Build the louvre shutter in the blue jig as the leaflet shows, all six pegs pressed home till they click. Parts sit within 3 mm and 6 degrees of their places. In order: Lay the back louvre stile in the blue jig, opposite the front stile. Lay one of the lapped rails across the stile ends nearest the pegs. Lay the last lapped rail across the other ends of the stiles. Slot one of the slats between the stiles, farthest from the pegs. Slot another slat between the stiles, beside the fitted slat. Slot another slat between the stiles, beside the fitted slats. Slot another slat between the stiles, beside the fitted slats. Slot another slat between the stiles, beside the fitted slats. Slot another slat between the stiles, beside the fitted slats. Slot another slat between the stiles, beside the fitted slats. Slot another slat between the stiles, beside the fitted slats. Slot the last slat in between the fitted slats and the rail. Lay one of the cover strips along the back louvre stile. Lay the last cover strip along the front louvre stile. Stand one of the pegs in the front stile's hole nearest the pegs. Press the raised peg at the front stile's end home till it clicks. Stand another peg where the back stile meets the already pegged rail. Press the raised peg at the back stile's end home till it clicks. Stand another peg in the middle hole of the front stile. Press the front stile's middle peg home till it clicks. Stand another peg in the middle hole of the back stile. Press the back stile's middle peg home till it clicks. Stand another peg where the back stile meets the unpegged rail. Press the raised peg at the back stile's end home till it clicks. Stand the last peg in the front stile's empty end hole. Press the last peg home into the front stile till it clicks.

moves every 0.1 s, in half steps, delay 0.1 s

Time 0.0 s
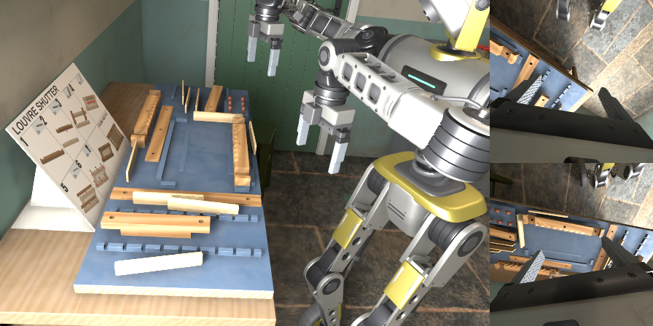C531 R518587521500600500543500410110e553562577 L547604433500600500543500410110e578556368

hold
B500500498
B500500492
B500500483
B500500474
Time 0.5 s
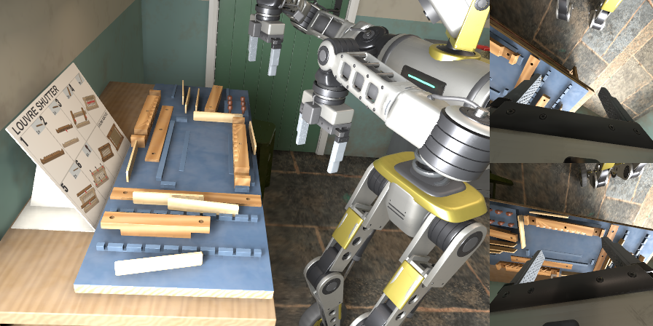C531 R520587523500600500541500409110e556562578 L546604435500600500541500409110e575556369

R501500502 B500500466
B500500458
B500500450
L500500503 B500500444
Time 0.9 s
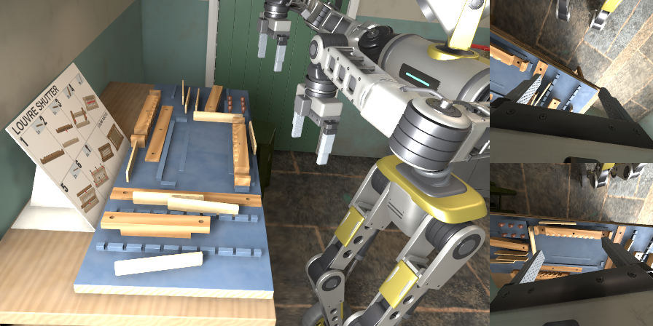C531 R527587536500600500530500405110e570561586 L543604445500600500530500405110e564556376

R501500502 B500500438
B500500432
R501500502 B500500427
B500500424
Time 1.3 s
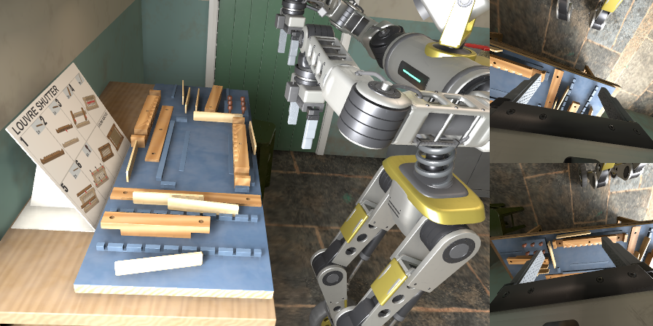C531 R543587554500600500510500401110e596561595 L540604462500600500510500401110e547556391

B500500421
B500500418
B500500417
B500500417
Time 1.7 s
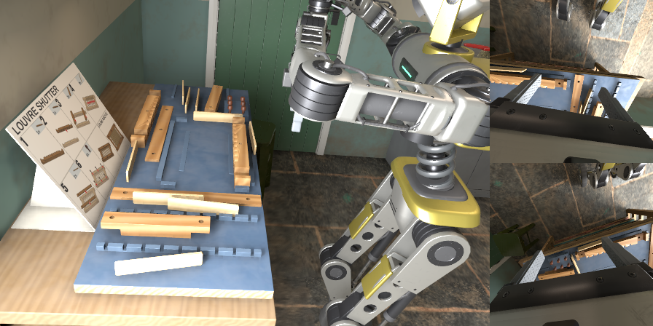C531 R567587571500600500486500401110e627561598 L541604483500600500486500401110e531556412

B500500418
B500500419
B500500421
B500500424
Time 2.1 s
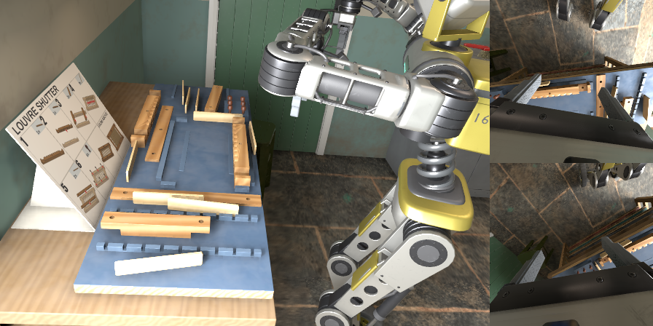C531 R594587582500600500462500407110e659561594 L547604503500600500462500407110e520556436

B500500429
B500500434
B500500440
B500500446
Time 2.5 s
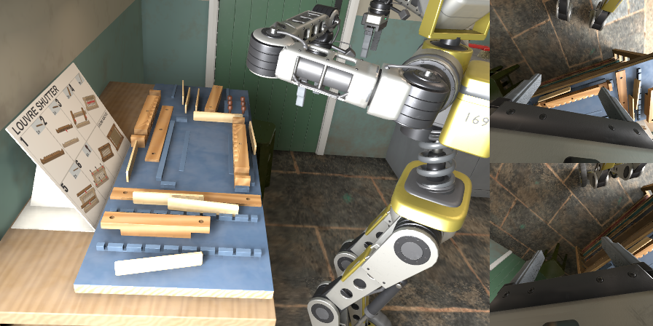C531 R617587586500600500445500417110e684561584 L556604517500600500444500417110e516556458

B500500453
B500500460
R498500501 B500500468
L499500498 B500500476
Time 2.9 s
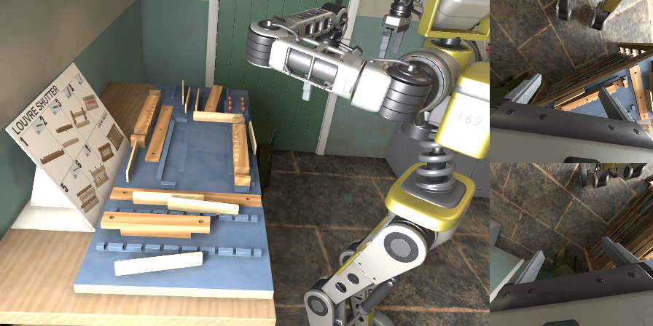C531 R632587586500600500435500424110e698561576 L563604525500600500434500424110e516556472

R497500500 B500500485
B501500493
B507500499
B519500500
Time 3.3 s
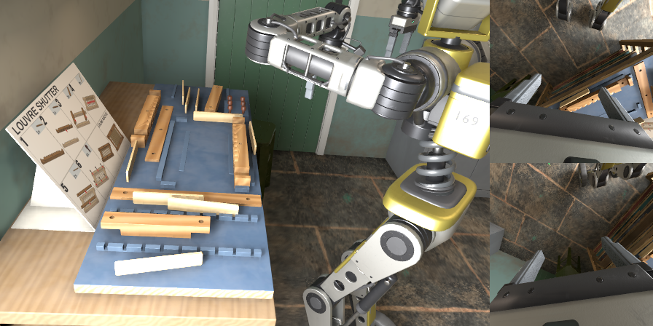C531 R635587586500600500432500426110e699562575 L564604527500600500432500426110e515556475

B534500500
L495502504 B547500500
B555500500
B560500499
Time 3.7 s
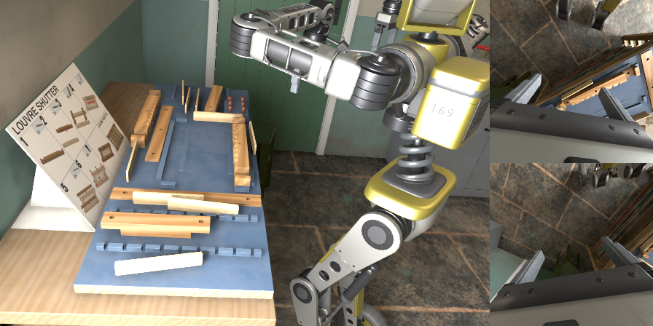C531 R621587599500600500433500426110e686562587 L550604540500600500432500426110e501556487

B560500499
B556500499
B548500499
B537500500
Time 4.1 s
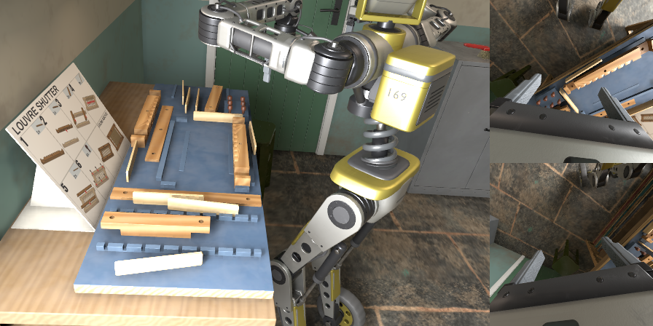C531 R603587616500600500432500426110e668562604 L532604557500600500432500426110e484556504

B523500500
B508500501
B500500505
B498500514
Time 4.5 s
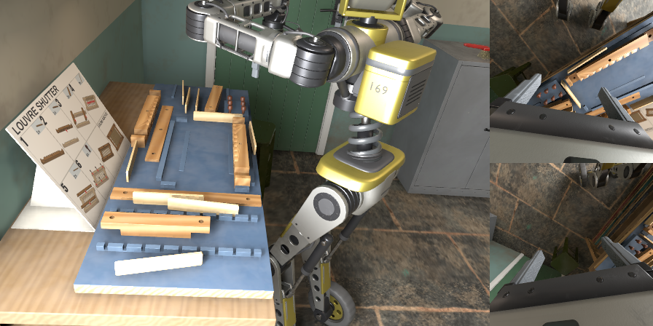C531 R599587619500600500433500426110e663562608 L528604560500600500433500426110e479557507

B500500524
R496502501 B501500534
R497500500 B501500543
L499500498 B500500551
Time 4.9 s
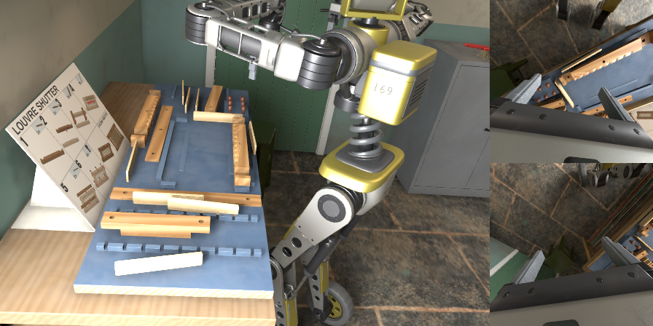C531 R587587620500600500440500420110e652562615 L522604554500600500440500420110e479556497

B500500558
B500500564
R497500500 B500500570
B500500575
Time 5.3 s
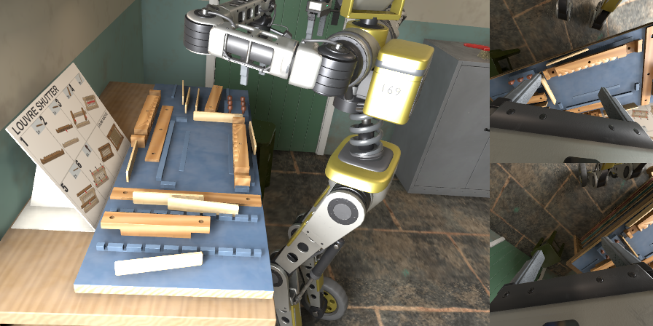C531 R564587617500600500456500410110e629562625 L513604540500600500456500410110e482557476

B500500578
B500500580
B500500581
R500500500 B500500582
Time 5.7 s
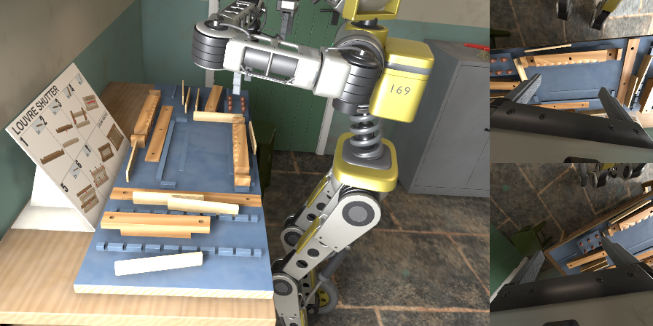C531 R537587608500600500479500402110e598563631 L506604521500600500479500402110e490557451

B500500581
B500500578
B500500574
B500500569
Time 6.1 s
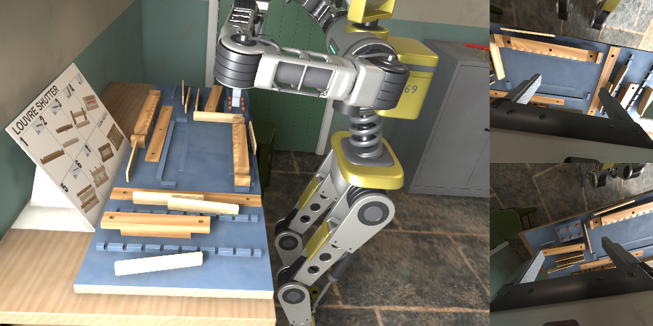C531 R513587593500600500502500400110e567563630 L503604501500600500502500400110e505557430

B500500564
B500500558
R501500502 B500500550
B500500542
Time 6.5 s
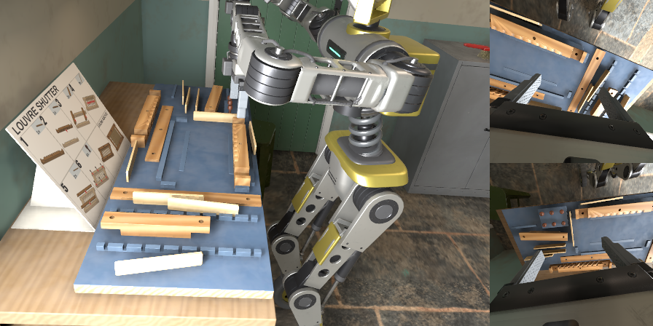C531 R498587578500600500520500402110e545562624 L504604486500600500520500402110e518557416

B500500533
B500500523
B500500514
R501500502 L500500503
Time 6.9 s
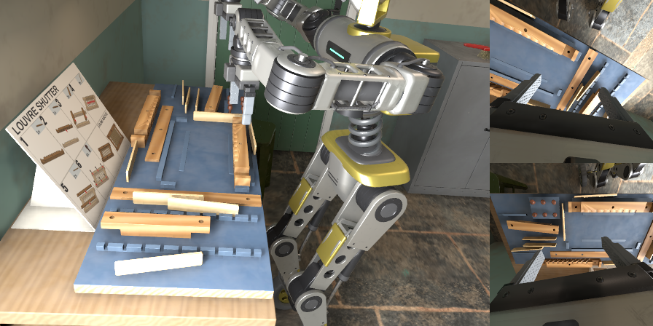C531 R493587571500600500527500404110e536562620 L506604480500600500527500404110e525557411

hold
R501500502
hold
hold
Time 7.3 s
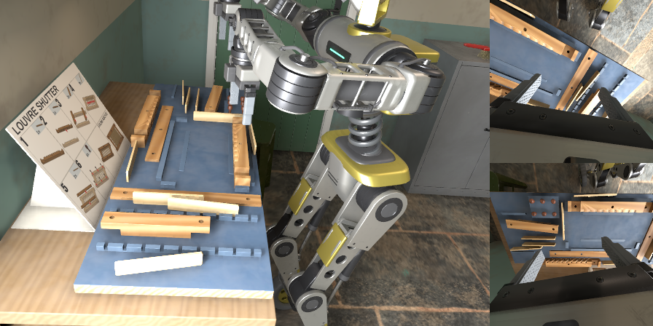C531 R493587572500600500527500404110e537562621 L506604480500600500527500404110e525557411

R494504499500504500460 L503500490500496500500
R487508499500510500460 L507502475500488500500
R476516501500520500465 L511504455500478500500
R464524502500530500500 L517506435500470500500
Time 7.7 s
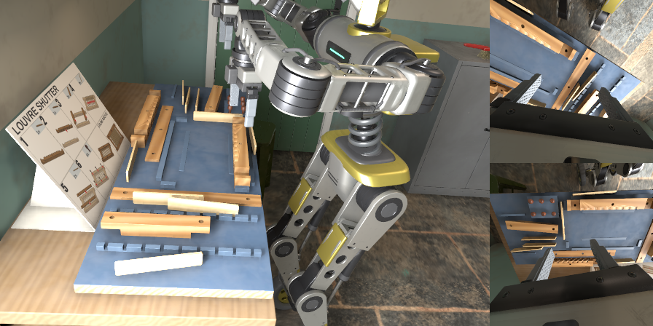C531 R490589572500600500520500402058e535564620 L507604475500600500536500407110e528557406

R448532501500540500500 L523508416500462500500
R438540501500550500500 L526508404500456500500
R433546500500556500500e463530480 L527510398500452500500
R431550501501558502500e465522479 L527512398499452498500
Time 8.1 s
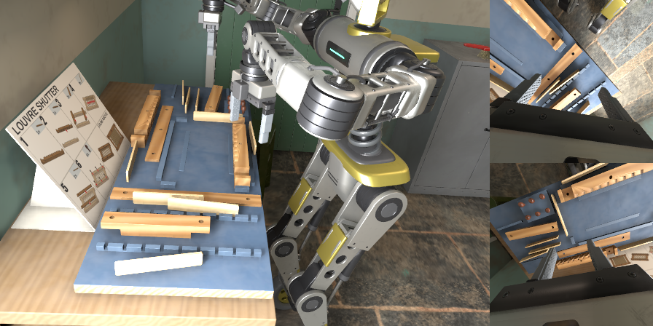C531 R478597572501600499485500401058e527571616 L512606455499600500563501422110e541559389

R430552502501558502500e467520479 L527516398499454498500
R427554502501558502500e464524474 L527518398499454498500
R427556502501558502500 L527518398500452500500
R427558502501558502500 L528520400500452500500
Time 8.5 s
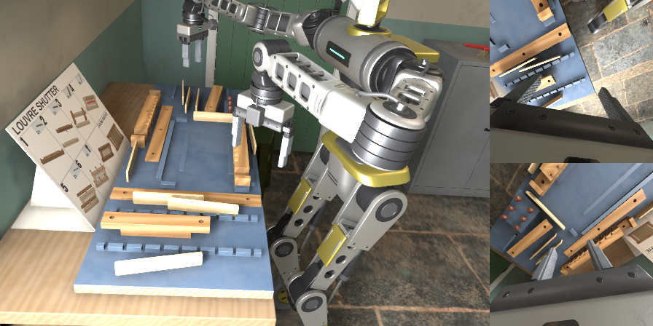C531 R462609572501600500445500417058e519576610 L518610433500600500586501449110e561562376

R428560503500558503500 L528522400499454498500
R427562502500558503500 L527522401499454498500
R427564502501558502500 L527524401500454500500
R428564500501558502500 L527526401500454500500
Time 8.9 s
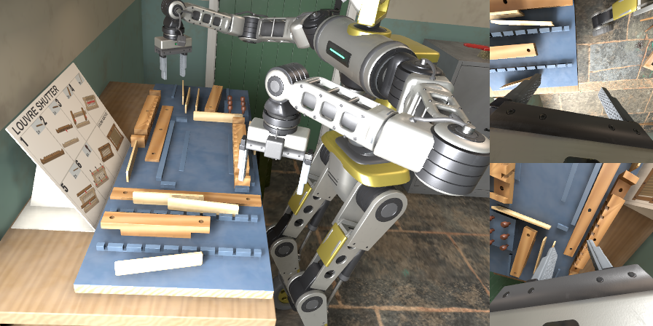C531 R447622573501600500415501447058e511583602 L524615412500600501598500482110e582564369

R431564501501556502500 L527528401499454498500
R434564501500552503500 L526528404499456498500
R441554501500546503500 L524528411500460500500
R454542501501536502500 L520524426498466501500
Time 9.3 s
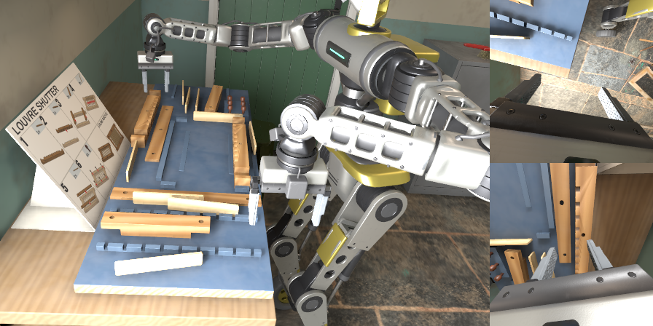C531 R434636573501600500401501483058e503587591 L529621392500600501599500514110e598565369

R468528501501524502500 L514516448498476501500
R481518501500514503500 L509510469500484500500
R490506503 L504504485
R496502501501502502500
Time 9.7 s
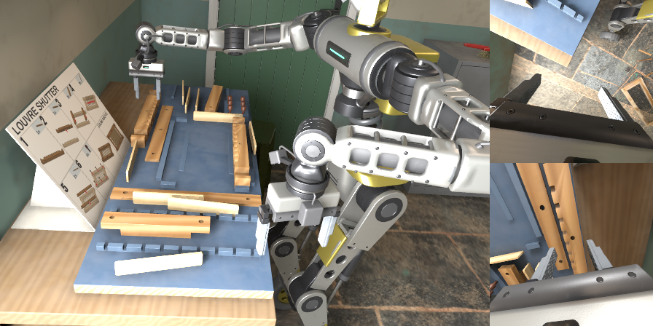C531 R429640573500600500400500495058e500587586 L532623383500600501596500527110e602565370

L500500500
hold
hold
hold
R500512500500500500495
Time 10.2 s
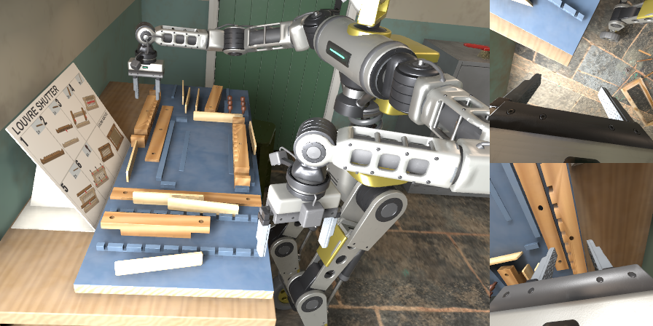C531 R429640573500600500400500496058e500587586 L532623383500600500596500527110e602565370

R499528498
R499542498
R499548498
R500548500
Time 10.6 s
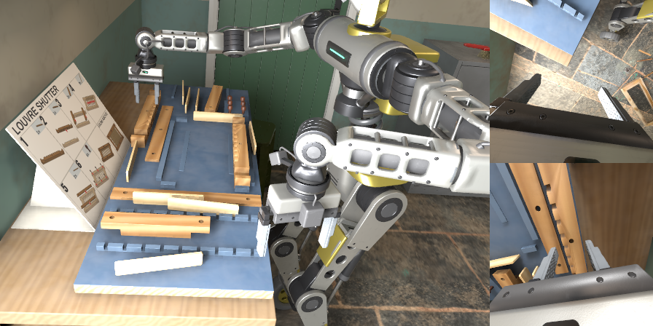C531 R429646573500600500400500496053e500590584 L532623383500600500596500527110e602565370

R500542500
R500534500498500501500
R500528500
R500516500
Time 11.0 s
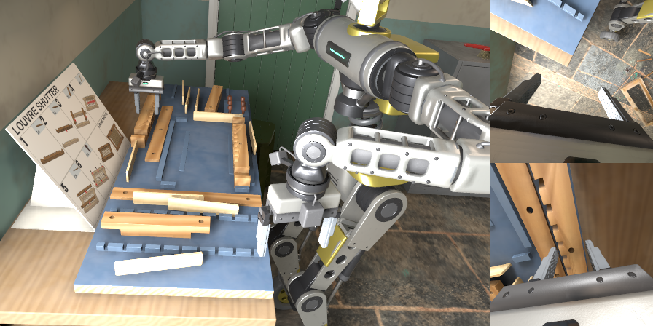C531 R429655573500600500400500496053e500592582 L532623383500600500596500527110e602565370

hold
hold
R500500500500500500460
R500500500500500500460
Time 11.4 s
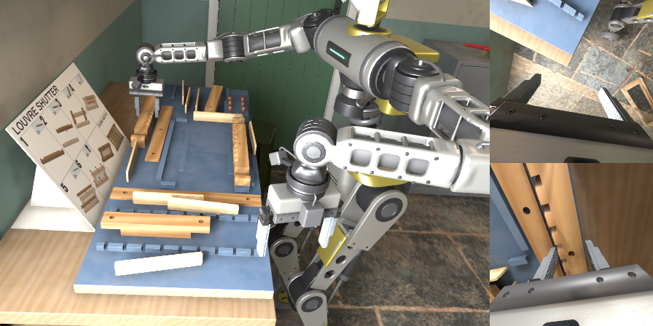C531 R429656573500600500400500496049e500593582 L532623383500600500596500527110e602565370

R500500500500500500460
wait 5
R500488500
R500474500
R500446500
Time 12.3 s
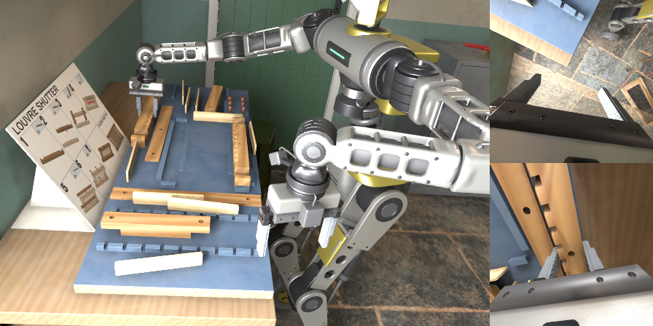C531 R429655573500600500400500496042e500592582 L532623383500600500596500527110e602565370

R502422496
R510412483
R524418465 L500500500
R541444440
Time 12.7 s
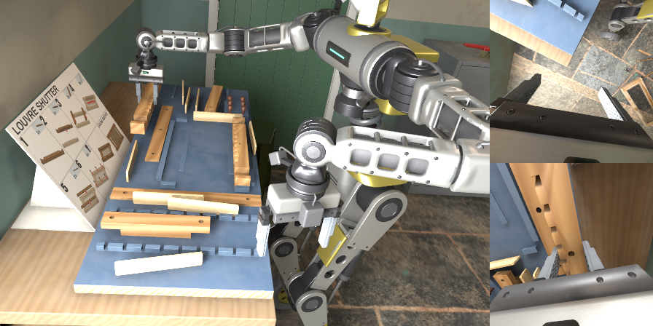C531 R430640570499600500400499496042e501587588 L532623383500600500596500527110e602565370

R552472422499500498500e514518509
R559492415
R559498415
R561504413
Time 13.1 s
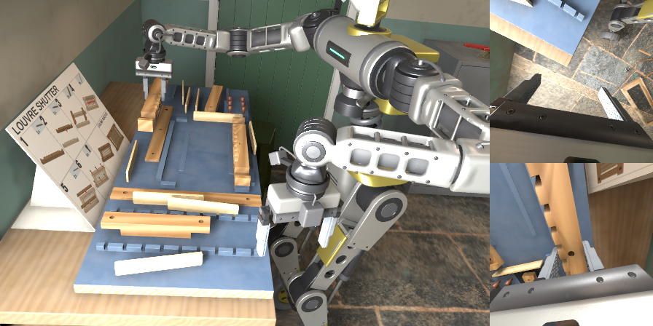C531 R441634554500600500400500496042e504591589 L532623383500600500596500527110e602565370

R559510412
R558516413
R555518415
R548528427
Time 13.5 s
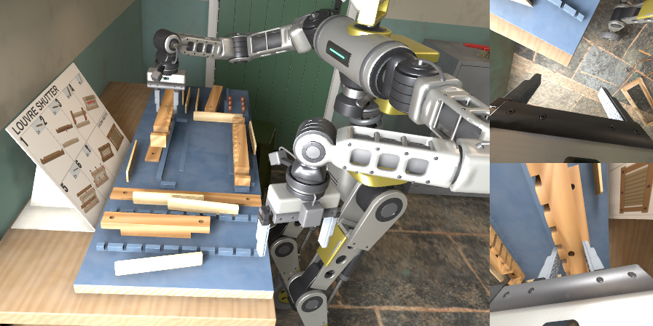C531 R454637536500600500400500496042e504596585 L532623384500600500596500527110e602565370

R539534444
R520534470
R506524491
R500514497500502500500
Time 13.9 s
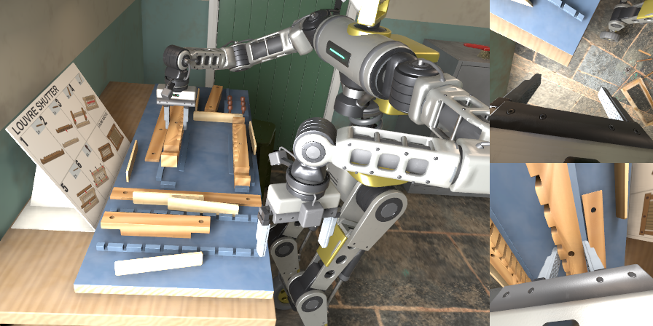C531 R460644526500600500400500496042e504600582 L532623383500600500596500527110e602565370

hold
R500498500
hold
hold
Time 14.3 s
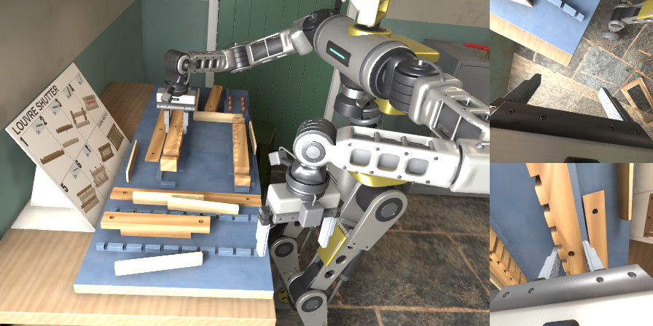C531 R460645526500600500400500497042e505601582 L532623383500600500596500527110e602565370

hold
R503510498497500500500
R505522494496498498500
R505530496496498498500
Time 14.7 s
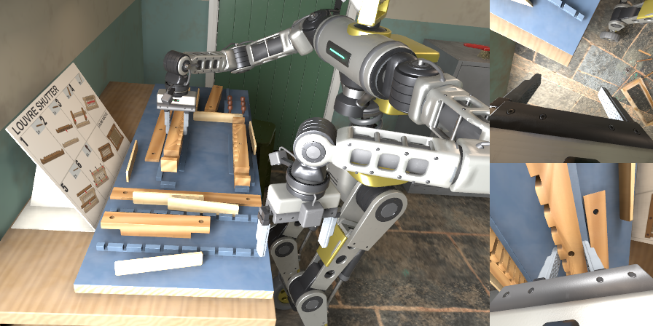C531 R461647525501600498400501496042e505602582 L532623384500600500596500527110e602565370

R502530499497500500500
R500526500
R500518500498500501500
R501510504
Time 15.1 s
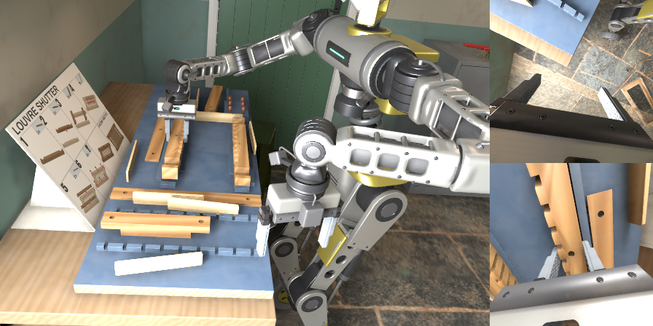C531 R461653525501600496400501496042e507604582 L532623383500600500596500527110e602565370

R500504510
R500502507503500500500
R498502504507500500500
R493502500
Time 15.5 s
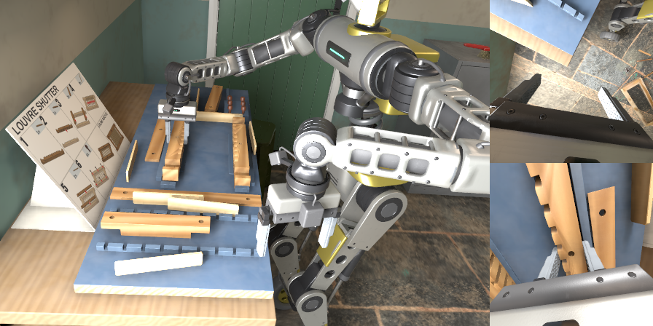C531 R461655526501600498400501496042e507604582 L532623383500600501596500527110e602565370

R489500498
R493502500
R497506500
R500506500
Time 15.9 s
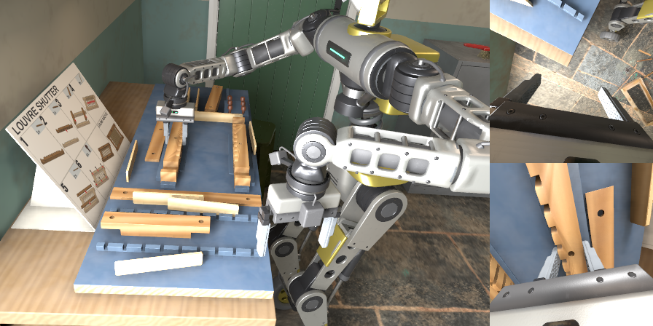C531 R460656526501600500400501496042e506604581 L532623383500600500596500527110e602565370

R500504500
R500502500e504508499
hold
hold
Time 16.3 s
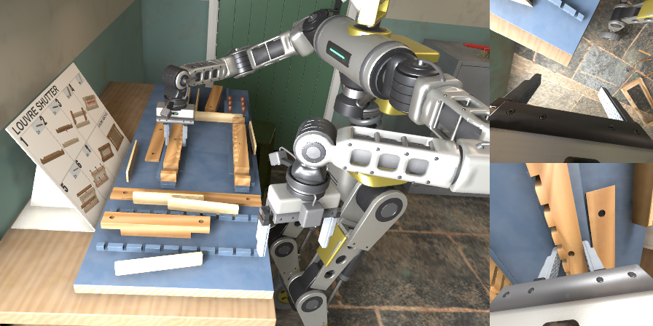C531 R460656526501600500400501496042e507605581 L532623383500600501596500527110e602565370

hold
R500502500500500500512
hold
hold
hold
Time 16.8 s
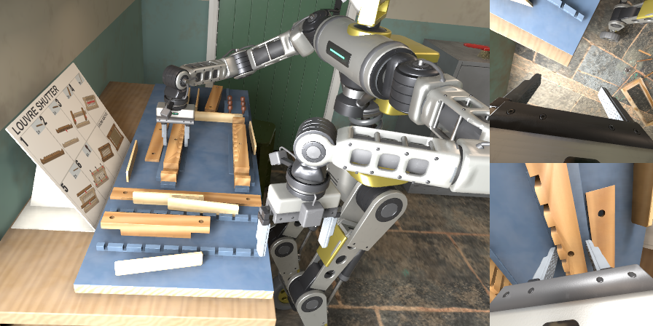C531 R460657526500600500400500496054e507605581 L532623383500600500596500527110e602565370

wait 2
R500488500
R500472500
R498446504
R494428509500496500503
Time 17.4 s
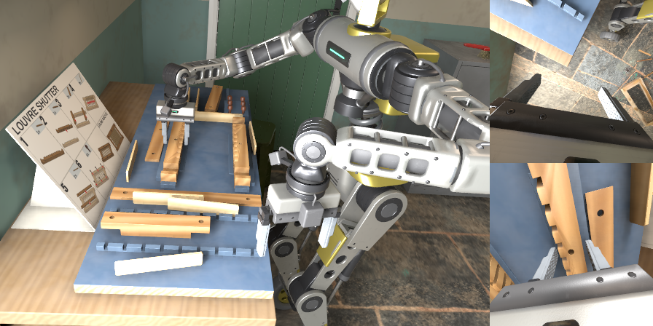C531 R460653526501600500400500496054e506603581 L532623383500600500596500527110e602565370

R476428532500486500500
R460444557500476500500
R447470576500470500500
R440490581500466500500
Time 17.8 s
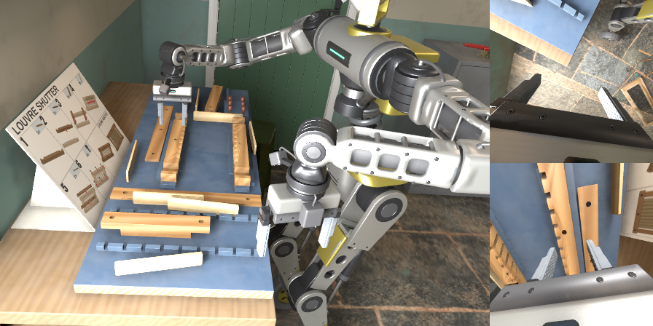C531 R454639534500600500401500484057e504595586 L532623383500600501596500527110e602565370

R441502578500466500500
R449508569500470500500
R465508550500478500500
R478504531501488502500
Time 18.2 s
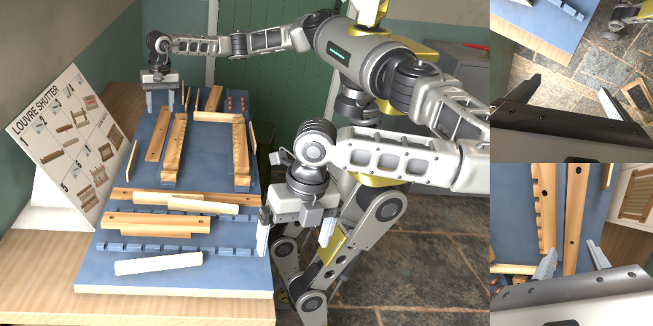C531 R442640550501600499408501462057e503591588 L532623384500600500596500527110e602565370

R491502514501494502500
hold
R500500500
hold
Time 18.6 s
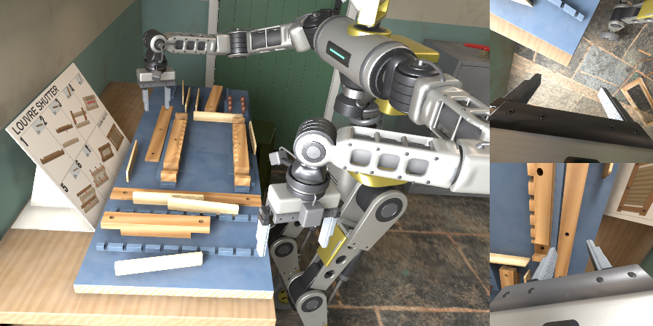C531 R440640553500600500409500458057e503591588 L532623383500600500596500527110e602565370

hold
B500500496
B500500486
B500500472
R500500503 L498500501 B500500457
B500500445
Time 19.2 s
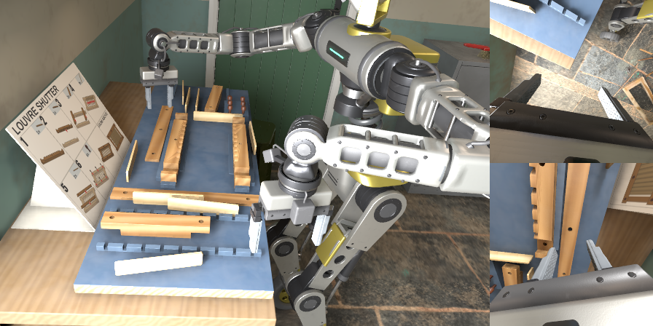C531 R443640561500600500407500463057e510591595 L525623387500600501598500522110e592565369

R501500504 L498500501 B500500436
L498500501 B500500430
B500500427
B500500428
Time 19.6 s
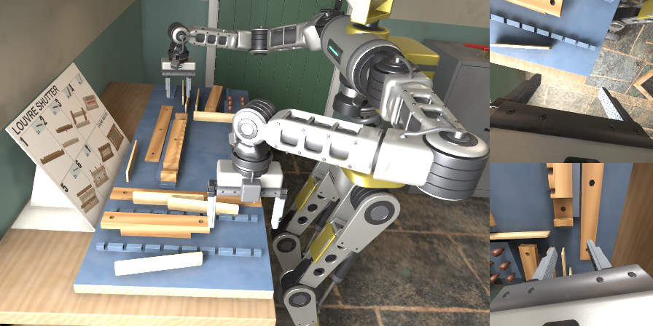C531 R458640589500600500402500482057e531591609 L504623402500600501600500502110e565565371

B500500433
B500500441
B500500451
R499500498 B500500463
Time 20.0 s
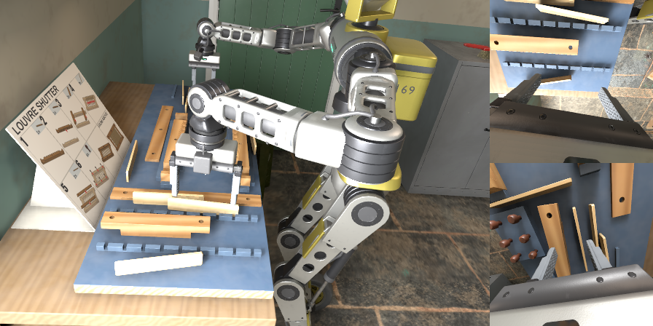C531 R478640613500600499400500501057e552591618 L486623420500600500599500483110e542565377

L502500499 B500500478
R498500497 B500500492
R498500497 L500500497
L500500497
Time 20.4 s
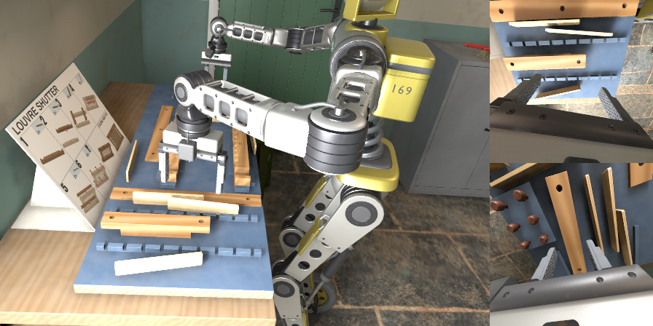C531 R484640618500600499400500507057e556591619 L482623426500600500597500477110e537565379

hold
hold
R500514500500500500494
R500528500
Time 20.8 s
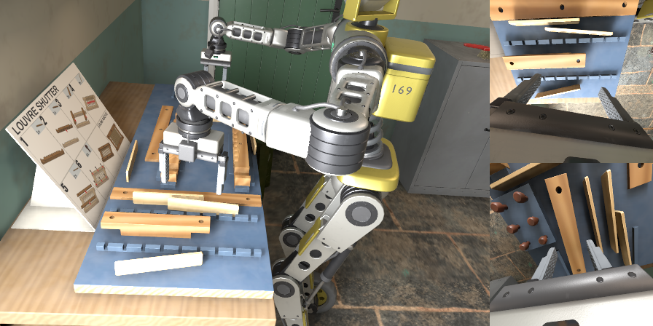C531 R484640618500600500400500507053e556591619 L482623425500600500597500477110e538565379

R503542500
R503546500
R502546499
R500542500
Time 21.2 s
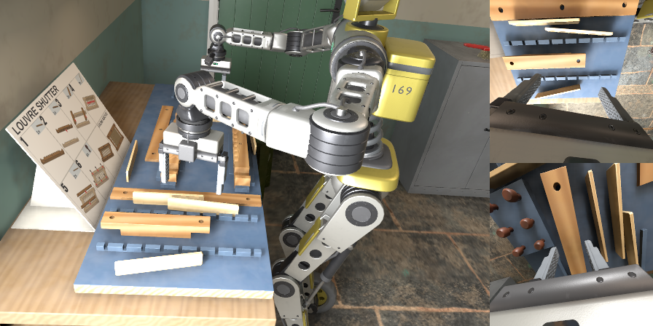C531 R484649618500600500400500507051e556594617 L482623425500600500597500477110e538565379

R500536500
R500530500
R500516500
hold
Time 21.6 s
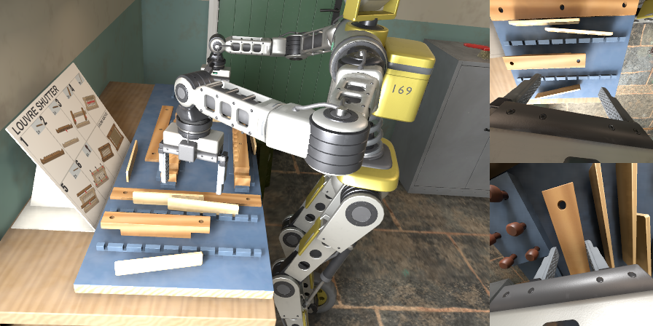C531 R484656618500600500400500507051e556596616 L482623425500600500597500477110e538565379

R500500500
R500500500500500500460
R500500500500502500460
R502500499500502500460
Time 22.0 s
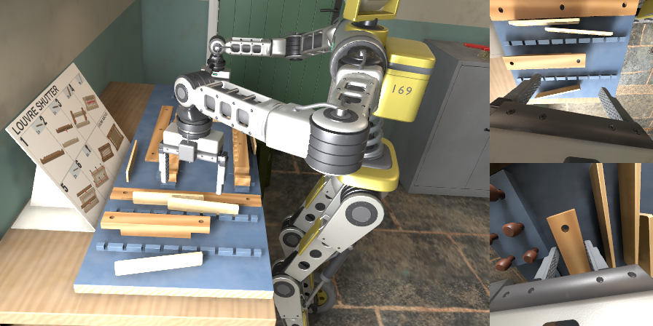C531 R484656618500600500400500507040e556596616 L482623425500600500597500477110e538565379

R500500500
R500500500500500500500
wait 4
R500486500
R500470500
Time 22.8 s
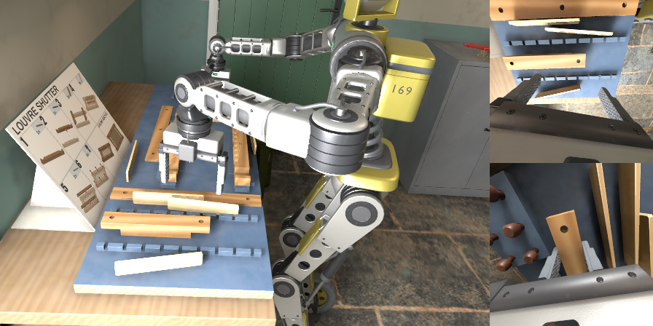C531 R484656618500600500400500507040e556596616 L482623425500600500597500477110e538565379

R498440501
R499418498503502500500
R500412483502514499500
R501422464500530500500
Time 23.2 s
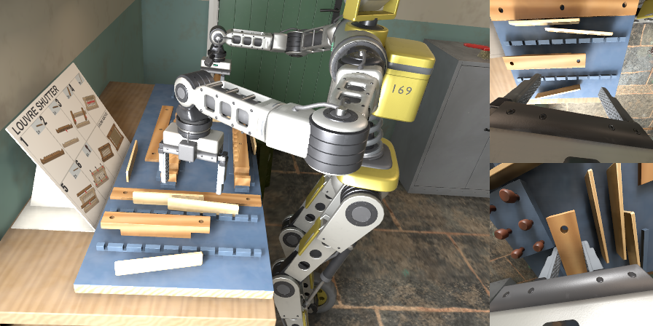C531 R484643617500600500400500509040e556591619 L482623425500600500597500477110e538565379

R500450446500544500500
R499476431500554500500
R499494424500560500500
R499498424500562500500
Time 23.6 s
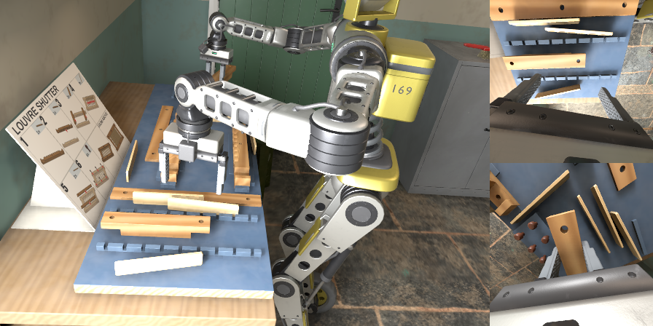C531 R484633605500600500410500543040e554592617 L482623425500600500597500477110e538565379

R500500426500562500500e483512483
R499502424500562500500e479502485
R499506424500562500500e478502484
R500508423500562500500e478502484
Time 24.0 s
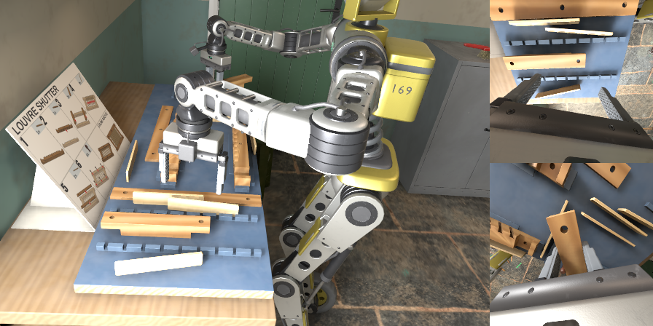C531 R484634589500600500439500579040e550594613 L482623425500600500597500477110e538565379

R500510426500560500500e472502478
R501512430500558500500e474510475
R501512440499550498500
R501510450499540498500e482510479
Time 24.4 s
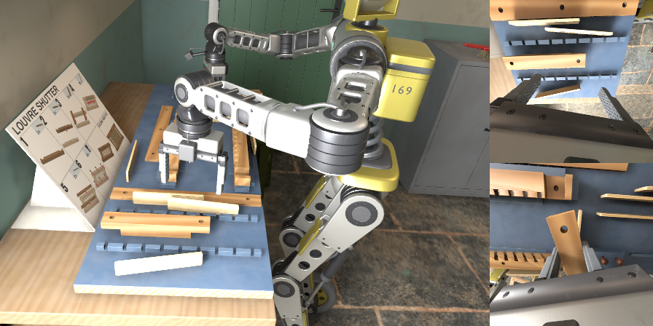C531 R484637573499600500478500598040e545596609 L482623425500600500597500477110e538565379

R499506468500528500500e486498488
R499504481502516499500e489492495
hold
R500500497499502498500
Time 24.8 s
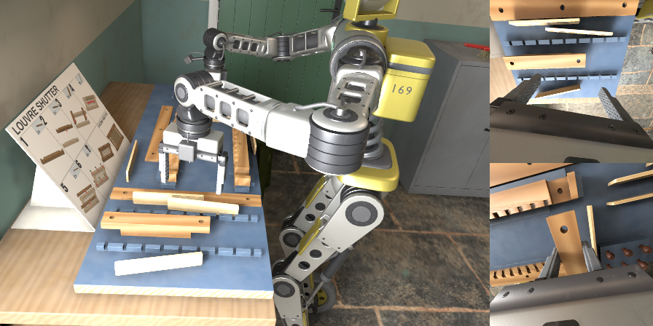C531 R484638567500600500496500600040e542595607 L482623425500600500597500477110e538565379

hold
hold
hold
R492498499
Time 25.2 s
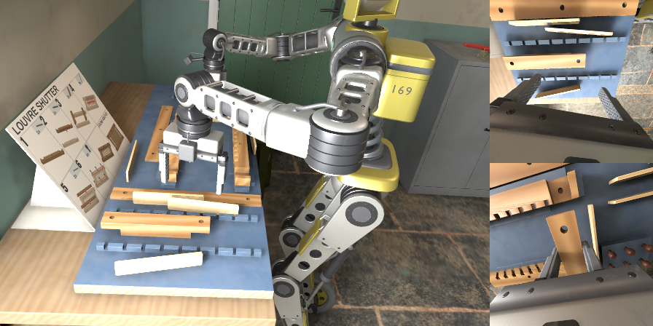C531 R484638567500600500496500600040e543595607 L482623425500600500597500477110e538565379

R480498497
R468498496500502497500
R459498498
R454498499
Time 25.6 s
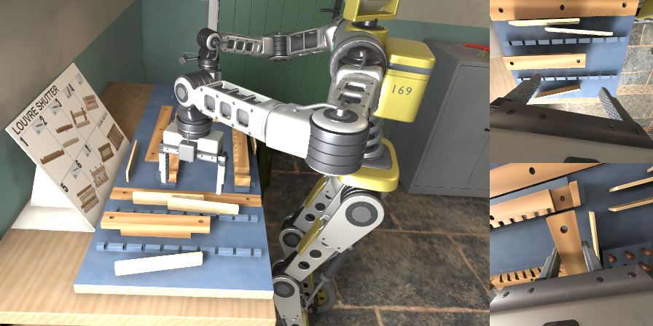C531 R477638566501600500497500600040e538594603 L482623425500600500597500477110e538565379

R456498498499500498500
R464498499
R474498499
R485508496494500502500
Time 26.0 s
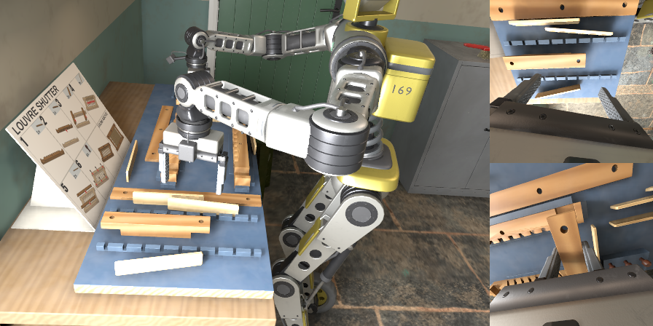C531 R470638566502600499497501600040e533592598 L482623425500600500597500477110e538565379

R491520492488500504500
R498530497484500505500
R500530500484500505500
R501528502
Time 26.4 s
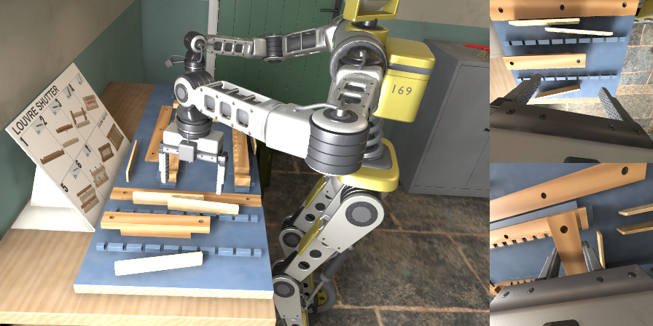C531 R468644565499599489497511599040e535596599 L482623425500600500597500477110e538565379

R503524500
R506516498500500500500
R510508500
R507508502499500496500
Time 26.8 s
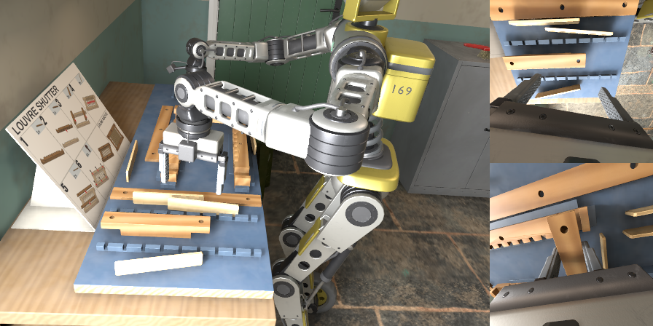C531 R469647565498599487497512599040e537597600 L482623425500600500597500477110e538565379

R500512500498500491500
R497516500501498492500
R496512501501498494500
R497510502
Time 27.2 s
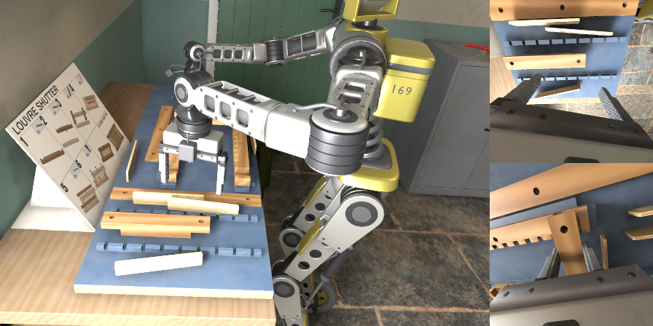C531 R469650565503599487497513599040e535597597 L482623425500600500597500477110e538565379

R500510503
R500506507
R501504512503502500500
R502504506513502501500
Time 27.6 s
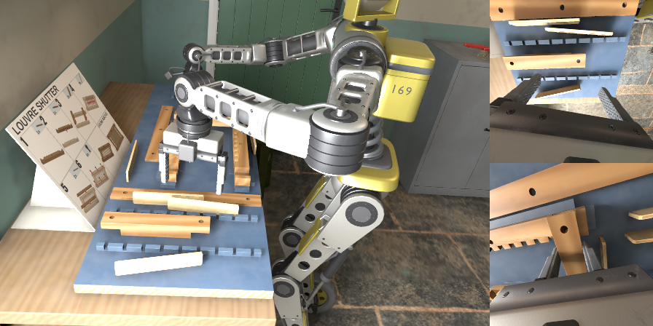C531 R469652566502599487497513599040e536598597 L482623425500600500597500477110e538565379

R501508502524502499500
R503514500520500500500
R502516499
R500514497502500499500
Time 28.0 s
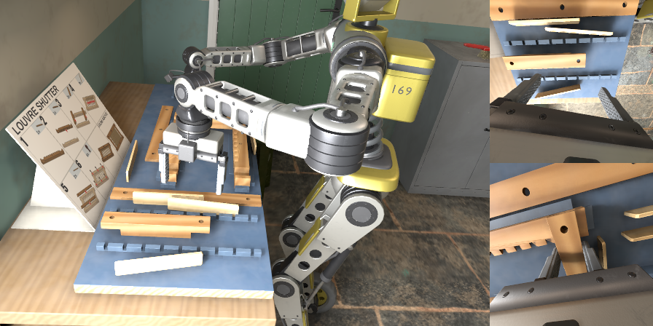C531 R469655566502600499497501600040e534598596 L482623425500600500597500477110e538565379

R500510497
hold
R500502500
R500500500
hold
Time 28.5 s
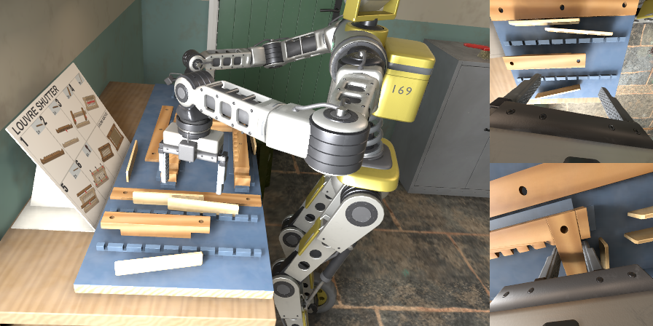C531 R469656566502600500497500600040e534598595 L482623425500600500597500477110e538565379

R500500500500500500510
hold
hold
hold
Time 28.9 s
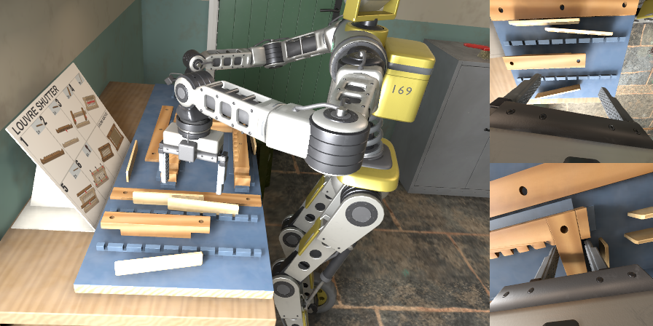C531 R469656566502600500497500600050e534599595 L482623425500600500597500477110e538565379

hold
hold
R500490500 L497502500500506500460
R500474500 L493504500500512500460
R501450502 L487508502500524500460
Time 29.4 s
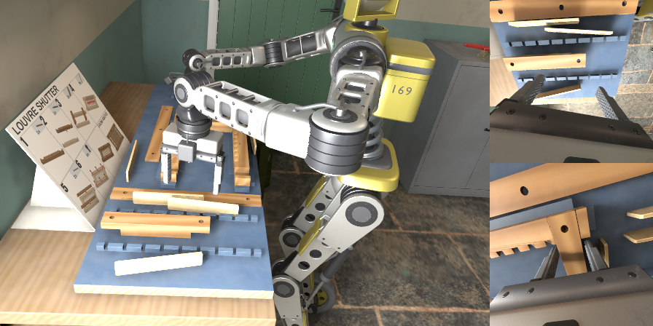C531 R469654566502600500497500600050e534598596 L482624425500600500596500473070e537565379

R506430505 L481510504500534500486
R523422521 L475516506500546500500
R544428540 L470520507500556500500
R562446554 L469522505498562501500
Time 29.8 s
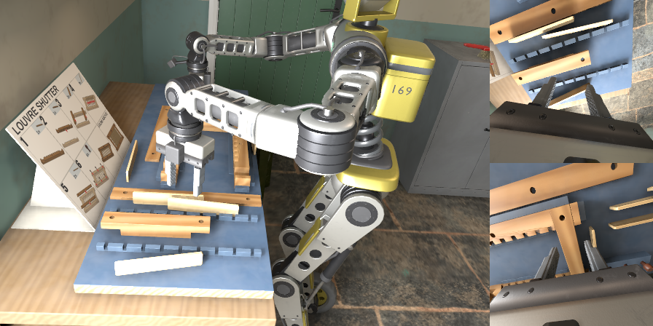C531 R474638570501600500497500600050e537592603 L477627426501600500582500443056e532567381

R571460560 L468524506500562503500
R576468563 L468526506500562500500
R576470566500500500500e574474564 L468528506500562500500
R577474565e579468561 L468530506500562500500
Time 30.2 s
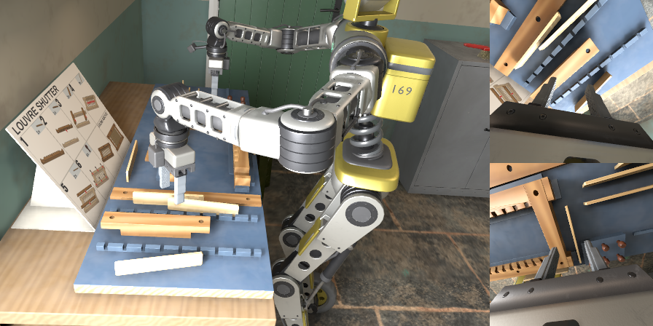C531 R489630584501600500497500600050e552589617 L469633428501600500548500412056e526569385

R577476565 L469530505498560501500
R578482566 L474528505498552501500
R578486566500500500500 L478522504501542502500
R578486566 L487514502501528502500
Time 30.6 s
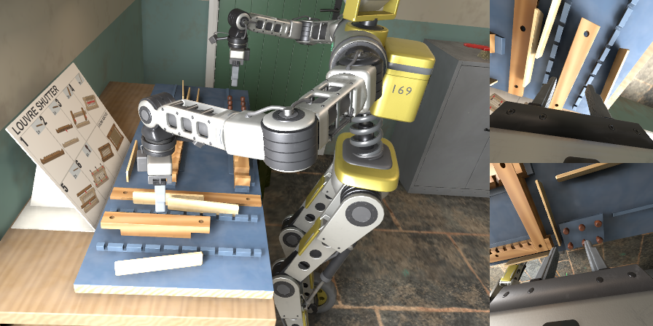C531 R506626598500600500497500600050e571582628 L464639429500600500511500401056e522571388

R577488565 L494508502500516500500
R572490561 L496504501
R563490553500500500500 L498502501500502500500
R544492537
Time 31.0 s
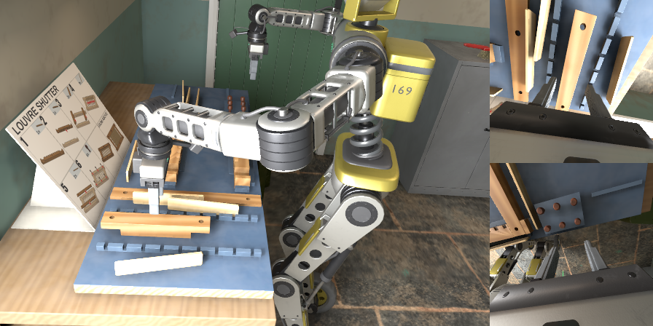C531 R522624611500600500497500600050e591572631 L463640429500600500504500400056e521571389

R527496523
R511498512
hold
hold
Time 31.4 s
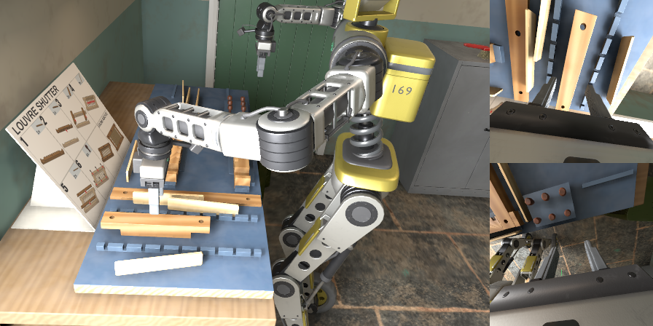C531 R525623614500600500497500600050e595569631 L463640429500600500504500400056e521571389

hold
L500514500500500500495
L498528501e495500504
L498540501
L498546501
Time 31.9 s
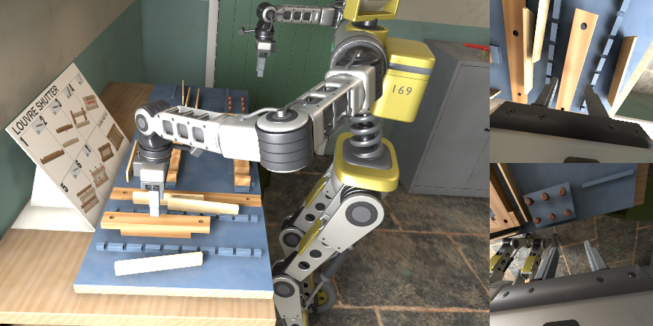C531 R525623614500600500497500600050e595569631 L462644429500600500504500400051e520572389

L502548499
L500542500
L500536500
L500528500
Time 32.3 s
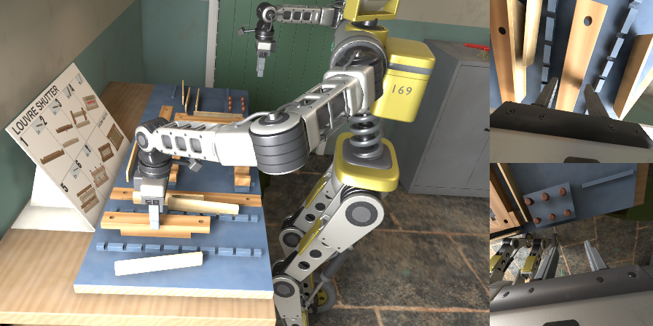C531 R525623614500600500497500600050e595569631 L462653430500600500504500400051e518575391

L500516500
hold
hold
L500500500500502500460
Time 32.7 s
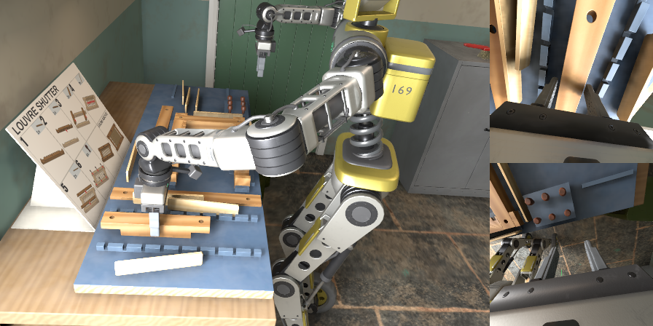C531 R525623614500600500497500600050e595569631 L463656429500600500504500400051e518576391

L500500500500500500460
L499500498500500500461
L500500500
L500500500
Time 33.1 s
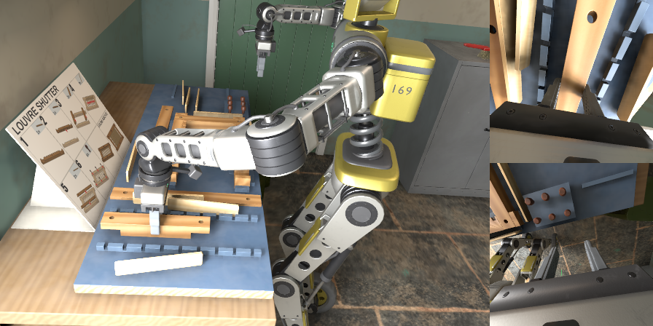C531 R525623614500600500497500600050e595569631 L462656429500600500503500400040e518576391

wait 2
L500488500
L500474500
L500446500
L501424504
L507416520
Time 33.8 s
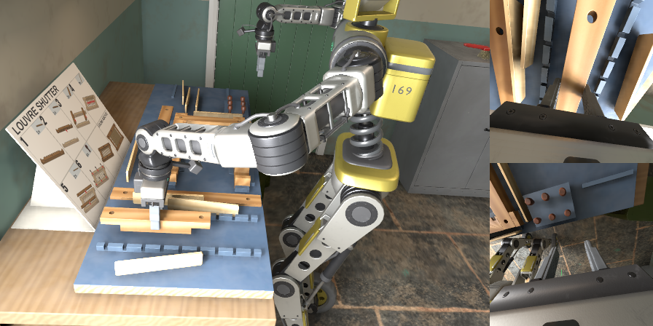C531 R525623614500600500497500600050e595569631 L463648429500600500503500400040e520573389

L516420543
L527444567
L535472586
L540490595e467500526
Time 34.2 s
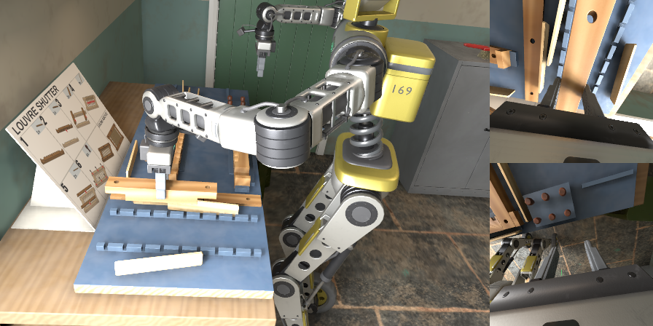C531 R525623614500600500497500600050e595569631 L467634440500600500504500400040e518571391

L539496598e462500533
L541500596
L541506596
L541510596
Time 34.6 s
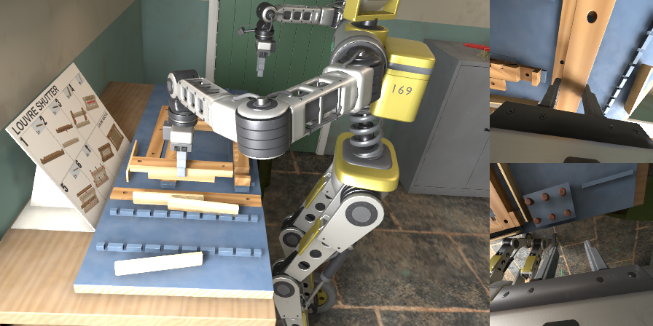C531 R525623614500600500497500600050e595569631 L476634461500600500504500400040e509572399

L540514595
L537514587
L531512576
L522508553
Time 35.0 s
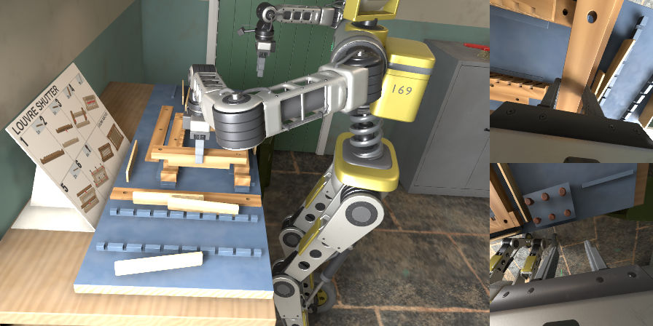C531 R525623614500600500497500600050e595569631 L484637480500600500504500400040e500576412

L514506532
L507502512
L502500503
hold
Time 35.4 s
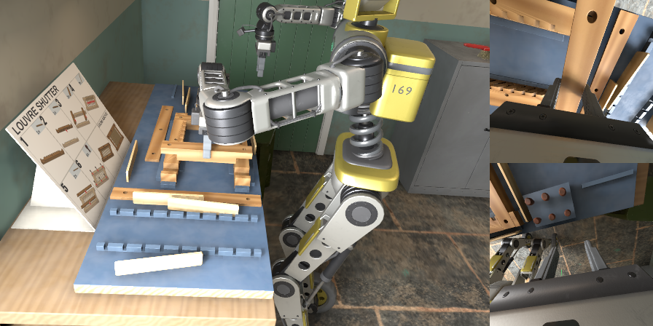C531 R525623614500600500497500600050e595569631 L487638486500600500504500400040e499577415

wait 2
L499510498492500503500
L496524495484500505500
L498532497482500506500
L500532500485500506500
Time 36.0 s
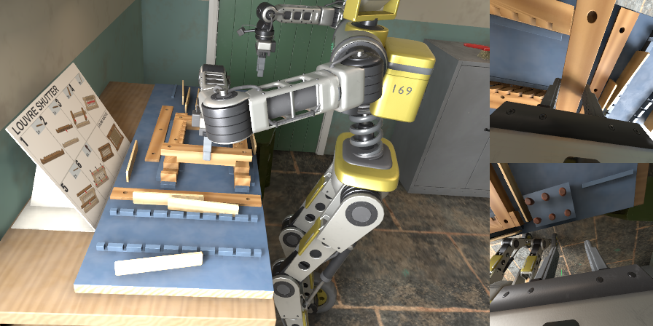C531 R525623614500600500497500600050e595569631 L486642486498600493504493400040e497578420

L501530502491502504500
L500526500
L504516499
L508506501
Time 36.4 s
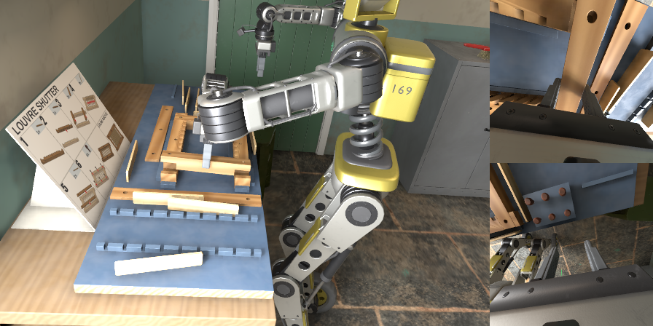C531 R525623614500600500497500600050e595569631 L486648486495599487503487401040e496581422

L506504501499498496500
L500508500500498493500
L497512500500500493500
L496512501
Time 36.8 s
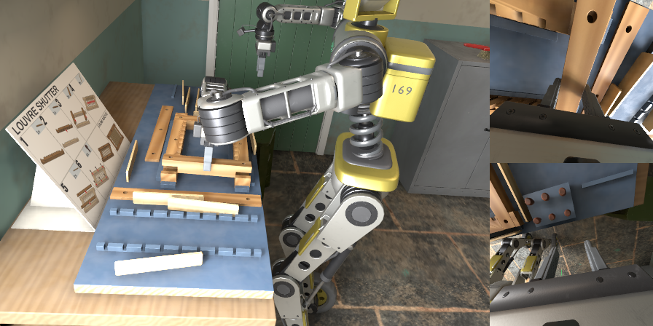C531 R525623614500600500497500600050e595569631 L487650486499599487504487401040e496582423

L498510501500500497500
L500510503
L499506508
L501502512503500500500
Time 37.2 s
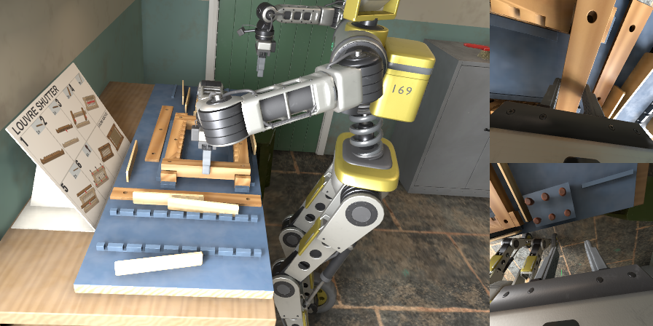C531 R525623614500600500497500600050e595569631 L487652486501599487503487401040e496583424

L502504509514500502500
L502510506526500501500
L502514503521500502500
L501514502
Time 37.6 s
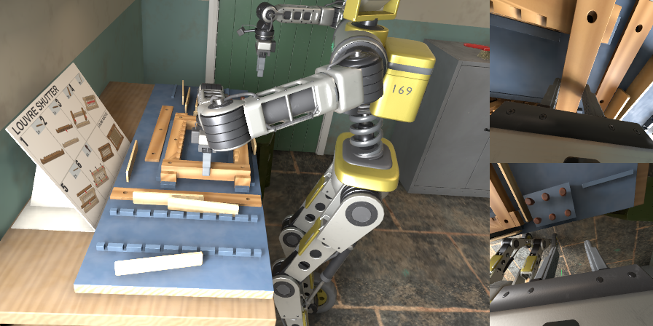C531 R525623613500600500497500600050e595569631 L487654487500600498503498400040e499584418

L500512500
L498510501
hold
hold
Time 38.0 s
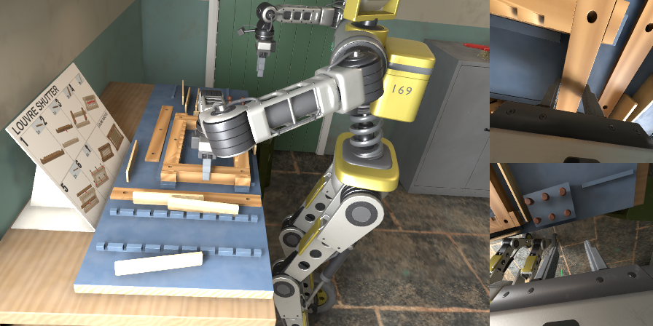C531 R525623614500600500497500600050e595569631 L487656487500600499503499400040e499585418

hold
L500502500500500500510
hold
hold
hold
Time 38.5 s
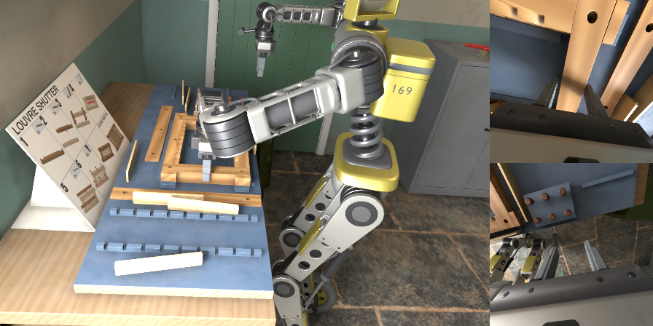C531 R525623614500600500497500600050e595569631 L487656487500600499503499400050e499585418

hold
hold
L500488500
L500474500
L499450498e495472494
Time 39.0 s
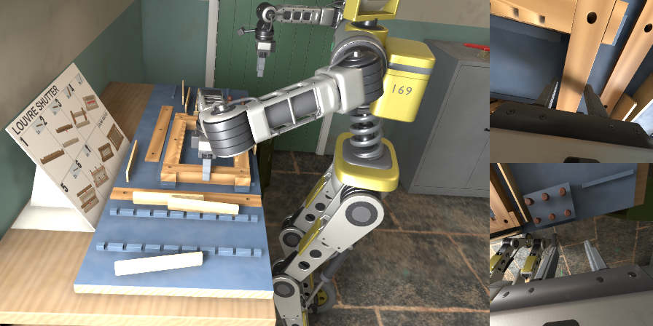C531 R525623614500600500497500600050e595569631 L487654487500600499503499400050e499584418

L497432490500500500486e497458485
L491430464500498500500e510460463
L487442435500494500500
L482462411500494500500
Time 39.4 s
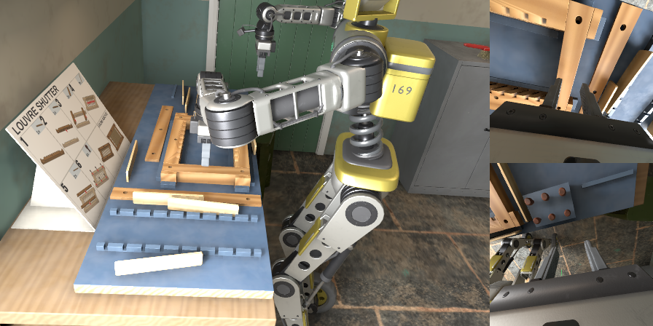C531 R525623614500600500497500600050e595569631 L485640479500600499505499400036e502576410

L481482403500494500500
L480492398499492498500
L480492398499492498500
L480494398500492500500
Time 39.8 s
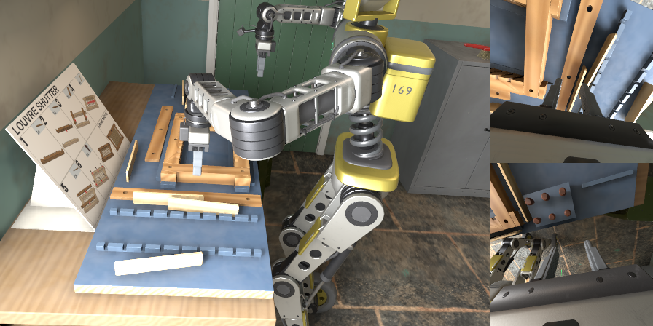C531 R525623614500600500497500600050e595569631 L481637458500600500510500401036e513572395

L480496398500492500500
L482500397500492500500
L480502398500492500500
L479506397500492500500
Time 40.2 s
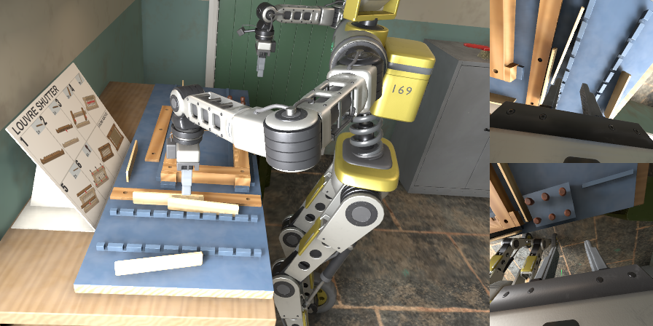C531 R525623614500600500497500600050e595569631 L476637436500600500516500401036e526569385

L479508397500492500500
L480510398500494500500
L481508400497494500500
L483508409498492501500
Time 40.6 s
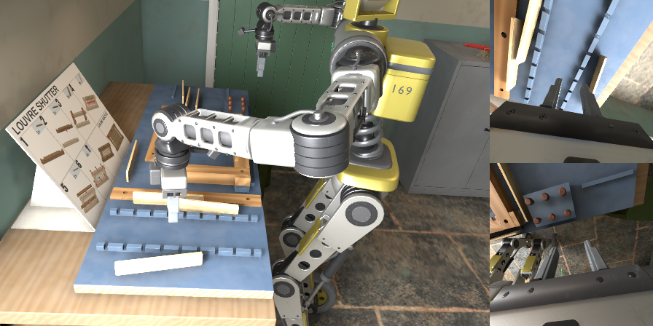C531 R525623614500600500497500600050e595569631 L472638414500600500521500402036e534568381

L484508420
L489506441500496500500
L494502465
L497500485
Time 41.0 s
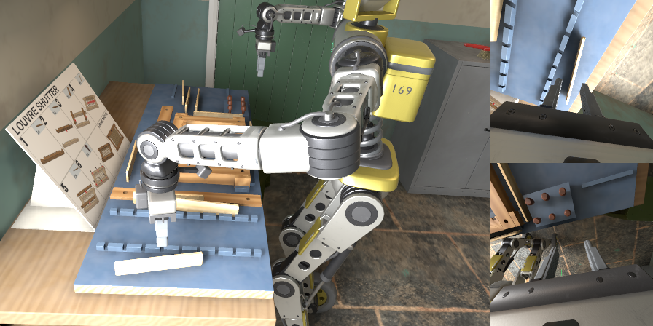C531 R525623614500600500497500600050e595569631 L469640401500600500525500403036e536567380

hold
hold
L500500500
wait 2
L500512500500498500481
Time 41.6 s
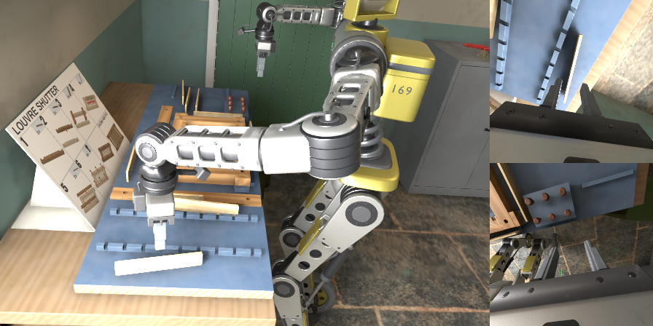C531 R525623614500600500497500600050e595569631 L469640400500600500525500403036e536567380

L500526500
L500540500
L499546498
L499546498
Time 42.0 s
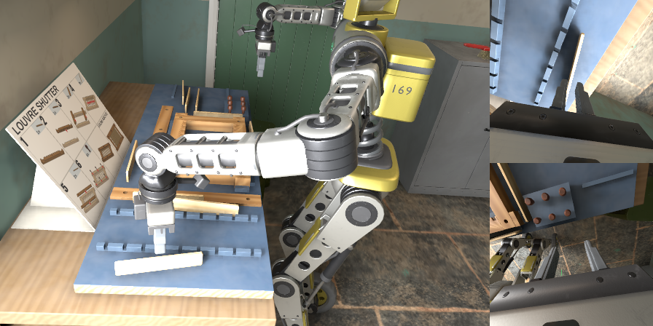C531 R525623614500600500497500600050e595569631 L469647400500600500526500403017e535569381

L500542500
L500534500
L500526500
L500514500
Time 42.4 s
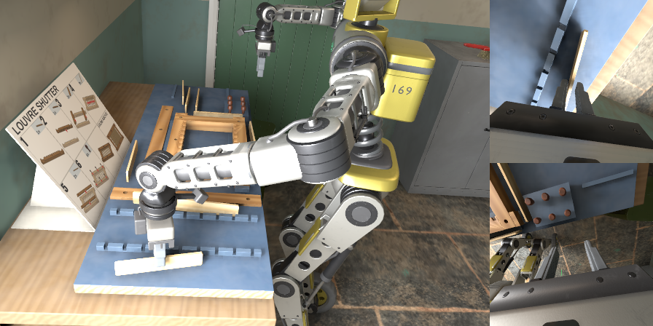C531 R525623614500600500497500600050e595569631 L469655400500600500526500403017e533571382

hold
hold
L500500500500500500483
hold
hold
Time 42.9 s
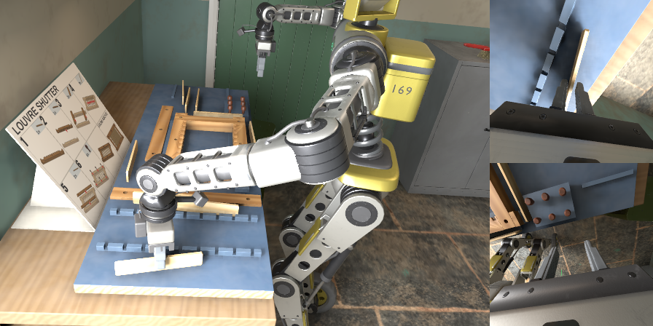C531 R525623614500600500497500600050e595569631 L469655400500600500526500403005e532571382

hold
hold
hold
L500486500
L500470500
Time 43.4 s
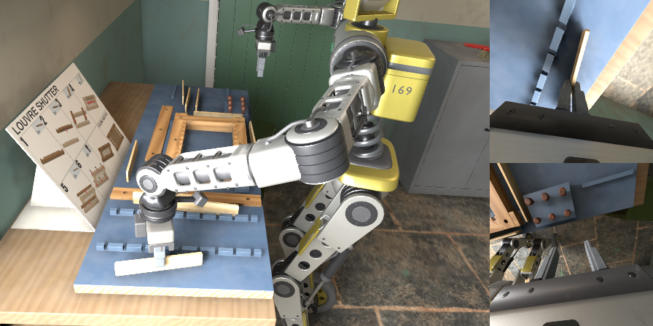C531 R525623614500600500497500600050e595569631 L469655400500600500525500403005e533571382

L501444502
L502424509497500500500
L505420534492500499500
L509434563489502498500
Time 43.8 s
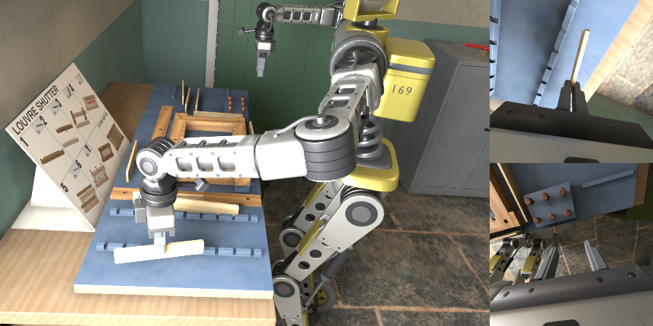C531 R525623614500600500497500600050e595569631 L469642401500600498526499403005e535568380

L511462586486506498500e468496514
L513488599483506497500e448498523
L515498605480506497500e438506533
L515498605480506497500
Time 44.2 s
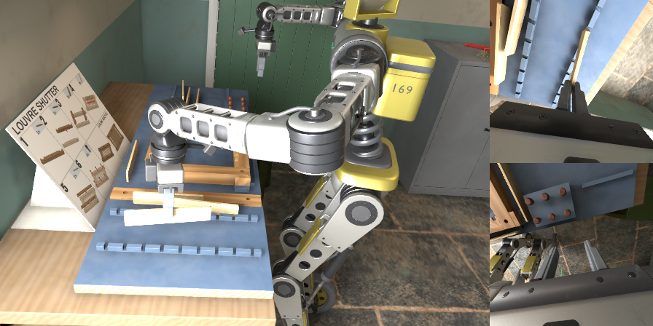C531 R525623614500600500497500600050e595569631 L472635420501599487522487403005e526568385

L515498605480506497500
L515500605482506499500
L515500605483506497500
L515500605483506497500
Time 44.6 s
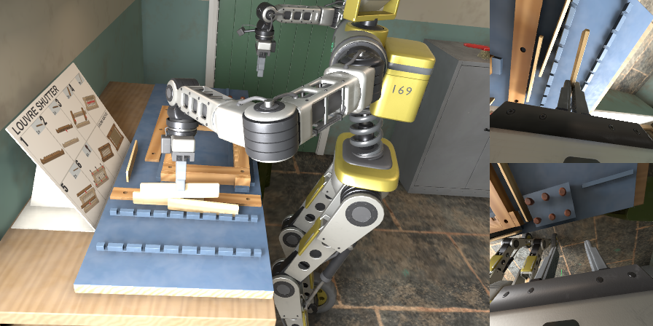C531 R525623614500600500497500600050e595569631 L476635443501596473517473405005e509572399

L515502605482506496500e427510600
L515506605482506496500e431492612
L515508605483506497500e437474628
L515510605483506497500e449464637
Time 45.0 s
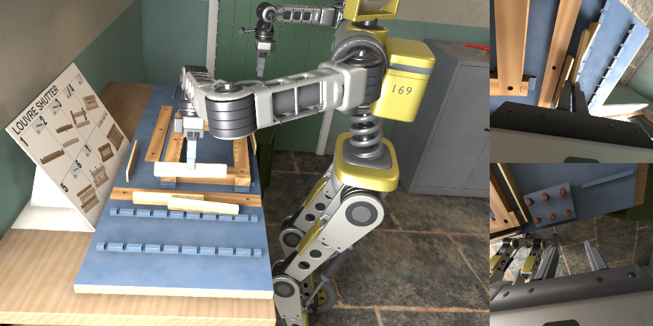C531 R525623614500600500497500600050e595569631 L479636466502591459512460409005e494570423

L514508604482506496500e464466643
L514508604482506496500e480474646
L515510605483506497500e497492648
L515510605483506497500e512500642
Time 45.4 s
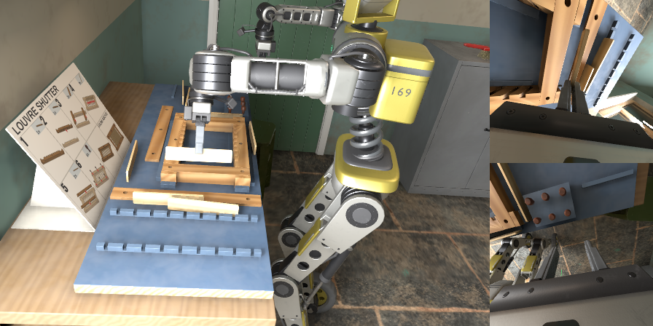C531 R525623614500600500497500600050e595568631 L482638488503585447507447416005e490565454

L515510598485504496500e525508635
R502502499 L512508588486504498500
L509504563490504500500
L506504535494504499500
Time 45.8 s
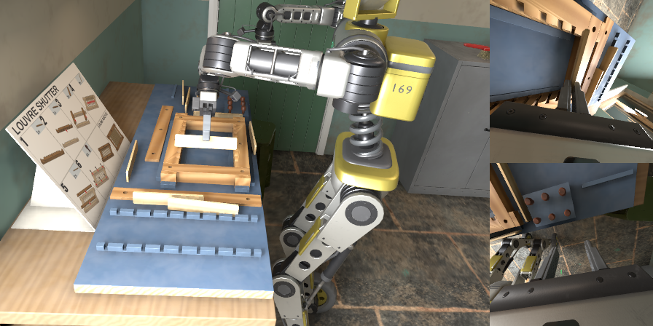C531 R525623614500600500497500600050e595568631 L485639508503578437504437422005e496568479

L502502516
hold
hold
hold
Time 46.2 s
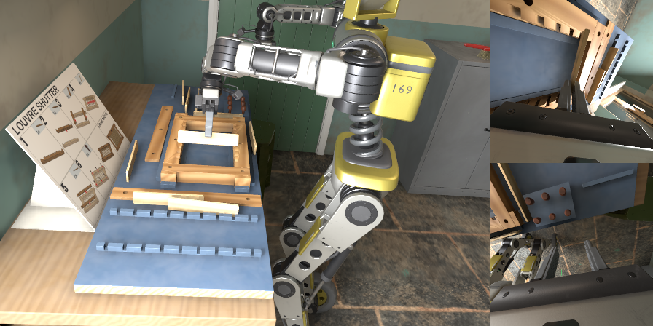C531 R525623614500600500497500600050e595568631 L486640511502577436503436423005e497569481

hold
L500508493498498497500
L499518486496496495500
L502526479498494494500
L502526476499494496500
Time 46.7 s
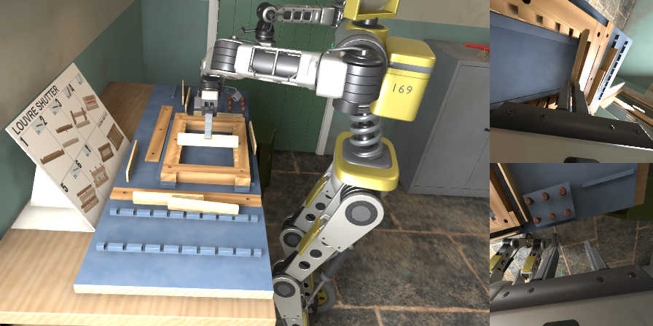C531 R525623614500600500497500600050e595568631 L486642509505576435503435424005e497572480

L502524479499496496500
L500520483
L496512491
L492506496
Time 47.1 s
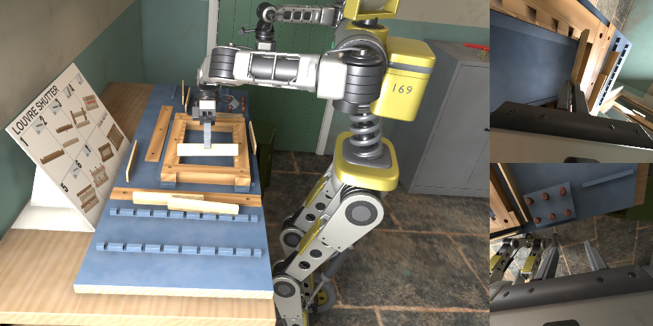C531 R525623614500600500497500600050e595568631 L486647505509575435503434425005e496574478

L494506495501504504500
L497512490500506507500
L498518484500506507500
L500522480499504506500
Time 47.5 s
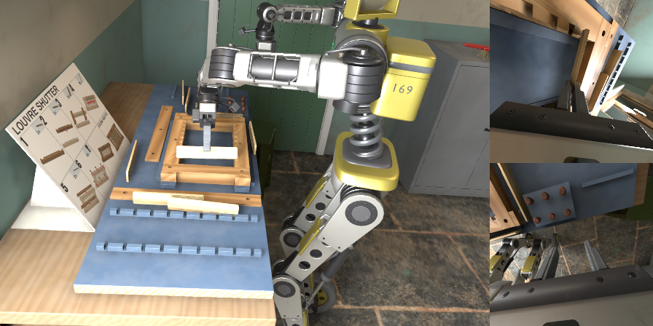C531 R525623614500600500497500600050e595568631 L486649504505576435503435424005e496574477

L499526478
L499526478
L499522481
L499516486
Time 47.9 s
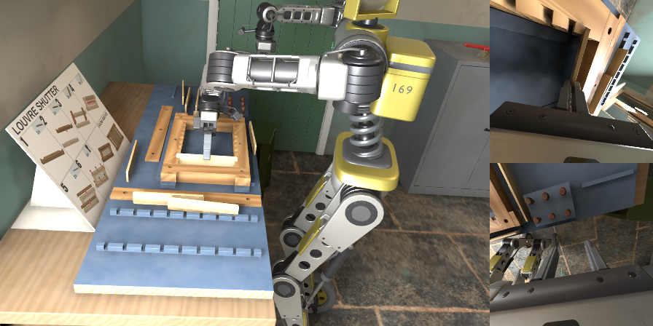C531 R525623614500600500497500600050e595568631 L486654499503575434503434425005e495576474

hold
hold
hold
L497500500500500500510
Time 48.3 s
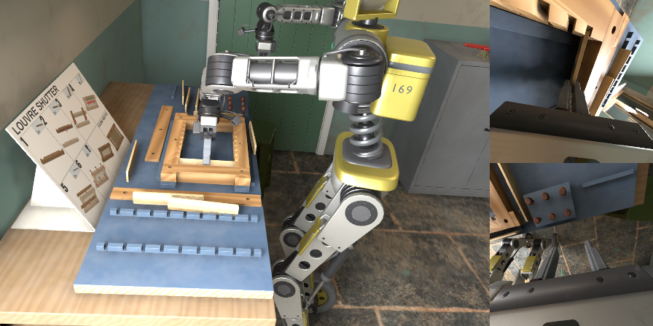C531 R525623614500600500497500600050e595568631 L486655498503575434503434425005e495577473

hold
hold
hold
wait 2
R500502493500506500486 L502490509
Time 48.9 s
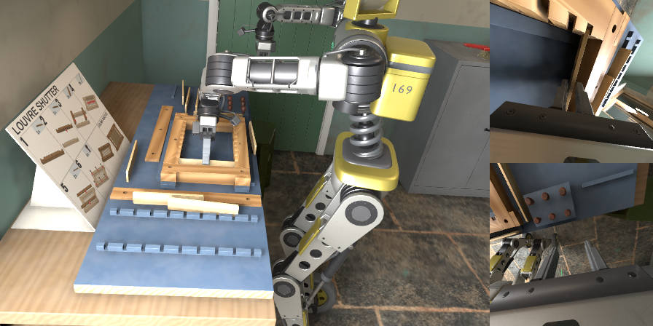C531 R525623614500600500497500600050e595568631 L486655498503575434503434425015e495577473

R500502483500512500500 L500478520
R497504465500522500500 L498456538
R497504448500534500500 L498436548501500502500
R496506431500546500500 L496422532508494507500
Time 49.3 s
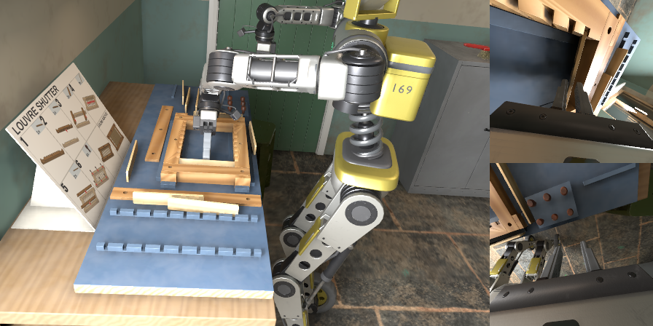C531 R525624608500600500510500600036e592570631 L485648504503576435503435424015e496573478

R495510419500556500500 L496420501512484513500
R493514409500560500500 L495438452517476517500
R493516406500562500500 L496460414520472517500
R495520405500564500500 L496472396523470518500
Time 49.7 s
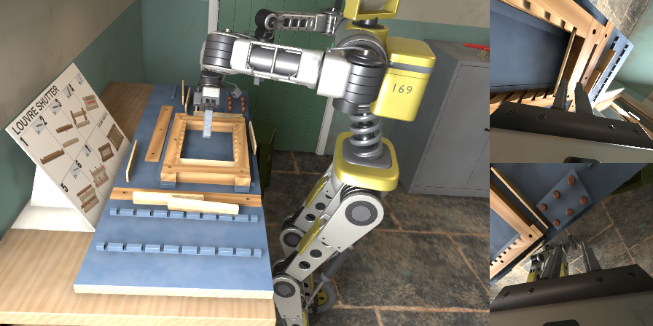C531 R524626590500600500548500588036e581579630 L485634500502582443519444419015e490561461

R496522406500564500500 L498476395523468518500
R494526408500564500500 L499478394523468518500e516464352
R493530406500564500500 L499480394523468515500e533468352
R494532408500562500500e426546457 L498482395522466513500
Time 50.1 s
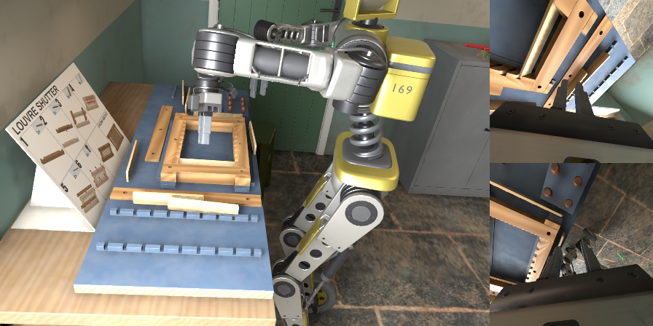C531 R522631570500600500583500556036e566591623 L484629477501591459544463418015e493553429

R493532413500560500500e432534455 L498484395524466512500
R493528426498552501500e449536453 L496486394523466511500
R495524439498542501500 L498488392522464509500
R498518460500528500500 L499490394523464508500
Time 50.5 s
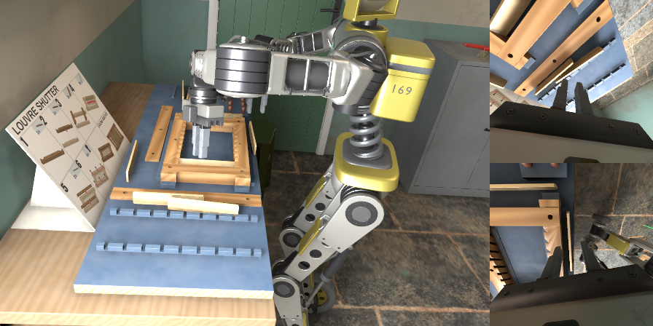C531 R521638552500600500598500519036e554599613 L483625455501597477567482428015e510553399

R499510476500516500500 L498492395525464507500
R499504488500508500500 L497492401521466505500
L497494411518470504500
L497496435514478502500
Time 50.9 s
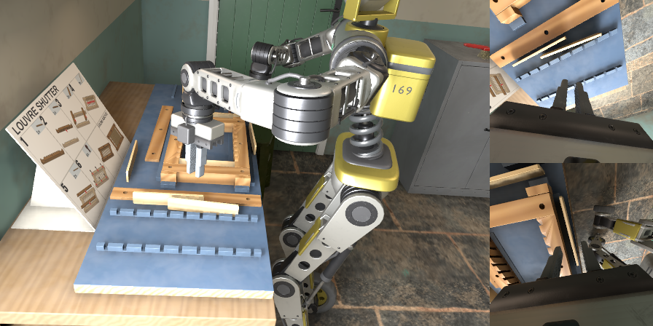C531 R521640548500600500600500507036e552602610 L483623433500600494584496446015e532561382

R500500500 L498498460508486501500
L499500481503494500500
hold
hold
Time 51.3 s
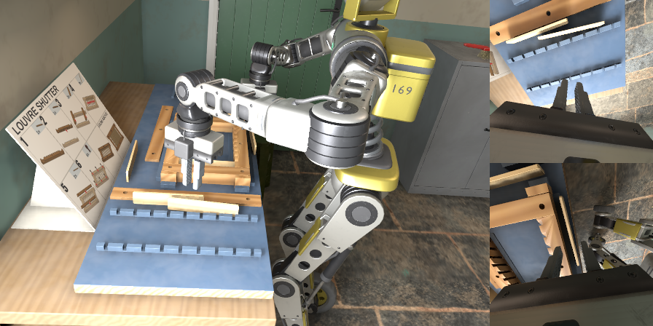C531 R521640548500600500600500507036e552602610 L482623425500600500588500453015e538563379

hold
R500512500498500501480
R501526502
R501538504
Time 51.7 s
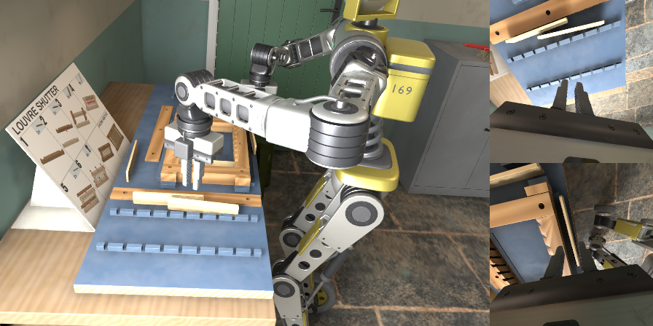C531 R521642548499600500600501507016e554602611 L482623425500600500588500453015e537563379

R500546503
R498546501
R500540500
R501534502
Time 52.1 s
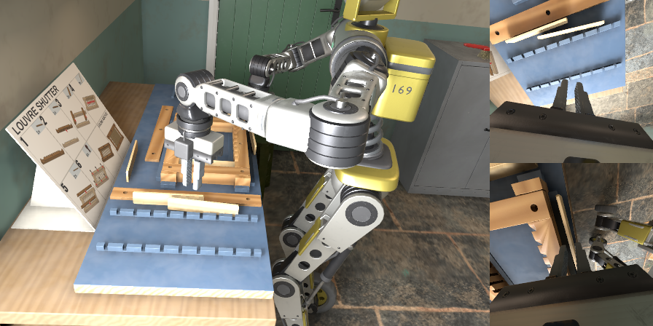C531 R520652548500600500600500507016e556605611 L482623425500600500588500453015e537563379

R501526502
R500514500
hold
hold
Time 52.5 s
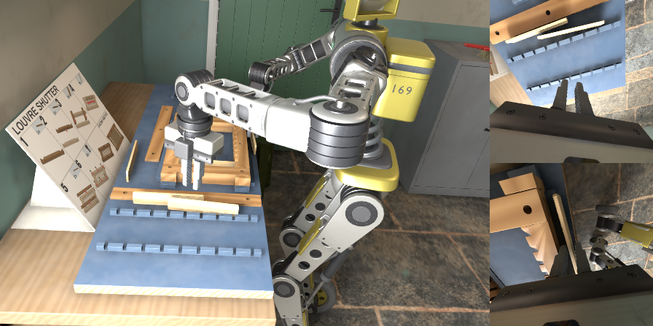C531 R521655548499600500600501507016e558606610 L482623425500600500588500453015e537563379

R500500500500500500484
hold
hold
hold
hold
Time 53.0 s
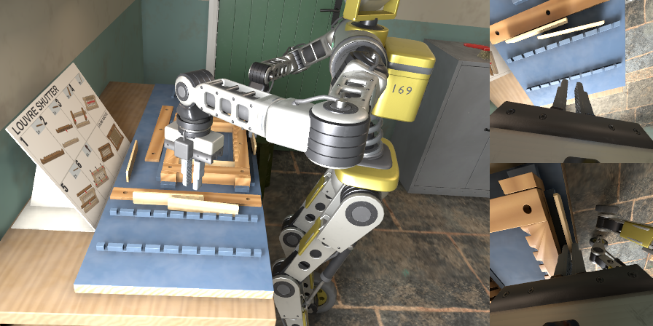C531 R521655548500600500600501507005e558606610 L482623425500600500588500453015e537563379

hold
R500488500
R500472500
R500444500
R496424498497496500500
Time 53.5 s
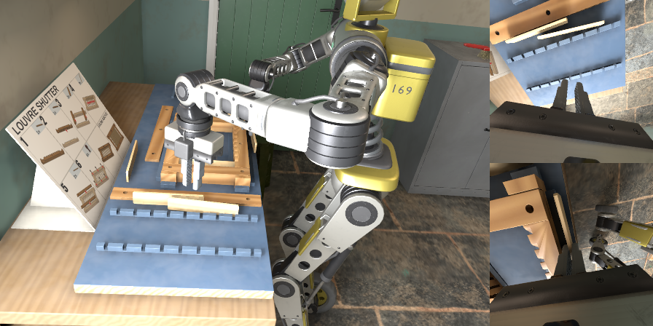C531 R521651548500600500600501507005e556605611 L482623425500600500588500453015e537563379

R487420489493484500500
R477432479488472501500
R466458470482458503500
R460484465476448505500
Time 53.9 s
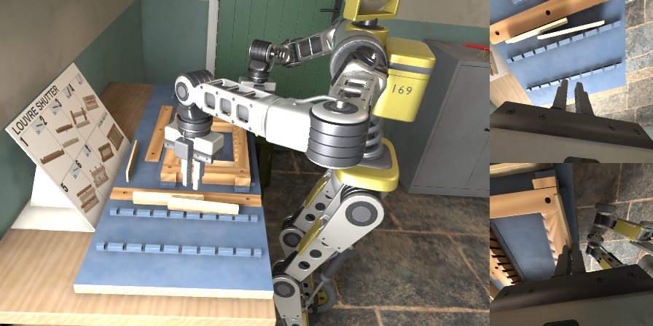C531 R517635545499600493598502522005e550600610 L482623425500600500588500453015e537563379

R456498463475446506500
R456502463474446509500
R456502460475446513500
R457504462475448516500
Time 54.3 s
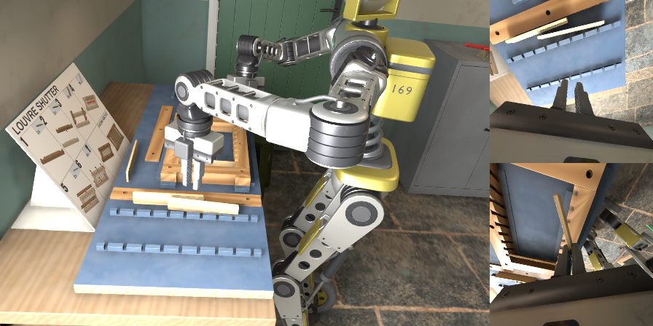C531 R508635537501597475581514557005e548600608 L482623425500600500588500453015e537563379

R456504463474448519500
R456506463473448520500
R454508461474450522500
R456510463475452526500
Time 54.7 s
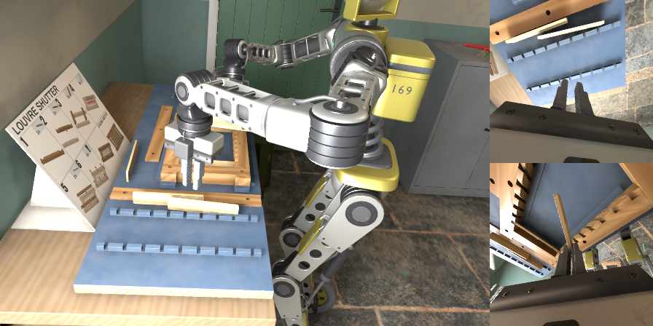C531 R498636529502590457550537578005e545603604 L482623425500600500588500453015e537563379

R456510463474454529500
R460510465476456528500
R465510469479464525500
R472508476483472520500
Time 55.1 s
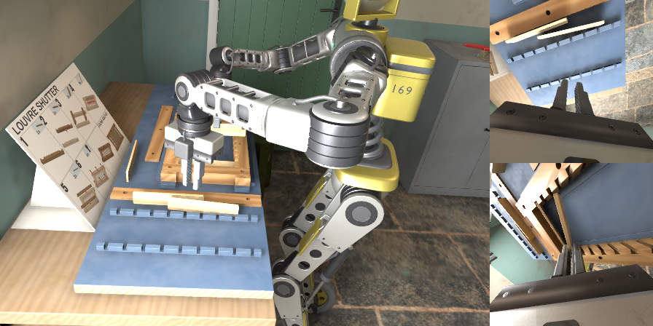C531 R489638522502581442514558580005e543606599 L482623425500600500588500453015e537563379

R482506486488480514500
R488502491494488509500
R495502496
R497500500500498503500
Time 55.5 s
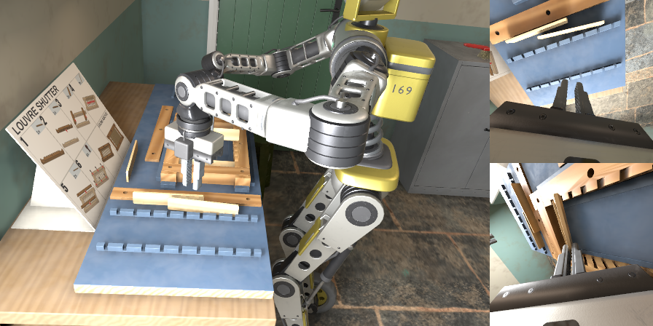C531 R485639518502577436498564577005e542607596 L482623425500600500588500453015e537563379

R500500500498500501500
R500500500
hold
hold
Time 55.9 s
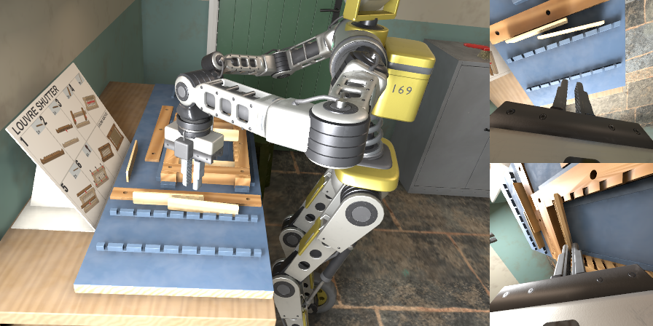C531 R485639518502576435498565576005e542607597 L482623425500600500588500453015e537563379

R500508493500496497500
R502516486501494494500
R503524480500494493500 L500500500
R503528478500494493500
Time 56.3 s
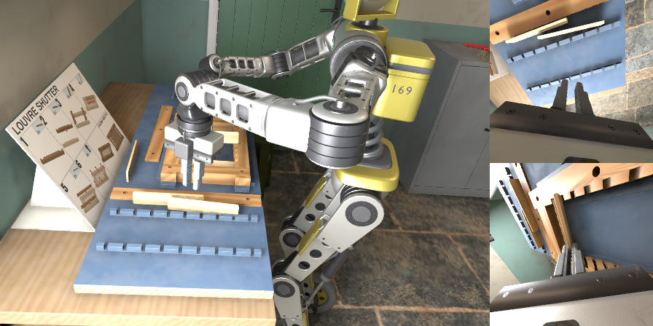C531 R486642516506576436497565576005e540608594 L482623425500600500588500453015e537563379

R502526479
R500520483
R496512491
R491506494
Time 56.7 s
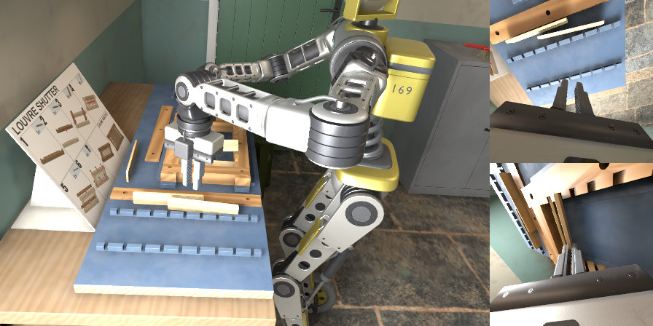C531 R485647512509576436497565576005e539609590 L482623426500600500588500453015e537563379

R494506495500504503500
R500512490500506507500
R502518486500506507500
R503522483501504504500
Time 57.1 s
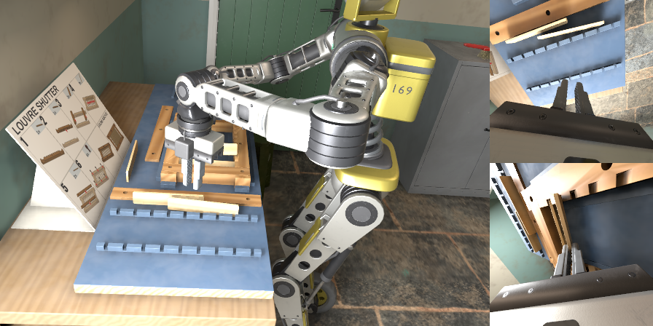C531 R485649510504576436497565576005e540610590 L482623426500600500588500453015e537563379

R503524480500502503500
R502524479
R503520483
R501514487
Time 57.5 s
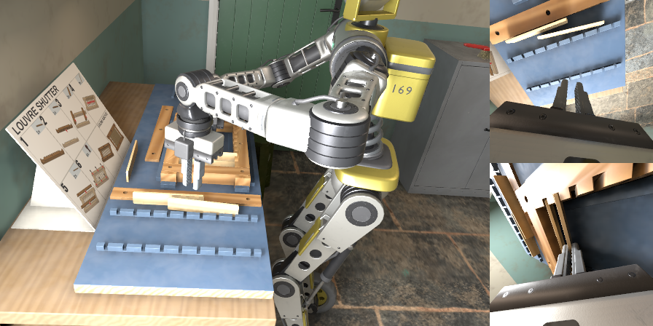C531 R486654506503576435497565576005e540613587 L482623425500600500588500453015e537563379

R500508493
hold
hold
R500500500500500500510
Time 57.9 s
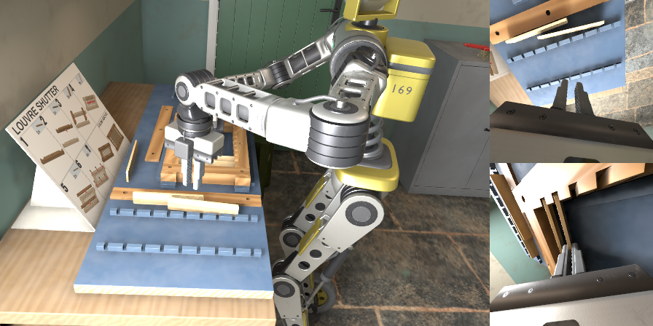C531 R486655505503576435497565576005e540613586 L482623426500600500588500453015e537563379

hold
hold
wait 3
R500490507
R500478520
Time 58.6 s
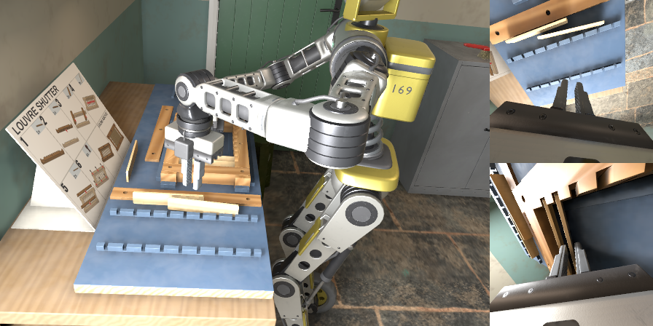C531 R486654506503576435497565576015e540613587 L482623425500600500588500453015e537563379

R497458537
R498442548502502499500
R496432552508506497500
R490434544517512493521
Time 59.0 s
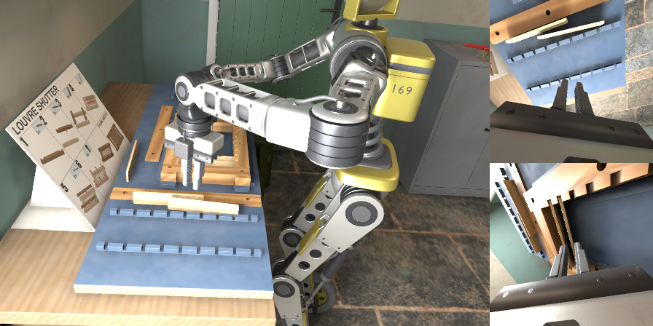C531 R485643515502578437499563578015e541608594 L482623426500600500588500453015e537563379

R483460515531522488500
R479488485540530483500
R478502469545534484500
R478504469545536487500
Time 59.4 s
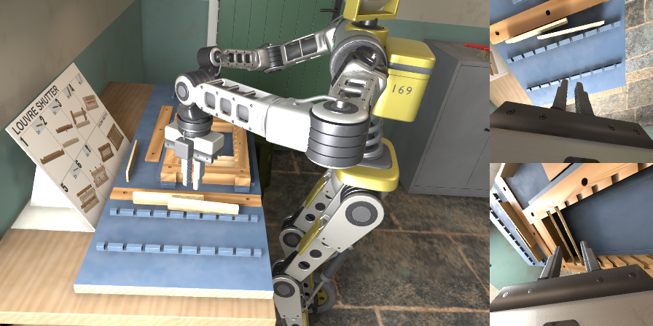C531 R481638514501592460522539589036e530599588 L482623425500600499588500453015e537563379

R478504469545538490500
R479506471542536494500
R482506476536532496500
R487504482529526499500
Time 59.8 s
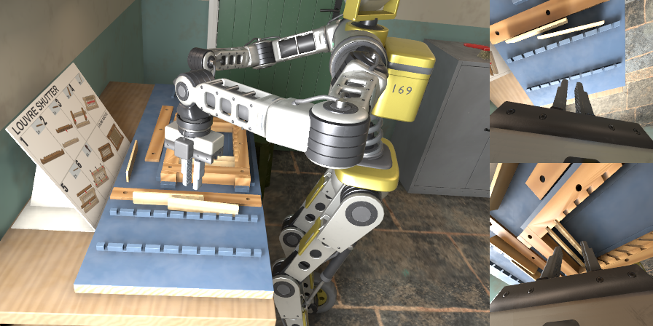C531 R477639508500599490547509588036e521592571 L482623425500600499588500453015e537562379

R491502487519516499500
R494502492512510499500
R498502497
hold
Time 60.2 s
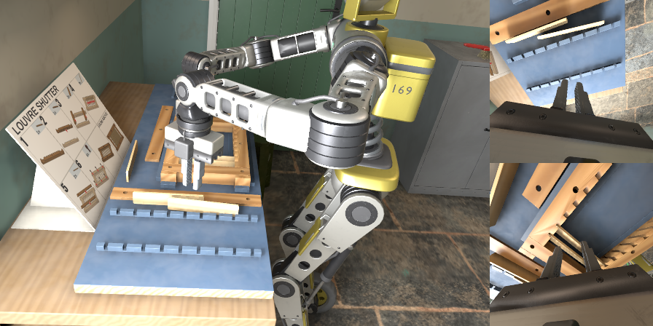C531 R475640507500600500555500583036e519590564 L482623425500600500588500453015e537562379

R500500500500500500500
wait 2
B500500504
B500500513
B500500527
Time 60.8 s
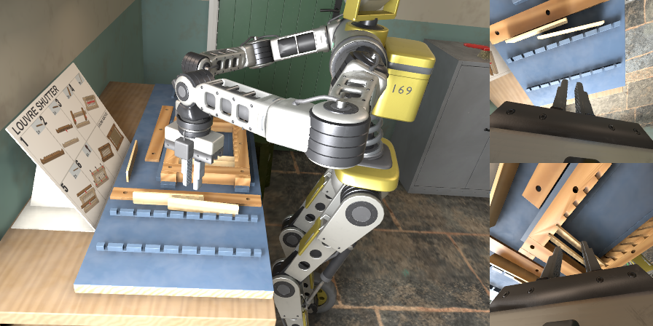C531 R475640506500600500554500584036e518590563 L483623425500600499589500454015e539563379

R500500497 L500500497 B500500542
B500500554
R500500497 L502500499500498500500 B500500563
L502500499 B500500569
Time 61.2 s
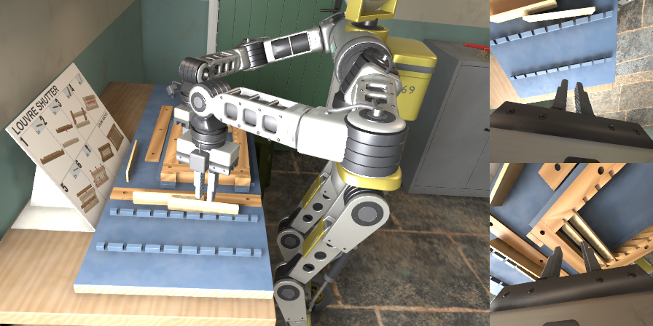C531 R475640490500600500543500590036e509590551 L494623411500600500594500466015e558563372

B500500573
B500500573
B500500571
B500500565
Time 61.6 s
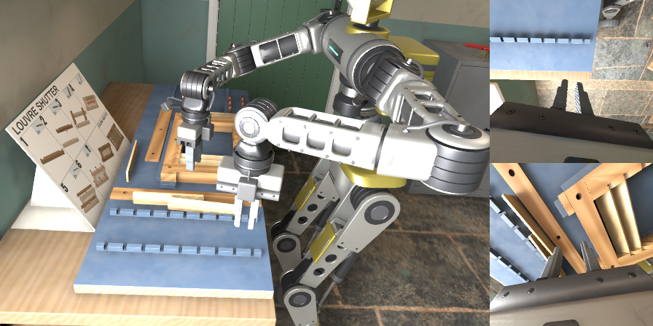C531 R480640466500600500522500598036e500590533 L516623393500600500599500488015e587563369

B500500557
B500500545
L498500501 B500500532
B500500518
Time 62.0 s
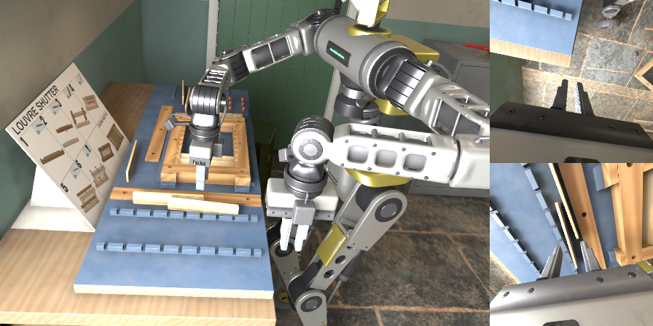C531 R487640449500600500506500600036e497590520 L534623382500600500600500504015e606563370

R498500501 L498500501
L498500501
L498500501
hold
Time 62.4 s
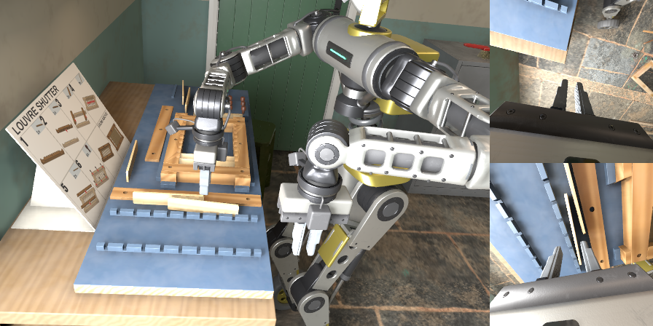C531 R488640447500600500505500600036e496590519 L536623382500600499600500506015e607563370

hold
R498512504500500500478
R498524507500502500500
R497538510
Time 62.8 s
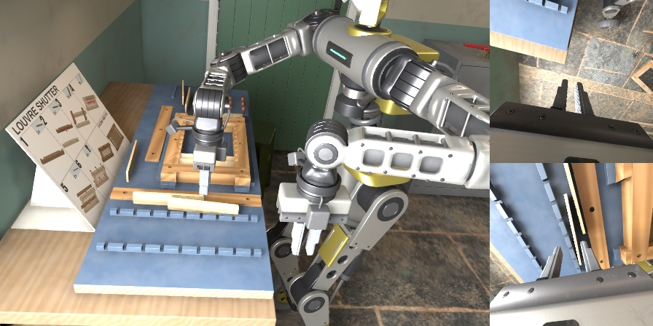C531 R488641448500600500505500600019e496591520 L536623382500600499600500506015e607563370

R497546510500502500500
R496546508
R497540502
R500532500
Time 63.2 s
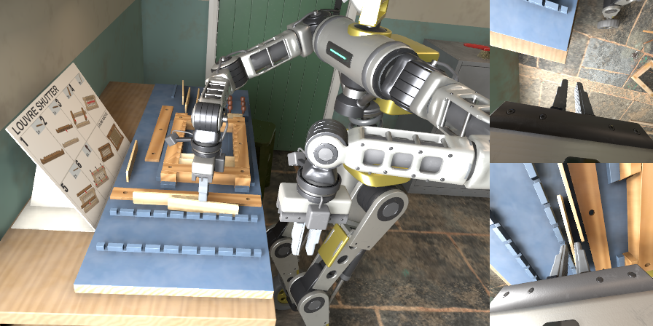C531 R487651450500600500506500600014e498595521 L536623382500600499600500506015e607563370

R502528499
R500516500
hold
hold
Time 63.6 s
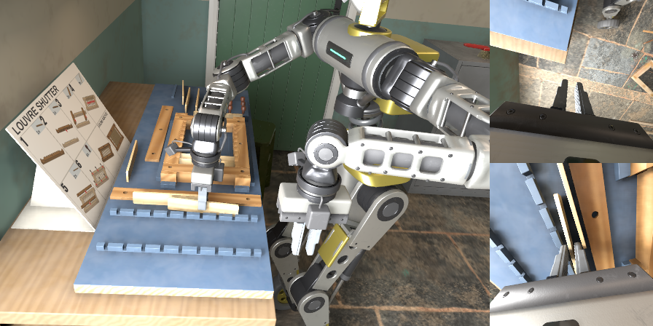C531 R487655449500600500506500600014e499596521 L536623382500600499600500506015e607563370

R500500500500502500486
hold
R500500500500500500500
hold
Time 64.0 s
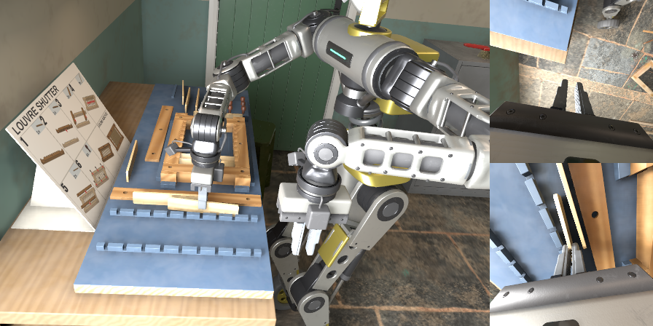C531 R487655449500600500506500600005e499596521 L536623382500600499600500506015e607563370

hold
hold
R500486500
R500470500
R498442501
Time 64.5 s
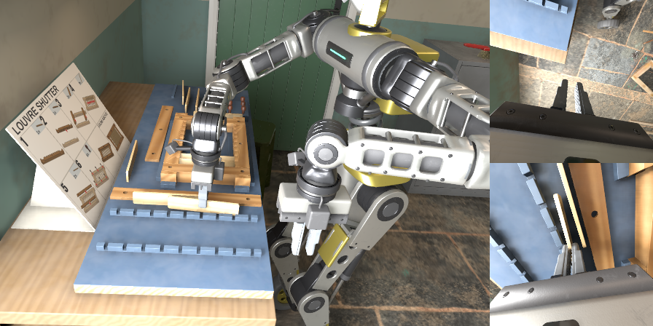C531 R487652449500600500506500600005e498595521 L536623382500600499600500506015e607563370

R500422507498500501500
R499422533492498499500
R499436563484498499500
R497462587477498499500
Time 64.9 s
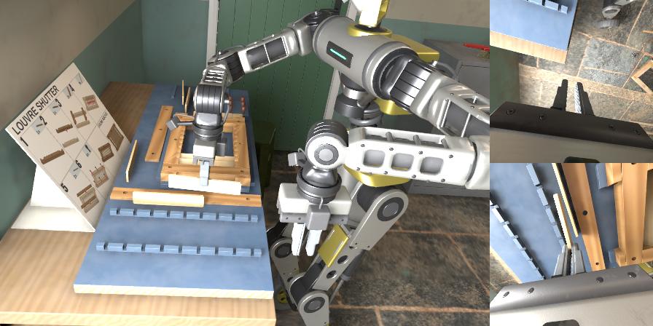C531 R487637456500600493505507600005e492591531 L536623382500600500600500506015e607563370

R499486600474496499500
R498498606473496497500
R498500606473496497500
R498502606474496499500
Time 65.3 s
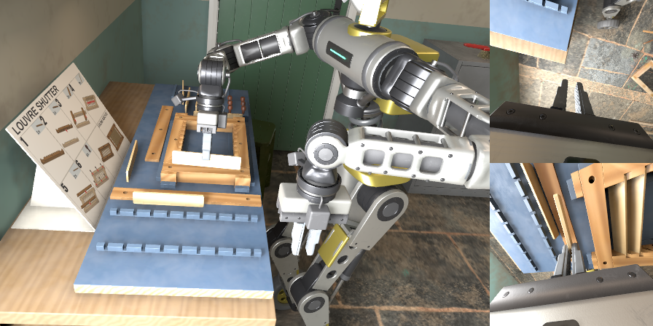C531 R486634478500596474503526596005e493595563 L536623382500600500600500506015e607563370

R498504603474496499500
R498508603473496500500
R497512604473496500500
R497514604473496500500
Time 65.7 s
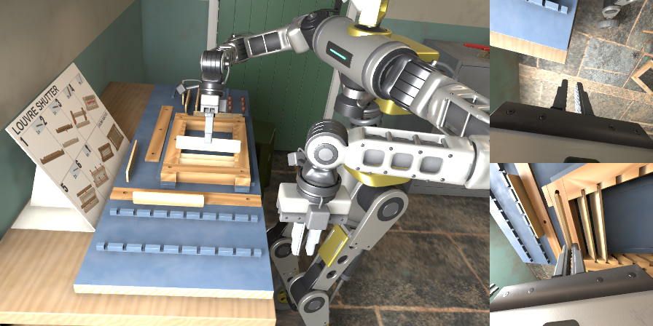C531 R486636500501589455500545589005e507593594 L536623382500600500600500506015e607563370

R497514601473496500500
R497514594476496501500
R495512585478498501500
R496508562486498501500
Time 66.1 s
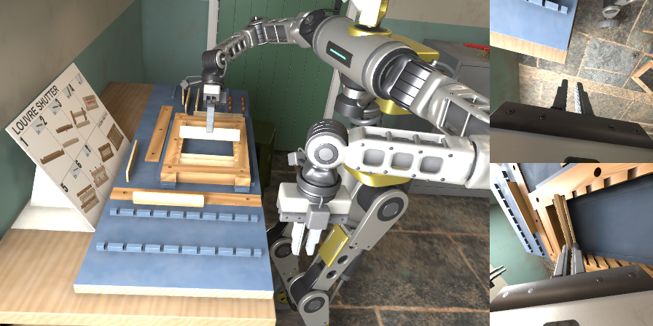C531 R486639521502579439498561579005e524580613 L536623382500600500600500506015e607563370

R497504540491498502500
hold
R499502506
R501502502499500498500
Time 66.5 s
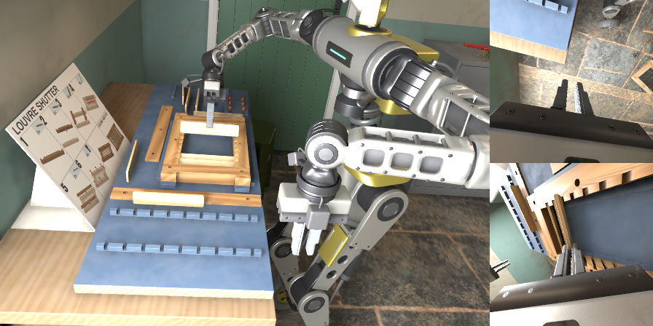C531 R485639526502577436497564577005e527576615 L536623382500600500600500506015e607563370

hold
hold
hold
R501508492500498497500
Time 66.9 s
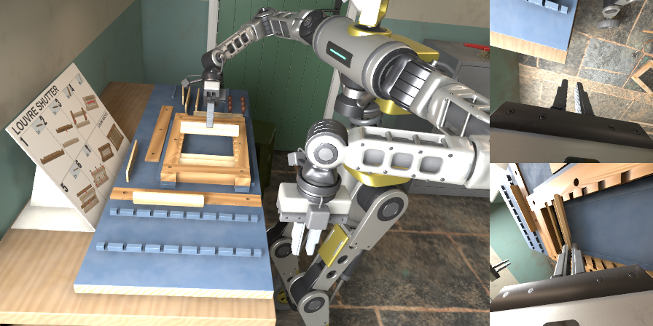C531 R485640526502576436498564576005e527576615 L536623382500600499600500506015e607563370

R503516483499496496500
R503524478498494494500
R505526476500494493500
R502524479
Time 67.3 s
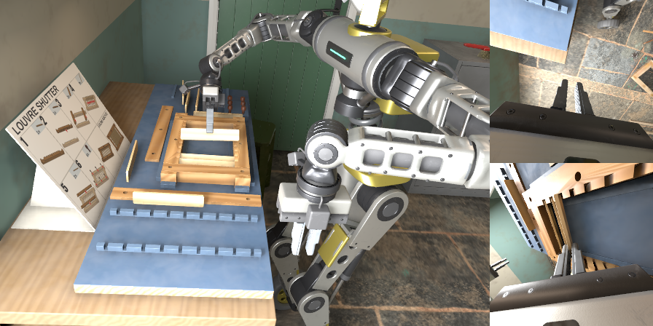C531 R486644522508576435498565576005e524582612 L536623382500600499600500506015e607563370

R500520483
R495512489
R492506496
R494506495501502504500
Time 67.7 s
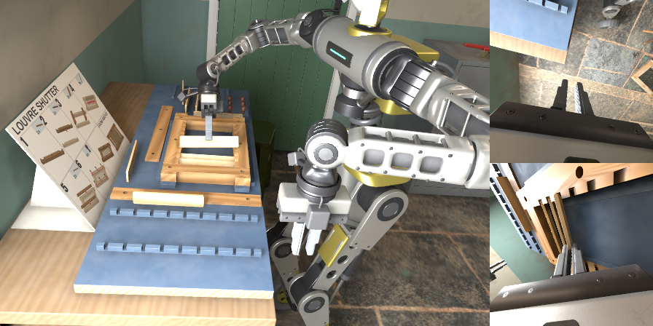C531 R485647519509576436498565576005e522586610 L536623382500600499600500506015e607563370

R500510490500504507500
R505516486499506506500
R504520482499506506500
R503524480
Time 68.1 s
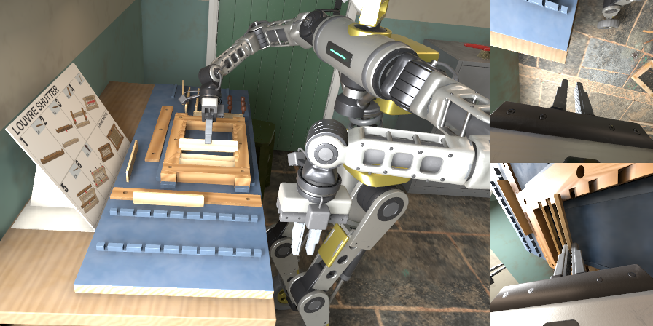C531 R485650516503576435497565576005e522588609 L536623382500600499600500506015e607563370

R502526479
R503522483
R503514488
R502508493
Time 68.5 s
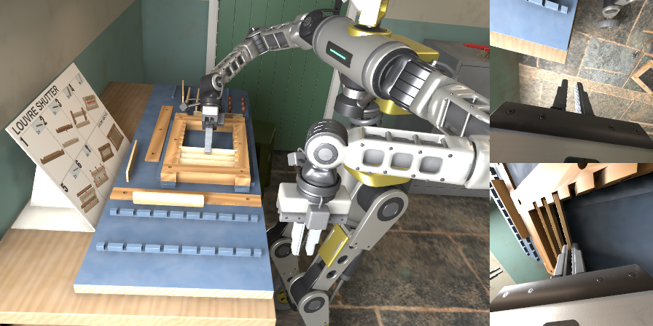C531 R486655513502576435497565576005e521592607 L536623382500600499600500506015e607563370

hold
hold
hold
R503500500500500500510
hold
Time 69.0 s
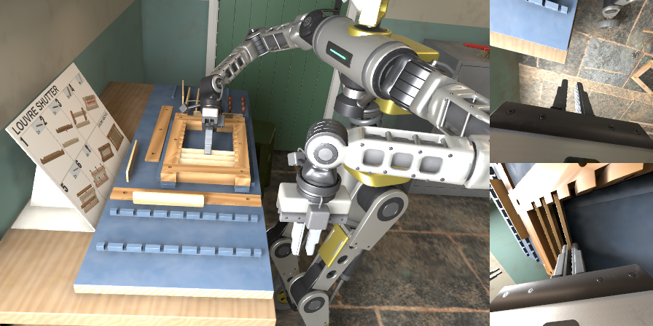C531 R486655512502576435498565576009e521592607 L536623382500600499600500506015e607563370

hold
R498498501
hold
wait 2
R499492508
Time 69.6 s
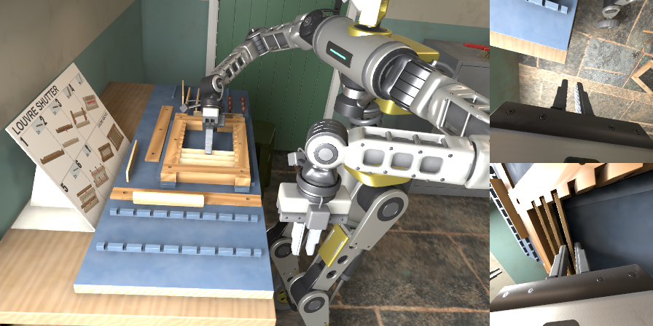C531 R486655513502576435498565576015e521592607 L536623382500600499600500506015e607563370

R499480516
R499462533
R499446546
R499440553
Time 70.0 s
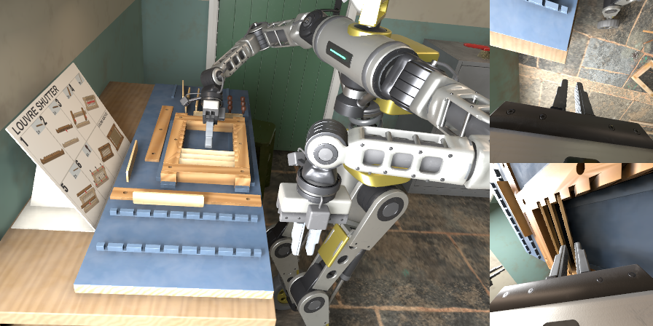C531 R486647519502576435498565576015e524584612 L536623382500600500600500506015e607563370

R498442548
R497456537
R499474523
R500488510
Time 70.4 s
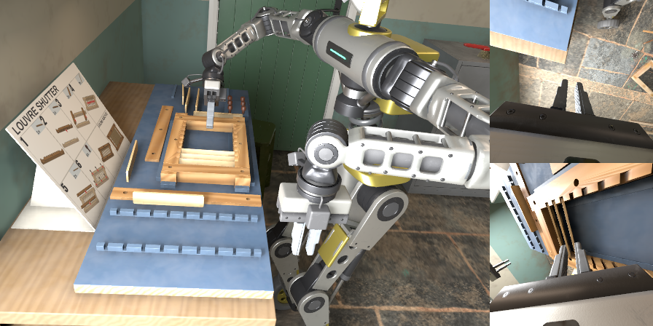C531 R485638527502576435498565576015e528574616 L536623382500600500600500506015e607563370

hold
hold
R497500490503498500521
R494500475507498500500
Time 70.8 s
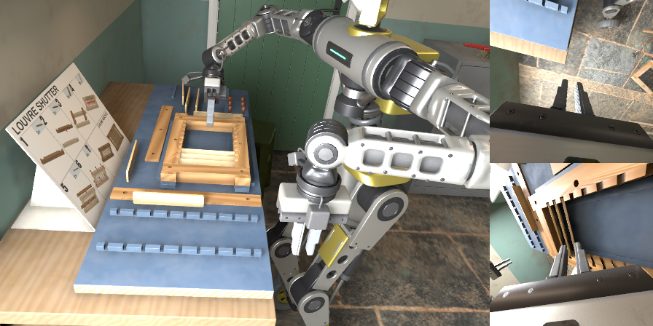C531 R485637527502577436497564577019e528575616 L536623382500600499600500506015e607563370

R487498452513500501500
R482496434518500501500
R477496418523500501500
R474496407526502501500
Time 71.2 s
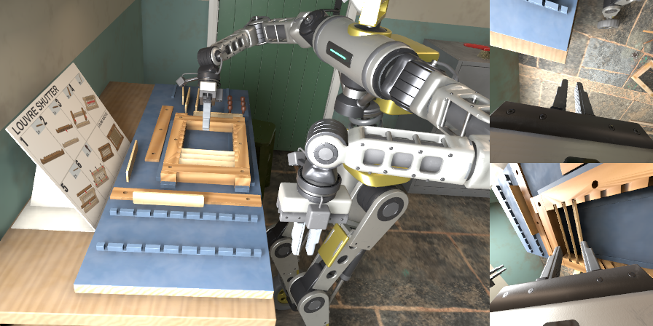C531 R482637514503584446496554584036e516587606 L536623382500600499600500506015e607563370

R473494403527502503500
R475494405527500503500
R475498405526500501500e425512374
R475502405527500500500
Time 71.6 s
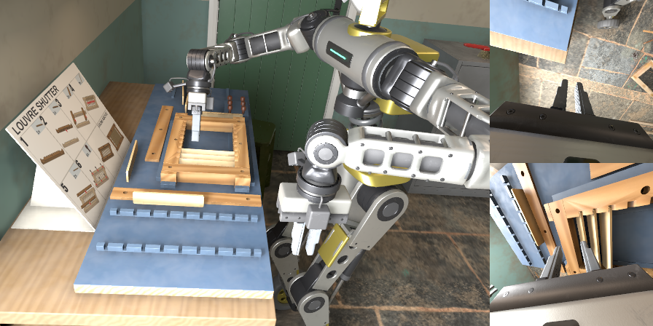C531 R476636493502593464497536593036e499595580 L536623382500600499600500506015e607563370

R473504406527500503500
R475508405527500503500
R475510405526500501500
R476510406524500502500
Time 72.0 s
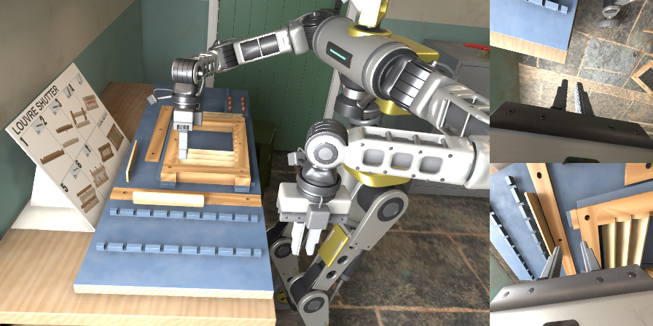C531 R470638473501599483496517599036e490592550 L536623382500600499600500506015e607563370

R476510413522500503500
R480510423520500503500
R485506446513500501500
R492504469507500500500
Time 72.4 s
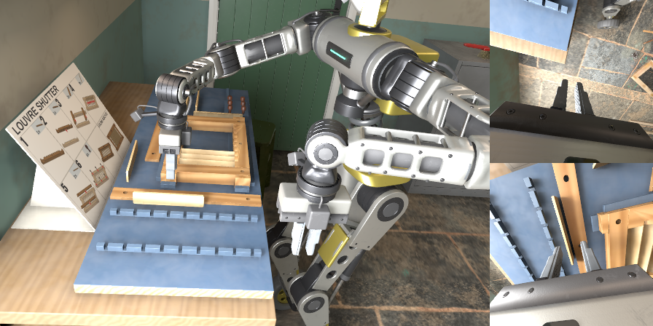C531 R466639457500600498496502600036e493586525 L536623381500600499600500506015e607563370

R495504486503500500500
hold
R499500498
hold
hold
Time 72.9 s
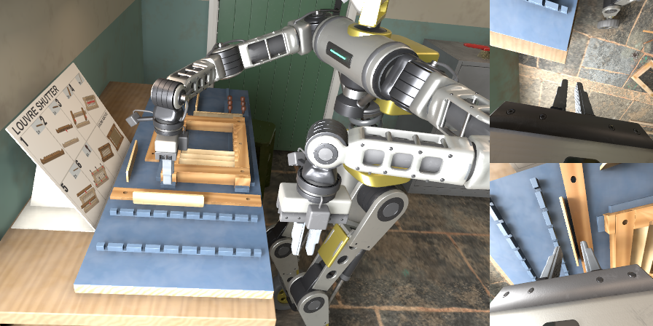C531 R465639455500600500496500600036e494585521 L536623382500600499600500506015e607563370

R500512500500500500481
R500526500
R499540498
R499548498
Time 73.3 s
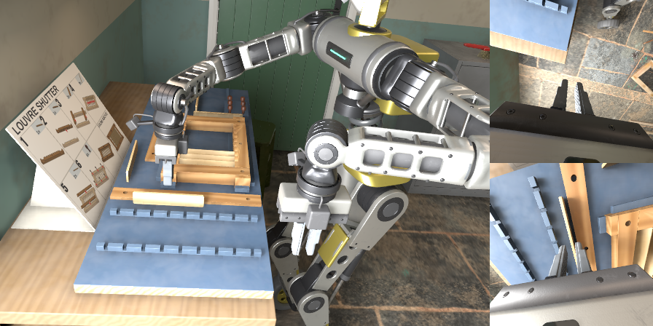C531 R465644455500600500497500600017e495587521 L536623382500600499600500506015e607563370

R500546497
R500540500
R500534500
R500526500
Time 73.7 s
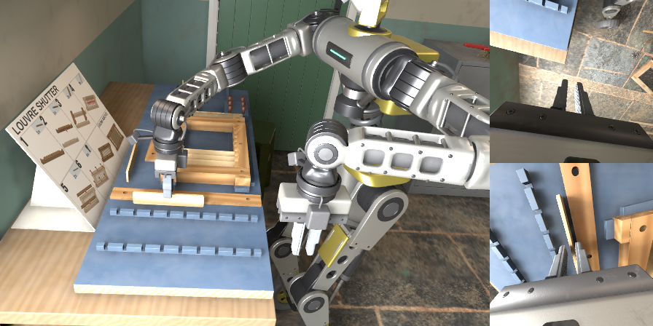C531 R465653455500600500496500600017e497591519 L536623382500600499600500506015e607563370

R500514500
R500504500
hold
R500500500500500500483
hold
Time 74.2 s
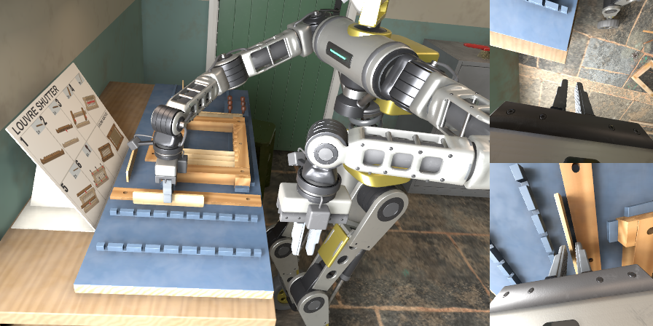C531 R465655455500600500496500600017e497591519 L536623382500600499600500506015e607563370

hold
hold
hold
hold
R500488500
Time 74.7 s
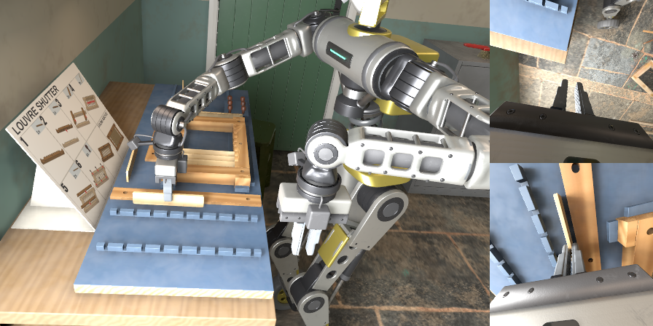C531 R465655455500600500496500600005e497591519 L536623382500600499600500506015e607563370

R500474500
R500450500
R501430504
R505420524494500499500
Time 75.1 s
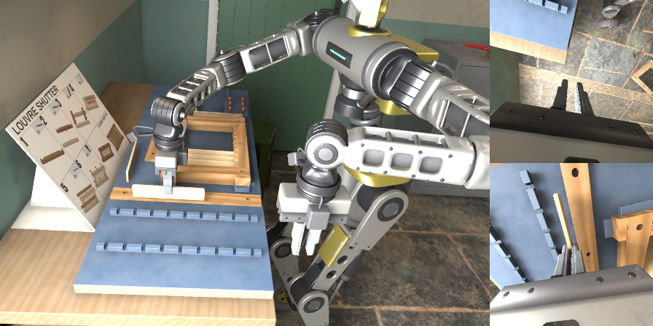C531 R465645455500600500496500600005e494587521 L536623382500600500600500506015e607563370

R513428548487500499500
R517456574482500499500
R523482589478500497500
R525496595476500498500
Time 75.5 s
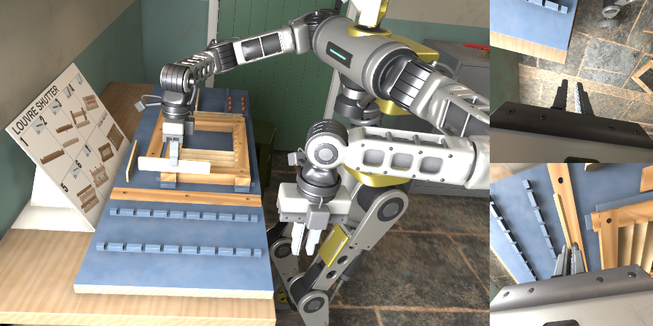C531 R469635469500599487496513599005e489589545 L536623382500600500600500506015e607563370

R524500597476500498500
R525502595476500498500
R525502595476500498500
R527504597476500498500
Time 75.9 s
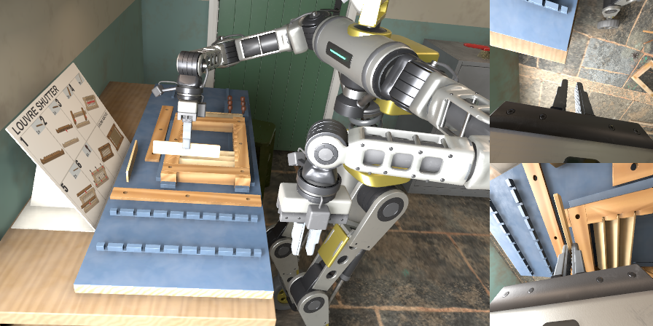C531 R474634489500595469497531595005e495593574 L536623382500600500600500506015e607563370

R524506597476500498500
R523510595476500498500
R524514594476498498500
R524514594476498498500
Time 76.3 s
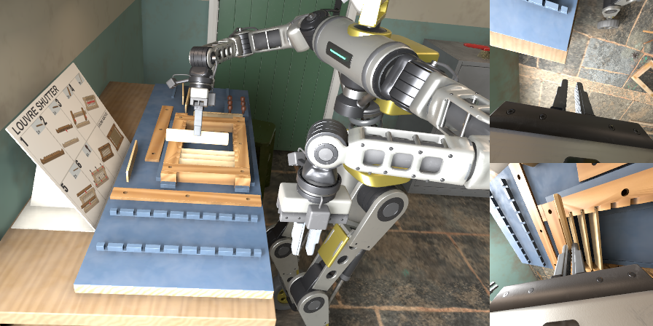C531 R479636510501588453497547588005e511589600 L536623382500600500600500506015e607563370

R524514594476500498500
R521512586477500499500
R518510576480500500500
R512506553487500499500
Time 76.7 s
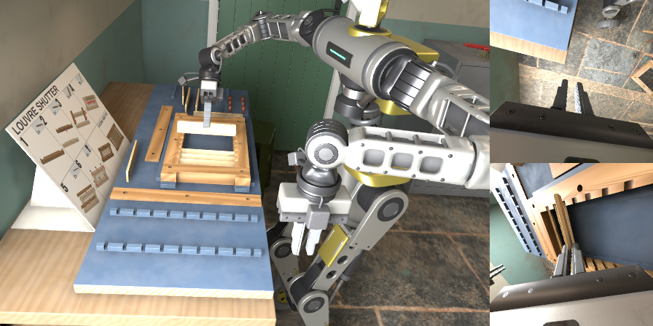C531 R484639528502579438497562579005e527575616 L536623382500600500600500506015e607563370

R506504532492500499500
R503502515
R502502506
hold
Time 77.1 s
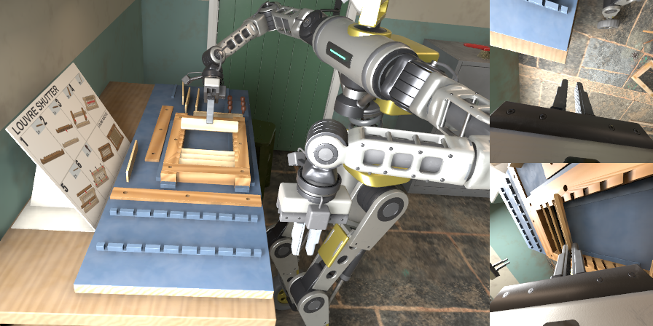C531 R485639533502576435497565576005e530571617 L536623382500600499600500506015e607563370

hold
hold
R500508493500498497500
R502516486499496496500
R503524480501494494500
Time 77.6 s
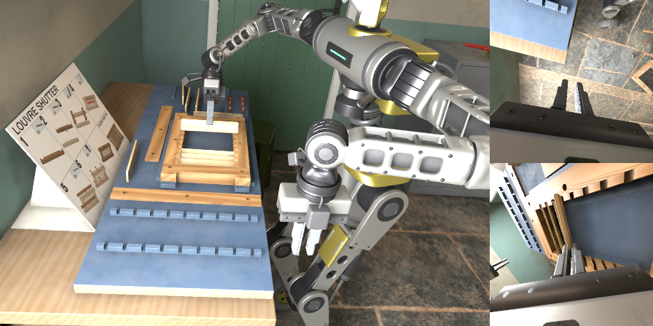C531 R485641531505576435497565576005e529574616 L536623382500600499600500506015e607563370

R503528478501494494500
R502526479
R500520483
R496512491
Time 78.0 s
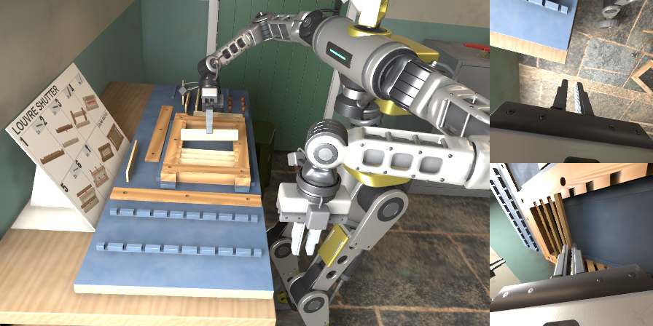C531 R485647527508576436497565576005e526581614 L536623382500600499600500506015e607563370

R491506494
R494506495500502503500
R498510491499504506500
R502516486499506506500
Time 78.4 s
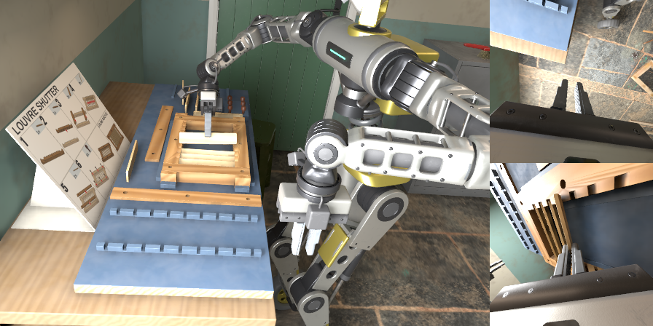C531 R484648526506576436497565576005e525582613 L536623382500600499600500506015e607563370

R504520482499506506500
R505524479
R505526479
R500522483
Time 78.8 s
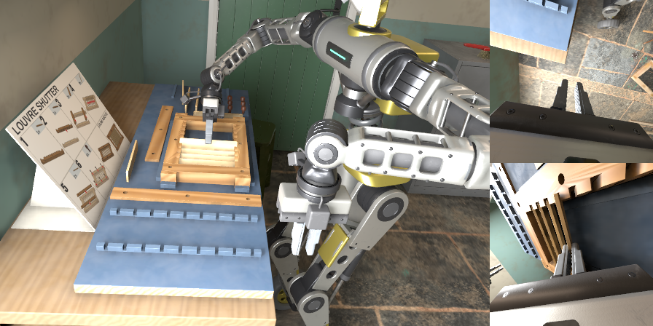C531 R485653521502576435497565576005e524586611 L536623382500600499600500506015e607563370

R499514488
R501506494
hold
hold
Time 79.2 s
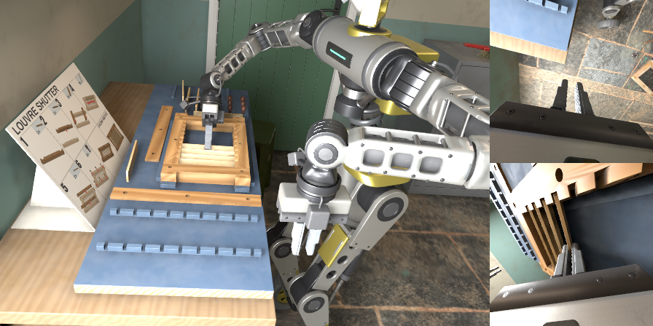C531 R485655520502576435497565576005e523588610 L536623382500600499600500506015e607563370

hold
R500500500500500500510
hold
hold
hold
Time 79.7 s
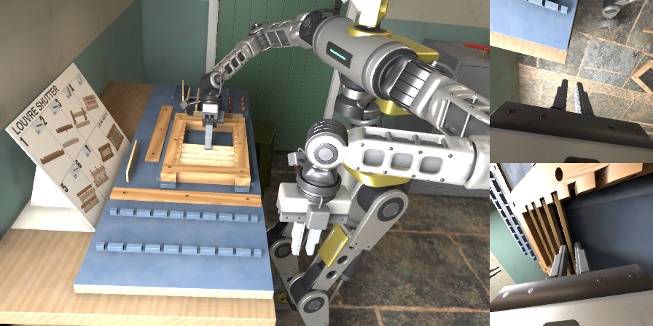C531 R485655520502576435497565576015e524588610 L536623382500600499600500506015e607563370

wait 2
R499490508
R500478520
R500456537
R495438551502502499500
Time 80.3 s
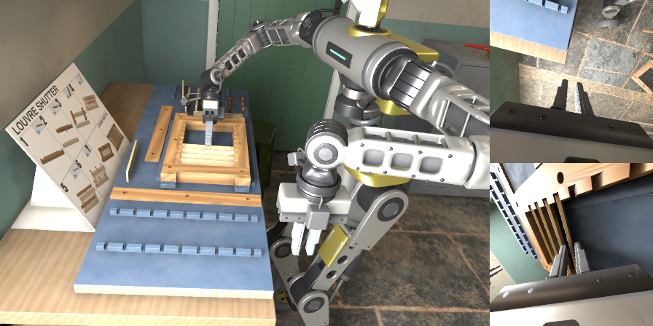C531 R485650524502576435497565576015e525583613 L536623382500600499600500506015e607563370

R484428549505508494500
R470432534511518487521
R454454501517530480500
R440478472524540472500
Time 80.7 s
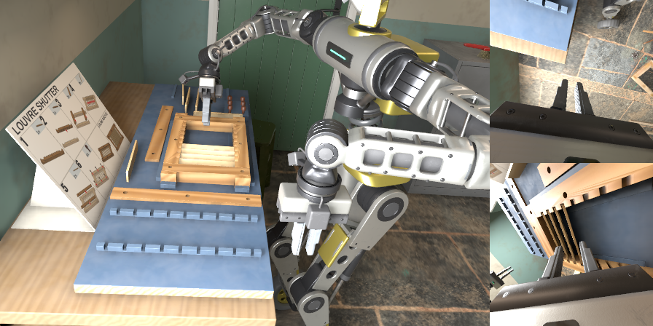C531 R479637531501581441513558580036e526576615 L536623382500600499600500506015e607563370

R432492455526546471500
R430496452527550473500
R433498452527552475500
R433498452526552478500
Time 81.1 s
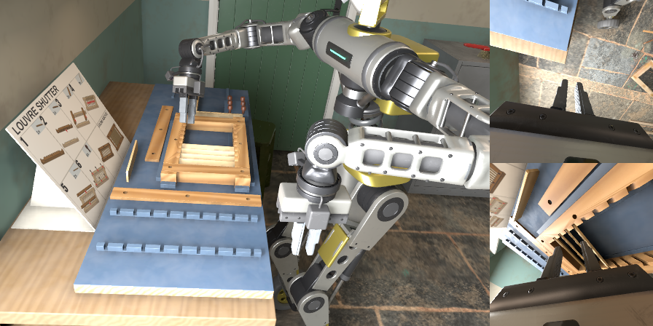C531 R465635521501591458552536578036e510588600 L536623382500600499600500506015e607563370

R431502454527554480500
R431504454527554483500
R431506454527554485500
R434508454526556488500
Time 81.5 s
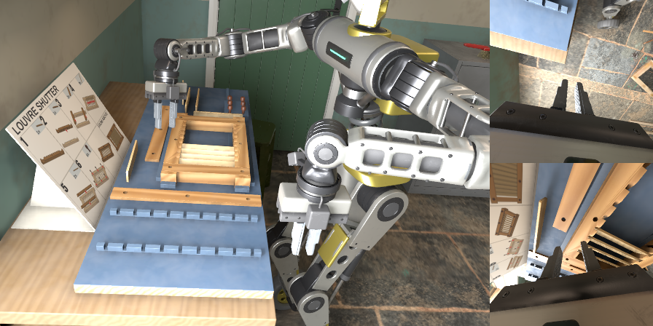C531 R450636511501597476582513555036e496590579 L536623382500600499600500506015e607563370

R435512456525556494500
R436514457525552497500
R444514464520546497500
R455512469516536498500
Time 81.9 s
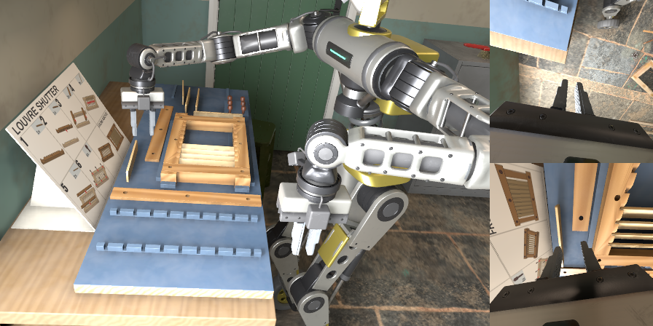C531 R437638502500600494598501521036e489587555 L536623382500600499600500506015e607563370

R469508481512524499500
R482504489507514502500
R492504496504508502500
R497504500
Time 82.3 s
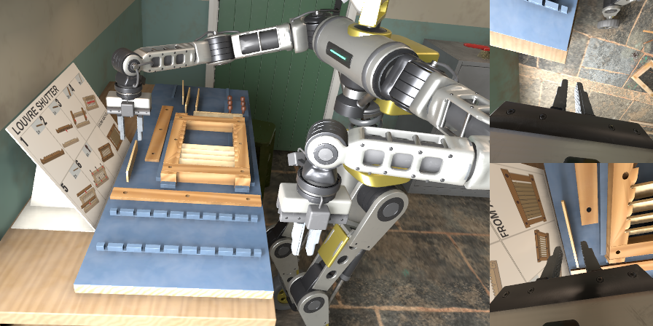C531 R432640499500600501600500508036e488584545 L536623382500600499600500506015e607563370

hold
hold
R500500500
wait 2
R499506506500500500481
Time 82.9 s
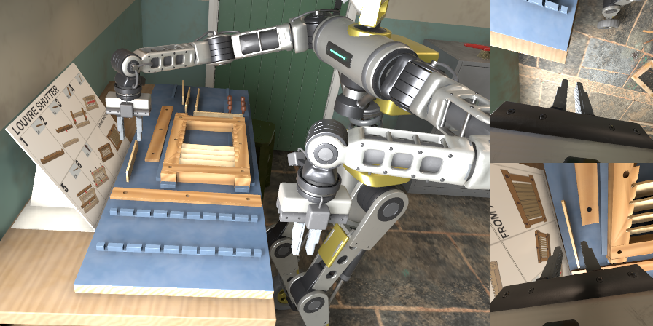C531 R432640499500600500600500508036e488584545 L536623382500600499600500506015e607563370

R499514516
R498526531
R497534540497500500500
R498536534
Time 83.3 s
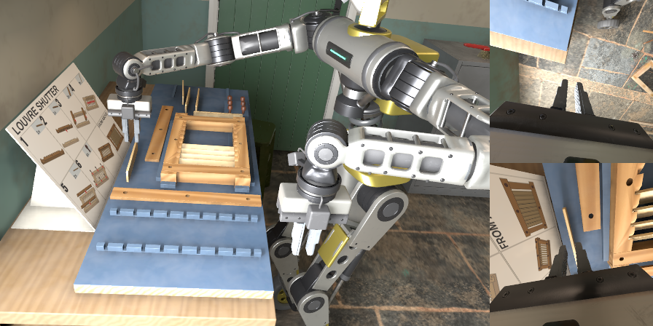C531 R431645505500600500600500508017e488587549 L536623382500600500600500506015e607563370

R498536521
R499534508
R500534503
R500528500
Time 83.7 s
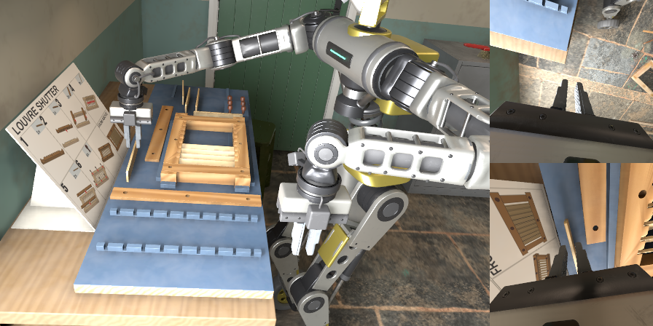C531 R431652508500600499600500508017e489590550 L536623382500600499600500506015e607563370

R500522500
R500514500
hold
hold
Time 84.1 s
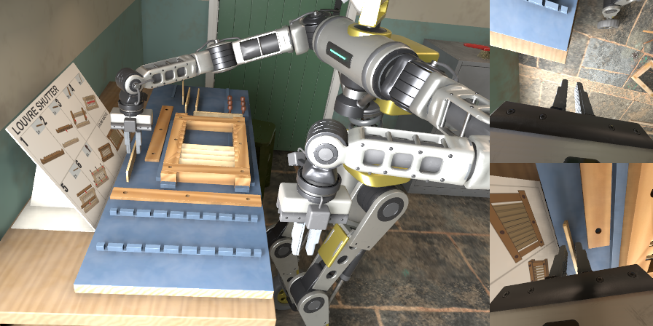C531 R431655508500600499600500508017e490591549 L536623382500600499600500506015e607563370

R500498500500500500483
hold
R500500500
hold
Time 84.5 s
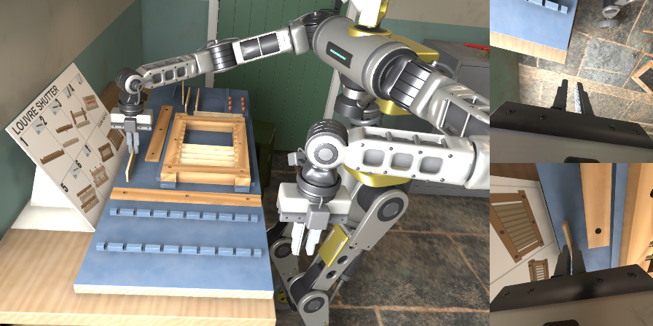C531 R431655508500600499600500508005e490591549 L536623382500600499600500506015e607563370

hold
hold
R500486500
R500470500
R500444500
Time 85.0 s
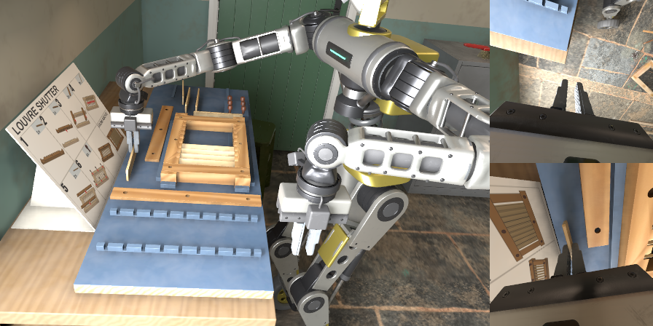C531 R431652508500600499600500508005e489590550 L536623382500600499600500506015e607563370

R504424502498498501500
R514420509493486500500
R528432522487470499500
R541458532481458501500
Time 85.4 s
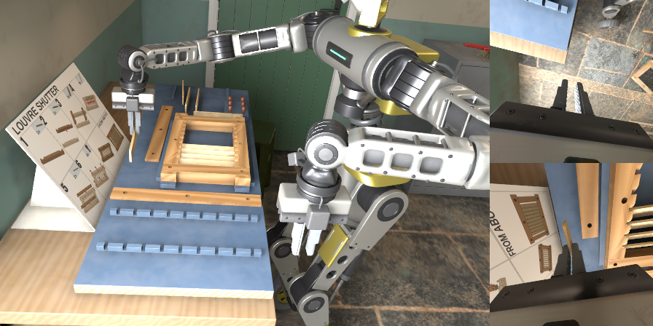C531 R434637510499600495598502519005e489586561 L536623382500600500600500506015e607563370

R550482538478450504500
R555498541475444506500
R557500540473444507500
R556502539474446512500
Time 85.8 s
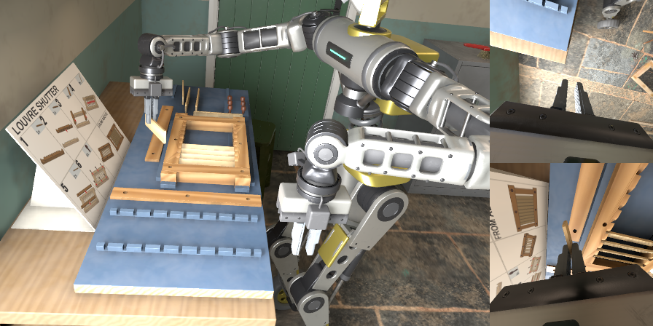C531 R446634518500597477583513554005e497588582 L536623382500600500600500506015e607563370

R554504540475446513500
R554506540475446516500
R554508540473448517500
R555510541473450520500
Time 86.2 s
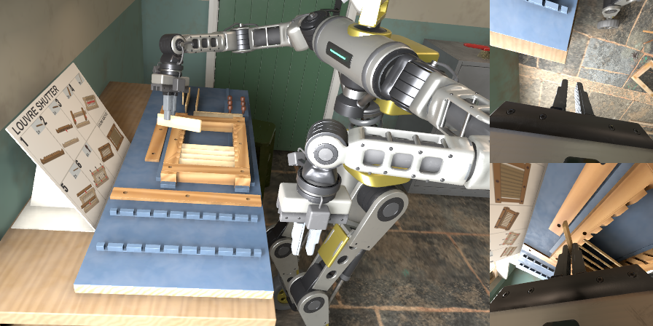C531 R457635527501591459554534577005e509588599 L536623382500600500600500506015e607563370

R555510541473452525500
R553512538475452526500
R550514538476456525500
R542512534479462523500
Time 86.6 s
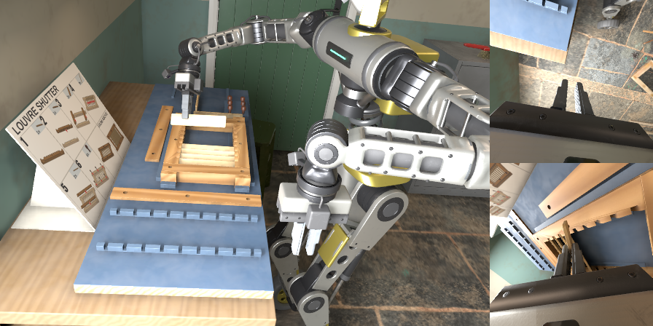C531 R469638535502582443518556581005e523581612 L536623382500600500600500506015e607563370

R535510527483470520500
R525508517488480514500
R514506509493488508500
R505502504
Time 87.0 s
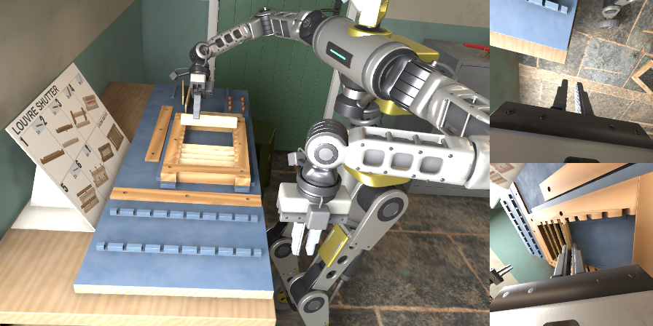C531 R474640539503577436498564577005e528576616 L536623382500600500600500506015e607563370

hold
R501500502500498500500
hold
hold
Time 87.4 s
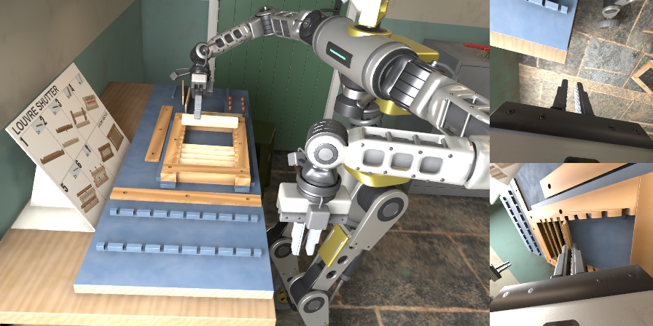C531 R475640540503576436497564576005e528575616 L536623382500600499600500506015e607563370

hold
R500508493499500498500
R501518484499498496500
R503526478500496493500
R504530475500494493500
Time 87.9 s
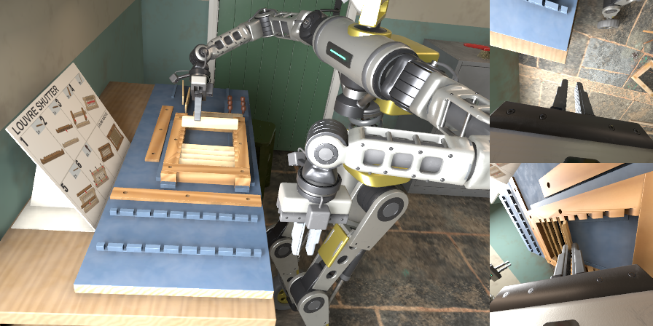C531 R475642538506576435498565576005e526580614 L536623382500600499600500506015e607563370

R503526478
R501520482
R495512489
R492506496
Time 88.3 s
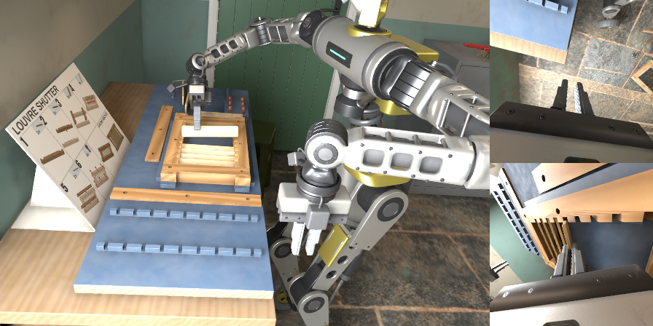C531 R475647533509576435497565576005e524585612 L536623382500600499600500506015e607563370

R495506496500502503500
R500508493500506507500
R503514488500506507500
R504520485499504506500
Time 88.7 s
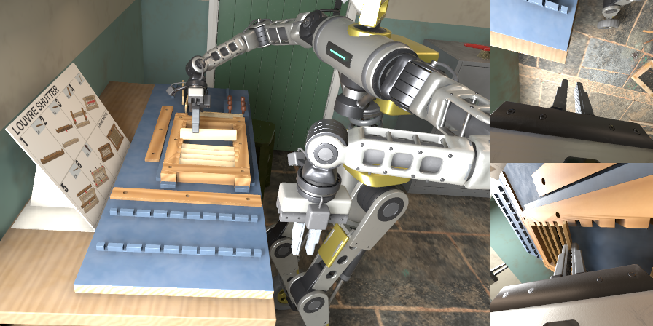C531 R474649532505576435497565576005e524585612 L536623382500600499600500506015e607563370

R503524480
R502524479
R501520482
R501514487
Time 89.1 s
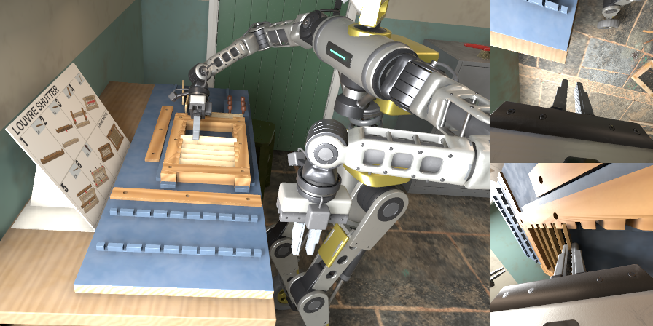C531 R475654528503576435497565576005e523589610 L536623382500600499600500506015e607563370

hold
hold
hold
hold
R500500500500500500510
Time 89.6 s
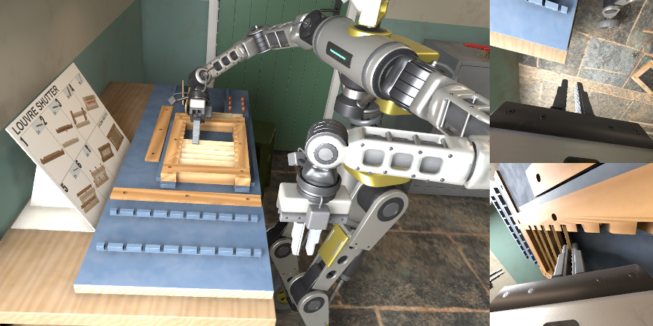C531 R475655527503576435497565576005e523590609 L536623382500600499600500506015e607563370

hold
hold
hold
hold
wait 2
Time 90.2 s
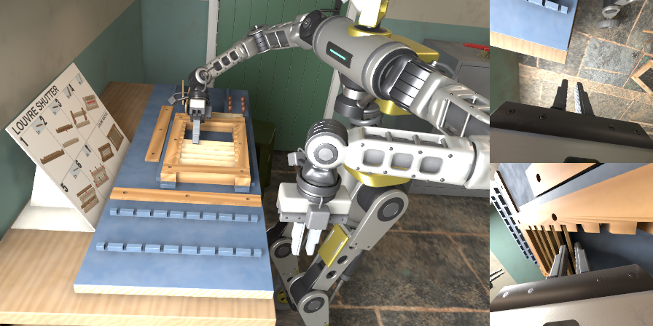C531 R475655527503576435497565576015e523590609 L536623382500600499600500506015e607563370

R500490510
R500476520
R498456538
R497438554502502499500
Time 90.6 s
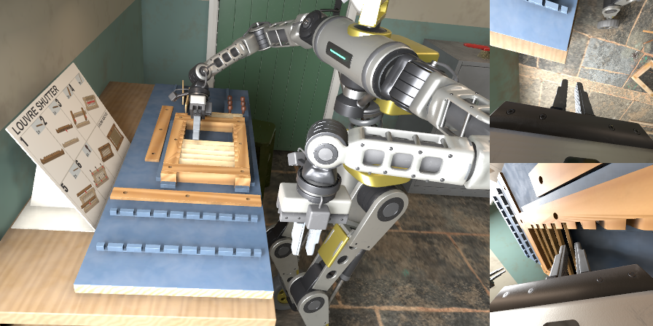C531 R475650531503576435497565576015e525585612 L536623382500600499600500506015e607563370

R493432572504506495500
R490436584507512490521
R482456597514524482500
R474474603522536476500
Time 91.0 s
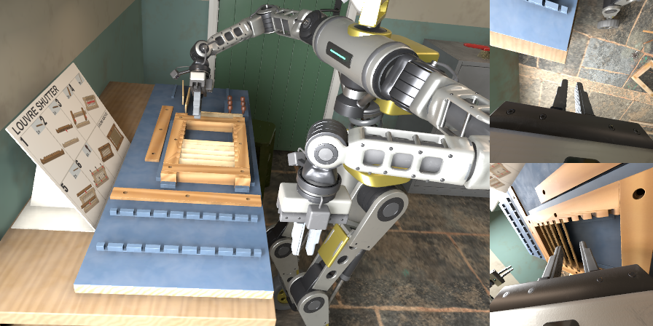C531 R473637549502580440510560579036e530571618 L536623382500600500600500506015e607563370

R472488610527544473500
R471494613527548473500
R470498614527550475500
R470500614528550477500
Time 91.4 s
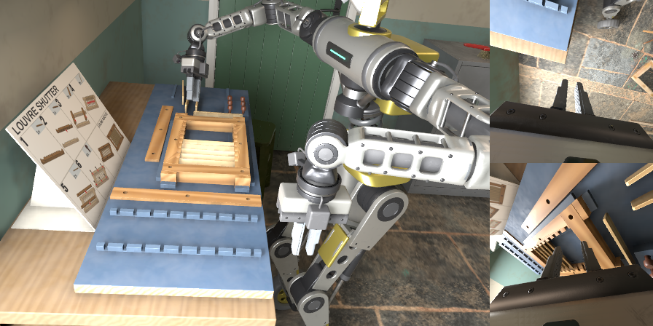C531 R466635573500590456548539579036e532566619 L536623382500600500600500506015e607563370

R471502616529552479500
R471504616529552482500
R470506614528554484500
R470510614528554487500
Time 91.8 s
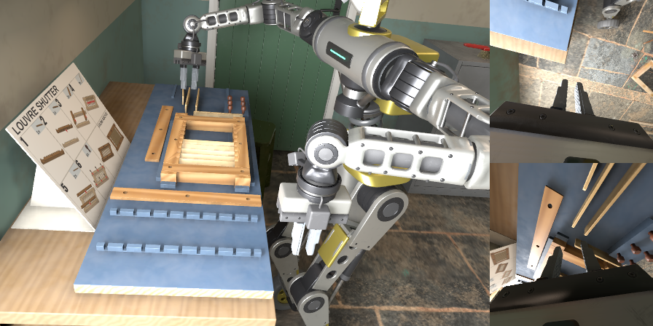C531 R460636598500597475580515558036e530568618 L536623382500600500600500506015e607563370

R468514612527554490500
R470514608525552494500
R475514595522546496500
R481512576520538497500
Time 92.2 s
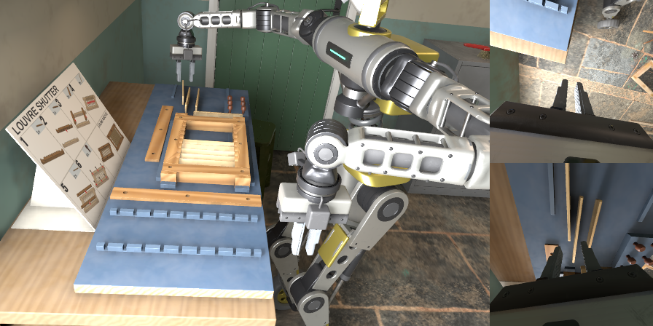C531 R454638621500600492597502525036e525575615 L536623382500600499600500506015e607563370

R485510551514524499500
R491506529510514500500
R495502514
hold
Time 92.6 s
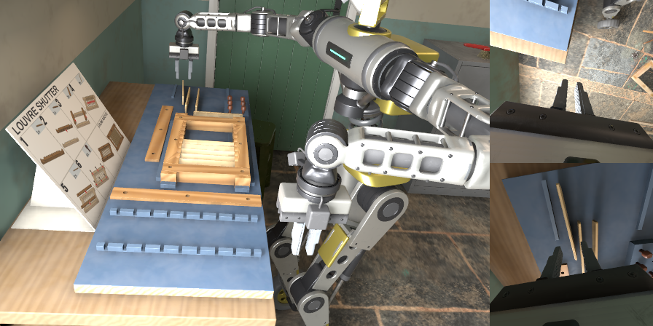C531 R452640629500600499599500512036e522577613 L536623382500600499600500506015e607563370

R498502501
hold
hold
hold
R500512500500502500478
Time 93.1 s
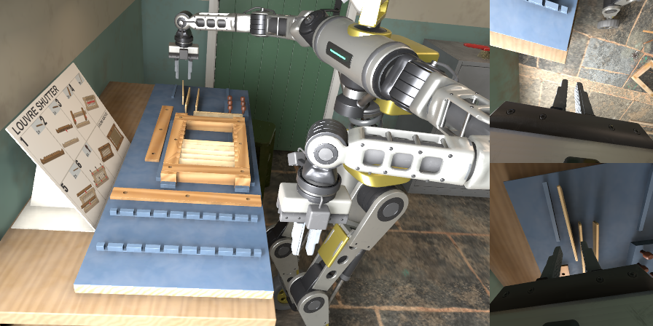C531 R452640629500600500599500513036e522577613 L536623382500600499600500506015e607563370

R500526500
R500540500500500500500
R497546500
R499544498
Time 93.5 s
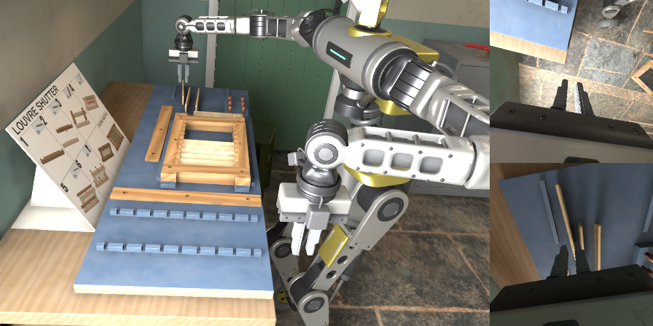C531 R452646629500600500599500512014e521580611 L536623382500600499600500506015e607563370

R500540500
R500534500
R500526500
R500514500
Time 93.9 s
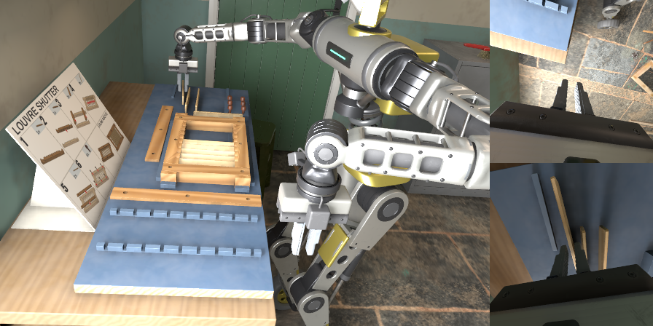C531 R452654629500600500599500512014e520584609 L536623382500600499600500506015e607563370

hold
hold
R500500500500500500486
hold
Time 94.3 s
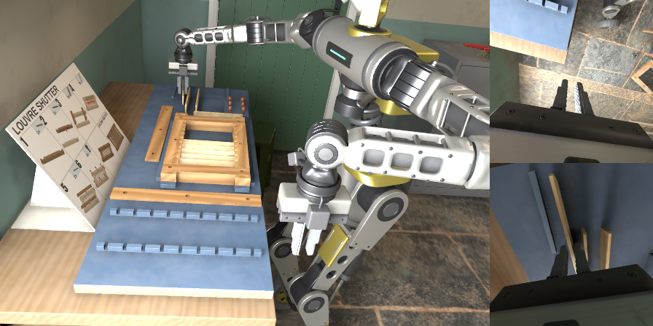C531 R452655629500600500599500512013e520584609 L536623382500600499600500506015e607563370

hold
hold
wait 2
R500488500
R500472500
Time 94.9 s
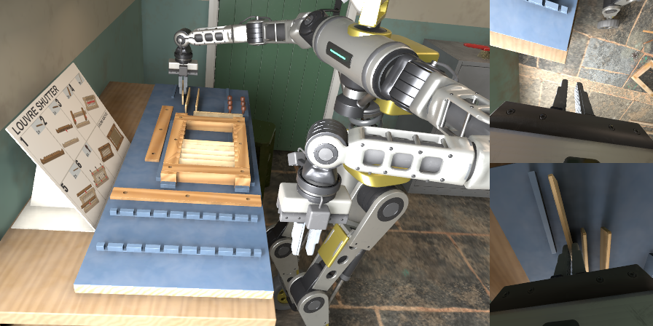C531 R452655629500600500599500512005e520584610 L536623382500600499600500506015e607563370

R500444500
R501424494498498501500
R509418476494488502500
R522428452488474501500
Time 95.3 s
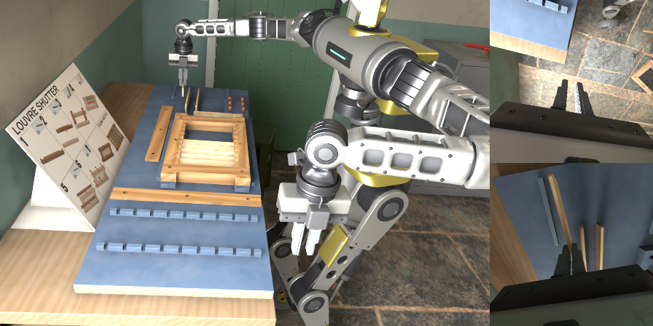C531 R452642628499600499599501514005e524576614 L536623382500600499600500506015e607563370

R534454425481460501500
R545480405477450502500
R549496397474446505500
R549500395472446508500
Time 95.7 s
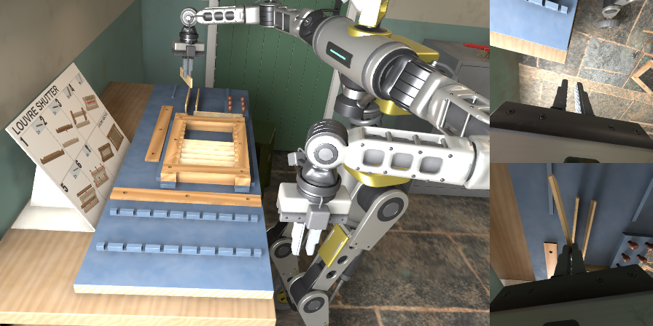C531 R460634611499599486590507543005e532565619 L536623382500600499600500506015e607563370

R549500395471446511500
R549502395472446513500
R549506395472448516500
R548508396473450520500
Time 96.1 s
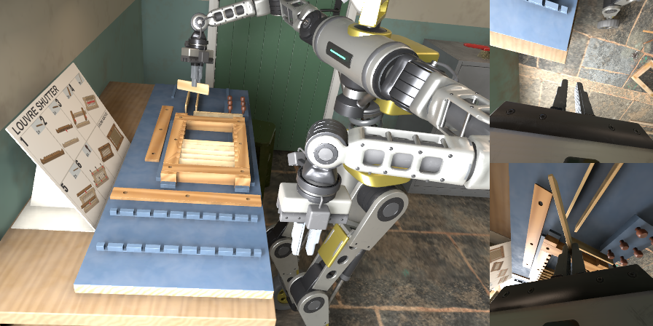C531 R470634588500594467565525571005e537556620 L536623382500600499600500506015e607563370

R548510396474450522500
R546512397472450523500
R546514400473454525500
R545516405475458526500
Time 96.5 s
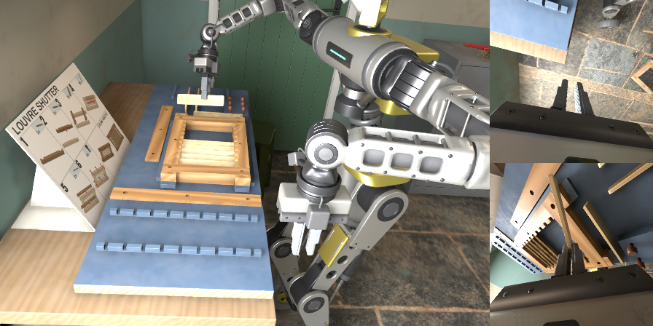C531 R480636566501586449531548582005e538555620 L536623382500600499600500506015e607563370

R539514417478464524500
R530512436483472520500
R520508456488482514500
R511504475493490508500
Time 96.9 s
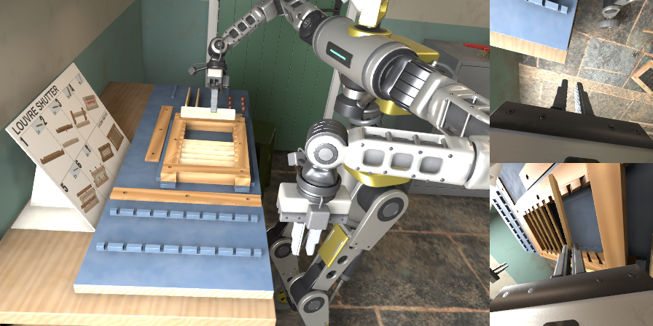C531 R488639550502578438502562578005e537558620 L536623382500600499600500506015e607563370

R506502488497494502500
hold
hold
hold
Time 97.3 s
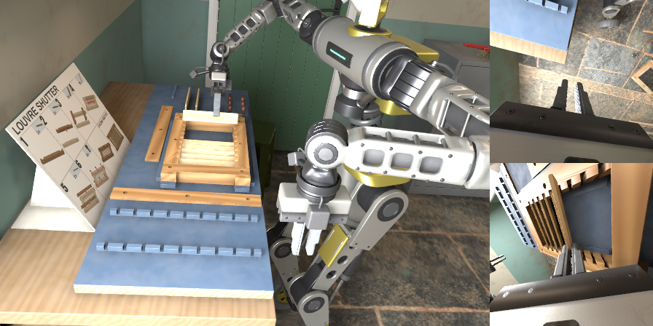C531 R489640548503577436497564577005e536559620 L536623382500600499600500506015e607563370

hold
R501508494499498498500
R502516486498496497500
R503522480499494496500
R503526478501494494500
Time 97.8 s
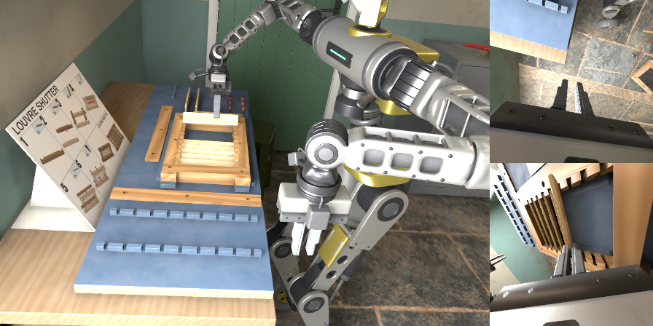C531 R490642546505576435497565576005e534563619 L536623382500600499600500506015e607563370

R502526479
R500520483
R496512491
R492506496
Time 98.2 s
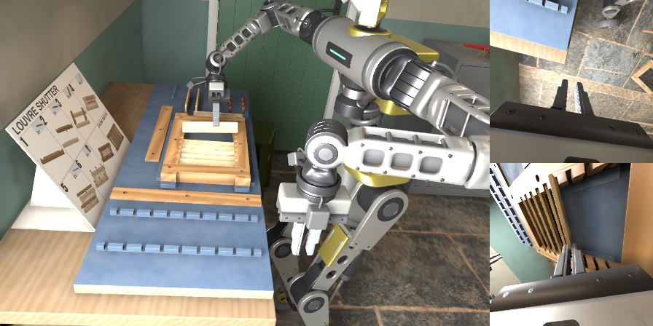C531 R490647542508576436497565576005e532569618 L536623382500600499600500506015e607563370

R494506495500502503500
R500512490499504506500
R504518485499506506500
R506522481499506506500
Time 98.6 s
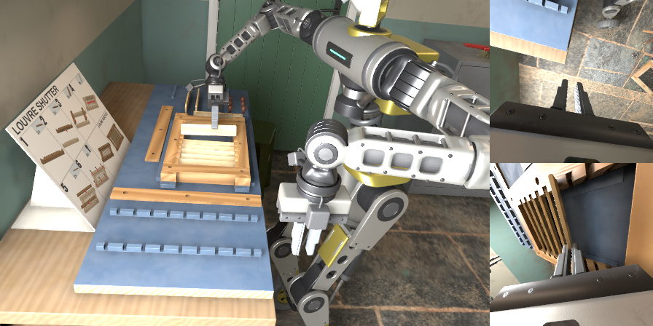C531 R489649540505576435497565576005e531570618 L536623382500600499600500506015e607563370

R505524479
R502524479
R500520483
R501514487
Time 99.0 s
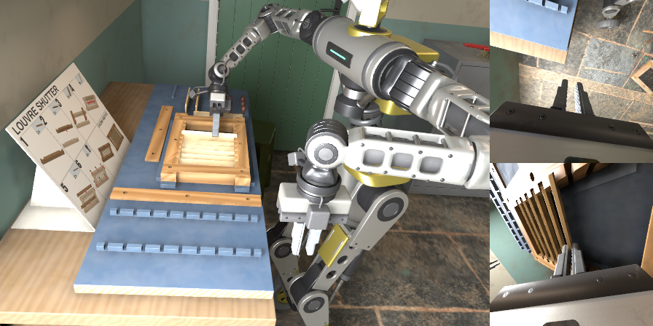C531 R490654536502576435497565576005e530575617 L536623382500600499600500506015e607563370

R501508494
hold
hold
R500500500500500500510
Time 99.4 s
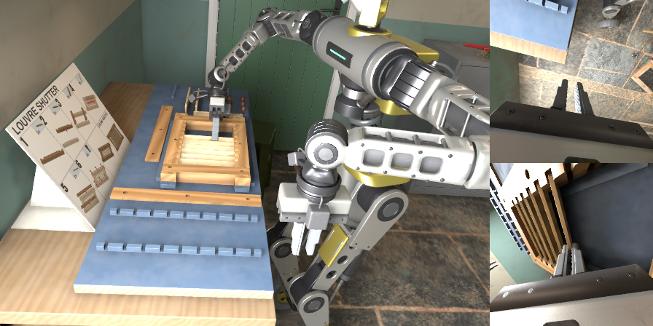C531 R490655534502576435497565576005e529576617 L536623382500600499600500506015e607563370

hold
hold
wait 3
R500490507
R500480517
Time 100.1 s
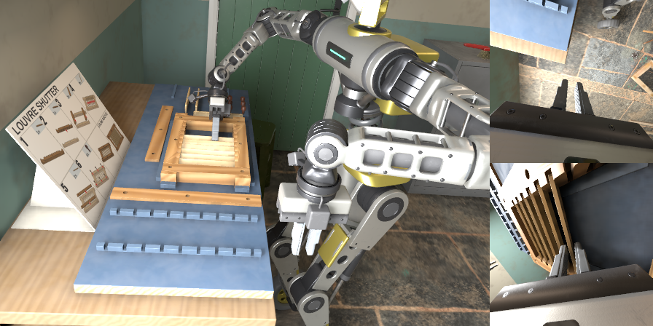C531 R490655535502576435497565576015e530575617 L536623382500600499600500506015e607563370

R499462533
R497446547
R489434560503504498500
R479432563507510492521
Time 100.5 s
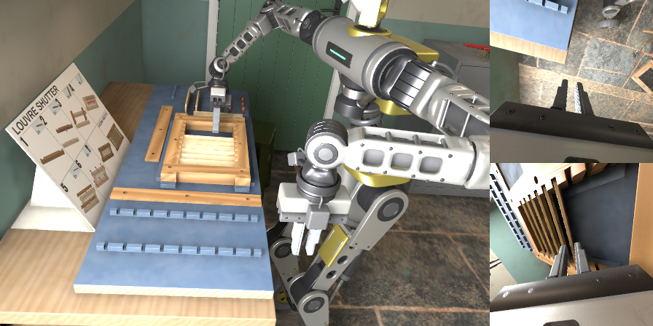C531 R489646543502576435498565576015e534563619 L536623382500600499600500506015e607563370

R459450555514520485500
R439470545522530479500
R427486536525538474500
R423492534528544474500
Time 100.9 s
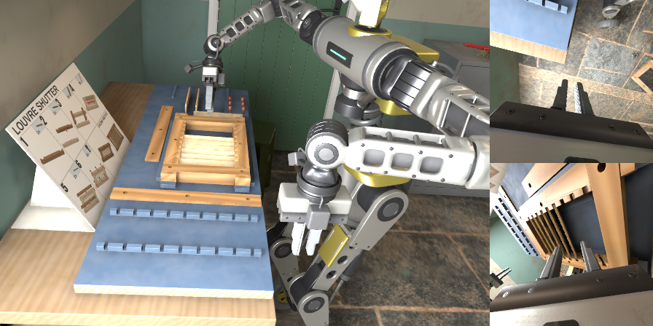C531 R479636554501583445519554582036e534563619 L536623382500600499600500506015e607563370

R422498532528546477500e457558482
R420500534529546479500e450556472
R420500534530548483500e449550468
R423506534528550484500
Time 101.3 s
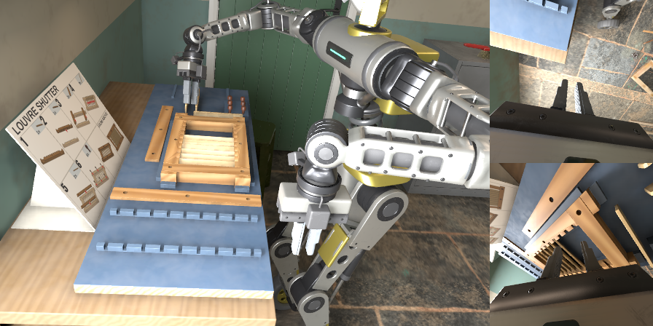C531 R462635561501593463554531578036e524575614 L536623382500600499600500506015e607562370

R423508534528550487500
R423510534529548489500
R425512533530548493500
R428514530526546495500
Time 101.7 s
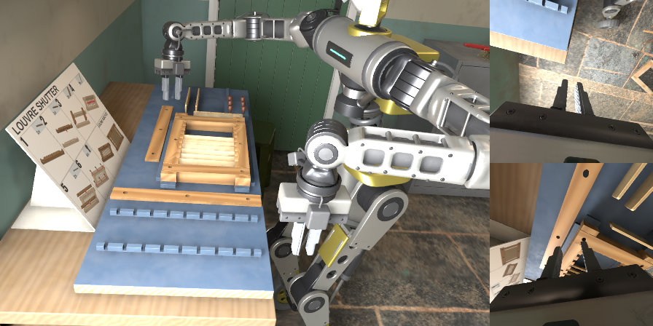C531 R446637569500598482581510557036e512582604 L536623382500600499600500506015e607562370

R439512525523540498500
R451510521519530499500
R466508515513520501500
R482506509507512502500
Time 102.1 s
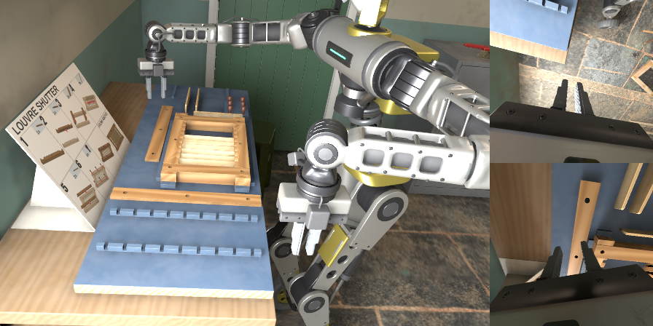C531 R434639574500600497594501534036e503584594 L536623382500600499600500506015e607562370

R491504504504506502500
hold
hold
hold
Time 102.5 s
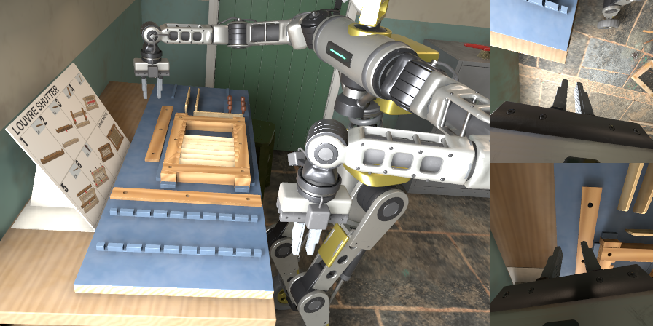C531 R432640575500600500595501530036e502584593 L536623382500600499600500506015e607562370

hold
B500500495
B500500482
R501500502 L498500501 B500500464
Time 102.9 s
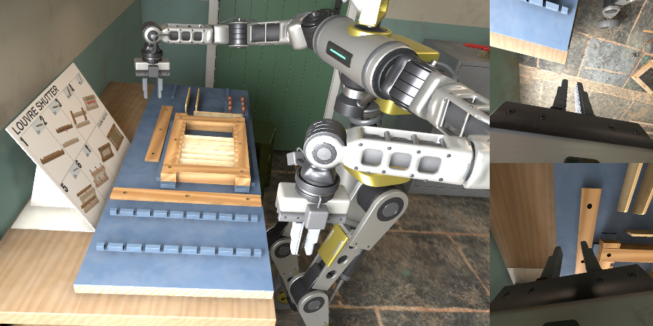C531 R434640578499600500596501528036e505584595 L533623383500600500600500504015e604563370

R501500504 B500500448
B500500439
L498500501 B500500439
B500500446
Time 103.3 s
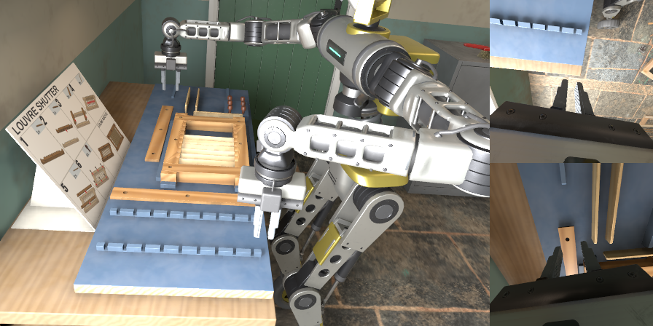C531 R449640603499600500599501512036e522584608 L514623394500600499599500487015e581562369

L500500500 B500500459
L502500499 B500500477
R499500498
R498500497 L502500496
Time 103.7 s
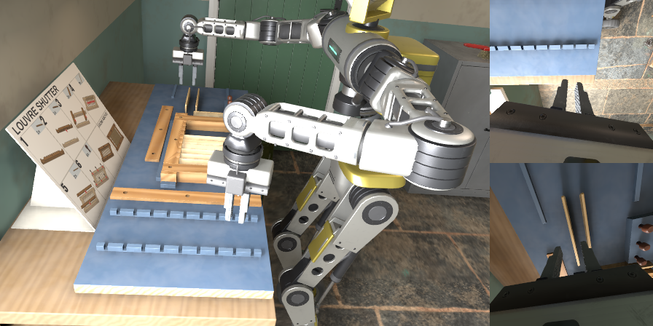C531 R458640614499600500600501504036e531584613 L506623400500600499598500479015e571562370

hold
hold
hold
R501512502500500500481
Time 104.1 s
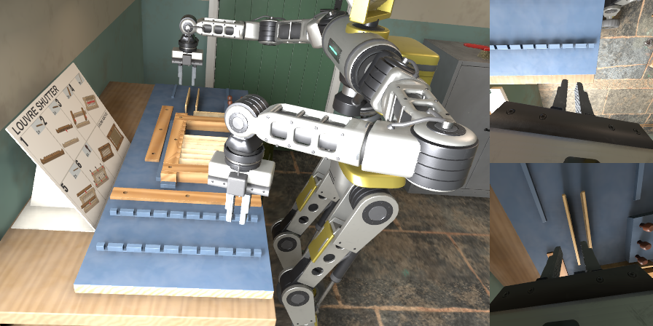C531 R458640614499600500600501504036e530584613 L506623400500600499598500479015e571563370

R501524502
R504538502
R504546502499502498500
R502546503
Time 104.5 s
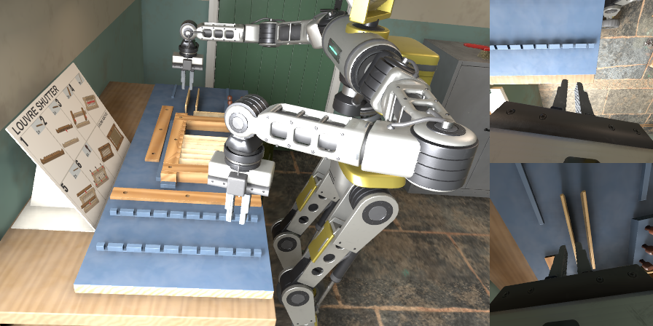C531 R458647614500600500600500504017e530586612 L506623400500600499598500479015e571563370

R501542502
R500534500
R500526500
R500514500
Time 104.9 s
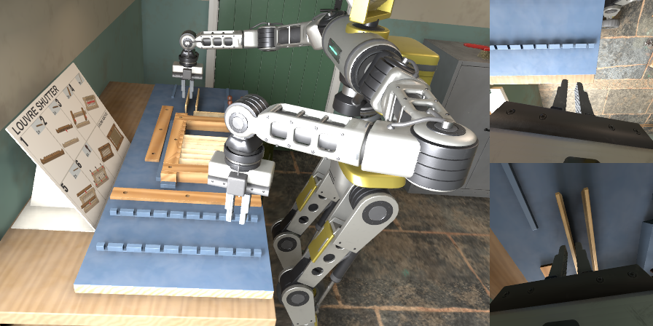C531 R458655614500600499600500503017e530589610 L506623400500600499598500479015e571563370

hold
R500500500
R500500500500500500483
hold
hold
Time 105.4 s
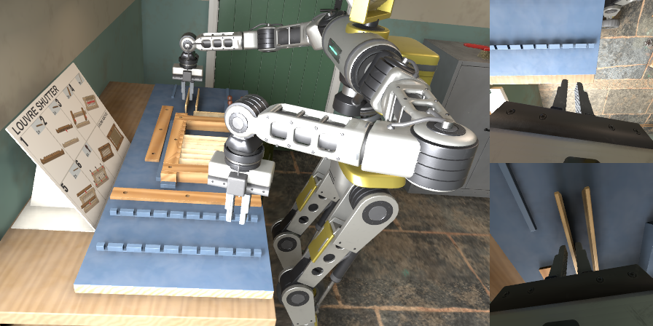C531 R458655614500600499600500503005e530589610 L506623400500600499598500479015e571563370

hold
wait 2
R500486500
R500470500
R500442500
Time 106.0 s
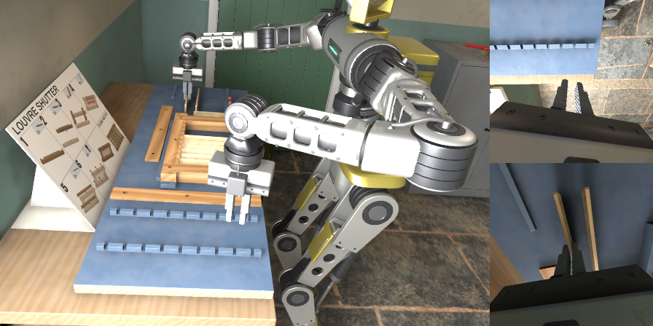C531 R458653614500600499600500503005e530588611 L506623400500600499598500479015e571563370

R502422496500496500500
R509418478493484500500
R518432460486470501500
R525460442480456503500
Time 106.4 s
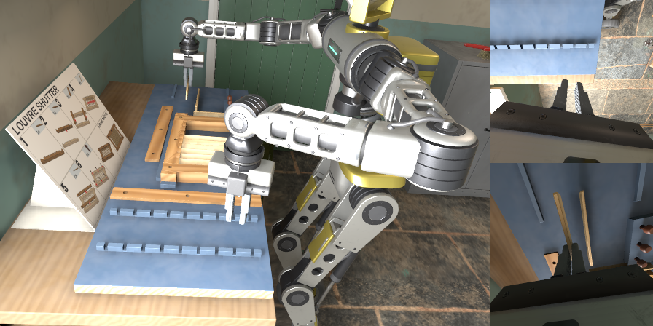C531 R460638611499600496599501511005e533583615 L506623400500600499598500479015e571562370

R531484430476448505500
R532496425475444506500
R532498425474444509500
R532502425474444512500
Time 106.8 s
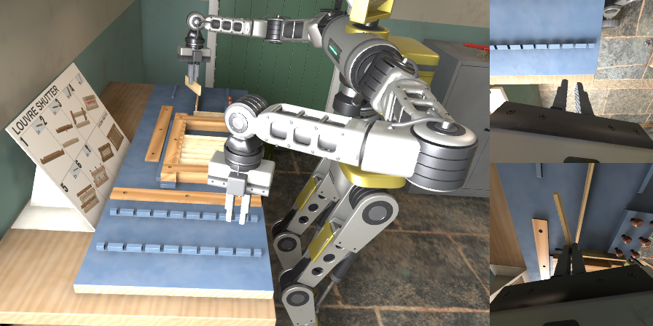C531 R466634596500598480588510547005e538584618 L506623400500600499598500479015e571562370

R532504425473446515500
R532504425473446517500
R532506425474448519500
R532508425474448522500
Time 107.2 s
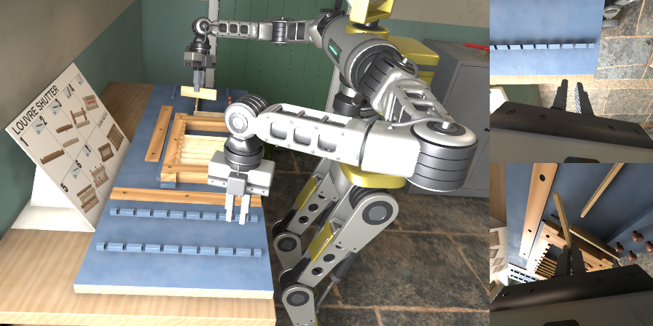C531 R473635580501592462560530574005e543585620 L506623400500600499598500479015e571562370

R532510425473450525500
R531514428475452526500
R531514430475456526500
R525512439478462524500
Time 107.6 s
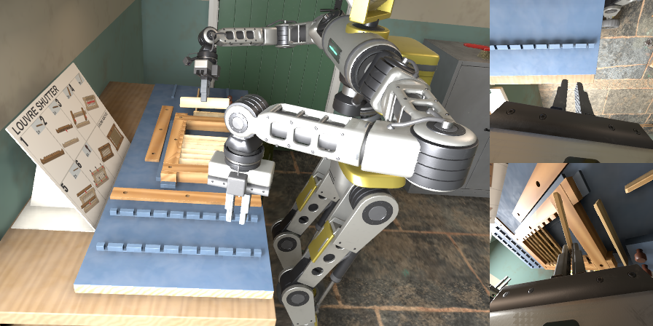C531 R479637564502584445523553582005e546589620 L506623400500600499598500479015e571563370

R522510452483470520500
R514508468488480514500
R509504481492488509500
R504502492
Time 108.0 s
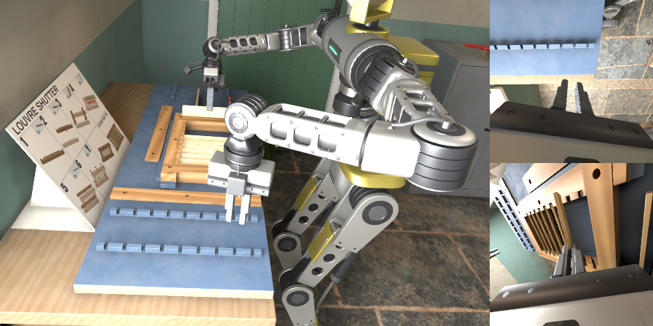C531 R483639555503577436499564577005e548591620 L506623400500600499598500479015e571563370

hold
hold
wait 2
R502508493500496497500
R505516486499494496500
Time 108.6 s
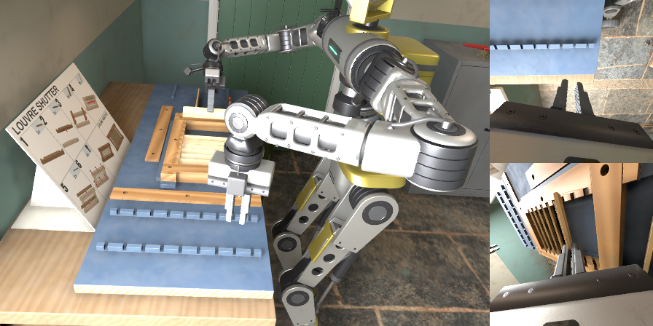C531 R484640554503577436497564576005e547592619 L506623400500600499598500479015e571562370

R506524481501494494500
R506528478501496494500
R502526479
R500520483
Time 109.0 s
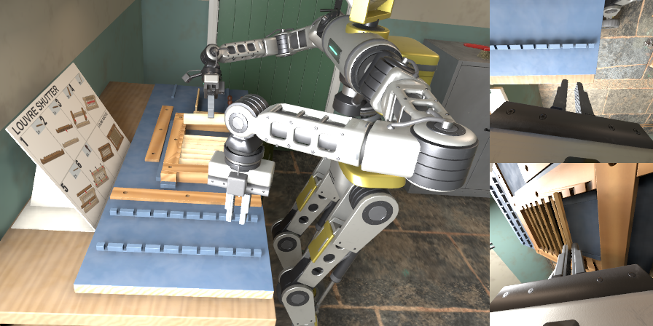C531 R485645550509576436497564576005e545596616 L506623400500600499598500479015e571563370

R495512489500498500500
R492506493500500500500
R494506495500502503500
R500510493499504506500
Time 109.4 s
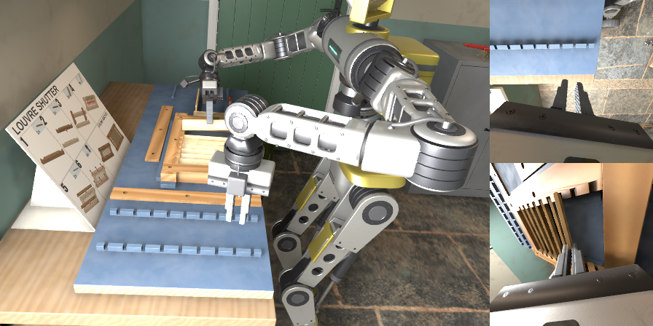C531 R484647548509576436497564576005e544597615 L506623400500600499598500479015e571562370

R503516488500506507500
R504522482499506506500
R503524478
R502524479
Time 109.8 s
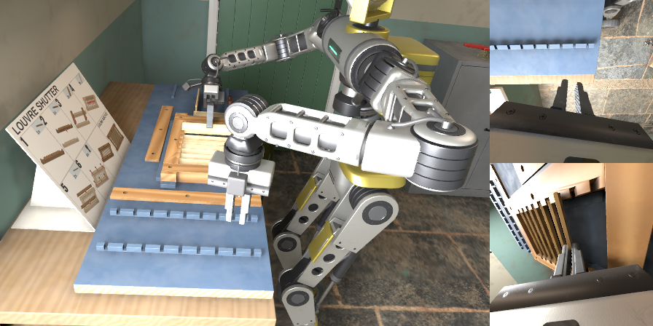C531 R485651545503576435497565576005e545599615 L506623400500600499598500479015e571563370

R501520482
R501514487
R501508494
hold
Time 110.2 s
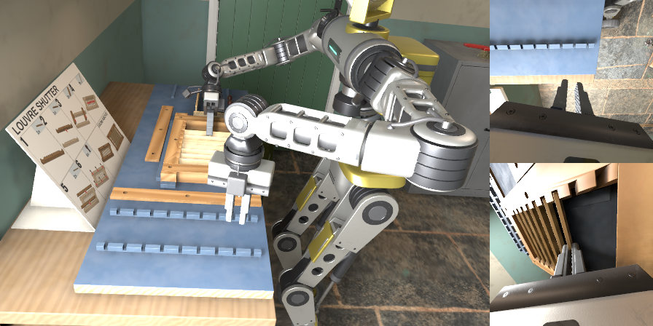C531 R485655541503576435497565576005e544601613 L506623400500600499598500479015e571562370

hold
R500500500500500500510
hold
hold
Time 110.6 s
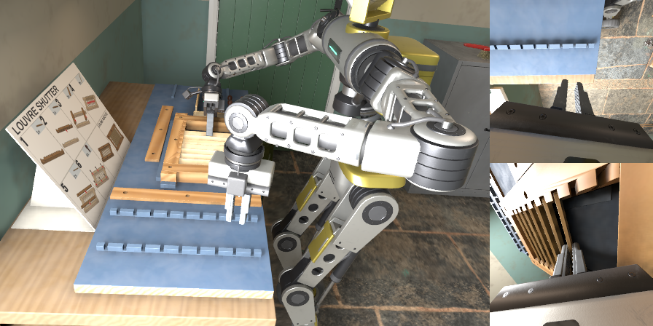C531 R485655541503576435497565576015e544601613 L506623400500600499598500479015e571563370

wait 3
R500490507
R499476518
R497456537
R499440553503500500500
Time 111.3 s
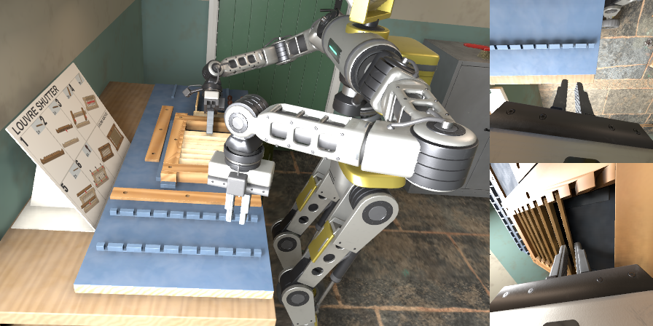C531 R485652544503576435497565576015e546598616 L506623400500600499598500479015e571563370

R501432569510500500500
R502438578520500500521
R508462578536498501500
R514488577550498503500
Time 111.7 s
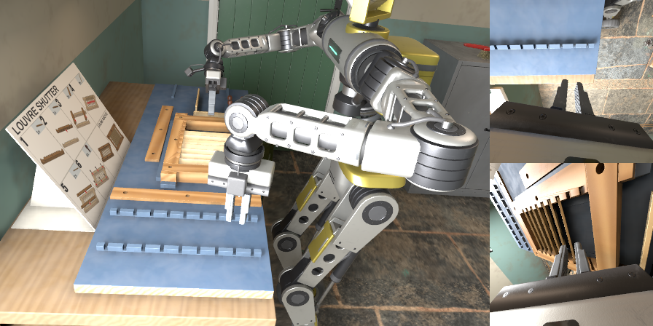C531 R485639559502583444497556583036e549587622 L506623400500600499598500479015e571562370

R517502574557498503500
R515506571558500502500
R513508562551500502500
R509508550540500503500
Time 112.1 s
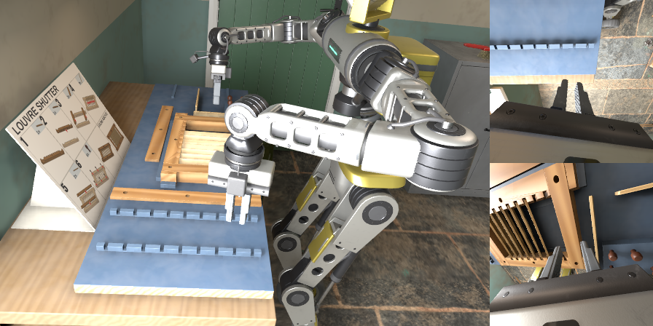C531 R488639575501598482495518598036e549583623 L506623400500600499598500479015e571563370

R508506534526498501500
R504502519517498500500
R502500509
hold
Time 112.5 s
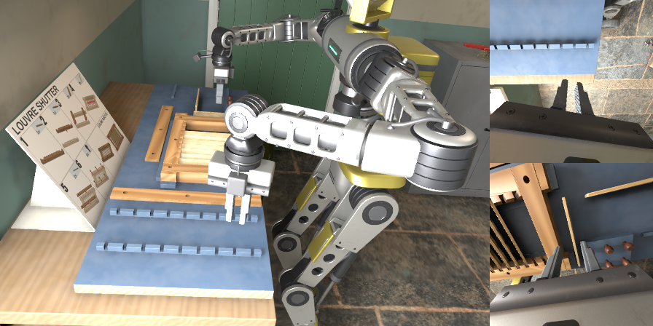C531 R490640581500600500494500600036e549583623 L506623400500600499598500479015e571563370

hold
hold
hold
R500512500500502500481
R501526502
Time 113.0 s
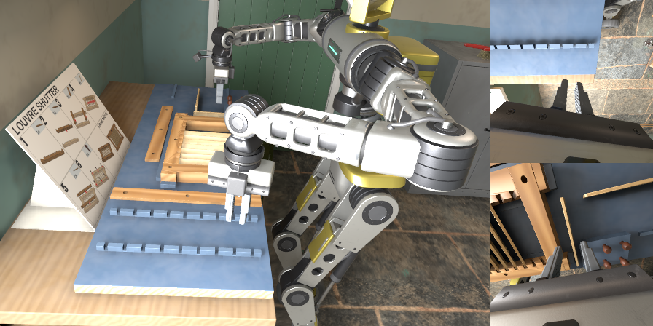C531 R490640581500600500494500600036e549583623 L506623400500600499598500479015e571562370

R501540502
R502546499
R502546499
R500540500
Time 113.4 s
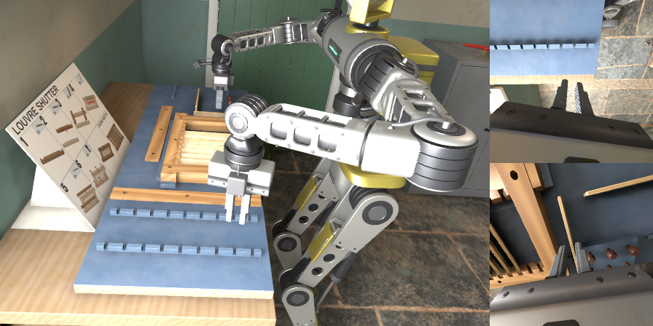C531 R490649581500600500495500600017e549586622 L506623400500600499598500479015e571563370

R498534501
R500526500
R500516500
hold
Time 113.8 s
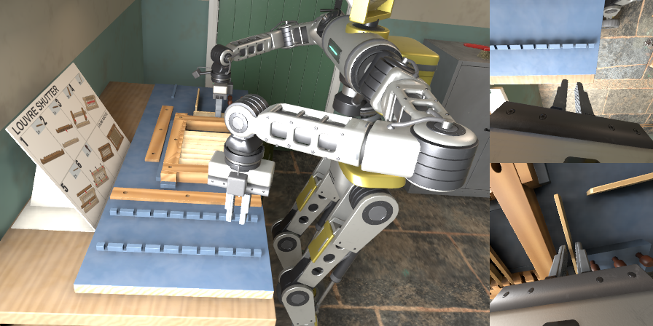C531 R490655582500600500495500600017e549588622 L506623400500600499598500479015e571563370

R500500500
R500498500501502502483
hold
R500500500500500500500
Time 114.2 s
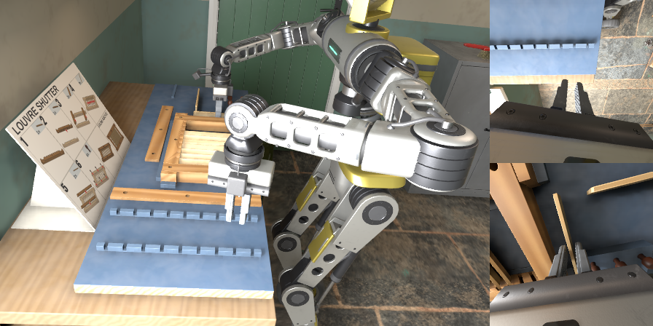C531 R490655582499600500496500600005e549588622 L506623400500600499598500479015e571563370

hold
hold
hold
R500488500
R500474500
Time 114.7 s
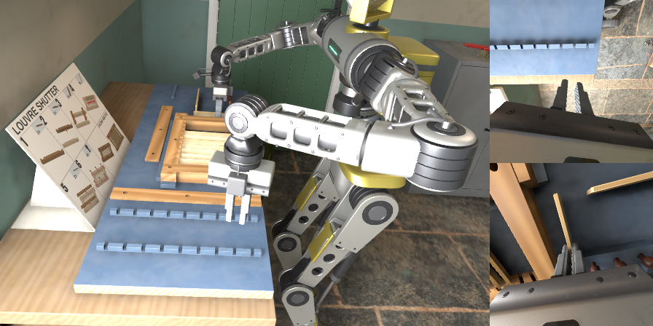C531 R490655582500600500495500600005e549587622 L506623400500600499598500479015e571563370

R500450500
R500430497499500498500
R495424486487500499500
R492434472472500498500
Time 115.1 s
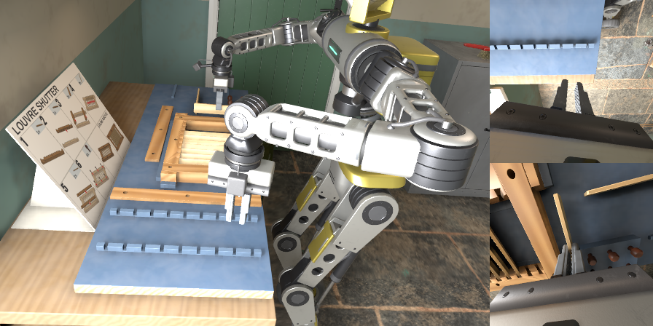C531 R490643581500600499496501600005e549583623 L506623400500600499598500479015e571562370

R486464458458500496500
R485494449449500498500
R484510445444500499500
R485512449446502497500
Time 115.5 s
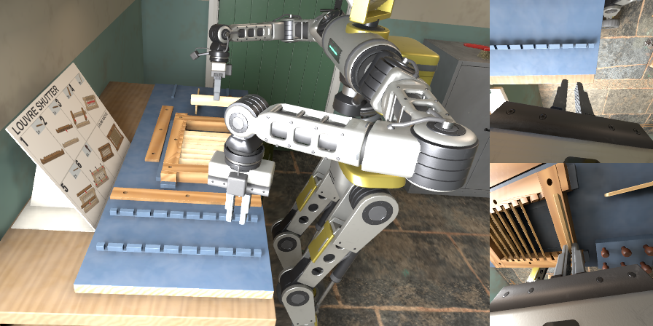C531 R487637572501594467496533594005e550584623 L506623400500600499598500479015e571563370

R485510456454502499500
R488510467466502500500
R492506479477502499500
R496504488486500501500
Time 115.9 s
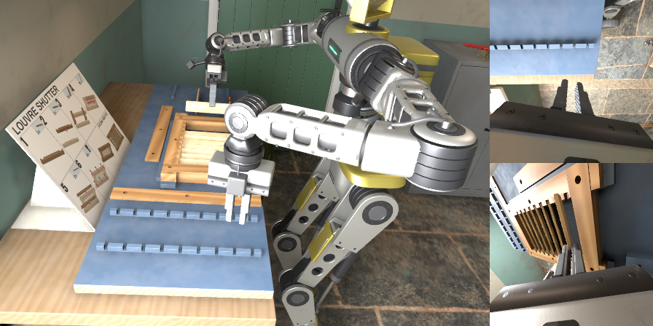C531 R484639563501580440497560580005e550588622 L506623400500600499598500479015e571563370

R498502494493500500500
hold
R502500499
hold
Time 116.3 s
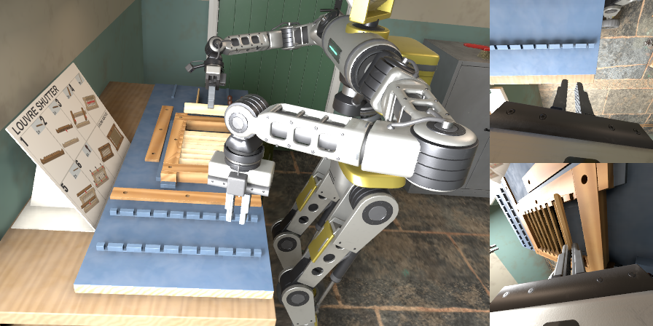C531 R484640562501577436497564577005e550589622 L506623400500600499598500479015e571563370

hold
hold
R501508494499496496500
R502516486498494494500
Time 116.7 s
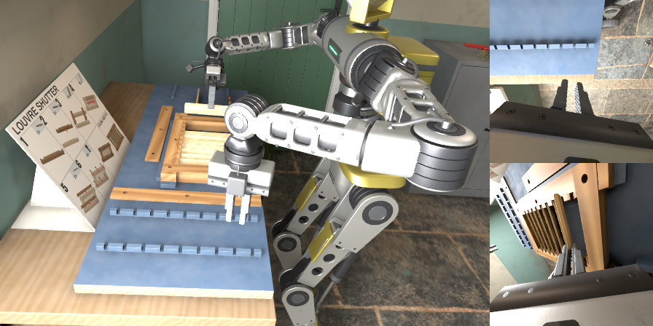C531 R484640562503577436497564577005e550589621 L506623400500600499598500479015e571563370

R502524479498494494500
R502528476501494494500
R502524476
R500520483
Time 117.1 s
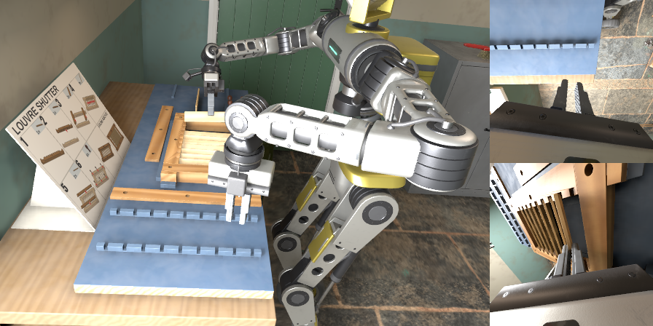C531 R484646557509576436497564576005e546594618 L506623400500600499598500479015e571563370

R496512491
R492506496
R494506495500504503500
R500510490499506506500
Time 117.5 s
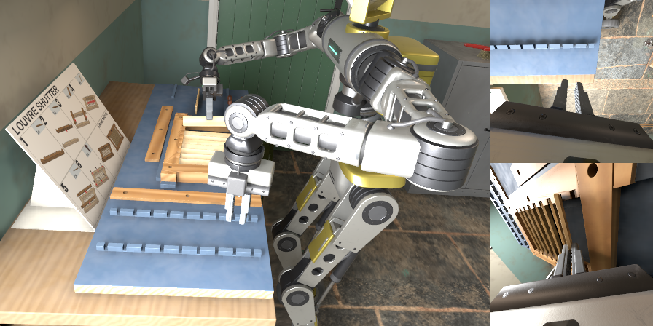C531 R483648555507576436497564576005e546595617 L506623400500600499598500479015e571562370

R505516486500506507500
R504520482499504506500
R505524479500502503500
R502526479
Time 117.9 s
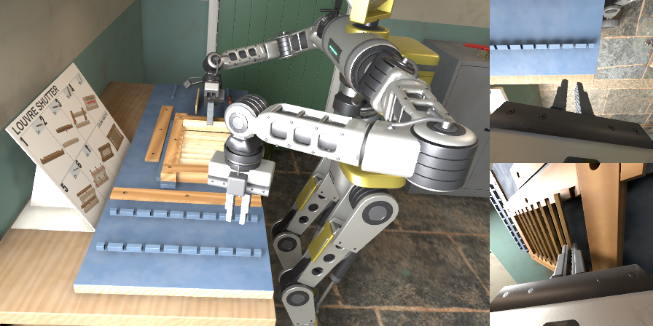C531 R484652551502576436497564576005e547597617 L506623400500600499598500479015e571563370

R501522482
R501514487
R501506494
hold
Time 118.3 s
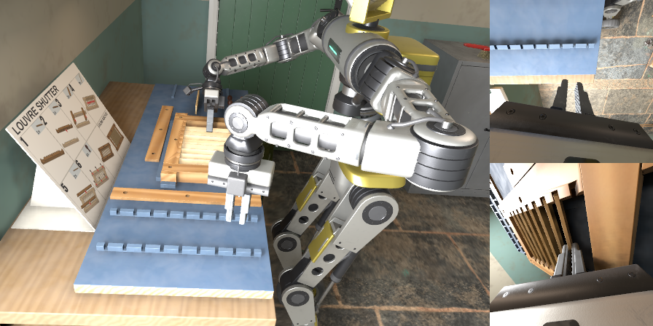C531 R484655549502577436497564577005e546599615 L506623400500600499598500479015e571563370

R500500500
hold
R500500500500500500510
hold
hold
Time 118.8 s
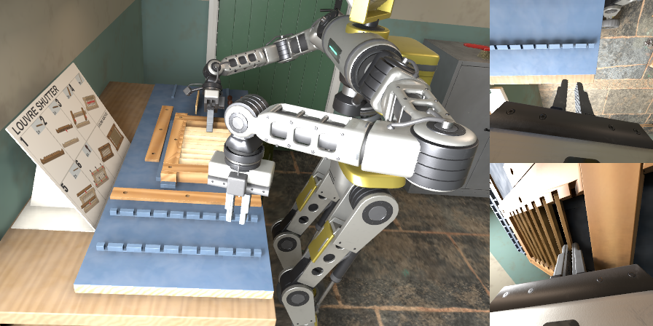C531 R484655549502576436497564576015e547599615 L506623400500600499598500479015e571563370

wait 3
R499492508
R499480518
R499460533
R497444547500498500500
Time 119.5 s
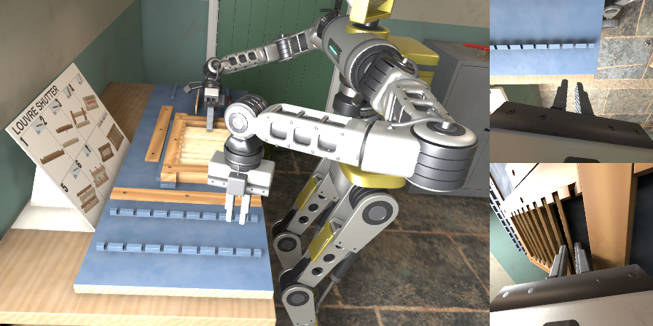C531 R484652551502577436497564576015e548596618 L506623400500600499598500479015e571563370

R495434561502494503500
R494434569505490506521
R489452570510478517500
R484474563516466525500
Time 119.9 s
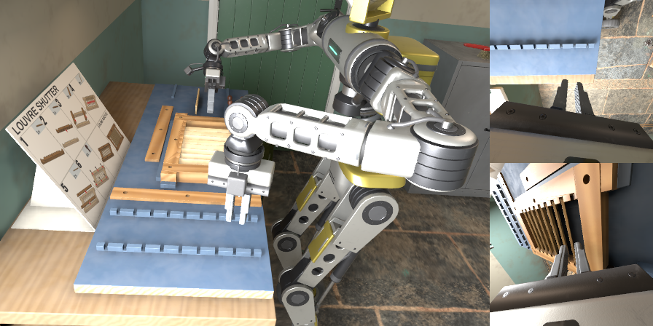C531 R483639565502578438490562578035e550588622 L506623400500600499598500479015e571563370

R482488560520458527500
R481494559523454528500
R481498559523454528500
R481500559523454525500
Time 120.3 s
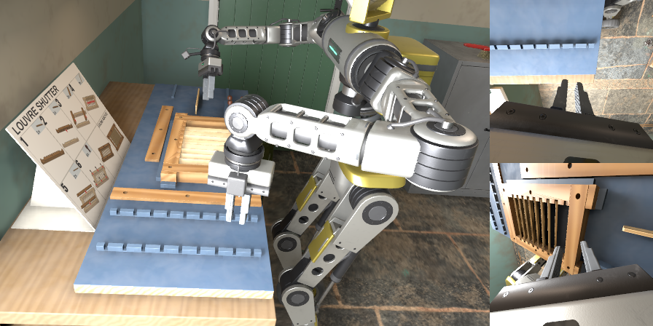C531 R479636578503587451454544577036e548586622 L506623400500600499598500479015e571563370

R482502560524452522500
R481502559523450521500
R481504559523450518500
R481506559523448518500
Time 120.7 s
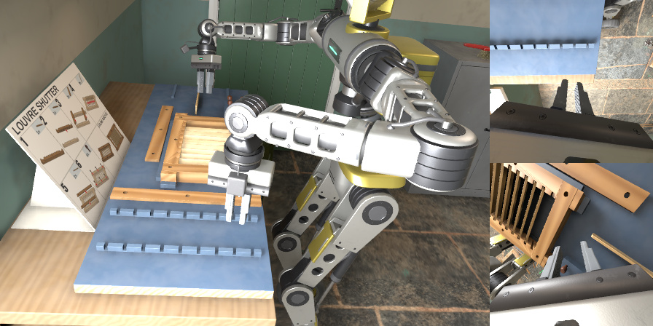C531 R475636591502595468423522560036e545585621 L506623400500600499598500479015e571563370

R481506559523448515500
R482506560524448512500
R483508557523448508500
R483508555522452506500
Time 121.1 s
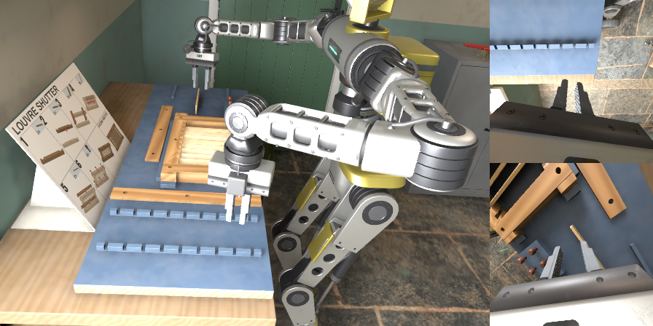C531 R471638604501599485404506528036e542584620 L506623400500600499598500479015e571563370

R486508545518458504500
R489506535515466504500
R493506525510478503500
R496502515507488502500
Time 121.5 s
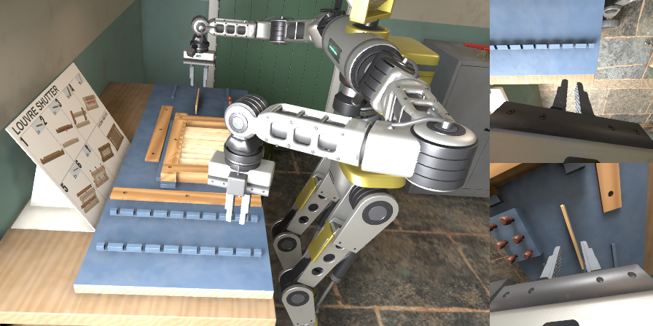C531 R469639612501600498400501500036e540584619 L506623400500600499598500479015e571563370

R496500508
hold
R500502500500500500500
hold
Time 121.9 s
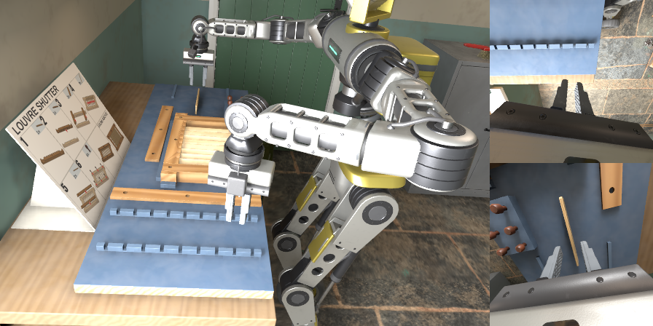C531 R468640614500600500400500497036e540584619 L506623400500600499598500479015e571563370

hold
hold
R500508500500500500481
R502520499
R502534499
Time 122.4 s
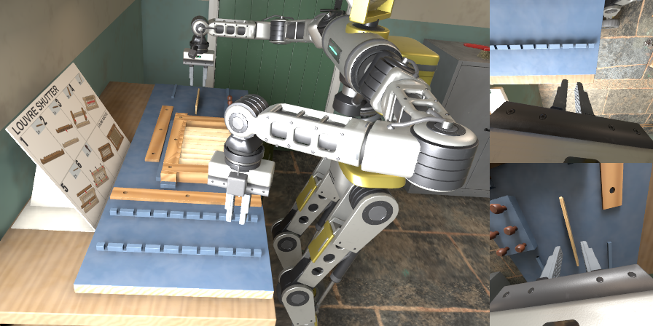C531 R468641614500600500400500497017e540584619 L506623400500600499598500479015e571563370

R502542499
R502544499
R500538500
R500528500
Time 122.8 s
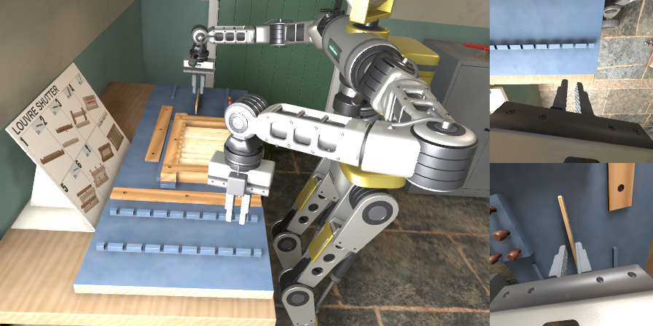C531 R468650614500600500400500496017e540587618 L506623400500600499598500479015e571563370

R500522500
R500512500
hold
hold
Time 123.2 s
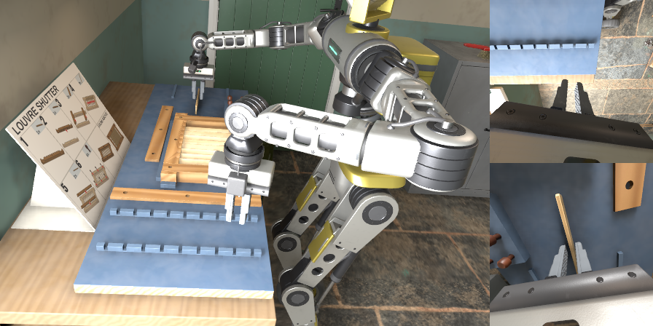C531 R468653614500600500400500497017e540588617 L506623400500600499598500479015e571563370

R500500500500500500483
R500500500
hold
hold
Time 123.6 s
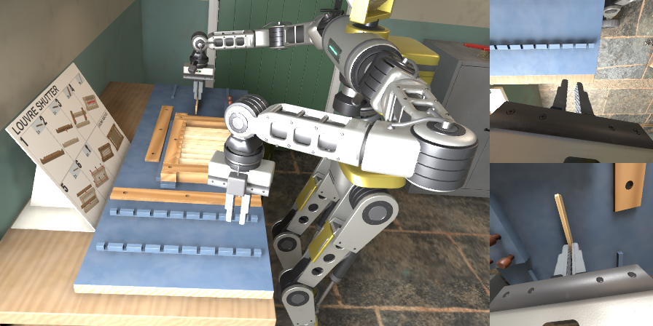C531 R468653614500600500400500497005e540588617 L506623400500600499598500479015e571563370

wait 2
R500488500
R500470500
R500442500
R500422497497502500500
R507420485492514499500
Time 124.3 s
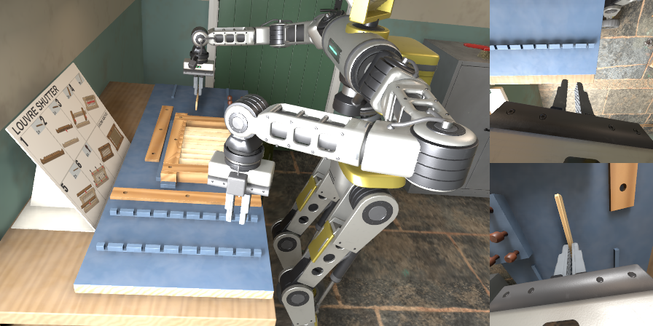C531 R468645614500600500400500497005e540585619 L506623400500600499598500479015e571562370

R510432470486530498500
R514460458481544494500
R518486450477552492500
R520500446476556491500
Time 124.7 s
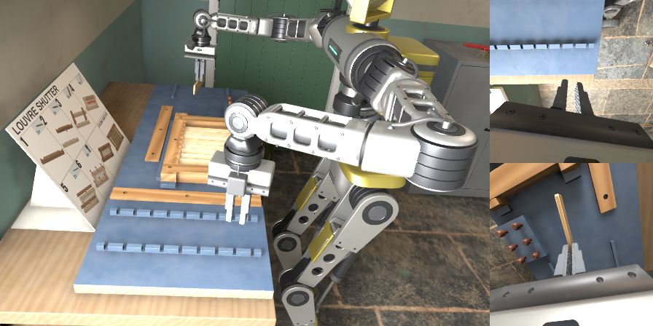C531 R471633606501599489402504521005e542582620 L506623400500600499598500479015e571563370

R520502446476556488500
R519504444475554483500
R519504444475554483500
R520506446476554481500
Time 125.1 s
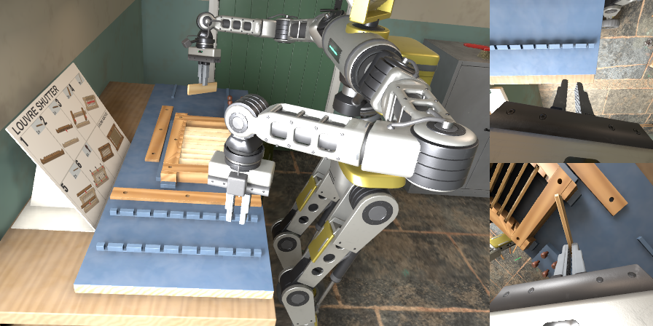C531 R475633595502595470420520557005e546584622 L506623400500600499598500479015e571563370

R521506447476552478500
R518508447477552475500
R518510447475550473500
R519512449477548472500
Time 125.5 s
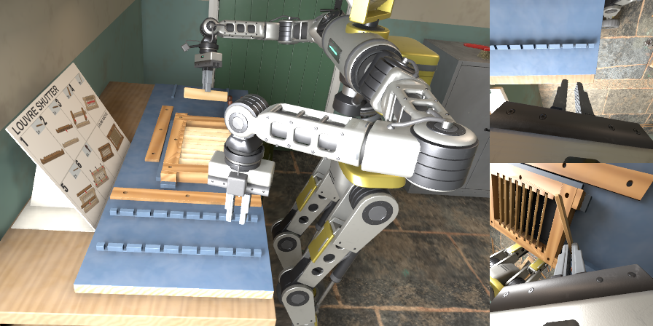C531 R479635583503588453452542577005e549585622 L506623400500600499598500479015e571563370

R521510450479544471500
R516510458481538474500
R512510466485530479500
R508506477489520485500
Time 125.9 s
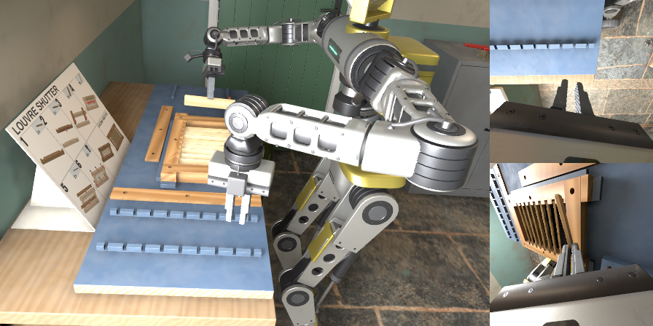C531 R483637573503579439487560579005e551586623 L506623400500600499598500479015e571563370

R505504486493512490500
hold
R502500499
hold
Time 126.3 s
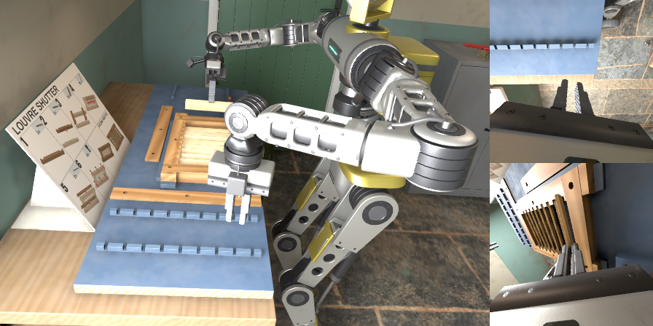C531 R484638571503576436497564576005e552586623 L506623400500600499598500479015e571563370

R500500500
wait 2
R501508492500498497500
R500516483501498494500
R501524477500496493500
R501526477500496493500
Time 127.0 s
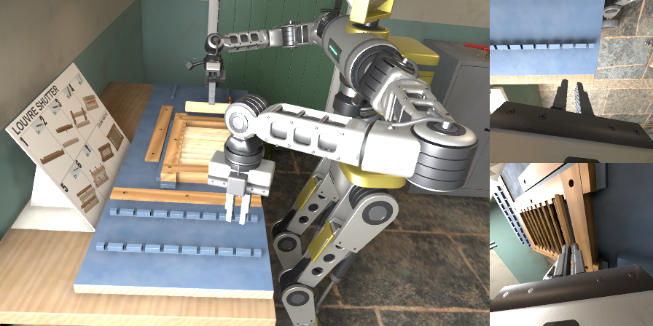C531 R484640568506577436497564577005e549589621 L506623400500600499598500479015e571563370

R502526479500496497500
R501520484
R497512490500500500500
R491506494
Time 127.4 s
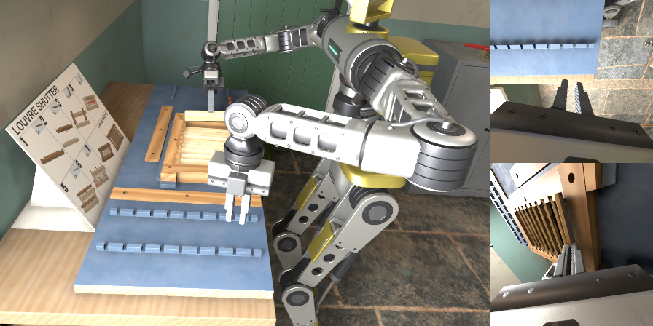C531 R484645564509576436497564576005e547592619 L506623400500600499598500479015e571563370

R494506495500502503500
R500510490499504506500
R505512489500506507500
R505512489499506506500
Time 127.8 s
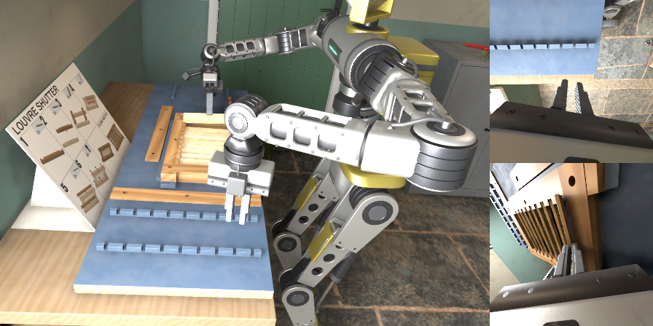C531 R483647562505576436497564576005e549593619 L506623400500600499598500479015e571563370

R504508492
hold
hold
R500500500500500500510
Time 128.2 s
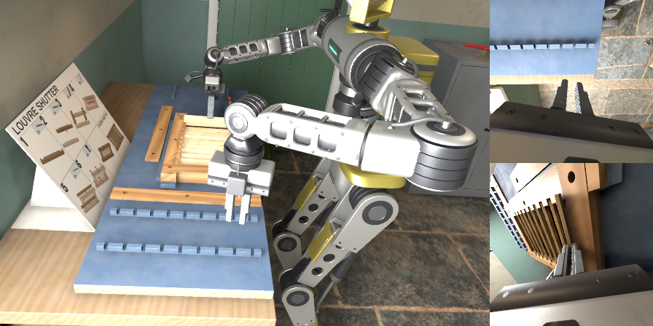C531 R484649561503576436497564576005e549593620 L506623400500600499598500479015e571563370

R500500500500500500508
hold
hold
hold
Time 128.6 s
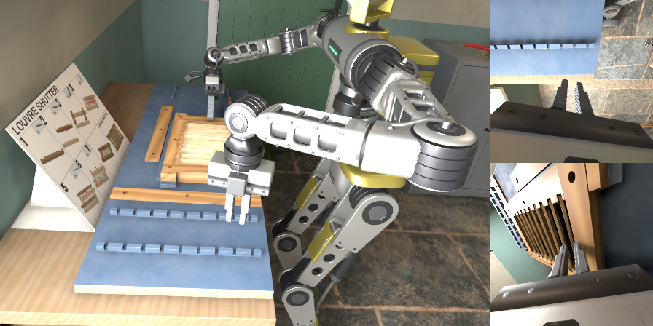C531 R484648561503576436497564576013e549593620 L506623400500600499598500479015e571563370

hold
R500492507
R499480518
R495458534502498503500
R490446540505492506539
R476456525511480515500
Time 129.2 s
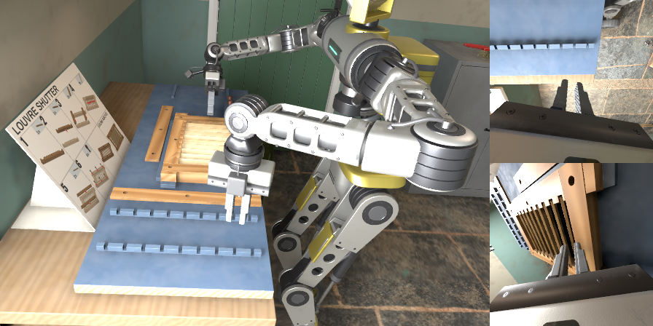C531 R483642566502577437495563577017e550589622 L506623400500600499598500479015e571562370

R464476504517466523500
R455490489520458527500
R451498481521456529500
R452502478521454529500
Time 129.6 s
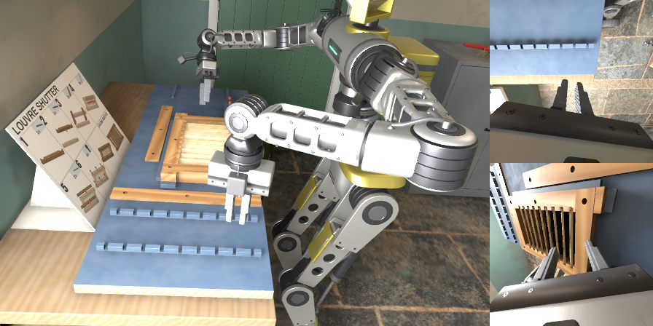C531 R475637567503585447465550579052e541591617 L506623400500600499598500479015e571563370

R452504478523452528500
R452504478523450525500
R452506478524450522500
R452508478523450518500
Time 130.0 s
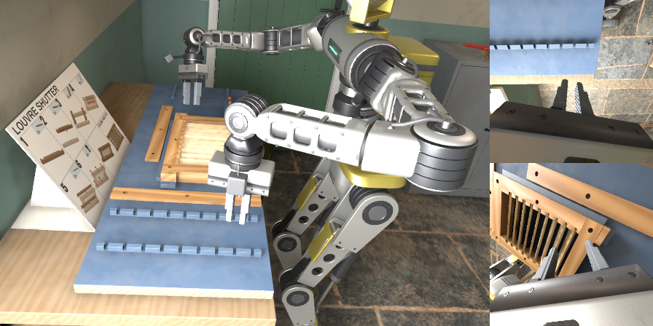C531 R465638562502593463430528566052e529592608 L506623400500600499598500479015e571562370

R453508480522450516500
R453510480523448515500
R451512481522448513500
R453512480523448511500
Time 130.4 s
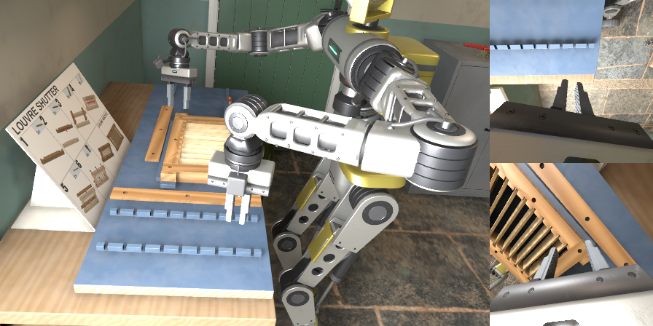C531 R454640558502598481408509538052e518590597 L506623400500600499598500479015e571562370

R456512480522450509500
R463510483519458506500
R469510488515468504500
R480506493510478503500
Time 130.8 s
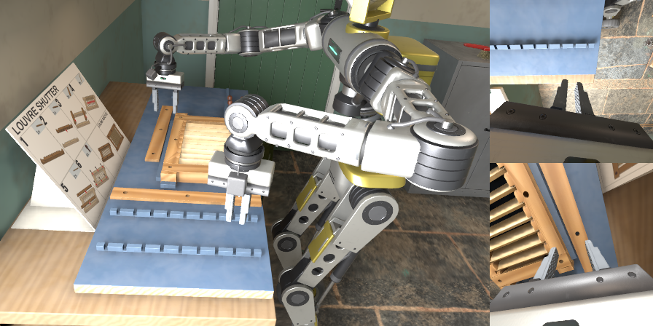C531 R446643554501600496400501505052e510588586 L506623400500600499598500479015e571562370

R489504495507486502500
R494502499
hold
hold
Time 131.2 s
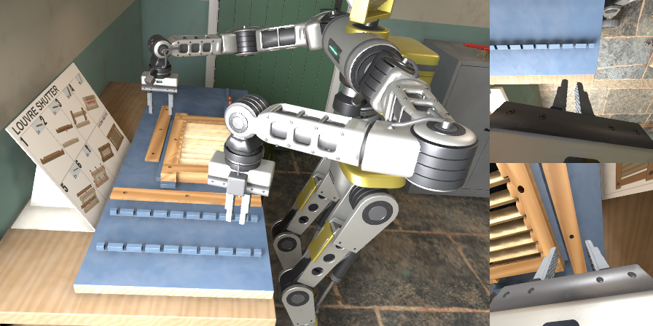C531 R443644553500600500400500496052e509587584 L506623400500600499598500479015e571562370

R499500498
hold
hold
hold
R501502512500500500497
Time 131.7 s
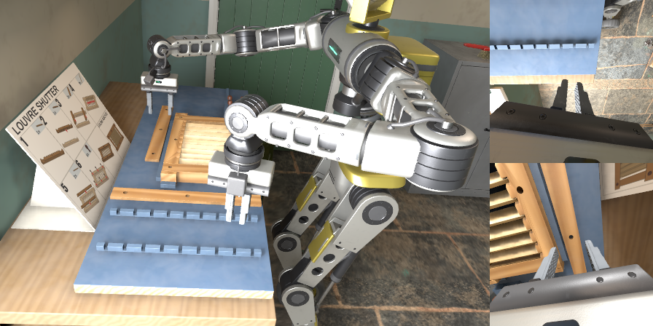C531 R443644553500600500400500497052e509587583 L506623400500600499598500479015e571563370

R500504527500500500497
R498506551
R495510571
R495516578
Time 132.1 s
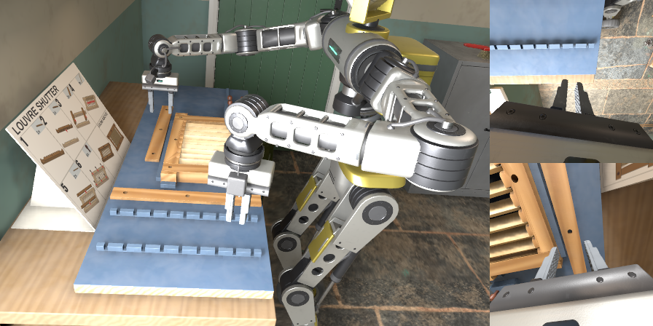C531 R443645561500600500400500497049e510587588 L506623400500600499598500479015e571563370

R496524570
R498534544
R500542520
R501540504500498500500
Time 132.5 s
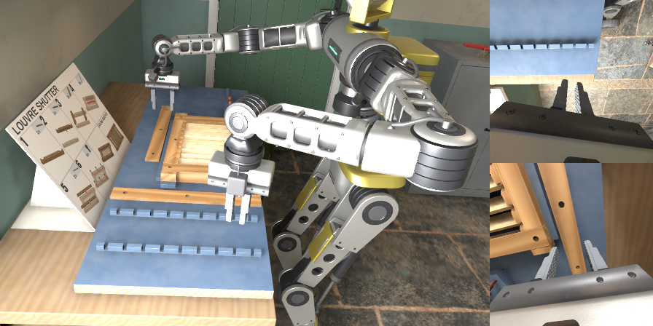C531 R442651573500600500400500497049e512589589 L506623400500600499598500479015e571563370

R500532500
R500526500
R499524498
R500520500
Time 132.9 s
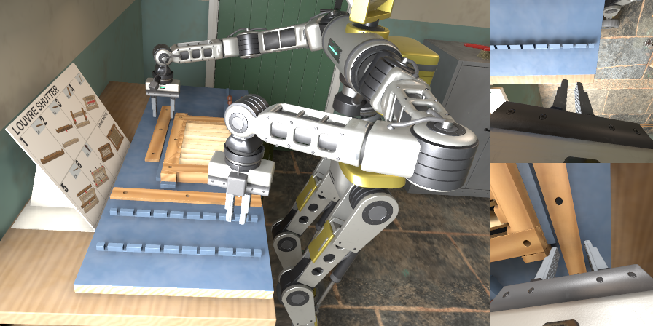C531 R442657574500600500400500496049e512591587 L506623400500600499598500479015e571563370

R500516500
hold
R500504500
hold
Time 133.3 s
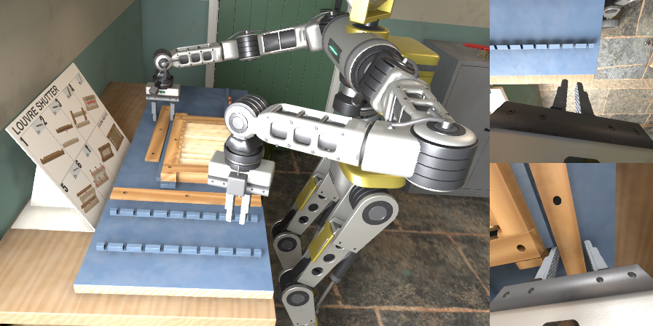C531 R442660574500600500400500496049e512592587 L506623400500600499598500479015e571563370

hold
R500498500500500500460
R500498500500500500460
R500500500500500500460
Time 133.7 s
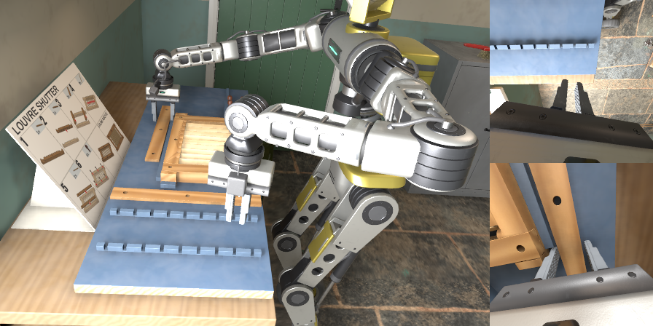C531 R442660574500600500400500496041e512592587 L506623400500600499598500479015e571563370

R500500500500500500490
R500500500500500500490
R500500500500500500490
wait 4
R500488500
R500474500
R499450498
R500432497
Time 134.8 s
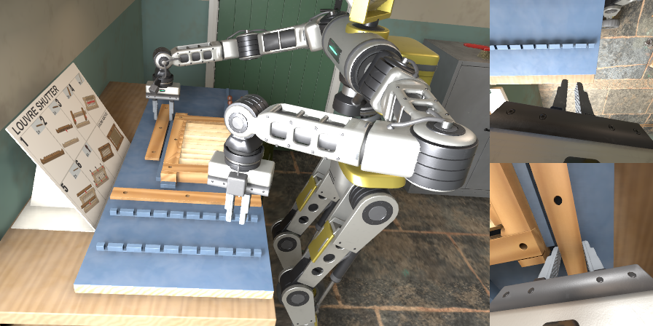C531 R442657574500600500400500496041e512590589 L506623400500600499598500479015e571563370

R512420486
R527422473
R546446451
R562476435
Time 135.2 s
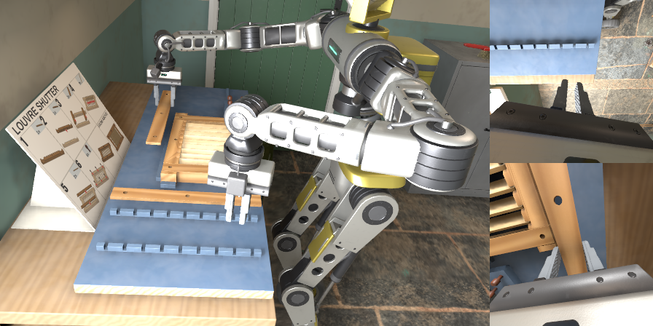C531 R446641569500600501400500496041e514585595 L506623400500600499598500479015e571562370

R568500428
R567510426
R562516432
R553516444
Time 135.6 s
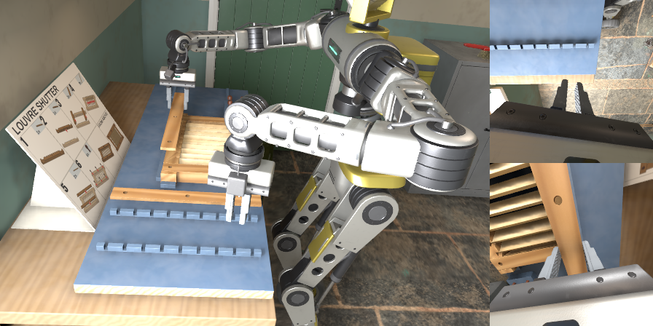C531 R460640554500600501400500496041e517589598 L506623400500600499598500479015e571563370

R538512460
R524508475
R511504487
hold
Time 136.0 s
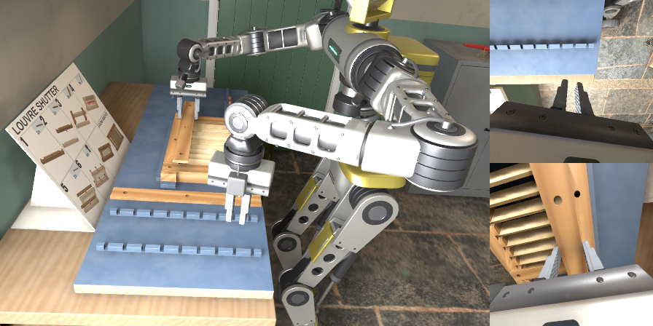C531 R467643546500600500400500496041e518591597 L506623400500600499598500479015e571562370

hold
hold
hold
R492506499
R482512499498502501500
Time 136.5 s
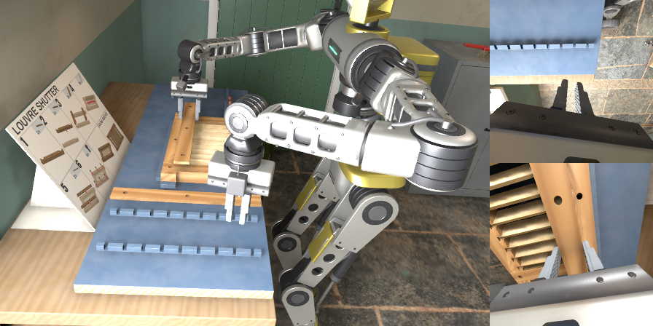C531 R467643546500600500400500496041e518591597 L506623400500600499598500479015e571562370

R472520498
R464526499
R469526498
R479522498
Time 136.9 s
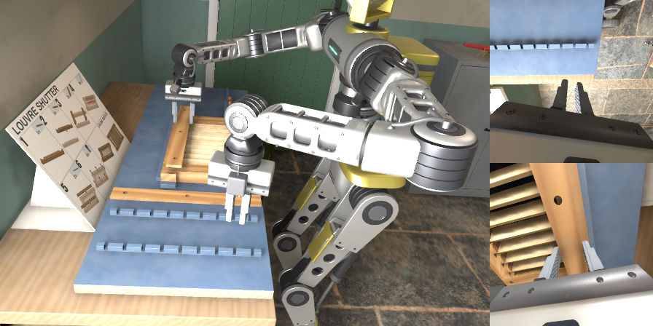C531 R461648546500600500400500497041e515592592 L506623400500600499598500479015e571563370

R490518500
R498514501
R500508500
hold
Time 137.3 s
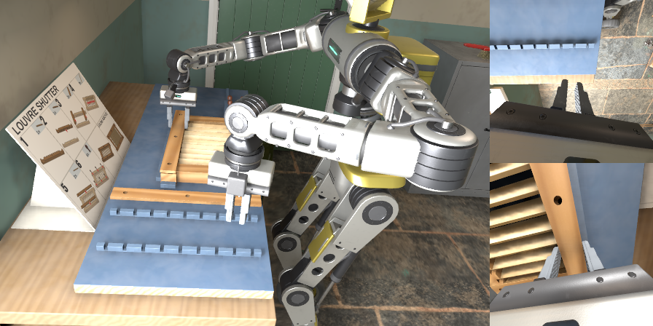C531 R459651546500600500400500497041e515593591 L506623400500600499598500479015e571562370

hold
R500502500500500500513
hold
hold
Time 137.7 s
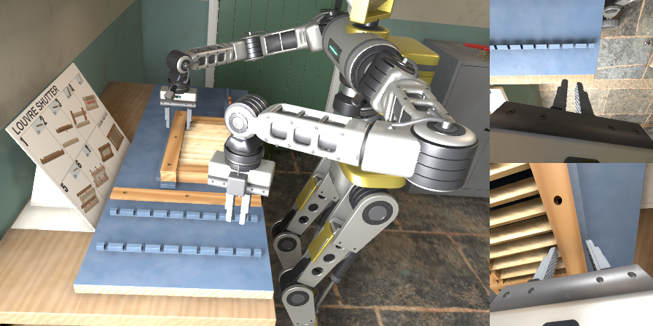C531 R459652546500600500400500497054e515593591 L506623400500600499598500479015e571563370

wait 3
R500488500
R502472499
R501450492500496500500
R503436480500488500504
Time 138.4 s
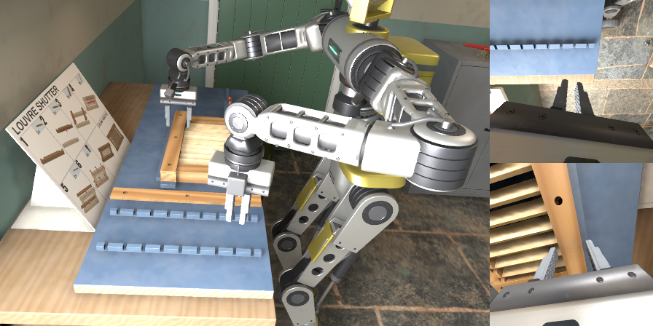C531 R459648546500600500400500496054e514591592 L506623400500600499598500479015e571563370

R509446451500472500500
R515470422500456500500
R519488404500444500500
R520494401500442500500
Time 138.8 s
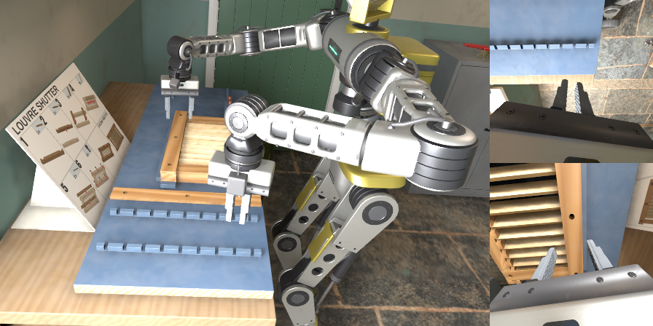C531 R461638533500600500404499472058e510588585 L506623400500600499598500479015e571563370

R521496400500442500500
R521500400500442500500e478504429
R521504400500442500500
R520506401500442500500
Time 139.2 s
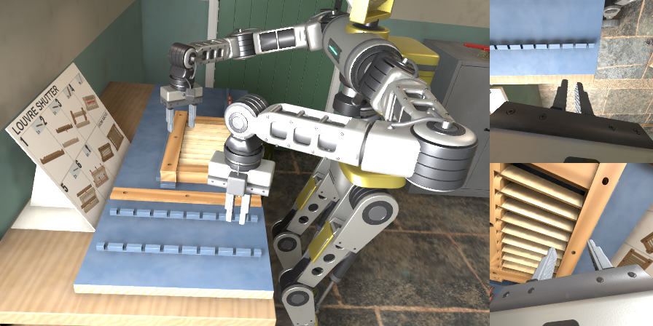C531 R466638512500600500425500434058e505589570 L506623400500600499598500479015e571563370

R518508400500442500500
R520512399500442500500
R520514401498444501500
R519516407498446501500
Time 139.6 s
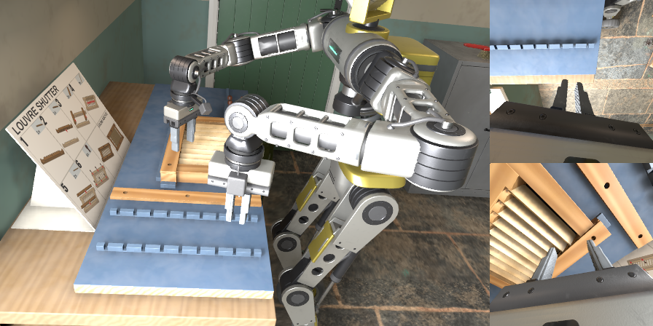C531 R470640490500600500460500408058e503587552 L506623400500600499598500479015e571563370

R515514422498454501500
R512512439498464501500
R509508459500476500500
R507506475500486500500
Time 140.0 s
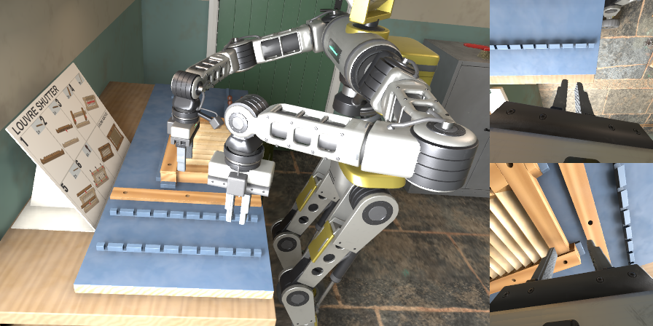C531 R473643474500600500491499400058e504586539 L506623400500600499598500479015e571563370

R502502489
R500502497498498501500
hold
R500500500500500500500
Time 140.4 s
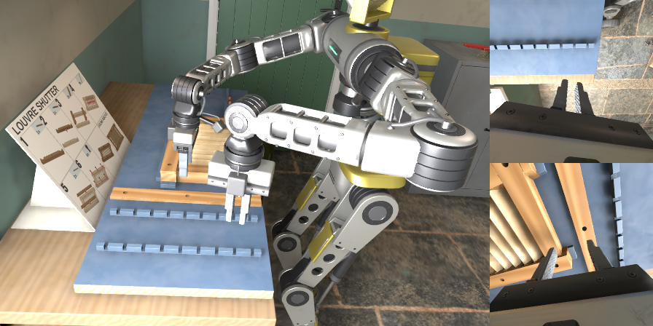C531 R474643472499600499495499400058e504586538 L506623400500600499598500479015e571563370

hold
hold
hold
B500500505
B500500517
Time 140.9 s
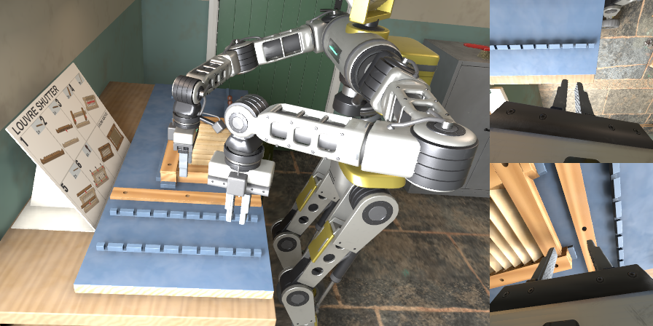C531 R474643472500600499495499400058e504586538 L506623400500600499598500479015e572563370

B500500529
R500500497 L502500499 B500500531
L502500499 B500500519
L498500501
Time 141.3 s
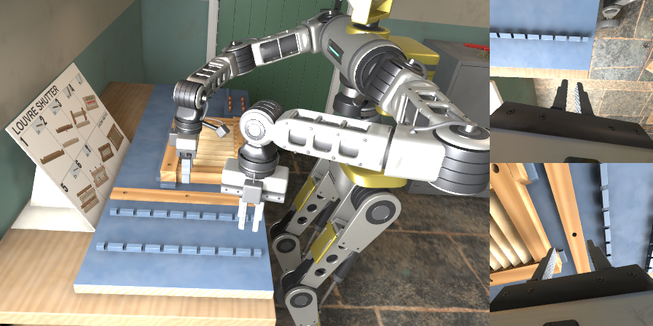C531 R476643463500600499503499400058e502586531 L514623394500600500599500487015e582563369

hold
hold
hold
R500512500500500500495
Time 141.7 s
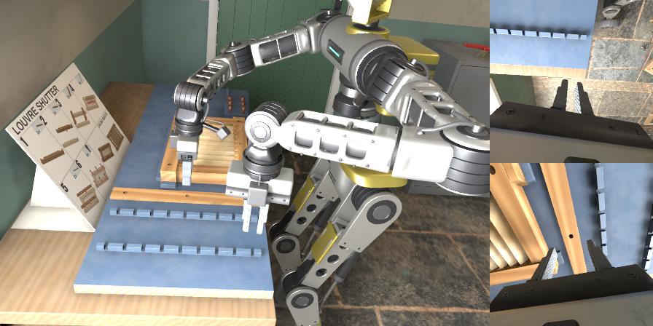C531 R476643463500600499503499400058e502586531 L514623394500600499599500487015e582563369

R500526503
R500544503
R500554503
R501552502
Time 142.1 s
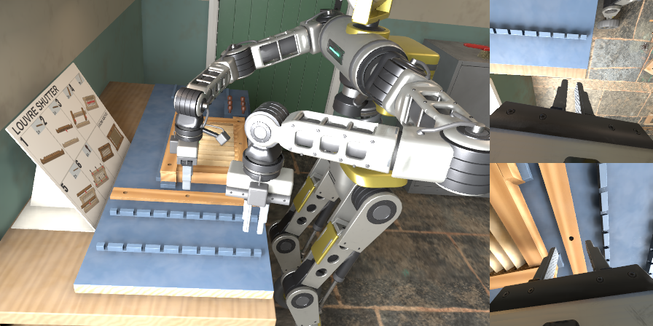C531 R476650464500600500503500400053e503590530 L514623394500600499599500487015e582563369

R500542500
R500534500
R500526500500498500500
R500514500
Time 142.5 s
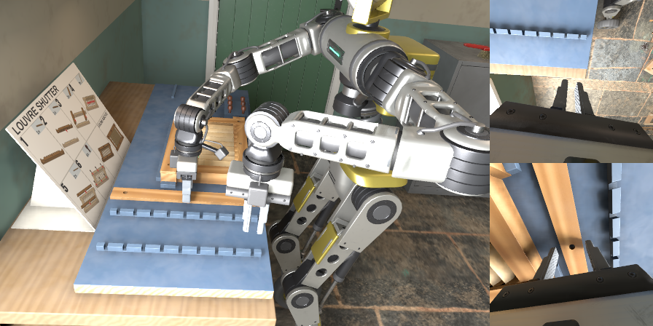C531 R476659464500600500503500400053e505593529 L514623394500600499599500487015e582563369

R500506500500500500500
hold
hold
R500498500500500500460
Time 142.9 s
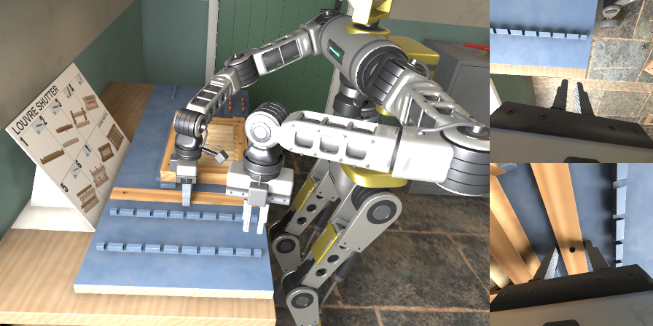C531 R476660464500600500504500400053e505593529 L514623394500600499599500487015e582563369

R500498500500500500460
R500500500500500500460
R500500500
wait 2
R500488500
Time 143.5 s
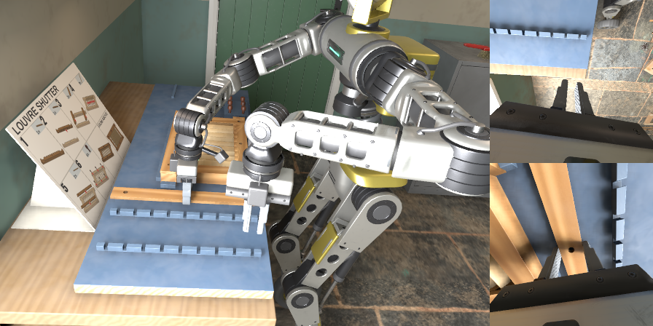C531 R476660464500600500504500400041e505593529 L514623394500600499599500487015e582563369

R500472500
R500446500
R500426503502502499500
R506414515502512499500
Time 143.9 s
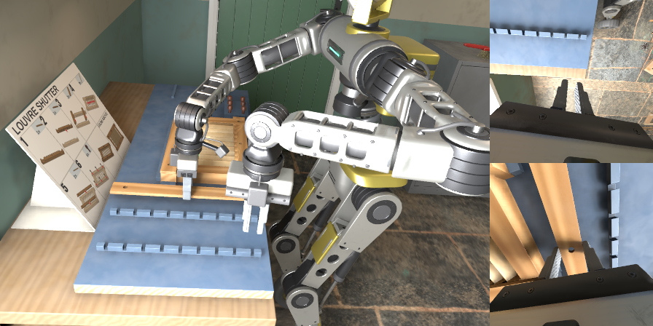C531 R476652464500600499504499400041e503588531 L514623394500600499599500487015e582563369

R514418532500524500500
R523446555500538500500e482498567
R529476573502550499500e491518579
R533492582502556499500
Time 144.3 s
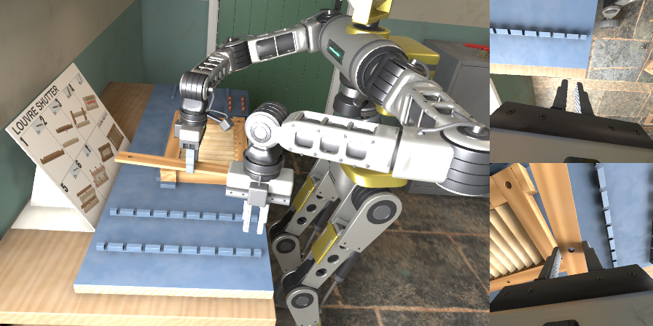C531 R480638472499600500482500402041e499587544 L514623394500600500599500487015e582563369

R534496584502560499500
R534500584499560498500
R534502584499560498500
R535506586502560499500
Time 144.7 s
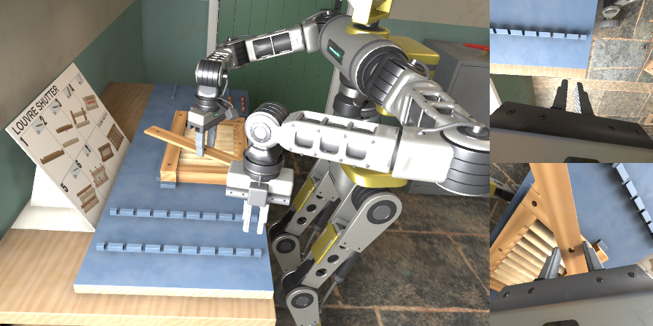C531 R487637490499600499442499418041e500591563 L514623394500600500599500487015e582563369

R534508584502560499500
R534512584502560499500
R534514584500558497500
R535516581502556499500
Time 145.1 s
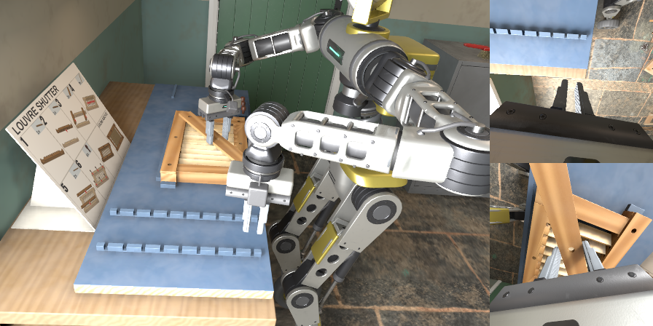C531 R494639508499600500413499451041e507595581 L514623394500600500599500487015e582563369

R532516578500554500500
R527514567500546500500
R521512552502536499500
R515508534502524499500
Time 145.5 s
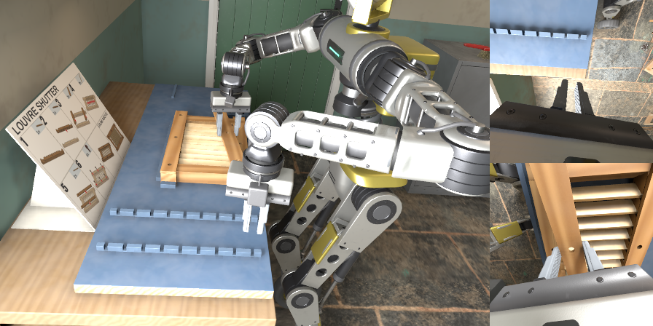C531 R501642524500600500401500486041e516596595 L514623394500600500599500487015e582563369

R507506520500514500500
R504502509500506500500
hold
R500500500500502500500
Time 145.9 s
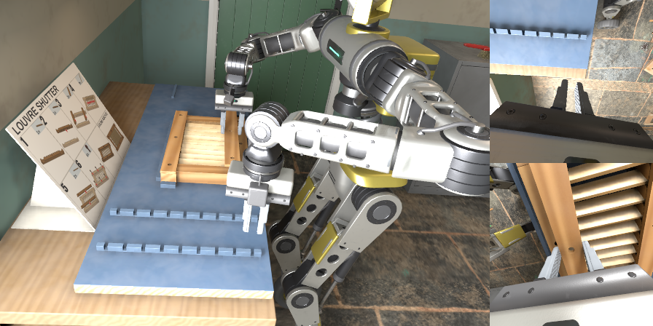C531 R502643527500600500400500496041e518596597 L514623394500600499599500487015e582563369

hold
hold
hold
R508506501
R518512501
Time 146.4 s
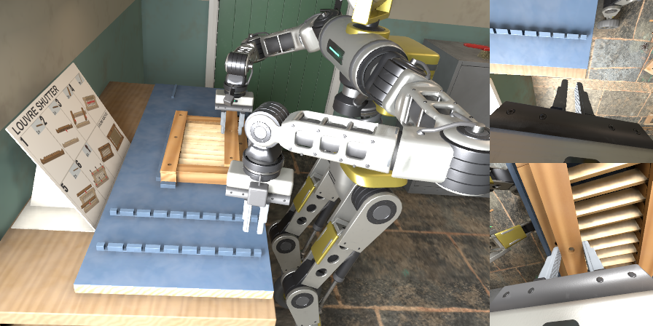C531 R502643527500600500400500497041e518596598 L514623394500600499599500487015e582563369

R530520500
R536524501
R531526502
R520524500
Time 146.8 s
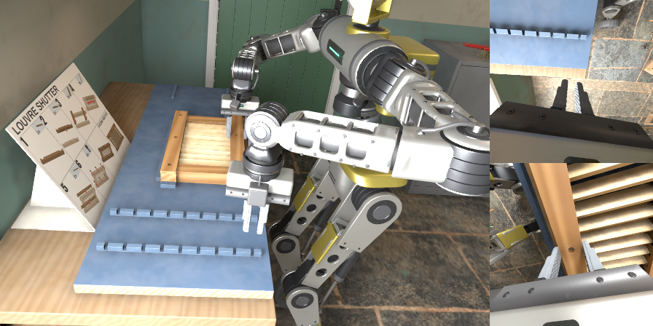C531 R509648528500600500400500497041e521598599 L514623394500600499599500487015e582563369

R509518498
R502514499
hold
hold
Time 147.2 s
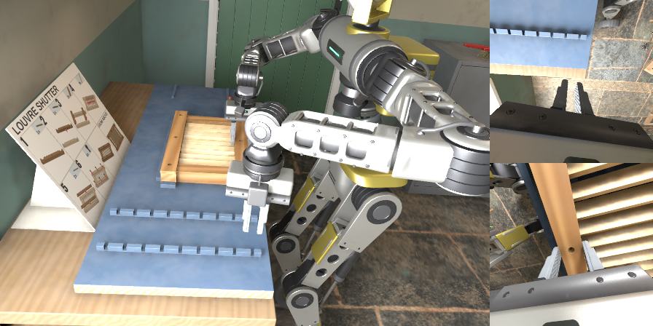C531 R510651528500600500400500497041e521600599 L514623394500600499599500487015e582563369

hold
R500502500500498500513
hold
R500500500500500500500
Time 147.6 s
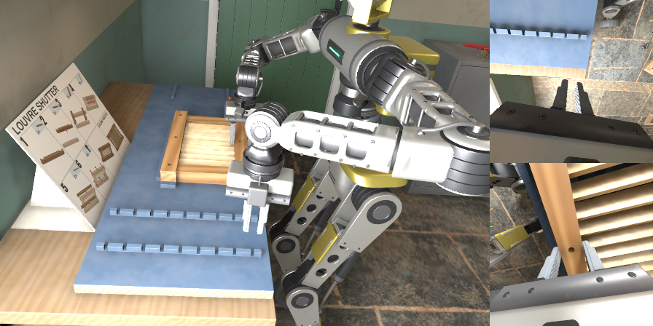C531 R510652528500600500400500496054e521600599 L514623394500600499599500487015e582563369

R500500500
hold
hold
R500488500
R500472503
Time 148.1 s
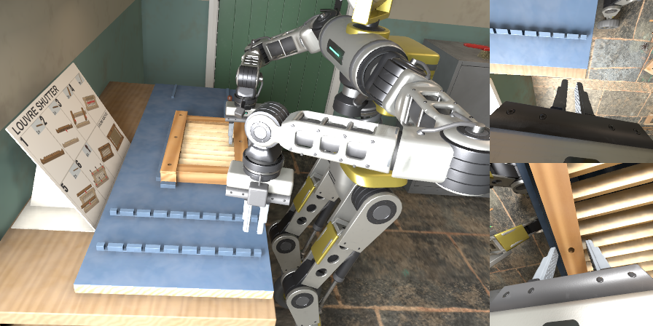C531 R510651528500600500400500496054e521599599 L514623394500600499599500487015e582563369

R495450511500504500500
R491436522500510500482
R478446551500526500500
R469468580500540500500
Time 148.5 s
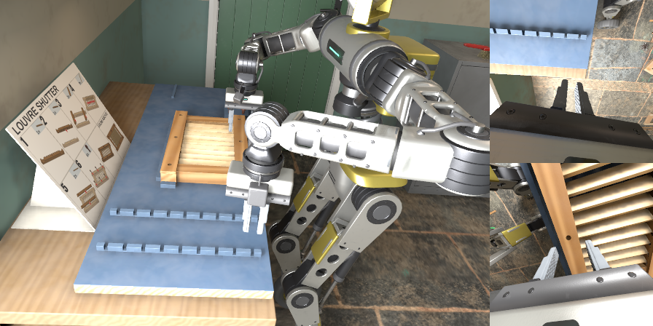C531 R508639533499600500400499506036e522593604 L514623394500600500599500487015e582563369

R472484597502548499500
R478490603502548499500
R490496604500548500500
R501500606500548500500
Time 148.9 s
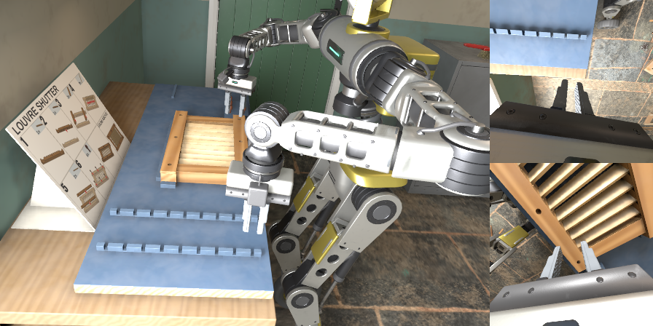C531 R503637555500600500409500541036e537582619 L514623394500600500599500487015e582563369

R506502607500550500500
R506506607500550500500
R504512604500550500500
R500514602500550500500
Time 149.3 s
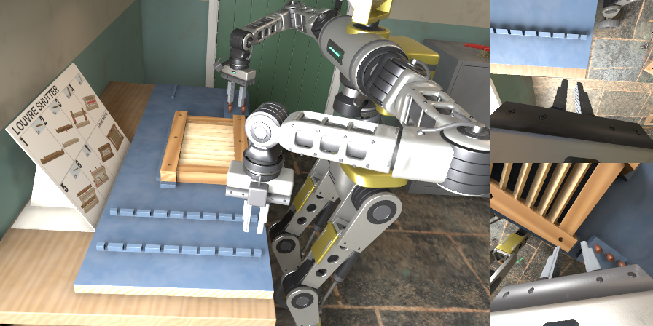C531 R505638578500600500430500571036e555567627 L514623394500600500599500487015e582563369

R496514590500544500500
R494514574500536500500
R495510551500524500500
R498506531502514499500
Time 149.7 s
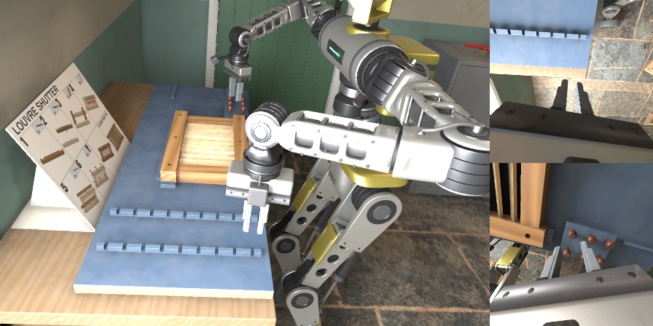C531 R504641594500600499452501588036e561559628 L514623394500600499599500487015e582563369

R499502513
R501502504501502502500
hold
R500500500500500500500
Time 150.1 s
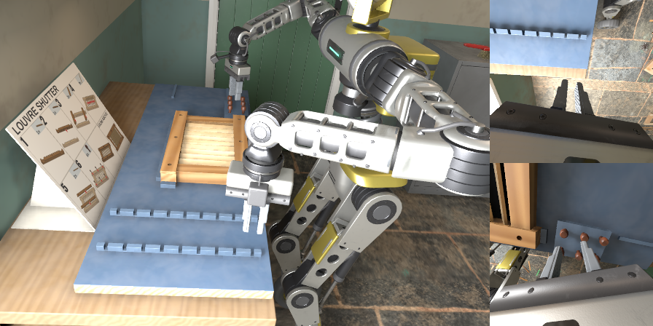C531 R504641596500600500454500589036e562558628 L514623394500600499599500487015e582563369

hold
hold
hold
B500500495
B500500482
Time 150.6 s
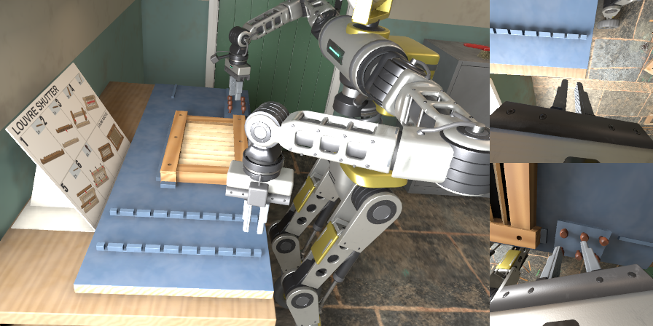C531 R504641596500600500454500589036e562558628 L514623394500600499599500487015e581563369

B500500469
R501500502 L498500501 B500500466
L498500501 B500500477
R500500500 L500500500
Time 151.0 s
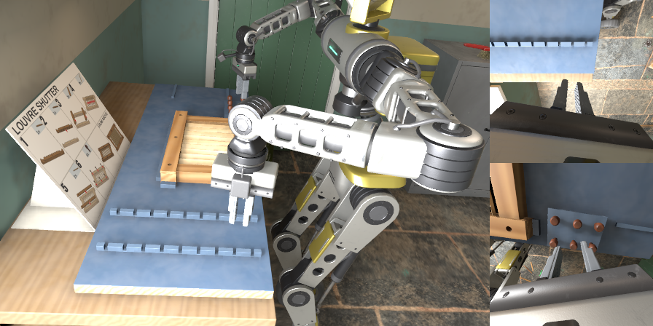C531 R512641603500600500462500592036e573558630 L505623401500600499598500478015e570562370

R499500498 L502500499
hold
hold
hold
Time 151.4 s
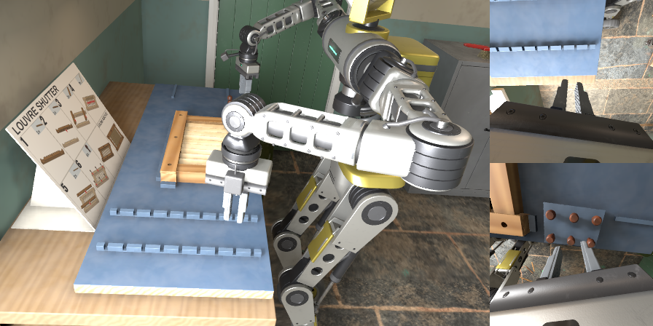C531 R512641603500600500462500593036e573558630 L505623401500600499598500478015e570563370

R499510498500500500494
R498520497
R499530496
R499534498
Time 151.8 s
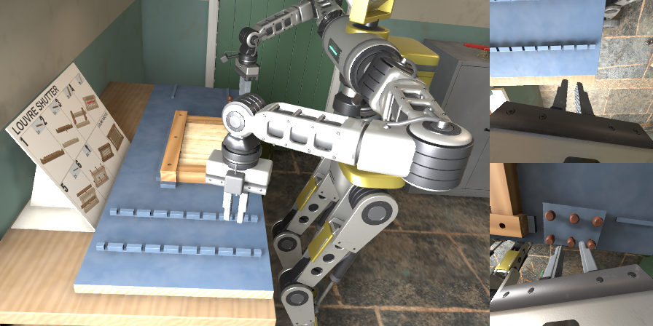C531 R512644602500600500462500593030e572560630 L505623401500600499598500478015e570563370

R500532500
R500524500
R500512500
hold
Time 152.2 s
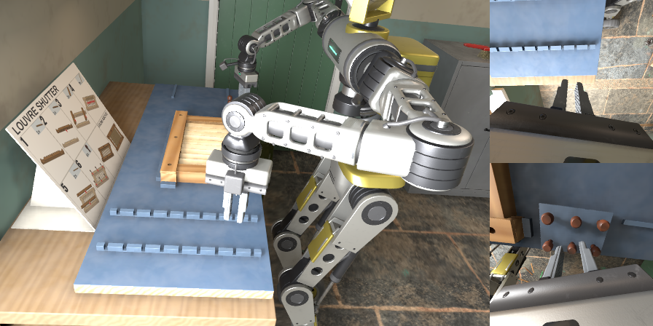C531 R512650602500600500462500593030e570563630 L505623401500600499598500478015e570563370

hold
R500500500500500500470
hold
hold
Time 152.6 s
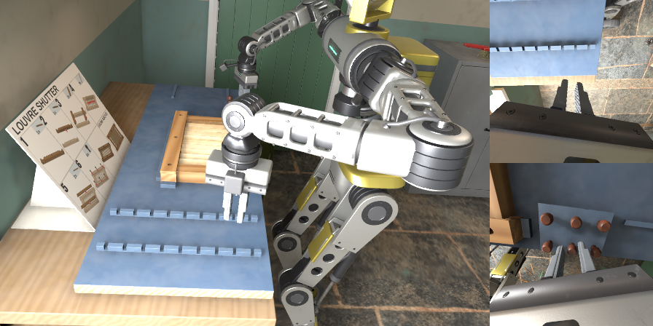C531 R512650602500600500462500593016e570563630 L505623401500600499598500478015e570563370

hold
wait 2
R500488500
R500470500
R500444497
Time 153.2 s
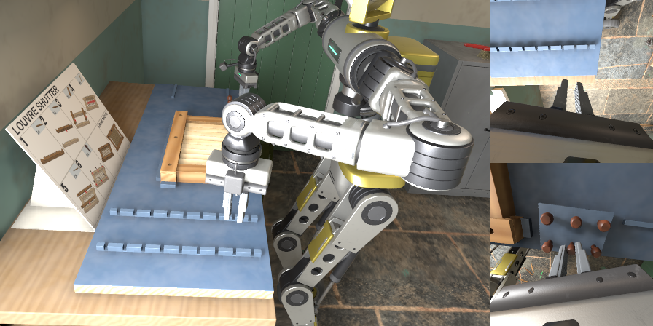C531 R512649602500600500462500593016e571561630 L505623401500600499598500478015e570563370

R499424488
R498428460
R494444428
R491472403
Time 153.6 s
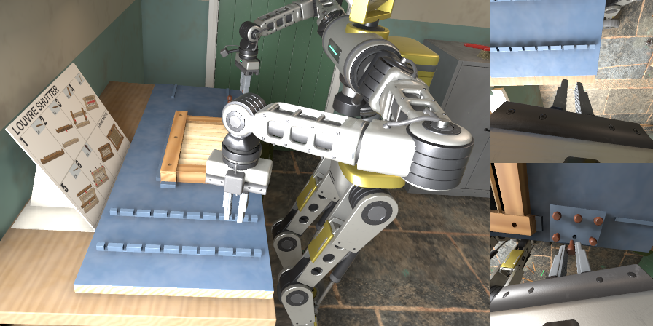C531 R512634596500600500462500593016e571560630 L505623401500600499598500478015e570563370

R489496394
R488510399
R489512411
R494510435
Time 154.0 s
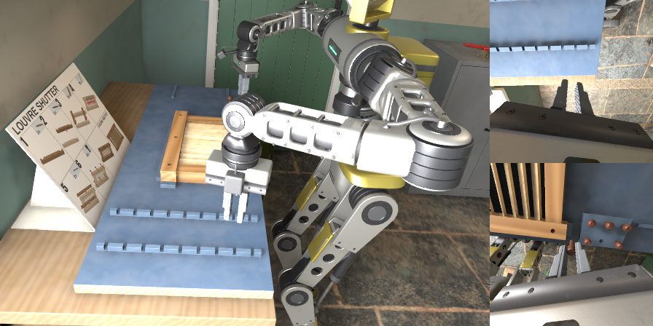C531 R509633575500600500462500593016e556576627 L505623401500600499598500478015e570563370

R498508460
R498504484
R499502496
hold
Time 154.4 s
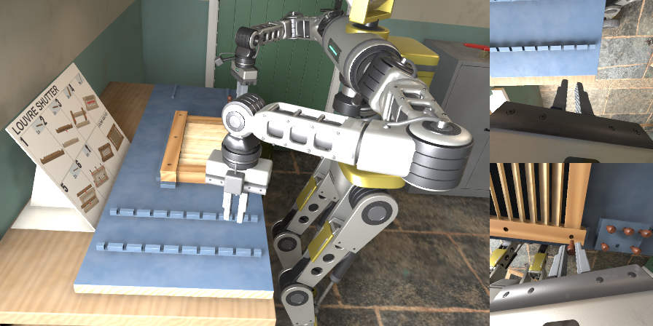C531 R509634567500600500462500593016e552580625 L505623401500600499598500478015e570563370

hold
hold
R500510500
R499520498
R500526497
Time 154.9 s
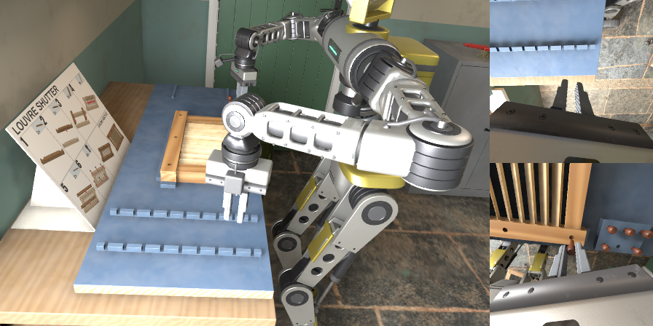C531 R508637567500600500462500593016e552581625 L505623401500600499598500478015e570563370

R500526497
R499522498500500500500
R498518501
R500518500
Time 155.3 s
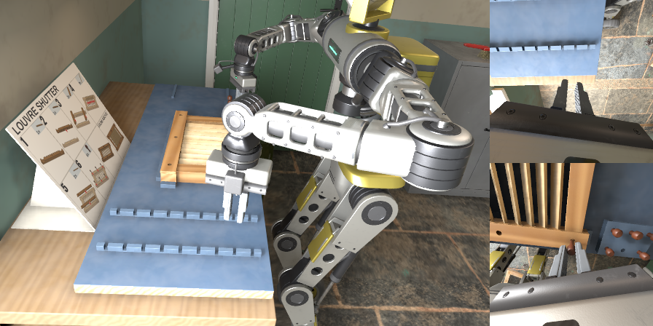C531 R508641567500600500462500593016e552583624 L505623401500600499598500478015e570563370

R500518500
R500516500
R502514499
R502512499
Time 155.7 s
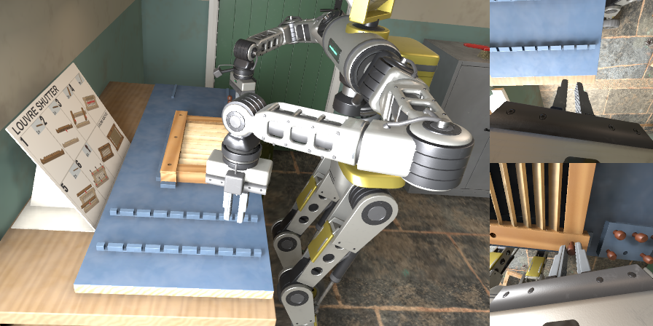C531 R508644567500600500462500593016e552584624 L505623401500600499598500478015e570563370

R502506499499500498500
hold
R502502499
R502502499499500498510
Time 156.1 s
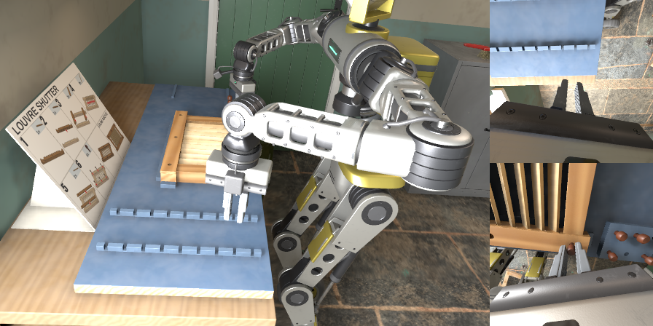C531 R508645567500600500462500593016e552584624 L505623401500600499598500478015e570563370

hold
R500502500500500500500
hold
R500498500
R500490500
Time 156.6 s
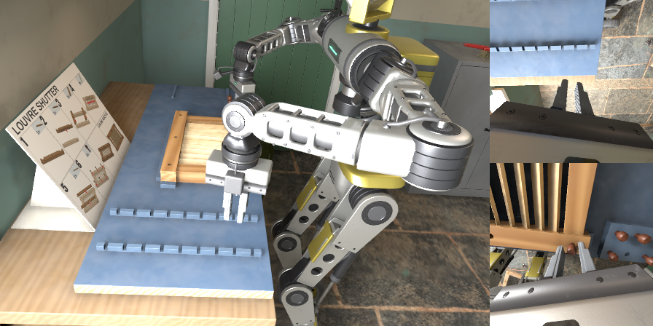C531 R508645567501600500462500593026e552584624 L505623401500600499598500478015e570563370

R500482500
R500480500
R500482500
R500490500
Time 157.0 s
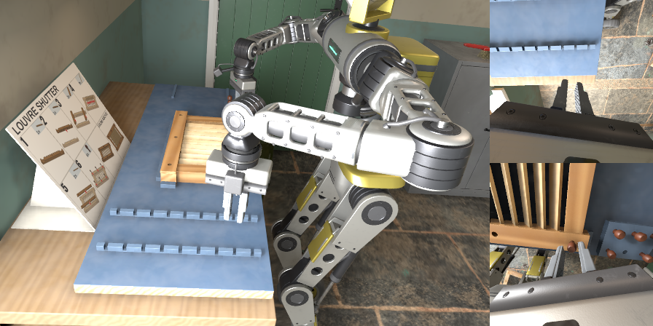C531 R509642567501600500462500593026e552583624 L505623401500600499598500478015e570563370

R500496500
hold
R500500500500500500474
hold
hold
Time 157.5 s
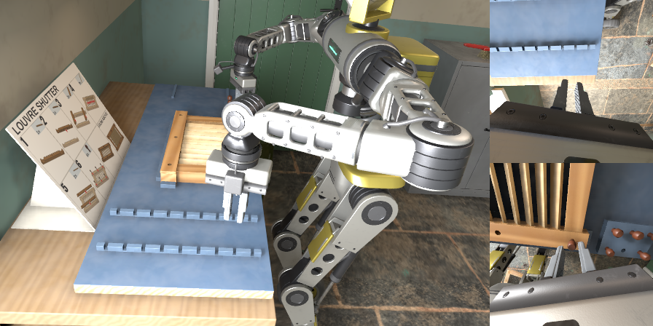C531 R509641567501600500462500593012e552583624 L505623401500600499598500478015e570563370

hold
R500504500
R500512500
R500518500e497498500
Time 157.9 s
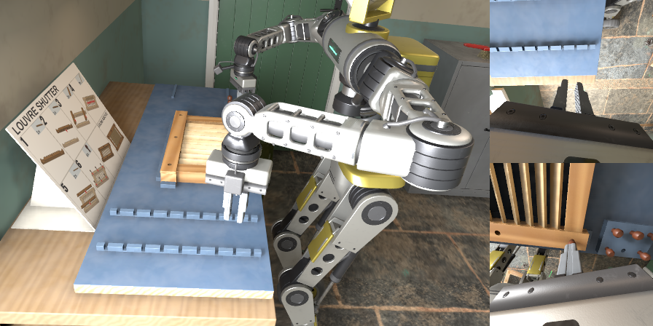C531 R509642567501600500462500593000e552583624 L505623401500600499598500478015e570563370

R500520500
R500526500
R500532500
R502530499
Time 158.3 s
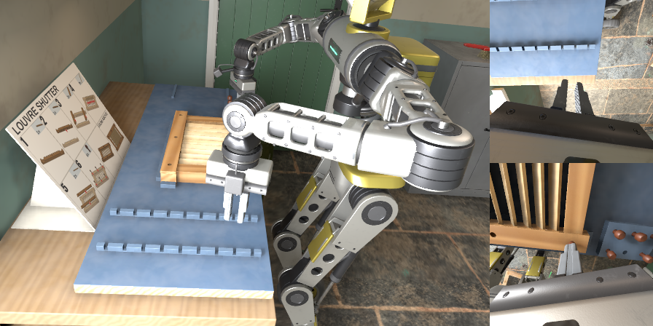C531 R508645567501600500462500593000e552583624 L505623401500600499598500478015e570563370

R500528497
R500526497
hold
hold
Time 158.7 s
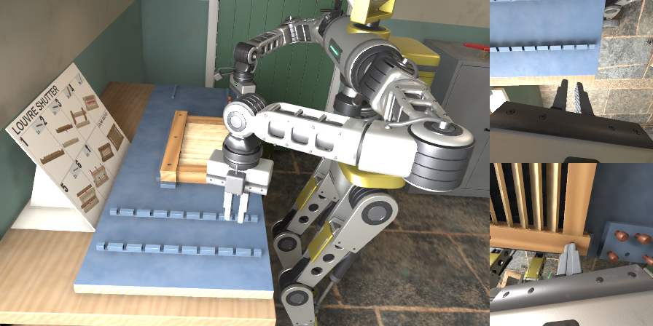C531 R509646567500600501462499593000e552583624 L505623401500600500598500478015e570563370

R499514498
R500502500
R497476510497504500500
R493452528498508501536
R488456558500518500500
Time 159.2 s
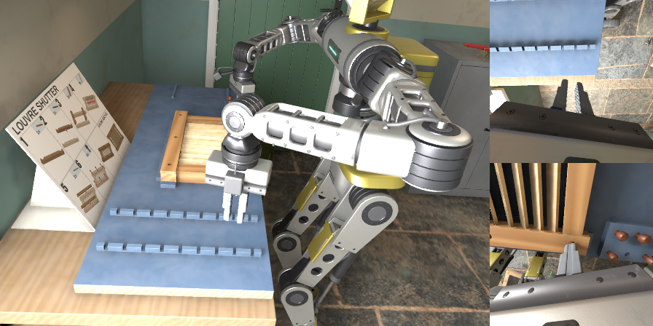C531 R508643569501600500464501593000e554580625 L505623401500600499598500478015e570563370

R483476585500528500500
R478492598500532500500
R479498600501532502500
R480504599501532502500
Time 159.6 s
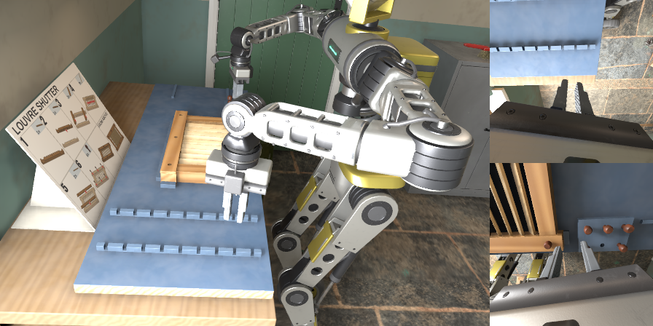C531 R504638587501600500483500599036e563570629 L505623401500600499598500478015e570563370

R479508597501532502500
R481512589500530500500
R484512576500526500500
R490508554501518502500
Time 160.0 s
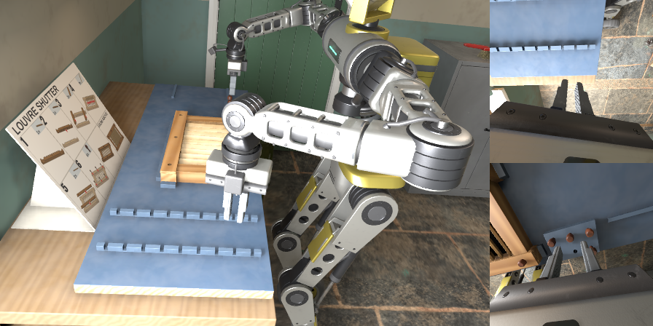C531 R500640607500600499506501600036e566566630 L505623401500600499598500478015e570563370

R495504534501510502500
R496502515
R498502504500502500500
hold
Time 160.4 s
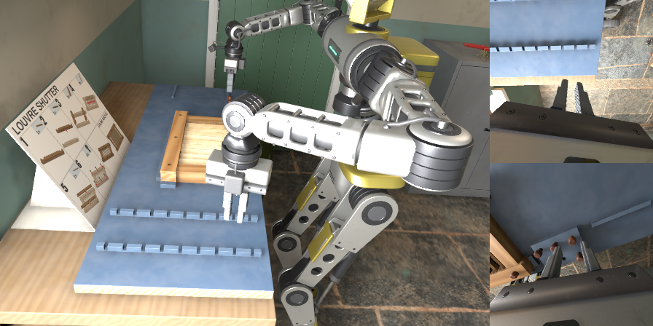C531 R499641613500600500513500599036e567566630 L505623401500600499598500478015e570563370

hold
R500500500
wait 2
R501510502500500500494
R501522502502500499500
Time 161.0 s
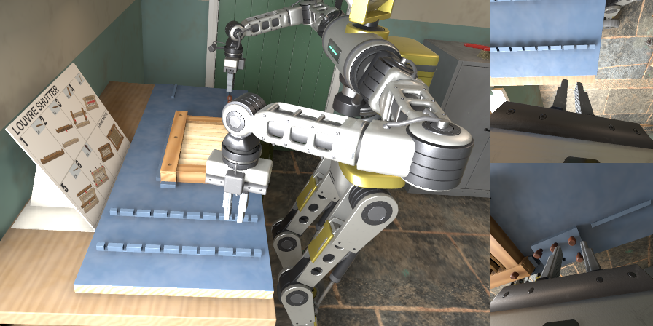C531 R499642613500600500514500599036e567566630 L505623401500600499598500478015e570563370

R501532502
R502534499
R502532499
R500526500
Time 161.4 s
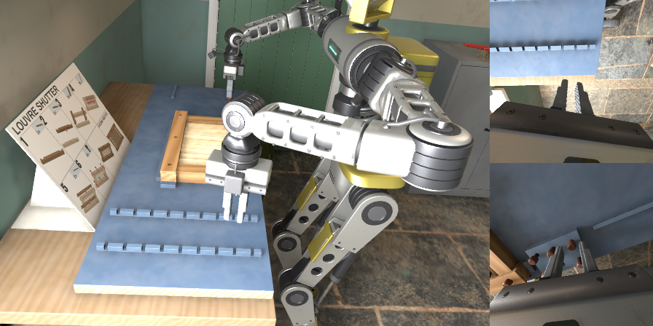C531 R499649613500600500514500599030e565569629 L505623401500600499598500478015e570563370

R500514500
hold
R500500500
R500500500500500500470
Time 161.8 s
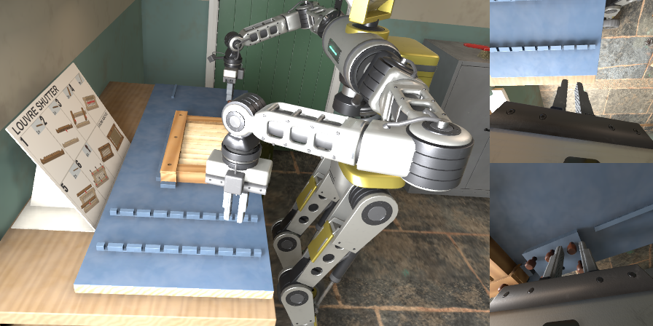C531 R499650613500600500514500599030e565569629 L505623401500600499598500478015e570563370

hold
hold
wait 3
R500490500
R500474500
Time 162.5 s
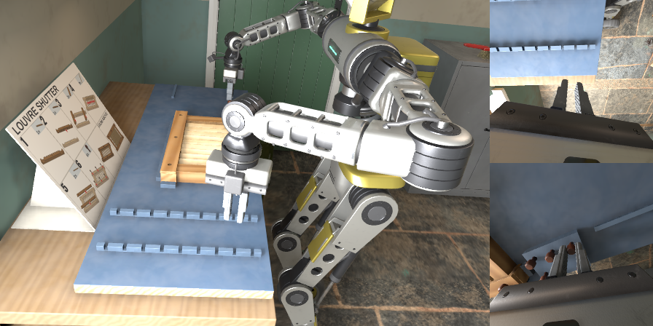C531 R499650613500600500514500599016e565569629 L505623401500600499598500478015e570563370

R500450500
R495432496
R479428478
R462436456
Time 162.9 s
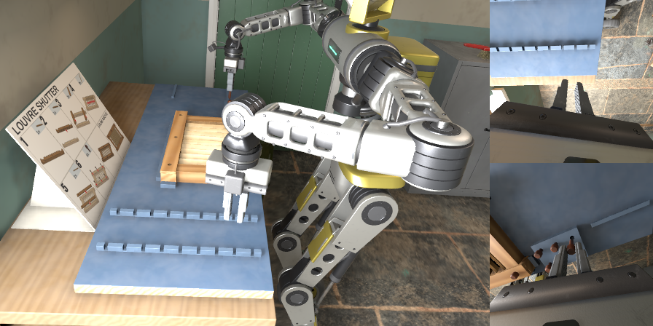C531 R498637611500600500514500599016e566567629 L505623401500600499598500478015e570563370

R447458437
R437480427
R433494422e415554468
R433498422
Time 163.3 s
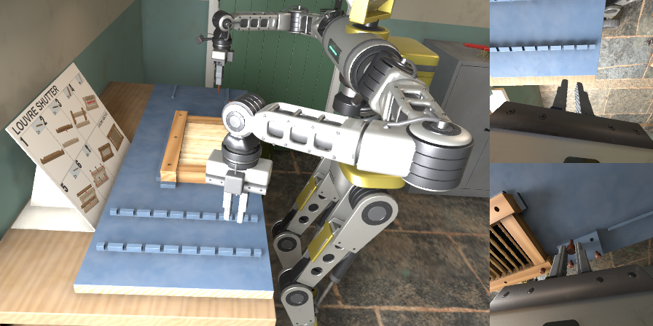C531 R485631596501600500514500599016e551578625 L505623401500600499598500478015e570563370

R433500422
R433506422
R433512422
R434514424
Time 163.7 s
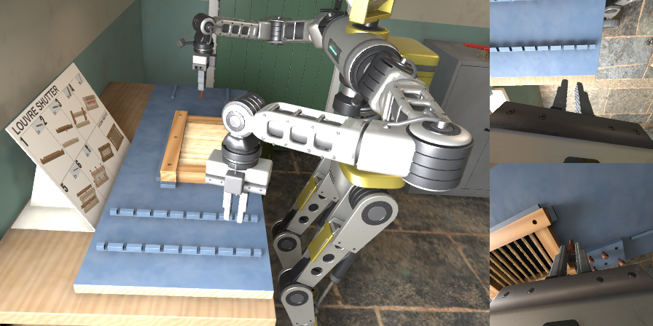C531 R470632580501600500514500599016e533586614 L505623401500600499598500478015e570563370

R441514429
R449512441
R464510457
R478506474
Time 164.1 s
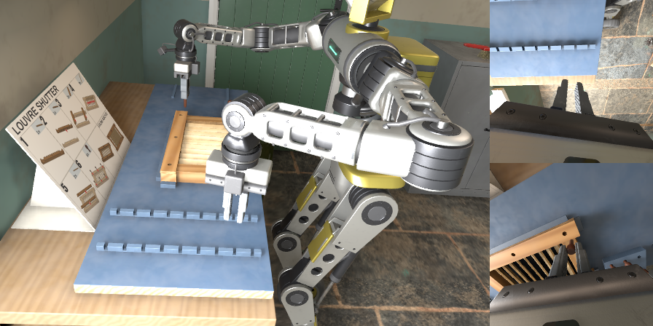C531 R460634567501600500514499599016e521589602 L505623401500600499598500478015e570563370

R492502489
R498500497
hold
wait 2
R500508500
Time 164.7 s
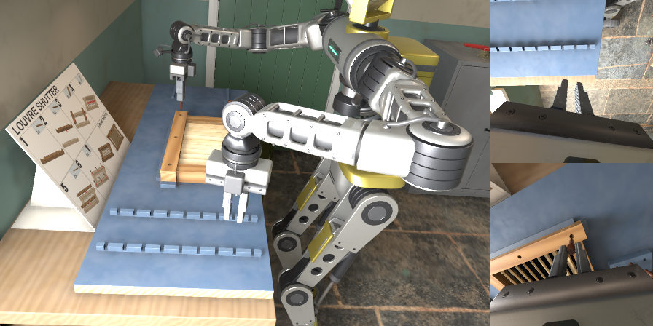C531 R458635566500600500514500599016e520589601 L505623401500600499598500478015e570563370

R498518501
R498524501
R500522500
R500520500
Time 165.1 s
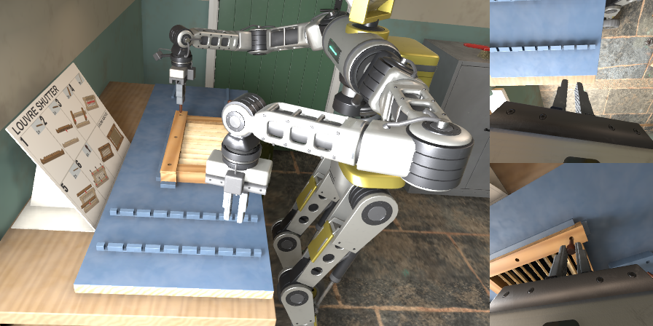C531 R458639566500600500514500599016e521590601 L505623401500600499598500478015e570563370

R500516500
R500512500
R502508499
R502510499
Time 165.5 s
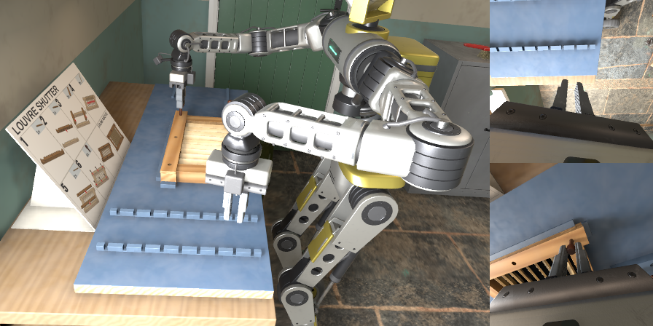C531 R458642566500600500514500599016e521591600 L505623401500600499598500478015e570563370

R500512500
R500516500
R500516500
R500514500
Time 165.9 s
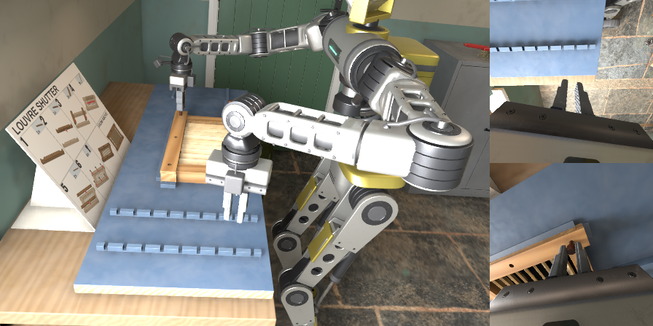C531 R458644566500600500514500599016e521592600 L505623401500600499598500478015e570563370

hold
hold
hold
R499502498500500500510
hold
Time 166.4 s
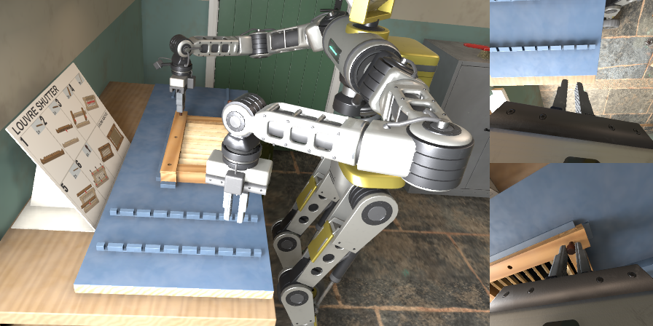C531 R458645566500600500514500599016e521593600 L505623401500600499598500478015e570563370

hold
hold
R500494500
R500484500
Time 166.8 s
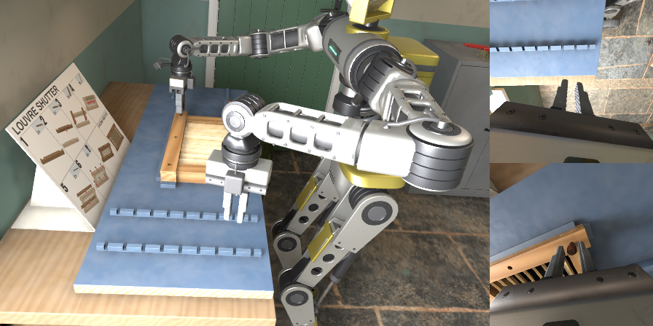C531 R458645565500600500514500599026e521593600 L505623401500600499598500478015e570563370

R500478500
R500480500
R500488500
R500494500
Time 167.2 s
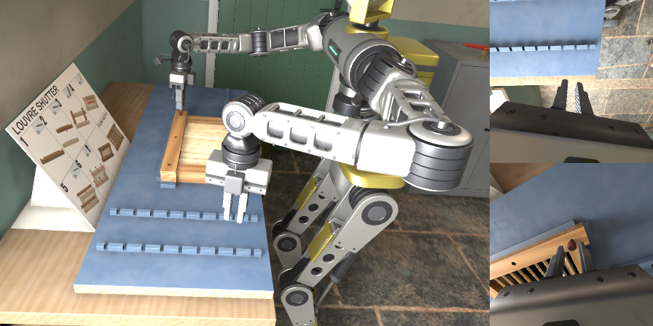C531 R458641565500600500514500599026e521591600 L505623401500600499598500478015e570563370

hold
hold
R500500500498500501474
hold
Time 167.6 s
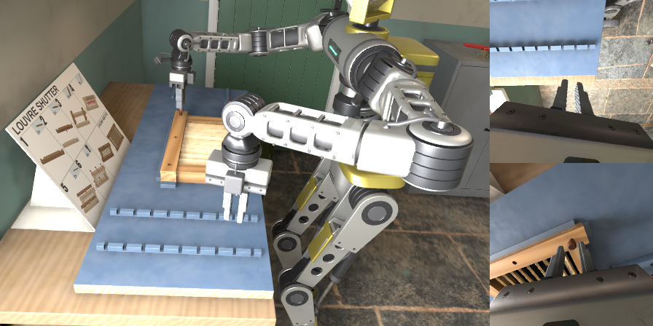C531 R458641565500600500514500599012e521591601 L505623401500600499598500478015e570563370

R501500502500500500500
hold
R500502500
R500508500
R500516500
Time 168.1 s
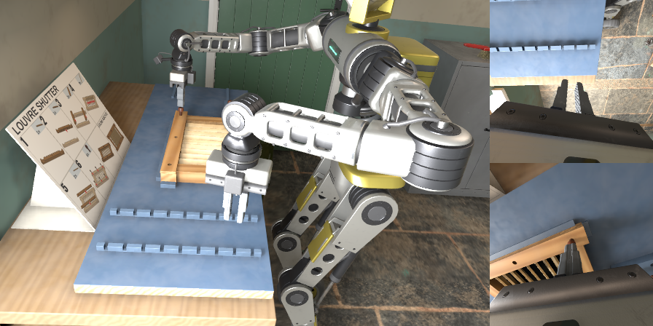C531 R458641565500600500514500599000e521591601 L505623401500600499598500478015e570563370

R500520500
R500522500
R500530500
R500536500
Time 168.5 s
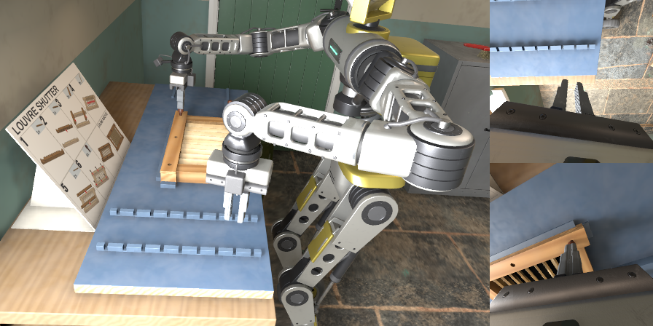C531 R458644566499600500514500599000e521592600 L505623401500600500598500478015e570563370

R500534500
R502530499
R500526500
hold
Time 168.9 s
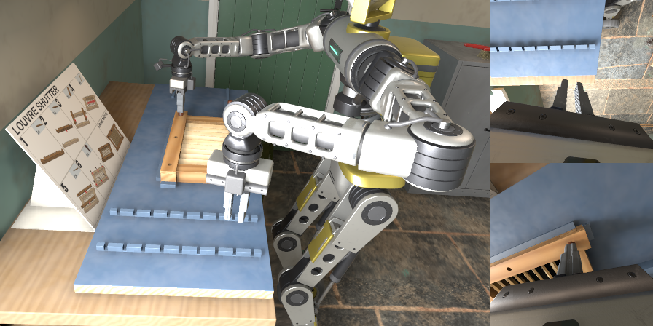C531 R458646566499600500514500599000e522593600 L505623401500600500598500478015e570563370

hold
R502514499
R503500500
R514474505500496500500
R531450515500492500536
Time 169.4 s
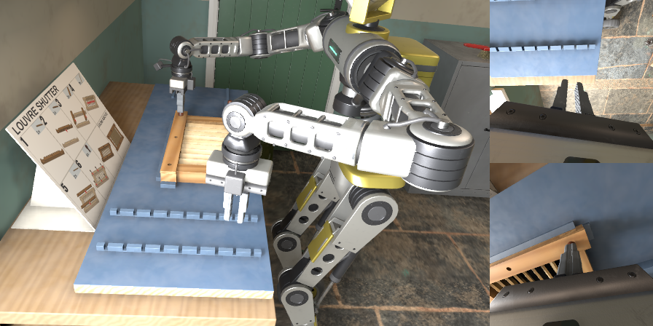C531 R459646566500600500513500599000e522592601 L505623401500600499598500478015e570563370

R557454527500484500500
R580476538500476500500
R592490544500474500500
R595494545499474498500
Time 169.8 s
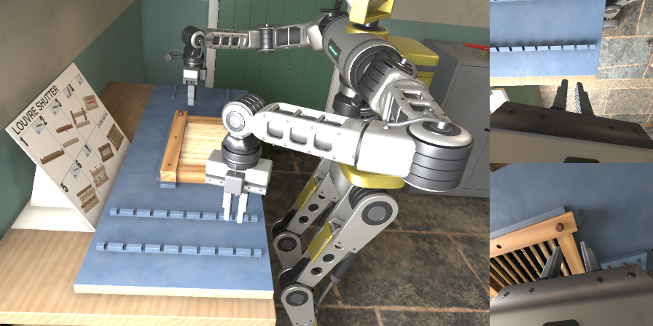C531 R472638572499600500500500600036e534588614 L505623401500600500598500478015e570563370

R595498545499474498500
R595504545499474498500
R595510545500474500500
R592512544500474500500
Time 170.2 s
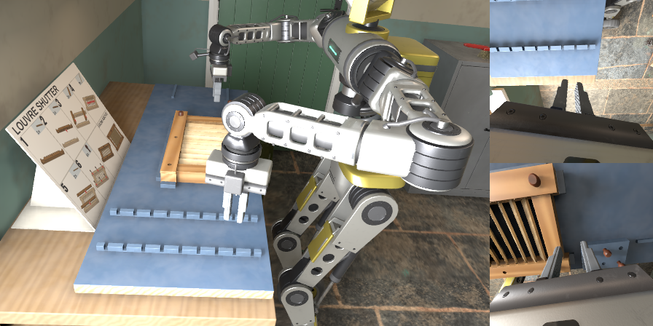C531 R492638582499600500481500598036e553578626 L505623401500600500598500478015e570563370

R585512542499476498500
R573512536499480498500
R552510524500486500500
R532506514500492500500
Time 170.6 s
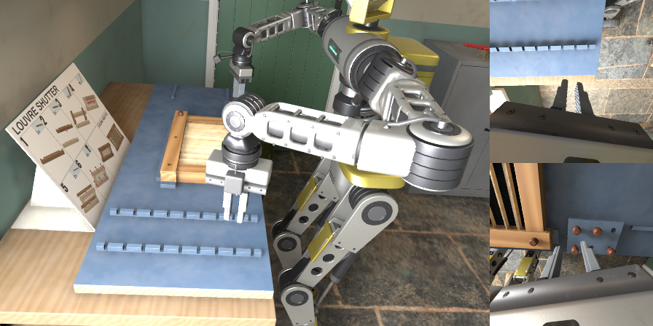C531 R510640590499600500465500594036e568565630 L505623401500600499598500478015e570563370

R515502507
R505500504499498498500
hold
hold
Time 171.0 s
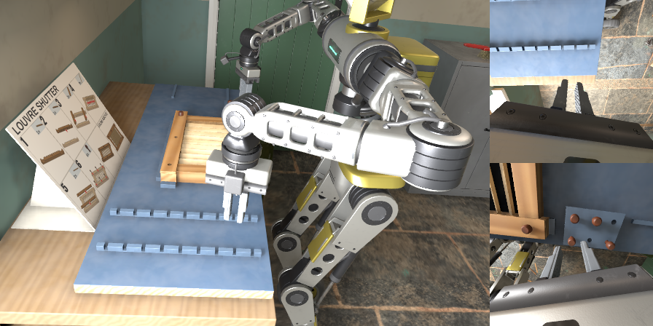C531 R512641591499600499462500593036e569563630 L505623401500600499598500478015e570563370

hold
R500512500502500499494
R501522502
R503532500
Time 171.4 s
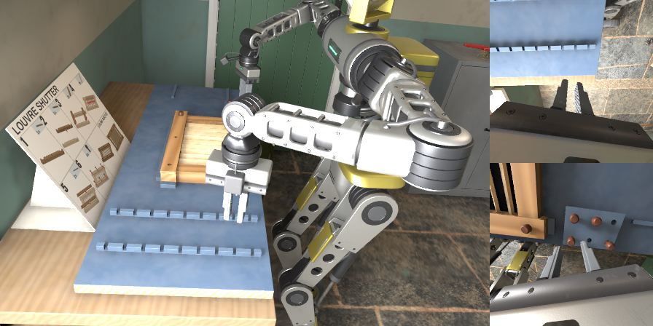C531 R513642591500600500462500593030e569564630 L505623401500600499598500478015e570563370

R501534502
R500532500
R500526500
R500514500
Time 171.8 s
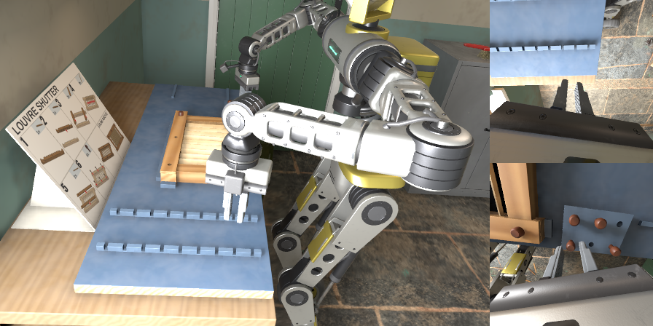C531 R513649591500600500462500593030e567567630 L505623401500600499598500478015e570563370

R500504500
hold
R500500500500500500470
hold
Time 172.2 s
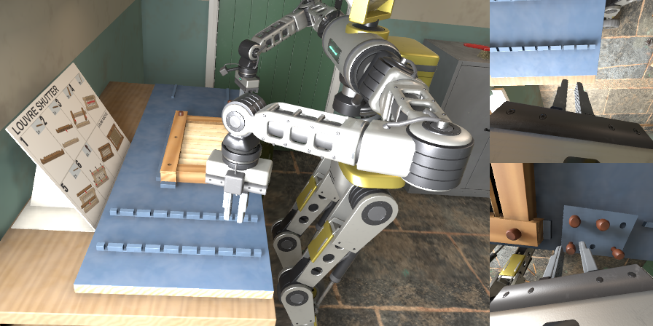C531 R513650591500600500462500593022e567567630 L505623401500600499598500478015e570563370

R500500500
hold
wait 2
R500488500
R500472500
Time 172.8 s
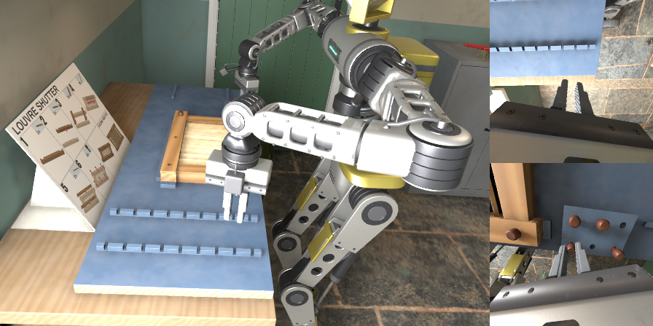C531 R513650591500600500462500593016e567566630 L505623401500600499598500478015e570563370

R499446498
R497426492
R486424471502492499500
R471438444502484499500
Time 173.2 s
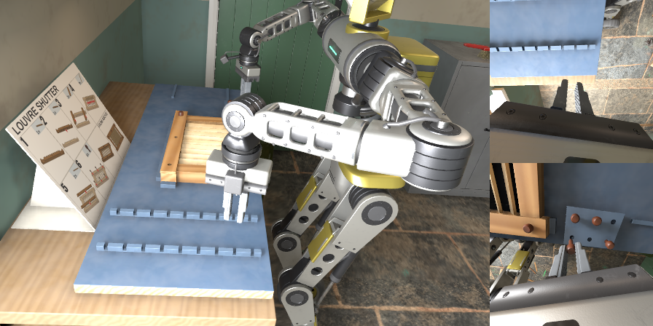C531 R511636589500600501460499592016e568564630 L505623401500600499598500478015e570563370

R464462420500480500500
R465482404500478500500
R472494397500476500500e400576459
R479498394500476500500e403566449
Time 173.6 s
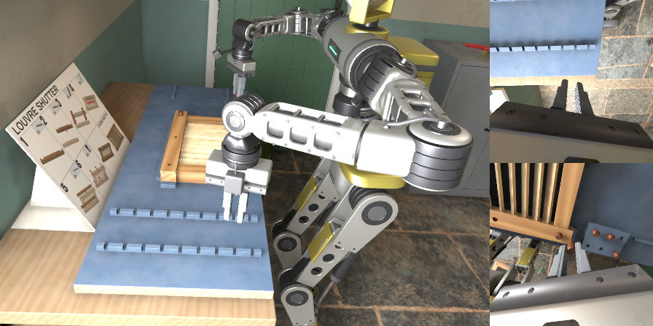C531 R504630570500600501446499584016e551580624 L505623401500600499598500478015e570563370

R488502392498476501500
R498506392497478500500
R509510394499478498500e422538434
R519514397500476500500e426516436
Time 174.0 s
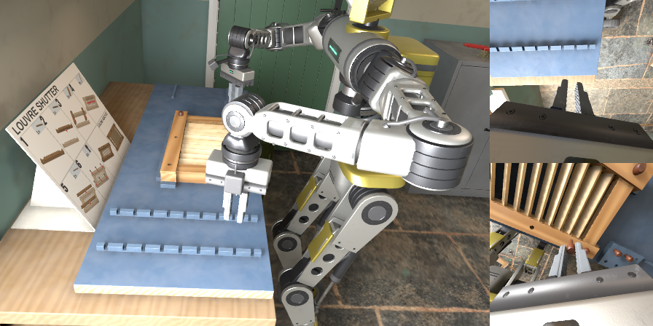C531 R504631547500600500432500574016e532591611 L505623401500600499598500478015e570562370

R526516407498478501500e436502440
R531516420498480501500e451506447
R527512445499486498500e468510459
R518508467499492498500e480502473
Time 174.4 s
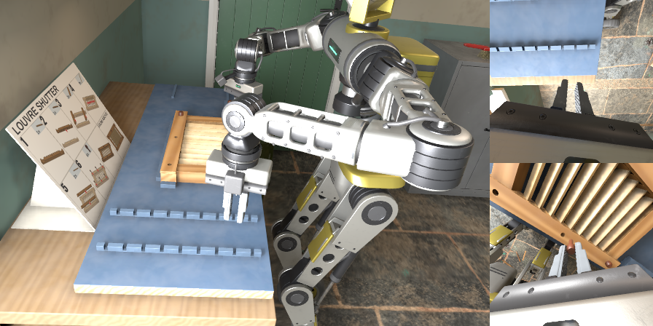C531 R509634530500600500422500563016e521592600 L505623401500600499598500478015e570563370

R507504485500496500500e488492491
Re493488498
R500500500
hold
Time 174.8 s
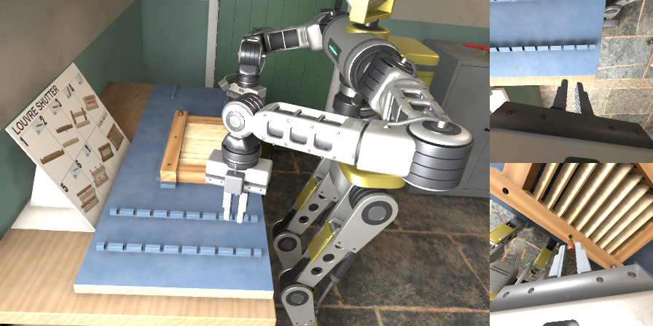C531 R510635528500600500421500562016e519591598 L505623401500600499598500478015e570563370

hold
R502510499
R502520499
R502524499497500500500
R501524502
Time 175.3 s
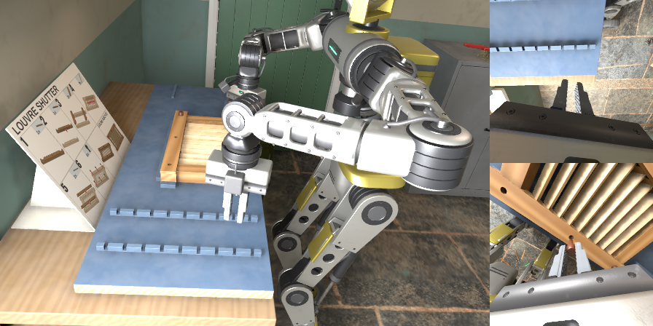C531 R510638527500600500421500561016e520592599 L505623401500600499598500478015e570563370

R501522502
R500518500
R499516498
R500516500
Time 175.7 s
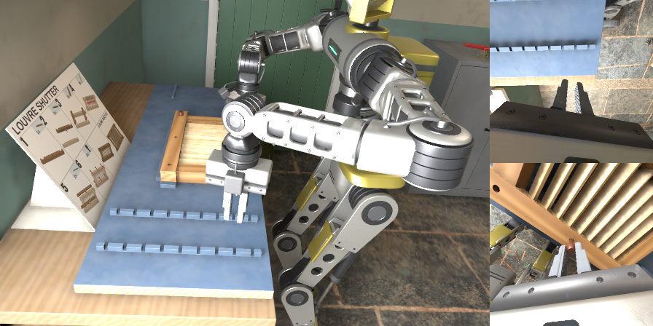C531 R511642528500600499421500562016e522594599 L505623401500600499598500478015e570563370

R500516500
R502516499
hold
hold
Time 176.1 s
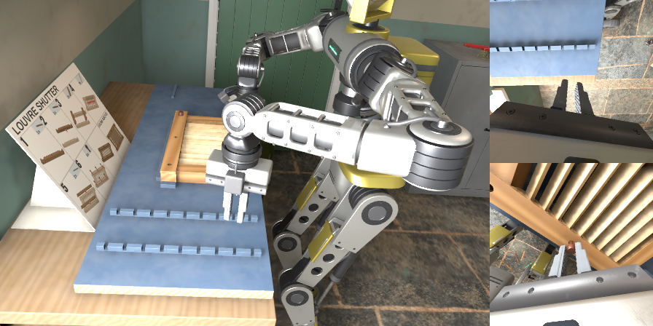C531 R510645528500600499421500562016e522595599 L505623401500600499598500478015e570563370

hold
R500502500500498500510
hold
R500502500
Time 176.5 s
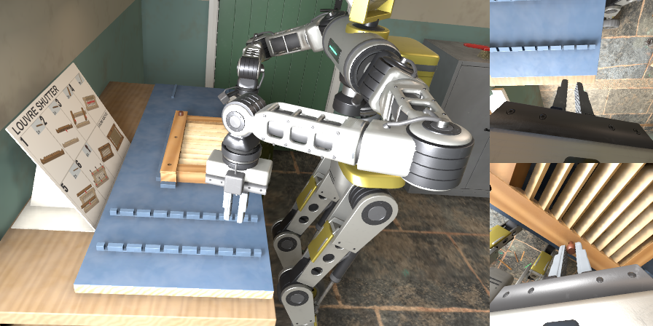C531 R510645528500600500421500561026e522595599 L505623401500600499598500478015e570563370

hold
R500498500
R500488500
R500480500
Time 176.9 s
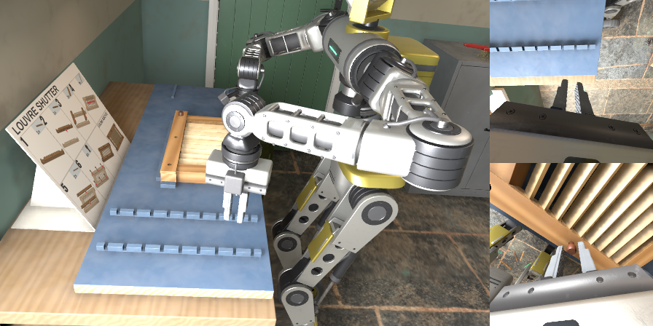C531 R511645528500600499421500561026e522595599 L505623401500600499598500478015e570563370

R500478500
R500482500
R500490500
hold
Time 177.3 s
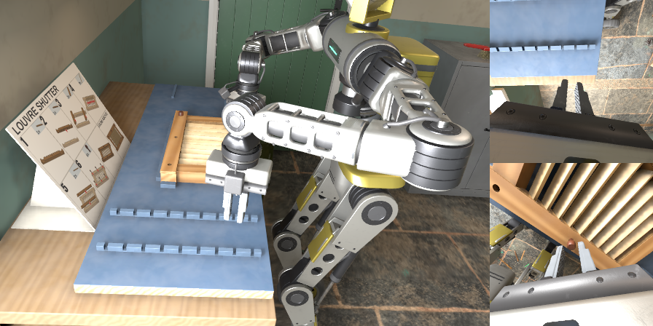C531 R511641528500600499421500561026e521593599 L505623401500600499598500478015e570563370

hold
R500500500499500498474
hold
hold
hold
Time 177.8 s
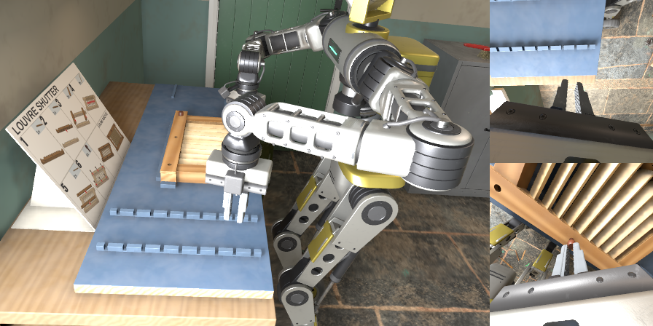C531 R511641528500600499421501561000e521593599 L505623401500600499598500478015e570563370

hold
R500508500
R500516500
R500520500
R500522500
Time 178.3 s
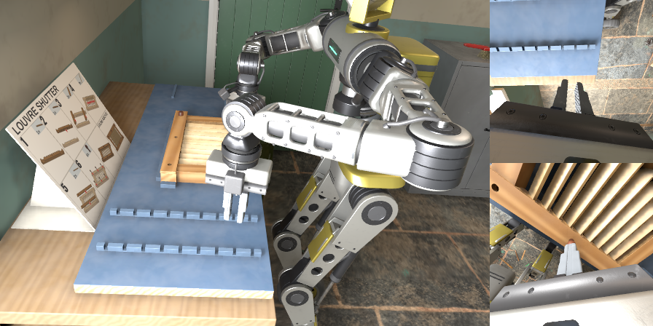C531 R511642528500600499421501561000e522594599 L505623401500600499598500478015e570562370

R500528500
R500532500
R501530502
R500528500
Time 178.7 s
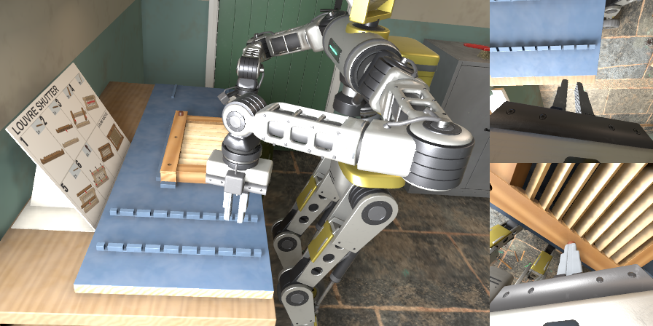C531 R511646528500600499421501561000e523596599 L505623401500600499598500478015e570562370

hold
hold
hold
hold
R500512500
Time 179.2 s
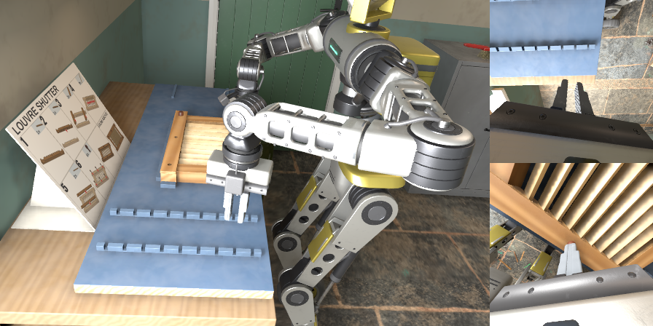C531 R511646528500600499421500561000e523596599 L505623401500600499598500478015e570562370

R500498503
R499472518500504500500
R494448539501508502536
R491456569500514500500
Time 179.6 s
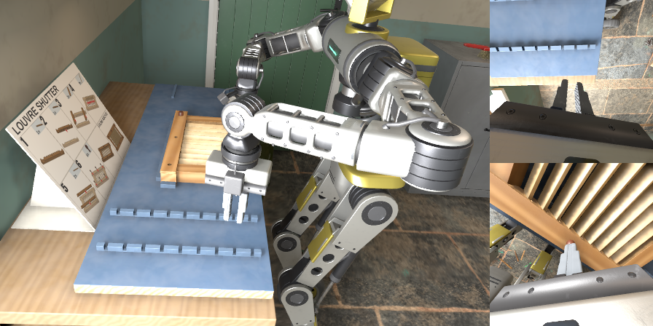C531 R510642530500600499422500562000e524592603 L505623401500600499598500478015e570563370

R486480592500520500500
R484492606500522500500
R485492608500522500500
R484494606502522499500
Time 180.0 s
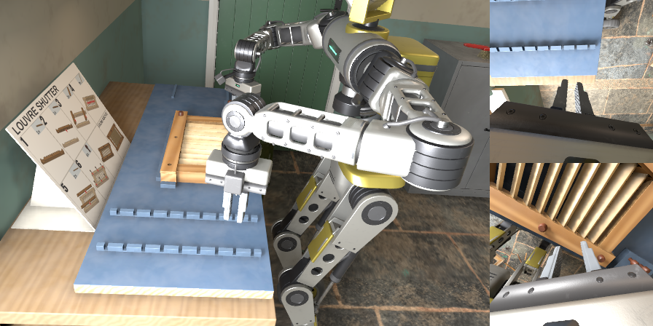C531 R507638550500600499432500573036e539583618 L505623401500600500598500478015e570563370

R484500606502522499500
R484504606500522500500
R486508607500520500500
R484510606500520500500
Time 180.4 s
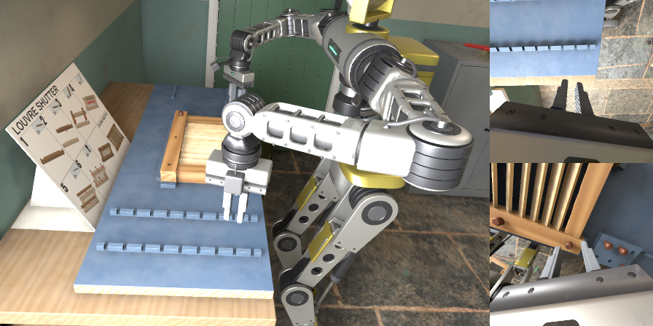C531 R504638573500600499444501583036e555574627 L505623401500600500598500478015e570563370

R484512603500522500500
R485514598503520500500
R488512585503518500500
R492508560500512500500
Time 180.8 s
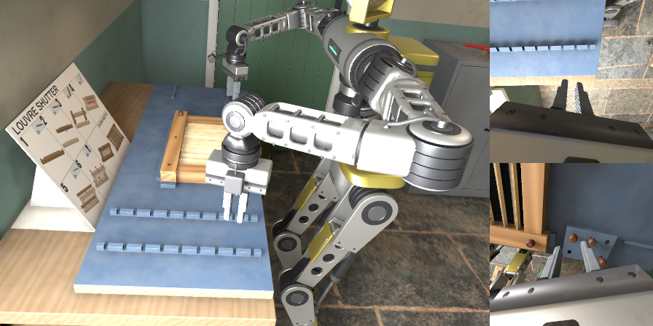C531 R501640595500600500457500590036e563569629 L505623401500600499598500478015e570563370

R496504538500508500500
R497502517
hold
R500500500
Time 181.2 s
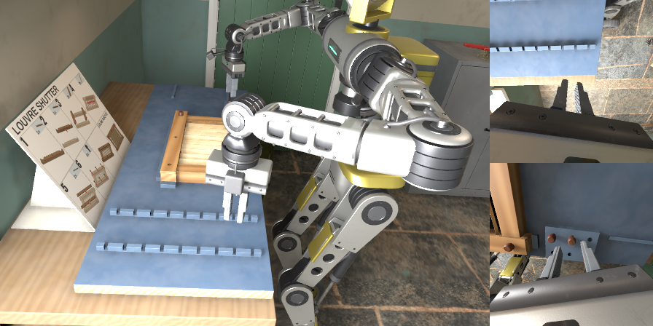C531 R500641602500600500462500593036e564568629 L505623401500600499598500478015e570563370

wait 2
R500512500500500500494
R498522501
R498530501
R498534501501500502500
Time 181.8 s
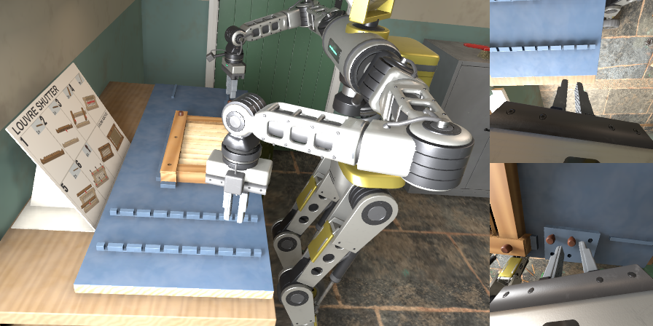C531 R500644602500600500462500593030e563569629 L505623401500600499598500478015e570563370

R500532500
R502526499
R500514500
hold
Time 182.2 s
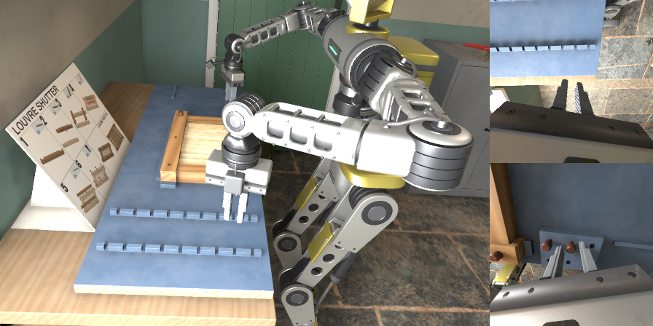C531 R500650602500600500462500593030e562570629 L505623401500600499598500478015e570563370

R500500500
R500500500500500500470
R500500500
hold
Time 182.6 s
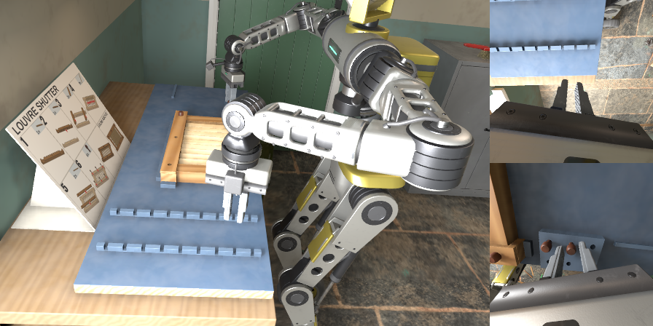C531 R500650602500600500462500593016e562570629 L505623401500600499598500478015e570563370

hold
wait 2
R500486500
R500468500
R498440497
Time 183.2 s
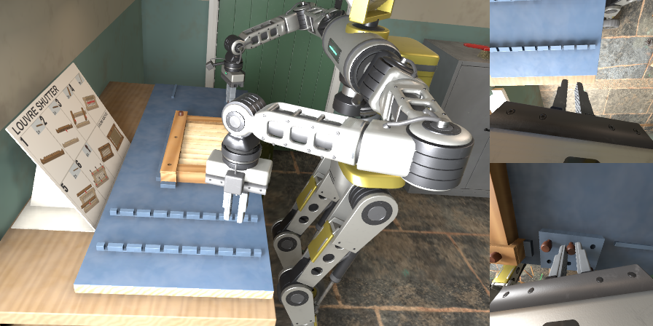C531 R500648602500600500462500593016e563569629 L505623401500600499598500478015e570563370

R493422488
R479428458
R462448428
R451470407e419536477
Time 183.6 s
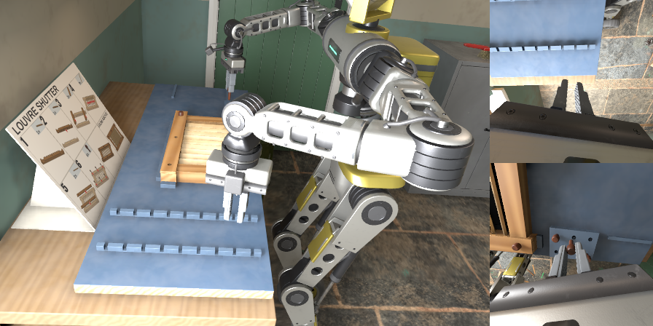C531 R497634596499600500462500593016e559571628 L505623401500600499598500478015e570563370

R448486402
R447492400
R448496399
R448498399
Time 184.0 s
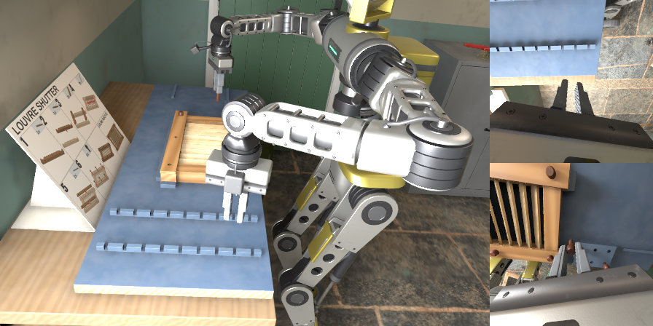C531 R485631575500600500462500593016e539579619 L505623401500600499598500478015e570562370

R448502399
R447506400
R448510399
R448512399
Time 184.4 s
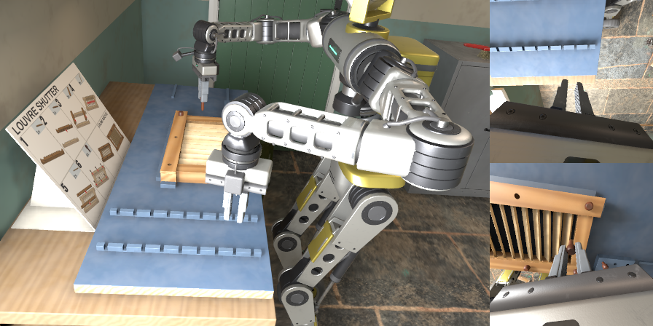C531 R474631553500600500462500593016e521584604 L505623401500600499598500478015e570562370

R448512402
R451512407
R457510418
R469508441
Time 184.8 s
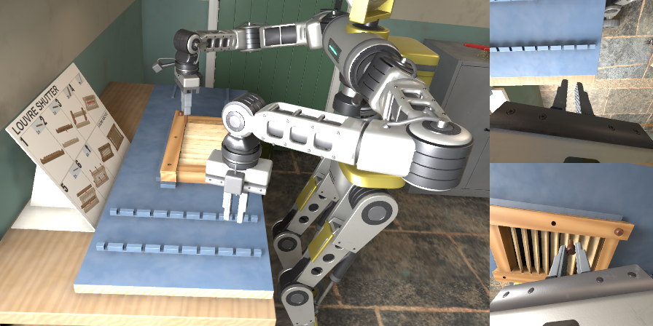C531 R463634533500600500462500593016e509586585 L505623401500600499598500478015e570562370

R481504464
R491502484
R496502495
hold
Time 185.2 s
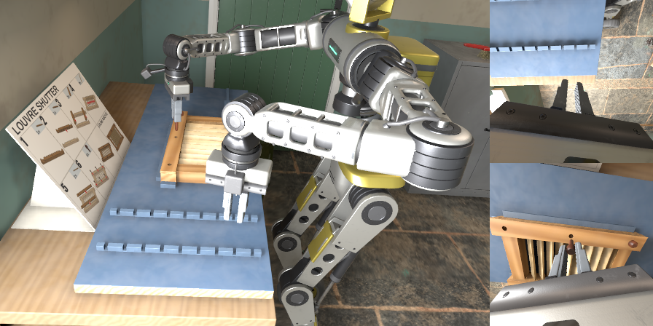C531 R460635526500600500462500593016e507586580 L505623401500600499598500478015e570562370

R500500500
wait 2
R500510500
R500520500
R500526500499500498500
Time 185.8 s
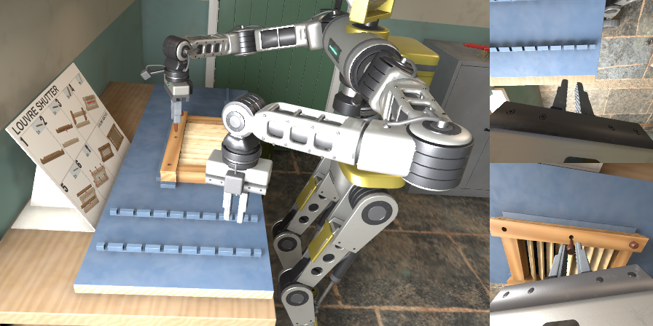C531 R460637526500600500462500593016e507587580 L505623401500600499598500478015e570562370

R499524498
R500522500
R500518500
R500518500
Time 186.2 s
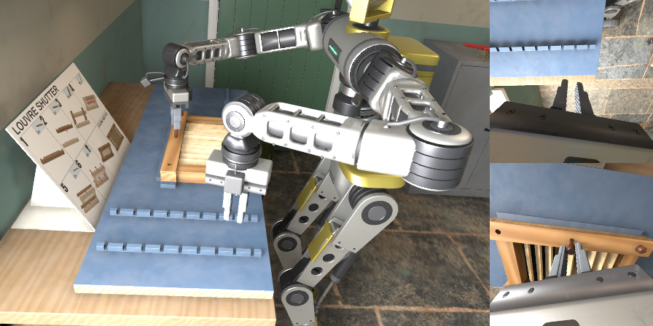C531 R460641526500600500462500593016e508589579 L505623401500600499598500478015e570562370

R500516500
R500516500
R500516500
hold
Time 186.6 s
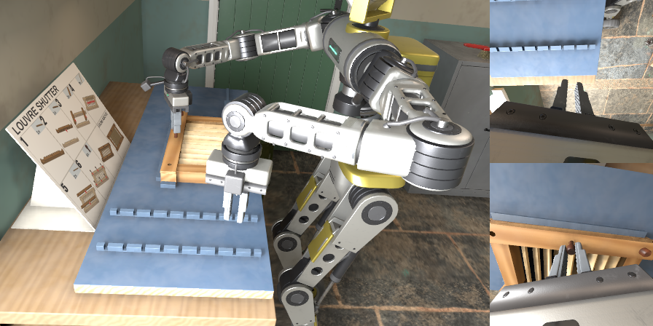C531 R460644526500600500462500593016e508590579 L505623401500600499598500478015e570562370

hold
hold
R500504500500500500510
hold
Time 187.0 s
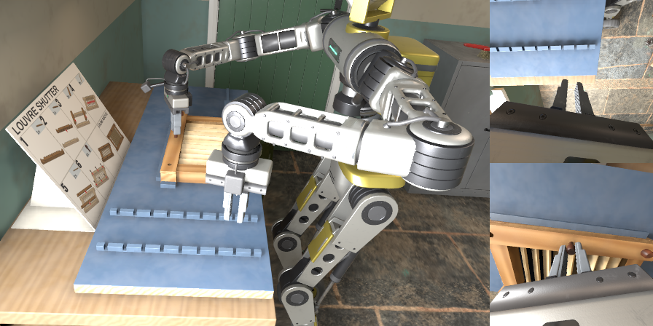C531 R460645526500600500462500593027e508590579 L505623401500600499598500478015e570562370

hold
hold
R502496499
R500488500
R500478500
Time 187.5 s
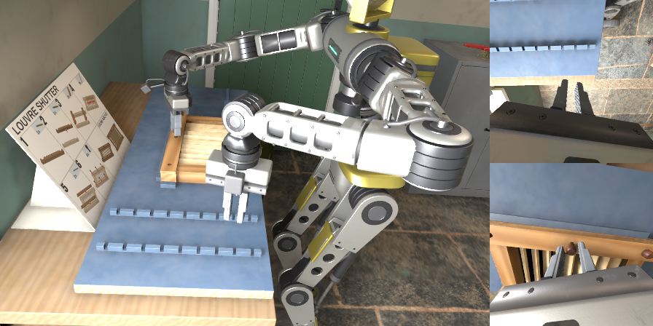C531 R460645525500600500462500593026e508590579 L505623401500600499598500478015e570562370

R500478500
R500482500
R498490501
R500496500
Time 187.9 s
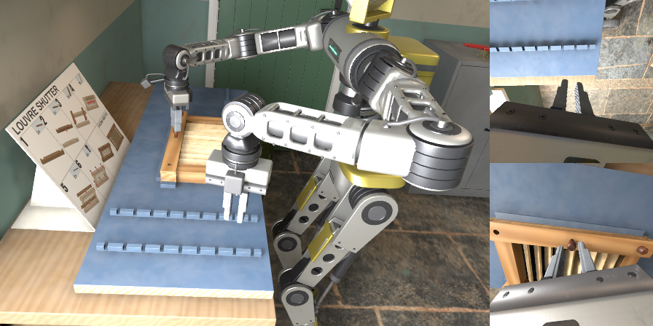C531 R460641525500600500462500593026e508588579 L505623401500600499598500478015e570562370

hold
R500500500500500500474
hold
hold
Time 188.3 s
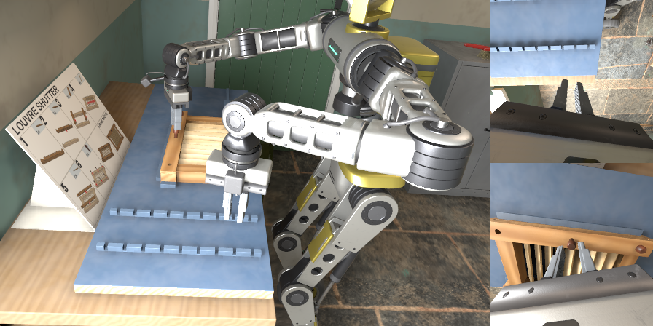C531 R460641526500600500462500593000e508588579 L505623401500600499598500478015e570562370

hold
hold
R500508500
R500516500
R500522500
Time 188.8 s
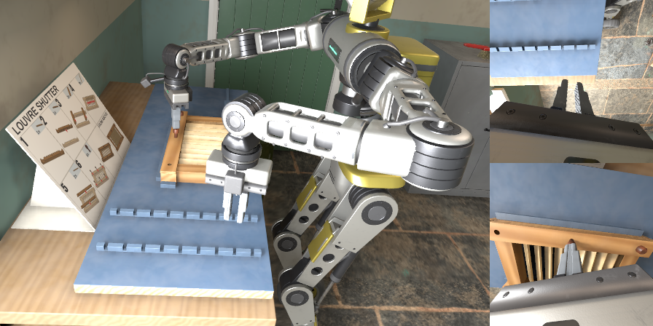C531 R460642526500600500462500593000e508589579 L505623401500600499598500478015e570562370

R500522500
R500530500
R500536500
R500534500
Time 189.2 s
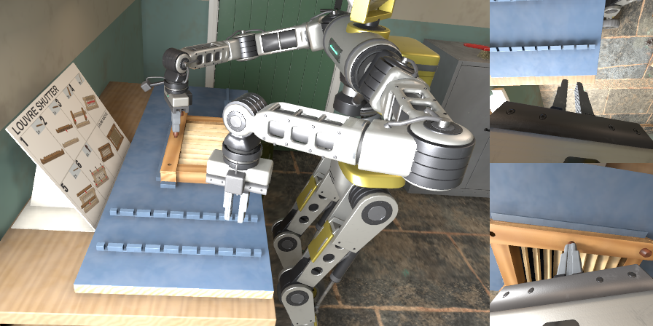C531 R459645526500600500462500593000e508590579 L505623401500600499598500478015e570562370

R502530499
R502524499
hold
hold
R500512500
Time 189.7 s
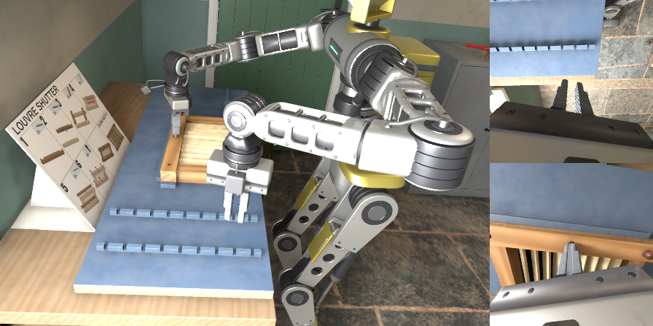C531 R460646526500600500462500593000e508591578 L505623401500600499598500478015e570562370

R502498503
R510472517500504500500
R520448535498508501536
R537454560498514501500
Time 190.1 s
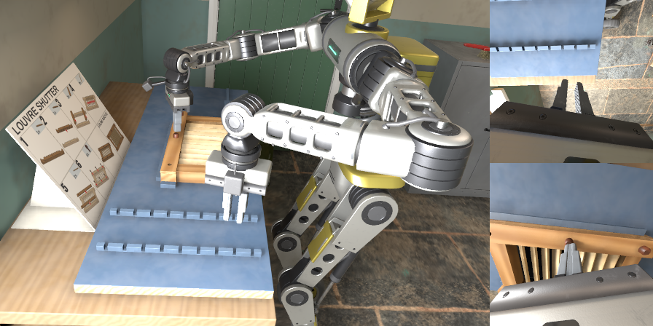C531 R462641529500600500465500594000e510589584 L505623401500600500598500478015e570563370

R550478582500518500500
R557492592502522499500
R559494593500522497500
R559496593499522498500
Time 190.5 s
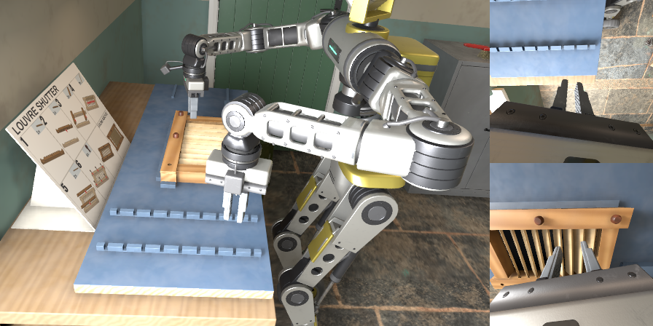C531 R473637548500600500479500598036e521587602 L505623401500600500598500478015e570562370

R559500593500522500500
R557504595502522499500
R556508593500520497500
R557512592499520498500
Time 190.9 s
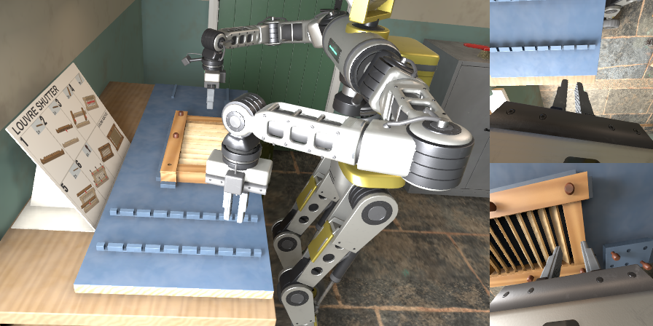C531 R486638568500600500495500600036e538583618 L505623401500600500598500478015e570562370

R557512592500522500500
R553512585500520500500
R546510576500516500500
R533508552502512499500
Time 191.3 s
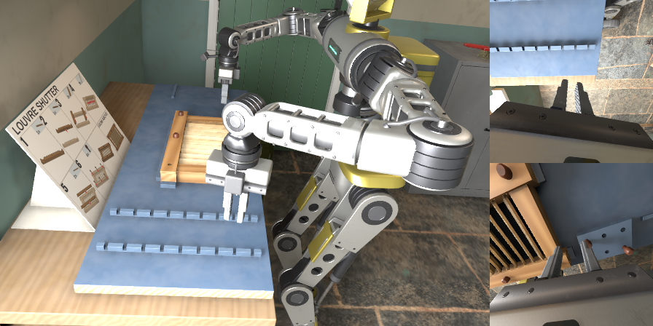C531 R497640586500600499510501600036e556574627 L505623401500600500598500478015e570562370

R521504532502508499500
R509504516500504500500
hold
hold
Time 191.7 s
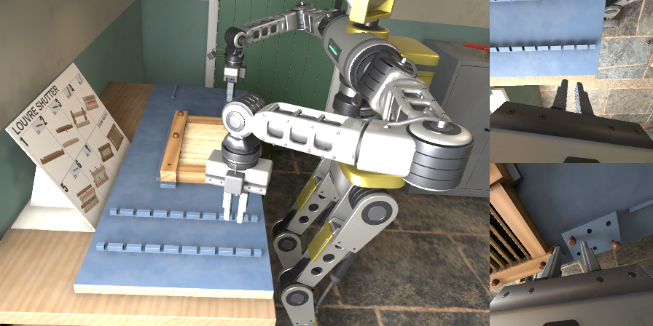C531 R500641591499600500514500599036e560571628 L505623401500600499598500478015e570562370

hold
hold
R500510500500500500494
R503520500
R503530500502500499500
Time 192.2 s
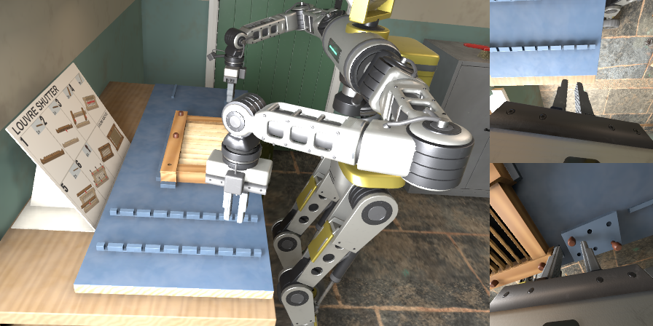C531 R500643591500600500514500599036e560572628 L505623401500600499598500478015e570562370

R501534502
R500532500
R500526500
R500514500
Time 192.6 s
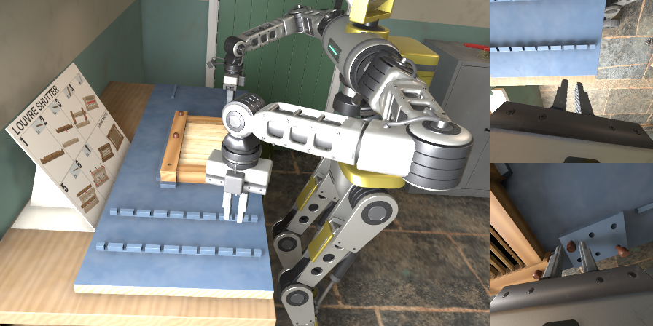C531 R500650591500600500514499599030e558574628 L505623401500600499598500478015e570562370

R500504500
hold
R500500500500500500470
hold
hold
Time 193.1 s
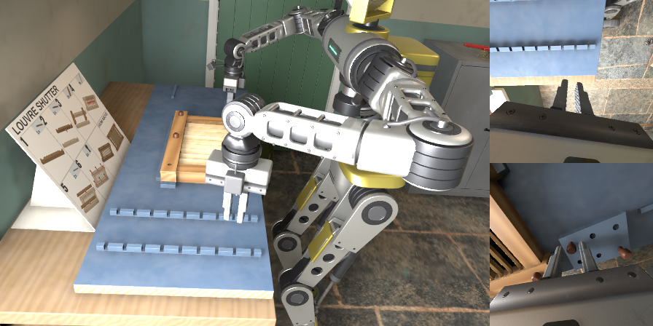C531 R500650591500600500514500599017e558574628 L505623401500600499598500478015e570562370

hold
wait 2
R500488500
R500472500
R499448498
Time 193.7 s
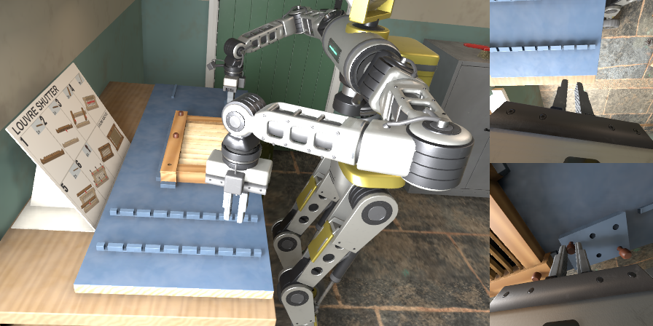C531 R500649591500600501514499599016e559573628 L505623401500600499598500478015e570562370

R497430492
R488428467499496498500
R477440438499490498500
R469464416500488500500e431530476
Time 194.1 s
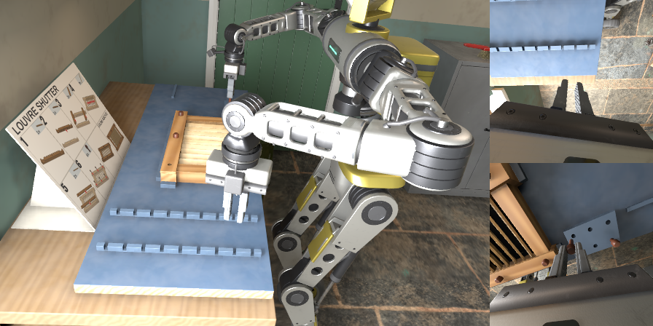C531 R498635586500600500512500599016e555573627 L505623401500600499598500478015e570562370

R466484406500486500500
R464494400500486500500
R464496400500486500500
R462496401500486500500
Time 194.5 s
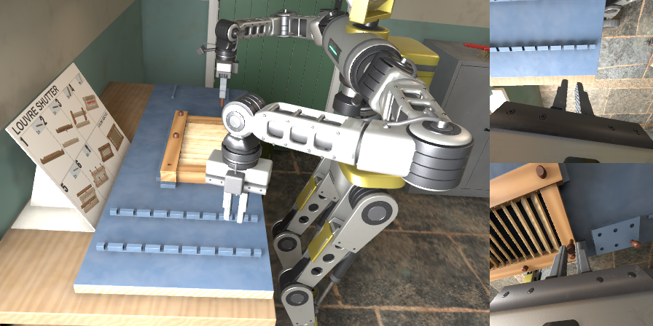C531 R491631566500600500501500600016e537582617 L505623401500600499598500478015e570563370

R462496401500486500500
R464496400500486500500
R465498402498486501500
R465500402498486501500
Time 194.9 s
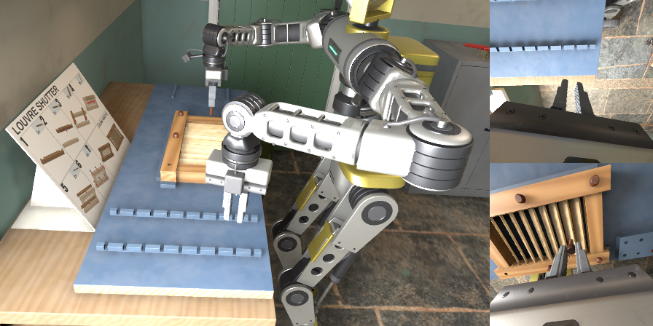C531 R483630544501600500491500600016e520586602 L505623401500600499598500478015e570562370

R465504402498486501500
R464506400498486501500
R464508400501486502500
R462508401501486502500
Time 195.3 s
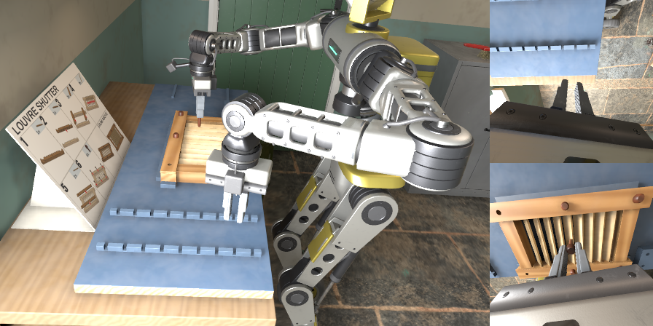C531 R475631523501600500480500598016e509588582 L505623401500600499598500478015e570563370

R462510401498486501500
R463510403498486501500
R463510403498486501500
R465508409498486501500
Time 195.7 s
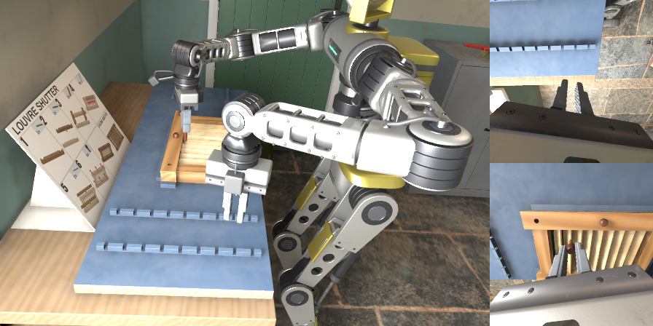C531 R467633502501600501470500595016e503586560 L505623401500600499598500478015e570562370

R471506420498488501500
R480506445500492503500
R486504468500496503500
R492502486498498501500
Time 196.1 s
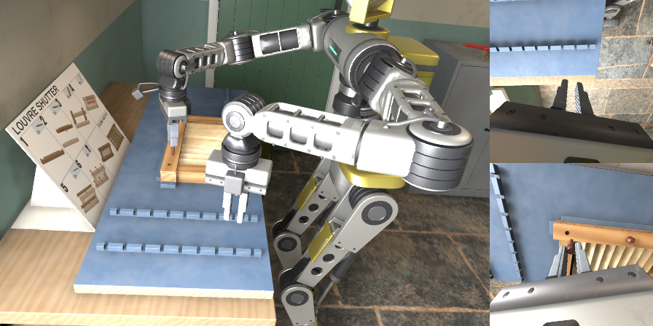C531 R462634487500600501463499593016e503583545 L505623401500600499598500478015e570563370

hold
hold
hold
R500500500
hold
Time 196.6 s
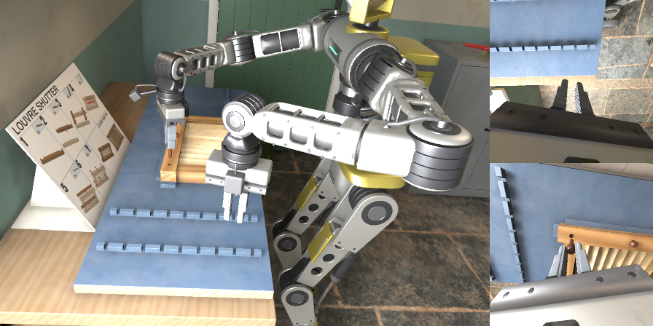C531 R461634485500600500462500593016e503583545 L505623401500600499598500478015e570563370

hold
R500510500
R498518501502500499500
R498524501
R499522498
R500520500
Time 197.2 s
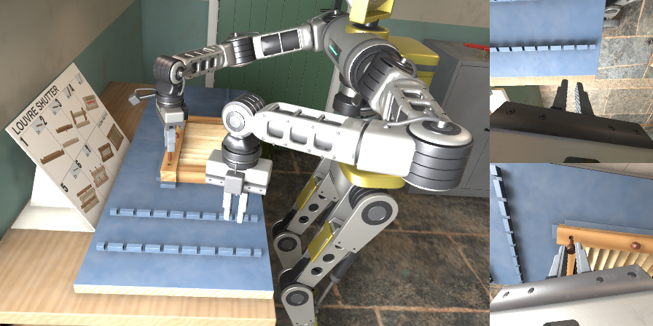C531 R461638486501600501462500593016e503584544 L505623401500600499598500478015e570563370

R500516500
R500512500
R502508499
R502510499
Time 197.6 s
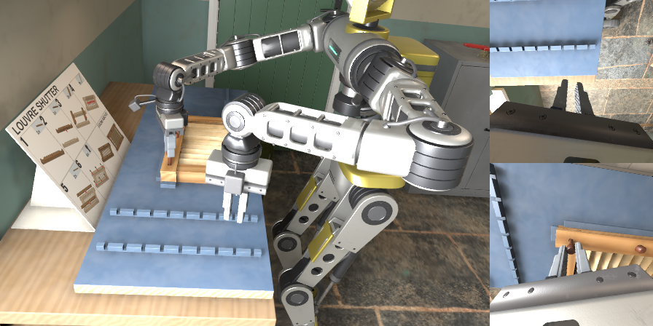C531 R461641486501600501462500593016e504585543 L505623401500600499598500478015e570563370

R500514500
R500516500
R500516500
R500514500
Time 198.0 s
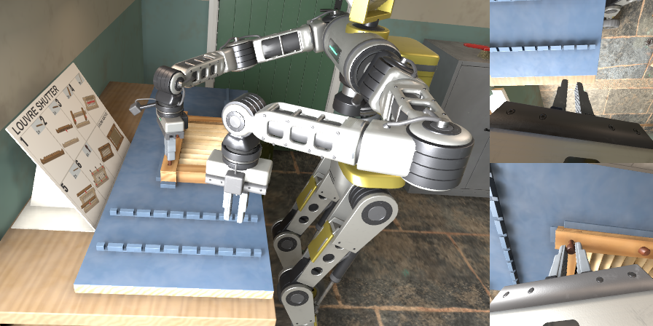C531 R461644485501600501462500593016e504587543 L505623401500600499598500478015e570562370

hold
hold
hold
R500502500500500500510
hold
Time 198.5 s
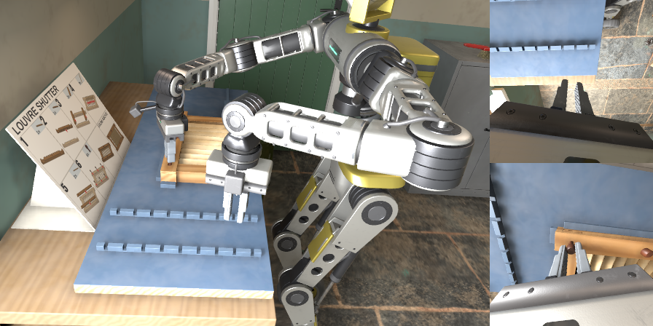C531 R461645485501600501462500593016e504587543 L505623401500600499598500478015e570563370

hold
hold
R500494500
R500486500
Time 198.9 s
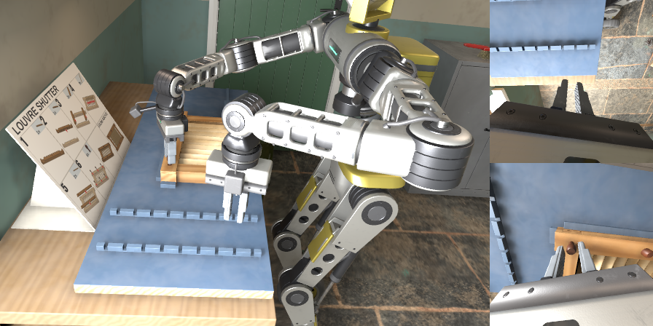C531 R461645485501600501462500593026e504587543 L505623401500600499598500478015e570563370

R500480500
R500480500
R500486500
R500494500
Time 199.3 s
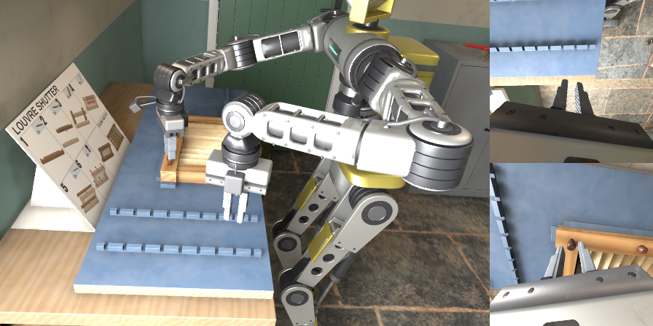C531 R461641485500600501462500593026e504585543 L505623401500600499598500478015e570563370

hold
R500500500500500500474
hold
hold
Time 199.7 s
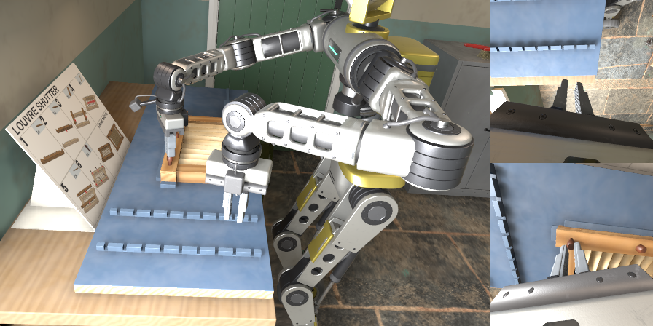C531 R461641485500600501462500593000e504585544 L505623401500600499598500478015e570563370

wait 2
R500508500
R500516500
R500520500
R500524500
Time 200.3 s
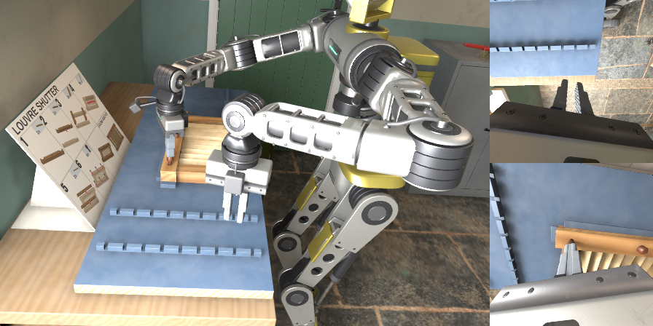C531 R461642485500600501462500593000e504586543 L505623401500600499598500478015e570562370

R500530500
R500536500
R500532500
R500530500
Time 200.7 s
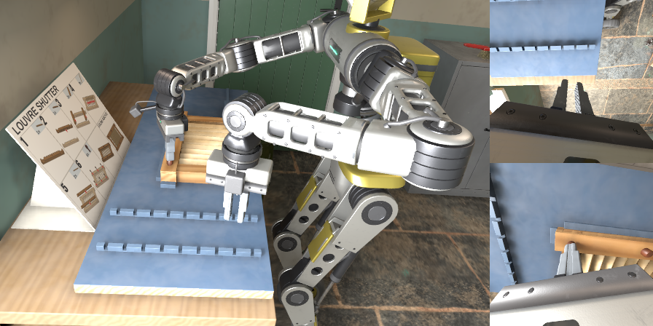C531 R461646485500600501463499593000e504587542 L505623401500600499598500478015e570562370

hold
hold
hold
R500512500
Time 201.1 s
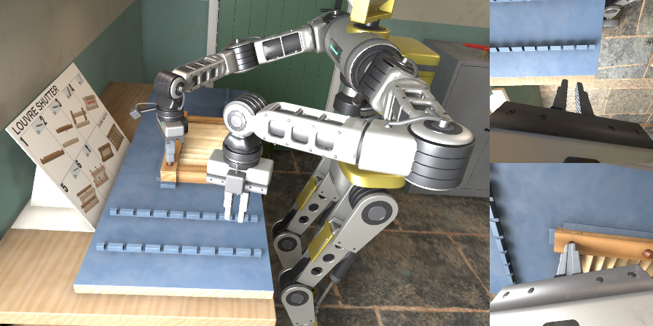C531 R461646485500600501462499593000e504587542 L505623401500600499598500478015e570562370

R501498504
R507472520
R515450541500500500536
R526458570
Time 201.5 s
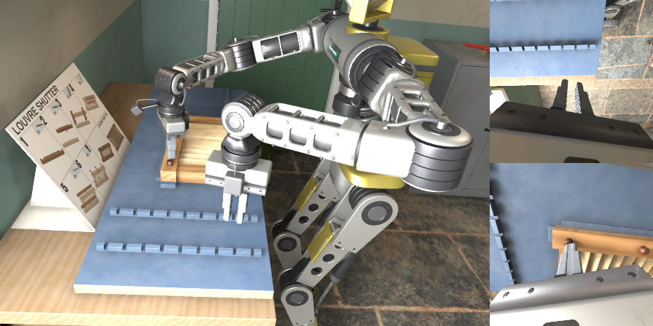C531 R463641490500600501462499593000e503586549 L505623401500600500598500478015e570563370

R536482593
R541496604
R541496604
R541496604
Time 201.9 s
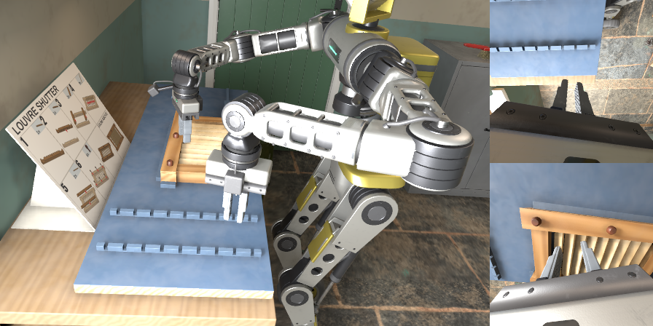C531 R471638510500600501462499593036e506588573 L505623401500600500598500478015e570563370

R540498605
R540498605
R541496604
R541496604499500498500
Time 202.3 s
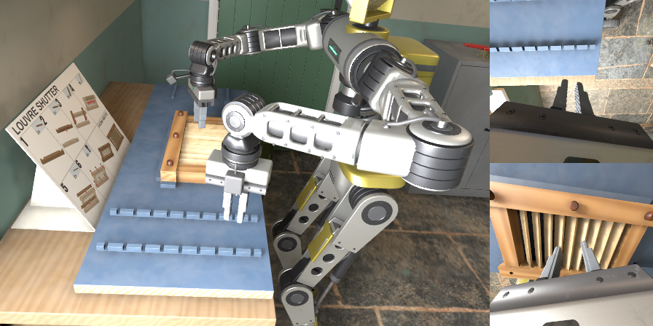C531 R480637533500600501463499593036e515587595 L505623401500600500598500478015e570563370

R542498605
R540500605
R541502604
R540506602
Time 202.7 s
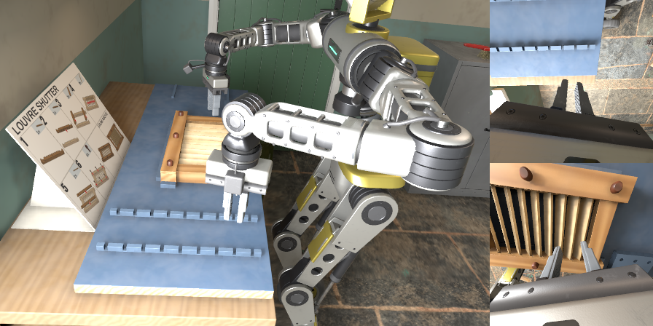C531 R489637555500600500463500593036e531583613 L505623401500600500598500478015e570563370

R540506602
R540508602500500500500
R541508604
R540508605
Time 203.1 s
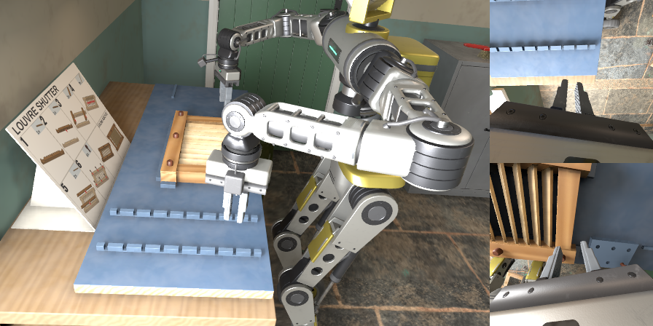C531 R497638577500600500462500593036e551575625 L505623401500600500598500478015e570563370

R538506603
R538506603
R539508600
R537508594
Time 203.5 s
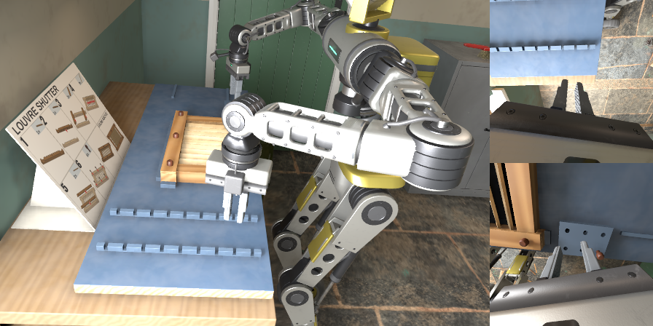C531 R506640599500600500462500593036e568565630 L505623401500600500598500478015e570563370

R533506585
R525504561
R516502538
R506502518
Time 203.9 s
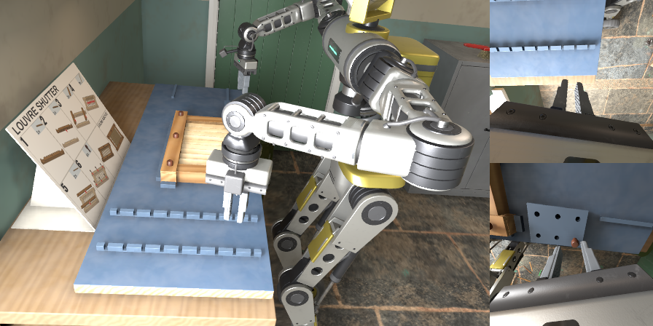C531 R511641613500600500462500593036e576558630 L505623401500600499598500478015e570563370

hold
hold
hold
hold
R502510499500500500494
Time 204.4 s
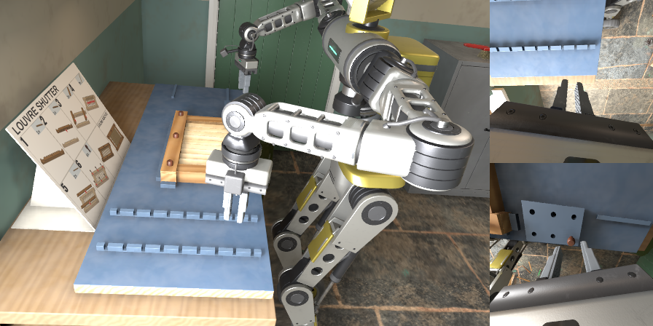C531 R511641614500600500462500593036e576558630 L505623401500600499598500478015e570563370

R504520499
R503530500
R500534500
R500532500
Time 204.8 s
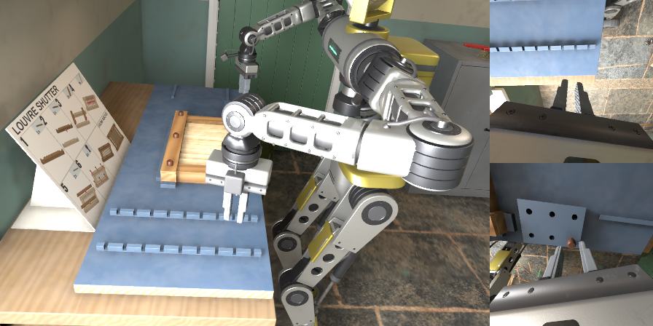C531 R512647614500600500462500593030e574560630 L505623401500600499598500478015e570563370

R501526502
R500514500
hold
R500500500
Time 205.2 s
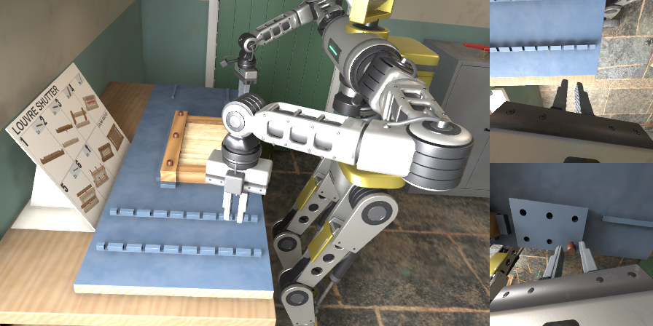C531 R512650614500600500462500593030e573561630 L505623401500600499598500478015e570563370

R500500500501500502470
hold
hold
hold
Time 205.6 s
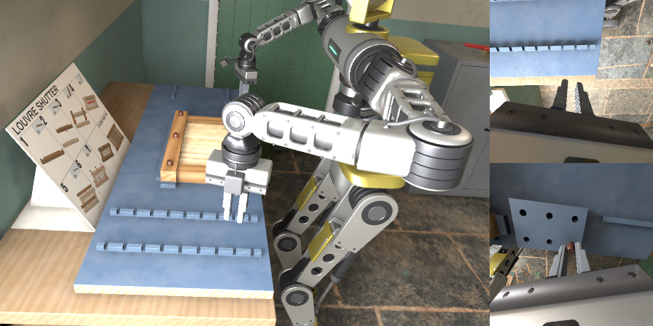C531 R512650614500600501462499593016e573561630 L505623401500600499598500478015e570563370

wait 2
R500488500
R500472500
R500444497
R499426488500498500500
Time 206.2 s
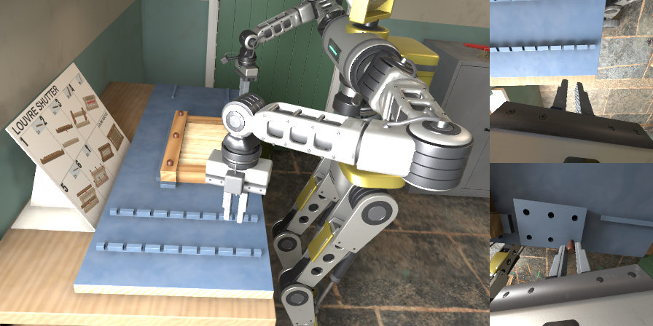C531 R512644613499600501462499593016e576558630 L505623401500600499598500478015e570563370

R496426461499494498500
R494440430499490498500
R489464407500488500500
R486484396500488500500
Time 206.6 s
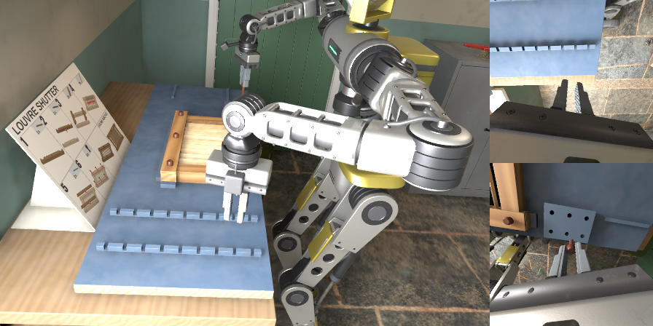C531 R511631600499600501457499590016e574559630 L505623401500600499598500478015e570563370

R481494393499488498500
R476494393499488498500
R474496393500486500500e407556481
R475498395500486500500e402550470
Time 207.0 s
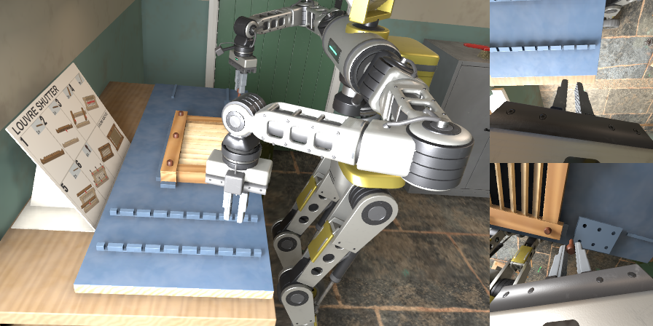C531 R506630577500600500448500586016e557571628 L505623401500600499598500478015e570563370

R478498395500488500500e402548460
R486500393499488498500e406552450
R495500392498488501500e411544443
R504502390498488501500
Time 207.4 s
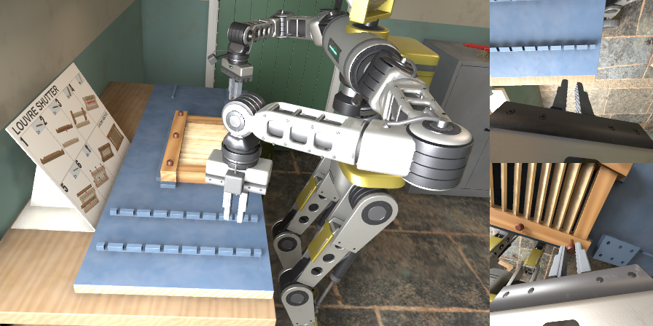C531 R503630554500600500441500580016e536581617 L505623401500600499598500478015e570562370

R512502392498488501500
R518504393500488500500
R524506393500488500500e427520414
R528506396499488498500e432504411
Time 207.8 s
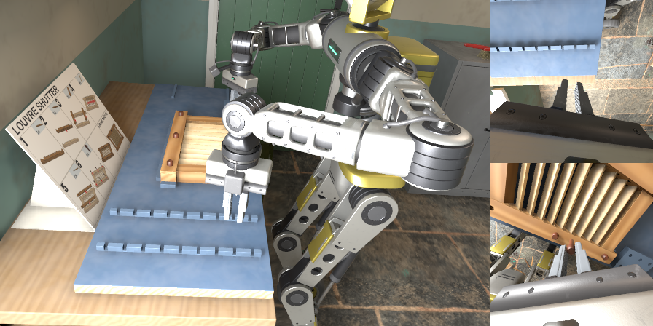C531 R506631531500600501434500575016e520588600 L505623401500600499598500478015e570563370

R528506396497488500500e441502409
R526508394498486501500e443494403
R519510394500486500500e452494397
R512512395500488500500
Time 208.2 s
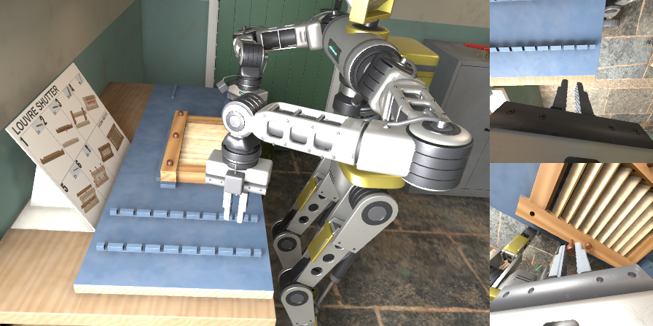C531 R511632508500600501426500568016e507587579 L505623401500600499598500478015e570563370

R507512401498488501500
R502510412498488501500
R498506437
R500504463500496500500
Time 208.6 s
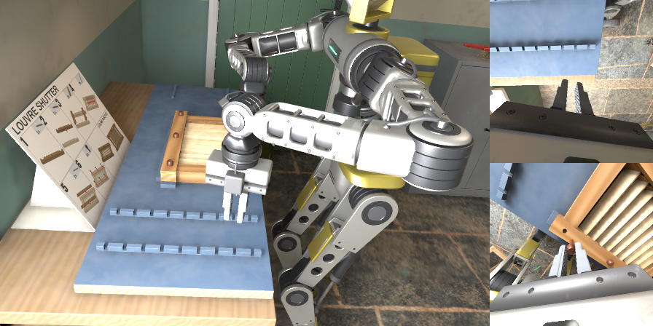C531 R512634490500600501422499562016e504588560 L505623401500600499598500478015e570563370

R500502483
hold
hold
hold
hold
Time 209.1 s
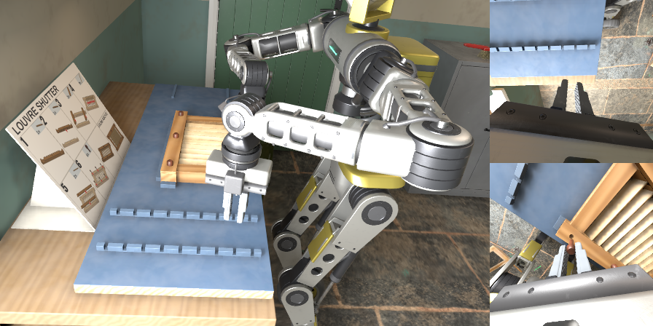C531 R512635487500600500421499561016e504588558 L505623401500600499598500478015e570563370

R500510500499500498500
R498520501
R497526500500500497500
R497524500
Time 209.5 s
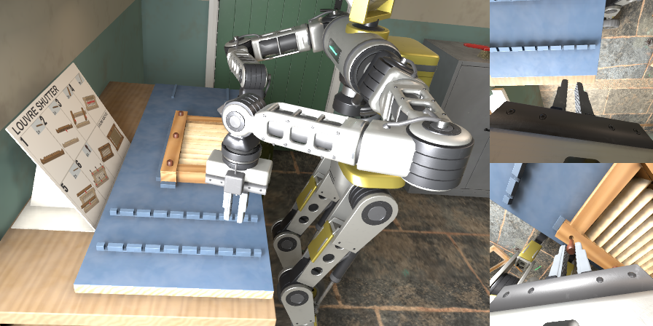C531 R512638487501600500421501561016e504590559 L505623401500600499598500478015e570563370

R500520500
R500518500
R500518500
R500516500
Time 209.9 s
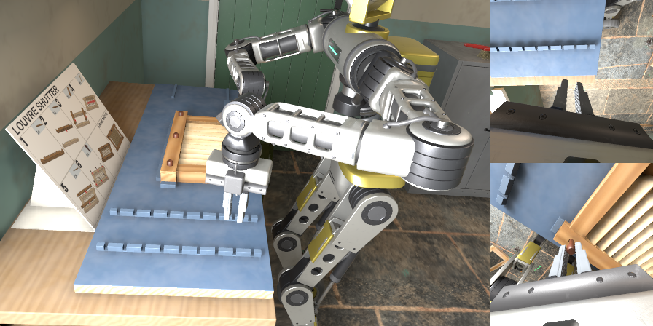C531 R512642487501600500421501561016e505592559 L505623401500600499598500478015e570563370

R500516500
R500514500
R500512500
hold
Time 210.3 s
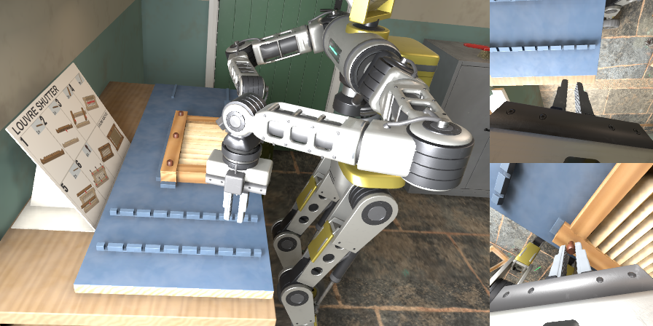C531 R512645487501600500421501561016e505593559 L505623401500600499598500478015e570563370

hold
hold
R500502500500500500510
hold
hold
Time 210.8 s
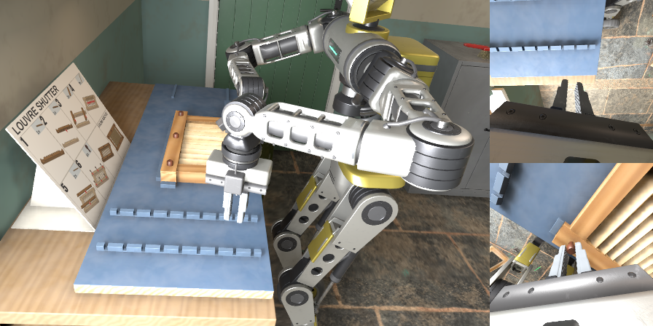C531 R512645487501600500421501561026e505593559 L505623401500600499598500478015e570563370

hold
R500494500
R500486500
R500480500
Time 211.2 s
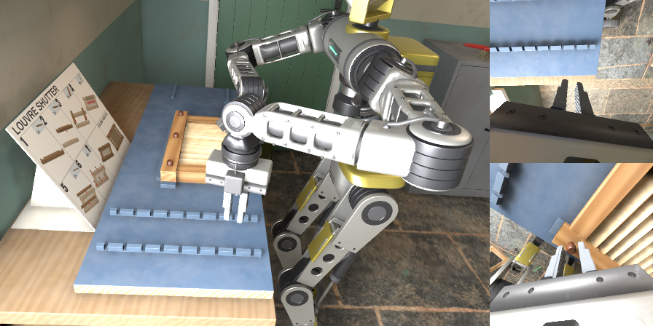C531 R512644487501600500421501561026e505592559 L505623401500600499598500478015e570563370

R500480500
R500486500
R500494500499500498500
hold
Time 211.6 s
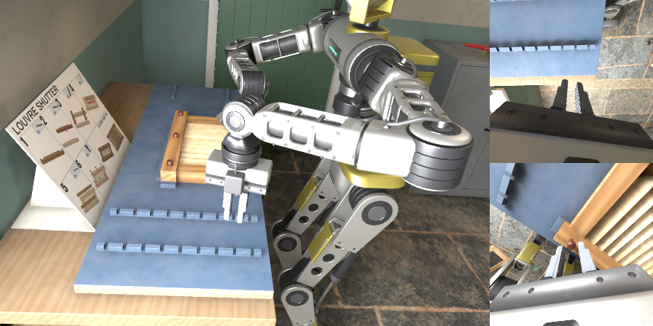C531 R512641487501600500421501561026e505591559 L505623401500600499598500478015e570563370

R500500500
hold
R500500500500500500474
hold
hold
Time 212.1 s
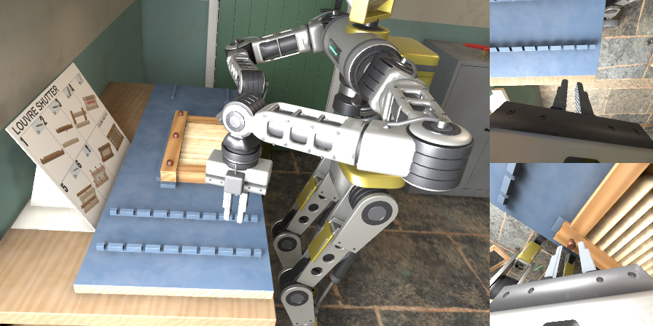C531 R512641487502600500421502561001e505591559 L505623401500600499598500478015e570563370

hold
R500504500
R500512500
R500518500
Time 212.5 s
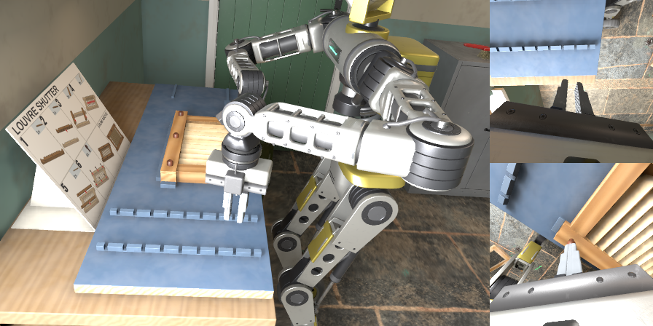C531 R512641487502600500421502561000e505592559 L505623401500600499598500478015e570563370

R500520500
R500526500
R500532500
R500532500
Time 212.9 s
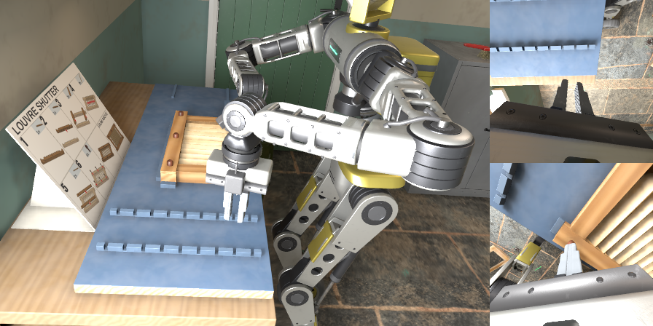C531 R512645487501600500421501561000e505593559 L505623401500600499598500478015e570563370

R500530500
R500524500
R500526500
hold
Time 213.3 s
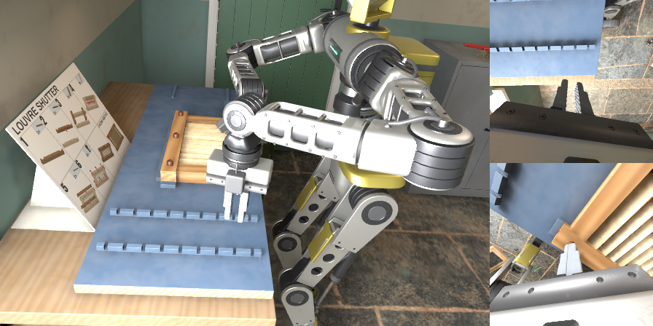C531 R512646487501600500421501561000e506594559 L505623401500600499598500478015e570562370

hold
R500512500
R500496503
R499468518500500500500
R495442541498500501540
R493446572498500501540
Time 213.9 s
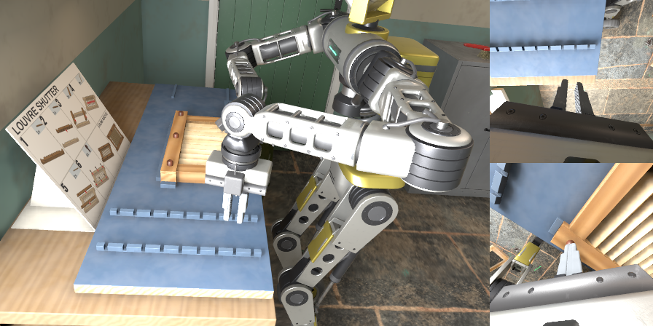C531 R512642490502600500421501561000e505591564 L505623401500600500598500478015e570563370

R494464596500500500540
R489472607502500499520
R486474609
R483476609
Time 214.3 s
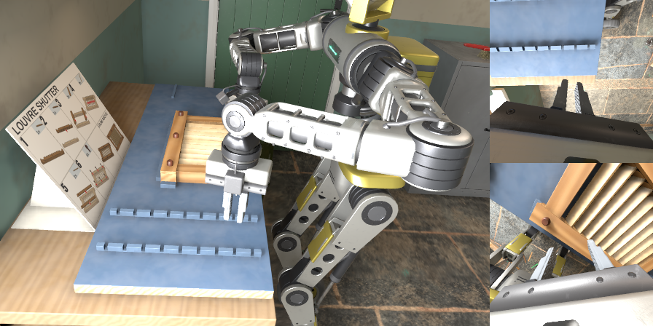C531 R510634510501600500421501561060e509585585 L505623401500600500598500478015e570563370

R480480609
R478482608501500502500
R478482608
R479484607
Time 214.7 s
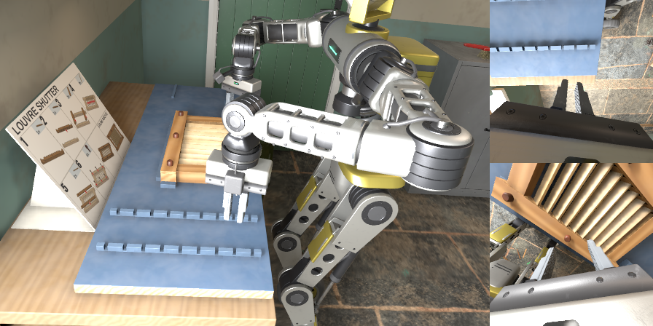C531 R505629534500600500421501561060e522580607 L505623401500600500598500478015e570563370

R483484609
R489486610
R496488610
R504490611
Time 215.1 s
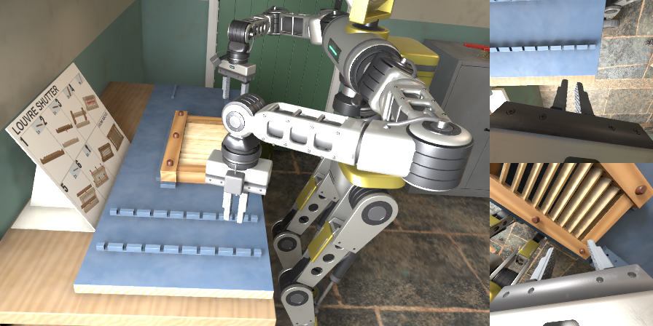C531 R502626557501600500421501561060e541573621 L505623401500600500598500478015e570563370

R510492612
R512494611
R508494608
R506494602
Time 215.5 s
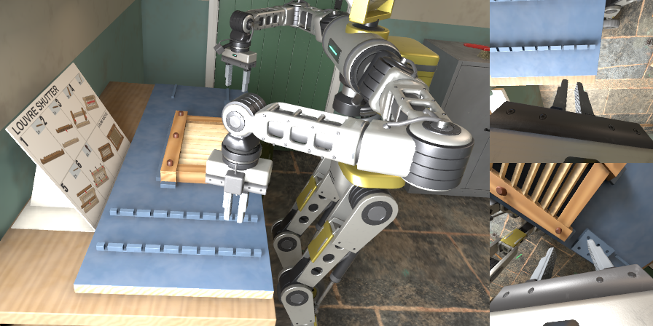C531 R504624581500600500421501561060e561567629 L505623401500600500598500478015e570563370

R503496592
R502498568
R501498542
R500498520501500502500
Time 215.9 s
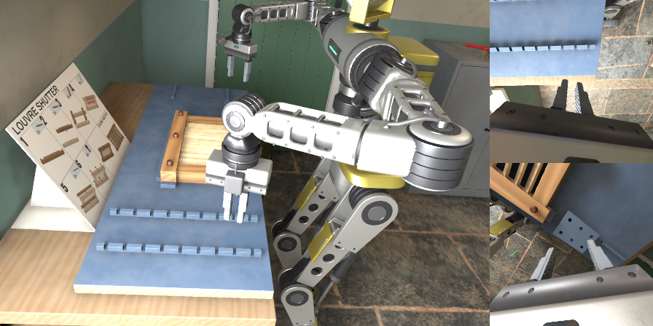C531 R505623599501600500421501561060e570563630 L505623401500600499598500478015e570563370

hold
hold
hold
hold
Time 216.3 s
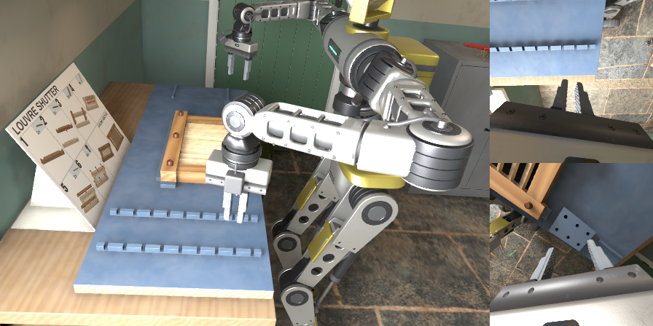C531 R505623600500600500421500561060e571563630 L505623401500600499598500478015e570563370

hold
hold
hold
hold
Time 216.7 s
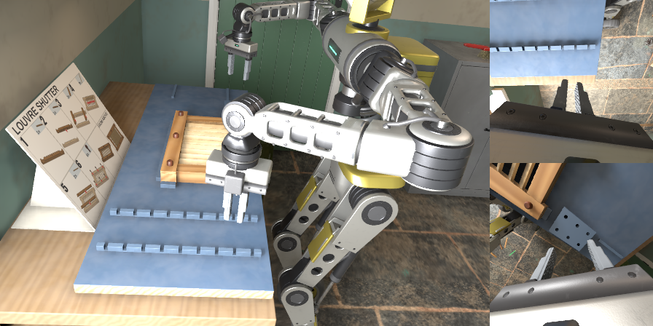C531 R505623600500600500421500561060e571563630 L505623401500600499598500478015e570563370

hold
hold
hold
hold
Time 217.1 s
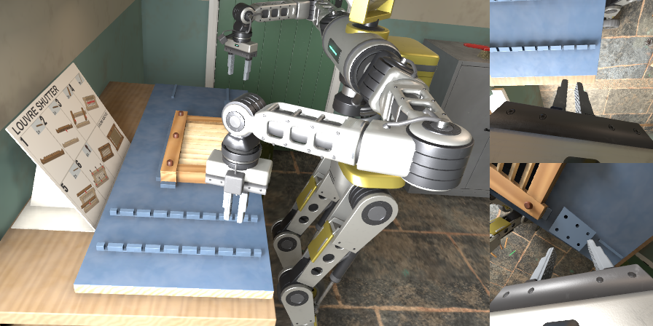C531 R505623600500600500421500561060e571563630 L505623401500600499598500478015e570563370

done
